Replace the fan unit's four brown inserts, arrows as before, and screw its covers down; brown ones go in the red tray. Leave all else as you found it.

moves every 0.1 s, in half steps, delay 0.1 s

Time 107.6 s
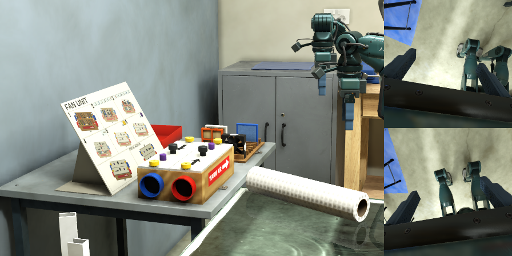C512 R604586754500600501517499599110e625543824 L605593667499600500516500599110e667549625

hold
R500496500 L500496500
R500484500e500484500 L500484500e500484500
R500468500e500468500 L500470500e500468500
R500456500e500458500 L500458500e500458500
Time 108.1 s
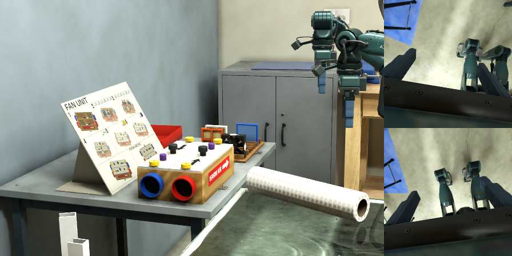C512 R604582754500600501517499599110e626539824 L605589667499600500516500599110e667545626

R500448500e502454498 L500448500e500454502
R500450500e502456498 L500450500e500454502
R500460500e500460500 L500458500e500458500
R500462500e500460500 L500460500e500460500
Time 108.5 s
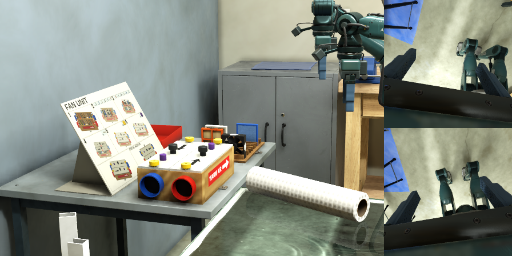C512 R604572754500600501517499599110e626530824 L605578667499600500516500599110e667535626

R500464500e500462500 L500462500e500462500
R500464500e500462500 L500464500e500462500
R500462500e500462500 L500462500e500462500
R500462500e500462500 L500462500e500462500
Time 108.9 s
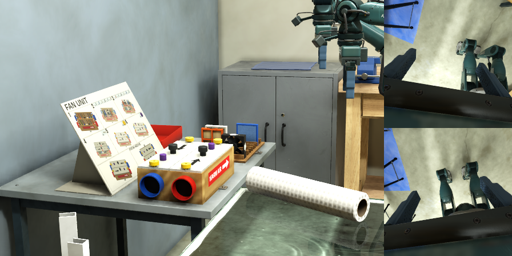C512 R604562754500600501517499599110e626521824 L605569667499600500516500599110e667527626

R500472500e498466502 L500472500e500468498
R500486500e496478502 L500488500e498480496
L500498500
hold
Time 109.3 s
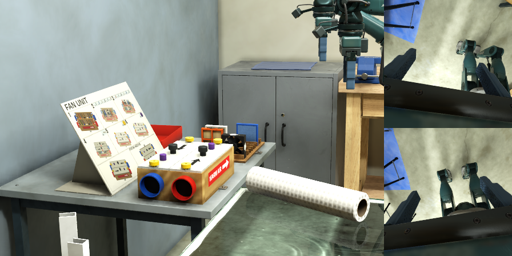C512 R604559754500600501517499599110e625516824 L605566667499600500516500599110e667522625

hold
hold
hold
R500500500
L500502498502500500500
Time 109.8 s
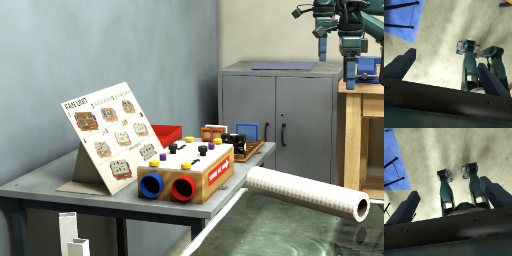C512 R604559754500600501517499599110e625516824 L605566667499600500516500599110e667522625

L500504496504500500500
L500504494506500500500
L500506494506500500500
L500510494508500501500
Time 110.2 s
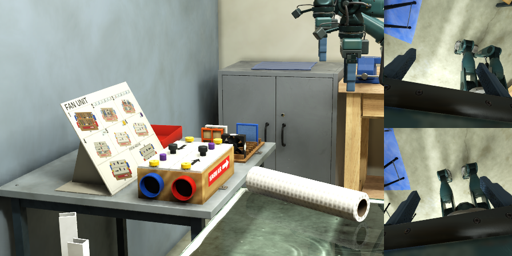C512 R604559754500600501517499599110e625516824 L605567666499600504516496599110e668526624

L501514492510500501500
L498516494512502501500
L496518498514504501500e503540486
L496520502514504501500e497546486
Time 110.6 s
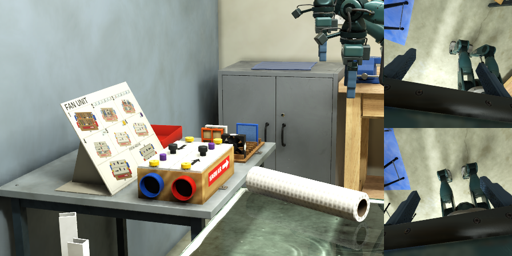C512 R604559754500600501517499599110e625516824 L605571665498599514518487597110e669533621

L496522506514506501500e493550486
L493524510516510501500e491550487
L489524515516512501500e483548491
L486524523514514501500e476548492
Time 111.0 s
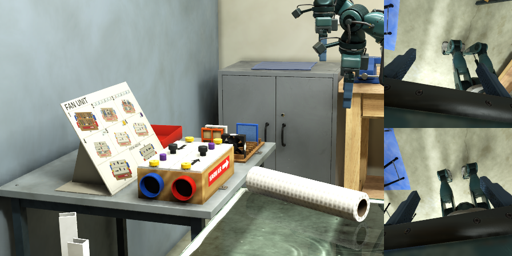C512 R604559754500600501517499599110e625516824 L603576667499597526525475594110e667544618

L484522529512518501500e466546496
L484520533512520501500e458542499
L481518539510522503500e456536501
L481514543508524505500e451528507
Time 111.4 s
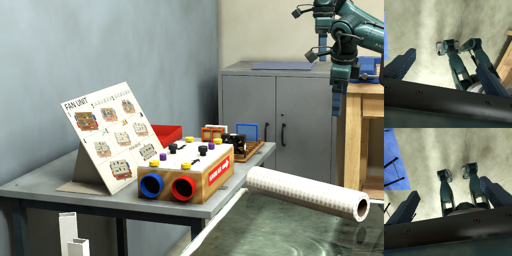C512 R604559754500600501517499599110e625516824 L599580674502594534539467586110e658553618

L481512545506526504500e449522511
Re500498498 L483508547502528504500e445514512
L483504545498526504500e445504516
Re502496502 L483498547496528506500e443492518
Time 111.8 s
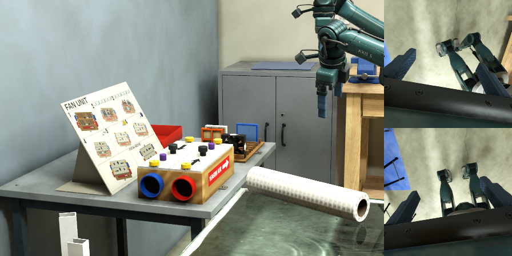C512 R604559754500600501517499599110e625516824 L595582685507594534559468574110e646557621

Re504498500 L485498541492526505500e449484521
L486496535489524507500e455480521
L486494531489524507500e461470521
L488492525488522507500e465466522
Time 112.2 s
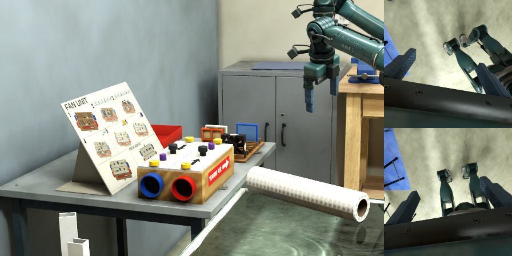C512 R604559754500600501517499599110e626516824 L592581692508596527572476565110e635552625

L489490519485518509500e471466520
L489492515484516507500e473466520
L489490509484514507500e477466521
L492490505486512507500e487462517
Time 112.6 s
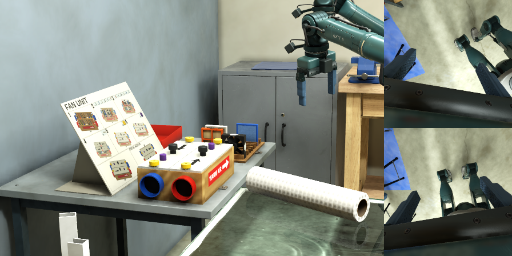C512 R604559754500600501517499599110e626515824 L589579696505599514581488557110e629544630

L492490503488510507500e491464515
L492490501488508505500e491472513
L492490499488506505500e493474512
L494492498490506503500e497476510
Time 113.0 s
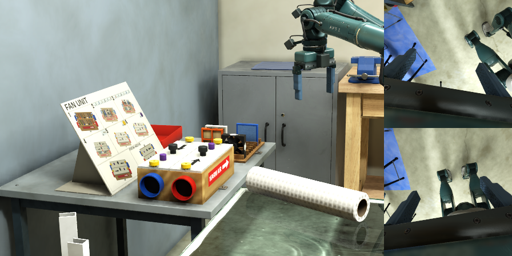C512 R604559754500600501517499599110e626515824 L588577696501600503585497553110e627537633

L498494498494504502500e500484506
L498496498496502502500
hold
hold
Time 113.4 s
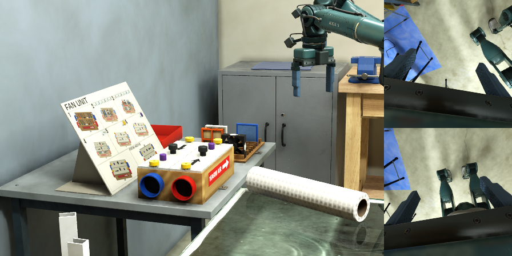C512 R604559754500600501517499599110e626515824 L587576696500600500586500551110e627535634

hold
B501502500
B503504499
B506508497
B509512496
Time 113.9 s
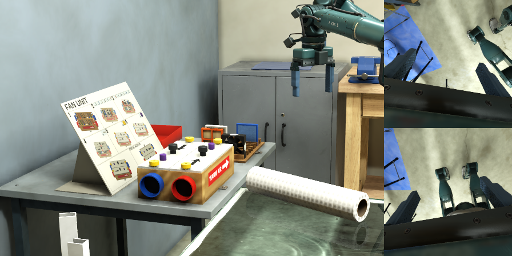C512 R603559753500600501517499599110e625515823 L586576695500600500586500551110e625535633

B512515496
B515518495
B517521494
B518523493
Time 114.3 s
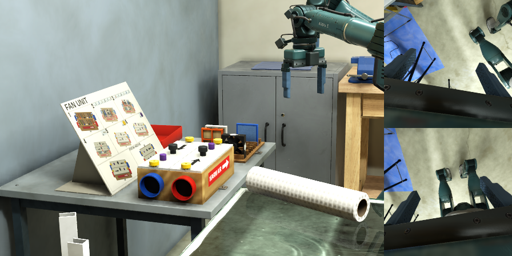C512 R595559748500600501519499598110e618515817 L577576690500600500587500549110e616535627

B520526492
B522528492
B525531491
B526532491
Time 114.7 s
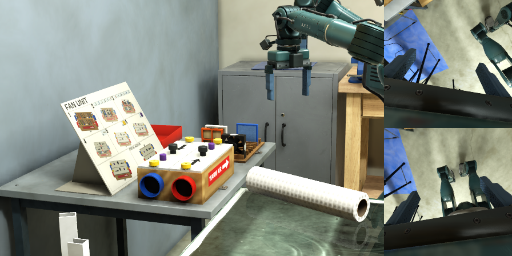C512 R583559739500600501521499598110e608515808 L564576682500600500588500547110e601535619

B527534490
B528535490
B529536489
B530537489
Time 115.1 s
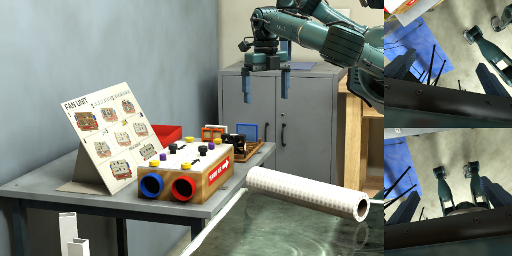C512 R566559728500600501525499597110e595515798 L544576672500600500590500544110e582535608

B530538489
B529538489
B529537489
B530537489
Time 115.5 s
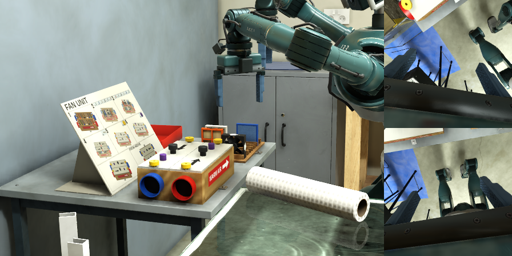C512 R551559719500600501528499596110e581515787 L528576663500600500591500541110e561535598

B529536489
B528535490
B527534490
B525532491
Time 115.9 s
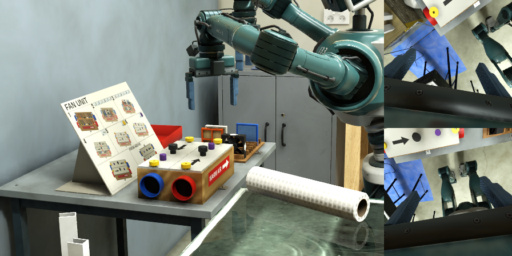C512 R533559709501600501531499595110e567515777 L508576654500600500593500538110e541535589

B524530491
B522528492
B520526492
B518523493
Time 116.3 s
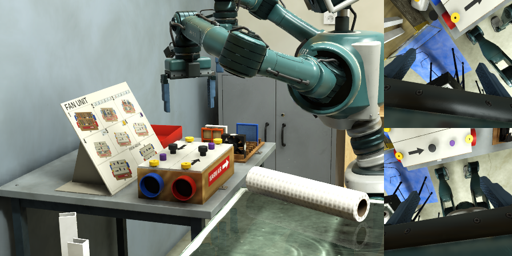C512 R522559704501600501533499594110e556515769 L496576649500600500593500536110e525535582

B516520494
B514517495
B511514496
B508511497
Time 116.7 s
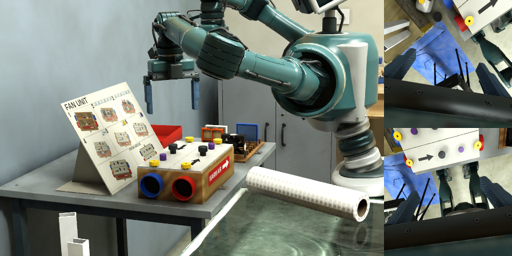C512 R514559700501600501535499594110e549515765 L487576646500600500594500534110e515535578

B506507498
B503504499
hold
hold
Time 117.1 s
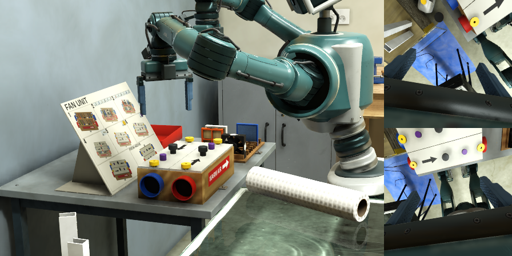C512 R512559699501600501535499594110e547515763 L485576645500600500594500534110e512535577

hold
hold
hold
hold
R501512508500532500460 L505514508500536500460
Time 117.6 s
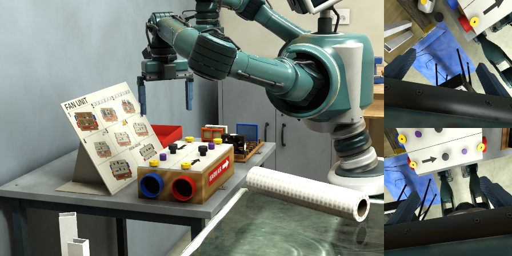C512 R512559699501600501535499594110e547515763 L485576645500600500594500534110e512535577

R503526518500568500460 L509528519500574500460
R504536524500590500460 L510536525500594498460
R506540526500600500460e525484522 L514540527500606498460e485508513
R506540526500604500460e527480518 L514542529502610500460e487508513
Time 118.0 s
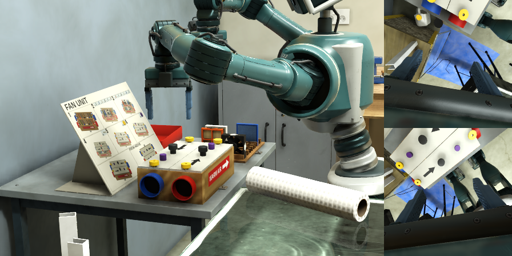C512 R513567703501600501584499554078e551514768 L487584650501600500594499467080e509537579

R506540526500606500466e525482516 L514542527502612500464e485512515
R506540526500606502500e523484514 L514542527500612498500e483514517
R506540528500606502500e523484512 L514542527500612498500e481514519
R506540528500606500500e522482507 L514542529502612500500e481514519
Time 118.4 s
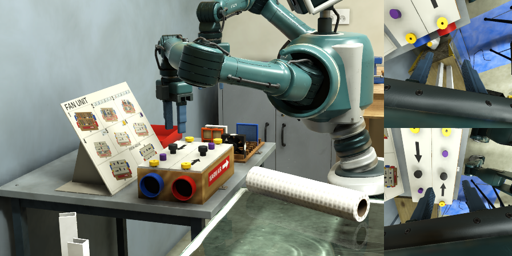C512 R515576710500600501597500476044e556510771 L490593656500600500536499407044e505540583

R506540526498606500500e520482503 L514542529502612500500e481516521
R506540526500606500500e520482499 L514542527500612500500e480516523
R506542528500606500500e518482495 L514542527500610500500e482516523
R506542526500606500500e516480493 L514540525500604498500e482516523
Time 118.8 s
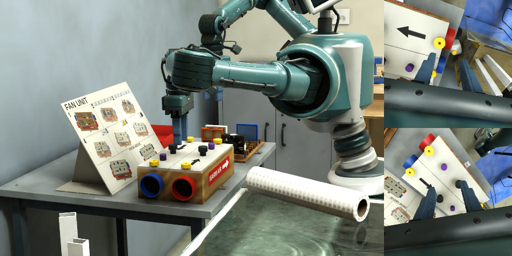C512 R516585716500600500548500412044e560506771 L493603662500600500453500412044e501544588

R506540526500606500500e515478489 L513534523500594498500e485514521
R506540526500604500500e513478483 L509524517500568500500
R506540528500606500500e511478479 L505516510502540500500
R506540528500606500500e505490488 L502508504502520500500
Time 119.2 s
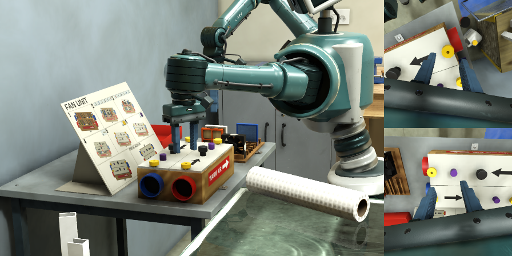C512 R517594722501600500469500405044e563501767 L495609666500600500415500448044e498546592

R506540526500606502500e495514516 L502502502500510500500
R506540526500606500500e489536541
R506540528500604500500e487546549
R504536526500596500500e491540544
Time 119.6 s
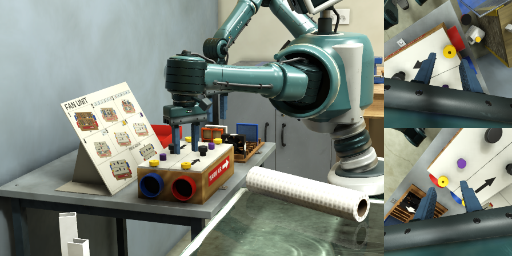C512 R519603728500600500410500457044e561507774 L495609666500600500412500452044e498546592

R505532520500584500500e495518518
R503524514500560500500
R501512508500534500500
R502506504500518500500
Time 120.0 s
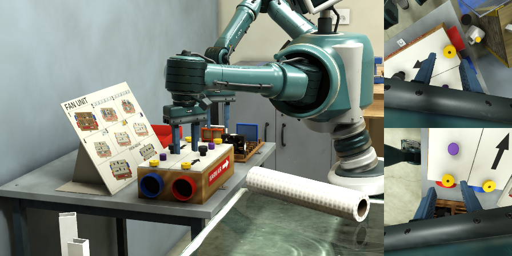C512 R520609731500600500400500503044e560510776 L495609666500600500412500452044e498546592

R500502502500508500500
R500500502
hold
R500500500500500500500
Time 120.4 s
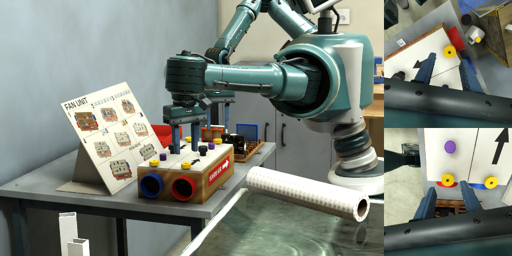C512 R520609732500600500400500506044e560509776 L495609666500600500412500452044e498546592

hold
R500504500 L500504498500502500500
R500520498500502500500 L498518496500506500500
R500534498500504500500 L498532496502508500500
R500538498500504500500 L498534496502508500500
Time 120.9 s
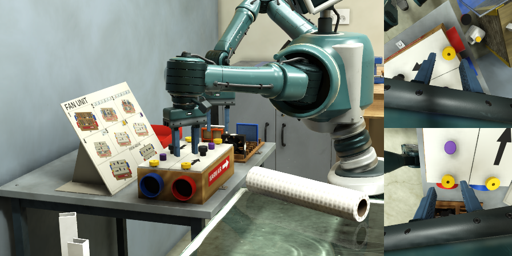C512 R520614732500600500400500508044e558511775 L495614666500600501410500456044e498548591

R500534498 L500530496500506500500
R500528500500502500500 L502526498
R500524500500502500460 L500520500500500502460
R500514500500500500460 L500510500500500500460
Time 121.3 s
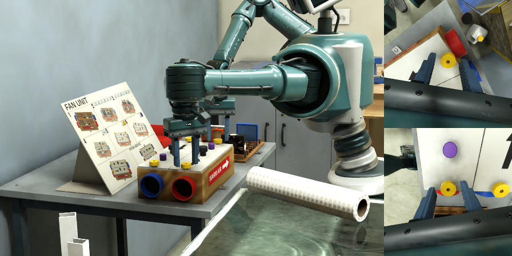C512 R520620732500600500400500510039e554513773 L495619665499600500410500457043e498551591

R500502500500500500461 L500502500500500500460
L500500500500500500466
hold
hold
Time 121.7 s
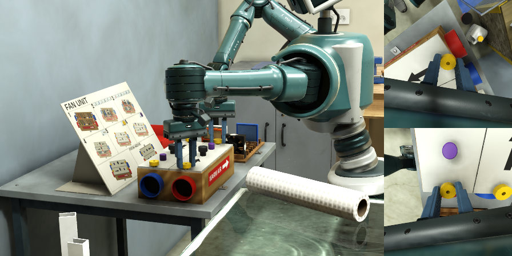C512 R520620731500600500400500510026e554514773 L495619665500600500410500457026e498551591

R500500500500494500500 L500500500500494500500
R500500500500466500500e501516518 L500500500500466500500
R500498500500434500500e503546548 L500500500500434500500
R500498500500412500500e504554554 L500500500500410500500
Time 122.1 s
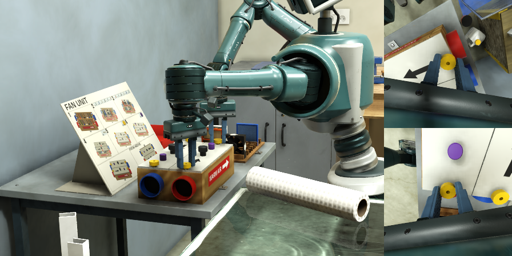C512 R520620731501600500403501475026e554518778 L495619665500600500430500429026e498551591

R498498502500400500500 L500500500502396502500e502496498
R498498502500396500500 L500500500502392502500
R498498502500394502500 L500500500500392500500
R498498500500394502500e499514514 L500500500500392500500e500498500
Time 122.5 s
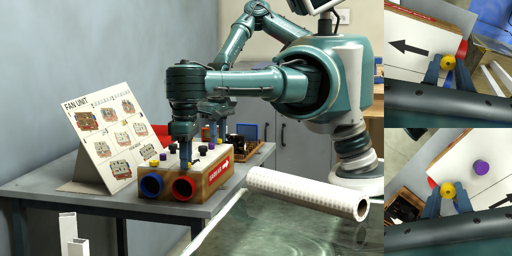C512 R520620732501600500442501418026e555526784 L495619665499600500494500400026e498551591

R498498500500392502500 L500500500500390500500
R498498500500392502500 L500500500502390500500
R496498500500394502500 L500500500502390500500e502498498
R496498500500394502500e502510506 L500500500502392500500
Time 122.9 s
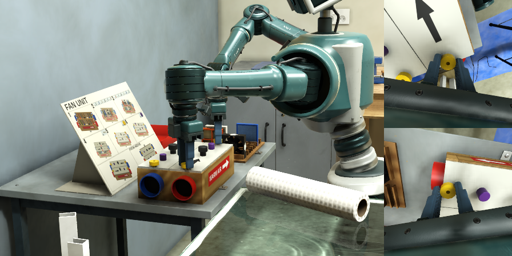C512 R520620732501600500521500402026e555530787 L495619665500600500571500429026e498551592

R496498500500392502500 L500500500502390502500
R496498498500392502500 L500500500502390502500
R498498498500394502500 L500500500500390500500
R498498498500394502500e502508506 L500500500500392500500
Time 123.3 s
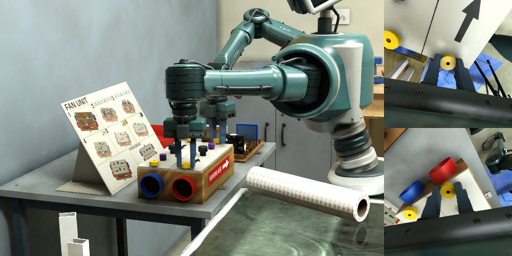C512 R520620732501600500586499449026e555533789 L495619665500600500600500506026e498551591

R498498498500392502500 L500500500502392502500
R498498498498394502500 L500500500500390502500e500494498
R498498498498392502500e502508504 L500500500500390500500
R498498498500392502500 L500500500500390500500
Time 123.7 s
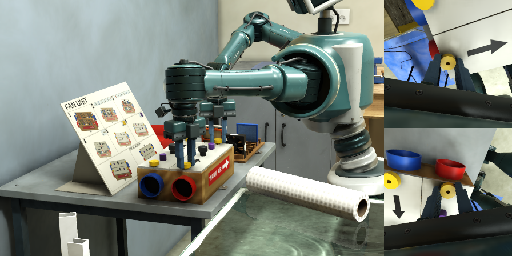C512 R520620732501600500596499528026e555535790 L495619665500600501563500578026e498551591

R498498498500392502500 L500500500500390502500
R500498498500394502500 L500500500500390502500
R500498498500394502500e502506504 L500500500500392500500e500498500
R500498498500392502500 L500500500500390500500
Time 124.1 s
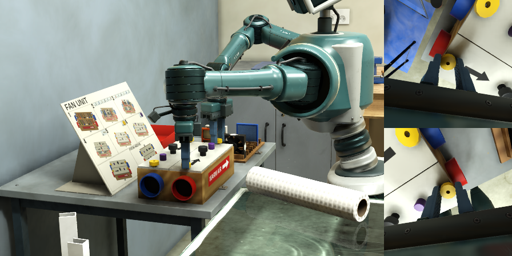C512 R520620732501600500535499594026e555537791 L495619665500600500474500597026e498551591

R500498498500392502500 L500500500500390502500
R500498500500392500500e504506504 L500500500500390502500e498498500
R500498500500398500500 L500500500502396502500
R500498500500416500500 L500500500502414502500
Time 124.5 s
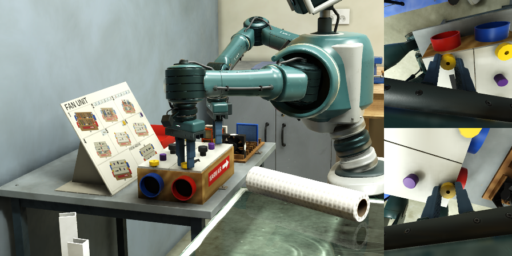C512 R520620732501600500466500594026e556539791 L495619665500600500416500555026e498551591

R500498500500442500500 L500500500502440502500
R500498500500468500500 L500500500500468502500
hold
hold
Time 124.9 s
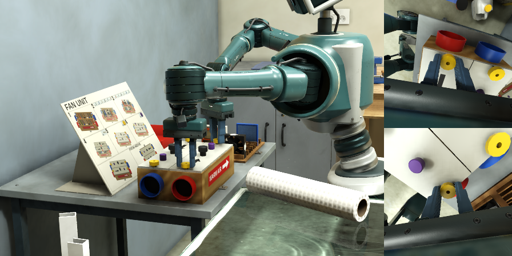C512 R520620731501600500441500581026e556540792 L495619665500600500404500529026e498552591

R500498500500502500510 L500500500500500500510
R500498500500502500509 L500500500502500500509
R502498500500500500500
L500500500500500502500
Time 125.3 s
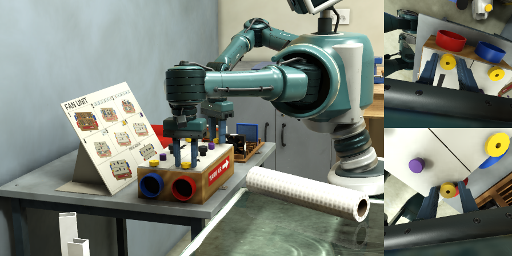C512 R520620731501600500441500581035e556540792 L495619665500600501404500529035e498552591

R500500500500506500500 L500500500498506502500
R500502500500536500500e500492498 L500500500498534500500e498492504
R500502500498568500500 L500500500500568500500
R500500500498592500500 L500500500500592500500
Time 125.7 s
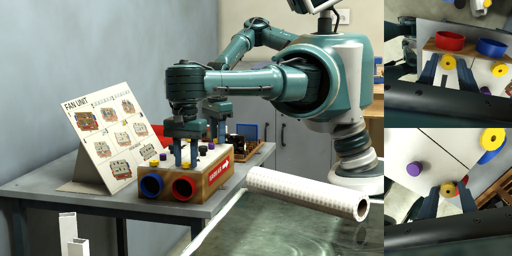C512 R520620732500600500474500597035e556539792 L495619665499600501421499561035e498551591

R500498500500606500500e498486494 L500500500500606500500
R500500500500610498500 L500500500500610498500
R500500500500610498500 L500500500498612498500e498496504
R500500500500610500500 L500500500498610500500
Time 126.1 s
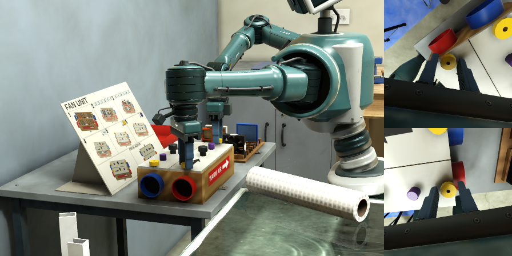C512 R520620732501600500545499589035e555537791 L495619665500600500482500598035e498551591

R500500500500612500500 L500500500500612500500
R500500500498610500500e502490496 L500500500500612500500
R500500500498612500500 L500500500500612500500e500494500
R500500500500612500500 L500498500500610500500
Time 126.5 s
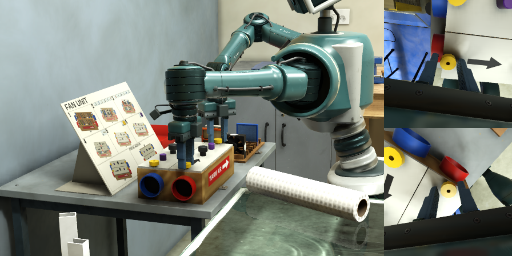C512 R520620732501600500597499524035e555534790 L495619665499600501563500578035e498551591

R500500500500610500500 L500500500500610500500
R500500500500610500500e502490494 L500502500498612500500
R500500500500610500500 L500500500498610500500e500494500
R500500500498612500500 L500498500500612500500
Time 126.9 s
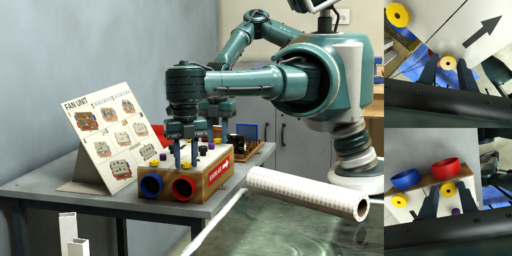C512 R520620732500600500582500443035e555532788 L495619665499600501600500504035e498551591

R500498500498612500500e501484492 L500498500500612500500
R500500500500612498500 L500500500498612500500
R500500500500612498500 L500500500498612500500
R500500500500610500500e499482490 L500500500500610500500e500498500
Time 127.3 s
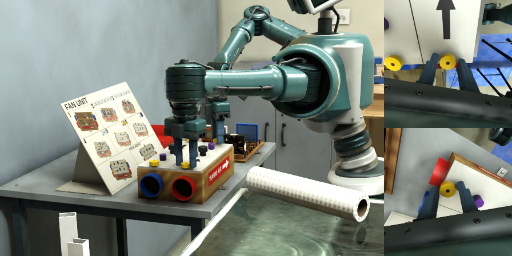C512 R519620732501600500510500401035e555529787 L495619665499600500568501427035e498551591

R500500500500610500500 L500500500500610500500
R500500500500610500500 L500500500500610500500
R500500500500612500500e499480486 L500500500500610500500
R500500500500612500500 L498500500500612500500
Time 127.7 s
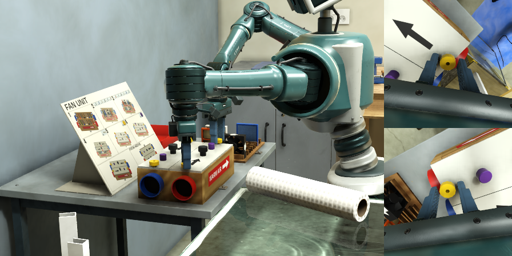C512 R519620732500600500432500427035e555525784 L495619665499600501490501400035e498551591

R500500500498608500500e500498498 L500500500500608500500e500494502
R500500500498586500500 L500500500498586500500
R502500500500562498465 L500500502500562500465
R500500500500534498500 L500500500500534500500
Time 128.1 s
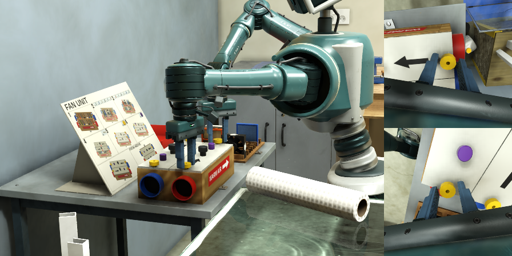C512 R520620732501600500401501485030e555523783 L495619665499600501430500428029e498551591

R498500500500510500500
L500500500
R500500500500492500500 L500500500500494500500
R500500500500464502500 L500500500500464500500
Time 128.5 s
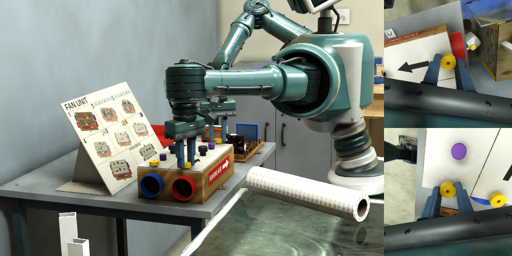C512 R520620732501600500401501488026e555524783 L495619665499600501428500430026e498551591

R500500500500432502500 L500500500500430500500
R498500500500408502500 L500500500500408500500e500496500
R498500500500394502500 L500500500500396500500
R498500500500390502500 L500500500500390500500
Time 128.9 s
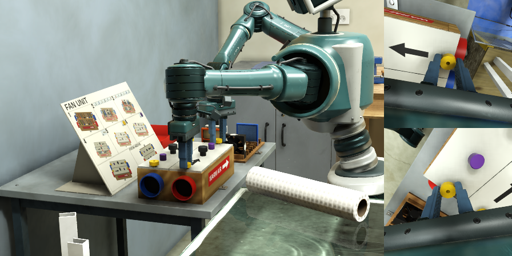C512 R520620732501600500429501430026e555527785 L495619665500600500485500401026e498551591

R498500500500388502500 L500500500502388500500e502498496
R498500500500390502500 L500500500502390502500
R498500500500390502500e501510508 L500500500500390502500
R498500500500388502500 L500500500500388500500
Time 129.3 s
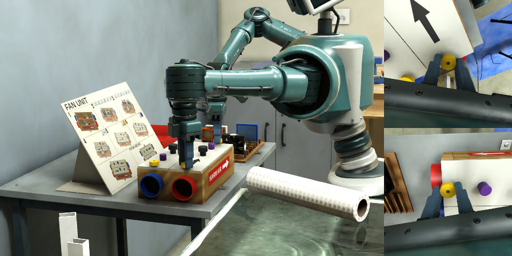C512 R520620732501600500506500400026e555531788 L495619665499600500565501424026e498551592

R498500500500388502500 L500500500502388500500
R498498500498390502500 L500500500502388502500e502496498
R498498500498390502500e504508506 L500500500500388502500
R498498500500388502500 L500500500500390502500
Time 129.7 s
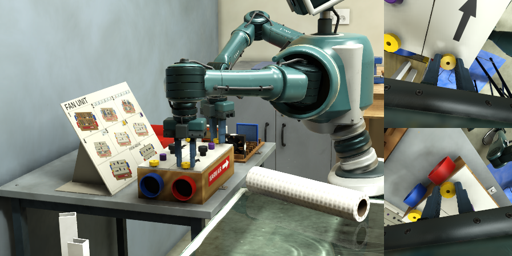C512 R520620732501600500579499439026e556534789 L495619665500600500600500500026e498550592

R498498500500388502500 L500500500502390502500
R498498500500390502500 L500500500502388502500
R498498500500390502500e502506504 L500500500500388500500
R498498500500388502500 L500500500500388500500
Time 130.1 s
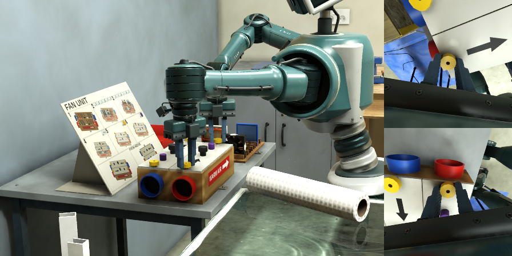C512 R520620732501600500598499520026e555536790 L495619665500600501566500575026e498551591

R498498500500388502500 L500500500500388500500e500496498
R498498500500388502500 L500500500500388500500
R498498500498388502500e502504502 L500500500500390502500
R498498500498388502500 L500500500500390502500
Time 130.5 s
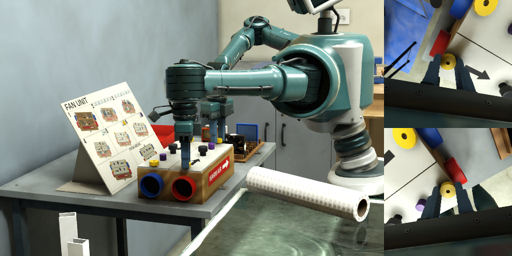C512 R520620732501600500549499587026e556538791 L495619665500600500486500599026e498551591

R500498500500390502500 L500500500500388500500
R500498500500390502500 L500500500502388500500e502498496
R500498500500392502500 L500500500502392502500
R500498500500412502500e500504500 L500500500500412502500
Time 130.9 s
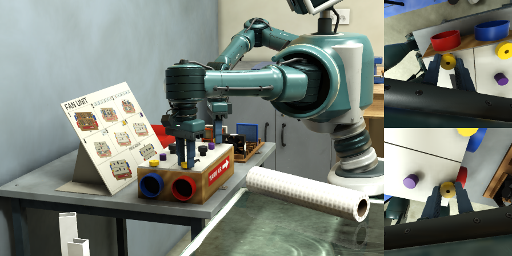C512 R520620732501600500467500594026e556541792 L495618665500600500417500555026e498551591

R498498500500438500500 L500500500500438502500
R498498500500466500500 L500500500500468502500
L500500500500490502500
hold
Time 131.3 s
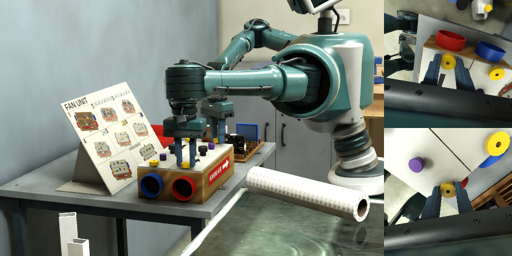C512 R520620732501600500441500581026e556541792 L495618665500600500404500529026e498551591

hold
R500498500500500500510 L500500500500500500510
R500498500500500500509 L500500500500500500509
hold
R500502500500502500500
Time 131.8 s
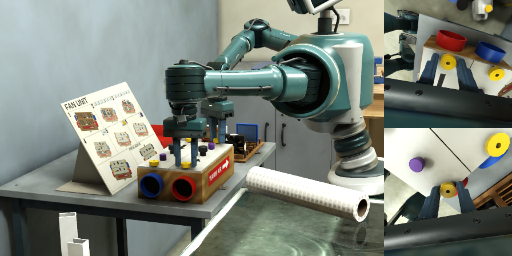C512 R520620732501600500441500580035e556541792 L495618665500600500404500529035e498551591

R500502500500520500500 L500500500500520502500
R500500500500552500500 L500500500500552500500
R500500500498582500500e500492498 L500500500500582500500e502496498
R500500500498600500500 L498500500500600500500
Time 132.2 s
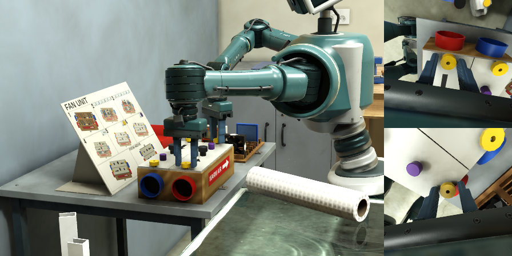C512 R519620732500600500465500594035e556540792 L495619665500600500415500553035e498551591

R502500500500608500500 L500500500500608500500
R502500500500610498500e498492496 L500500500500610500500
R500500500500612498500 L500500500500612500500
R498500500500612500500e500488496 L500500500498612500500e498494502
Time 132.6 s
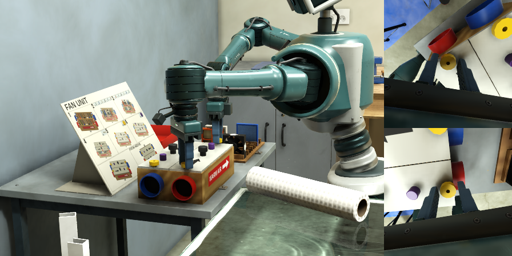C512 R520620732501600500545500589035e556538791 L495618665499600501482499598035e498551591

R500500500500612500500 L500500500498610500500
R502500500498612500500 L500498500500612500500
R500500500498610500500e500488496 L500500498500612498500
R500500500500610500500 L500500500498610500500
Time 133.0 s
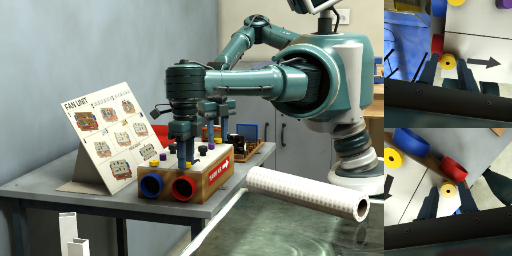C512 R520620732501600500597500524035e556536791 L495618665499600501563500578035e498551591

R500500500500612500500 L500500500498610500500e498498506
R500500500500612500500 L500500500500612500500
R500500500500610500500 L500500500500612500500
R500500500498610500500e501486492 L500500500498610500500e500496502
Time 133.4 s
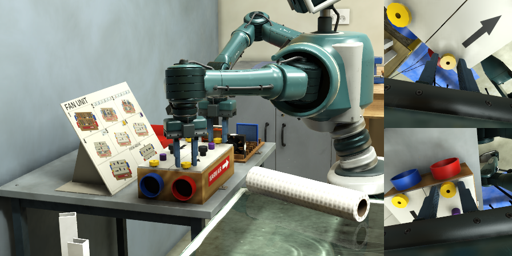C512 R520620732500600500582500443035e555534790 L495618665499600501600501504035e498551591

R500500500498612500500 L500500500498612500500
R500500500500612498500 L500500500500612500500
R500500500500612498500 L500500500500612500500e500500502
R500500500500612500500 L500500500500610500500
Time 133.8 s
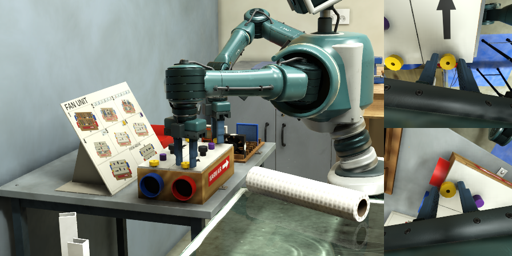C512 R520620732501600500510500400035e555531788 L495618665499600501568501427035e498551591

R500500500500610500500e499482488 L500500500500610500500
R500500498500610500500 L500500500500612500500e500496504
R500498498500610500500 L500500500498612500500
R500500500498612500500 L500500500500610500500
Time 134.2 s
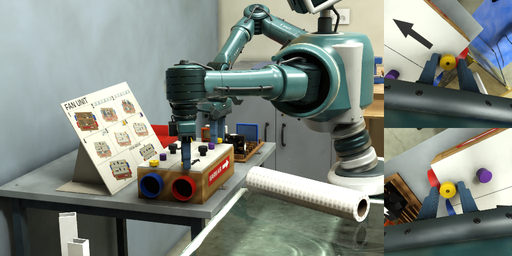C512 R520620731500600500424500435035e555527785 L495618665499600500479500402035e498551591

R500502500498598500500 L500500500500596500500
R500500500500576498500e501486488 L500500500500576500500
R500500500500548498465 L500500500500550500465e500496504
R500500500500520500500
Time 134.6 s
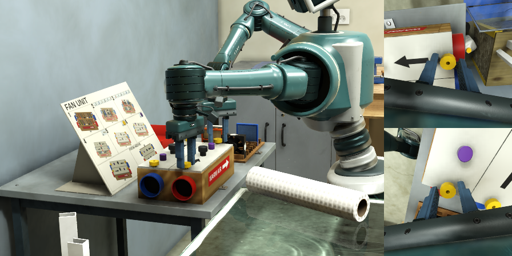C512 R520620732501600500401501485034e555524783 L495619665499600501431500428035e498551591

L500500500500504500500
hold
hold
hold
R500500500500480500500 L500502500500480500500
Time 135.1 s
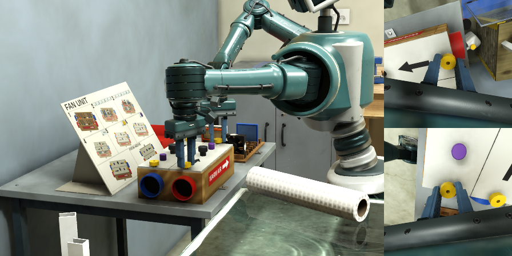C512 R520620732501600500401501490026e555524783 L495618665499600501427500432026e498551591

R498500500500448500500 L500502500500446500500
R498500500500420500500 L500502500500418500500
R498500500500400502500 L500502500500400500500e500498502
R498500500500390502500 L500502500500392500500
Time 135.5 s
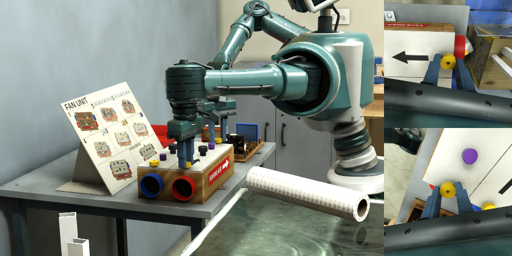C512 R520620732501600500422501438026e555527786 L495618665499600500475500403026e498551591

R498500500500388502500 L500502500502388500500
R498500500500390502500e501512508 L500502500502388500500e500498498
R498500500500388502500 L500502500502388500500
R498500500500388502500 L500502500502388500500
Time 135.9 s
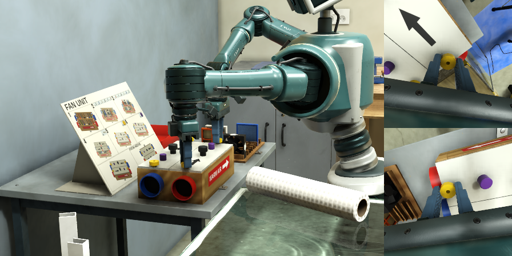C512 R520620732501600500485500401026e555531788 L495618665500600500548500412026e498551591

R498500500500390502500 L500502500502388502500e502498496
R498500500500390502500e502508506 L500502500502388502500
R498500500500388502500 L500502500502388500500
R498500498500388502500 L500502500500390500500
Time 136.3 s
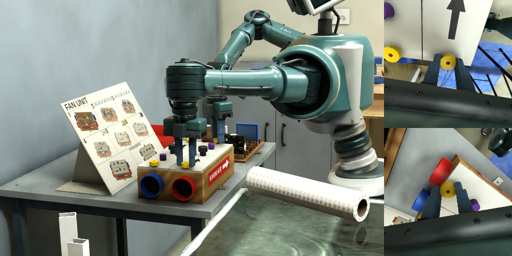C512 R520620732501600500564499424026e555534789 L495618665500600500598500479026e498550591

R498500498498388502500 L500502500500388500500
R498500498498390502500e504508506 L500502500500390502500
R498500498500390502500 L500502500500390502500
R498500498500388502500 L500502500502388502500e502498498
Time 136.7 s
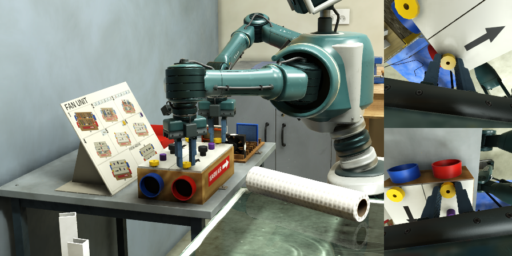C512 R520620732501600500600499499026e555536790 L495618665500600500580500560026e498551591

R498500498498388502500e504508506 L500502500502388502500
R498500498498388502500 L500502500500388500500
R500500498500390502500 L500502500500390500500
R500498498500388502500 L500502500500388500500
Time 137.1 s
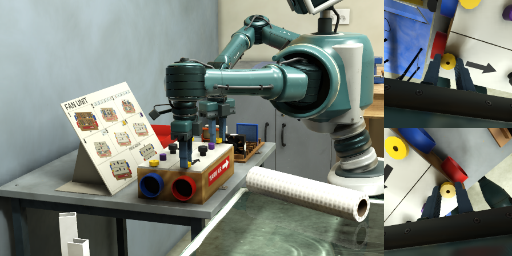C512 R520620732501600500567499575026e556538791 L495618665500600500508500600026e498551591

R500500498498388502500e502504502 L500502500502388500500
R500500500500388500500 L500502500502388502500
R500500500500388500500 L500502500500390500500e500494498
R500498500500402500500 L500502500500402500500
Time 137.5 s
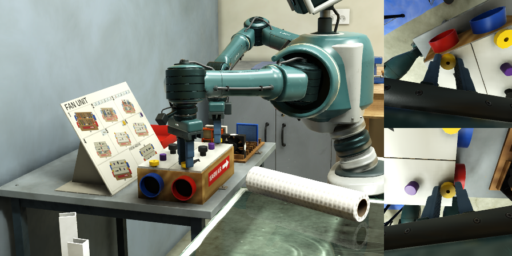C512 R520620732501600500487500599026e556540792 L495618665500600500430500571026e498551591

R500500500500424500500 L500502500500424502500
R500500500500454500500 L500502500502452502500
R500500500500480500500
L500502500500496500500
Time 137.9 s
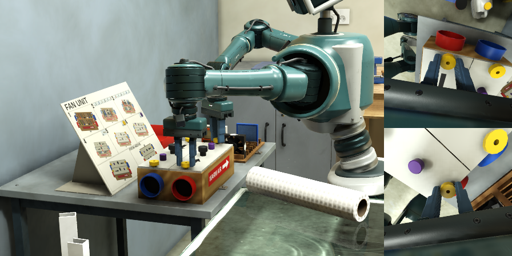C512 R520620731501600500442500581026e556541792 L495618665500600501404500529026e498551591

hold
hold
R500500500500500500510 L500502500500500500510
R500500500500500500509 L500502500500500500509
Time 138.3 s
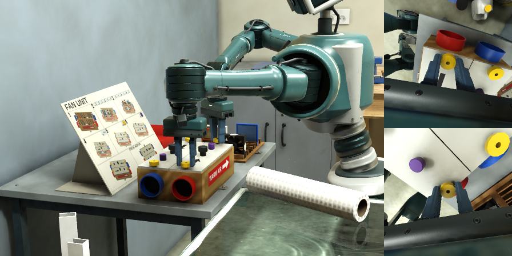C512 R520620731501600500441500581028e556541792 L495618665500600500404500528028e498551591

hold
hold
R500500500500520500500 L500498500500520502500
R500500500500554500500e498492496 L500498500500554500500
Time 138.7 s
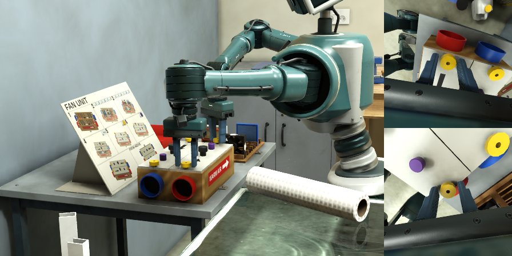C512 R520620732501600500451500587035e556541792 L495618665499600500408499540035e498551591

R500500500500580500500 L500500500500582500500
R500500500498598500500 L500500500500598500500e500500502
R500500500498608500500 L500500500500608500500
R500500500500612500500e500488496 L498500500500612500500e500496500
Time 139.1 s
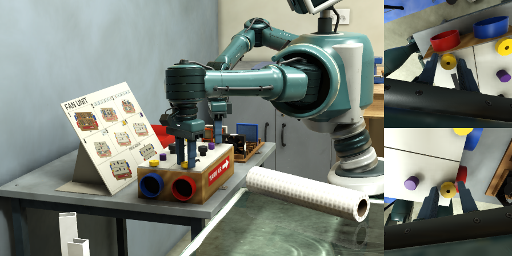C512 R520620732500600500515500599035e556540792 L495618665499600501452499588035e498551591

R500500500500612500500 L500500500498612500500
R500500500500610500500 L500500500498612500500
R500500500498610498500e498490496 L500500500500610498500
R500500500498612498500 L500500500500610498500
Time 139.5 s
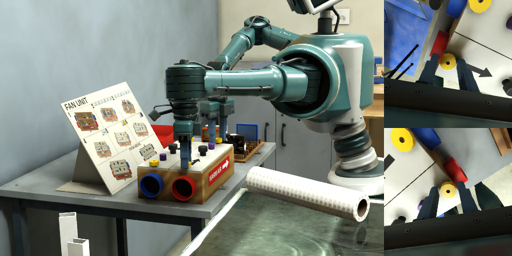C512 R520620732501600500584500554035e556537791 L495618665500600501535499594035e498551591

R500500500500612500500 L500500500500610500500e500496502
R500500500500610500500 L500500500500610500500
R500500500500610500500e500484494 L500500500500612500500
R500500500500612500500 L500500500498612500500
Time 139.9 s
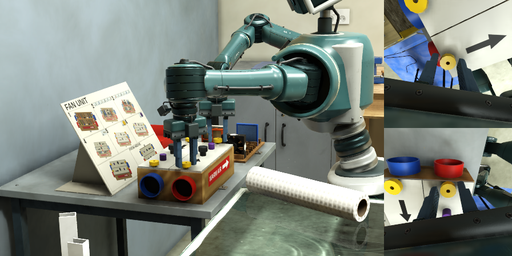C512 R520620732500600500596500472035e556535790 L495618665500600501593500535035e498551591

R500500500500612500500 L500500500498612500500e498496504
R500500500498610500500 L500500500500610500500
R500500500498610500500 L500500500500610500500
R500500500500612498500e499486490 L500500500500612500500
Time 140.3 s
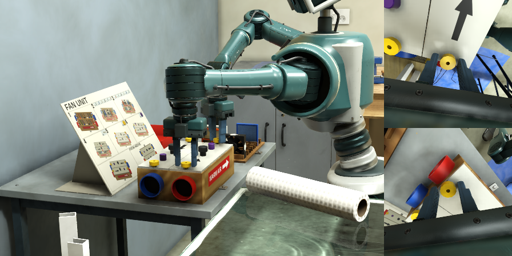C512 R520620732500600500541500409035e556533789 L495618665500600500588501453035e498551591

R500500500500612498500 L500500500500612500500e500496500
R500500500500610500500 L500500498500610500500
R500500500500610500500 L500500500500610500500
R500500500500612500500 L500500500500612500500
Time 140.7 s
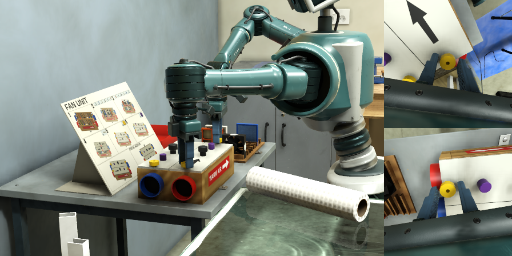C512 R520620732500600500458500409035e555529787 L495618665500600501522501402035e498551591

R500500500500610500500e501482488 L500500500500612500500e502496502
R500500500500610500500 L500500500498612500500
R500498500500598498500 L500500500500598500500
R500500500498576498500 L500500500500574500500
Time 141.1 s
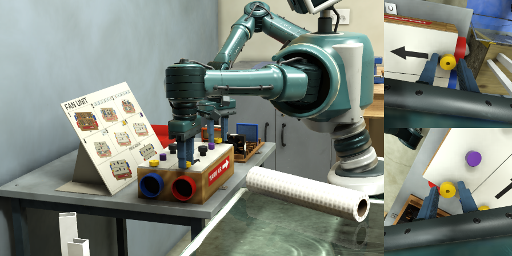C512 R520619732501600500405501468035e555526785 L495618665500600501444500417035e498551591

R500502498500548500465 L500500500500548500465
R500500500500520500500 L500500500500520500500
hold
hold
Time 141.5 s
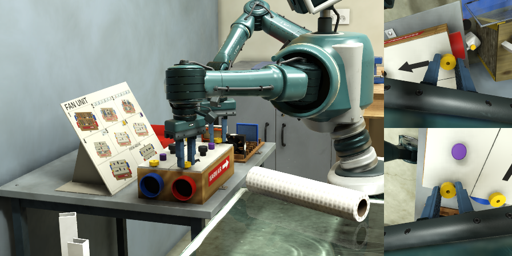C512 R520620731501600500401501490026e555525784 L495618665499600501427500432026e498551591

hold
hold
R500500500500480502500 L500500500500482500500
R498500500500448502500 L500500500500448500500e500494502
R498500500500418500500e502508506 L500500500500418500500
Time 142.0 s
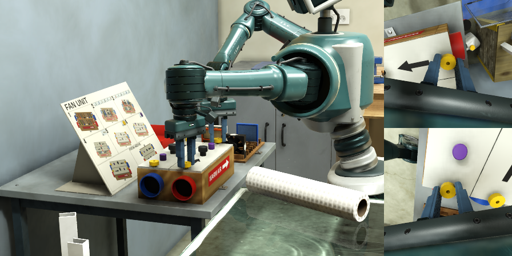C512 R520620731501600500402501478026e555526785 L495618665499600501436500424026e498551591

R498500500500400502500 L500500500500400500500
R498500500500392502500 L500500500500392500500
R498498500500388502500 L500500500500388500500e500498500
R498498500500388502500 L500500500502388500500
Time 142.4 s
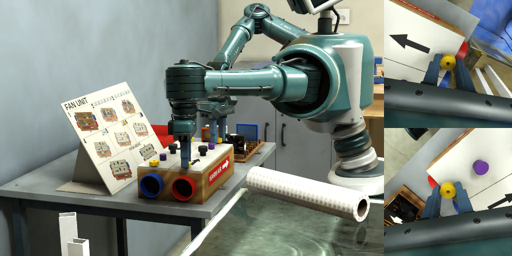C512 R520620732501600500445501416026e555529787 L495618665500600500507500400026e498551591

R498498500500390502500e501512508 L500500500500390502500
R498498500500388502500 L500500500500388502500
R498498500500388502500 L500500500502388502500e500500498
R498498500498388502500 L500500500502388502500
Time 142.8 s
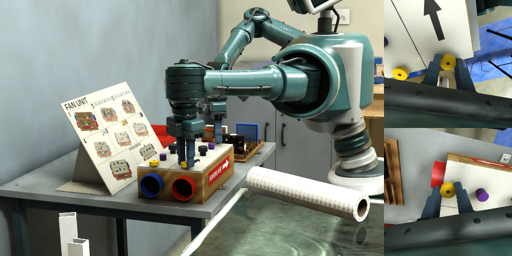C512 R520620732501600500527500404026e555532789 L495618665500600500580500440026e498551591

R498498500498390502500 L500500500502390502500e502494496
R498498498500390502500e504512504 L500500500502390500500
R498498498500388502500 L500500500500388500500
R498498498498388502500 L500500500500388502500
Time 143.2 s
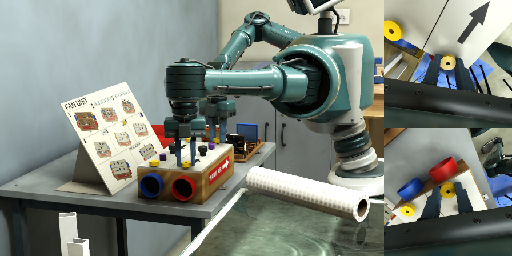C512 R520620732501600501590499457026e556535790 L495618665500600501598500521026e498550591

R498498498498388502500e502508504 L500500500500388502500
R498498498500388502500 L500500500500390502500
R498498498500390502500 L500500500500390502500e500496498
R498498498498390502500 L500500500500388502500
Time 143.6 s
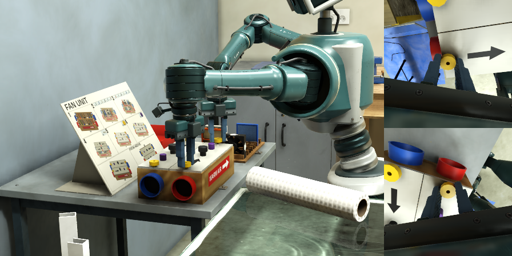C512 R520620732501600501587499550026e556537791 L495618665500600500539500592026e498551591

R500498498498388502500e502506504 L500500500500388502500
R500498498500388502500 L500500500500388502500
R500498498500388502500 L500500500500388500500
R500498500498388502500 L500500500502390500500e502500496
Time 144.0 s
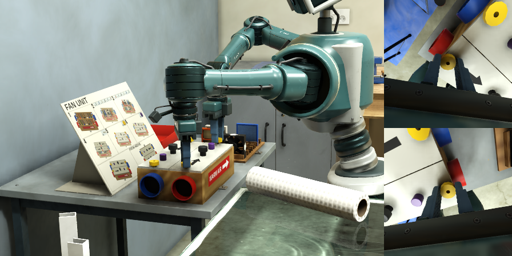C512 R520620732501600500530499596026e556539792 L495618665500600500465500594026e498551591

R500498500500388500500e502502502 L500500500502390502500
R500498500500402500500 L500500500500400502500
R500498500500424500500 L500500500500422502500
R500498500500452500500 L500500500500452502500
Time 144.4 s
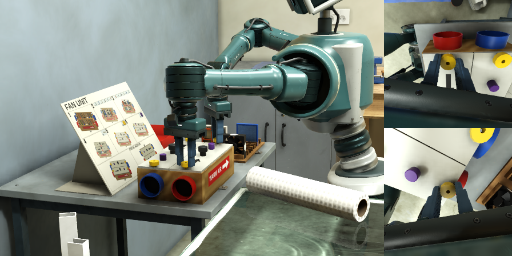C512 R520620732501600500454500589026e556541792 L495618665500600500409500542026e498551591

R500498500500480500500 L500500500500480502500
hold
hold
R500498500500500500510 L500500500502500502510
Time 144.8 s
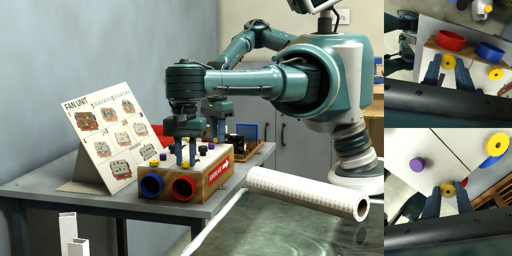C512 R520620731501600500441500581026e556541792 L495618665500600500404500528026e498551591

R500498500500500500509 L500500500502500502509
hold
hold
R500502502500506500500 L500500500500506500500
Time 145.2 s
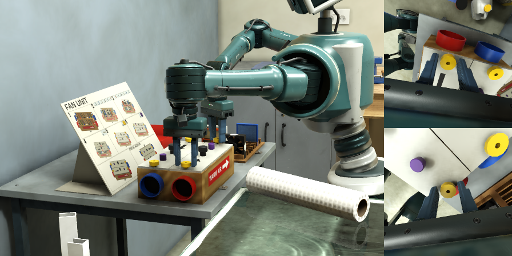C512 R520619731501600500441500581035e556541792 L495618665499600501404499528035e498551591

R500502500500536500500 L500500500498536500500
R500500500500568500500e500492498 L500500500498570500500
R500500500500592500500 L500500500500592500500
R500500500498606500500 L500500500500604500500e500498502
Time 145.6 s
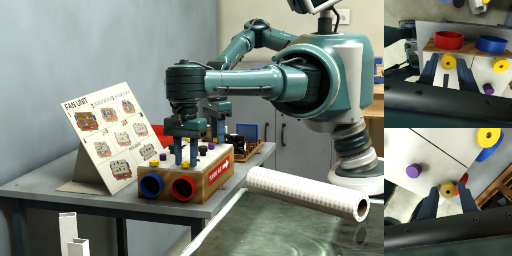C512 R519619732500600500473500596035e556540792 L495618665499600500421499561035e498551591

R500500500498610500500 L500500500500610500500
R500500500500612500500e500492498 L500500500500612500500
R502500500500610498500 L500500500498612498500e500494500
R500500500498610498500e500488496 L500500500498612500500
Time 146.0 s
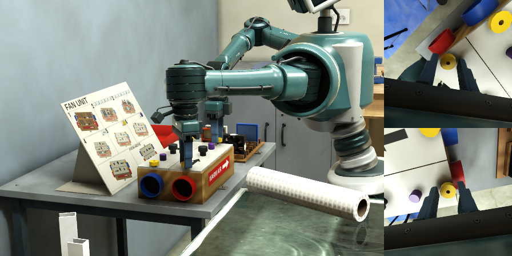C512 R520619732500600500555500584035e556539791 L495618665499600501493499600035e498551591

R500500500500612500500 L500500502500610500500
R500500498500612500500 L500500500500610500500
R500500498500610500500e500490496 L498500498498610500500
R500500500500610500500 L500500500498610500500
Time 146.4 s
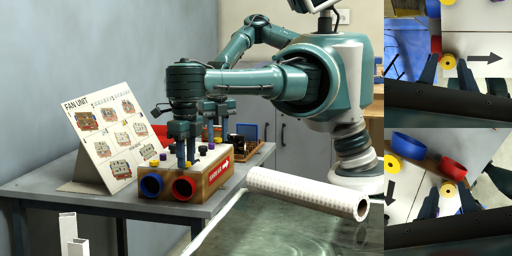C512 R520619731501600500599499513035e556536790 L495618665499600501571500571035e498551591

R500500500498610500500 L500500500500612500500
R500500500498612500500e500486496 L500500500500612500500e502496500
R500500502500612500500 L500500500498612500500
R500500500500612500500 L500500500498612500500
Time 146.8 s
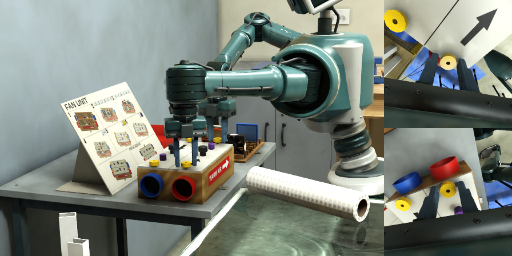C512 R519619732500600500575500434035e556533789 L495618665499600501600501493035e498550591

R500500500500610498500e499486492 L500500500500610500500
R500500500500610498500 L500500500500610500500
R500500500500610500500 L500500500500610500500e500496504
R500500500498610500500 L500500500500610500500
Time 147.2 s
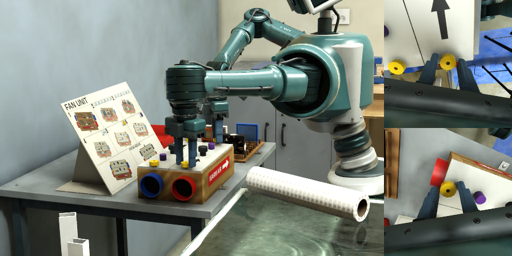C512 R520619732501600500499500400035e555531788 L495618665499600501560501420035e498551591

R500498500500612500500e501482492 L500498500500612500500
R500500500500612500500 L500500500498612500500
R500500498500610500500e499480486 L500500500498612500500e498496502
R500500500500606498500 L500500500500606500500
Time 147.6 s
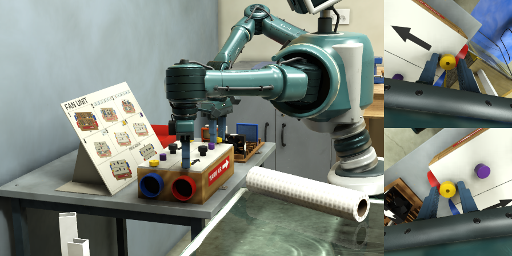C512 R520619732500600500424500435035e555527785 L495618665499600500479500402035e498551591

R500500500500588498500 L500500500500586500500
R500500500500564500465 L500500500500562500465
R500500500500532500500 L500500500500534500500
R500500500500510500500 L500500500
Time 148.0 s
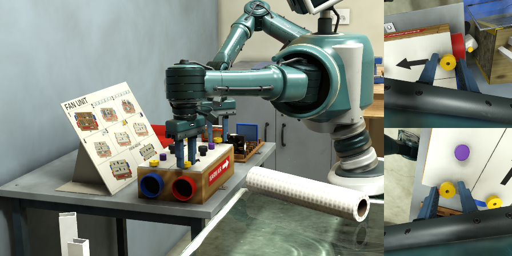C512 R520619732501600500401501488029e555525784 L495618665499600501429500430030e498551591

hold
R500500500500494500500 L500500500500494500500
R500500500500464500500 L500500500500466500500
R498500500500430502500 L500500500500432500500e500492500
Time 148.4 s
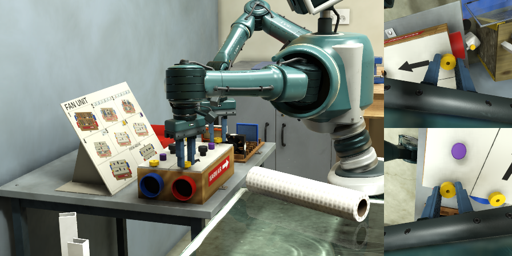C512 R520619732501600500402501478026e555526784 L495618665499600501435500424026e498551591

R498500500500406502500 L500500500500408500500
R498500500500392500500e499512508 L500500500500396500500
R498500500500388502500 L500500500500392500500
R498500500500388502500 L500500500500390500500
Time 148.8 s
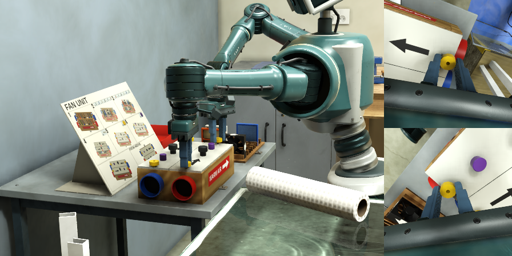C512 R520619732501600500437501422026e555529787 L495618665500600500495500400026e498551591

R498500500500388502500 L500500500502390500500e502498496
R498500500500388502500 L500500500502390502500
R498500500500388502500e501512508 L500500500500390502500
R498500500500388502500 L500500500502390500500
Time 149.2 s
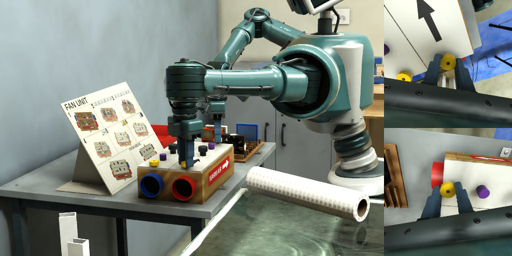C512 R520619732501600500529500404026e556532789 L495618665500600500578500438026e498550592

R498500500500386502500 L500500500502390500500
R498500500500388502500e502510506 L500500500500390502500e500498500
R498500500500388502500 L500500500500390502500
R498500500500386502500 L500500500500390502500
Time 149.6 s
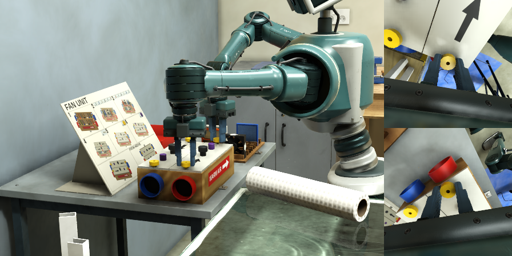C512 R520619732501600500587499450026e556535790 L495618665500600500600500507026e498551591

R498500500500386502500e502508504 L500500500500390502500e500498500
R498500500500388502500 L500500500500390502500
R498500500500388502500 L500500500500390502500
R498500500500388502500 L500500500500390502500e500494498
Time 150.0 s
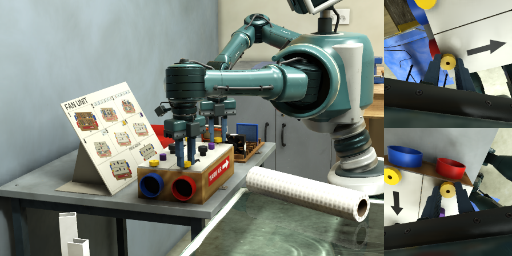C512 R520619732501600500594499534026e556538791 L495618665500600500561500579026e498551591

R498498500500388502500 L500500500500390502500
R498498500500388502500e502502502 L500500500500390502500
R498500500500388502500 L500500500500390500500
R500500500500392502500 L500500500500394500500e500496498
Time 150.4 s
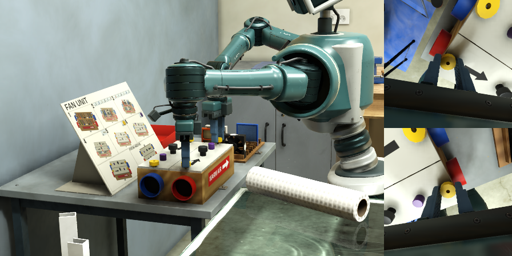C512 R520619732501600500536499593026e556539792 L495618665500600500481500598026e498551591

R500500500500410500500 L500500500502414500500
R500500500500436500500 L500500500500440502500
R500496500500466500500 L500498500500466500500
R500494500500490500500 L500494500
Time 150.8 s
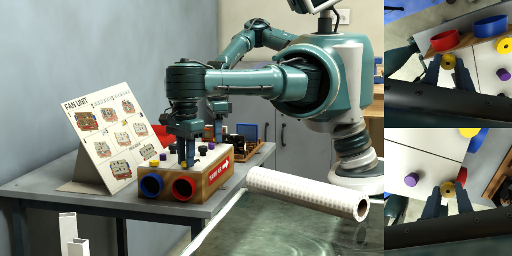C512 R520619732500600500476500597026e556540792 L495618665499600500430499572026e498550591

hold
hold
hold
R500482500 L500482502
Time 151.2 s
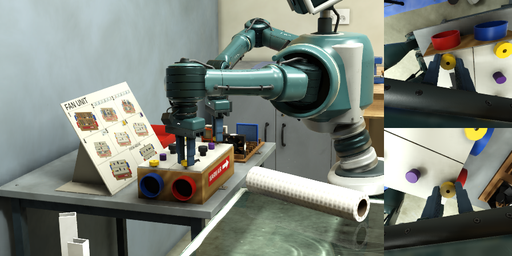C512 R520618732500600500475500597026e556540792 L495617665500600501429499571026e498550591

R492466501 L494466506500496500500
R462474503500502500500 L468474524500484500500
R427490505500504500500e473498476 L441490544500470500500
R409500508500506500500e464504468 L426498557500462500500
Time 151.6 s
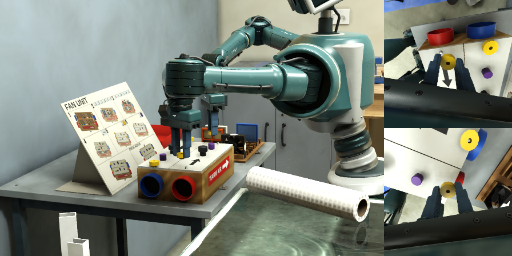C512 R511613732501600500477500597026e554538790 L488612670500600501421500561026e496548596

R405500508500506500500e462510465 L424502559500462502500
R413504508500506500500e462514463 L428506555500464502500
R425512507500504502500 L439512546502468502500
R456522503500502502500 L464520528502480502500
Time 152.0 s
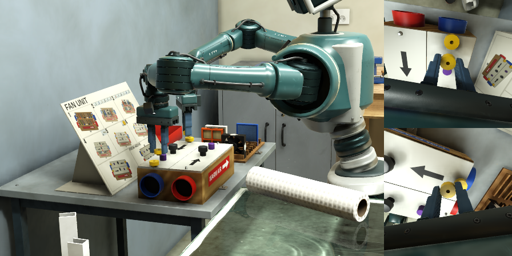C512 R492615734501600500481501598026e546542782 L473613682500600500407500537026e491549610

R486526501 L487526509
R500526500 L500528500
R502522498500500500518 L500524498500500500518e500502500
R500514500 Le500498502
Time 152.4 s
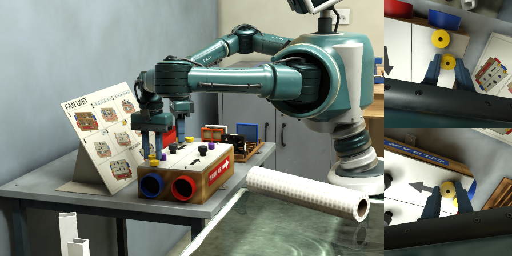C512 R490620734501600500481500598031e545545781 L471619683500600501406499534036e490551612

R500504500 L500502500
hold
hold
hold
R500472500
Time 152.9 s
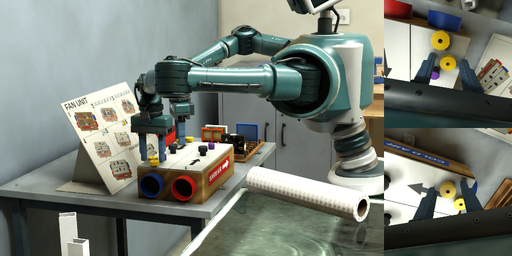C512 R490621734501600500481500598044e544545781 L471619683499600501406499534044e490551612

R504440502 L500496500
R516420507500506500500 L500472500
R533416516500516500500 L504446502500506500500
R562440528500526500500e553456542 L529438514500538500500
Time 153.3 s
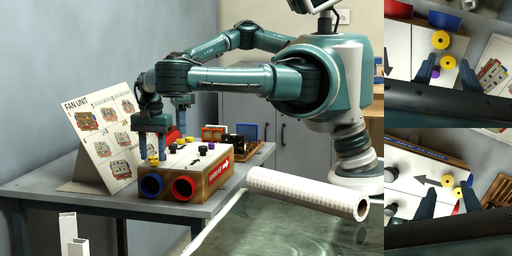C512 R493607735501600500484500599044e549537784 L471615683499600501406499535044e491549611

R586470540500536500500 L558444526500572500500
R597492544500542500500 L576466531498592500500
R597500544500542498500 L582486533498602500500e496492526
R588502540500538498500 L584496536500604500500e496496530
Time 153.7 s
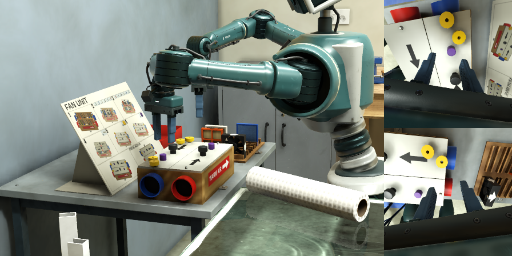C512 R512601744500600500512500599044e566533797 L485605689499600500440499580044e490545615

R572502533500532498500 L582498533500602498500e496498534
R549502523500522498500 L576498531498594498500e496498536
R527500514500512498500 L564498526500582500500e498500536
R514502507500506498500 L543500517500556500500e498502524
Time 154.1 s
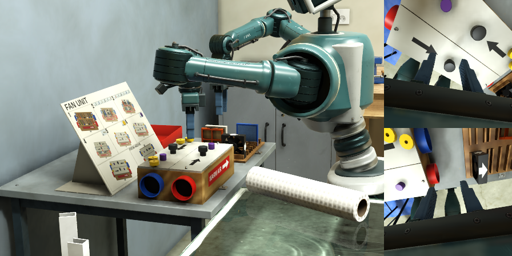C512 R525601750500600500533500595044e577533803 L502605696499600500512500599044e490544623

R508500503 L525498510500532498500e499502514
R504500502500502500500 L514498505500516498500e501498512
L506500502500508500500
L502500502
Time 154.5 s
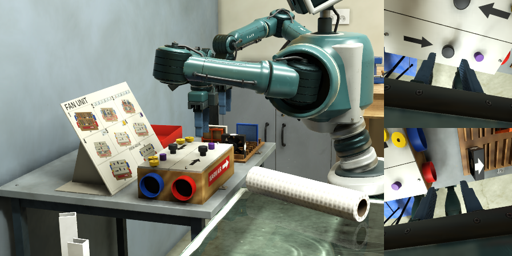C512 R527601751500600500535500594044e578534804 L507604698499600501534500594044e490544625

hold
hold
L500526500
L498548498500498500500
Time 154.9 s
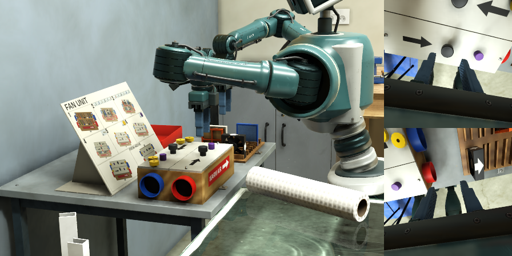C512 R527601751500600500535500594044e578533804 L507607698499600501535500594044e489545626

L500548498
L500540498
L500534500
L500528500
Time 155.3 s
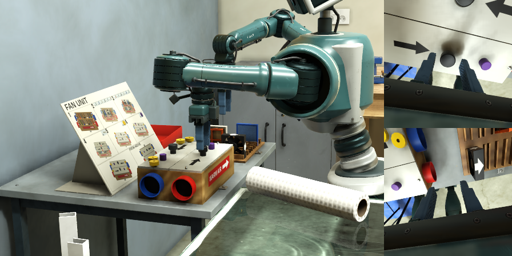C512 R527601751500600500535500594044e578533804 L507616698499600501534500594044e489551626

L500516500
hold
hold
L500498500500500500460
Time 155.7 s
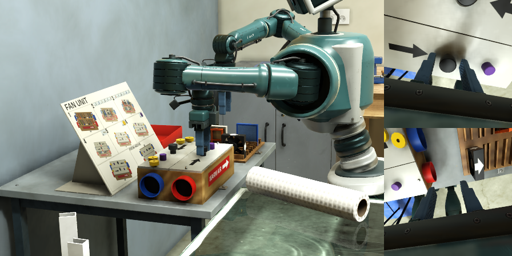C512 R527601751500600500535500594044e578533804 L507618698499600501534500594044e489552626

L500498500500500500460
L500500500500500500460
hold
hold
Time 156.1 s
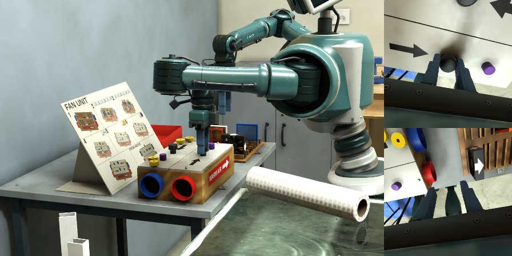C512 R527601751500600500535500594044e578533804 L507618698499600501534500594027e489552626

hold
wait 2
L500488500
L498472498
L497454492
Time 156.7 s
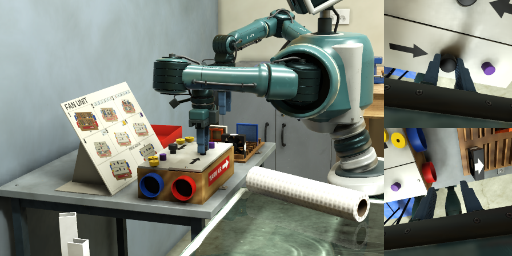C512 R527601751501600500535500594044e578534804 L507615698499600501534500594027e489550626

L491448477
L478462444e508478436
L466484412e514492403
L463496397e523504389
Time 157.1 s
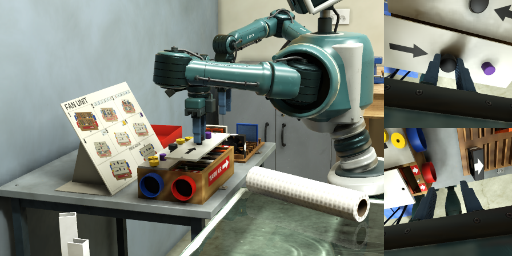C512 R527601751500600500535500594044e578533804 L503607686499600501534499594027e491547612

R498500494 L463498397e533504392
R490500473 L463496399498500500500
R479500447e448480469 L463494399
R471500420 L461496399
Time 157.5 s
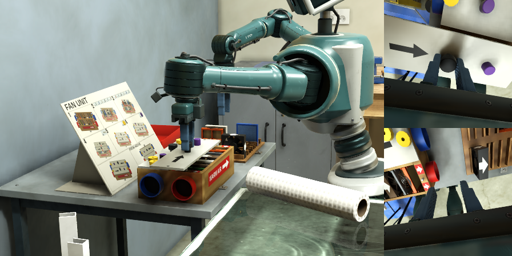C512 R524601745501600500535500594044e572532800 L495607663499600501534499594027e500548588

R464500403 L461496397
R465500399 L463496399
R465500397e423486425 L463496399
R463500397498500500500e427490419 L463496399498498500500
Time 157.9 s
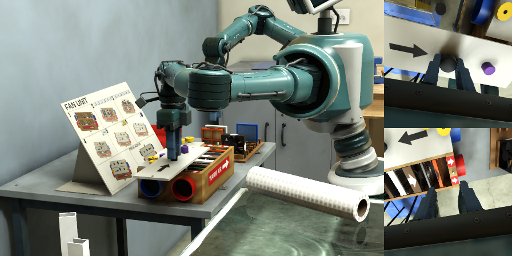C512 R516601723501600501535499594044e554528785 L486606641499600501535499594027e514552570

R462500401e435496418 L463496399
R468500412 L462496401
R475500428 L466496408
R483500451 L475496428
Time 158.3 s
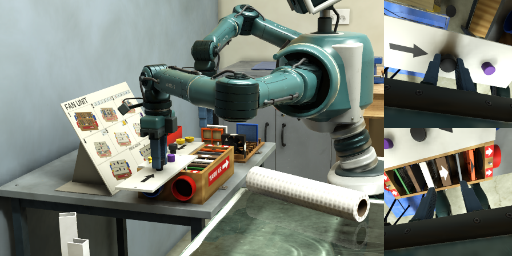C512 R509601703501600500535499594044e542528768 L478606619499600501534499594027e526555561

R490500473 L483496453
R495500488 L491496477
R498500494 L496498494
hold
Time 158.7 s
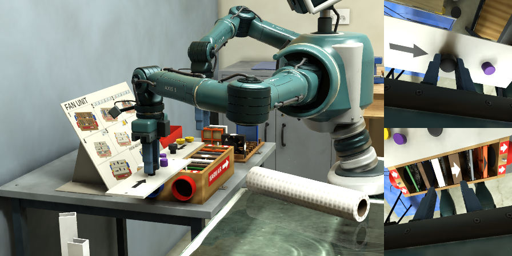C512 R508601699501600500535500594044e540529764 L476605612499600501534500594027e529556559

hold
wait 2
R493518486500500500481
R486540467
R481558451
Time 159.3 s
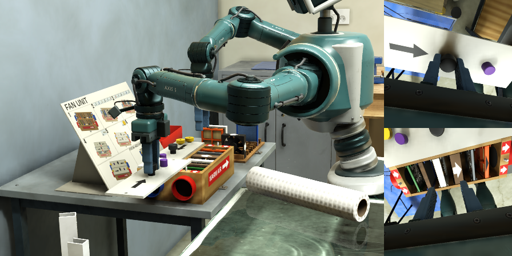C512 R506605695501600500535500594032e537531761 L476605612499600500534500594027e529556559

R478566442
R481564451
R486554465
R493546482e490524475
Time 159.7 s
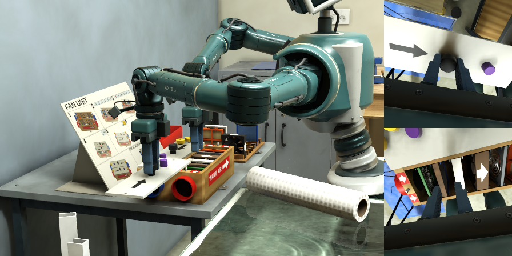C512 R502618686501600500535499594025e531540749 L476606612499600500534500594027e529556559

R497540492e493518484
R498534498e496514494
R500530500
R500518500
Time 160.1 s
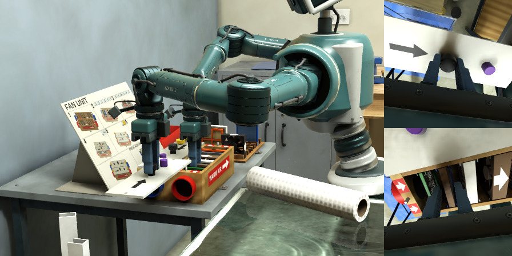C512 R502627684500600500535500594025e530544747 L476605612499600501534500594027e529556559

hold
hold
R502500500500500500475
hold
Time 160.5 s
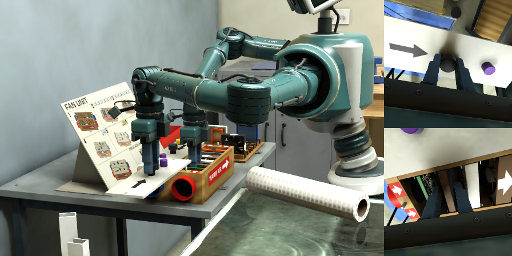C512 R502628684500600500535500594024e530544747 L476605612499600501534500594027e529556559

hold
hold
hold
hold
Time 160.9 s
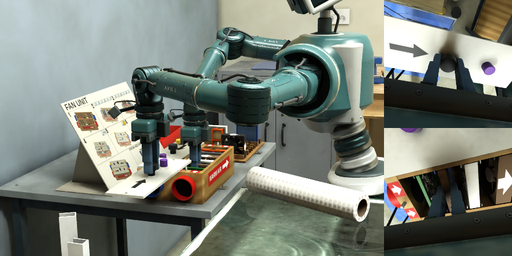C512 R502628684500600500535500594011e530544747 L476605612499600501534500594027e529556559

R500470500
R500440500
R500422502
R500414502
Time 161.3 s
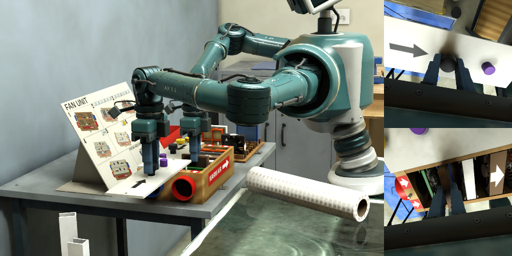C512 R502617684500600500535500594011e532539748 L476605612499600501534500594027e529556559

R500406502
R501408508500502500500
R505430542502510504500
R507458581501520508500e538456567
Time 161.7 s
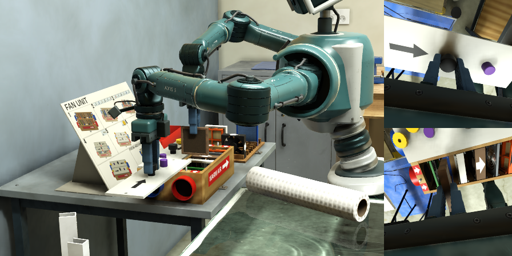C512 R502598688499600501538500592011e536529754 L476606612499600501534500594027e529556559

R507482601501526510500e545466581
R509496609503530512500
R509502611503530512500
R509500613501528512500
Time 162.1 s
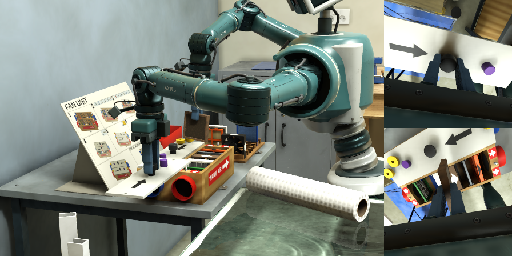C512 R504596712490599503557504582011e547524772 L476606612499600501534500594027e529556559

R509500611499528512500
R509502611499530514500e569496573
R509502611499528514500
R509500611499528512500
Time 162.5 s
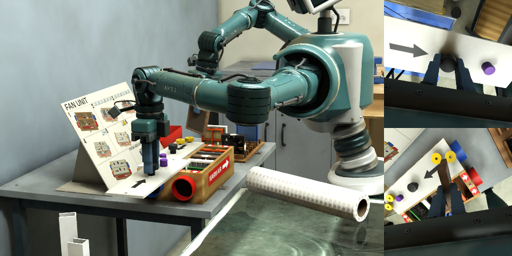C512 R506596736480598505573511568011e562524790 L476605612499600501534500594027e529556559

R509500613499528512500
R509500613499528514500e583520554
R509500613497528516500e585524548
R509500611495528514500e583532544
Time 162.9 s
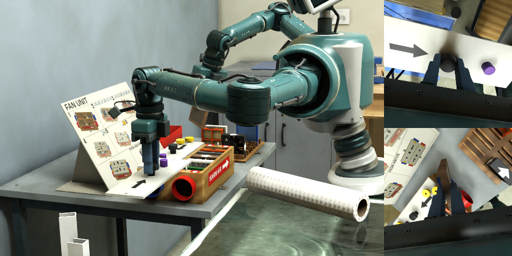C512 R508596761471595508584521550011e581529803 L476606612499600501534500594027e529556559

R503502612495530516500e576536535
R493506612495530518500e566536526
R475510607495530520500
R457516601494530524500
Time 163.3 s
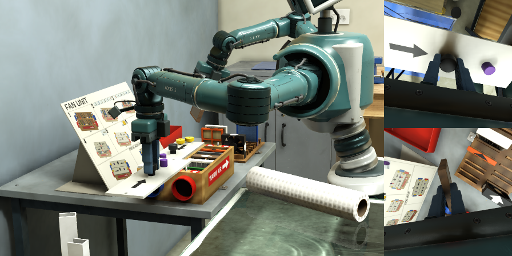C512 R506598785461591511589535529011e595537809 L476605612499600501534500594027e529556559

R438522588492530526500
R423528575492528528500
R408530560492524528500e452514495
R401530550492522528500e439514490
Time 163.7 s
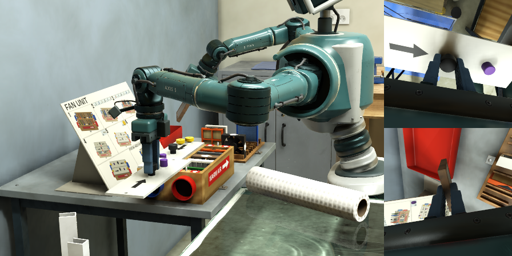C512 R487604804445582516583555505011e590542810 L476605612499600500534500594027e529556559

R399530543492520528500e431518485
R399532539490520529500
R399532539488518529500
R405530536488516527500
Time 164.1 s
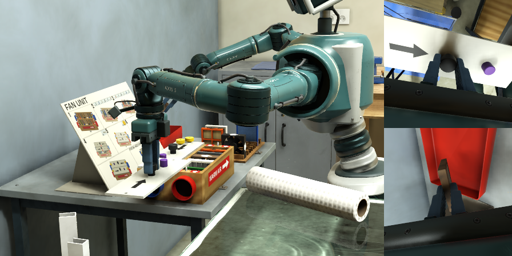C512 R468611813433572519572569490011e575548806 L476605612499600500534500594027e529556559

R426522527493514522500
R449514517495510514500
R472506504495504508500
hold
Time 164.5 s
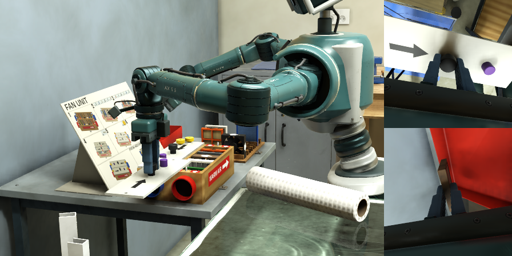C512 R456614818427565521563576482011e567554802 L476605612499600501534500594027e529556559

R498500498
hold
hold
R500528498
R500558498
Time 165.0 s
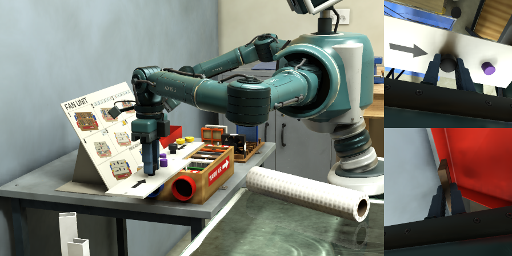C512 R456615818427565521562576482011e566555802 L476605612499600501534500594027e529556559

R500572500
R500570500e483534489
R500552500e485522489
R500534500
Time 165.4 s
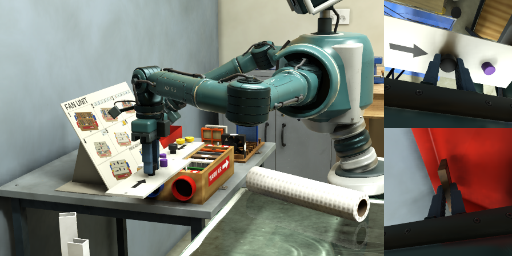C512 R456630818427565521563576482011e563562799 L476605612499600501534500594027e529556559

R500516500
hold
hold
hold
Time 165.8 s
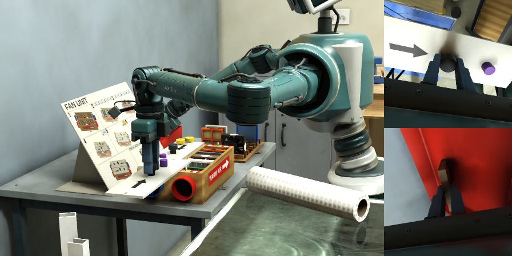C512 R456633818427565521562576482011e562563799 L476606612499600501534500594027e529556559

R500500500500500500540
R500500500500500500540
R500500500500500500540
R500500500500500500540
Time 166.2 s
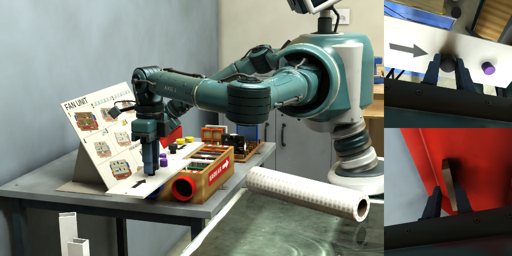C512 R456633818427565521562576482033e562563799 L476606612499600501534500594027e529556559

hold
hold
hold
hold
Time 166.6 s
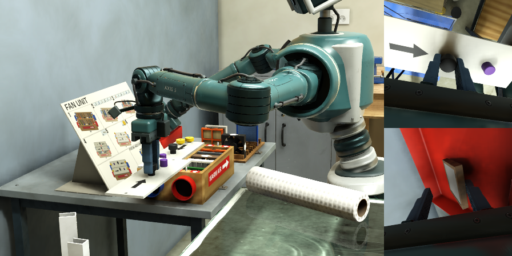C512 R456633818427565521562576482064e562563799 L476605612499600501534500594027e529556559

R510492497
R527474492
R539450491
R541428491
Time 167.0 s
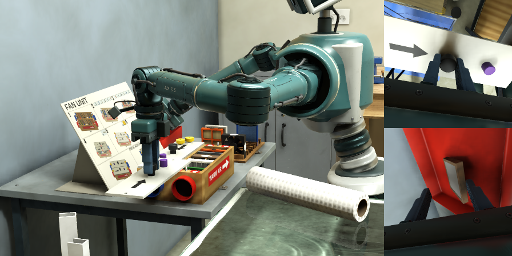C512 R461627816427565521562576482064e569560803 L476605612499600501534500594027e529556559

R547420487498500494500
R561424480495500480500
R582442475494496466500
R596462472495490456500
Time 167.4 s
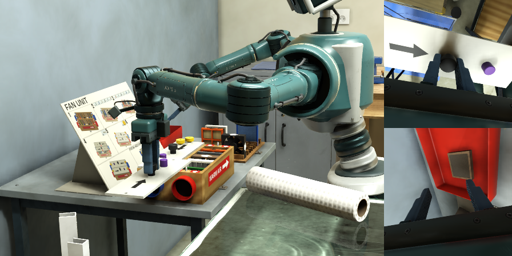C512 R474612812436575519572566481064e581549808 L476606612499600501534500594027e529556559

R606482477501478452472
R613492483511460453500e555476510
R619500492517444457500e563486510
R620504500519436461500
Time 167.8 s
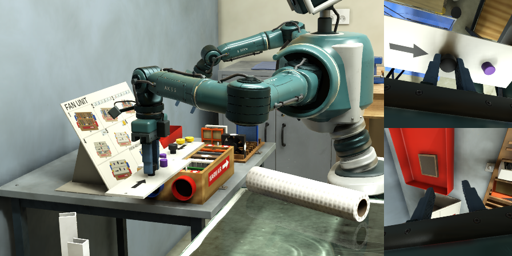C512 R499609809460591511592539508041e594544811 L476606612499600501534500594027e529556559

R620508504516430463500
R618508504514426465500
R620508502510424465500
R620508504508424466500
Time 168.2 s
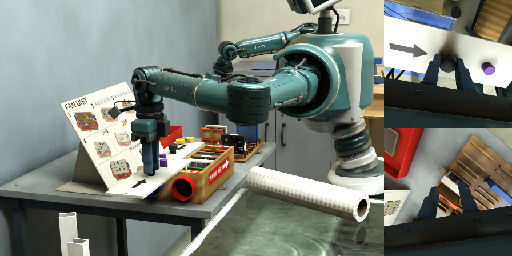C512 R525610809481598506579512560036e610548812 L476605612499600501534500594027e529556559

R612506503504428470500
R600506503500434474500
R578506503497448480500
R550502501497468486500
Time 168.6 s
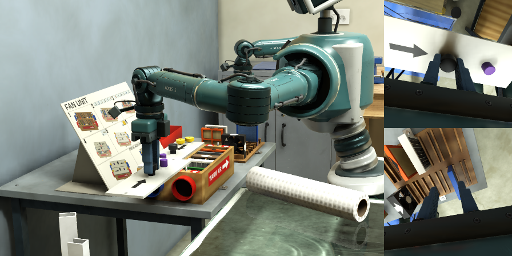C512 R546611810496600501543501590036e623555811 L476605612499600501534500594027e529556559

R526500500499482492500
R512502501500490496500
R506502500
hold
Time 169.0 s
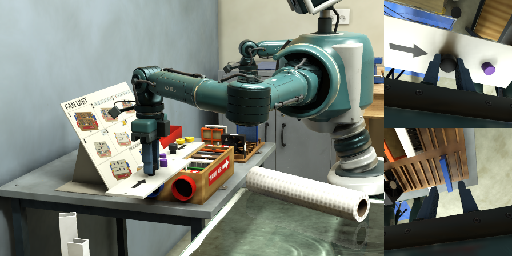C512 R550611810500600500535500594036e625556810 L476605612499600501534500594027e529556559

hold
hold
R498520500498500500490
R496540500
R496546500
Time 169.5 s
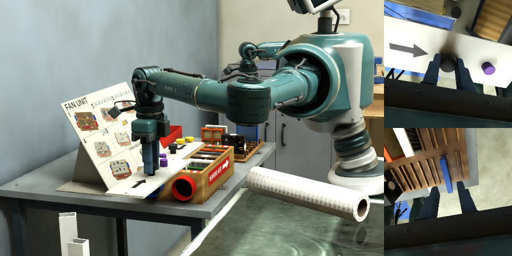C512 R550616810500600500535500594026e624556810 L476605612499600501534500594027e529556559

R496544498
R498540498
R498536500
R500530500
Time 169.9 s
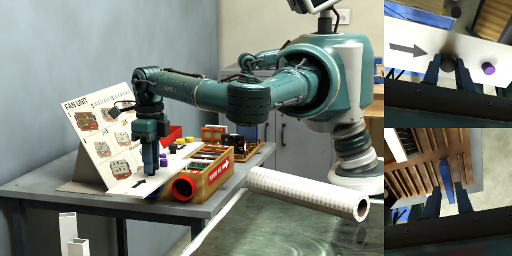C512 R549625809500600500535500594026e623556811 L476605612499600501534500594027e529556559

R500524500
R500514500
hold
hold
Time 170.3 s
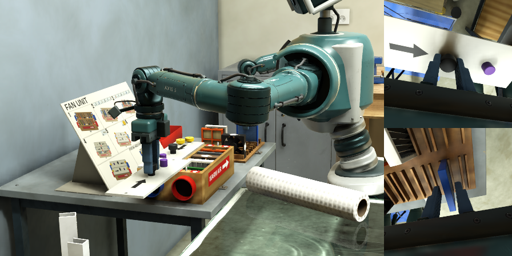C512 R549628809500600500535500594026e622556811 L476605612499600501534500594027e529556559

R502500500500498500474
hold
R500500500
hold
hold
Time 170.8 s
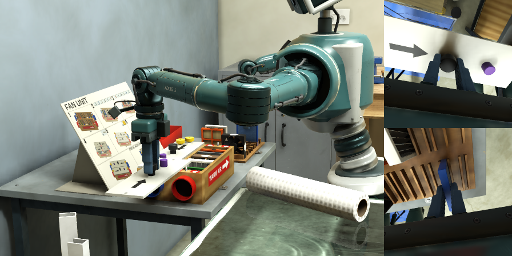C512 R549628809500600500534500594011e622556811 L476605612499600501534500594027e529556559

hold
R500496500
R500474500
R500450500
R502428500
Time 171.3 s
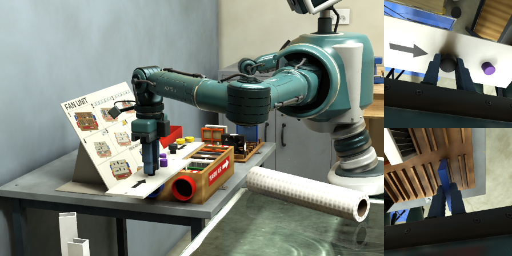C512 R549624809500600500534500594011e623556811 L476606612499600501534500594027e529556559

R500416496
R493412482
R485418461
R472450432
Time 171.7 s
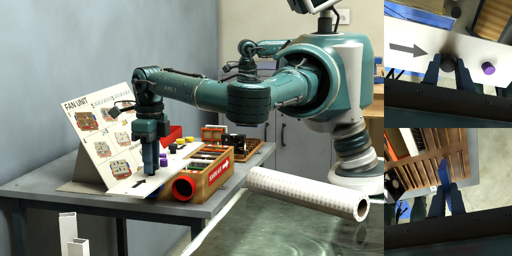C512 R548603805500600500534500594011e622554811 L476605612499600500534500594027e529556559

R464484407
R461500397e439466506
R461502397e430462501
R461500397e424460497
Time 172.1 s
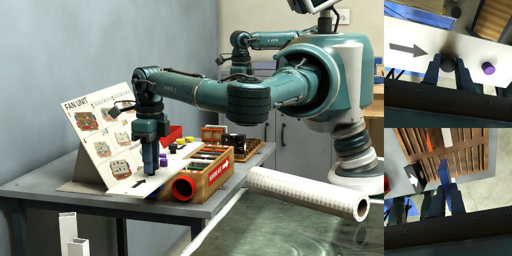C512 R541601786501600500534499594011e608546812 L476605612499600500534500594027e529556559

R459500395e412462490
R459500395e407464484
R461502397e405466476
R461502397e404468468
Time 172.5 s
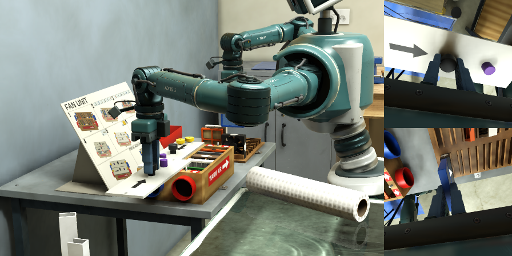C512 R532601764501600501534499594011e588538808 L476605612499600500534500594027e529556559

R461502395e402470460
R459500395e401476449
R459500397e407482446
R461500395496500500500e410484434
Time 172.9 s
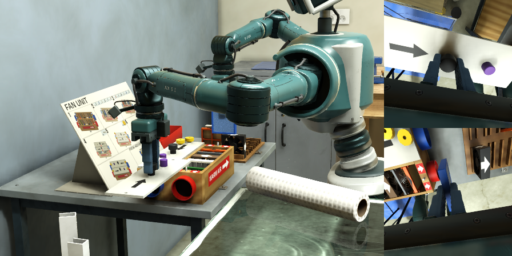C512 R523601741501600501534499594011e565532797 L476605612499600500534500594027e529556559

R461500397
R461500397
R461500397
R461500397
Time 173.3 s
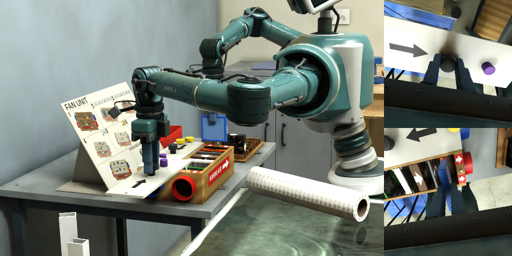C512 R515601718501600500534499594011e548531779 L476606612499600500534500594027e529556559

R463500399e444498410
R462500405e454500413
R466502414e461506417
R473508430
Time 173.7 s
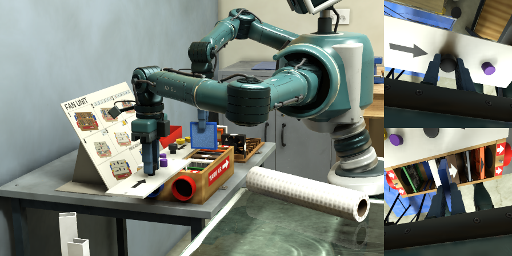C512 R506601696501600500534499594011e537531759 L476605612499600500534500594027e529556559

R479512449
R486512465
R489508477
R495504490
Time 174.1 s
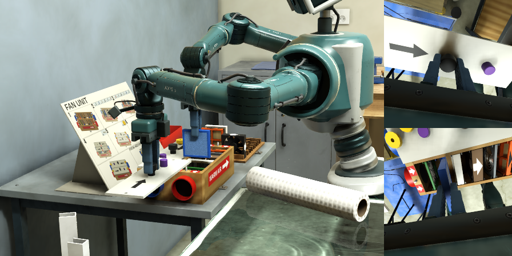C512 R502604685501600500534500594011e533534751 L476606612499600501534500594027e529556559

R498502496
R498502498
hold
hold
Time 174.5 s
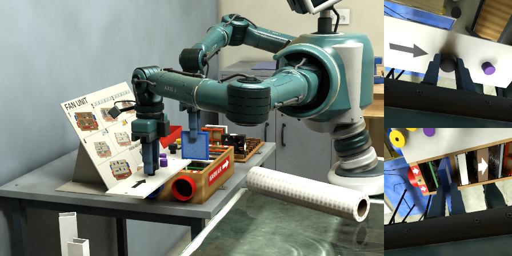C512 R501604684500600500534500594011e533534750 L476605612499600501534500594027e529556559

hold
R502510500
R502520500
R500524500
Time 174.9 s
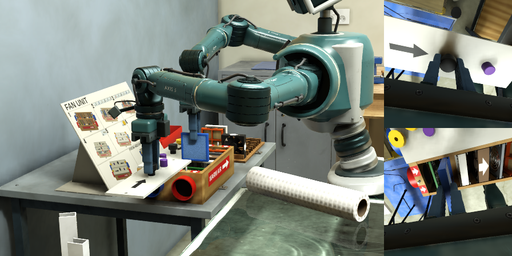C512 R502607684501600500534500594011e533535750 L476605612499600501534500594027e529556559

R500520500
R500512498
hold
R500500500
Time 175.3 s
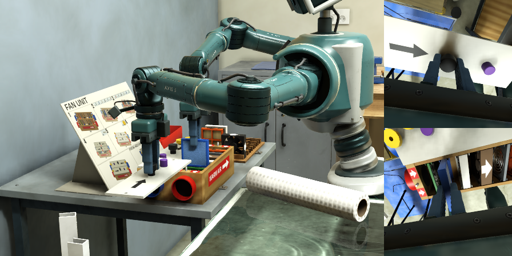C512 R502610684500600500534500594011e532537750 L476605612499600501534500594027e529556559

hold
R500502500
R500520500
R500540500
R500552500
R500556500
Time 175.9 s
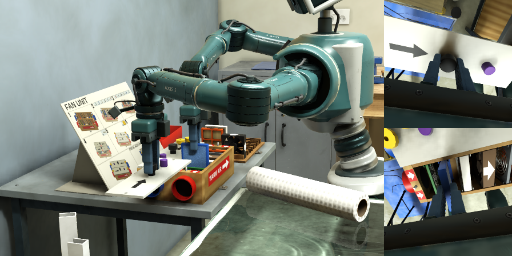C512 R502616684501600500534500594011e531541749 L476606612499600501534500594027e529556559

R500550500
R500542500
R500530500
R500520500
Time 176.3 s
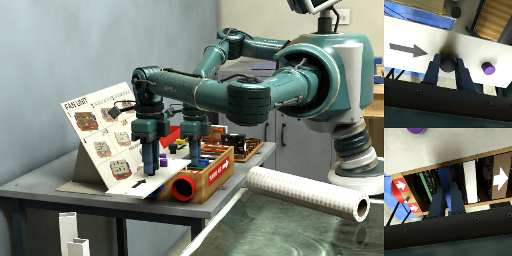C512 R502626684501600500534500594011e530546748 L476605612499600501534500594027e529556559

hold
R500502500498500500500
hold
hold
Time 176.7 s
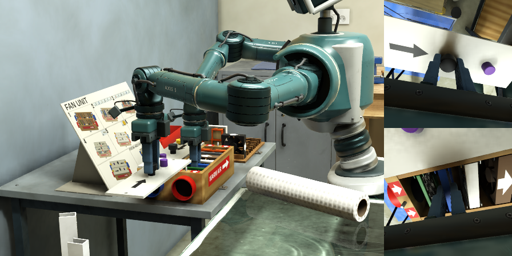C512 R502628684500600500534500594011e530547748 L476605612499600501534500594027e529556559

R500502500500500498514
hold
hold
R502500500
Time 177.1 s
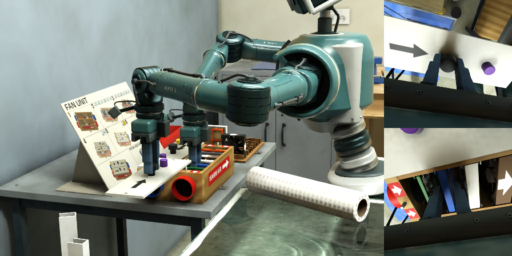C512 R502628684501600500534500594025e530547748 L476606612499600501534500594027e529556559

R502486502e504484504
R502458504
R508450525500500500513
R524466564
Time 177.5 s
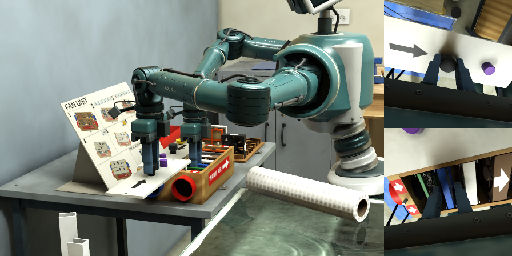C512 R502622685501600500534500594025e531542751 L476606612499600501534500594027e529556559

R532484586
R531496584500502500500
R524510564
R512526533
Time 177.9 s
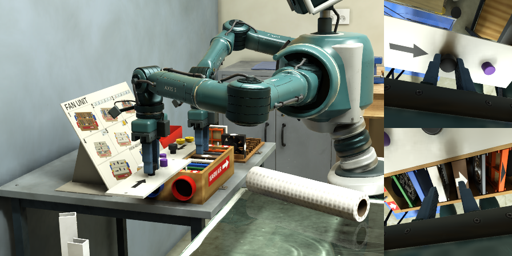C512 R508619702501600499535501594038e538539768 L476605612499600501534500594027e529556559

R503536512
R502538502e494514496
R500526500e495506492
R500512500
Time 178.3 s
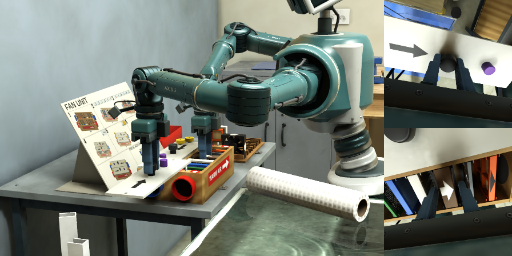C512 R509627705501600500535500594038e537542768 L476605612499600501534500594027e529556559

hold
hold
R500500500500500500462
hold
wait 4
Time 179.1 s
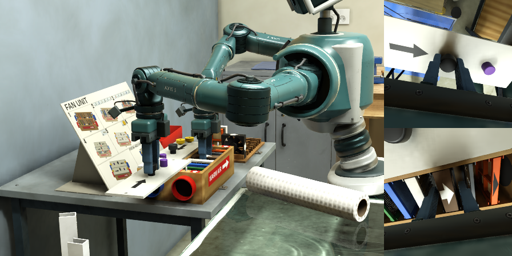C512 R509627705501600500535500594037e537542767 L476605612499600501534500594027e529556559

hold
hold
hold
hold
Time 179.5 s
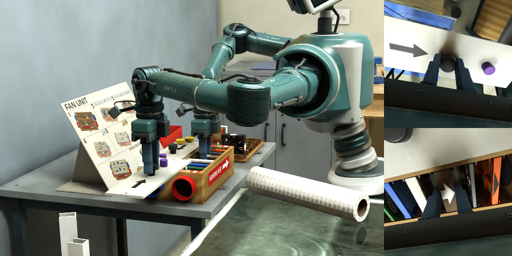C512 R509627705501600499535500594024e537542767 L476606612499600501534500594027e529556559

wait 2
R502472500
R502444500
R500426502
R500416502
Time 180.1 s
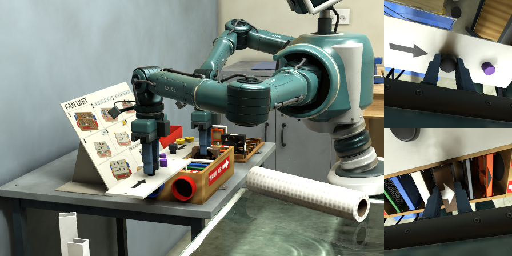C512 R509617705501600500535500594024e539537769 L476606612499600501534500594027e529556559

R502410502500500500500
R502410506
R500426534502510504500e534456524
R500448566503522508500
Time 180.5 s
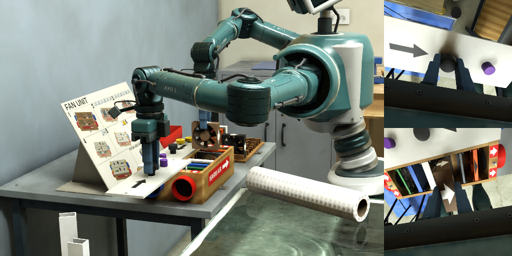C512 R509598708499600500538500592024e545528772 L476606612499600501534500594027e529556559

R502474590503530512500
R501494604503534514500
R501502606501534516500
R501502606501534516500e572502565
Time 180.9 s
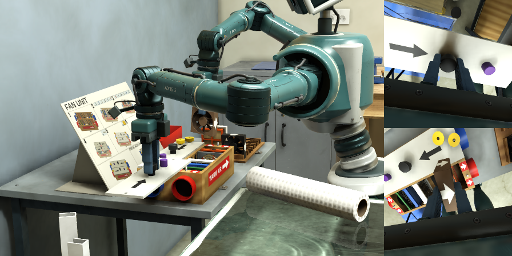C512 R510596730489599503559504580024e559526788 L476606612499600501534500594027e529556559

R501500606501534516500e574504559
R501500606499534516500e576516557
R501502608497534516500e579522551
R503502608497532516500e581524545
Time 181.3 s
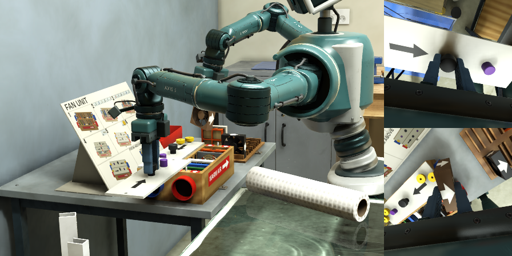C512 R510596757476597506579515559024e576529801 L476606612499600501534500594027e529556559

R501500606497532516500
R499500608497534518500
R493504608495532518500
R487506605493532520500
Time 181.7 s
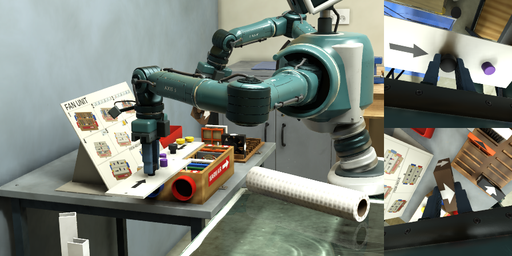C512 R510597777467594509587527540024e593537809 L476605612499600501534500594027e529556559

R475510603495530520500
R465514600495528522500e528520508
R454518595493526522500
R444518589493524522500
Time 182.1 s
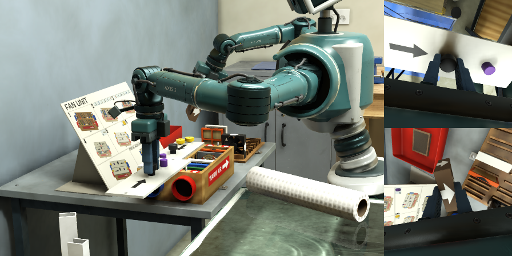C512 R502600800455588512589543518024e599542811 L476605612499600501534500594027e529556559

R434522582494522524500
R429524578494520524500
R425526573494518524500
R425526571492516524500
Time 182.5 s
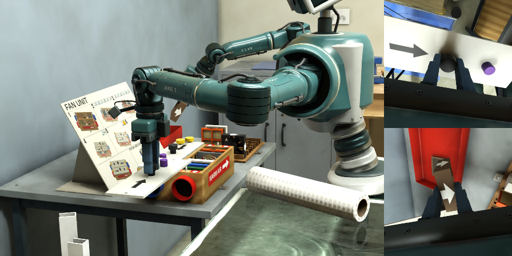C512 R487606818443580517582558502024e592546811 L476605612499600501534500594027e529556559

R425524569492516524500e443520490
R423524571492516524500e435526486
R423526569492516524500e433538482
R430524564491514521500e435546478
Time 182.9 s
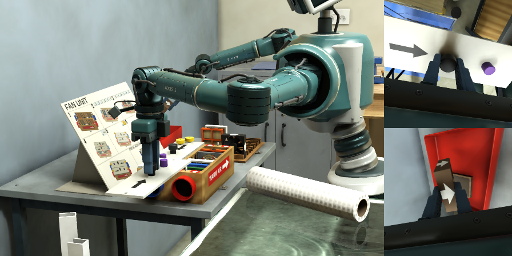C512 R471612834432571520570570489024e578553808 L476606612499600500534500594027e529556559

R445518550493510518500
R462512532495506514500
R479506513497504508500
R492500501
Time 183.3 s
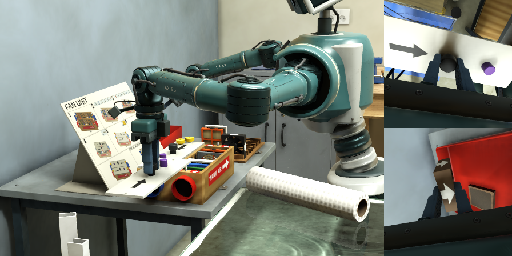C512 R462615842427565521562576482024e570561804 L476605612499600500534500594027e529556559

hold
hold
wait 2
R500526498
R500554500
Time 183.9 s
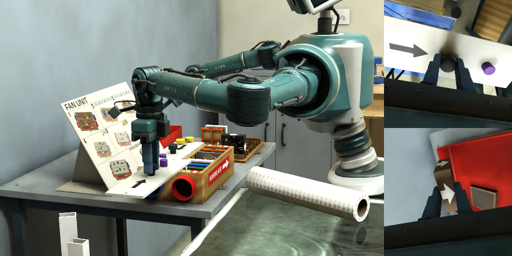C512 R462617842427565521562576482024e569562804 L476605612499600501534500594027e529556559

R500568500
R500566500
R500550500
R500530500
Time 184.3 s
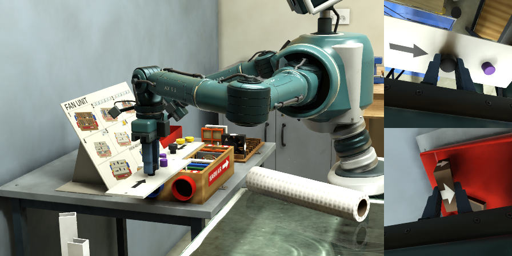C512 R462630842427565521562576482024e567570801 L476605612499600501534500594027e529556559

R502514500
hold
hold
hold
R500500500500500498540
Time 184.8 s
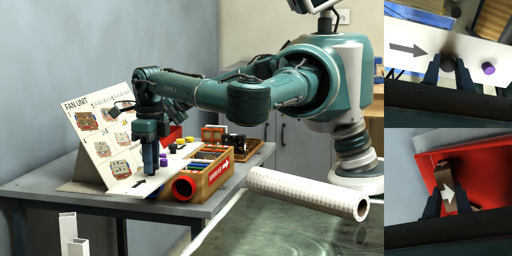C512 R462632842427565521562576482024e566572800 L476606612499600501534500594027e529556559

R500500500500500498540
R500502500500500500540
R500500500500500500537
hold
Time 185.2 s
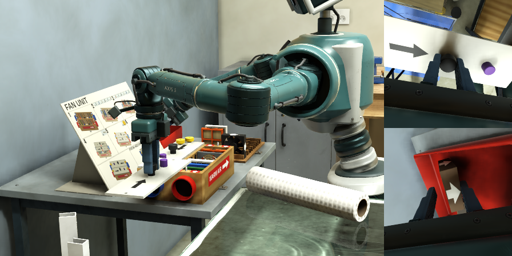C512 R462632842427565521562576482053e566572800 L476606612499600501534500594027e529556559

hold
R500500500
hold
R508490499
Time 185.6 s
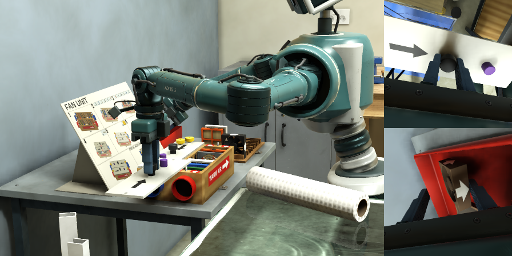C512 R462632842427565521563576482072e566572800 L476605612499600501534500594027e529556559

R524474494
R537450490
R541428487
R549420483498498494500e560428526 Le500500498
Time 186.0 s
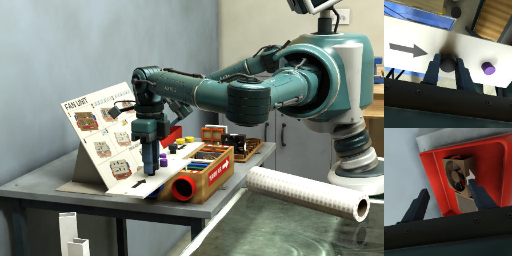C512 R469622840427565522562576482072e576561807 L476605612499600501534500594027e529556559

R564424478495498482500
R576440469492498467500
R587462460493492457500
R588480444501480454477
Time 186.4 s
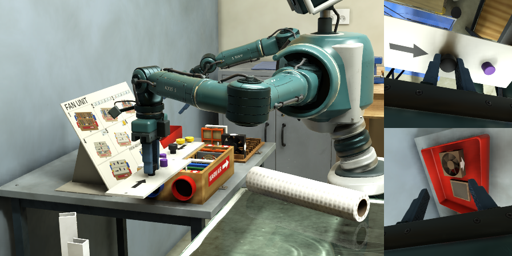C512 R485609833442580517578560481072e589549810 L476606612499600501534500594027e529556559

R583490427509466456500
R578498415515454461500
R572504409516446465500e524484502
R566506406516442467500e518484499
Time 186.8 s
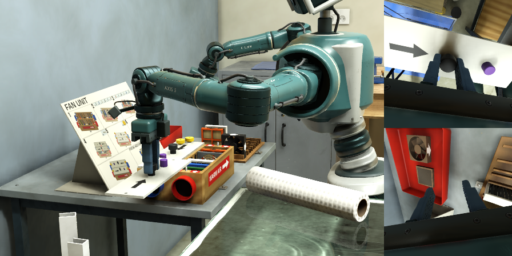C512 R503608816463592511593535514049e597545811 L476605612499600501534500594027e529556559

R564506406512440469500e512488499
R564508404510438471500
R564508404508436472500
R564508404506434472500
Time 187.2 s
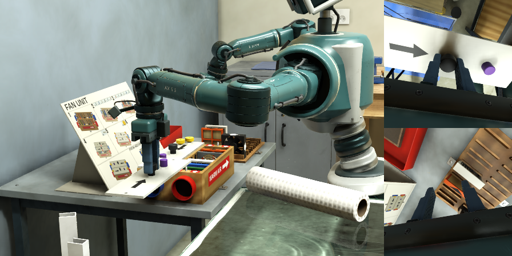C512 R517610795480598506581513557049e599543811 L476605612499600501534500594027e529556559

R564506404504434474500
R562506410500438476500
R555506421497446480500e484486495
R540504438497458484500
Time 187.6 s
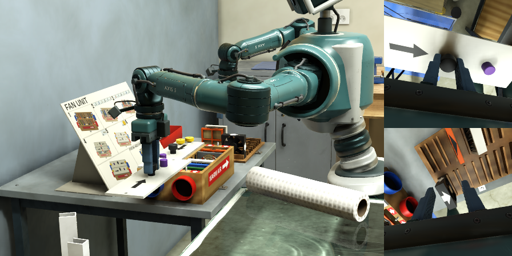C512 R531611774496600501545501589049e597541811 L476605612499600501534500594027e529556559

R525502462499472490500
R513502479498484494500
R507500490498494496500
R504500494
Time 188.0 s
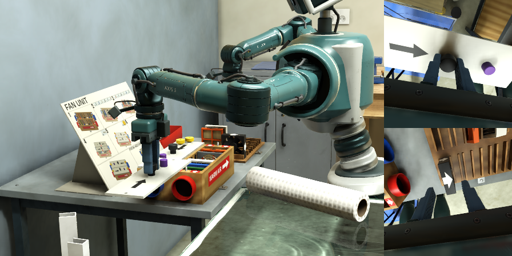C512 R534611770500600500535500594049e595540810 L476605612499600501534500594027e529556559

hold
hold
hold
R500520500500500500490
R502540500
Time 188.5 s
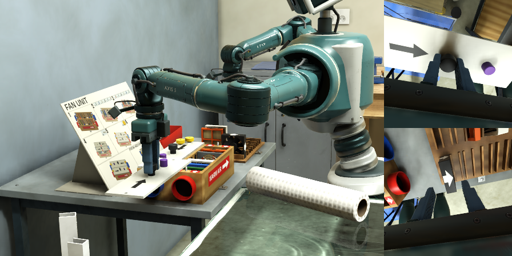C512 R534612769501600500535500594049e594541810 L476605612499600501534500594027e529556559

R502546500
R502544498
R500540498
R500536500e496524504
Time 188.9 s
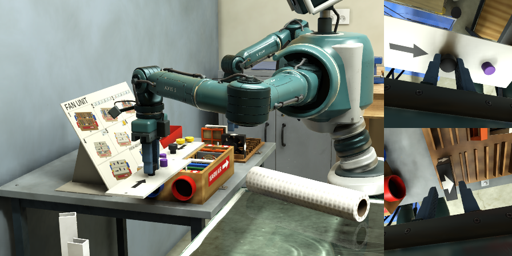C512 R535622769501600500535500594039e592544810 L476605612499600501534500594027e529556559

R500530500
R500524500
R500514500
hold
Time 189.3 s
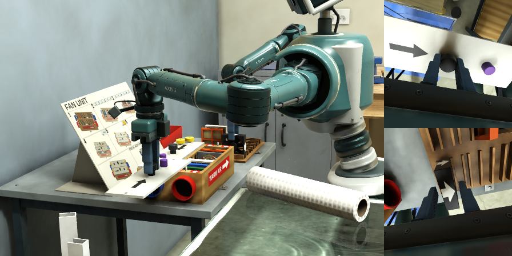C512 R535628769501600500535500594039e591547811 L476605612499600501534500594027e529556559

hold
R500500500500500500461
hold
hold
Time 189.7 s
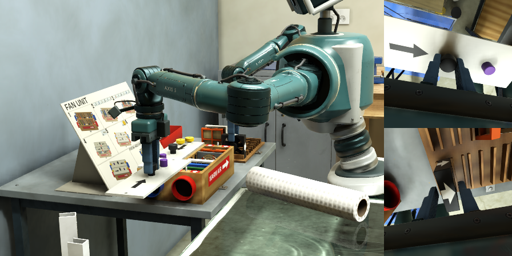C512 R535628769501600500535500594028e591548811 L476605612499600501534500594027e529556559

hold
hold
hold
R500496500
R500476500
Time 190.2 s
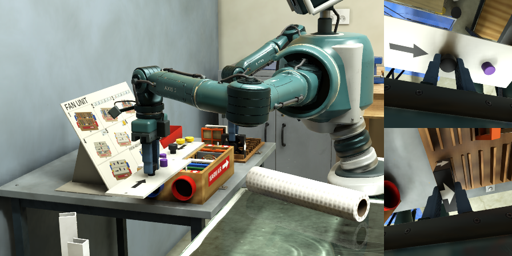C512 R535628769501600500535500594024e591547811 L476606612499600501534500594027e529556559

R500450502
R502430500
R500418498
R495410486
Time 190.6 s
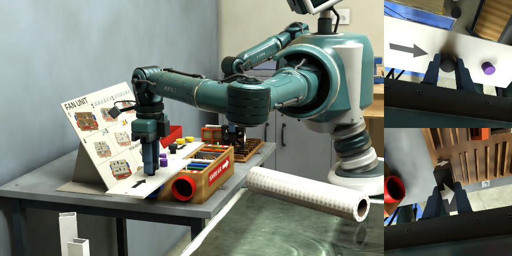C512 R535616769501600500535500594024e595544811 L476605612499600501534500594027e529556559

R488416467e481460489
R476448438e447456480
R466480414e418462471
R460496401e404466460
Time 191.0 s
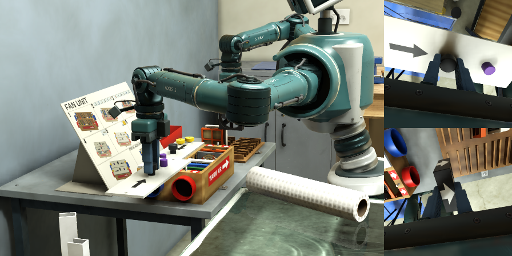C512 R529601756501600501535499594024e584535806 L476605612499600500534500594027e529556559

R461500399498500500500e405474452
R461500399e409480448
R462500401e414484440
R461500399e416486432
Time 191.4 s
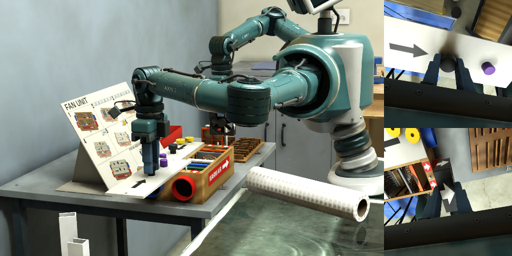C512 R521601734501600500535499594024e563530793 L476605612499600500534500594027e529556559

R460500401498498502500e424490429
R464502407e434494430
R467504418
R474506432
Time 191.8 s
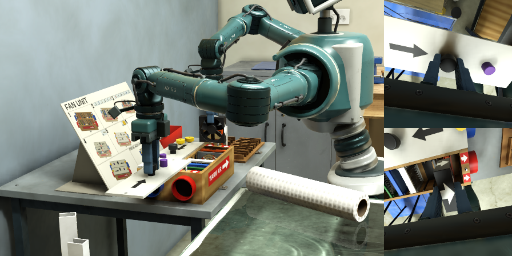C512 R514601716501600500535500594024e547528777 L476606612499600500534500594027e529556559

R481510451
R488510467
R493508480
R495506488
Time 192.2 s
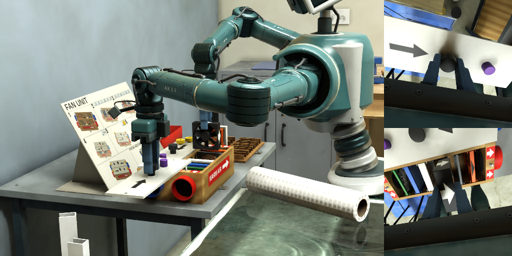C512 R510603706501600500535500594024e542530770 L476606612499600500534500594027e529556559

R496502494
hold
hold
R502512500
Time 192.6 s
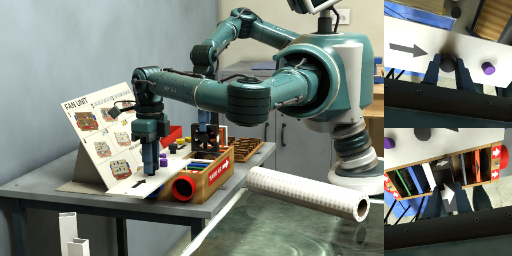C512 R509604705500600500535500594024e542530769 L476605612499600501534500594027e529556559

R502522498498500500500
R502524498
R500522500
R500514500
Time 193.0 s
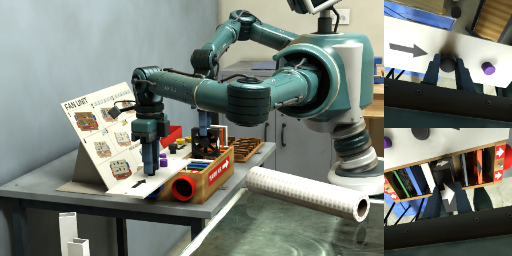C512 R509608704500600499535501594024e541533770 L476605612499600501534500594027e529556559

hold
hold
R500520500
R500540500e492512493
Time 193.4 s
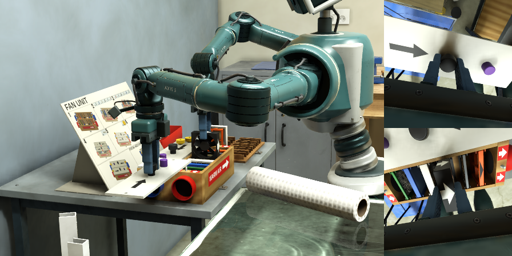C512 R509610704500600499535501594024e540534769 L476605612499600501534500594027e529556559

R500552500
R500554500
R500550500
R500542500
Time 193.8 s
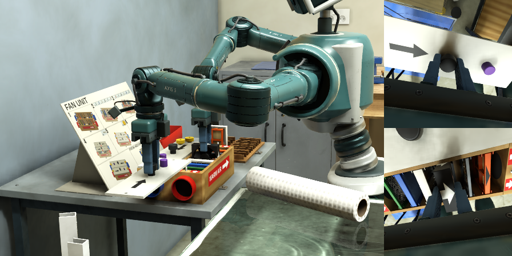C512 R509623704501600499535501594024e538539768 L476605612499600501534500594027e529556559

R500530500
R500520500
hold
hold
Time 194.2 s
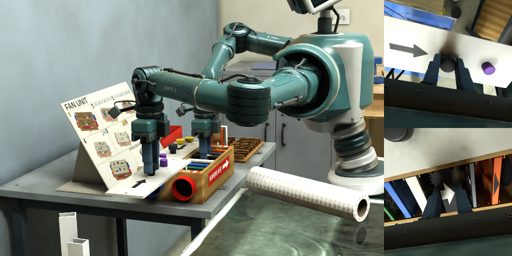C512 R509628704500600499535501594024e537542767 L476605612499600501534500594027e529556559

R500502500
hold
R500502500500500500514
hold
hold
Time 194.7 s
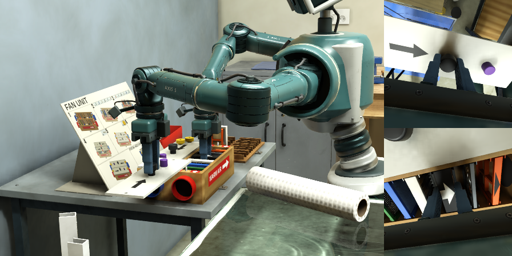C512 R509628704500600500535500594033e537542767 L476606612499600501534500594027e529556559

hold
R500496500
R500474500
R502446500
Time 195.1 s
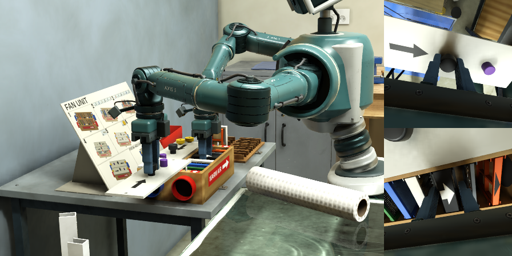C512 R509624704500600499535501594038e537541768 L476606612499600501534500594027e529556559

R502422504
R499410512500496498506 L502498504
R493428542500488498500e532464534 L510500527
R489454575500480500500 L519502551
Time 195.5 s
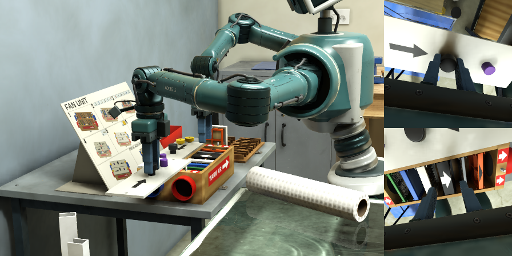C512 R509608709501600499531501595044e542532772 L477606614499600501534500594027e528556560

R488480595500476500500 L527502574
R485494601502474500500 L532502590e454484533
R485500601502474500500 L536504597
R487502601502474500500 L536502597
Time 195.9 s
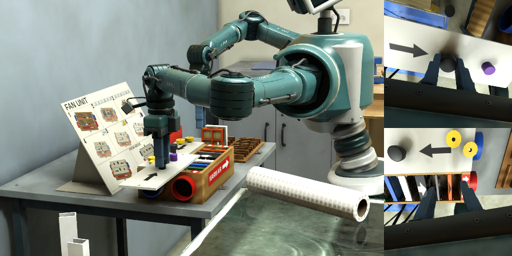C512 R506606730501600499511501599044e553534787 L483607633499600500534500594027e518553567

R487502601502474500500 L536504595
R487500601500474500500e543510541 L536504597502502500500
R485500599500474500500 L536504597
R486500593502476500500 L536504597
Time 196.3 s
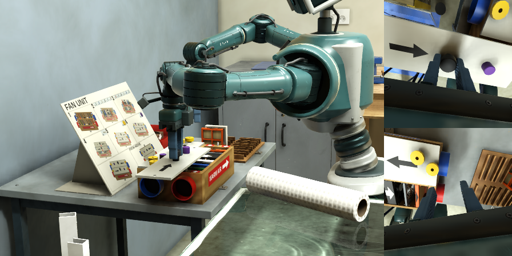C512 R503606753501600499491501600044e562538796 L491608655499600500534500594027e505550581

R491500572502480500500 L536504597e446488589
R495500546502488500500 L536502595e454484593
R497500522502494500500 L536504595e461486600
R500500506 L536504593e468496598
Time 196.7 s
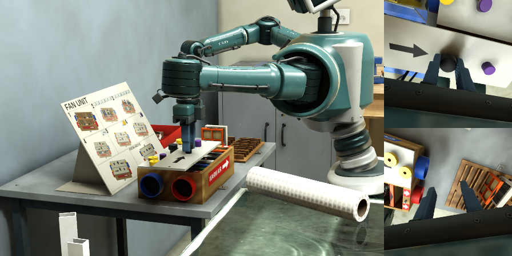C512 R501606764501600500481500598044e566540799 L499609676499600500534500594027e494547602

L532504586502500502500e476498593
L527506574
L522510558
L517512543
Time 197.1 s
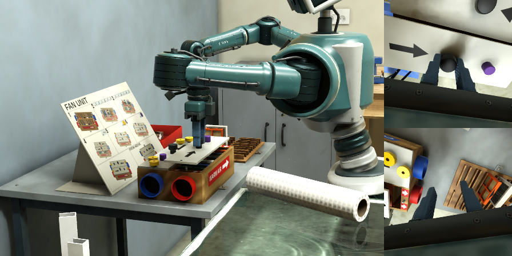C512 R502606764501600500481500598044e566539799 L506611693498600500534501594027e489548620

L512508531
L507506520
L503504510
L502502504
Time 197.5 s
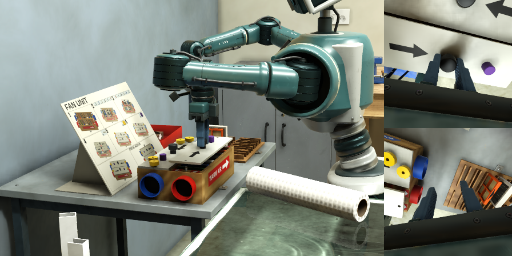C512 R502606764501600500481500598044e566539799 L507613698498600500534500594027e489549626

hold
hold
hold
L500504500
L500512500
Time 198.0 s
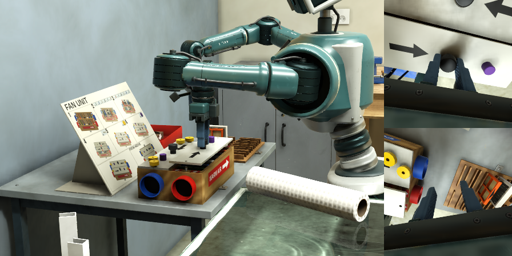C512 R502606764501600500481500598044e566539799 L507613698498600500534500594027e489549626

L500516500
L500516500
L500516500
L500514500
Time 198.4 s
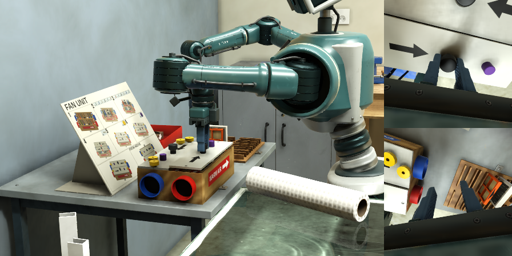C512 R501606764501600500481500598044e566539799 L507617698498600500534500594027e489551626

hold
L500500500
hold
L500500500
L500502500500500500517
hold
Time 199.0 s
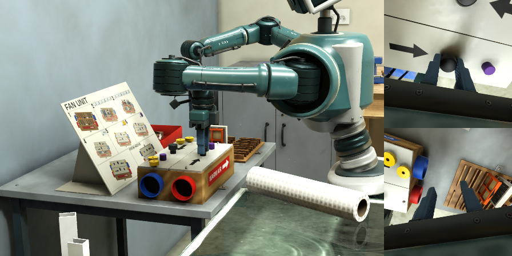C512 R502606764501600500481500598044e566539799 L507618698499600501534500594027e489552626

hold
hold
L500494500
L498474498500498500500
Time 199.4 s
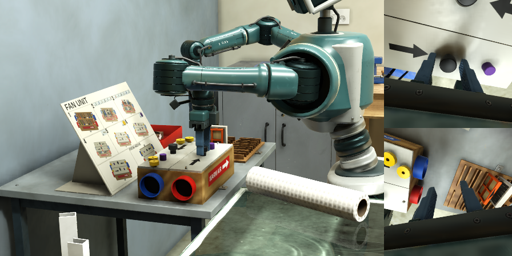C512 R502606764501600500481500598044e566539799 L507618698499600501534500594044e489552626

L490454495500488500500e504470494
L463456486500454500500e504472474
R498500496 L434468474500420500500e505482460
R488502471 L420482469500402498500e505490456
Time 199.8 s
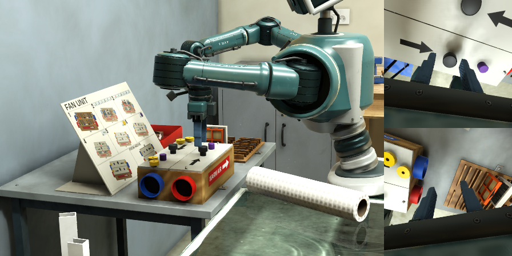C512 R502606764501600500481500598044e566539799 L502610696499600501510500600044e490547621

R478506444 L418492467500398498500e505498460
R469508420 L418496467500400500500e504500466
R466508406 L420498467500402502500e504500474
R468506410 L430498471500412502500e503500482
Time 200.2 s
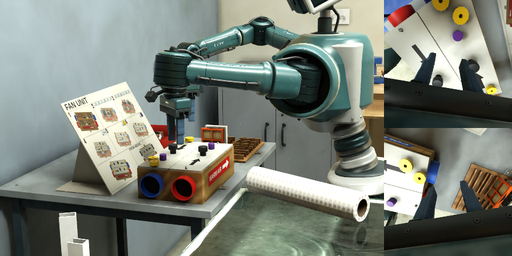C512 R496607750501600500481500598044e554539790 L484607688500600500437500578044e491546613

R473506422498500500500 L441498476500426500500e503498488
R481504449 L461496485500450500500e503496492
R490502471 L476498492500472502500
R495500486 L488500495500486502500
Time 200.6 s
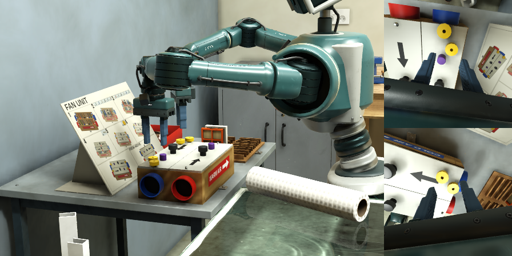C512 R491608736501600500481500598044e547539782 L472607684500600500408500539044e491546612

R497500492 L494500498500494500500
L498500500500498500500
hold
hold
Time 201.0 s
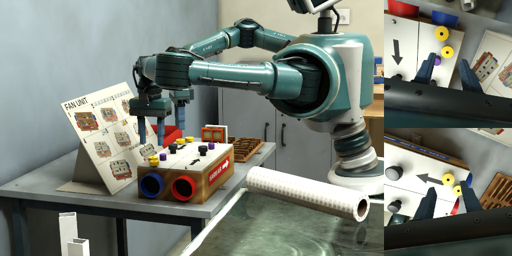C512 R490608734501600500481500598044e546539781 L471607683500600500406500535044e491546611

hold
R500522500500502500500 L500520500500502500500
R500542500 L502538500
R500544500500502500500 L502542500500502500500
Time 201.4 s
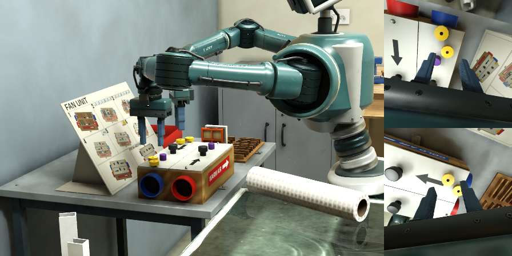C512 R490612734501600500482500598044e545542781 L471610683500600500406500535044e491548612

R500534500 L502536500
R500528500 L502528500
R500524500500500500460 L500524498500502500460
R500516500500500500460 L500514500500500500460
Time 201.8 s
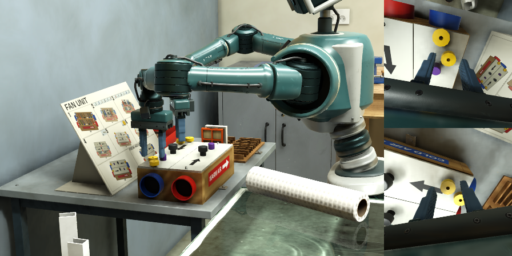C512 R490619734501600500482500598043e545545781 L471617683499600500407499536043e490551612

R500506500500500500461 L500504500500500500462
hold
R500498500
hold
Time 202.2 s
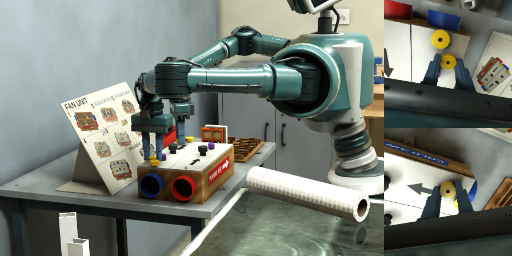C512 R490621734501600500482500598026e544546781 L471618683499600500407499537026e490552612

R500494500 L500496498
R500474500e506478500 L500474498
R506454498500498502500 L506452496
R538450497500482500500 L532450478500498500500e510470473
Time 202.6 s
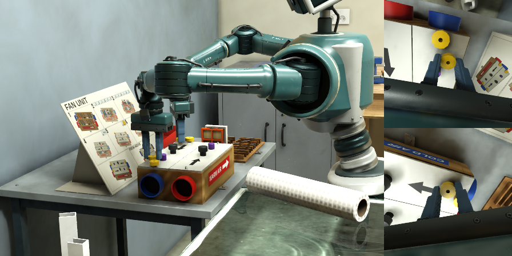C512 R491615734500600500482500598026e546542782 L472613683499600500407499537026e491550611

R570460497500466500500 L557462458500496500500e518472447
R589476494500458500500 L572480445500496500500
R593492492500456500500 L574494441500496498500
R581500493500462498500 L564500448500496498500
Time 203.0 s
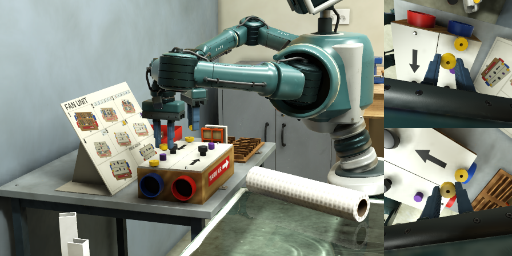C512 R506609733500600500458500591026e554538790 L485608673499600501406499534026e495546598

R563502494500470498500 L551500461
R540502497500480498500 L534500474
R524502498500488500500 L519500485
R512500499500494500500 L509500493500498500500
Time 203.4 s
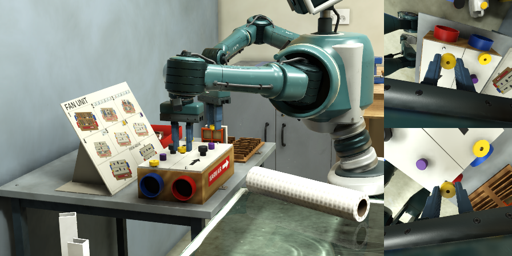C512 R519609732500600500439500580026e558538793 L495608666499600501406499533026e499547591

R506500500500496500500 L504500496
R502500500
hold
hold
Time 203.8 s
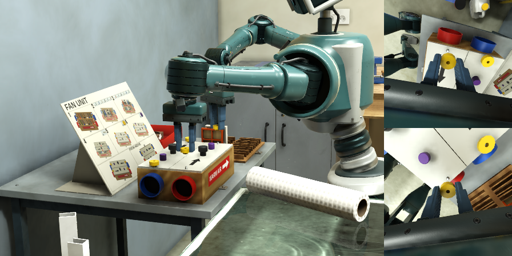C512 R520609732500600500438500578026e559538793 L495608665499600501405499532026e499547590

R500522500500490500500 L500522502500496500500
R502540498500480500500e490516497 L502542502500494500500
R500540498500482500500e490512495 L502540500500494500500
R500532500500488500500 L502530500500496500500
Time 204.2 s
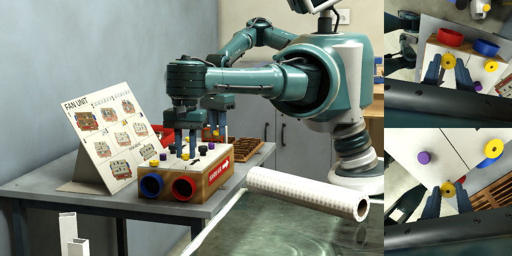C512 R520616732501600500430501572026e557540793 L495614665499600501404499529026e498549591

R502524500500492500500 L500522500
R500516500 L498516500
L500510500
R500502500
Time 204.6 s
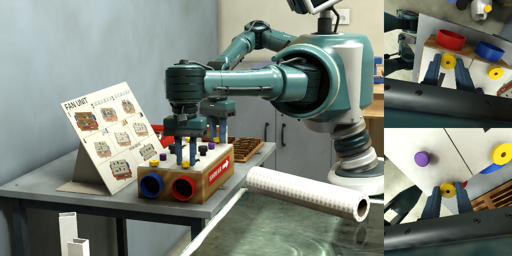C512 R520620732501600500428501569026e556542793 L495618665499600500404499528026e498551591

hold
hold
R500502500500536500500 L502504500500532500500e500494500
R500502500500574500500 L502504500500568500500
R500502500500596500500 L502504500500590498500
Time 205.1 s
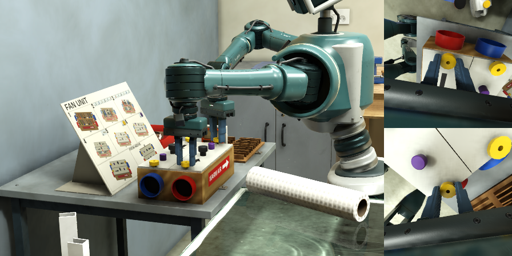C512 R520620732501600500449500586026e556542793 L495618665499600500414499551026e498550592

R500502498498608500500 L502504500500602498500
R500502498498612498500e500492496 L502504500500606500500e498498500
R500502498498612498500 L502504500498606500500
R500502498498614500500 L502504500498608498500
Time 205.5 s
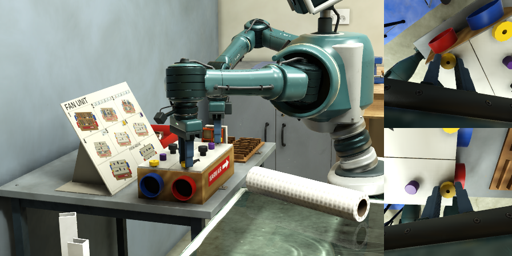C512 R520620732500600500530500595026e556540792 L495618665499600501475499597026e498550591

R500502498498614498500e498492496 L500504500498608498500
R500502498498614498500 L500504500498608498500
R500502498498614500500 L500504500498608500500e498496506
R500502498498612500500 L500504500498608500500
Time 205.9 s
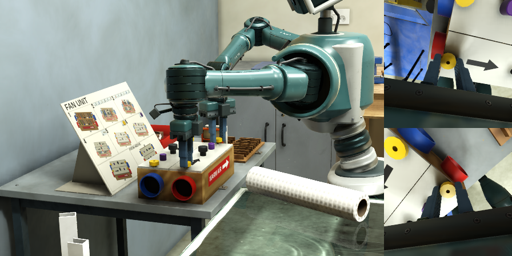C512 R520620732500600500592499538026e556538791 L495618665499600501553499585026e498551591

R500502498498612500500 L500504502498608500500
R498502500498614500500e502492496 L500504502498608500500
R498502500498612500500 L500504502498606500500e498498506
R498502500498612500500 L502504502498606500500
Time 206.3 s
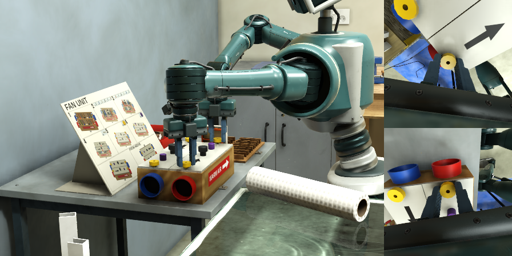C512 R520620732501600500589500455026e555536790 L495618665500600501598500520026e498551591

R498502500498612500500 L502504502498608500500
R500502500498612500500 L502504502500608500500
R500502500498614500500e502488494 L502504502500608500500e498498502
R500502500498614500500 L502504502500608500500
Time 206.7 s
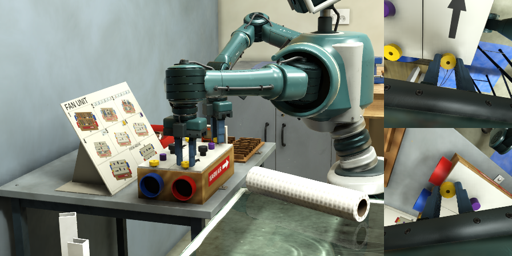C512 R520620732500600500523500403026e555534789 L495618665499600501582501442026e498550591

R500502500498612500500 L502504502500608498500
R500502500498612500500e500486494 L502504502498608498500
R500502500498612500500 L502504502500606500500
R500502500498614500500 L502504502500608500500e500494500
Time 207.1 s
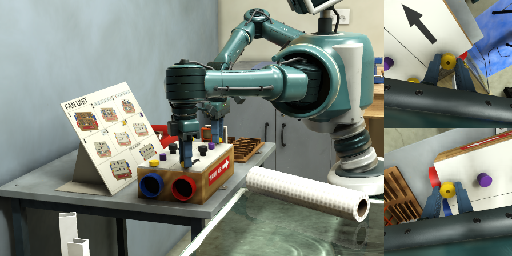C512 R520620732501600501441501419026e555531788 L495618665499600501514501401026e498551591

R500502500498614500500 L502504502498608500500
R500502500498612500500e501484492 L502504502498608500500
R502502500498608500500 L502504500498606500500
R502502500498590500500 L502504500498606500500
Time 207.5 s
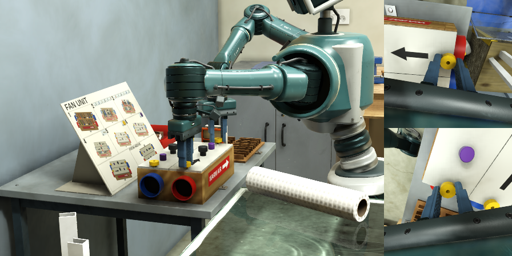C512 R520620732501600500400501491026e555528786 L495618665499600501438500422026e498550591

R502502500498564500500 L502504500498604500500
R502502500498534500500 L502504500498584500500
L502504500498558500500e498496506
L502504500498532500500
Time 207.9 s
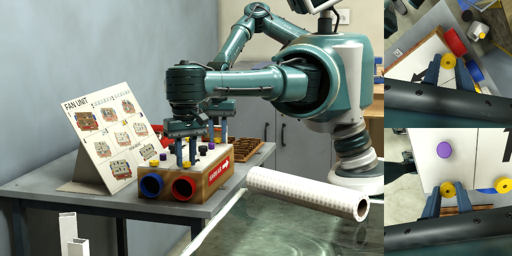C512 R520620732501600500402501522026e555527786 L495618665499600501404500473026e498551591

R502502500500500500500 L502504500498512500500
hold
hold
R502502500500498500510 L502504500500500500510
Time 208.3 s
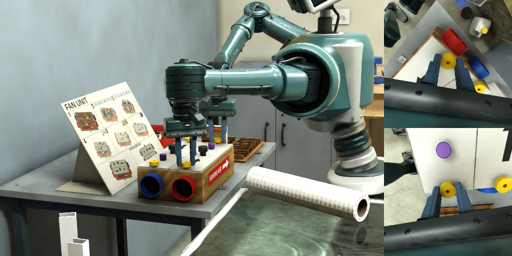C512 R520620732500600500402500522026e555527785 L495618665499600501403500477026e498550591

R502502500500498500509 L502504500500500500509
hold
hold
R498500500500494500500 L500498500500496500500
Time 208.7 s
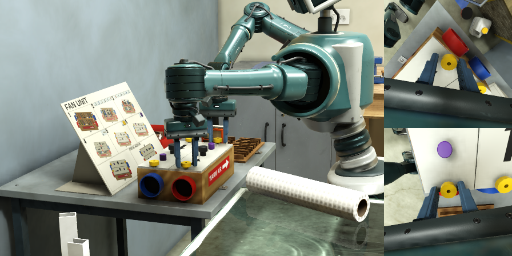C512 R520620732501600500402500521035e555527785 L495619665500600501403500477035e498551591

R498500500500466500500 L500498500500466500500
R500500500500432500500 L498500500500432500500
R500500500500408500500 L498500500500408500500e500498502
R500500500500394500500e502512506 L500500500500394500500
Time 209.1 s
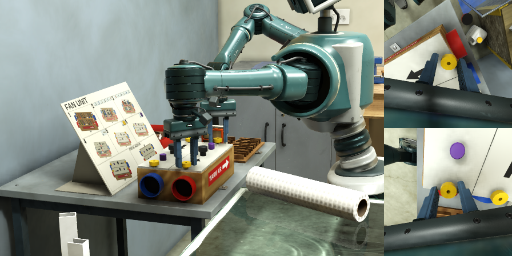C512 R520620732501600500403501475035e555529787 L495618665500600501423500437035e498551591

R500500500500390502500 L500500500500390500500
R498500500500390502500 L500500500500388500500
R500500500500390500500 L500500500500390500500e500494500
R500500500500388500500 L500500500500390500500
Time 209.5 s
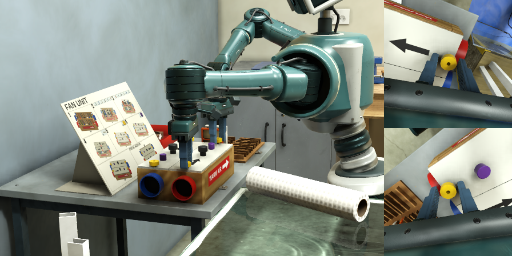C512 R520620732501600500454500411035e555532789 L495618665500600501496501400035e498551591

R500500500500388502500e502508506 L500500500500388500500
R500500500500388502500 L500500500500388500500
R500500500500390500500 L500500500500390500500
R500500500500390500500 L500500500500390500500e500498500
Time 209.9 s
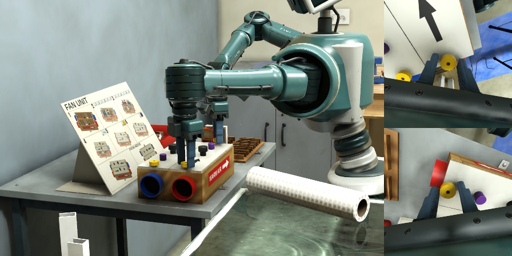C512 R520620732501600500537499407035e556535790 L495618665500600501573501432035e498551591

R498500500500390502500 L500500500500388502500
R500500500500390502500e502504502 L500500500500388502500
R500500500500388500500 L500500500500390500500
R500500500500388500500 L500500500500388500500e500494498
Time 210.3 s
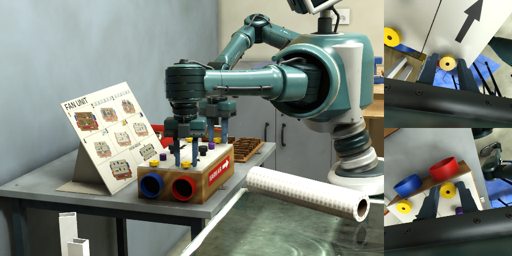C512 R520620732501600500595499468035e556537791 L495618665499600500599501511035e498551592

R500500500500390502500 L500500500502390500500
R500500500500388502500 L500500500502390500500
R500500500500390500500e498502500 L500500498500390500500
R500500500500390500500 L500500500500388500500
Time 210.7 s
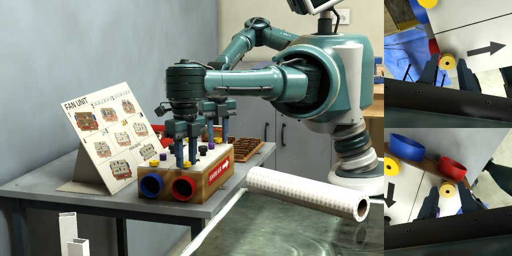C512 R520620732501600499587499550035e556539792 L495618665499600500557500582035e498551591

R500500500500390502500 L502500500500388500500e500496498
R500500500500388502500 L500500500500388500500
R500500500502388500500 L500500500502390500500
R500500500502392500500e498502500 L500500500502394500500e500498498
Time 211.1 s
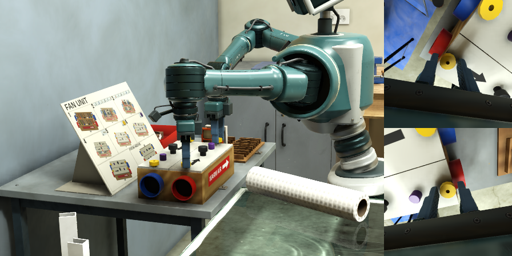C512 R520620732501600500509500600035e556541792 L495618665500600501466499594035e498551591

R500500500500412500500 L500500500500412500500
R500500500500438500465 L500500500500436500465
R500500500500468500500 L500500500500466500500
R500500500500490500500 L500500500
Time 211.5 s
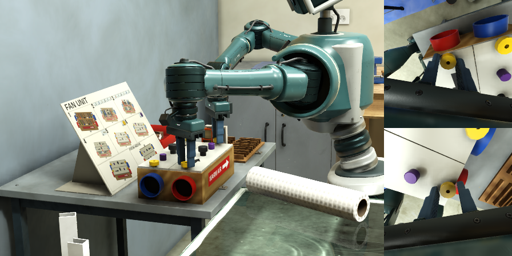C512 R520620732501600500471500596027e556542793 L495618665500600501432499574027e498551591

hold
R500500500500506500500 L500500500500506500500
R500500500500534500500 L500500500500534500500
R500500500500568500500e500492498 L500500500500568500500
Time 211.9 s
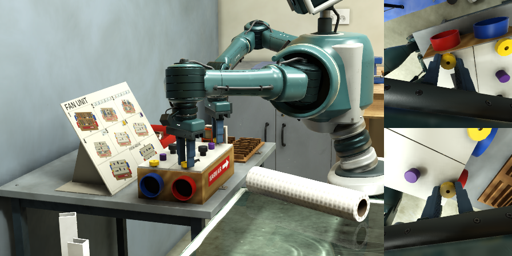C512 R520620732501600500481500598026e556542793 L495618665500600501441499580026e498551591

R500500500500592500500 L500500500500594500500
R500500500500606500500 L500500500500606500500e500498504
R500500500500612500500 L500500500500610500500
R500500500498612500500e500490496 L500500500500612500500
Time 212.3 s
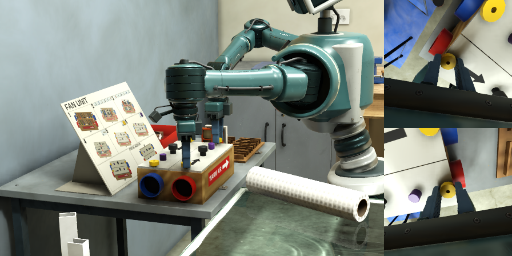C512 R520620732501600500555500583026e556540792 L495618665499600501514499599026e498551591

R500500500498610500500 L500500502498610500500
R500500500500610498500 L500500502498612500500e498494504
R500500500498612498500 L500500502498612500500
R500500500498612500500 L500500502498610500500
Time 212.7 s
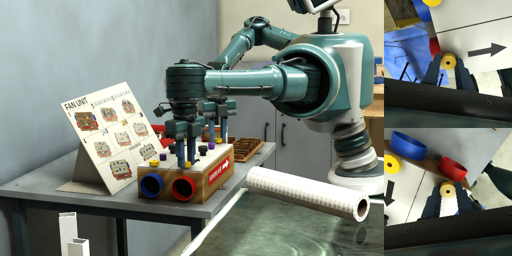C512 R520620732501600500599499514026e556538792 L495618665500600501584500555026e498551591

R500500500500612498500e498488494 L500500502500612500500
R500500500500610498500 L502500502500612500500e500494502
R500500500498612500500 L502500502500612500500
R500500500498612498500 L502500502500612500500
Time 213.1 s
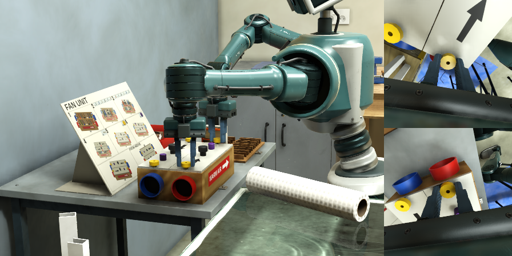C512 R520620732500600500575500434026e556536791 L495618665500600501596501472026e498550591

R500500500498610498500e498488494 L502500502500612500500
R500500500498612498500 L502500502500612500500
R500500500498612498500 L502500502498610500500
R500500500498610500500 L502500502498612500500e498498504
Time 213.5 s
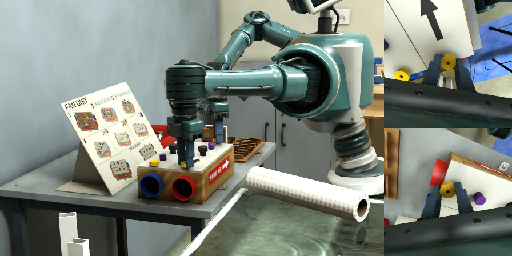C512 R520620732501600500499500400026e556534789 L495618665499600501543501410026e498551591

R500500500498610500500 L504500502498612500500
R500500500498612498500e499486490 L504500502498612498500
R500500500498612500500 L504500500498612498500e500494500
R500500500500612500500 L504500500498612498500
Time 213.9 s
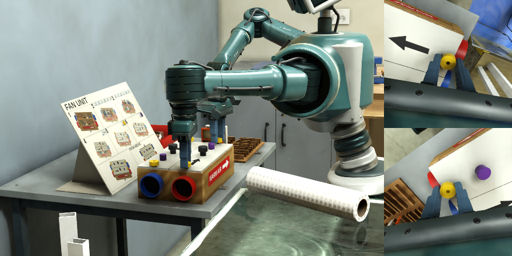C512 R520620732501600500424500435026e555530788 L495618665499600501459501409026e498551591

R500500500500612500500 L502500500498612500500
R500502500500606500500 L502500500498608500500
R500502500498586500500e499486492 L502500500498588500500
R500500500498562500500 L502500500498562500500
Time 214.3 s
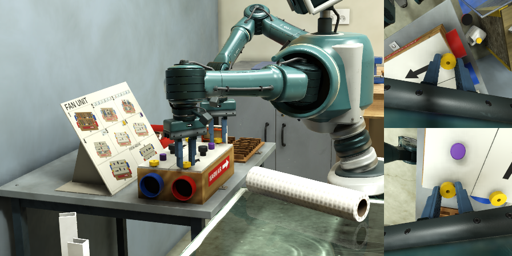C512 R520620732500600500400500506026e555527786 L495618665499600501407500463026e498551591

R500500500500534498500 L502500500498534500500
R500500500500512500500
hold
L502500500500500500500
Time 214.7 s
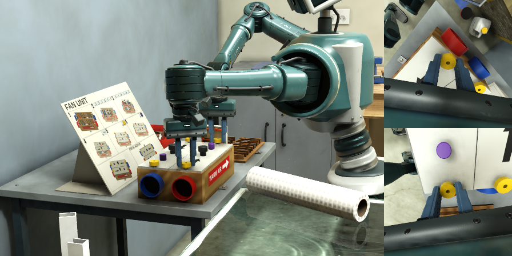C512 R520620732500600500402500522026e555527785 L495618665499600501402499478026e498551591

hold
R500500500500500500510 L502500500500500500510
R500500500500500500509 L502500500500498500509
hold
hold
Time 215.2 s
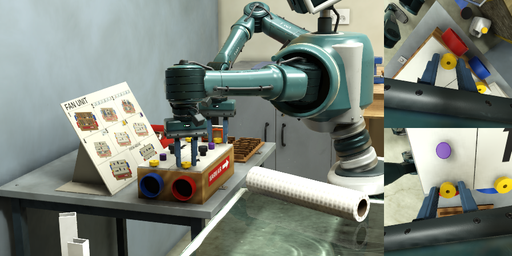C512 R520620732500600500402500522035e555527785 L495618665499600501403499478035e498551591

R500502500500494500500 L500500500500494500500
R500500500500464500500 L500500500500466500500e500494500
R500500500500430500500 L500500500500432500500
R500500500500408500500 L500500500500408500500
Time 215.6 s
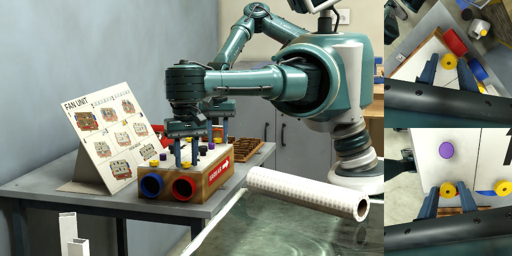C512 R520620732500600500400500502035e555528786 L495618665499600501408500460035e498551592

R500500500500396500500 L500500500500396500500e500498500
R500500500500390500500 L498500500500388500500
R500500500500388502500e502512506 L498500500500388500500
R500500500500390502500 L500500498500390500500
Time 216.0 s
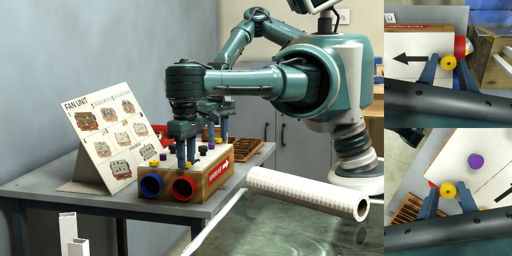C512 R520620732501600500437500423035e555532788 L495618665500600500475500403035e498551592

R500500500500388500500 L500500500500388502500e500494498
R500500500500388500500 L500500500500388502500
R500500500500390502500e500508504 L500500500500390500500
R500500500500388502500 L500500500502388500500
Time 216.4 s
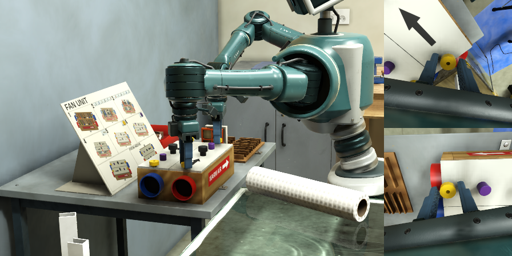C512 R520620732501600500506500400035e556534790 L495618665499600500548501412035e498550592

R500500500500388500500 L500500500502388500500
R500500500500390500500 L502500500500390500500e500498498
R500500500500390502500 L500500500500390500500
R500500500500388502500e502506504 L500500500500388500500
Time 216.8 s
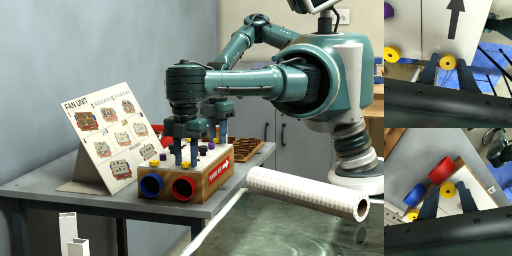C512 R520620732501600500579499439035e556537791 L495618665499600501598501479035e498551591

R500500500500388500500 L500500500500388500500
R500500500500388500500 L500500500500388500500e500496502
R500500500500390500500e500506502 L500500500500388500500
R500500500500390502500 L500500500500390500500
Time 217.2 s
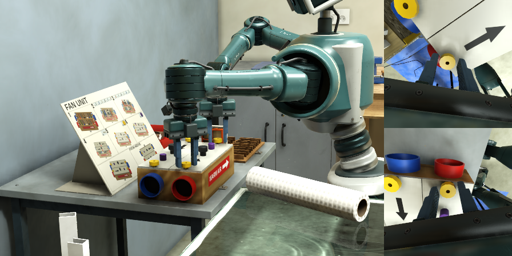C512 R520620732501600500598499520035e556539792 L495618665499600500580500560035e498550592

R500500500500388502500 L500500500502390500500
R500500500500388500500e500506502 L500500500502388500500
R500500500502390500500 L500500500500388500500
R500500500500390502500 L500500500500390500500e500496500
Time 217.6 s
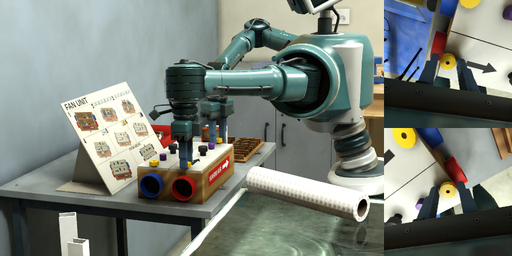C512 R520620732501600500549500587035e556541792 L495618665500600501507499600035e498551591

R500500500500392500500 L500500500500394500500
R500500500500412500500e500504502 L500500500500412500500
R500500500500438500465 L500502500500436500465
R500500500500468500500 L500500500500466500500
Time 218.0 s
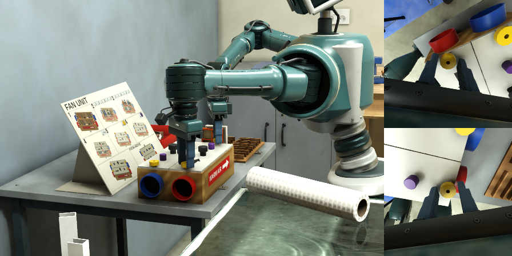C512 R520620731501600499479501598034e556542793 L495618665500600500439500579035e498551591

R500500500500490500500
hold
R500500500500506500500 L500500500500506500500
R500500500500536500500 L500500500500536500500
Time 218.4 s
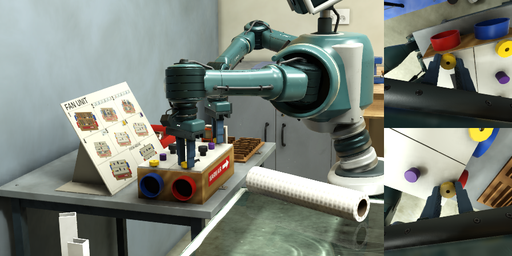C512 R520620732501600500470501596026e556542793 L495618665500600501432500574026e498551591

R500500500500568500500e500492498 L500500500500570500500
R500500500500592500500 L500500500500592500500
R500500500500606500500 L500500500500604500500e500498502
R500500500500610500500 L500500500500610500500
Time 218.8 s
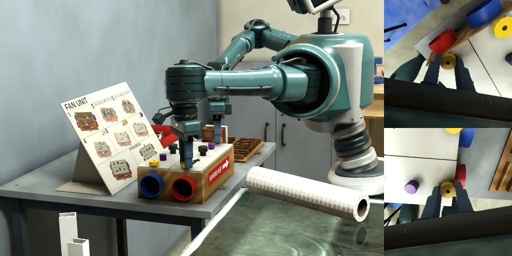C512 R520620732501600500536500593026e556541792 L495618665500600501492499600026e498551591

R500500500500610498500e498490496 L500500500500612500500
R500500500500612498500 L500500502500612500500
R500500500500612498500 L500500502500612500500e500494502
R500500500500612498500 L500500502498612500500
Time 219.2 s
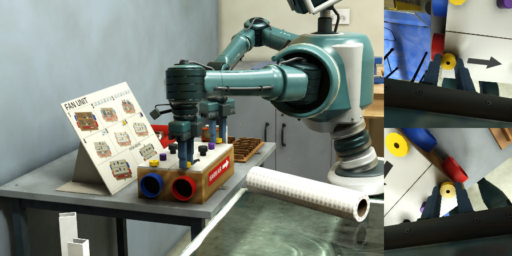C512 R520620732501600500594499534026e556539792 L495618665500600501570500571026e498551591

R500500500498610498500e498488494 L500500502498610500500
R500502500498612498500 L500500502500612500500
R500502500500612498500 L502500502500612500500
R500502500500610498500 L502500502500612500500
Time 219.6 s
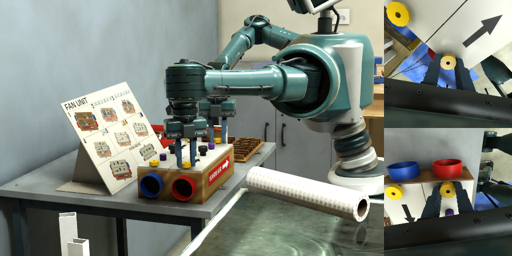C512 R520620732500600500592500461026e556537791 L495619665499600501600500504026e498551591

R500502500498612498500e498488494 L502500502500612500500e500496502
R500502500498612500500 L502500502500610500500
R500502500498612500500 L502500502498612500500
R500502500498612498500 L502500502498612500500
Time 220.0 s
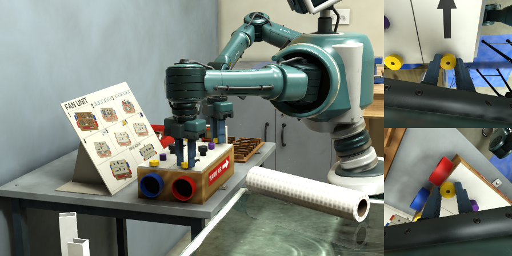C512 R520620732500600500531500405026e555535790 L495619665499600501569501427026e498551591

R500502500498610498500e498488494 L502500502498612500500e500496502
R500502500498610500500 L504500502498612498500
R500502500498612500500 L504500502498612498500
R500502500498612500500 L504500500498612500500e500496502
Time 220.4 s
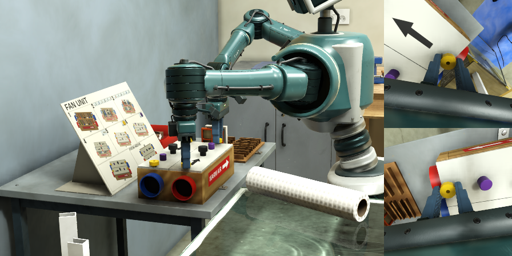C512 R520620732501600500448500414026e555532788 L495619665499600501490501401026e498551591

R500502500498610500500e499484490 L504500500498610500500
R500502500498610500500 L502500500498612500500
R500502500500606500500 L502500500498608500500
R500502500500588500500 L502500500498588500500
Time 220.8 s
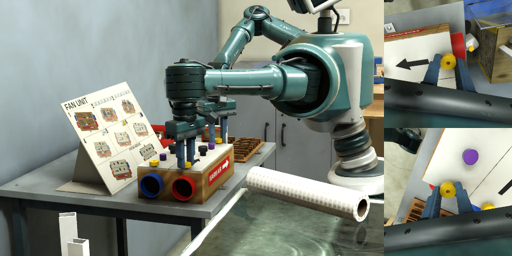C512 R520620732500600500402500481026e555529786 L495619665499600501419500442026e498551591

R500502500498564500500 L502500500498562500500
R500502500498534500500 L502500500498534500500
hold
R500502500500502500500
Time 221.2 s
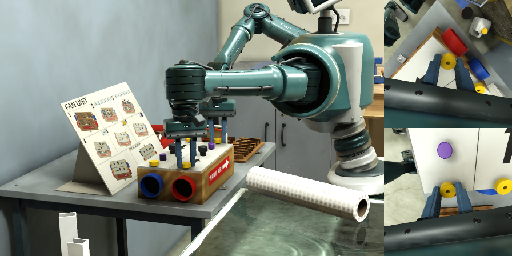C512 R520620732500600500402500521026e555528786 L495619665499600501403500478026e498551591

hold
hold
R500502500500498498510 L502500500498500500510
R500502500500498498509 L502500500498500500509
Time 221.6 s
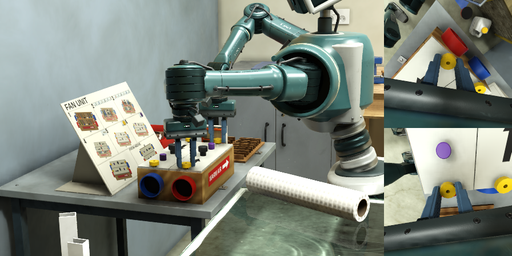C512 R520620732500600500402500522026e555528786 L495619665500600501402500478026e498551591

hold
hold
R500498498500494500500 L500500498500494500500
R500498500500466502500 L500500500500466500500
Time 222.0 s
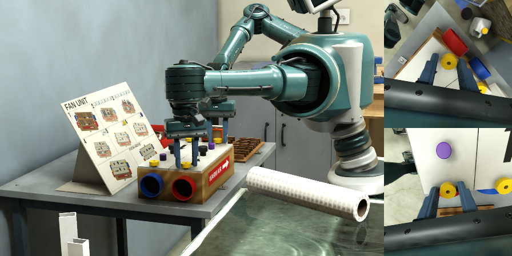C512 R520620732501600500402501521035e555528786 L495619665500600500403500477035e498551591

R500500500500434502500 L500500500500432500500e500494500
R500500500500410500500 L500500500500410500500
R500500500500396500500e502510506 L498498500500396502500
R500500500500392500500 L498500500500392502500
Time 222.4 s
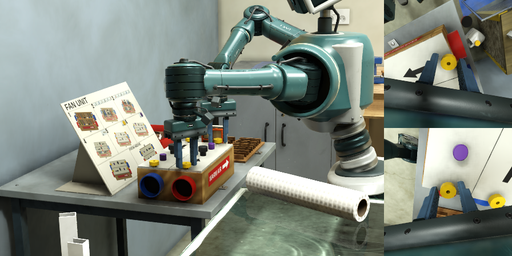C512 R520620732501600500406501467035e555530787 L495619665500600500429500430035e498551592

R500500500500390502500 L500500500502390500500e502498498
R500500500500390502500 L500500500502390500500
R500500500500392500500e500510506 L500500500500392500500
R500500500500392500500 L502500500500392500500
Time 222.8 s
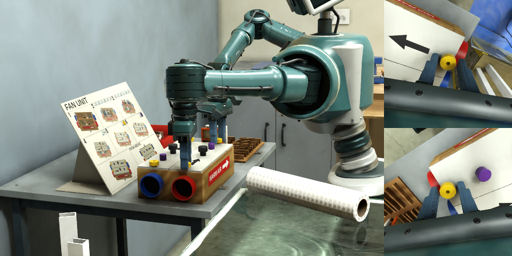C512 R520620731501600500462500408035e556533789 L495618665499600501505501400035e498551591

R500500500500390502500 L500502500500390500500
R500502500500390502500e502512506 L500502500500390500500e498500500
R500500500500392502500 L500500500500392500500
R500500500500390500500 L500498500500390500500
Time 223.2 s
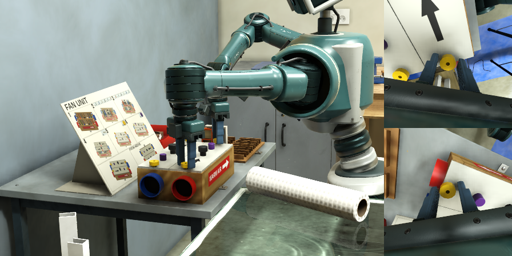C512 R520620731501600499543499410035e556536790 L495619665500600501577501437035e498551591

R500500502502392500500e500506502 L500500500500390500500e500498500
R498500500500392502500 L500500500500392500500
R500500500500390502500 L500500500500392500500
R502500500500390500500e500506502 L500500500500390500500e500498500
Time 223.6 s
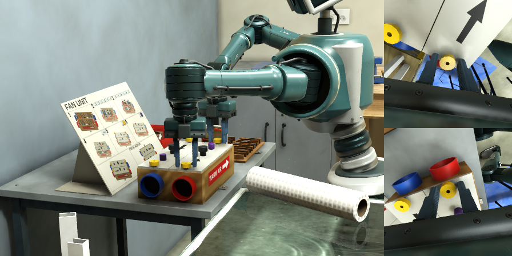C512 R520620731500600500596499472035e556538791 L495619665500600500599500515035e498551591

R500500500500392500500 L500500500500390502500
R498500500500392502500 L500500500500392502500
R500500500500390502500 L500500500502392500500e502498498
R500500500500390500500e500506502 L500500500502390500500
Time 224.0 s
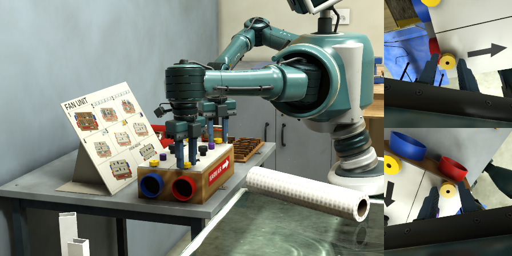C512 R520620732500600499585500552035e556540792 L495619665499600500555500584035e498551591

R502500500502396500500 L500500500500394500500
R500500500502416500500 L500500500500416500500
R500502500500438500465 L500500500500440500465
R500500500500468500500 L500500500500468500500
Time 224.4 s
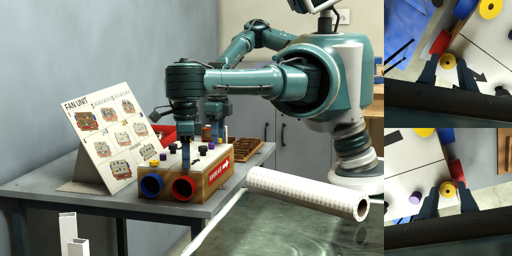C512 R520620732501600500530500595035e556542792 L495618665499600500487500599034e498551592

R500500500500490500500 L500500500500490500500
hold
hold
hold
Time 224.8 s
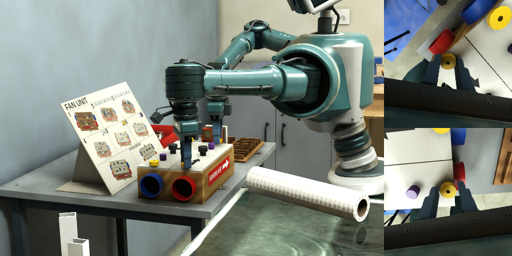C512 R520620731501600500521500598035e556542792 L495618665499600500478500597026e498551592

hold
hold
R500500500500506500500 L500500500500506500500
R500500500500534500500e500492498 L500500500500534500500
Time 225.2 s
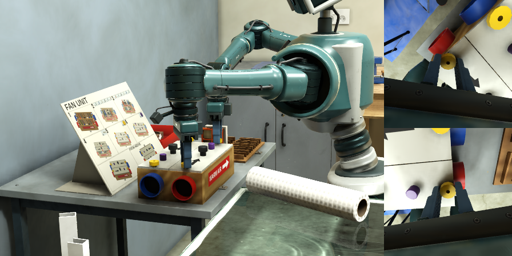C512 R520620732501600500522500598026e556542792 L495618665500600500479500598026e498551592

R500500500500566500500 L500500500500566500500
R500500500500590500500 L500500500500590500500
R500500500498604500500e500490498 L500500502500602500500e502498500
R500500500498608500500 L500500502500608498500
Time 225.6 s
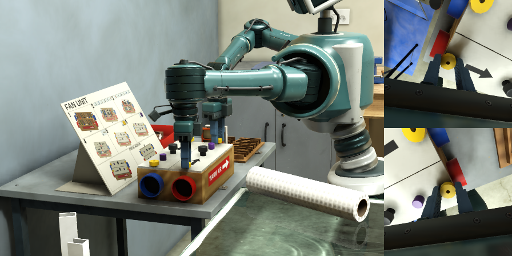C512 R520620732501600500570500572026e556540792 L495618665499600500532500595026e498551591

R500500500498610500500 L500500502500610498500
R500500498498610498500e500492496 L500500502500610500500e498498502
R500500498498608498500 L500500502500610500500
R500500498500608498500 L502500502500608500500
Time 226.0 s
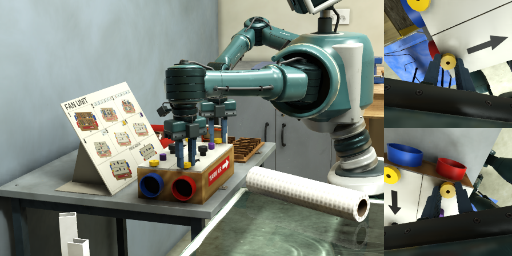C512 R520620732501600500600499496026e556538791 L495619665499600501592500539026e498551591

R500500500498610498500 L502500502500608500500e500498500
R500500500498610500500 L502500502498610500500
R500500500500608498500e498484494 L502500502498610500500
R500500500498608498500 L502500502500608498500
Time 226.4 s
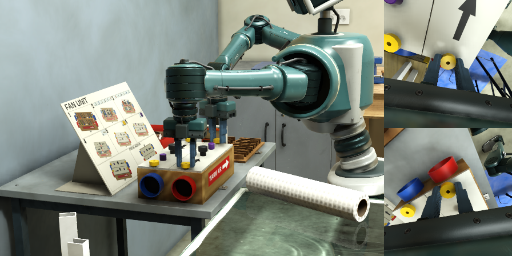C512 R520620732500600500564500423026e556536790 L495619665499600500591501457026e498551591

R500500500498610500500 L502500502500610498500
R500500500498610500500 L502500502498610498500e498496504
R500500500498610500500 L502500502498610500500
R500500500498610500500e500488494 L502500502498610500500
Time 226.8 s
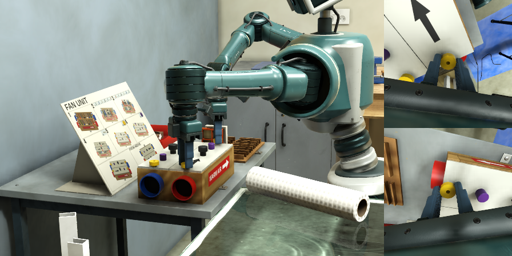C512 R520620732500600500485500401026e555534789 L495619665499600501529501404026e498551591

R500500500498608500500 L502500500498608498500
R500500500498608500500 L502500500498608498500e500494500
R500500500498610500500e499484490 L502500500498610500500
R500500500498608500500 L502500500498610500500
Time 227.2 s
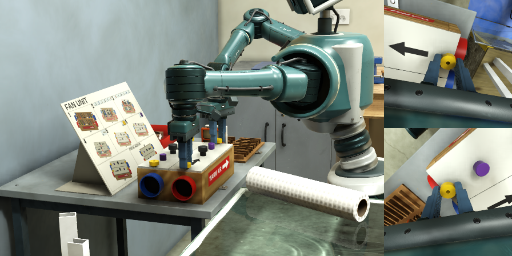C512 R520620732501600500417501445026e555531787 L495619665499600501448501414026e498550591

R500500500498604500500 L502500500498606500500
R500500500498586500500 L502500500498586500500
R500500500498562500500 L502500500498560500500
R500500500498532500500 L502500500500532500500
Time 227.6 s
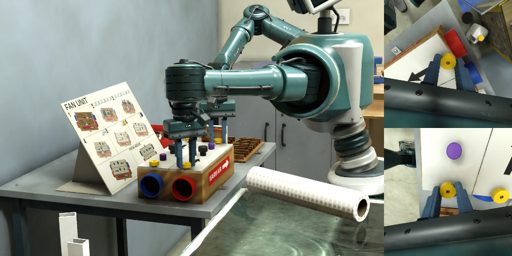C512 R520620732500600500401500513026e555528786 L495619665500600501405500469026e498551591

R500500500500510500500 L502500500500510500500
hold
hold
R500500500500500500510 L502500500500500500510
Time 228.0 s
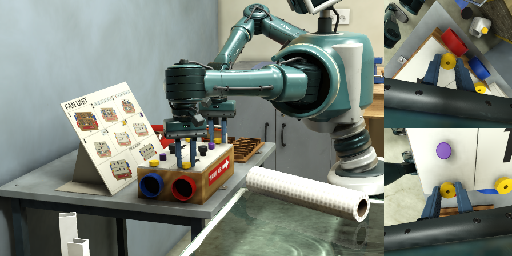C512 R520620732500600500402500522026e555528786 L495619665500600501402500478026e498551591

R500500500500500500509 L502500500500500500509
hold
hold
R500500500500494500500 L500500500500492500500
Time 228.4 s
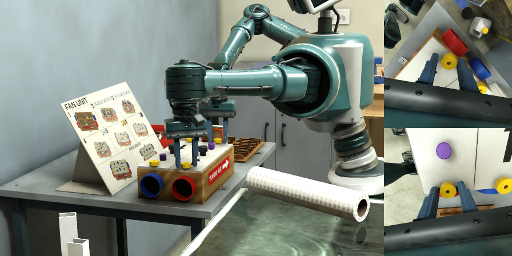C512 R520620732500600500402500522035e555528786 L495619665500600501402500478035e498551591

R500500500500464500500 L500500500500464500500
R500500500500430500500 L500500500500432500500e500496502
R500500500500408500500e500508504 L498500500500408500500
R500500500500396500500 L498500500500394502500
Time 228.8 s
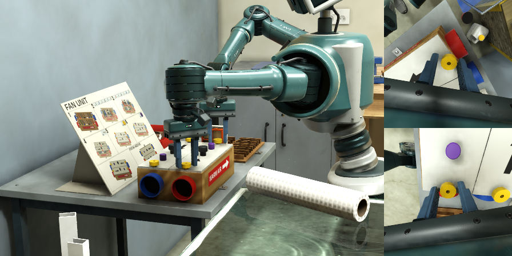C512 R520620732501600500401501485035e555530787 L495619665500600501417500445035e498550591

R500500500500390502500 L500502500500390500500
R500502500500390502500 L502500500500390500500
R500500500500390500500e500510504 L500500500500390500500e500496500
R500500500500388500500 L500500500500388500500
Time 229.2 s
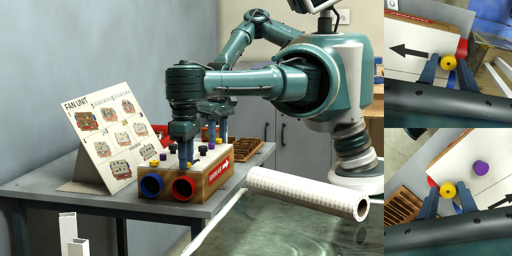C512 R520620732501600500445500417035e555533789 L495619665500600500486500401035e498551591

R500500500500388502500 L500500500500388502500
R500500500500388502500 L500500500500388502500e500496498
R500500500500388502500 L500500500500388500500
R500500500500390500500e500506502 L500500500502390500500
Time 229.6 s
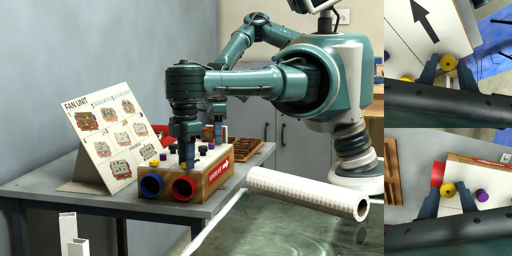C512 R520620731501600499528499404035e556536790 L495619665499600500566501425035e498551592

R500500500502390500500 L500500500502390500500
R500500500500388502500 L500500500500388500500e500496498
R500500500500390502500 L500500500500388500500
R500500502500390500500e500508504 L500500500500388500500
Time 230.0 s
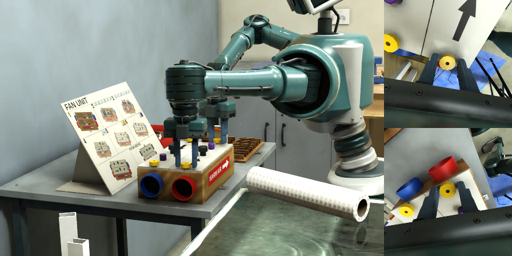C512 R520620732501600500590499457035e556538791 L495619665499600501600501500035e498551591

R500500500500388500500 L500500500500388500500
R500500500500388502500e500502500 L500500500500390500500
R500500500500388502500 L500500500502390500500
R500500498500390500500 L500500500502390500500
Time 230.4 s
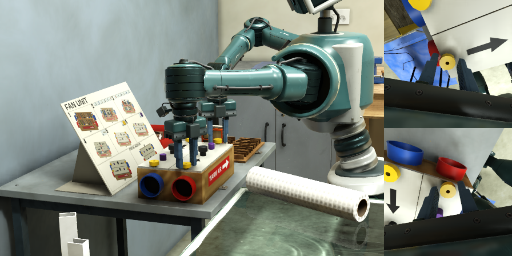C512 R520620732500600500591500540035e556539792 L495619665500600500566500575035e498551591

R500500500500388500500 L500500500500388500500e500496502
R500500502500388500500 L500500500500388500500
R500500500500388502500e498502498 L500500500500388500500
R500500500500394502500 L500500500500394500500
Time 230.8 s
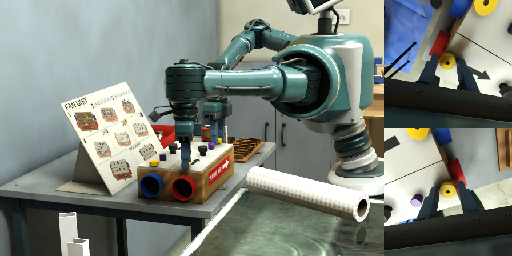C512 R520620732501600499529500596035e556541792 L495619665500600501486499599035e498551591

R500500500502414500500 L500500500500412500500
R500500500500438500465 L500500500500436500465
R500500500500466500500 L500500500500466500500
L500500500
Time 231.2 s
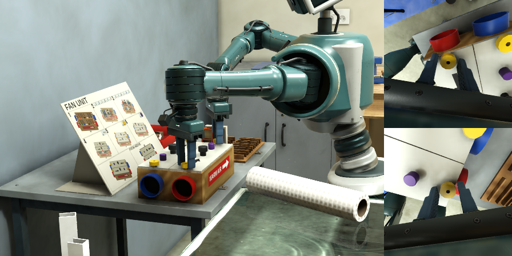C512 R520620732501600499472501596027e556542793 L495619665500600500433500574029e498552591

hold
R500500500500506500500 L500500500500506500500
R500500500500534500500 L500500500500534500500e500492500
R500500500500566500500 L500500500500566500500
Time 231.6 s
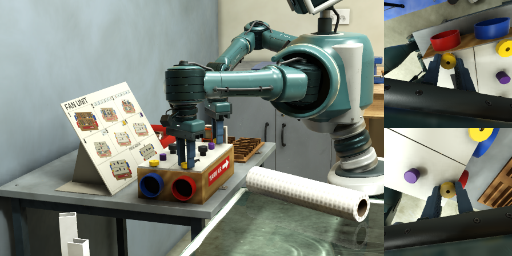C512 R520620732501600499475501597026e556542793 L495619665500600500436500577026e498551592

R500500500500588500500 L500500500500588500500
R500500500500602498500e498490496 L500500500500602500500
R500500500500608498500 L500500500500606500500
R500500500500608498500 L500500500500608500500e500498504
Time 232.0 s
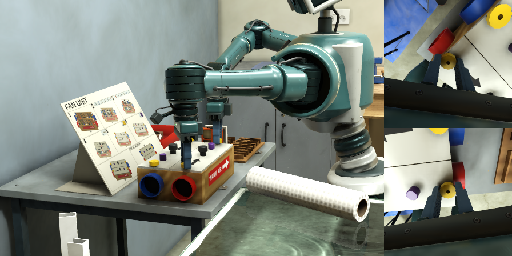C512 R520620732501600500544500590026e556541792 L495619665500600500500500600026e498551591

R500500500500608498500 L500500502500608500500
R500500500500608498500e498488494 L500500502500608500500
R500500500500608498500 L500500502500608500500e500496504
R500500498500608498500 L500500502498608500500
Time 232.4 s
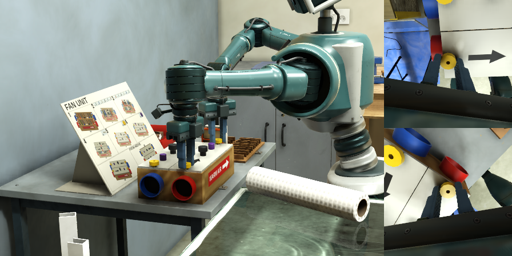C512 R520620732500600500596500528026e556538791 L495619665499600501574500567026e498551591

R500500498500608498500 L500500502498606500500
R500500498498608498500 L500500502500608500500
R500500498498608498500e500494498 L502500504500608500500e498496502
R500502500498608498500 L502500504500606500500
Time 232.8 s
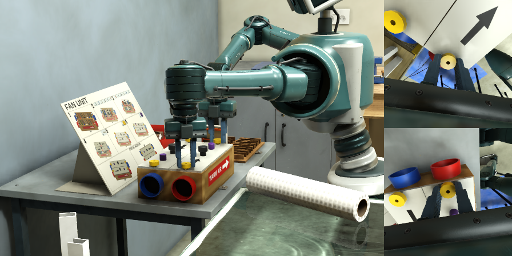C512 R520620732500600500586500449026e556537791 L495619665499600500600501492026e498551591

R500502500498610498500e498488494 L502500504500608498500
R500500498498608500500 L502500502500608498500
R500500498498608500500 L502500502500608498500
R500502500498608500500 L504500502498608498500e498498506
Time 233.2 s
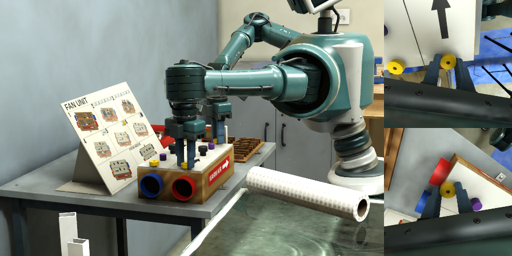C512 R520620732500600500520500402026e555535790 L495619665499600501562501421026e498551591

R500502500498608500500 L504500502498608498500
R500500500498608500500e500488494 L504500502498608498500
R500502500498608500500 L504500500498608498500
R500502500498608500500 L504500500498608500500e500492502
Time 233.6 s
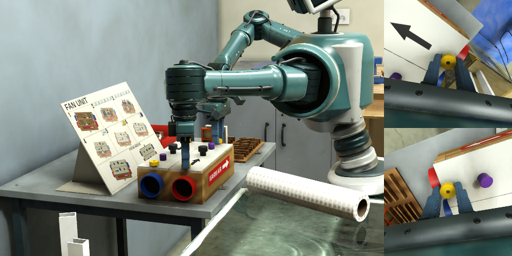C512 R520620732501600501441501419026e555532788 L495619665499600501484501401026e498551591

R500502500498608500500e500486494 L504500500498608500500
R500502500498604500500 L504500500498604500500
R500502500498588500500 L504500500498586500500
R500502500498564500500 L502500500498562500500
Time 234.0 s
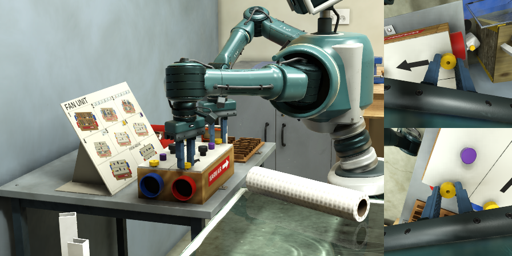C512 R520620732501600500401501485026e555530787 L495619665499600501419500441026e498550591

R500502500500534500500 L502500500498534500500
R500502500500514500500 L502500500498514500500
hold
hold
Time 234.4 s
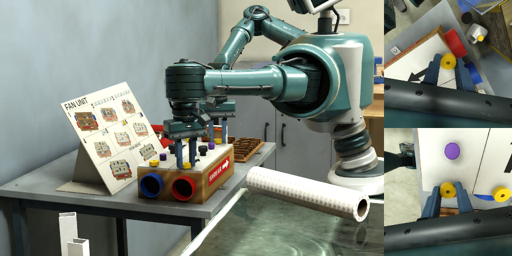C512 R520620731500600500400500505026e555529787 L495619665499600500409500458026e498550592

R500502500500504500518 L502500500500504500518
hold
hold
hold
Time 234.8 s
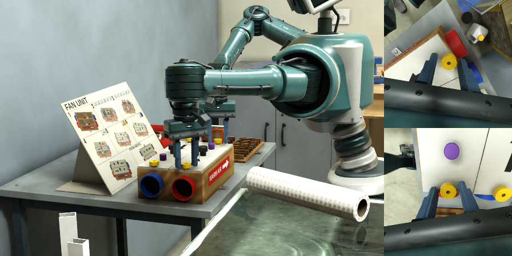C512 R520621731500600500400501507044e555529787 L495619665499600500409500460044e498551592

hold
hold
R500484502 L498484500
R498456502 L496458502500498500500
R475444508500508500500 L475448508500488500500
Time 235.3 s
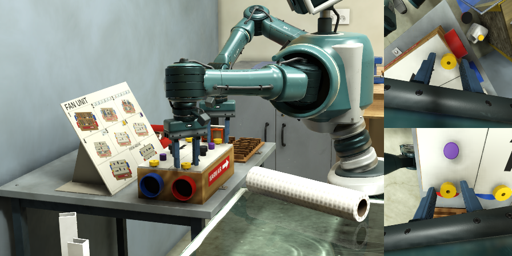C512 R520618732501600500400501507044e557528787 L495616665499600500408500460044e498549591

R438456524500524500500 L436458524500474500500
R416474533500530498500 L416476533500466498500
R418492531500530498500e477506480 L418492531500466500500e483492541
R436498522500524500500e479506483 L438500522500472502500
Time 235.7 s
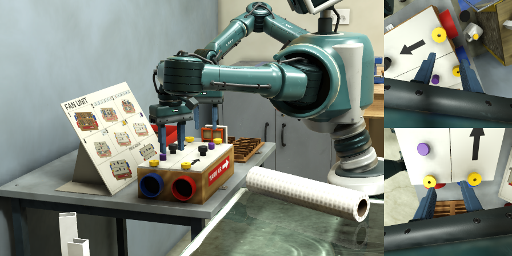C512 R506610737501600500403501524044e554527785 L481608671500600501418501442044e495546598

R459500515500514502500e487504489 L461500515500482502500
R477500509500508502500e492504495 L479500509500492500500
R490500503 L490500503500496500500
R496500502 L496500502
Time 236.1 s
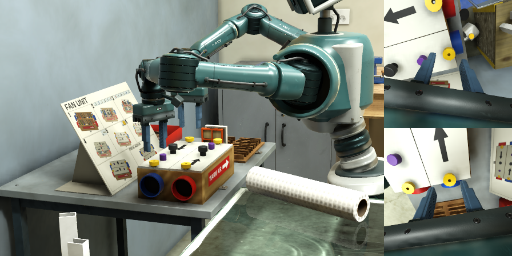C512 R498610740501600499406501534044e552528783 L473608674500600500426500433044e494546602

hold
hold
hold
R500518500500480500500 L498518498500482500500
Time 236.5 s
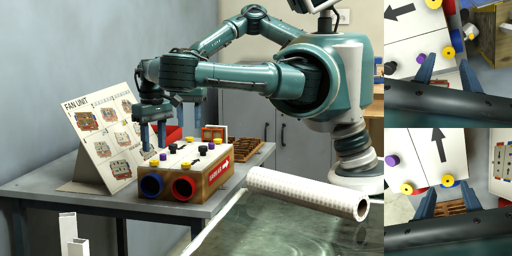C512 R497610740501600500406501534044e552528783 L473608674500600500426500433044e494546602

R500536500500462500500 L498536498500466502500
R498540500500466500500 L498538500502470502500
R500534498500476500500 L500532500502482500500
R502526498 L500526498500490500500
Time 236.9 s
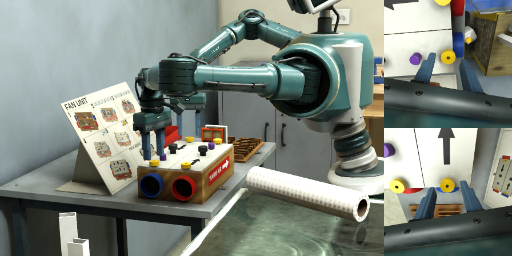C512 R497617740501600500401501511044e550533784 L473616674499600501442500419044e493549602

R500522500500496500460 L500522500500496500460
R500512500500500500460 L500512500500500500460
R500504500500500500460 L500504500500502500460
R500500500500500500467 L500500500500500500465
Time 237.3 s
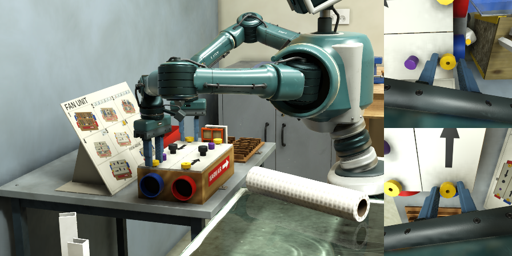C512 R497620740501600500400501509027e549535784 L473619673499600501443500418027e493551602

hold
hold
R500500500500494500500 L500500500500494500500
R500500500500466500500 L500500500500464500500
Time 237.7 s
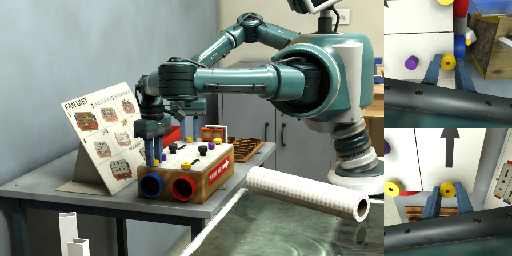C512 R497620740501600500400501507026e549535784 L473619673499600501444500417026e493551602

R500500500500432500500 L500500500500432500500e500496502
R500500500500406500500 L500500500500408500500
R498500500500394502500 L500500500500394500500e500494502
R498500500500390502500 L500500500502388500500
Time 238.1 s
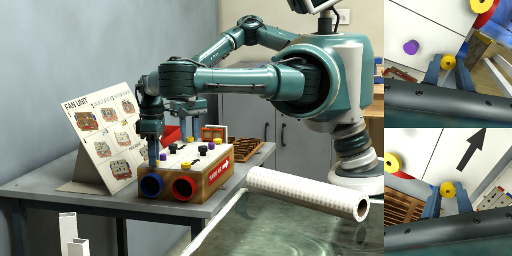C512 R497620740502600500423501436026e550538785 L473619673500600501517501402026e493550602

R500500500500388502500 L500500500502388502500
R500500500500388502500e502508506 L500500500502388502500e502494502
R500498500498388502500 L500500500502388500500
R498500500498388502500 L500500500502388500500
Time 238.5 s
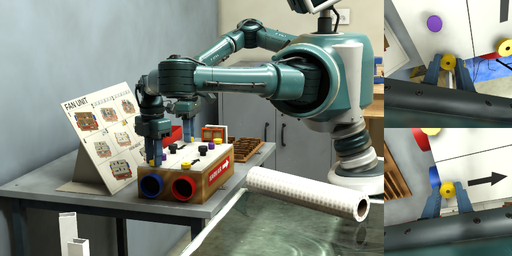C512 R497620740501600501487501401026e550541786 L473619673499600500580501440026e493549603

R498500500498388502500 L500500500502388502500e500496502
R498498500498388502500 L500500500502388502500
R500498500498388500500 L500500500502388502500e502490498
R500498500498388500500 L500500500502386502500
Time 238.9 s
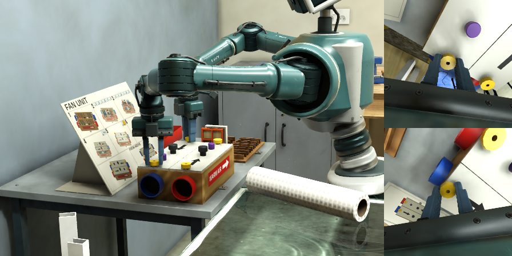C512 R497620740501600501567500426026e550544787 L473619673500600501598500522026e493548603

R500498500498388500500e504504504 L500500500500388502500
R498498500498388500500 L500500500500388502500
R498498500498388500500 L500500500500388502500e500492504
R498498500498388500500 L500500500500388502500
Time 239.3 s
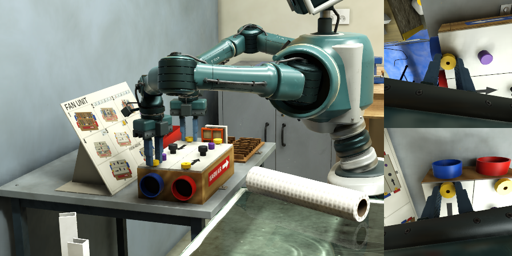C512 R497620740501600501600499503026e550545788 L473619673500600501547500588026e493547603

R500498502498388500500 L500500500500388502500
R498498502498390500500 L500500500500388502500e500494502
R498498502500388500500 L500500500502388502500
R498498502500388502500 L500500500502388502500e502490500
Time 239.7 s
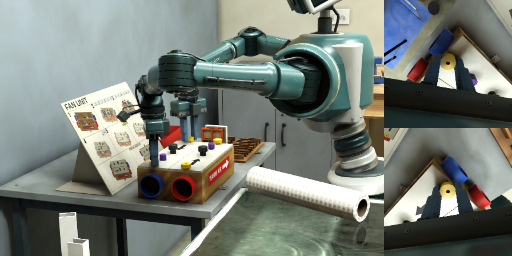C512 R497620740502600500563499578026e550548789 L473619673499600501464499593026e493546603

R498498502500390502500e502504502 L500500500502388500500
R498498502500388502500 L500500500502388500500
R498498502498392502500 L500500500502392502500
R498498502498412502500 L500500500502412502500e502492498
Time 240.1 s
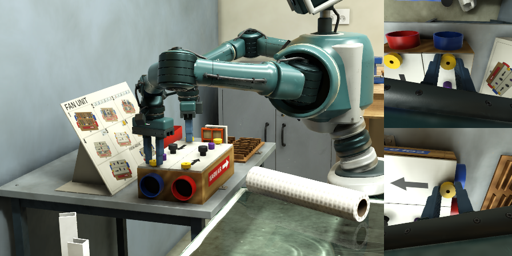C512 R497620740502600500476500597026e550549789 L473619673500600501404499526026e493545604

R498498502498436502500 L500500500502436502500
R498500502500466502500 L500500500500466502500
hold
hold
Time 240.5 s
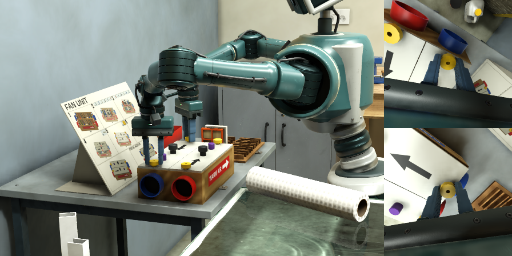C512 R497620740501600500455500589026e551550789 L473619673500600501400500505026e493544604

R498500502500502500510 L500500500500500502510
R498500502500502500509 L500500500500500500509
hold
R502500498
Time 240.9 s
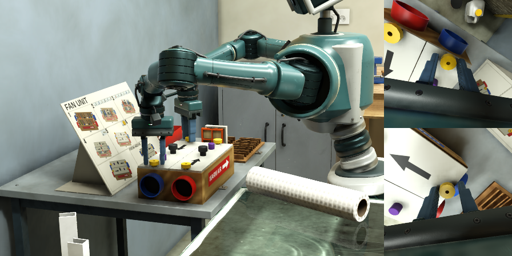C512 R497620740501600500456500590035e551550789 L473619673500600501400500505035e493544604

R502500498500506500500 L498498500500506502500
R500500500500534500500e502490500 L498498500500534502500
R500500500500568500500 L500500500500568500500
R500500500500592500500 L502502500500592500500
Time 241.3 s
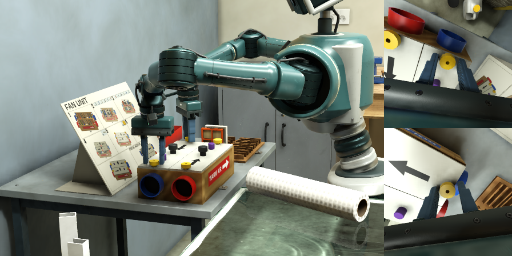C512 R497620740501600500490500600035e551549789 L473618673499600501408499540035e493545604

R500500500500606500500 L500500500500604500500e500502498
R500500500500610500500 L500500500498610500500
R500500500500610500500 L500500500498612500500
R500500500500610500500e498490498 L500500500498612500500e500504498
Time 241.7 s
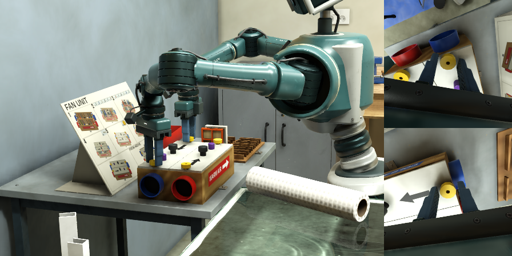C512 R497620740501600500568499573035e551548789 L473619673499600501469499595035e493546603

R500500500500610500500 L500500500500610498500
R500500498500612500500 L500500500500610498500
R500500500500612498500e498490496 L500500500498610500500e500502500
R500500500500610500500 L500500500498610500500
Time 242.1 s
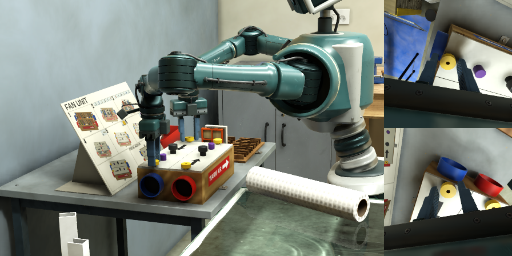C512 R497620740501600500600499507035e550546788 L473618673499600501542500591035e493547603

R500500500500610500500 L500500500500612500500
R500500500500610500500 L500502498500612500500e500502500
R500500500500612500500e500484496 L500500500500610500500
R500500500500610500500 L500498502498610500500
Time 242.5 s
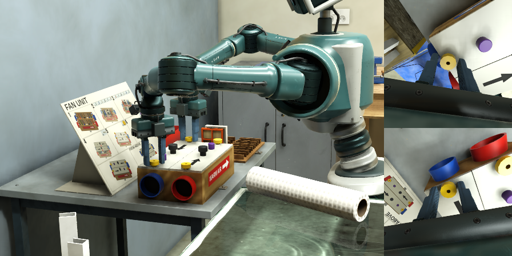C512 R497620740501600500571499430035e550543787 L473619673499600501596500528035e493548603

R500500500500610500500 L500500500498610500500
R500500500500612500500 L498500500500610500500e500504498
R500500500500610500500 L500500500500610500500
R500500500500610500500 L500500500500612500500
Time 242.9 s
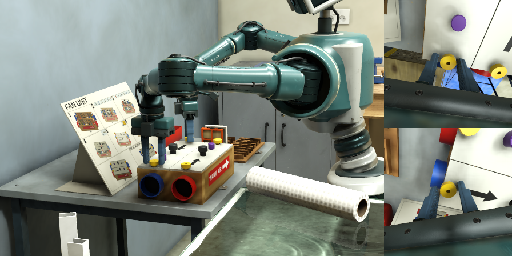C512 R497620740501600500494500400035e550541787 L473618674499600501584501446035e493549602

R500500500500612498500e499484492 L500500500498612500500e498500502
R500500498500612498500 L500500498498610500500
R500498500500612500500 L500500500500612500500
R502500500500610500500 L500500500500612500500e500502500
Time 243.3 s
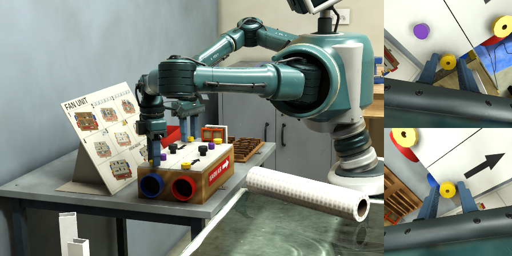C512 R497620740501600500420501440035e550538785 L473618673499600501514501401035e493550602

R500500500500606500500 L500500500500606500500
R500500500500586500500 L500500500500588500500
R500500500500562498465e497484490 L500500500500562500465
R500500500500534498500 L500500500500534500500
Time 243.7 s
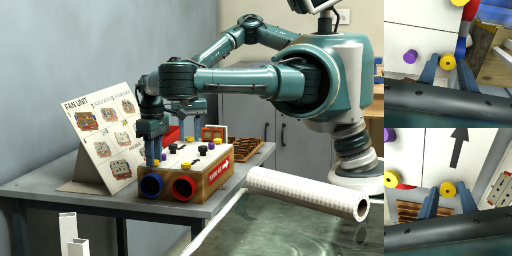C512 R497620740501600500400501504027e550535784 L473618673499600501448501415028e493551602

hold
hold
R500500500500494500500 L500502500500492500500
R500500500500464500500 L500502500500464500500
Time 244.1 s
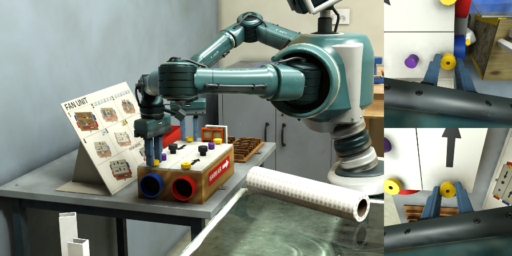C512 R497620740501600500400501505026e549535783 L473618673499600501448500415026e493551602

R498500500500432502500 L500500500500432500500e500494502
R498500500500408502500 L500500500500408500500
R500500500500396502500 L500500500500394500500e500494502
R500500500500390502500 L500500500500390500500
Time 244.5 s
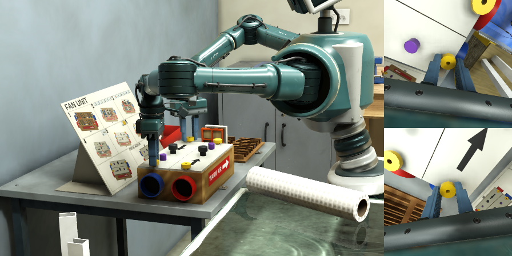C512 R497620740501600500418501443026e550538785 L473618673499600501510501401026e493550602

R500500500498388502500 L500500500502388500500
R500500500498388502500 L500500500502388500500e500496502
R500500500498390502500 L500502500502390500500
R500500500498390500500 L500502500502390502500
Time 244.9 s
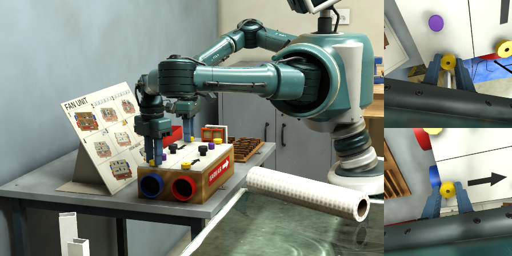C512 R497620740501600500489501401026e550541786 L473618673500600501582501442026e493549603

R500500500498388500500 L500500500502388502500e502492498
R500500500498388500500e502510504 L500500500502388502500
R500500500498390500500 L500500500500390502500
R500500502498390500500 L500500500500390502500
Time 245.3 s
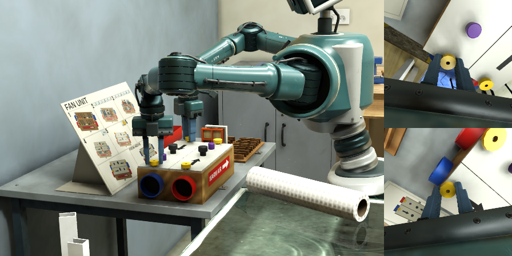C512 R497620740501600501568500427026e550543787 L473618673500600501597500524026e493548603

R500500502498390500500 L500500500500390502500e500496502
R500500502498388500500 L500500500500388502500
R500500502498388500500e500508502 L500500500500388502500
R500500502500388500500 L500500500500388502500
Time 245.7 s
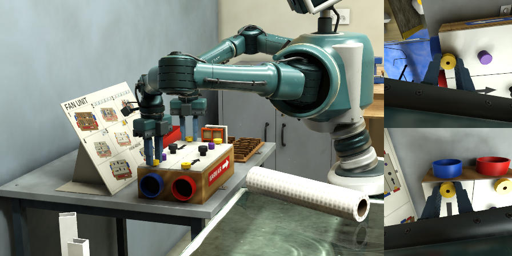C512 R497620740501600500600499503026e550546788 L473618673500600501546500589026e493547603

R498500502500388500500 L500500500500388502500e500492504
R498500502500390500500 L500500500500388502500
R498500502500390502500 L500500500502388502500e502492498
R498500502498388502500 L500500500502388500500
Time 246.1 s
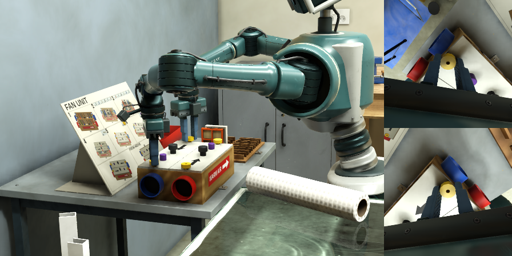C512 R498620740501600500563499578026e550548789 L473618673499600501462499593026e493546603

R498500502498388502500e502502502 L500500500502390500500e502492500
R498500502500388502500 L500500500502388500500
R498500502500394502500 L500500500502392502500
R498500502500412502500 L500500500502412502500
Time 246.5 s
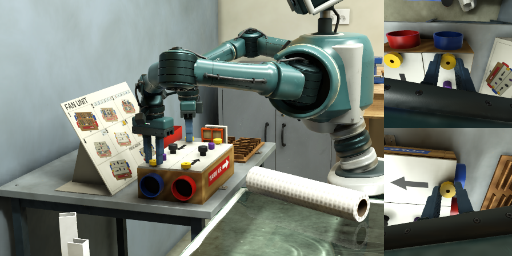C512 R498620740502600500484500599026e551549789 L473618673500600501406499534026e493545604

R498500502498438502500 L500500500502438502500e500494502
R498500500498466502500 L500500500500466502500
hold
hold
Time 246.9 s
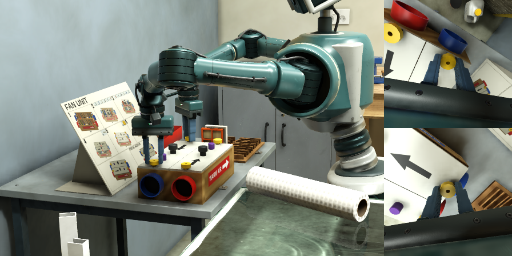C512 R498620740501600500455500589026e551549789 L473618673500600501400500505026e493544604

R498500500500500500510 L500500500500500500510
R498500500500500500509 L500500500500500500509
hold
R500500500
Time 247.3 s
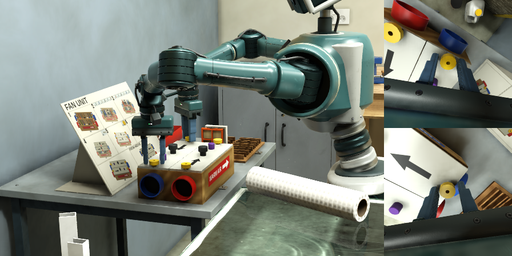C512 R497620740501600500455500589035e550549789 L473618673500600501400500504035e493544604

R500500500500508500500 L500500500500506502500
R500500500500536500500 L500500500500536502500
R500500500500568500500 L498500500500568500500
R500500500500592500500 L498500500500592500500e500502500
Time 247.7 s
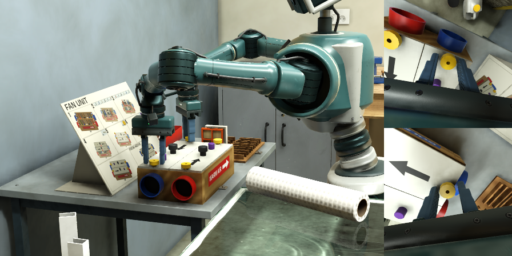C512 R497620740501600500481500598035e551549789 L473618673499600501405499531035e493545603

R500500500500604500500e500490498 L500500500498604500500
R500500500500610500500 L502500500498610500500
R500500500500612500500 L500500500500612500500
R500500498500612500500 L500502500500612498500e500506498
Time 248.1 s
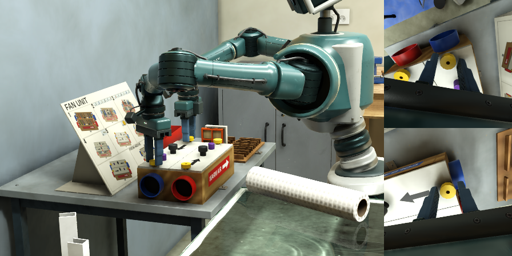C512 R497620740501600500568499573035e551548789 L473618673499600501469499595035e493546603

R500500498500610500500e498488496 L500500500498610500500
R502500500500610500500 L500498500498612500500
R500500500500612500500 L500500500498612500500
R500500500500612498500 L498502500500610500500
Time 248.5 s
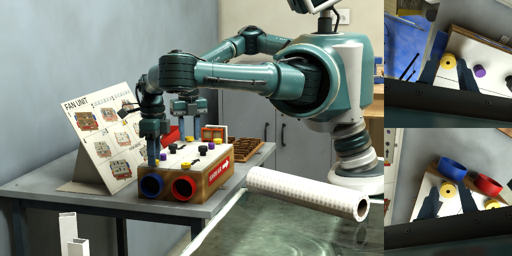C512 R497620740501600500600499507035e550546788 L473618673499600501542500591035e493547603

R500500500500610500500e500488496 L500502500500610500500e498502502
R500500500500612500500 L500500500498612500500
R500500500500612500500 L500498500498612500500
R500500500500610500500 L500500500500612500500e500504500
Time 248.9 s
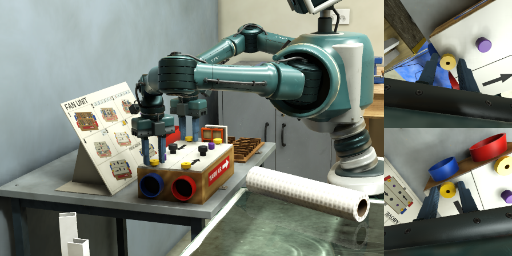C512 R497620740501600500571499429035e550544788 L473618673499600501596501528035e493548603

R500500500500610500500e500484496 L500500500500610500500
R500500500500612500500 L500500500498610500500
R500498500500612500500 L500500500498612500500
R500500500500612498500 L500502500500612500500
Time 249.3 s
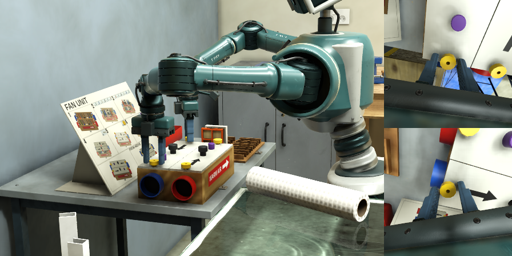C512 R497620740501600500493500400035e550541787 L473618674499600501584501446035e493549603

R500500500500610500500e499486492 L500500500500610500500e498500500
R500500500500610500500 L500500500498610500500
R500500500500612500500 L500498500498612500500
R500500500500612498500 L500500500500612500500e500502500
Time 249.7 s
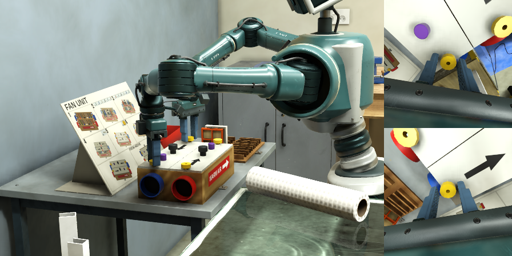C512 R497620740501600500420500440035e550538786 L473618674499600500514501401035e493550602

R500500500500606498500 L500500500500606500500
R500500500500586500500e499484492 L500500500500588500500
R500500500500562500465 L500500500500564500465
R500500500500534500500 L500500500500534500500
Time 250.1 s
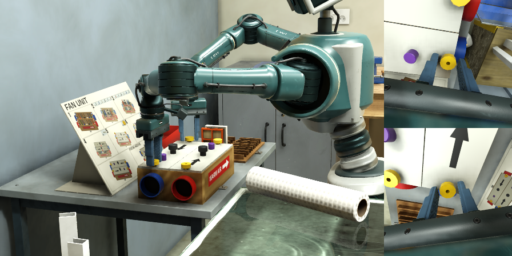C512 R497620740501600500400501501033e550535784 L473618673499600501450500414030e493551602

R500500500
hold
R500500500500494500500 L500500500500494500500
R500500500500464500500 L500500500500464500500
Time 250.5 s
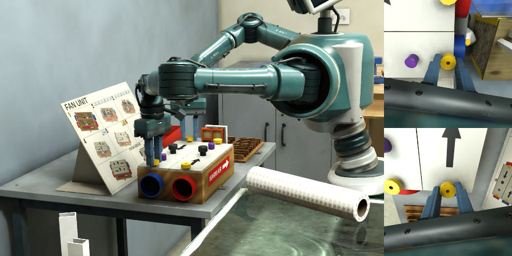C512 R497620740501600500400501505026e550535784 L473618673499600501447500415026e493551602

R500500500500432500500 L500500500500430500500e500494502
R500500500500408500500 L500500500500408500500
R498500500500394500500 L500500500500396500500
R500500500500390502500 L500500500502390500500e500496502
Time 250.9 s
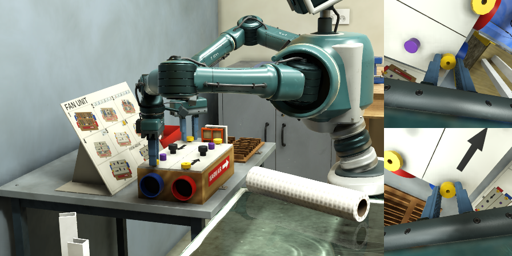C512 R497620740501600500418501442026e550538785 L473618673499600500510501401026e493550602

R500500500500390502500 L500500500502388500500
R500500500500390502500 L500500500502390500500
R500500500498388500500e502508504 L500500500502390502500e500494500
R500500500498388500500 L500500500502388502500
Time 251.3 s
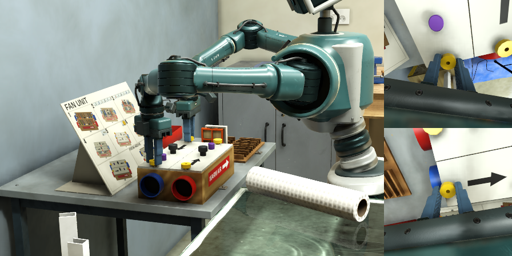C512 R497620740501600500490501401026e550541786 L473618673500600500582501442026e493549603

R500500500498390502500 L500500500502388502500e500496502
R500500500498390502500 L500500500502388502500
R500500500498388500500 L500500500502388502500e502492498
R500500500498388500500 L500500500502388502500
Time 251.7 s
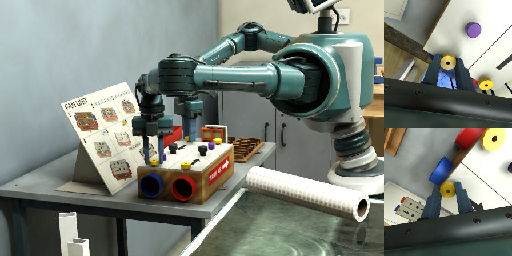C512 R497620740501600500568500427026e550544787 L473618673500600501597500524026e493548603

R500500500498388500500 L500500500500390502500
R500500502498390500500e502504502 L500500500500390500500e498494504
R500500502498388500500 L500500500500388500500
R498500502500388500500 L500500500500388502500
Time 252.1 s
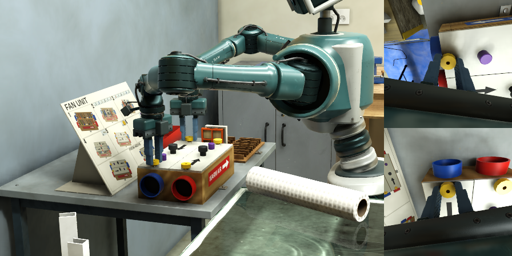C512 R497620740501600500600499504026e550545788 L473618673500600501546500589026e493547603

R498500502500388500500 L500500500500388502500e500494504
R498500502500390502500 L500500500502388500500
R498500502500390502500 L500500500502390500500e502490498
R498500502500388502500 L500500500500390500500
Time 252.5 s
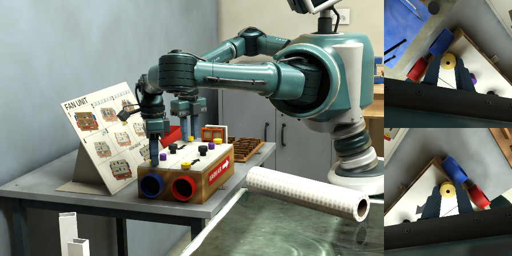C512 R497620740501600500563499578026e551548789 L473618673499600501463499593026e493546603

R498500502500388502500 L500500500502388500500
R498500502500390502500e502502502 L500500500502388502500e502492498
R498500502498394502500 L500500500500392502500
R498500502498412500500 L500500500500412502500
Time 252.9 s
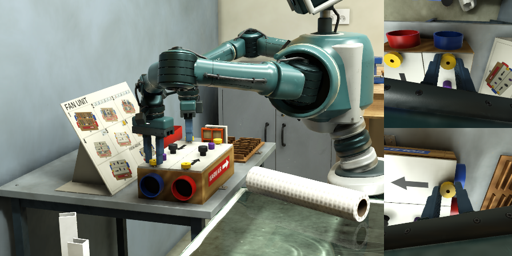C512 R497620740501600500484500599026e551549789 L473618674500600501406499534026e493545604

R498500502500438500500 L500500500500438502500
R498500500500466502500 L500500500500466502500
hold
hold
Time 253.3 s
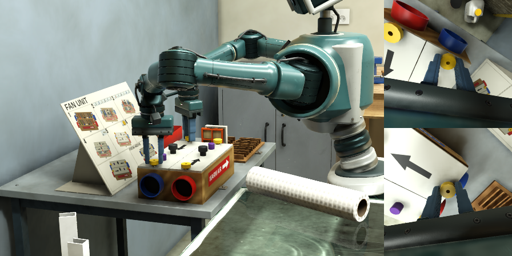C512 R497620740501600500455500590026e551550789 L473618674500600501400500504026e493545604

R498500502500500500510 L500500500500500502510
R498500502500500500509 L500500500500500502509
hold
R502500498
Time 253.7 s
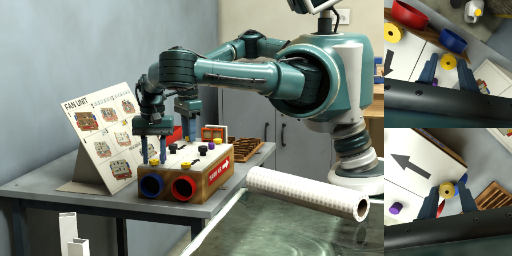C512 R497620740501600500455500589035e551550789 L473618673499600501400499504035e493545604

R502500498500506500500 L498500500500506500500
R500500500500536500500 L498500500500536500500e500496502
R500500500500568500500 L500500500500568500500
R500500500500592500500e500488498 L500500500500592500500
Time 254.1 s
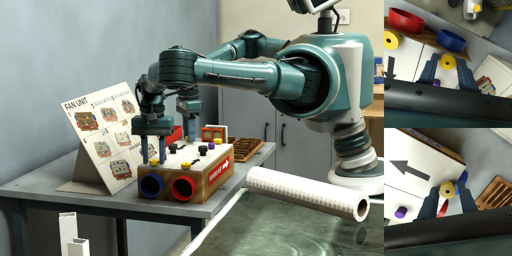C512 R497620740501600500490500600035e551549789 L473618674499600501408499540035e493544604

R500500500500604500500 L500502500498606500500
R498500500500610500500 L500500500498610500500e500502498
R500500500500612500500 L500500500498610500500
R500500500500612500500 L500500500500610498500
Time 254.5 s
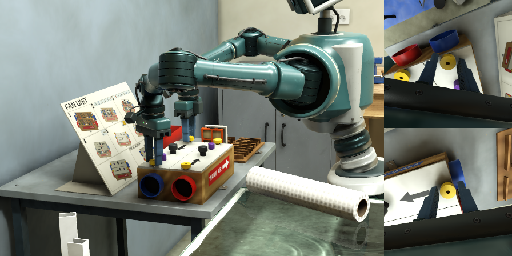C512 R497620740501600500560499580035e551547789 L473618673499600501459499591035e493546603

R500500498500612500500 L500500500500612498500e500504498
R500500500500610500500 L500500500500612500500
R500500500500610500500e500488498 L500500500498612500500
R500500500500612500500 L500500500498612500500
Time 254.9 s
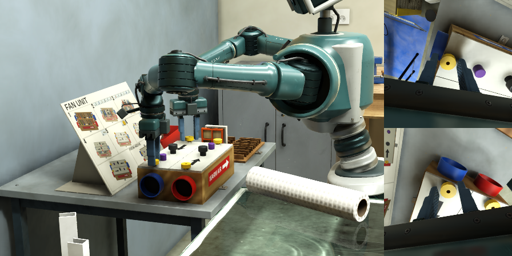C512 R497620740501600500600499497035e550546788 L473618673499600501552500586035e493547603

R500500500500612500500 L500500500500612500500
R500500500500610500500 L500500500500610500500e500502500
R500500500500610500500e500486496 L500500500498610500500
R500500500500612500500 L500500500498612500500
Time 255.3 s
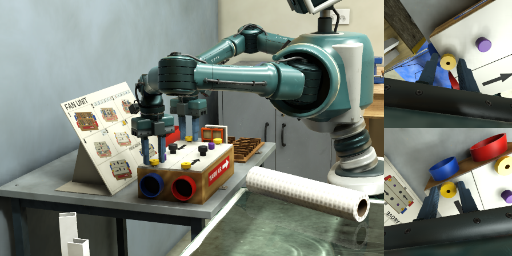C512 R497620740501600500571499430035e550544788 L473618673499600501596501528035e493548603

R500498500500612500500 L500500500500610500500
R500500500500612500500 L500500500500610500500e500502498
R500500500500610500500 L500500500500612500500
R500500500500610500500e498486494 L500500500498612500500
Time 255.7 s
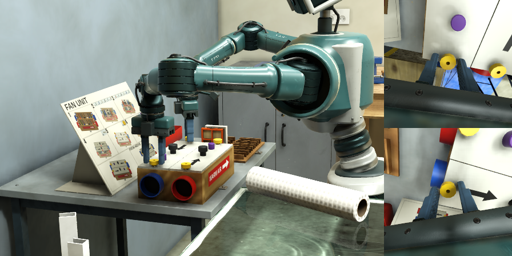C512 R497620740501600500494500400035e550541787 L473618674499600501584501446035e493549602

R500500500500612498500 L500502498498612500500
R500500500500612498500 L500500500500612500500e500500500
R500500500500612500500 L500500500500610500500
R500500500500612500500 L500498500500610500500
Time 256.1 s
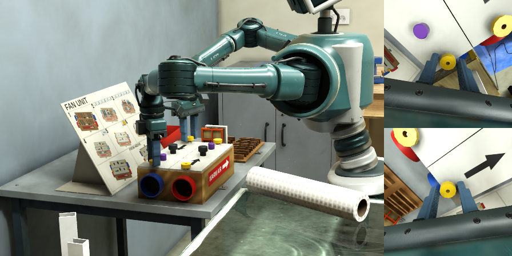C512 R497620740501600500420501439035e550539786 L473618673499600501515501401035e493550602

R500500500500606500500e499482490 L500500500498608500500e500502500
R500500500500586500500 L500500500500588500500
R500500500500562500465 L500500502500564500465
R500500500500534500500 L500500500500534500500
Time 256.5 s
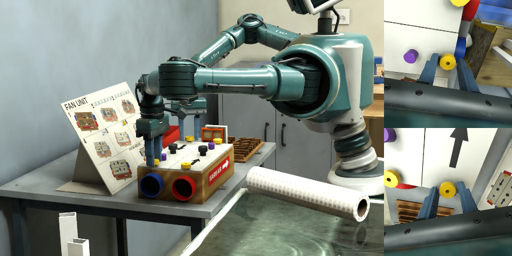C512 R497620740501600500400501504028e550536784 L473618674499600501447500415030e493551602

R500500500
hold
R500500500500494500500 L500500500500494500500
R500500500500464500500 L500500500500464500500
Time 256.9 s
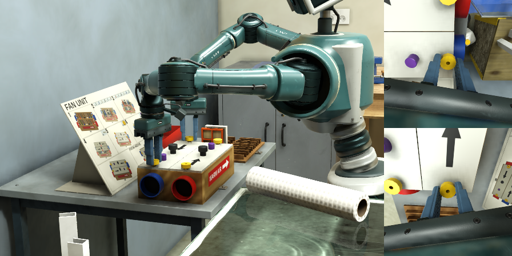C512 R497620740501600500400501505026e550535784 L473618673499600501447500415026e493551602

R500500500500430500500 L500500500500430500500e500492502
R500500500500408500500 L500500500500408500500
R500500500500396500500 L500500500502396500500
R500500500500390500500 L500500500502390500500e500498502
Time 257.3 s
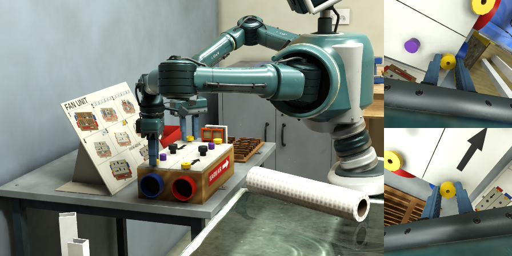C512 R497620740501600500418501443026e550538785 L473618673499600501510501401026e493550602

R500500500500390500500 L500500500502388500500
R500500500500388500500 L500500500502388500500e500496502
R500500500500388502500 L500500500502388502500
R500500500498388502500e502506504 L500500500502388502500e502494498
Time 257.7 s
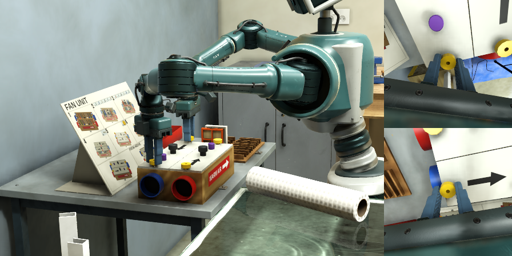C512 R497620740501600500490500401026e550542787 L473618673499600500582501443026e493549603

R500500500500390500500 L500500500502390502500
R500500500500390500500 L500500500502390502500e500496502
R500500500498388500500 L500500500502388502500
R500500502498388500500 L500500500502388502500e500496502
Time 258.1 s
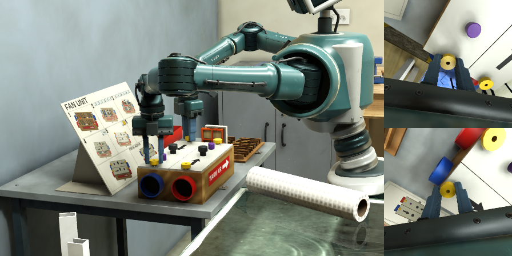C512 R497620740501600500568499427026e550543787 L473618673500600501597500524026e493548603

R500500502498390500500 L500500500500390502500
R500500502498388500500 L500500500500388500500e500494504
R500500502500388500500 L500500500500388500500
R500500502500390500500 L500500500500388502500e500494504
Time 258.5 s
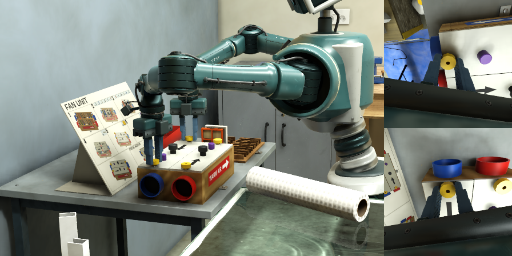C512 R497620740501600500600499504026e550546788 L473618673500600501545500589026e493547603

R498500502500390500500 L500500500502388502500
R498500502500388502500 L500500500502388500500e502490498
R498500502498388502500 L500500500500390500500
R498500502498388500500e502502502 L500500500500390500500
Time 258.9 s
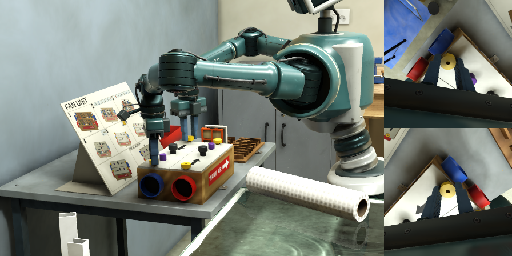C512 R498620740501600500563499578026e551548789 L473618673499600500463499593026e493546603

R498500502500390502500 L500500500502388500500
R498500502500390502500 L500500500502388502500e502490498
R498500502500394502500 L500500500502394502500
R498500502498414502500 L500500500502414502500
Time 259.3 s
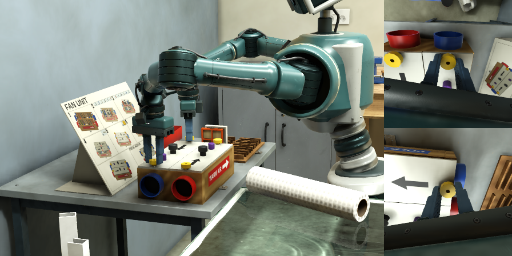C512 R498620740501600500476500597026e551549789 L473618673500600501404499526026e493544604

R498500502498438500500 L500500500500438502500
R498500502500466500500 L500500500500466500500
hold
R498500500500498500500 L500500500500498502500
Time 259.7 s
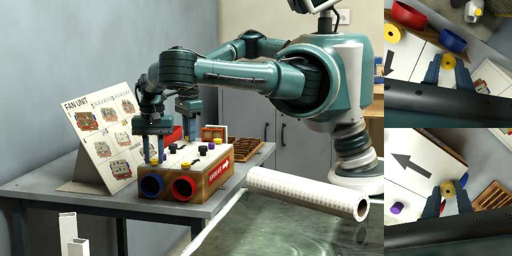C512 R498620740501600500456500590026e551550789 L473618673500600501400500505026e493545604

hold
hold
R498500502500502500510 L500500500500500500510
R498500502500502500509 L500500500500500500509
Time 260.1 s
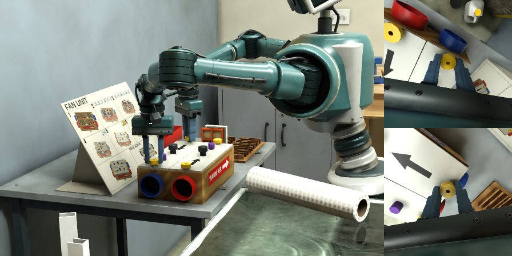C512 R497620740501600500455500589031e551550789 L473618673500600501400500504031e493545604

R500500500
hold
R500500498498506500500 L498500500500506502500
R500500498500536500500 L498500500500536500500
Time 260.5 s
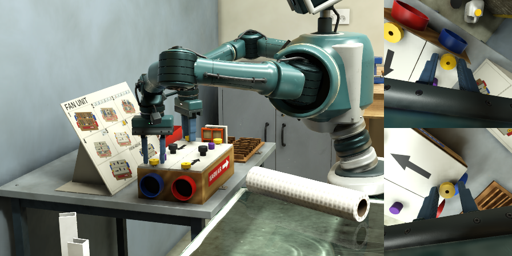C512 R497620740501600500457501590035e551550789 L473618673499600501400499506035e493545604

R500500500500568500500 L500500500500568500500e500498502
R500500500500592500500e500488498 L500500500500592500500
R500500500500606500500 L502500500500606500500
R500500500500610500500 L500500500498610500500
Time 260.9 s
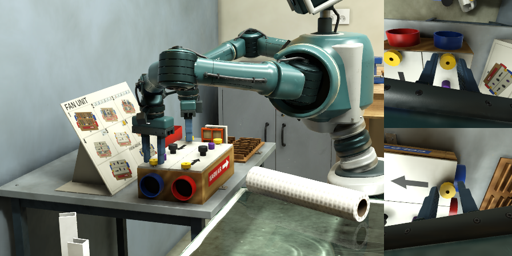C512 R497620740501600500532500595035e551548789 L473618673499600501432499574035e493545603

R500500500500610500500 L500500500498610500500e500502498
R500500500500610500500 L500500500500612500500
R500500500500610498500e498488496 L500500500500612500500
R500500500500612498500 L500502500498610500500
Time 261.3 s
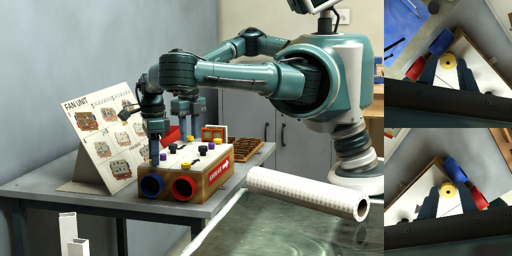C512 R497620740501600500587499548035e550547788 L473618673499600501501499600035e493547603

R500500500500612500500 L500500500498610500500e500500500
R502500500500610500500 L500500500498610498500
R500498500500610500500 L500500500498612498500
R500500498500610500500 L500500500500612500500
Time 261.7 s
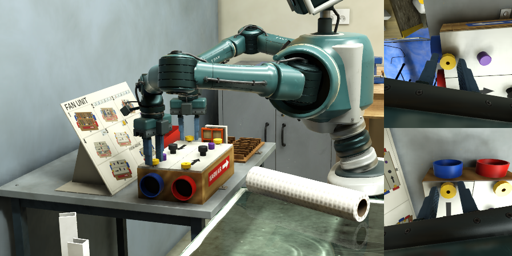C512 R497620740501600500594499466035e551545788 L473618673500600500576500565035e493548603

R500500498500612500500e498486496 L500500500500612500500e500502498
R500500500500612500500 L500500500498610500500
R500500502500612500500 L500500500500610500500
R500502500500610498500 L500502500500610500500e500504500
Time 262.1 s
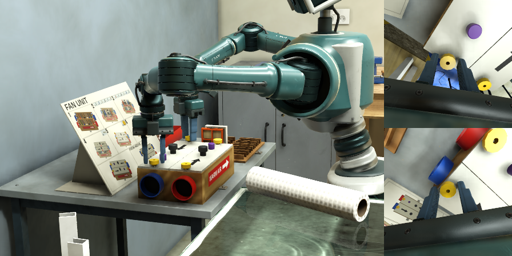C512 R497620740501600500536500407035e550543788 L473618673499600501599501486035e493549602

R500500500500612498500e497486492 L500500500500612500500
R500498500500612500500 L500498500500612500500
R500498500500610500500 L500500500498610500500
R500500498500610500500 L500502500498612500500e500498500
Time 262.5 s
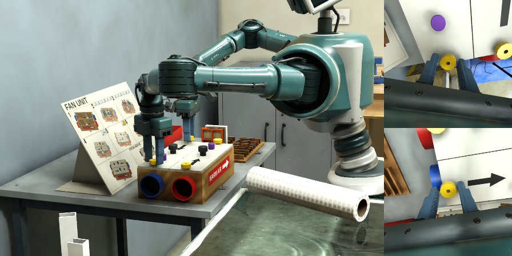C512 R497620740501600500452500412035e550540787 L473618673499600501554501416035e493550602

R500500500502610498500 L500500500500610500500
R500500500500612498500e497482490 L500498500500610500500
R500500500500606500500 L500500500500606500500
R500500502500588500500 L500500500500588500500
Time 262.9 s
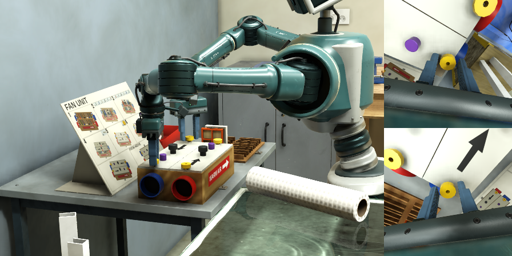C512 R497619740501600500403501477035e550537785 L473618673499600501473501404035e493550602

R500502500500562500465 L500500500500564500465
R498500500500534500500 L500500500500534500500
hold
hold
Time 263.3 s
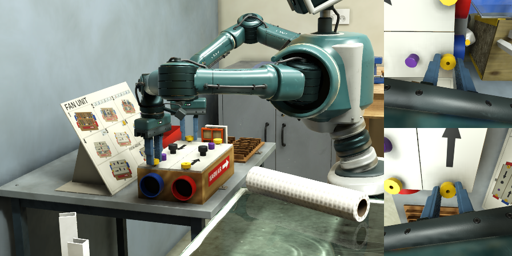C512 R497620740501600500400501507026e550536784 L473618673499600501446500416026e493551602

R500500500500494500500 L500500500500494500500
R500500500500466500500 L500500500500468500500e500490504
R500498500500434500500 L500500500500436500500
R500498500500410500500 L500500500500410500500
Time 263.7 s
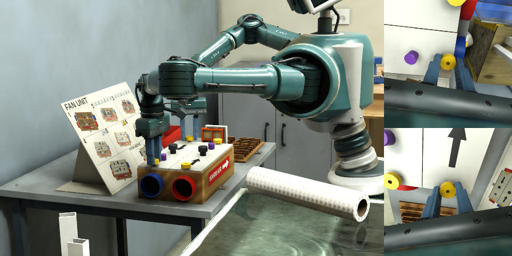C512 R497620740501600500402501481026e550537785 L473618673499600501469500405026e493550602

R498498500500398500500 L500500500500398500500
R500498500500394500500e502510504 L500500500502394500500e498494502
R500498500500394502500 L500500500502394500500
R500498500500392502500 L500500500502394502500
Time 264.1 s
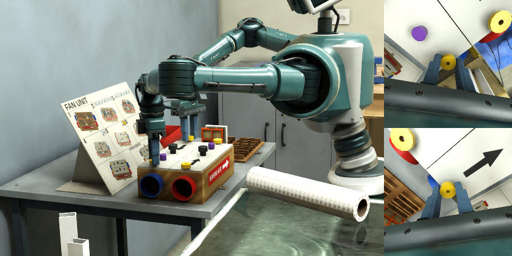C512 R497620740501600500445501416026e550540786 L473618673500600501546501411026e493549602

R500498500500392500500 L500500500502394502500e500498502
R500498500500392500500 L500500500502392500500
R500498500498394502500 L500500500502392500500e500496502
R500498500498394502500 L500500500502392502500
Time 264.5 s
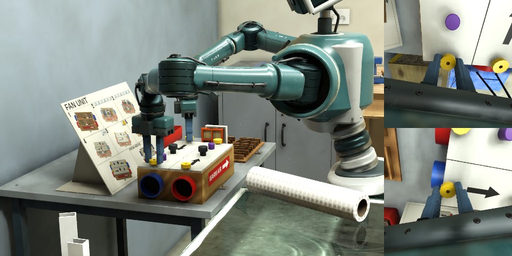C512 R497620740501600500525500403026e550543787 L473618673500600501597500474026e493549603

R500498500498394500500e502506502 L500500500500394502500e500494500
R500498500500392500500 L500500500500392502500
R500498502498392500500 L500500500500392502500e500496502
R500498502498394500500 L500500500500394502500
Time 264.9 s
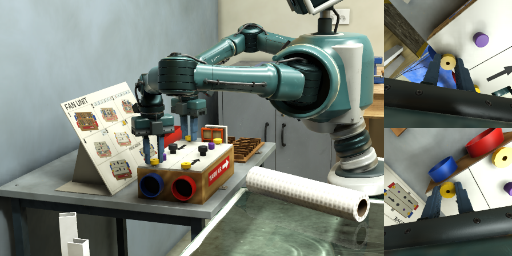C512 R497620740501600500588499452026e550545788 L473618673500600501585500553026e493548603

R500498502500392500500 L500500500500394502500e500494502
R498498502500392500500 L500500500500392502500
R498498502500394502500 L500500500500392502500e502490498
R498498502500392502500 L500500500500392502500
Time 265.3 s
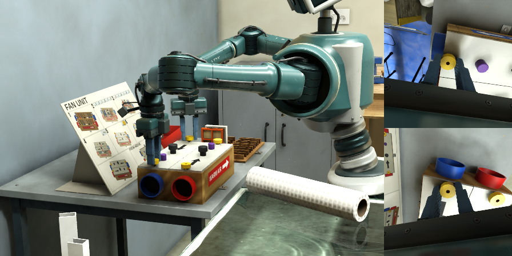C512 R497620740501600500595499532026e551547789 L473618673499600501518499598026e493547603

R498498502500394500500e500500500 L500500500500394500500
R498498502500392502500 L500500500502394500500
R498498502498392502500 L500500500502392502500e502490498
R498498502500394500500 L500500500502392502500
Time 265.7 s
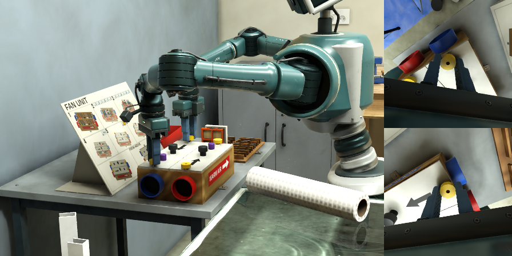C512 R497620740501600500541499591026e551548789 L473618673499600501441499580026e493545603

R500500500500398502500 L500500500502398500500
R498500500500416502500 L500500500500418500500e500494502
R500500502500440500500 L500500500500440500500
R500498500500468500500 L500498500500468500500
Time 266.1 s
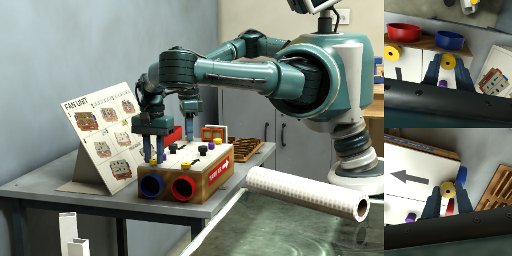C512 R497619740501600500479500598026e551549789 L473618673499600501405499530026e493544604

R498496500 L500496500
hold
hold
R502500500 L500498500
hold
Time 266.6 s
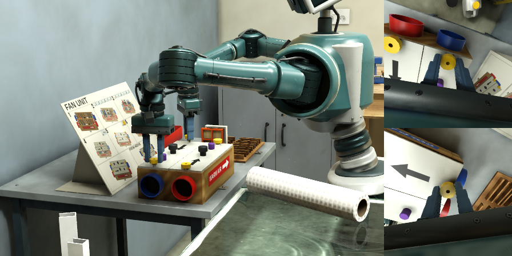C512 R497619740501600500474500597026e551549789 L473617673499600501403499526026e493544604

hold
hold
R502482498500502500500 L500482500
R509466493500506500500 L506466500500502500500
R532472472500524500500 L538472497500514500500
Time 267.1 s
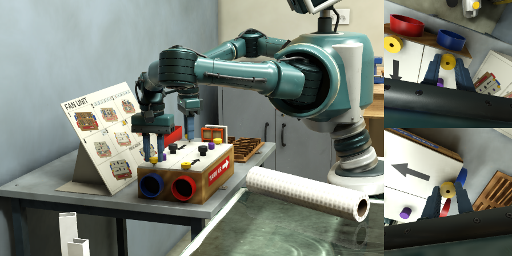C512 R498616740501600500476500597026e551547790 L473614674499600501403499526026e494543603

R560490448500542500500e502480498 L571488493500526500500e511486481
R574498437500550498500e498480494 L589496494500532500500
R579500433500554498500e493486489 L595500492500534500500
R574504437498554500500e491488487 L587506494500532498500
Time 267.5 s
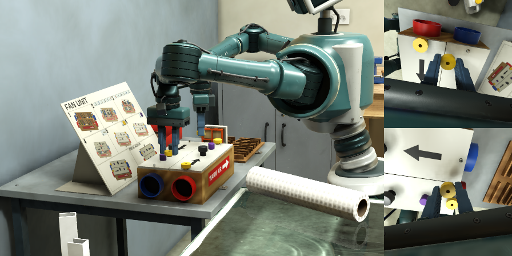C512 R511613728501600500507500600026e551543788 L489612672498600501411498545026e496540599

R564510444498546500500 L573512495500528498500
R538520466500528498500 L544520497500516498500
R513530489 L516526499
R502530498498502498500 L502528500
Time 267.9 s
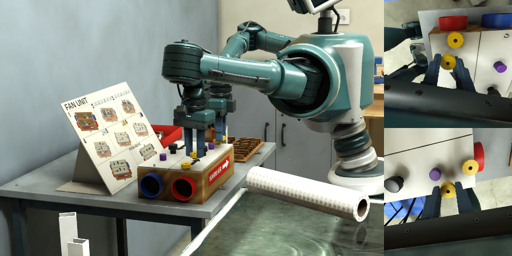C512 R522617719501600501534499594026e548544786 L502615671499600501419499559026e496542599

R500524500498500500518 L498522500500500500518
L500512500
R500504500
L500500500
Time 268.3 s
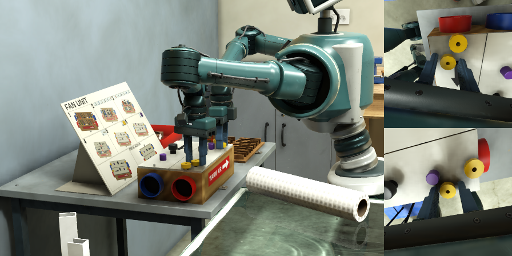C512 R522621719501600500535500594044e548546786 L502619671500600501419499559044e495543599

hold
hold
R498474502
R498446502 L500496500
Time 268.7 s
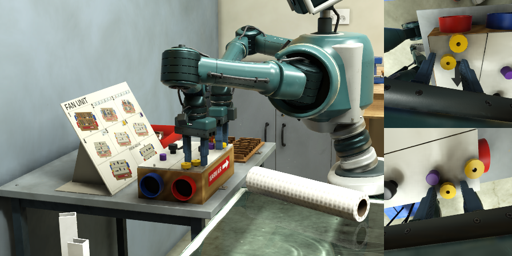C512 R522617719501600500535500594044e549545786 L502619671500600501419499559044e495543599

R497426508 L500474500
R493418522 L498450504500506500500
R479436551e536470524 L486442527500528500500
R467464576 L474444554498554500500
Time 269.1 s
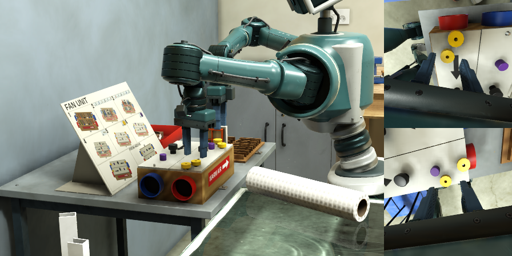C512 R520603724501600500534500594044e555537790 L501610674499600501425499566044e496540600

R460486588 L465464574498576500500
R458496591502500500500 L458486585500590500500e481496581
R458500591 L456496589500594500500
R460500588 L458498587500594502500
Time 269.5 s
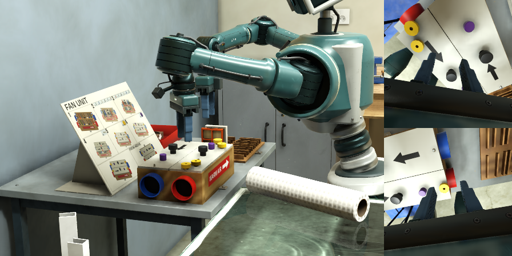C512 R511601744501600500534500594044e563540797 L492605691500600501480499598044e492539617

R467500576 L465498576500580502500
R474500556 L472500558500562500500
R484500535 L482500537500542500500
R491500521 L489500521502524502500
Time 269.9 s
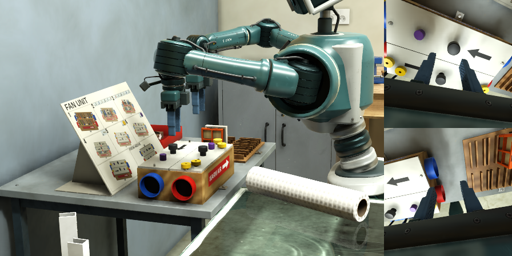C512 R505601757501600500534500594044e566542800 L486604705500600500529500596044e490542630

R495500512 L495500510502512502500
R498500506 L498500504500506500500
hold
hold
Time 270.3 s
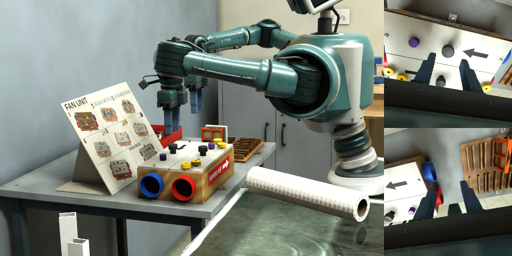C512 R504601759501600500534500594044e566542800 L485604706499600501535500594044e490542632

L500500500
hold
L500504500
L500524500e500502504
L500546500500498500500
L502548500
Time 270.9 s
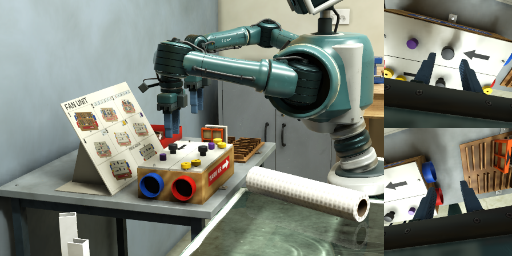C512 R504601759501600500534500594044e566542800 L485609706499600501534500594044e490544632

L502542500
L500534500
L500526500
L500514498
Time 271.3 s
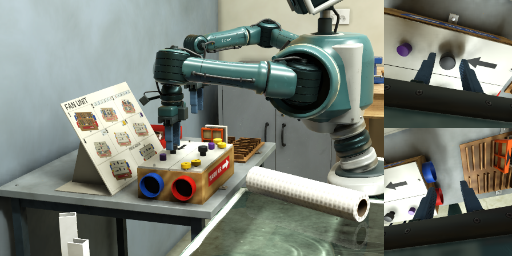C512 R504601759501600500534500594044e566542800 L485618706499600501534500594044e489548633

L500504500
hold
L500500500500500500460
L500500500500500500460
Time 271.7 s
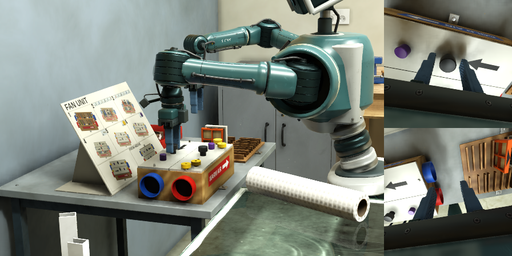C512 R504601759501600500534500594044e566542800 L485618706499600501534500594039e489548633

L500500500500500500461
hold
hold
hold
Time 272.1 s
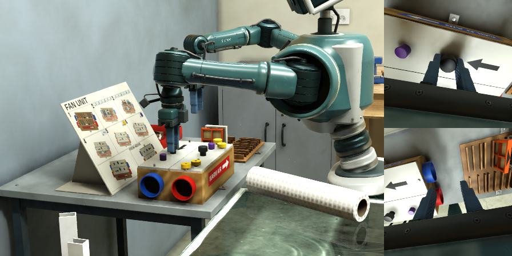C512 R504601759501600500534500594044e566542800 L485618706499600501534500594027e489548633

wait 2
L500486500
L500472498
L497454492
L489448477
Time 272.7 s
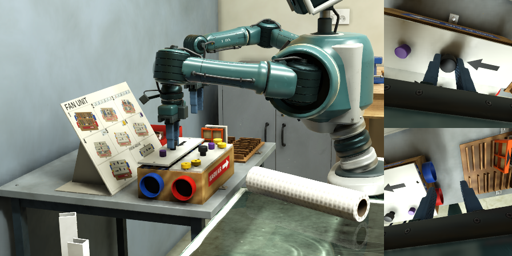C512 R504601759501600500534500594044e566542800 L485612705499600501534500594027e490546631

L478464444e504476442
L468484412
L463494399
R498500494 L463496399
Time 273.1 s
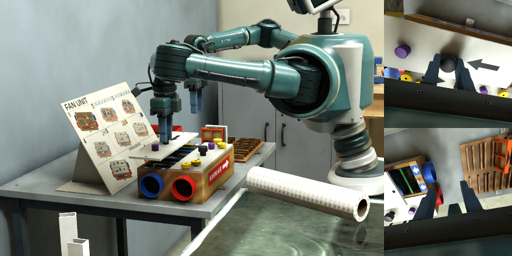C512 R504601759501600500534500594044e566542800 L478607688499600501534499594027e491543615

R490500473 L463496399
R479500447e462488471 L463496397e526502415
R471500420 L461496397e529504422
R466500404 L461496399e533506426
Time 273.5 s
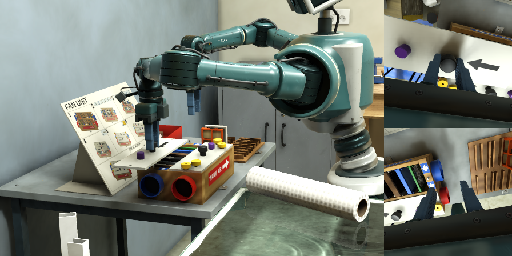C512 R500601748501600500534499594044e558540794 L470607666499600501534499594027e497545595

R463502397 L463496399e535508432
R463500399 L463496399e536508438
R465500399 L463496399
R464500401 L465496399
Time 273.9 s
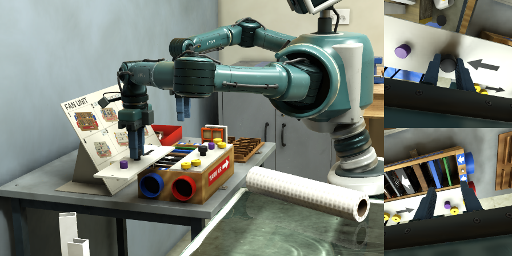C512 R492601725501600501535499594044e543539778 L462606643499600501534499594027e505547581

R468500412498500500500 L464496401
R475500426 L466496408498498500500
R483500453 L473496428
R490500473 L483496453
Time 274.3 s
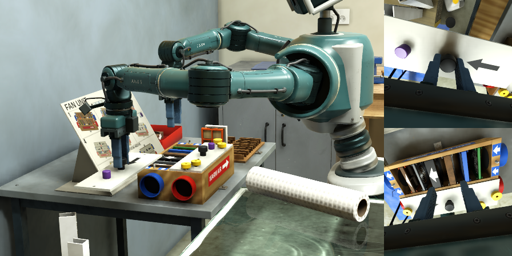C512 R486601709502600500535499594044e536541764 L455606623499600501533499594027e511550573

R495500488 L491498477500500500500
R496500494
R498500498
hold
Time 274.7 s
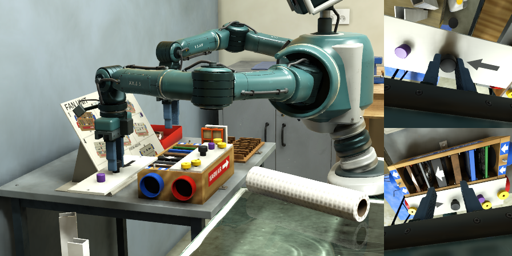C512 R485601707501600500534500594044e535541762 L453605620499600501533499594027e512550573

hold
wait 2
R503520508500500500487
R505544514
R507564520
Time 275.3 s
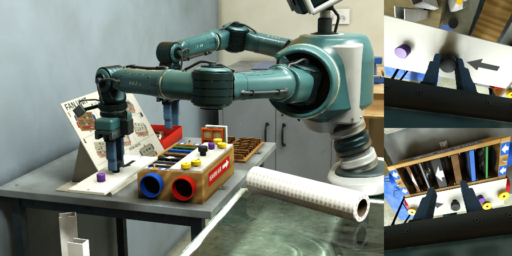C512 R485604708501600500534500594038e535543764 L454605620499600501533499594027e512550573

R506570524
R507564520
R505550512e500518506
R502540504
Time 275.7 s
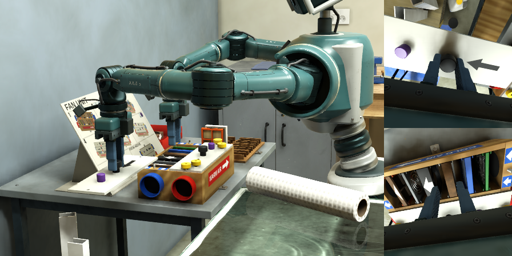C512 R487618713501600500534500594031e535549767 L453605621499600501533499594027e512550573

R500536500
R500532500
R500526500
R500516500
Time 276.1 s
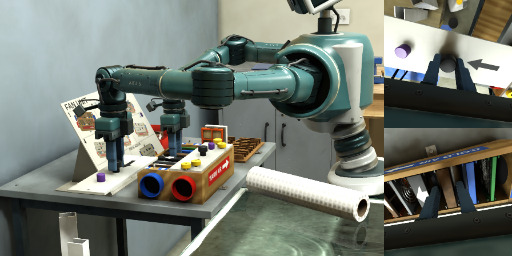C512 R487626713501600500534500594031e535553767 L453605621499600501533499594027e512550573

hold
hold
R502498500500500500469
hold
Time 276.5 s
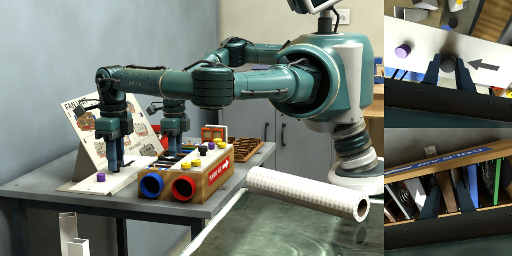C512 R487628713501600500534500594031e535553767 L453605620499600501533499594027e512550573

hold
hold
hold
hold
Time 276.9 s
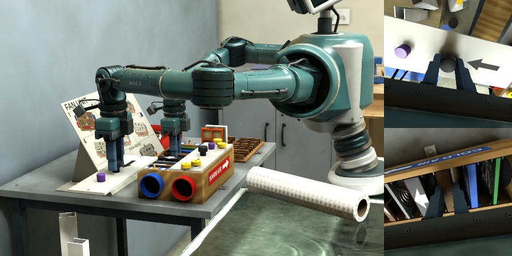C512 R487627713501600500534500594017e535553767 L453605620499600501533499594027e512550573

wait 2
R500474500
R500444500
R500426502
R500420502500502500500
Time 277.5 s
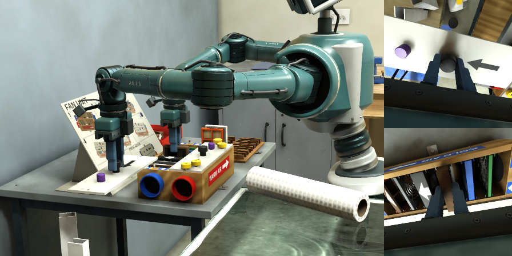C512 R487617713501600500534500594017e536548767 L453605620499600501533499594027e512550573

R501418508500504502500
R507424522502508502500
R516450555503520508500
R524478586503530514500e553472574
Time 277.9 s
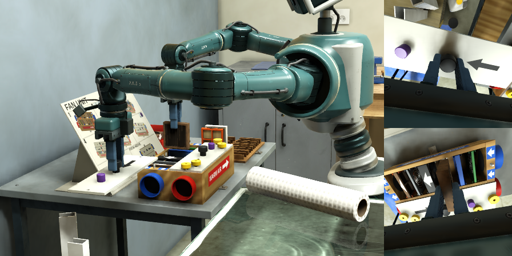C512 R489601722496600502545500589017e541540773 L453606620499600501533499594027e512550573

R527492602501534514500e567478583
R529494604501536514500
R530494600501536516500
R530492600501536516500
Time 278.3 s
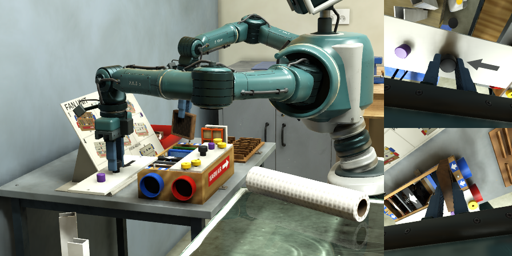C512 R495600742486599504565506576017e556537791 L453606620499600501533499594027e512550573

R529494602499536516500
R529494602497534516500
R532492600497534518500
R529492602495536518500e593514542
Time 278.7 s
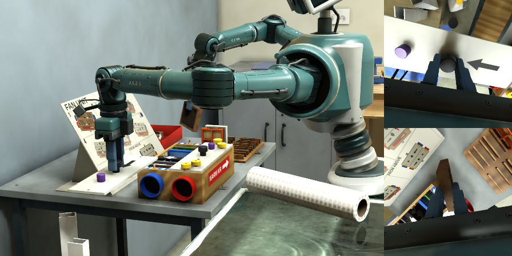C512 R502599764474596507581517556017e576539804 L453605621499600501533499594027e512550573

R519496603495536520500e590516534
R507500605495536522500
R487508603492538524500
R468514598490538527500
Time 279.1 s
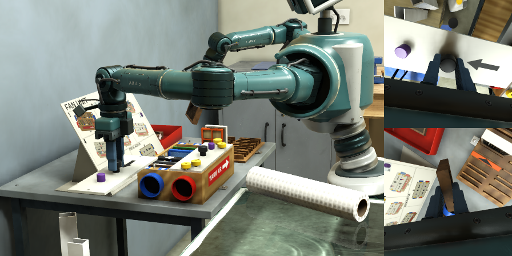C512 R502599790459591512589537526017e593544811 L454605621499600501533499594027e512550573

R444520585490534529500
R425524571492528530500
R412528556492524528500e456510493
R405530546492522528500 Le500490502
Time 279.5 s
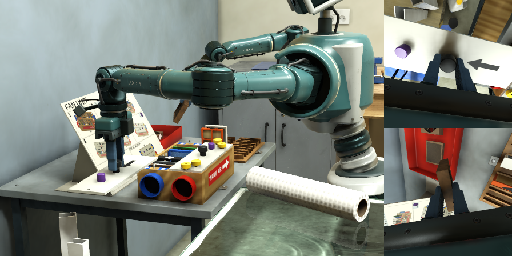C512 R488604804446583516584554506017e590549811 L454605621499600501533499594027e512550573

R403530540492520528500
R405532540490518527500
R405530538490518525500
R412528534490516525500
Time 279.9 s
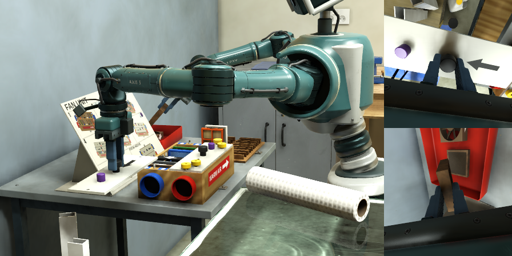C512 R465612814432571520570571488017e576554807 L453605621499600501533499594027e512549573

R430522525493512520500
R453514517495508514500
R476506506
hold
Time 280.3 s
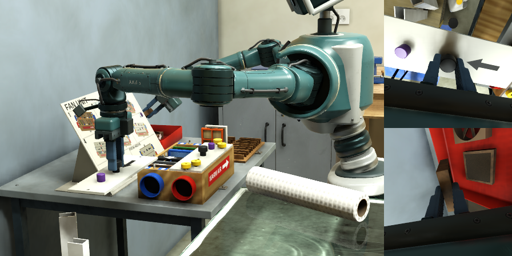C512 R456615818427565522563576482017e569560803 L453605621499600501533499594027e512549573

hold
hold
hold
R498524498
R498548500
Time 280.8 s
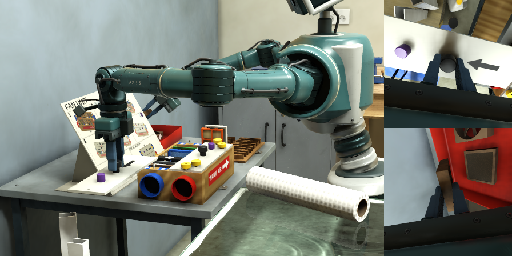C512 R456617818427565521563576482017e568561803 L454605620499600501533499594027e512549573

R500558500
R502554500
R500542498
R500528500
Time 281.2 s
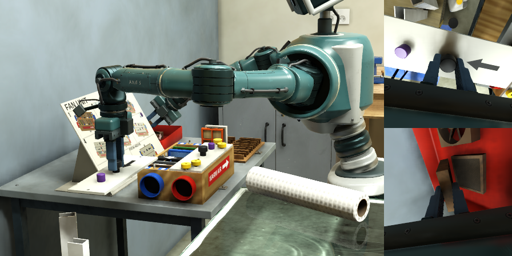C512 R456628818427565521563576482017e566566801 L454605621499600501533499594027e512549573

hold
R500504500
hold
hold
R502502500500500500540
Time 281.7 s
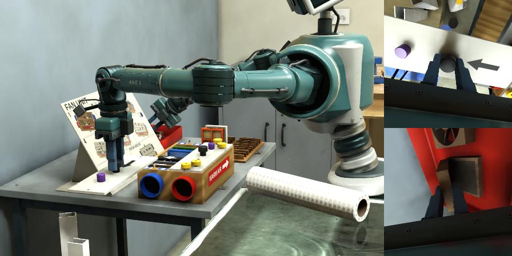C512 R456630818427565521563576482017e566567801 L454605621499600501533499594027e512549573

R502500500500500500540
R500500500500500500540
R498498500500500500540
R500500500500500500535
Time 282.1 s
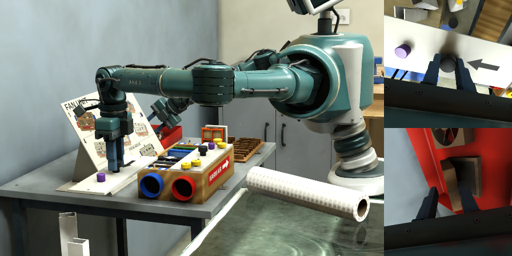C512 R456630818427565521563576482046e566567801 L454605621499600501533499594027e512549573

hold
hold
hold
R502496500
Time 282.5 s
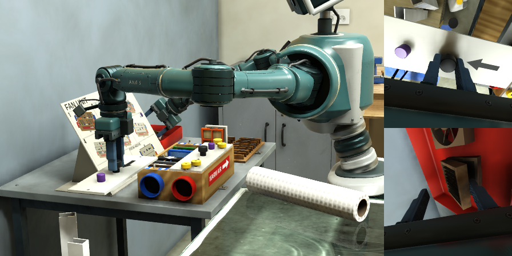C512 R456630818427565521562576482072e566567801 L453605621499600501533499594027e512549573

R516482495
R533464490e537470522
R539442489e546460525
R541424489498500498500e548460527 Le498508500
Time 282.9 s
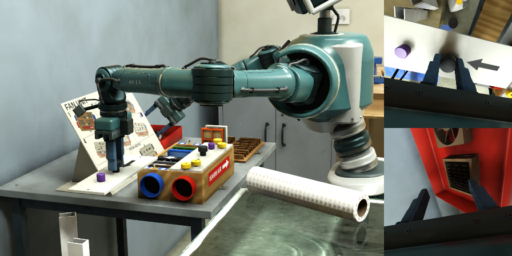C512 R462622816427565522562576482072e573562805 L453605621499600501533499594027e512548573

R553424485497500488500
R568432478494498476500
R580450473495492462500
R590474472499482452470
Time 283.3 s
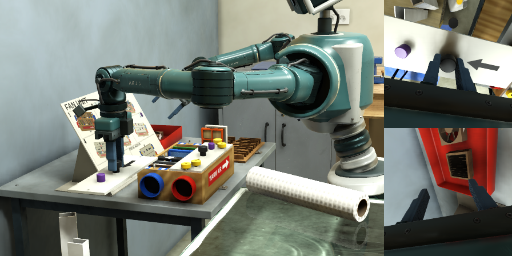C512 R476608812439577518575564481072e583553809 L454605620499600501533499594027e512550573

R592492474511462449500
R594502480520440447500
R589510486521426449500
R581514489519418453500
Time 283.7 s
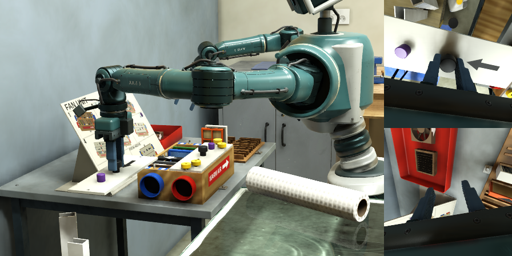C512 R496607807466593510592531523042e589549810 L454605620499600501533499594027e512550573

R577516491515414459500
R575516493508414462500e518496503
R571514493504416466500e512492501
R565512492502422470500
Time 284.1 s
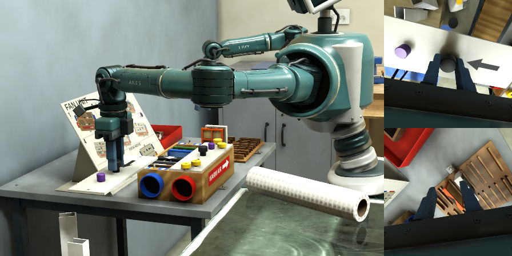C512 R513610805489599503563505577042e593548811 L454605621499600501533499594027e512550573

R546508495499442478500
R528506498497464486500
R516504499499482492500
R508502501498492496500
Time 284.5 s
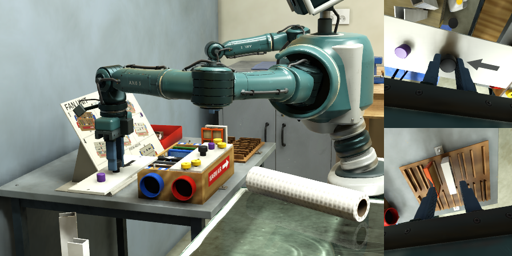C512 R520611805501600500536500593042e594548811 L453605621499600501533499594027e512550573

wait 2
R500500500500500500500
hold
R500504500500500500490
R502528500
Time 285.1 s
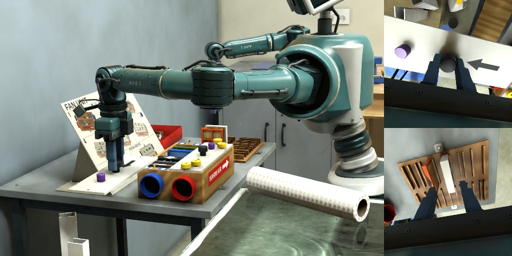C512 R521611805501600500535500594042e594549811 L453605620499600501533499594027e512550573

R502552500
R502556500
R500550498
R500542500
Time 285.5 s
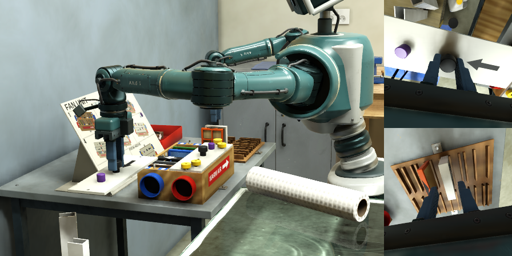C512 R521622805501600500535500594032e593552811 L453605621499600501533499594027e512550573

R500536500
R502520500
R500506500
hold
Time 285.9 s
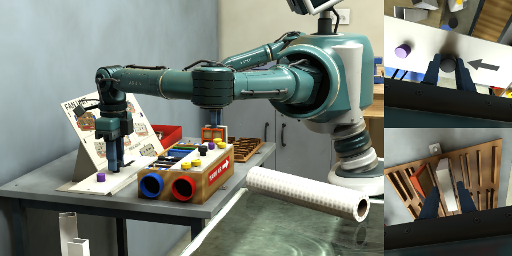C512 R521628805501600500535500594032e593554811 L453605621499600501533499594027e512550573

R500500500500500500468
hold
hold
hold
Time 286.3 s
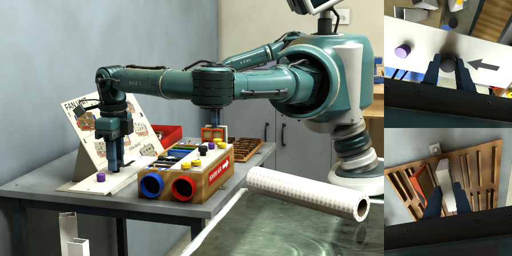C512 R521628805501600500535500594018e592554811 L453605620499600501533499594027e512550573

hold
hold
R500496500
R500474500
R500450500
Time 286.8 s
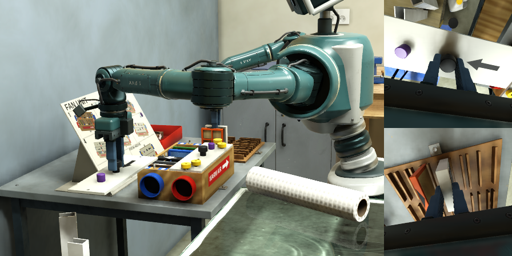C512 R521627805501600500535500594017e593553812 L453605621499600501533499594027e512550573

R500428500e506472498
R500414496
R495410480
R487418461
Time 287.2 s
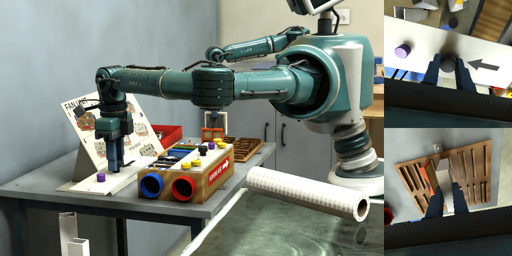C512 R521610804501600500535500594017e594547811 L453605620499600501533499594027e512550573

R474450432
R464484407
R461500397
R461502395e433482478
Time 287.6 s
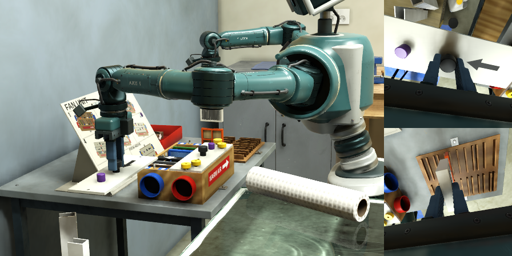C512 R515601787501600500535499594017e584543808 L453605621499600501533499594027e512550573

R463500397e432478471
R463500397
R463500397
R463500397498498500500
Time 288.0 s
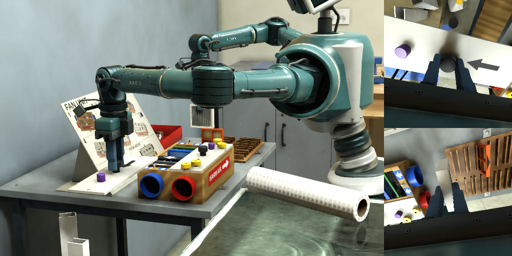C512 R506601764501600501535499594017e568540800 L454606620499600501533499594027e512550573

R463500397
R463500397e432490443
R463500397e432490435
R463500397e436494432
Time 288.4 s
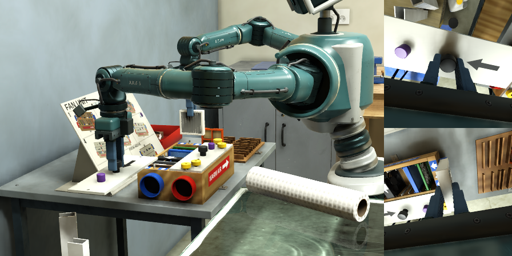C512 R497601739502600500535499594017e552538787 L453605621499600501533499594027e512550573

R464502401
R468504412
R475508430
R481510447
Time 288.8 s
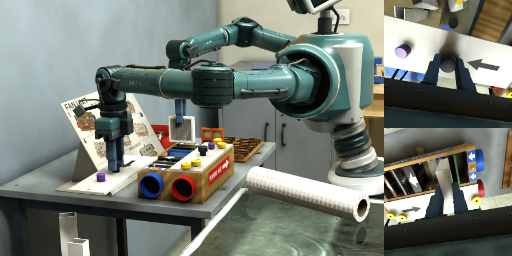C512 R490602721502600500534499594017e540539772 L453605620499600501533499594027e512550573

R486510465
R491508477
R495506488
R498504494
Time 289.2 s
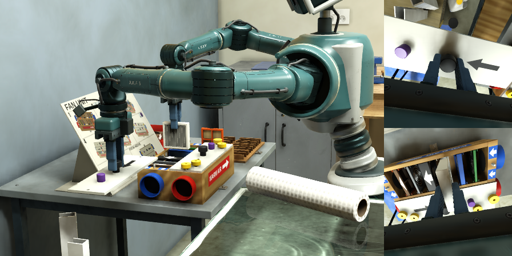C512 R487604713501600500535499594017e537540767 L453605621499600501533499594027e512550573

hold
R500500500
hold
hold
R500508500
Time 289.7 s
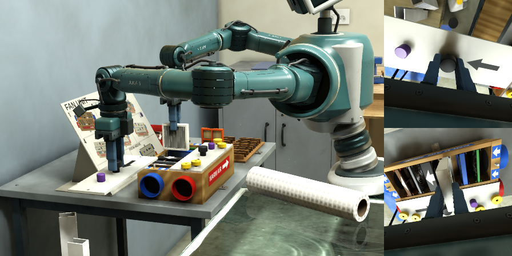C512 R487605713501600500534499594017e537540767 L453605620499600501533499594027e512550573

R500518500
R500524500
R500522500
hold
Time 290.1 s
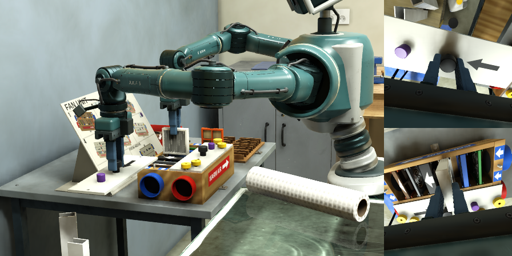C512 R487609713501600500534499594017e537543767 L453605621499600501533499594027e512550573

hold
hold
hold
R500522500
R500544500
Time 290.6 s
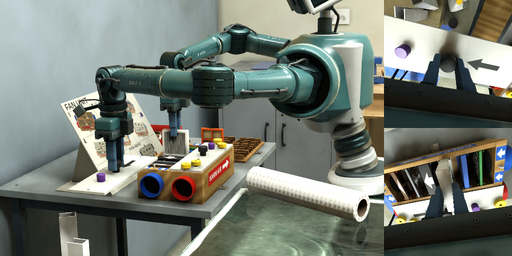C512 R487613713501600500534499594017e536544767 L454605620499600501533499594027e512550573

R500554500
R500554500
R500550500e496522498
R500542500e496516496
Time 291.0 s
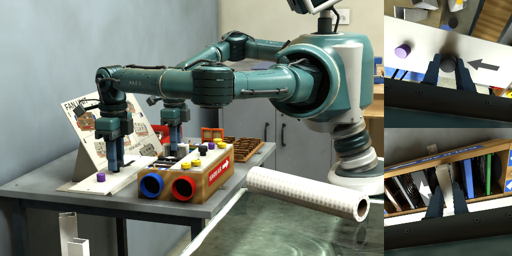C512 R487624713501600500534499594017e535550767 L453605621499600501533499594027e512549573

R500530500e498514498
R500520500e500510500
R500510500
hold
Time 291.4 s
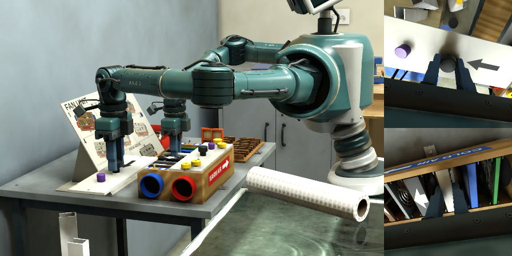C512 R487628713501600500535499594017e535552766 L454605620499600501533499594027e512550573

hold
R500502500500500500514
hold
hold
hold
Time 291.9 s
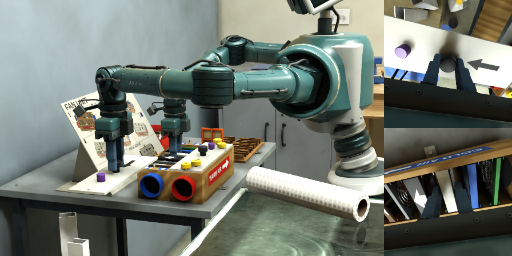C512 R487628713501600500535499594031e535552766 L453605620499600501533499594027e512550573

R500494500
R500474500
R499454492500500500492
R487458459
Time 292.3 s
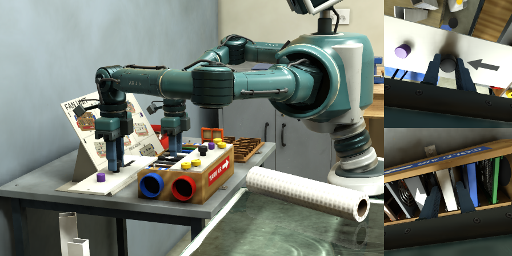C512 R487624713501600500535499594030e535549766 L453605621499600501533499594027e512550573

R473474426
R466488410
R466496408
R471502418
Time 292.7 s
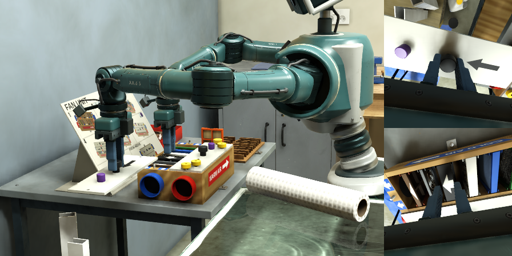C512 R481619697501600501534499594023e529550748 L453606620499600501533499594027e512550573

R476508432
R485522459
R493532486
R498534498
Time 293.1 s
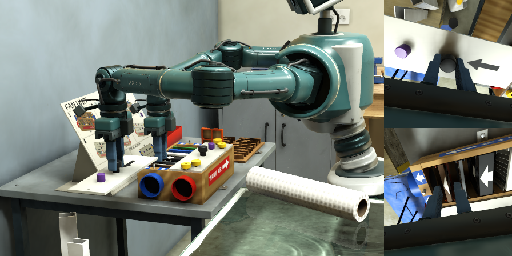C512 R477622684501600501534499594023e528555736 L453605620499600501533499594027e512550573

R500532500
R500518500
R500506500498500500500
hold
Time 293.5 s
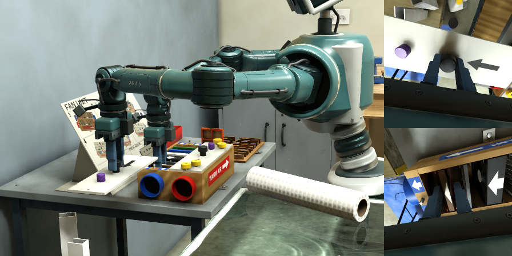C512 R476628684501600500534499594023e528557736 L453605620499600501533499594027e512550573

R500500500500500500477
hold
hold
hold
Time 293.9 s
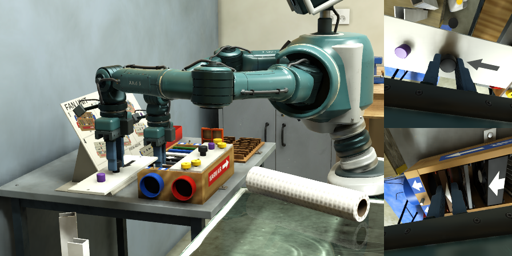C512 R476628684501600500535500594009e528557736 L453605620499600501533499594027e512550573

hold
hold
R500470500
R500442500
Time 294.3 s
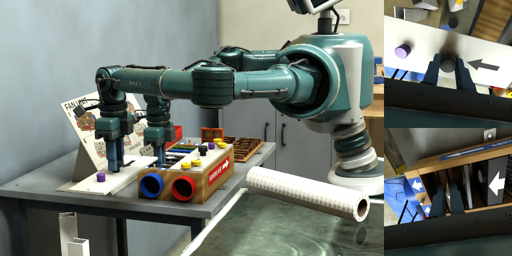C512 R476625684501600500534500594009e528556736 L453606620499600501533499594027e512550573

R502424502
R502418504
R503416512500504500500
R508424529502508502500e510448531
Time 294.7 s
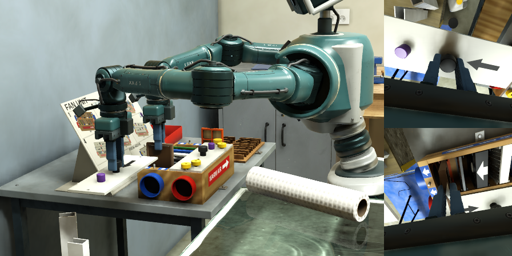C512 R477605686500600500536500593009e529547739 L453606620499600501533499594027e512550573

R520452561502516506500e516452569
R528482592501524510500
R531496604501526510500
R531496604501526510500
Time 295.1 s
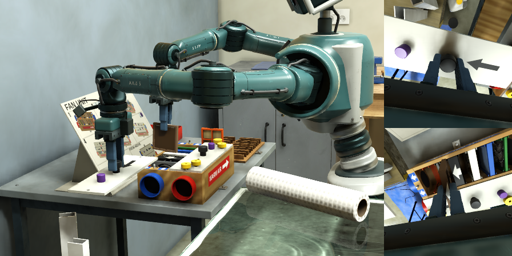C512 R483601706492600502552502585009e534538759 L453605621499600501533499594027e512550573

R533496602501526512500
R533494602501528512500
R531494604501528510500e561480582
R531496604499526512500
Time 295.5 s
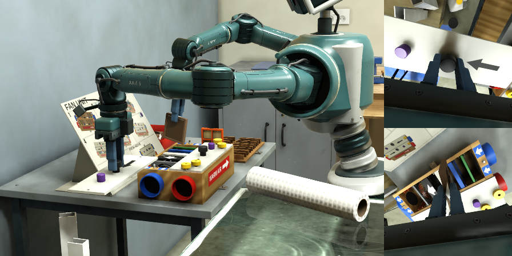C512 R489600726485599504567507574009e546534779 L453605621499600501533499594027e512550573

R531496604499526512500
R531494604499528512500
R531494604497528512500
R533494604497526512500
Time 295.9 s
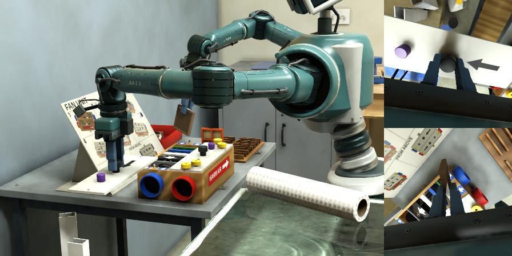C512 R496599749476597507579516559009e564534796 L453606620499600501533499594027e512550573

R533494606497526514500e591510554
R531494606497526514500
R527496604497526514500
R523498606495526514500
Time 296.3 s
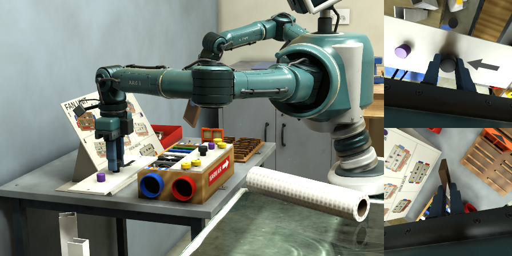C512 R503598772467594509587526541009e584538807 L454605621499600501533499594027e512549573

R511502609495526518500
R495506608495528520500
R477512605493526520500e538522508 L500498500
R461518600493524522500e514514503
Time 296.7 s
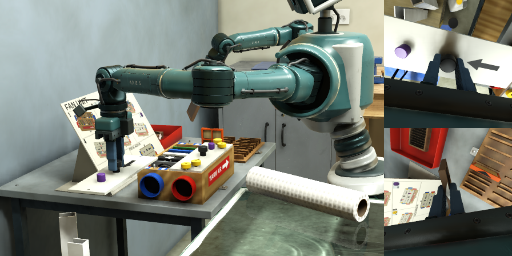C512 R502599796457589512589540521009e598545811 L454605620499600501533499594027e512550573

R446522593494524524500
R434526586494522524500
R429528580494520524500
R425528575492518526500
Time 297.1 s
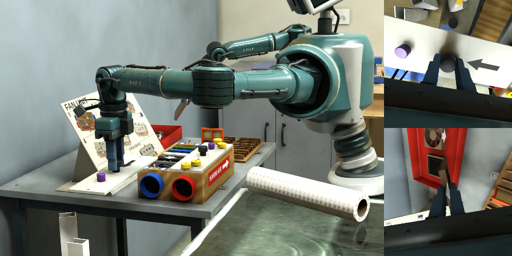C512 R489605816444581516583556504009e593549811 L454605620499600501533499594027e512550573

R423528575492518526500
R425528573492518524500
R425528571490516523500
R429524568490514523500
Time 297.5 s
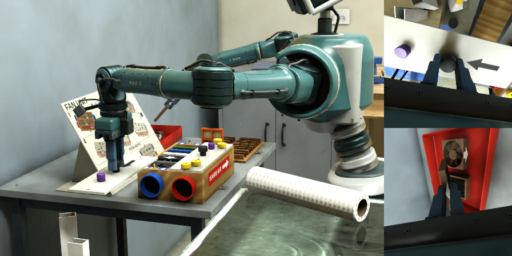C512 R472611833433572519571569489009e581555809 L454605620499600501533499594027e512550573

R444520552493512520500
R462514534495508514500
R479506517
hold
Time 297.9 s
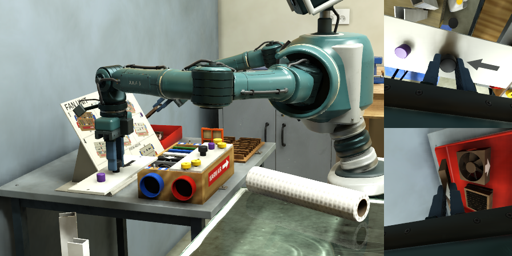C512 R464615842427565521563576482009e572562805 L453605621499600501533499594027e512550573

hold
hold
hold
R500522498
R500542498
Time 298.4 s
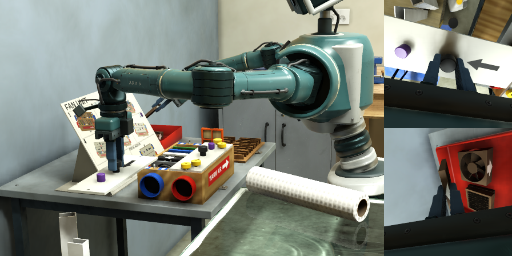C512 R464616841427565521563576483009e572563805 L454605620499600501533499594027e512550573

R500550500
R500544500
R500534500
R500522502
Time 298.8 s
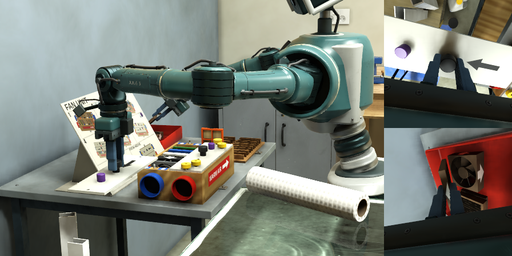C512 R463625841427565521563576483009e570568803 L454605620499600501533499594027e512550573

R500512500
hold
hold
R500500500500500500540
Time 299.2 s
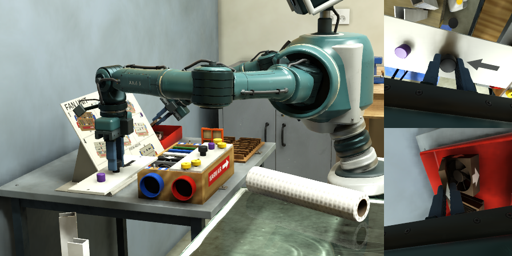C512 R463627842427565521563576483009e570569803 L454605620499600501533499594027e512550573

R500500500500500500540
R500500500500500500540
R500500500500500500540
R500500500500500500540
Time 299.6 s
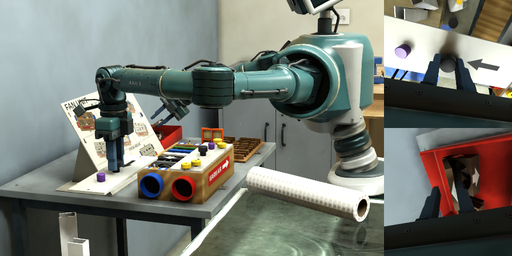C512 R463627842427565521563576483038e570569803 L454605620499600501533499594027e512550573

R500500500500500500534
hold
hold
hold
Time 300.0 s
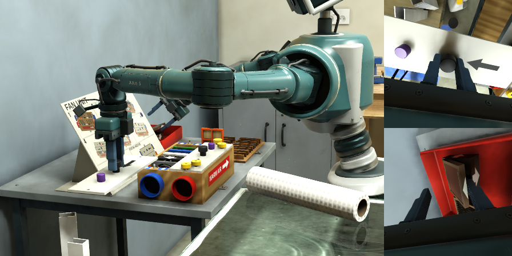C512 R463627842427565521563576483072e570569803 L454605620499600501533499594027e512550573

hold
R504496498
R516484495e519472513
R531466492e539454523
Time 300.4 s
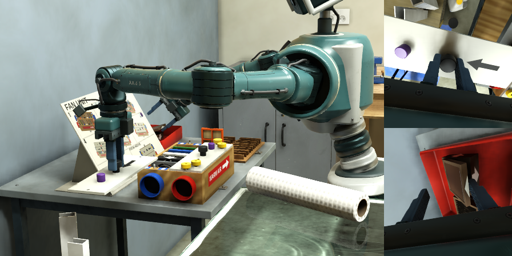C512 R465626841427565521563576483072e571566804 L453605621499600501533499594027e512550573

R539446491e550454527
R539432489e554454526
R547424485497500492500
R559428480493500482500
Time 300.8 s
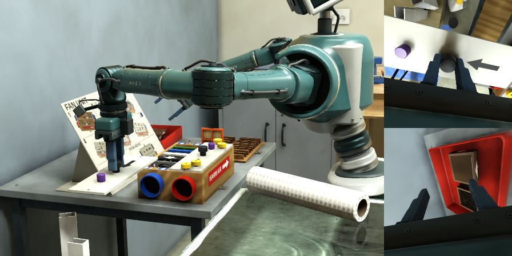C512 R474612838429567521564574482072e583556809 L453605621499600501533499594027e512550573

R572446473488504469500
R579468463480510463462
R578488449468528464500
R572500439458550467500
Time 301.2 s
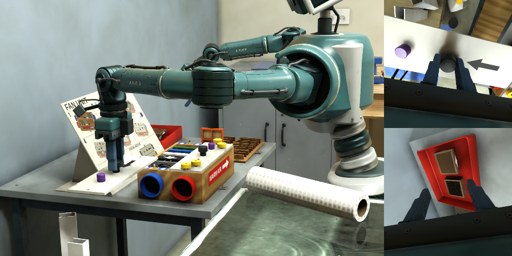C512 R491604830449585515577553464058e592549811 L454605620499600501533499594027e512550573

R565508432456566471500
R557512430458574475500e496484498
R551516429463578478500e494486498
R545518431467582478500e490490497
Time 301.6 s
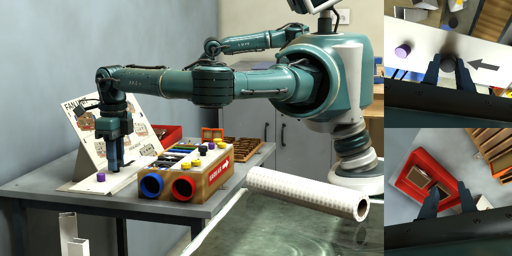C512 R504606815473596509550522416034e593546811 L453605621499600501533499594027e512549573

R543518433473584478500e486488495
R543516433477582478500
R540514438483576481500
R536512446487568481500
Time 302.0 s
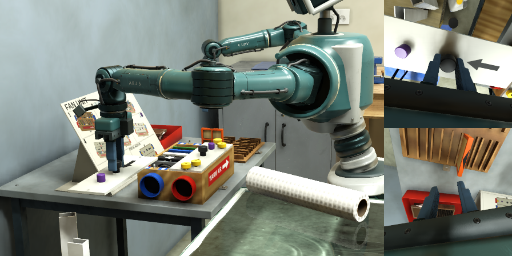C512 R513610801492600503492503400034e591544810 L454605620499600501533499594027e512550573

R525510462491548485500
R514506477495528492500
R507504488498516496500
R504502494500508498500
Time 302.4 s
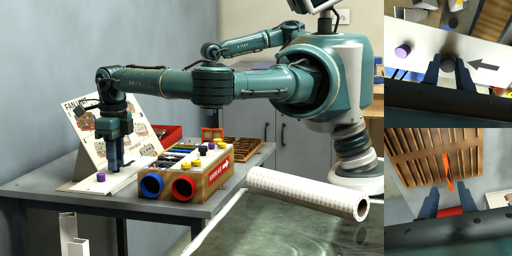C512 R517611795500600500466500406034e589544810 L454605620499600501533499594027e512550573

hold
hold
hold
R498526502500500500490
R498554502
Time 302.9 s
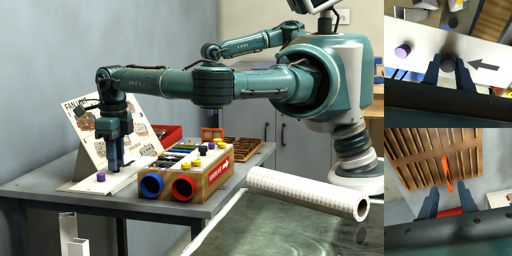C512 R517613794501600500465501406034e589545810 L454605620499600501533499594027e512550573

R500558500500502500500
R500550500
R500542500e492510499
R500536502500500500476e494506500
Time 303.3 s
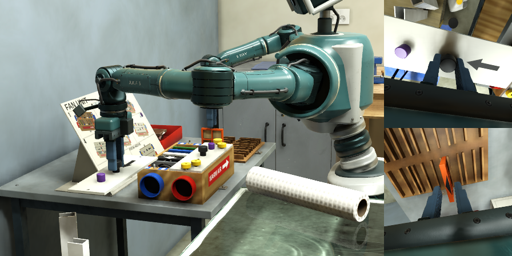C512 R517624795501600500464501407024e586548810 L454605620499600501533499594027e512550573

R500520500e496504500
Re500500500
hold
R500496500
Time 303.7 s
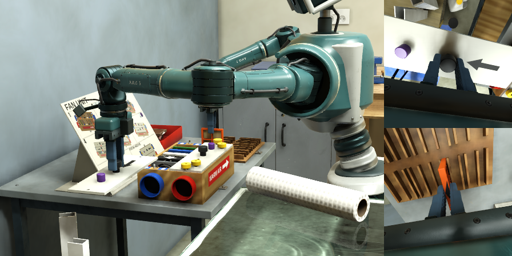C512 R517628795501600500464501407009e586549810 L454605620499600501533499594027e512549573

R500476500
R500452500
R502430500
R500416498500498500500
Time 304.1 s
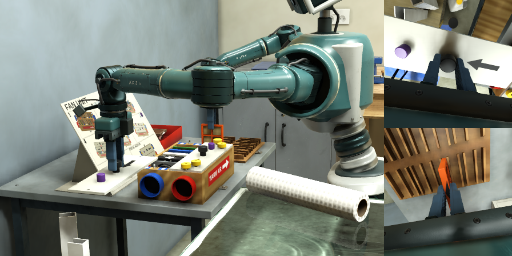C512 R517620795501600500465501407009e588546810 L454605620499600501533499594027e512549573

R495412486498486500500
R488418465500470498500
R476448434500444498500e463468484
R466480410500422500500
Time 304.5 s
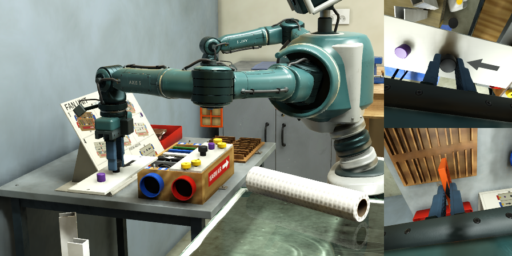C512 R515602789501600500481500402009e585540808 L454605621499600501533499594027e512549573

R462498401500414500500
R463502399498412500500
R465500399498414500500
R464500401500414500500e431492459
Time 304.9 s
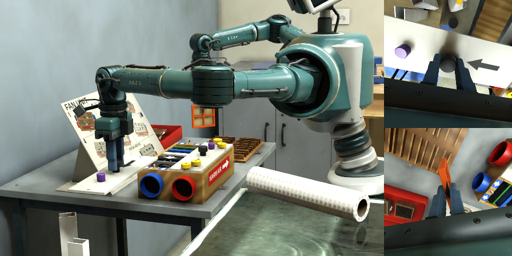C512 R507601767501600500546500411009e570538801 L453605621499600501533499594027e512549573

R463500399498412500500e431492453
R463500399498412500500
R464500401498414502500
R464500401498412502500
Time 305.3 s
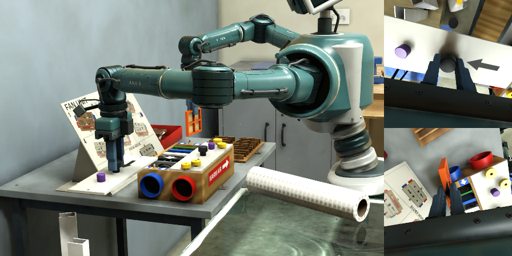C512 R499601745502600500592499460009e554538789 L453605620499600501533499594027e512550573

R463500399500412502500
R463500399500412502500
R465500399498412500500
R464500401498412500500
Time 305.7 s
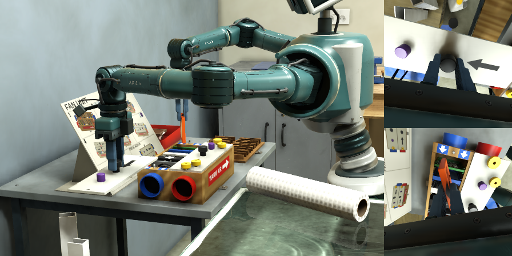C512 R490601722501600500596499527009e540541773 L453605620499600501533499594027e512550573

R464500401500414502500
R464500401500414502500
R466500408500420502500
R469504416498432502500
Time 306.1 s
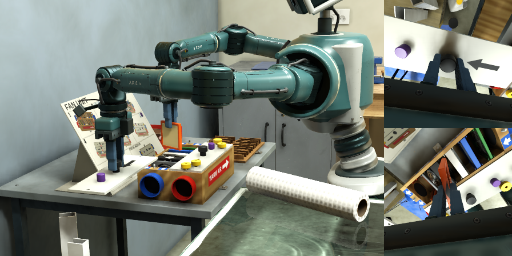C512 R482601700501600500559499580009e531544753 L453605620499600501533499594027e512550573

R476508434498458500500
R481512453500480500500
R488512467500492502500
R493508480
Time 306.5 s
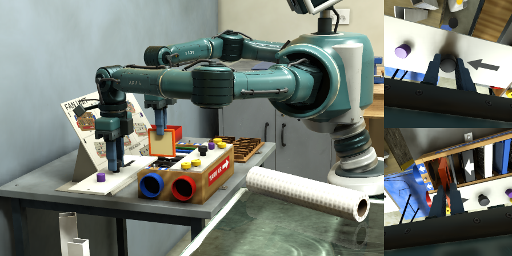C512 R477603687502600500534499594009e529547739 L453605620499600501533499594027e512550573

R495504490
R496502494
hold
hold
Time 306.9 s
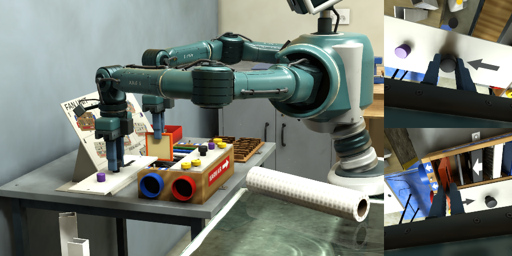C512 R476604684501600500534500594009e529548737 L453605620499600501533499594027e512550573

hold
hold
R502510500
R502522500
R502524500
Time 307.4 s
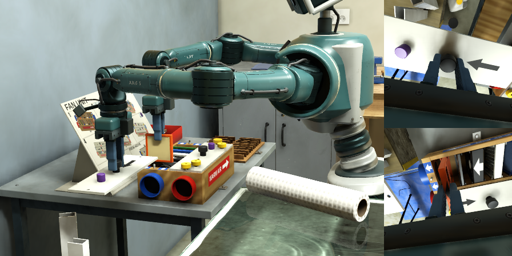C512 R477606684501600500534500594009e529549737 L454605620499600501533499594027e512550573

R500522500
R500512500
hold
hold
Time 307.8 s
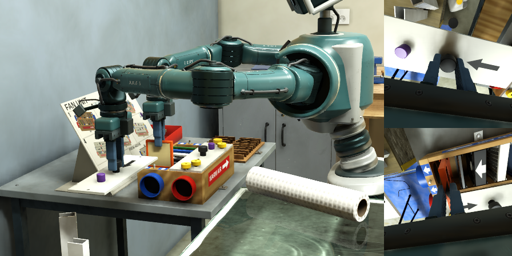C512 R477609684501600500534500594009e528550738 L453605620499600501533499594027e512550573

R500520500
R500542500
R500556500
R500556500
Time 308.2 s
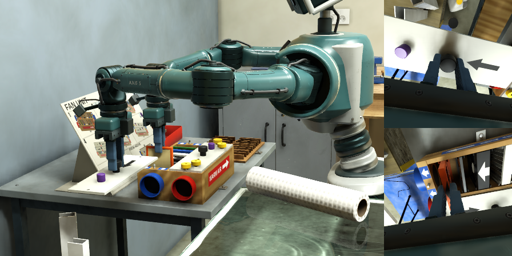C512 R477617684501600500534500594009e528554737 L454605620499600501533499594027e512550573

R500550500
R500542500
R500530502
R500520502
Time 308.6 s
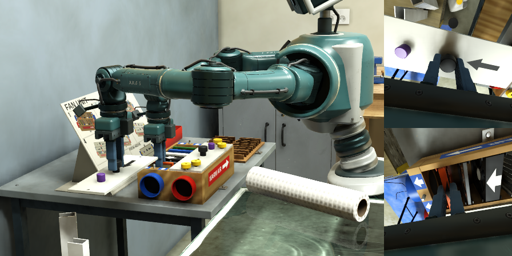C512 R477627684501600500534500594009e528560737 L454605620499600501533499594027e512550573

hold
hold
hold
R500506502500500500514
hold
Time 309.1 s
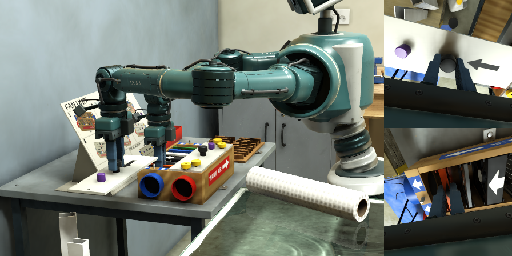C512 R477627684500600500534500594011e528560737 L454605620499600501533499594027e512550573

R500504500
hold
R500482498
R500456500
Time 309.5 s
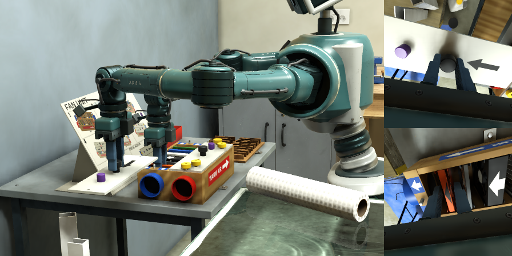C512 R477627684501600500534500594023e528560737 L454605620499600501533499594027e512550573

R502430504e501456510
R505410508e503442514
R523416524500500498521 L505500514
R547446553 L514500537
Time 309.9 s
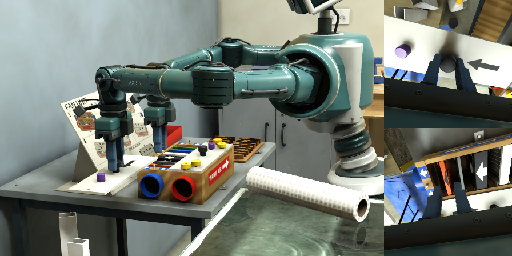C512 R479609687501600500534500594027e529549742 L454606622499600501533499594027e512550573

R563474574 L524500564
R569492583 L531502584e474490530
R571500583500500500500 L534504592e472484536
R571502583 L536504595
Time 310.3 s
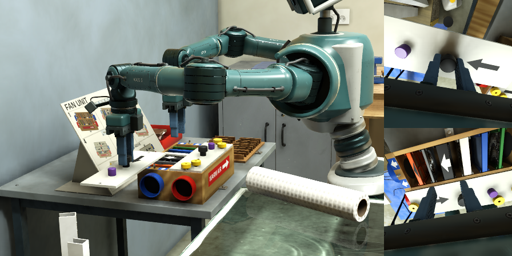C512 R495606706500600500535500594044e536544765 L461607641499600501533500594027e506547579

R571502583 L536502597
R571502583 L536504597
R571502583 L536504597e466488562
R571502583 L536504597500502502500e467486568
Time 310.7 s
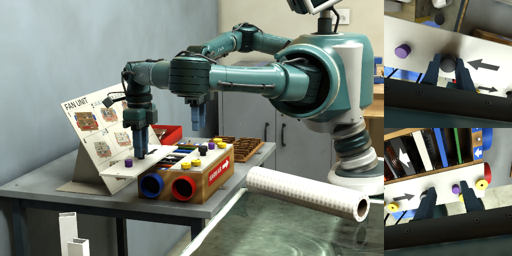C512 R509606722500600500535500594044e548543785 L468608660499600501533500594027e498546592

R571502583 L536502597e469492574
R571502583 L536504597502500500500e473496574
R571502583 L536504597e477496579
R571502581 L536502595e480496585
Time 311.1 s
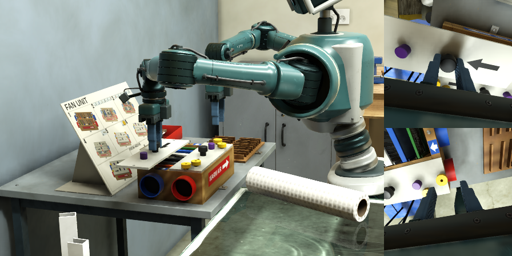C512 R524606740501600499535500594044e567544801 L476609682499600501533500594027e492544609

R560502570502500500500 L534504590e487498581
R543502551 L531506580e491502574
R526502530 L526508564e496502562
L519510551
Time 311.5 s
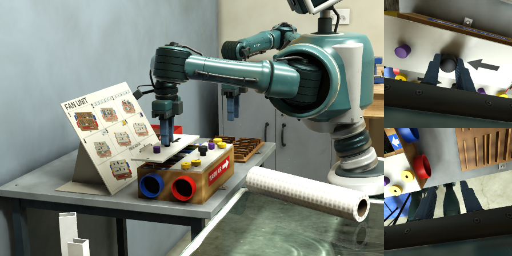C512 R534606751500600500534500594044e583546808 L483610700499600501533500594027e490544626

L514510537
L509508523
L505504514
L503502508500500502500
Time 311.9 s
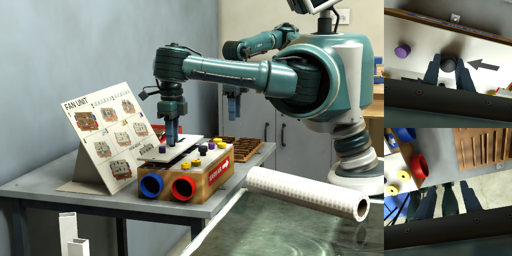C512 R535606752501600500534500594044e583546808 L485612706499600501533500594027e490545632

hold
hold
hold
L500506500
L500514500
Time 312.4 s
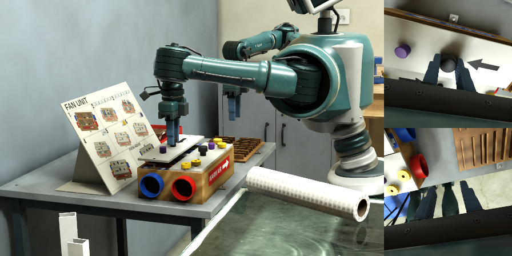C512 R535606752501600500535500594044e583546808 L485613706498600501534500594027e490546632

L500516500
L500516500
L500516500
L500514500
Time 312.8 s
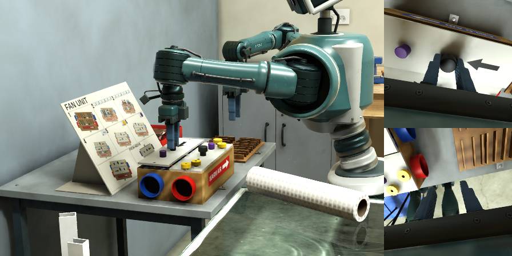C512 R535606752501600500534500594044e583546808 L485616706498600501534500594027e489548633

L500508500
hold
hold
L500502500500500500517
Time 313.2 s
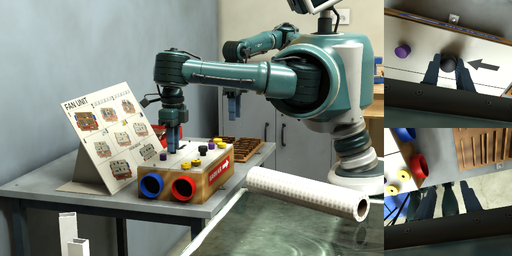C512 R535606752501600500534500594044e583546808 L485618706498600501533500594027e489548633

hold
hold
hold
L502484496500498500500
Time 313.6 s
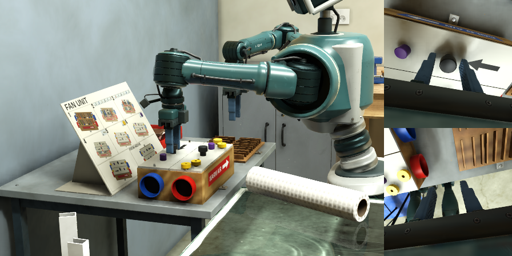C512 R535606752501600500534500594044e583546808 L485618706498600501533500594044e489549633

L503456492500494500500
R497500488 L512446469500468500500e504464466
R488502467 L532462434502428498500e506462432
R478504442 L544478407502404498500e510474408
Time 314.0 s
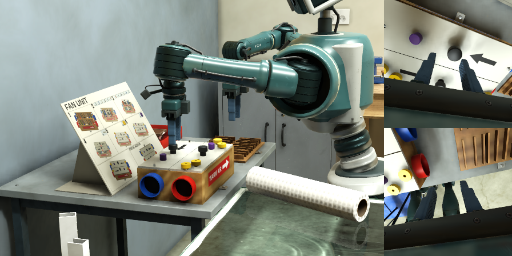C512 R533606748501600500535500594044e579545807 L489609699498600501506499600044e490542624

R471506422 L547488399500396498500e516478403
R468506412 L544494405500400498500
R468506410498500500500e412488440 L542494415500408498500
R471506420 L533496432500428498500
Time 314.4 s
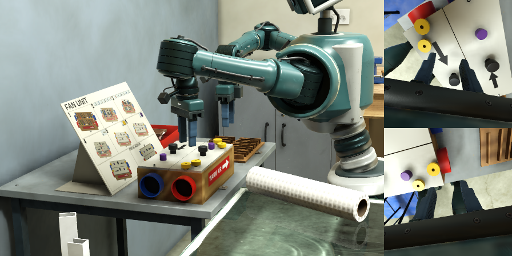C512 R527608730501600500535500594044e560543796 L499607678499600501436498577044e495539604

R478504438 L521498457500456498500
R485504459 L509498479498476500500
R492502475 L505500488498488500500
R495500488
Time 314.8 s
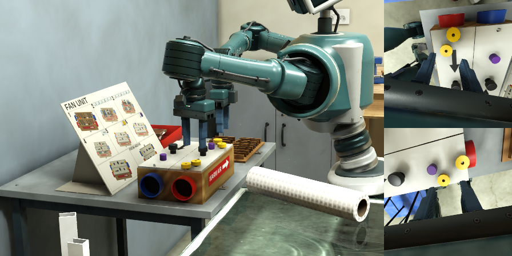C512 R523609720501600500535500594044e551543788 L502607671499600501420499560044e497539597

R496500494500500500500 L502500498500498500500
R498500496 L500500500
hold
R500500500
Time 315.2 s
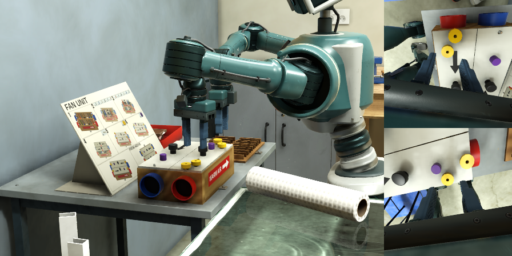C512 R522609719501600500535500594044e550543787 L502607671499600501419499559044e497539597

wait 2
R500520500500502500500 L502520500500502500500
R498540500500504500500 L504542500500504500500
R498542500 L502544500
R500536500500502500500 L500536500
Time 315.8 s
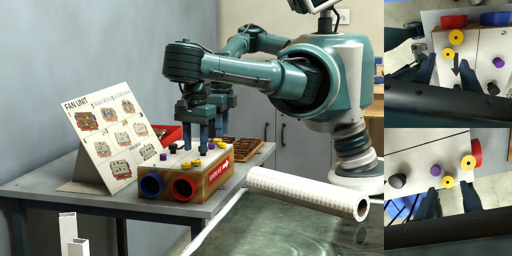C512 R522615719501600500536500593044e549547787 L502614671499600501420499560044e496542598

R500530500 L500530500
R500524500500500500460 L502524500500500500460e498502506
R500512500500500500460 L500514500500500500460e498500504
R502504500500500500462 L500504502500500500461
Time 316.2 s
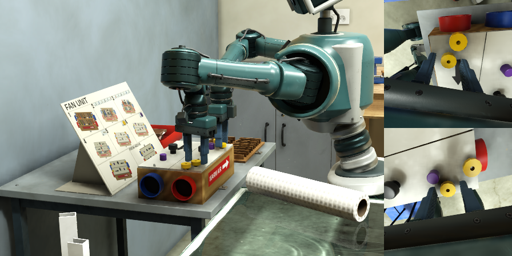C512 R522620719501600500537499593033e548549787 L502619671499600501420499561035e495544599

L500500500
hold
hold
R500496500 L500496500
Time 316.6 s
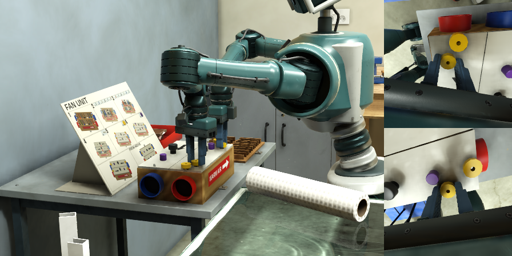C512 R522620719501600500537499593026e548549787 L502619671499600501420499560026e495544599

R498474500 L500474500
R494450506500494500500 L492452501500496500500
R468450528500472500500 L464450504500480500500
R440466552500448500500 L431460506500464500500
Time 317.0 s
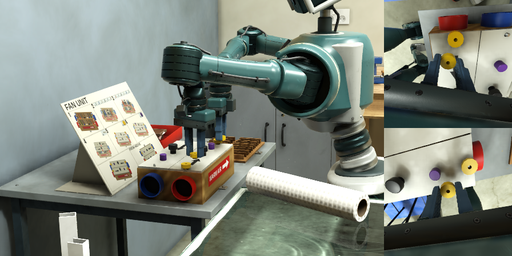C512 R519612721501600500528500596026e550546788 L499611672499600501417499555026e496541598

R426482565500436500500 L409478506500452498500e501488508
R423494567500434500500e509504509 L405494508500448500500e495496516
R432500558500440500500 L419500507500456502500e493502518
R445500546502450502500 L438502504500466502500
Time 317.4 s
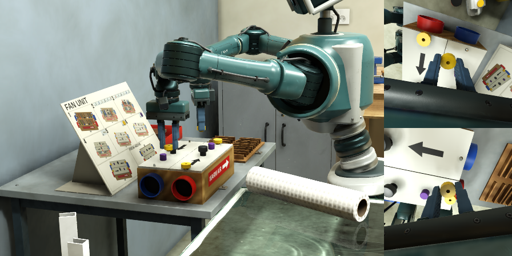C512 R503610735502600499481501598026e552547790 L480608673500600501402500522026e496540601

R464502532502466502500 L460502503500478500500
R481500519500482502500 L478500503500488500500
R491500507500490502500 L488500501500492502500
R494500504 L494500500
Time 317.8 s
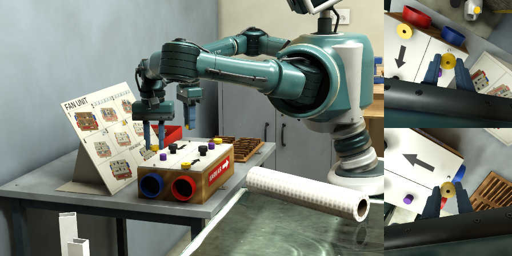C512 R498610740501600500463501593026e552548790 L473608674499600501400499510026e495540603

hold
hold
hold
R502520498500486500500 L500520500500496500500
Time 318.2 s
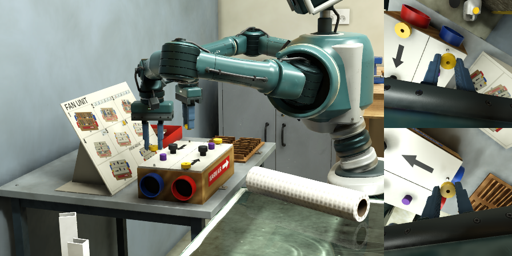C512 R497610740501600500463500593026e552548790 L473608674499600501400499509026e495540603

R500538498500476500500 L500540500500492500500
R500540498500480500500 L500542502500492500500
R500530498500486500500 L500532502500494500500
R500520498500492500500 L500520500
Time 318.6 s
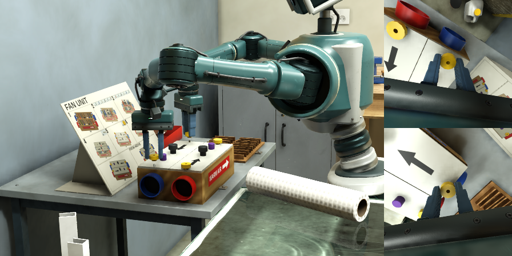C512 R497617740501600500450501586026e551552790 L473616674499600501400499504026e494544604

R500514500 L500516500
R500508500
hold
hold
R500504500500532500500 L502504500500532500500
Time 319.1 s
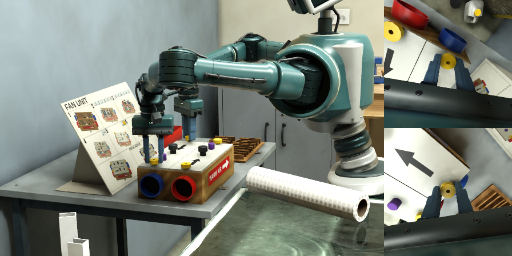C512 R497619740501600500448500586026e551553790 L473618674499600501400499504026e493545604

R500504500500568500500 L502504500500568500500e500500500
R500504500500588500500 L502504500500590498500
R500504500500600498500e498496498 L502504500500602498500
R500504500500606498500 L502504500500606500500
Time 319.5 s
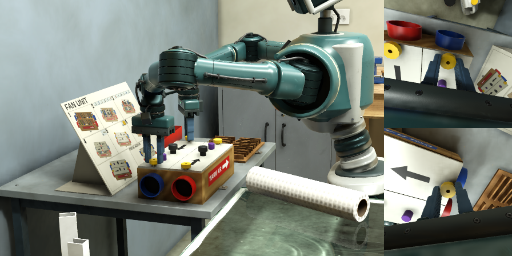C512 R497619740501600500498500600026e551552790 L473618674499600501415499553026e493545603

R500504500500608500500 L502504500498608500500
R500504500500608500500 L500504500498608500500e500502500
R500504500500606500500e502492500 L500504500498606498500
R500504500500606500500 L500504500498608498500
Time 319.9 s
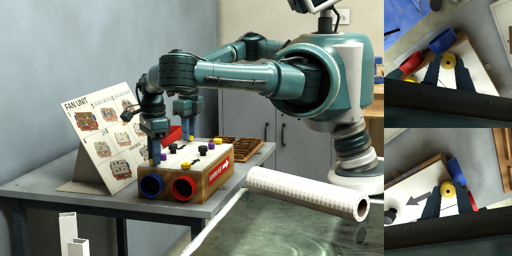C512 R497619740501600500578499563026e551551790 L473618673499600501490499600026e493546603

R500504500500606498500 L500504500498608500500
R500504498498608498500 L500504500498608500500e498504502
R500504498500608500500 L500504500498606500500
R500504498500606498500 L500504500498608500500
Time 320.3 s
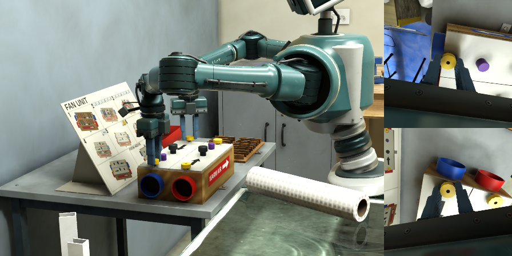C512 R497619740501600500600499497026e551550789 L473618673499600501558499582026e493548602

R500504500498606498500 L500504500498608500500e500500502
R500504500498606500500e500490498 L500504502498606500500
R500504500500608500500 L500504502498608500500
R500504498500606498500 L500504502498608500500
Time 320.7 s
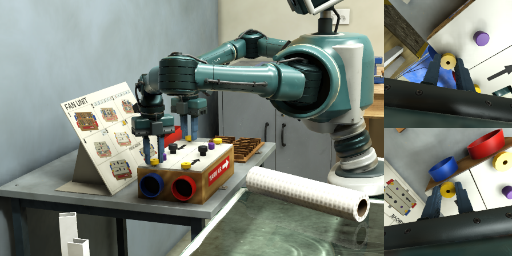C512 R498619740501600500567500426026e551548789 L473618673500600501599500514026e493549602

R500504498498606498500 L500504502498608500500
R500504500498606500500 L500504502500608500500e500500498
R500504500500608500500 L502504502500608500500
R500504500498606498500 L502504502500606500500
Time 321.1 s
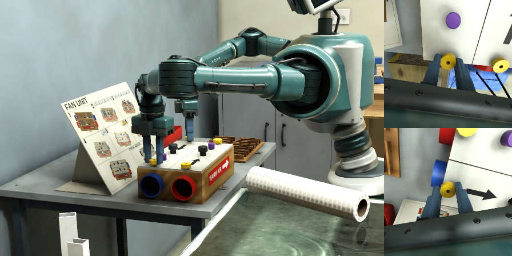C512 R498619740501600500492500400026e551547789 L473618673499600501578501437026e493549602

R500504500498606498500 L502504502500606500500
R500504500500608500500 L502504502500608500500e500500500
R500504500500606500500 L502504502500608500500
R500504500500604498500 L502504502498606500500
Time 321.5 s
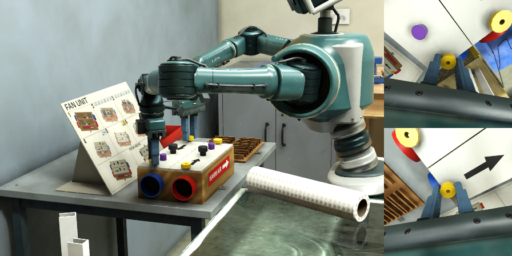C512 R498619740501600500422501437026e551546789 L473618673499600501508501400026e493550602

R500504500500606498500e498490496 L502504502498608500500
R500504500500606500500 L502504502498608498500
R500504500500602500500 L502504502498602500500e500498500
R500504500498582498500 L502504500498582500500
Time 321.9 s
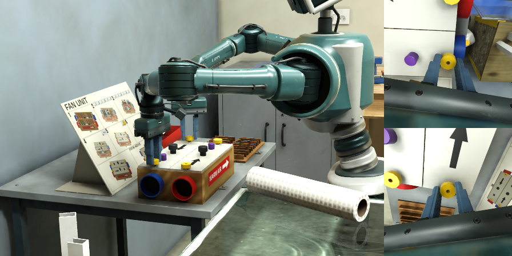C512 R497619740501600500402501521026e550544788 L473618674499600501427500431026e493551602

R500504500498558498500 L502502500498560500500
R500504500500532500500 L502502500500532500500
hold
hold
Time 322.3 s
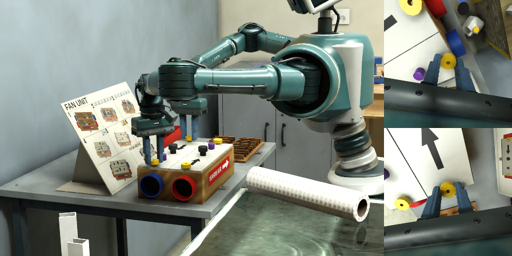C512 R497619740501600500412500547026e550543788 L473618674499600501411500454026e493551602

R500504500500500500510 L502502500498502500510
R500504500500500500509 L502502500498502500509
R500502500 L500502500500500500500
hold
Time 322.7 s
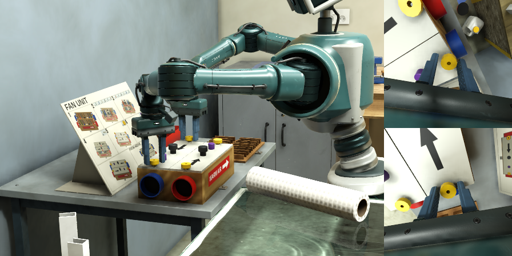C512 R497620740501600500412501547035e550544788 L473618674499600500411500455035e493551602

R500498500500494500500 L500500500500494500500
R500500500500464500500 L498500500500464500500
R500500500500432500500 L498500500500432500500
R500500502500408500500e500502500 L500500500500408500500e500492500
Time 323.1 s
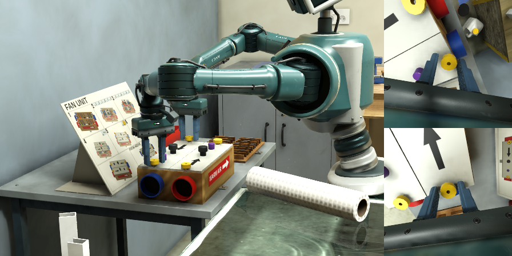C512 R497620740501600500404501530035e550545788 L473618674500600501421500438035e493552602

R500500502500396500500 L500498500500394500500
R500500500500390500500 L500498500500390500500
R500500500500390500500 L500500500500390500500e500496502
R500500500500390500500 L500502500500390502500
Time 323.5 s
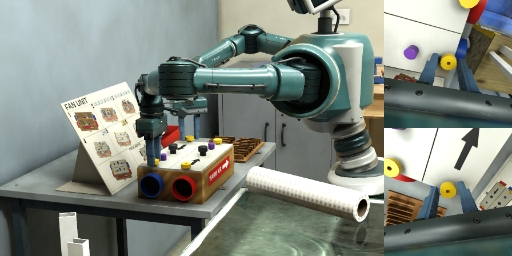C512 R497620740501600500412501452035e550546788 L473618674500600501490501401035e493550603

R500500500500388500500 L502500502500390502500
R500500500500388500500 L502500500502388500500e500496502
R500500500498388502500 L500500500502388500500
R500500500498388500500 L500500500500388500500
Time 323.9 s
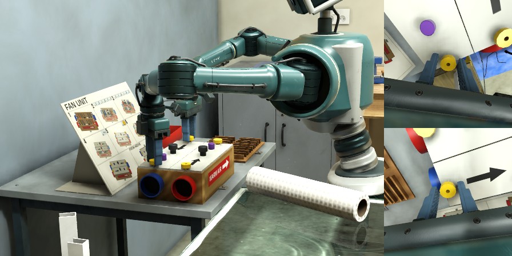C512 R497620740501600500489500401035e551548789 L473618674499600501576501435035e493550602

R500500500500390500500e500502500 L500500498500388500500e500494502
R500500498500390502500 L498500498500390500500
R500500498500388502500 L500500500500390500500
R500500502500390500500 L500500502500388500500e500494502
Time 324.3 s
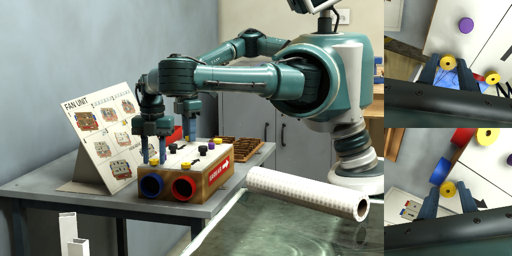C512 R498620739501600500560499420035e551549789 L473618673499600501600501503035e493549603

R500500502500390500500 L500500500500388500500
R500500500500388500500 L500500500500390500500e502490498
R500500500500388500500e500502500 L500500500502390500500
R500500500500390500500 L500498500502388500500
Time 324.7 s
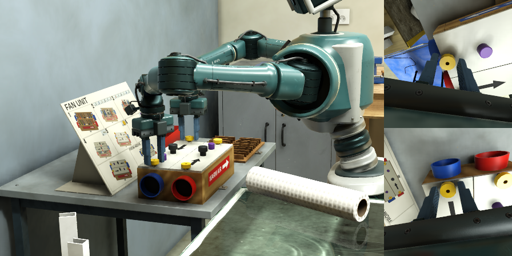C512 R497620740501600500600499493035e551551789 L473618674500600501563500578035e493547603

R500500500500390500500 L500500498500388500500
R500500500500388500500 L500502500500390500500
R500500500498390500500 L500500500500390500500e500492504
R500500500498388500500 L500500500500388500500
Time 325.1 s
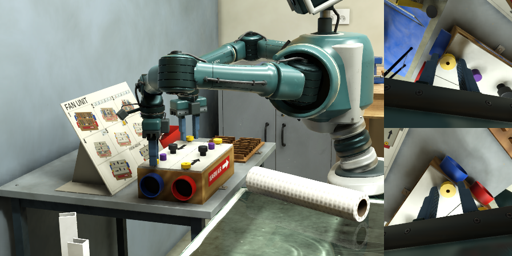C512 R497619740501600500571499571035e551552790 L473618674500600501482499598035e493546603

R500500500500394502500 L500500500500394500500
R500500500500412502500 L500500500500412500500e500496504
R500500500500438500465e496494496 L500498500500438502465
R500500500500466500500 L500498500500466502500
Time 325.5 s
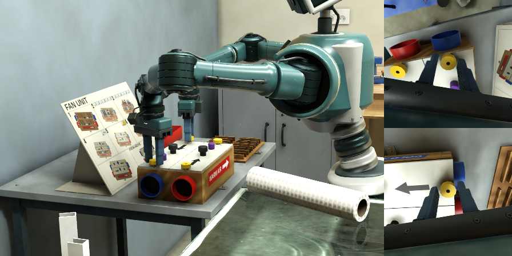C512 R497620740501600500506500600035e551552790 L473618673500600500421499562035e493545604

hold
L500502500
R500500500500506500500 L500502500500506500500
R500500500500536500500 L500502500500536500500
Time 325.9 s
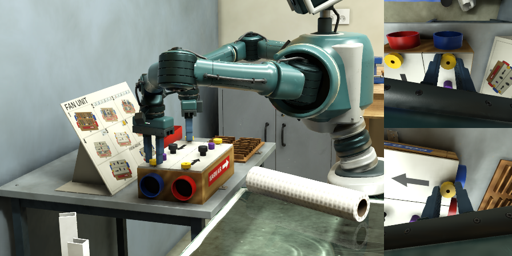C512 R497619740501600500497500600026e551552790 L473618674499600500416499555026e493545604

R500500500500570498500 L500502500500570498500
R500500500500592498500 L500502500500592498500e500502498
R500500500500604500500 L500502500500604500500
R500500500500610500500 L500502500500610500500
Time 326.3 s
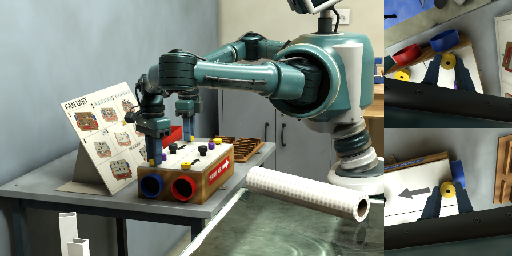C512 R497619740501600500551500586026e551551790 L473618673499600501458499591026e493546603

R500500500500610498500 L500502500500612498500e500504498
R500500500500612498500 L500502500498612500500
R500500498500612498500e496492496 L500502500498612500500
R500500498500612498500 L500502502498612500500
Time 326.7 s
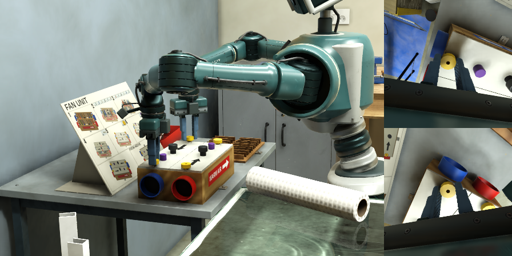C512 R497619740501600500600499507026e551551790 L473618673499600501551499586026e493547603

R500500498500612498500 L500502502498612500500
R500500498500612498500 L500502502498612500500e500502500
R500500498500610498500e498488496 L500502502500610500500
R500500498498612498500 L500502502500612500500
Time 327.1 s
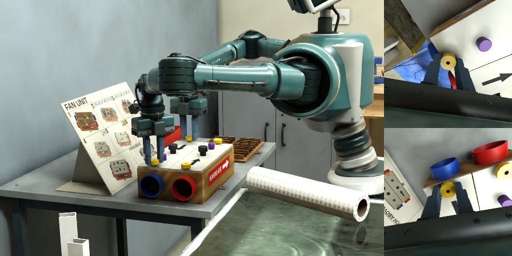C512 R498620740501600501578500437026e551549789 L473618673499600501596500529026e493548602

R500500498498612498500 L502502502500612500500
R500500500498612500500 L502502502498612500500e500500500
R500500500498610500500 L502502502498610500500
R500500500498610500500 L502502502500610500500
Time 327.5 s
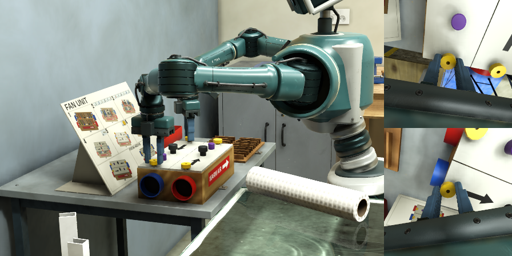C512 R498620740501600500504500400026e551548789 L473618673499600501585501447026e493549602

R500500500498612500500e498488496 L502502502500612498500e498504502
R500500500498612500500 L502502502498612498500
R500500500500612500500 L502502502500612500500
R500500500500610500500 L502502500500612500500e500502500
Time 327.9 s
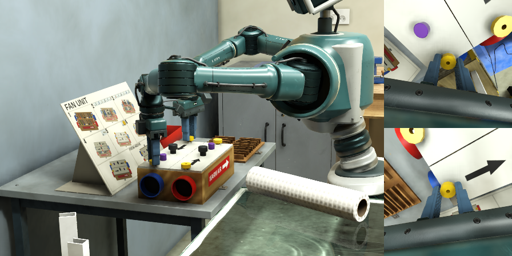C512 R498620740501600500427501432026e550546788 L473618673499600501515501401026e493551602

R500500500498610500500 L502502500498612500500
R500500500500612500500 L502502500498610500500
R500500500500606500500 L502502500498606500500
R500500500498586500500e498488496 L502502500498588500500e500498502
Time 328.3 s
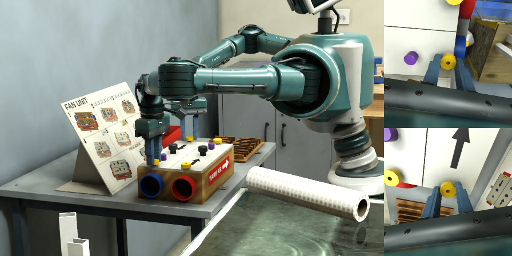C512 R497620740501600500402501519026e550545788 L473618673499600501429500430026e493551602

R500500500500564500500 L502502500498564500500
R500500500500534500500 L502502500498534500500
hold
R500500500500502500500
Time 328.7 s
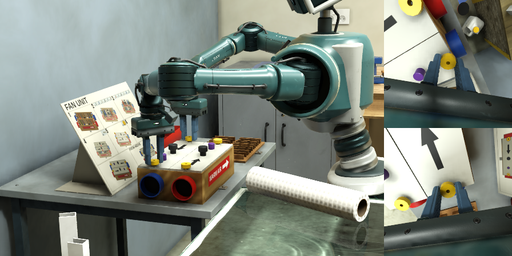C512 R497620740501600500412501547026e550543787 L473618674499600501411500454026e493551602

hold
hold
R500500500500500500510 L502502500500500500510
R500500500500500500509 L502502500500500500509
hold
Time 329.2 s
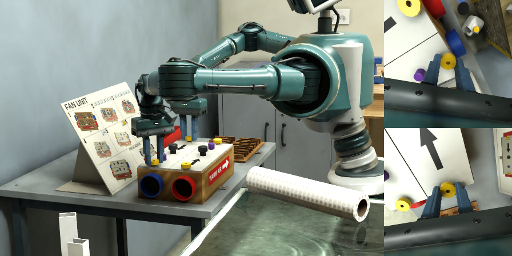C512 R497620740501600500412501548034e550543787 L473618674500600501411500455030e493551602

hold
R500500500500494500500 L500498500500494500500
R500500500500464500500 L500498500500464500500
R500500500500432500500 L498500500500430500500
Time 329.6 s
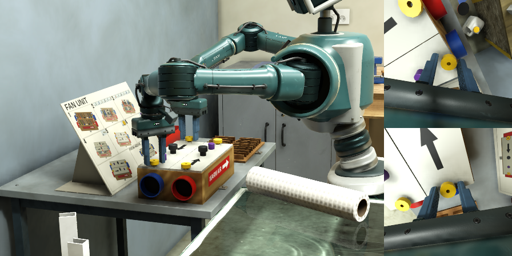C512 R497620740501600500409501542035e550543787 L473618674500600501414500450035e493551602

R500500500500408500500 L498500500500408500500e500496502
R500500500500396500500 L500500500500396500500
R500500500500390500500 L500500500500390500500e500494502
R500500500500388500500 L500500500500388500500
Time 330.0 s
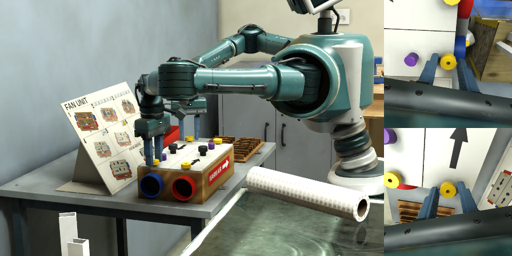C512 R497620740501600500404501472035e550546788 L473618674500600501468501405035e493550602

R500500500500388500500 L500500500500388500500
R500500500500390500500 L502500500500390500500e500494502
R500500500500390500500 L500500500500388500500
R500500500498388500500 L500500500500388500500
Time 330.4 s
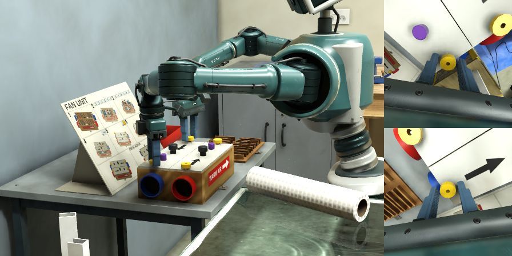C512 R497619740501600500458501409035e550548789 L473618674500600501551501414035e493550602

R500502500498388500500e502504502 L500500500500388500500e500496502
R500500500500388502500 L500500500500390500500
R500498500500388502500 L500500500500390500500
R500500500500390500500 L500500498500388500500e500492504
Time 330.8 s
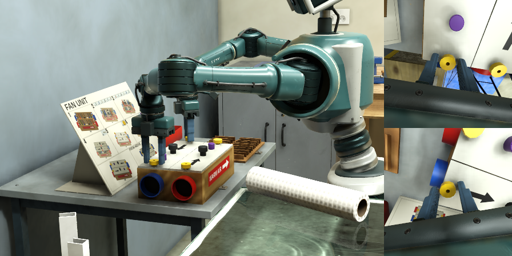C512 R498619740501600500551500414035e551549789 L473618674500600501600500493035e493550603

R500502500500390500500 L500500500500388500500
R500500500500390500500 L500500500500390502500
R500500500500390500500 L500500500500390500500e500496502
R500500500498388500500 L500500500502388500500
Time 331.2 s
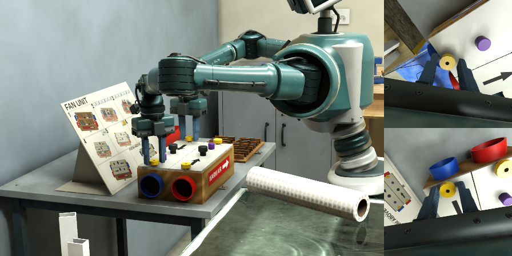C512 R497620740501600500596499471035e551551789 L473618673499600501578500563035e493548603

R500500500498388500500e500500500 L500500500500388500500
R500500502500390502500 L500500500500390500500e500494504
R500500500500390502500 L498500500500390500500
R500500500500388500500 L500500500500388500500e500494504
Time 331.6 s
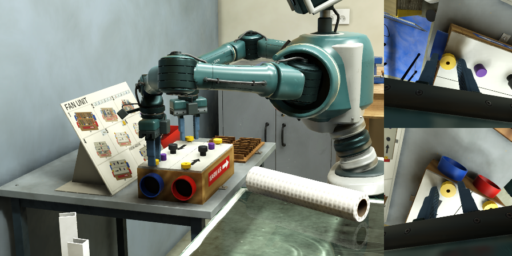C512 R497620740501600500584499554035e551551790 L473618674500600501504499600035e493547603

R500500500500388500500 L500500500500390500500
R500500500500392500500 L500500500502394502500
R500500500500414500500 L500500500502412502500e502490498
R500500500500438500465 L500500500500436500465
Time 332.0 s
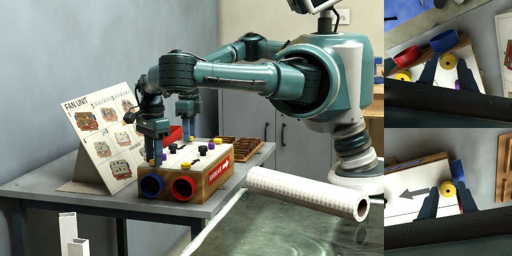C512 R497620740501600500518500598035e551552790 L473618673499600501430499571035e493546603

R500500500500466500500 L500498500500468500500
L500500500500490500500
hold
R500500500500506500500 L500500500500506500500
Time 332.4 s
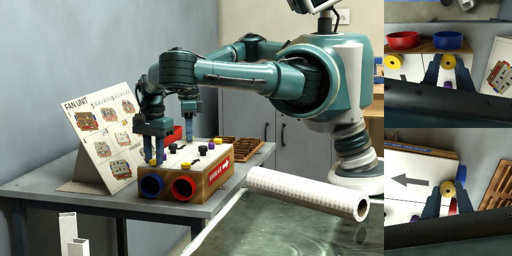C512 R497620740501600500497500600026e551553790 L473618674499600501416499554026e493545604

R500500500500536500500 L500500500500536500500
R500500500500568500500 L500500500500570500500
R500500500500592500500e498492498 L500500500500592500500
R500500500500606500500 L500500500500604500500
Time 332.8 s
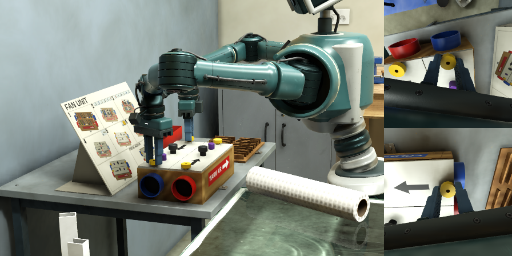C512 R497620740501600500533500595026e551552790 L473618673499600501441499581026e493546603

R500500500500610500500 L500500500498610500500
R500500500500610498500 L500500500498612500500e500502502
R500500500500612498500e496494496 L500500500498612500500
R500500500500612498500 L500500500498610500500
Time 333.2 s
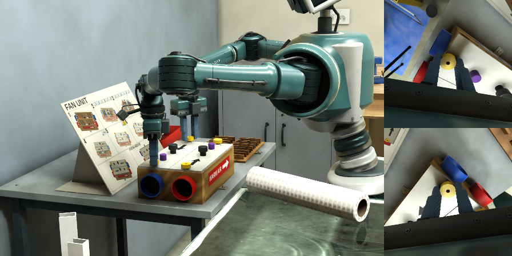C512 R497620740501600500596499528026e551551790 L473618673499600501531499595026e493547603

R500500500500612498500 L500500500498612500500
R500500500500612498500e498490496 L500500502498612500500
R500500500500610498500 L500500502498612500500e500498502
R500500500500610498500 L500500502498610500500
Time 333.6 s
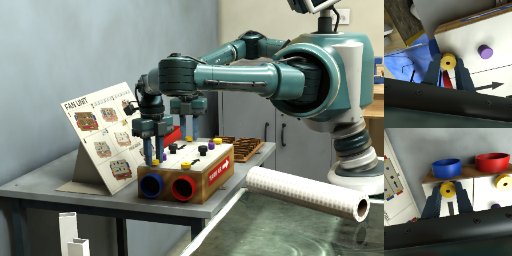C512 R497620740500600500590500455026e551549789 L473618673500600501587499549026e493549602

R500500500500612498500 L502500502498612502500
R500500500498612498500 L502500502500612500500
R500500500498612500500 L502500502500612500500e500502500
R500500500500612500500 L502500502500612500500
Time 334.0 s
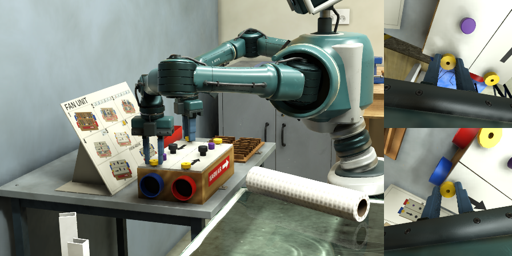C512 R497620740501600501525500403026e551548789 L473618673500600501594501466026e493549603

R500500500498610500500 L502500502500612500500
R500500500498610500500e498490498 L502500502500610500500e502500498
R500500500500612500500 L502500502500610500500
R500500500500612500500 L502500502498612500500
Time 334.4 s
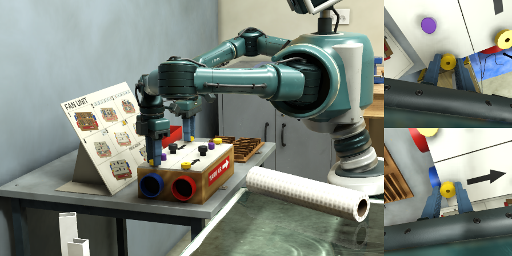C512 R497620740501600500443501418026e551546789 L473618673499600501536501407026e493550602

R500500500500610500500 L502500500498612500500e500500500
R500500500500610500500 L502500500498612500500
R500500500500612500500 L502500500498612500500
R500500500500608500500e498488496 L502500500498606500500e500502502
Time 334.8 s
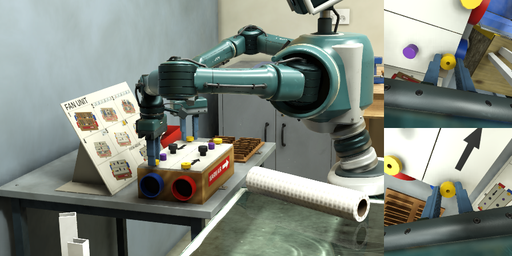C512 R497620740501600500400501500026e550545788 L473618673499600501443501418026e493551602

R500500500500586500500 L502500500498586500500
R500500500500562500500 L502500500498564500500
R500500500500534500500 L502500500498534500500
hold
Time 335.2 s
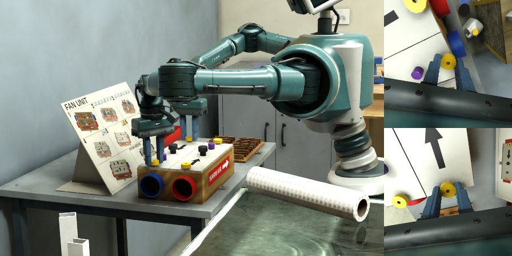C512 R497620740501600500411501546026e550544788 L473618673499600501412500453026e493552602

L502500500498502500500
hold
hold
R500500500498500500510 L502500500500498500510
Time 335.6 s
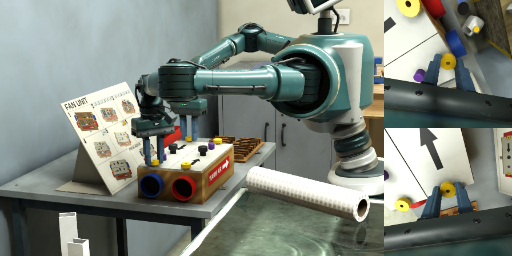C512 R497620740501600500412501547026e550544788 L473618673500600501411500455026e493552602

R500500500500500500509 L502500500500498500509
hold
R500500500500500500500
R500500500500494500500 L498500500500494500500
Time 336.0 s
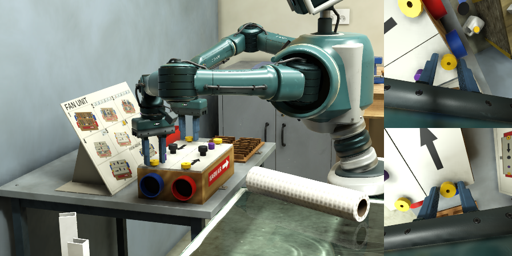C512 R497620740501600500412501547035e550544788 L473618673500600501411500454035e493552602

R500500500500466500500 L500500500500466500500
R500500500500434500500 L500500500500434500500e500494502
R500500500500410500500 L500500500500410500500
R500500500500398500500 L500500500500398500500
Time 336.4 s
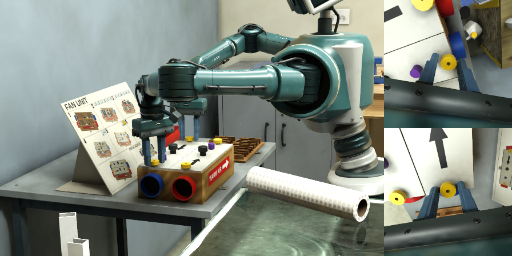C512 R497620740501600500401501514035e550545788 L473618674499600501432500426035e493551602

R500500500500392500500 L500500500500392500500e500494502
R500500500500390500500 L500500500500390500500
R500500500500392500500e500500500 L500500500500390500500
R500500500500390500500 L500500500500390500500
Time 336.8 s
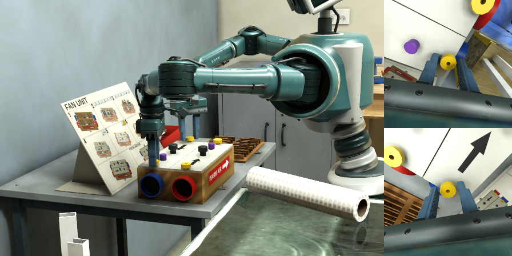C512 R498620740501600500423501437035e550547788 L473618674500600501508501400035e493550602

R500500500500390500500 L500500500500390500500e500492502
R500502500498390500500 L500500500500392500500
R500500500498390502500 L500500500500390500500
R500500500500392502500 L500500500500390500500e500498502
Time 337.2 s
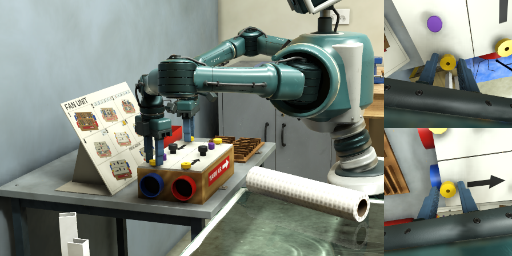C512 R497620740501600500496500400035e551548789 L473618674500600501580501439035e493550602

R500500500500390500500 L500500500500390500500
R500500500500390500500 L500500500500392500500e500494502
R500500500500392500500 L500500498500392500500
R500500500500392500500 L500500500500390502500e500494502
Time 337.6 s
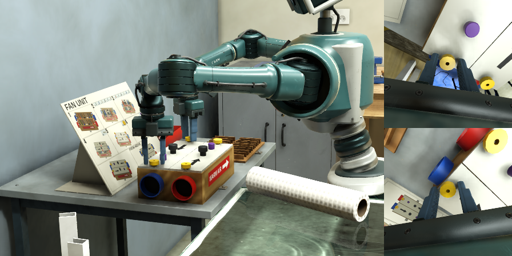C512 R497620740501600500578499438035e551550789 L473618674500600501596500529035e493549603

R500500500500390500500 L500500500500390500500
R500500500500390502500 L500500500502392500500e502494498
R500500500500392500500e500502500 L500500500502390500500
R500500500500392500500 L500498500500390500500
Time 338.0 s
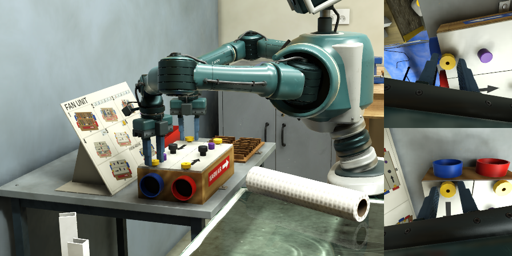C512 R498620740501600500599499517035e551551789 L473618674499600501542499591035e493547603

R500500500498390500500 L500500500500390500500
R500502500500394500500 L500502500500396500500
R500500500500416500500 L500500500500416500500e500494504
R500500500500440500465 L500500500500440500465
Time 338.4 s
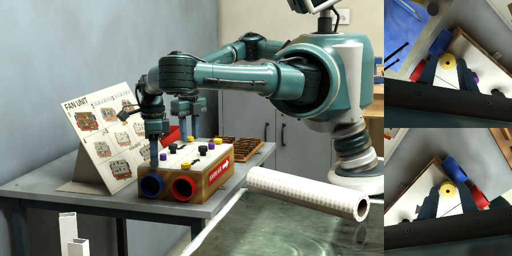C512 R497620740501600500560499580035e551552790 L473618673500600501468499595035e493547603

R500500500500468500500 L500500500500468500500
R500500500500490500500
hold
R500500500500506500500 L500500500500506500500
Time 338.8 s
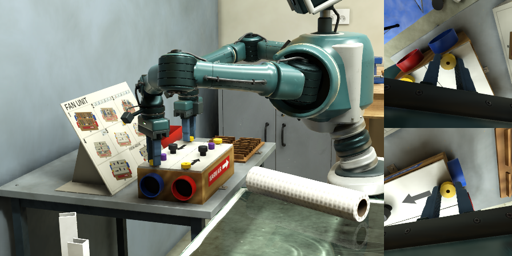C512 R497620740501600500547499588026e551553790 L473618673500600500454499589026e493547603

R500500500500536500500 L500500500500534500500
R500500500500568500500e498492498 L500500500500566500500
R500500500500590500500 L500500500500590500500
R500500500500602500500 L500500500500604500500
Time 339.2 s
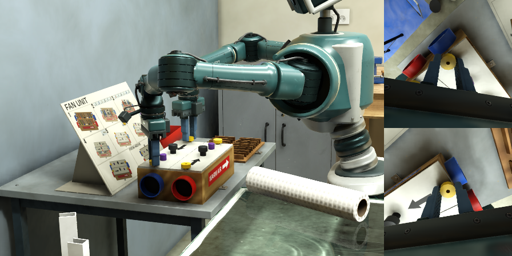C512 R497620740501600500575499566026e551551790 L473618673500600501488499599026e493547603

R500500500500608500500 L500500500500608500500e500504500
R500500500500608500500e500490498 L500500500500608500500
R500500500500610498500 L500500502500610500500
R500500500500610498500 L500500502500610500500e500500500
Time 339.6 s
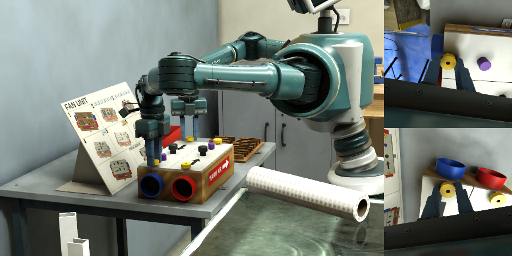C512 R497620740501600500599499490026e551550789 L473618673499600501565500576026e493549602

R500500500500608500500 L500500502498608500500
R500500498500610500500 L500500502498610500500
R500500498500610500500 L502500502500610500500
R500500500500608500500 L502500502500610500500e500500500
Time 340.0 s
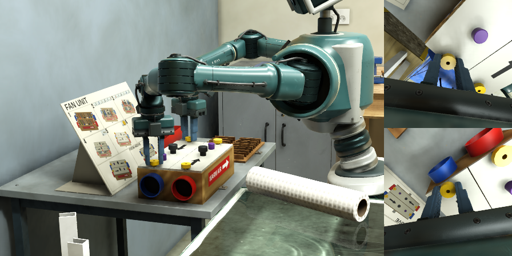C512 R498620740501600500558500419026e551550789 L473618673499600501600501502026e493550602

R500500500500608500500e500488498 L502500502500610500500
R500500500500610500500 L502500502500608498500
R500500500500610500500 L502500502498610500500
R500500500500608500500 L502500502498610500500e500498500
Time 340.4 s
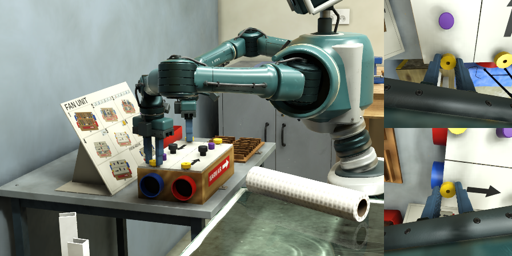C512 R498620740501600500479501402026e551548789 L473619673499600501569501427026e493550602

R500500500500610500500 L502500502498608498500
R500500500500610498500 L502500502498608498500
R500500500498608498500e498488496 L502500500498610500500
R500500500500608500500 L502500500498610500500
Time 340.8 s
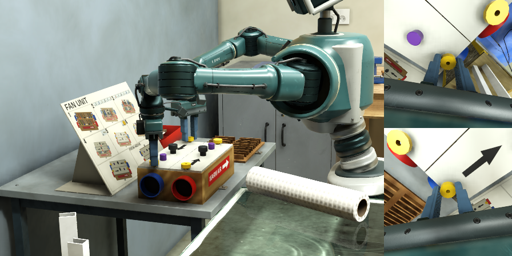C512 R497620740501600500408501460026e551546788 L473619673499600501481501402026e493551602

R500500500500610500500 L502500500498608500500e500496500
R500500500500604500500 L502500500498604500500
R500500500500584498500 L502500500498586500500
R500500500500560498500 L502500500498562500500
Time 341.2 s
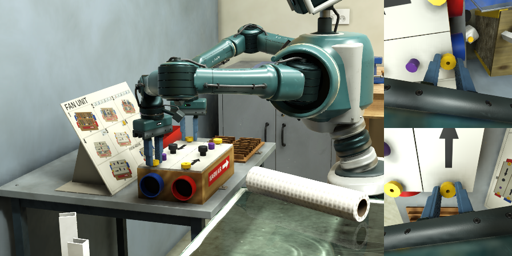C512 R497620740501600500404501528026e550544788 L473619673499600501423500437026e493551602

R500500500500534500500 L502500500498532500500
L502500500498510500500
hold
hold
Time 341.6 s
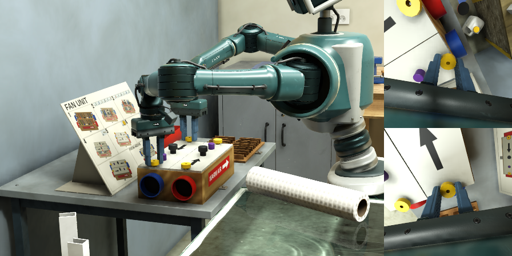C512 R497620740501600500412501548026e550544788 L473619673500600501411500455026e493552602

R500500500500500500510 L502500500500500500510
R500500500500500500509 L502500500500500500509
hold
hold
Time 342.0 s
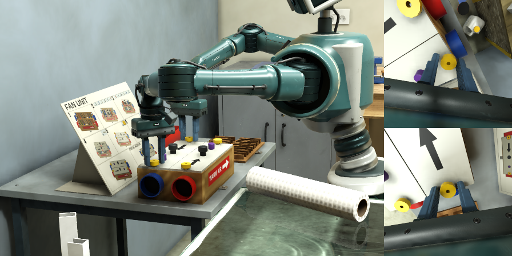C512 R497620740501600500412501548035e550544788 L473619674500600501411500455035e493552602

R500500500500480500500 L500500500500480500500
R500500500500446500500 L500500500500446500500e500494502
R500500500500418500500 L500500500500418500500
R500500500500402500500 L498500500500400500500
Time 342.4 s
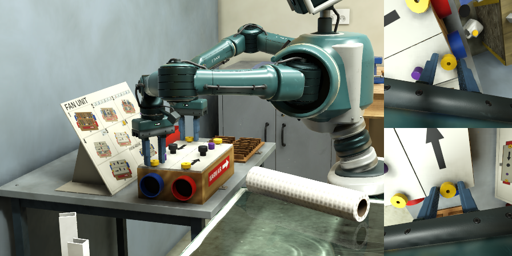C512 R497620740501600500402501522035e550545788 L473619674500600501427501432035e493551602

R500500500500392500500 L500500500500392500500e500496502
R500500500500388500500 L500500500500390500500
R500500500500390500500e500500500 L500500500500390500500
R500500500500390500500 L500500500500388500500
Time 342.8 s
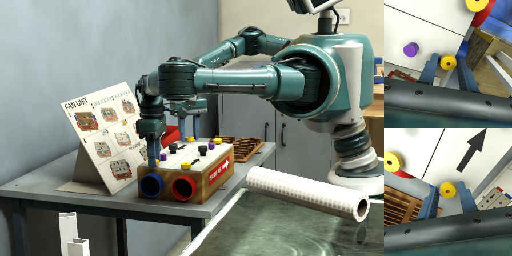C512 R497620740501600500418501443035e550547788 L473619674500600501500501400035e493551602

R500500500500388502500 L500500500500388500500e500492502
R500500500500388502500 L500500500500390500500
R500500500500388500500 L500500500500388500500
R500500500500390500500 L500500498500388500500e500494504
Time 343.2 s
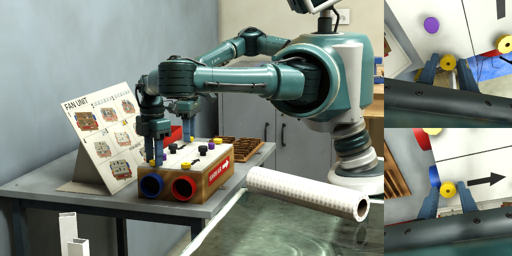C512 R497620740501600500490500401035e550548789 L473618674499600501576501434035e493550602

R500500500500390500500 L500500500500388500500
R500500500500388500500 L500500500500390500500
R500500500500388500500 L500500500500390500500e500498500
R500500500500390500500 L500500500500388500500
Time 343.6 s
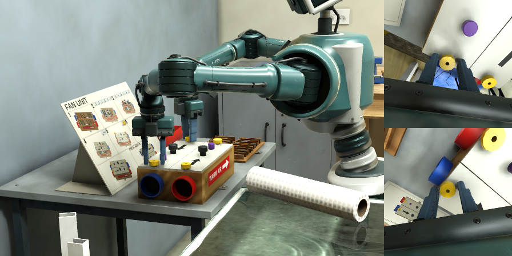C512 R497620740501600500568500427035e551550789 L473619673500600501599500514035e493549603

R500500500498390500500 L500500500500388500500e500492504
R500500500498388500500 L500500500500390500500
R500500500500388500500e500500500 L500500500502390502500
R500500500500390502500 L500500500502390502500
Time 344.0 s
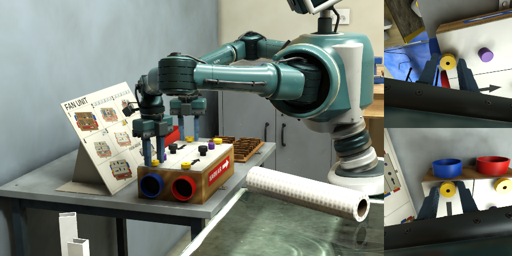C512 R497620740501600500600499503035e551551789 L473619674500600501554500584035e493548603

R500500500500390502500 L500500500500388500500e500492504
R500502502500388500500 L500500500500388500500
R500500500500388500500 L500498500500388500500
R500500498500390500500 L500500500502390500500e500496502
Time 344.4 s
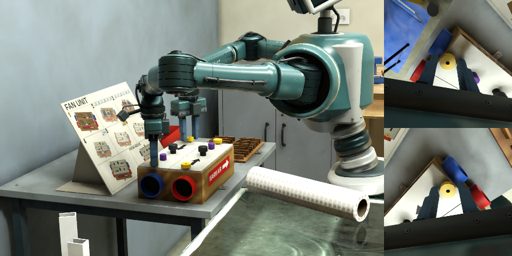C512 R497620740501600500555500584035e551552790 L473618674499600500462499593035e493547603

R500500500500402500500 L500500500502402500500
R500500500500424500500 L500500500500424500500
R500500500500452500465 L500500500500452500465
R500500500500480500500 L500500500500480500500e500496504
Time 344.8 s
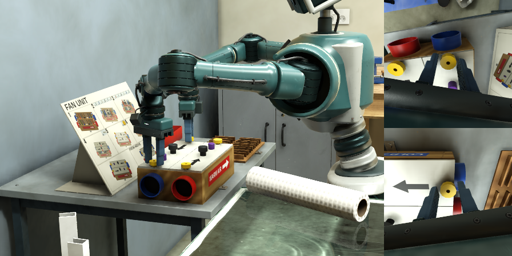C512 R497620740501600500502500600035e551553790 L473619673499600501419499558035e493547603

hold
hold
hold
hold
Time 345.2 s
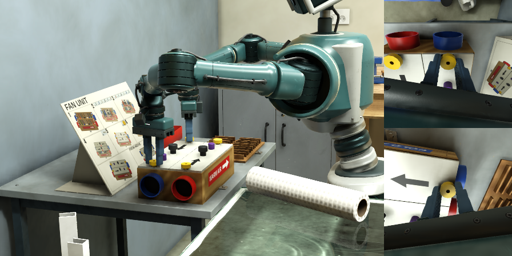C512 R497620740501600500497500600026e551553790 L473619674499600501416499554026e493546603

R500500500500518500500 L500500500500518500500
R500500500500550500500e498492498 L500500500500550500500
R500500500500578500500 L500500500500578500500
R500500500500596500500 L500500500500596500500
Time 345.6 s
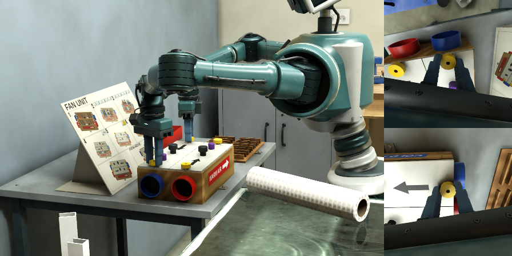C512 R497620740501600500532500595026e551552790 L473619673499600501440499580026e493547603

R500500500500606500500 L500500500500604500500e500502502
R500500500500608500500 L500500500498606500500
R500500500500608498500e500488498 L500500500498608500500
R500500498500608498500 L500500500498608500500
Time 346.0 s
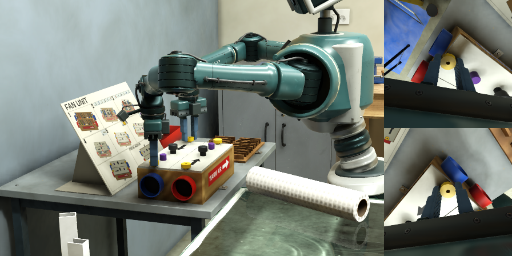C512 R497620740501600500595499532026e551551790 L473619673499600501527499596026e493548603

R500500498500608498500 L500500500498608500500e500500500
R500500498500608498500 L500500502498608500500
R500500498500608498500 L500500502498608500500
R500500498500608498500 L500500502498608500500e498504504
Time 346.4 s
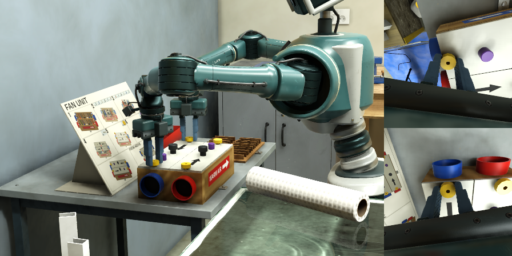C512 R497620740501600500592500461026e551550789 L473619673500600501584500555026e493549602

R500500498500608498500 L500500502500608500500
R500500498498608500500 L500500502500608500500e500498500
R500500498498608500500 L502500502500606500500
R500500500498608500500 L502500502500608500500
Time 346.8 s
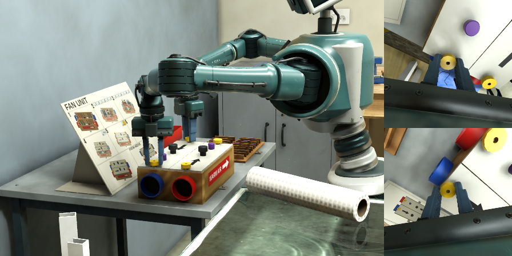C512 R498620740501600501533500406026e551549789 L473619673500600501597501475026e493549602

R500500500498608500500 L502500502500608500500
R500500500498608500500e498490496 L502500502500608500500e498500504
R500500500498608500500 L502500502500608500500
R500500500498608500500 L502500502500608500500
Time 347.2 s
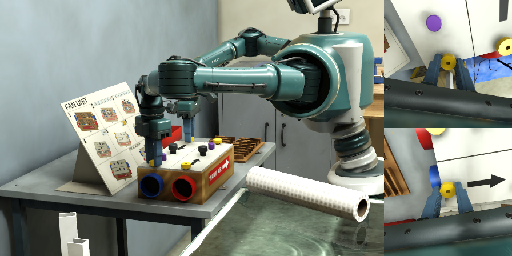C512 R498620740501600501453501412026e551547789 L473619673499600501548501412026e493550602

R500500500498608500500 L502500500498608500500e500500500
R500500500500608500500 L502500500498606500500
R500500500500608500500 L502500500498606500500
R500500500500608500500e498488496 L502500500498608500500
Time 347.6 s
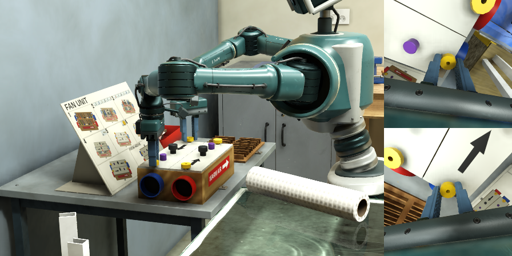C512 R497620740501600500403501475026e550546788 L473619673500600501468501405026e493551602

R500500500500594500500 L502500500498596500500
R500500500500574500500 L502500500498574500500
R500500500500550500500 L502500500500548500500e500496502
R500500500500524500500 L502500500500524500500
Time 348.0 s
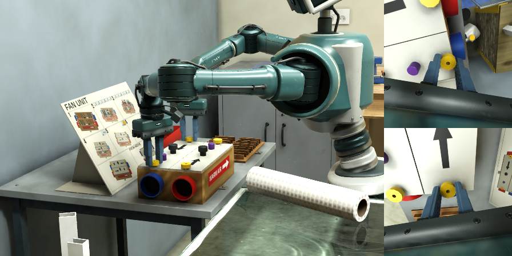C512 R497620740501600500404501529026e550545788 L473619673500600501424500436026e493551602

hold
hold
R500500500500504500518 L502500502500504500518
hold
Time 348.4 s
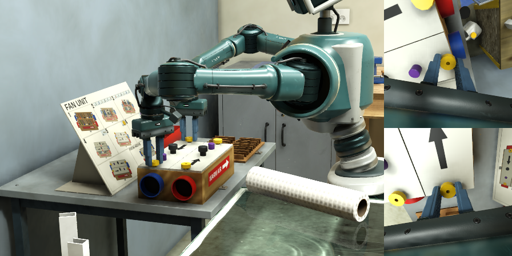C512 R497620740501600500405501531030e550545788 L473619674500600501422500438030e493551602

L500500500
hold
R500496500 L498496498
R500472500 L498474500
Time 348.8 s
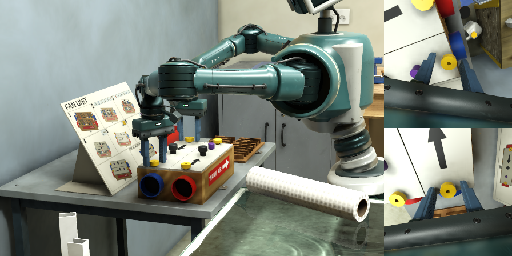C512 R497620740501600500405501532044e550545788 L473618673500600501421500439044e493551602

R506448500500498500500 L502448498500498500500
R530434500500486500500 L523434483500494500500
R556432496500472500500 L544430467500490500500
R578446495500460500500 L563444452500486500500
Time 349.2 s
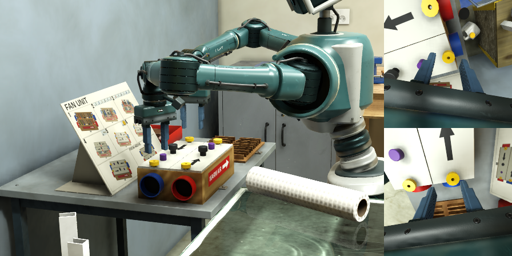C512 R504607739500600500402500522044e556538791 L478605670499600501424500436044e496546597

R593462494500452498500 L574460443500484500500e536482436
R597470494500450498500e554480532 L576468441498484498500e538484436
R599468494500450500500 L578468441498484498500
R597470494500452498500 L576468441500484500500
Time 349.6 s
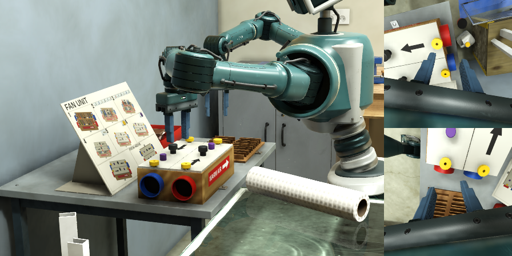C512 R525599738500600500401500485044e568534798 L495597657499600501432500427044e505543582

R591472494500454498500 L572470445500484498500
R571480495500464498500 L557476458500488498500
R546488497500478498500 L538484472498492498500
R522494499500488498500 L517494485498494498500
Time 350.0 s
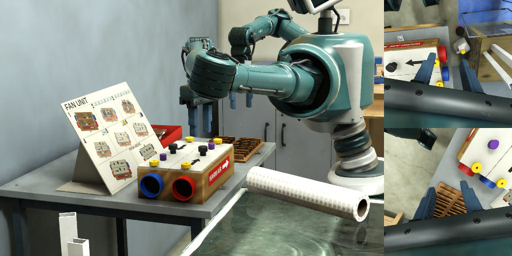C512 R541594737501600500409501459044e576533802 L508592648499600501439500421044e513544573

R506498500 L504500496
hold
hold
hold
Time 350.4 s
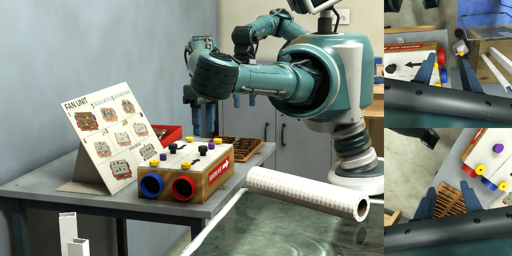C512 R541594737501600500410501457044e576533803 L508592647500600501440500420044e513544572

hold
hold
hold
hold
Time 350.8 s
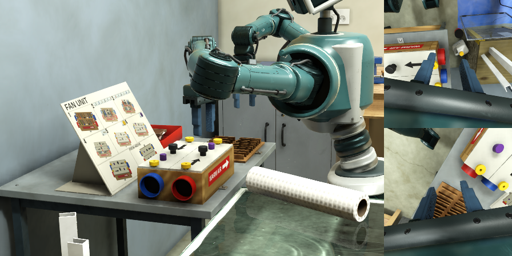C512 R541594737501600500410501457044e576533803 L508592647500600501440500420044e513544572

hold
hold
hold
hold
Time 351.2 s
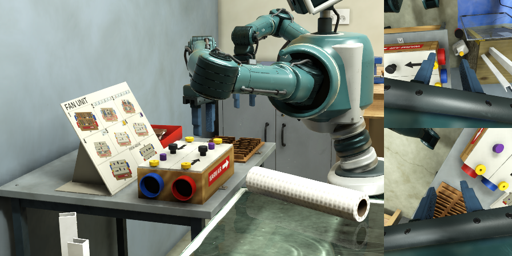C512 R541594737501600500410501457044e576533803 L508592647500600501440500420044e513544572

done
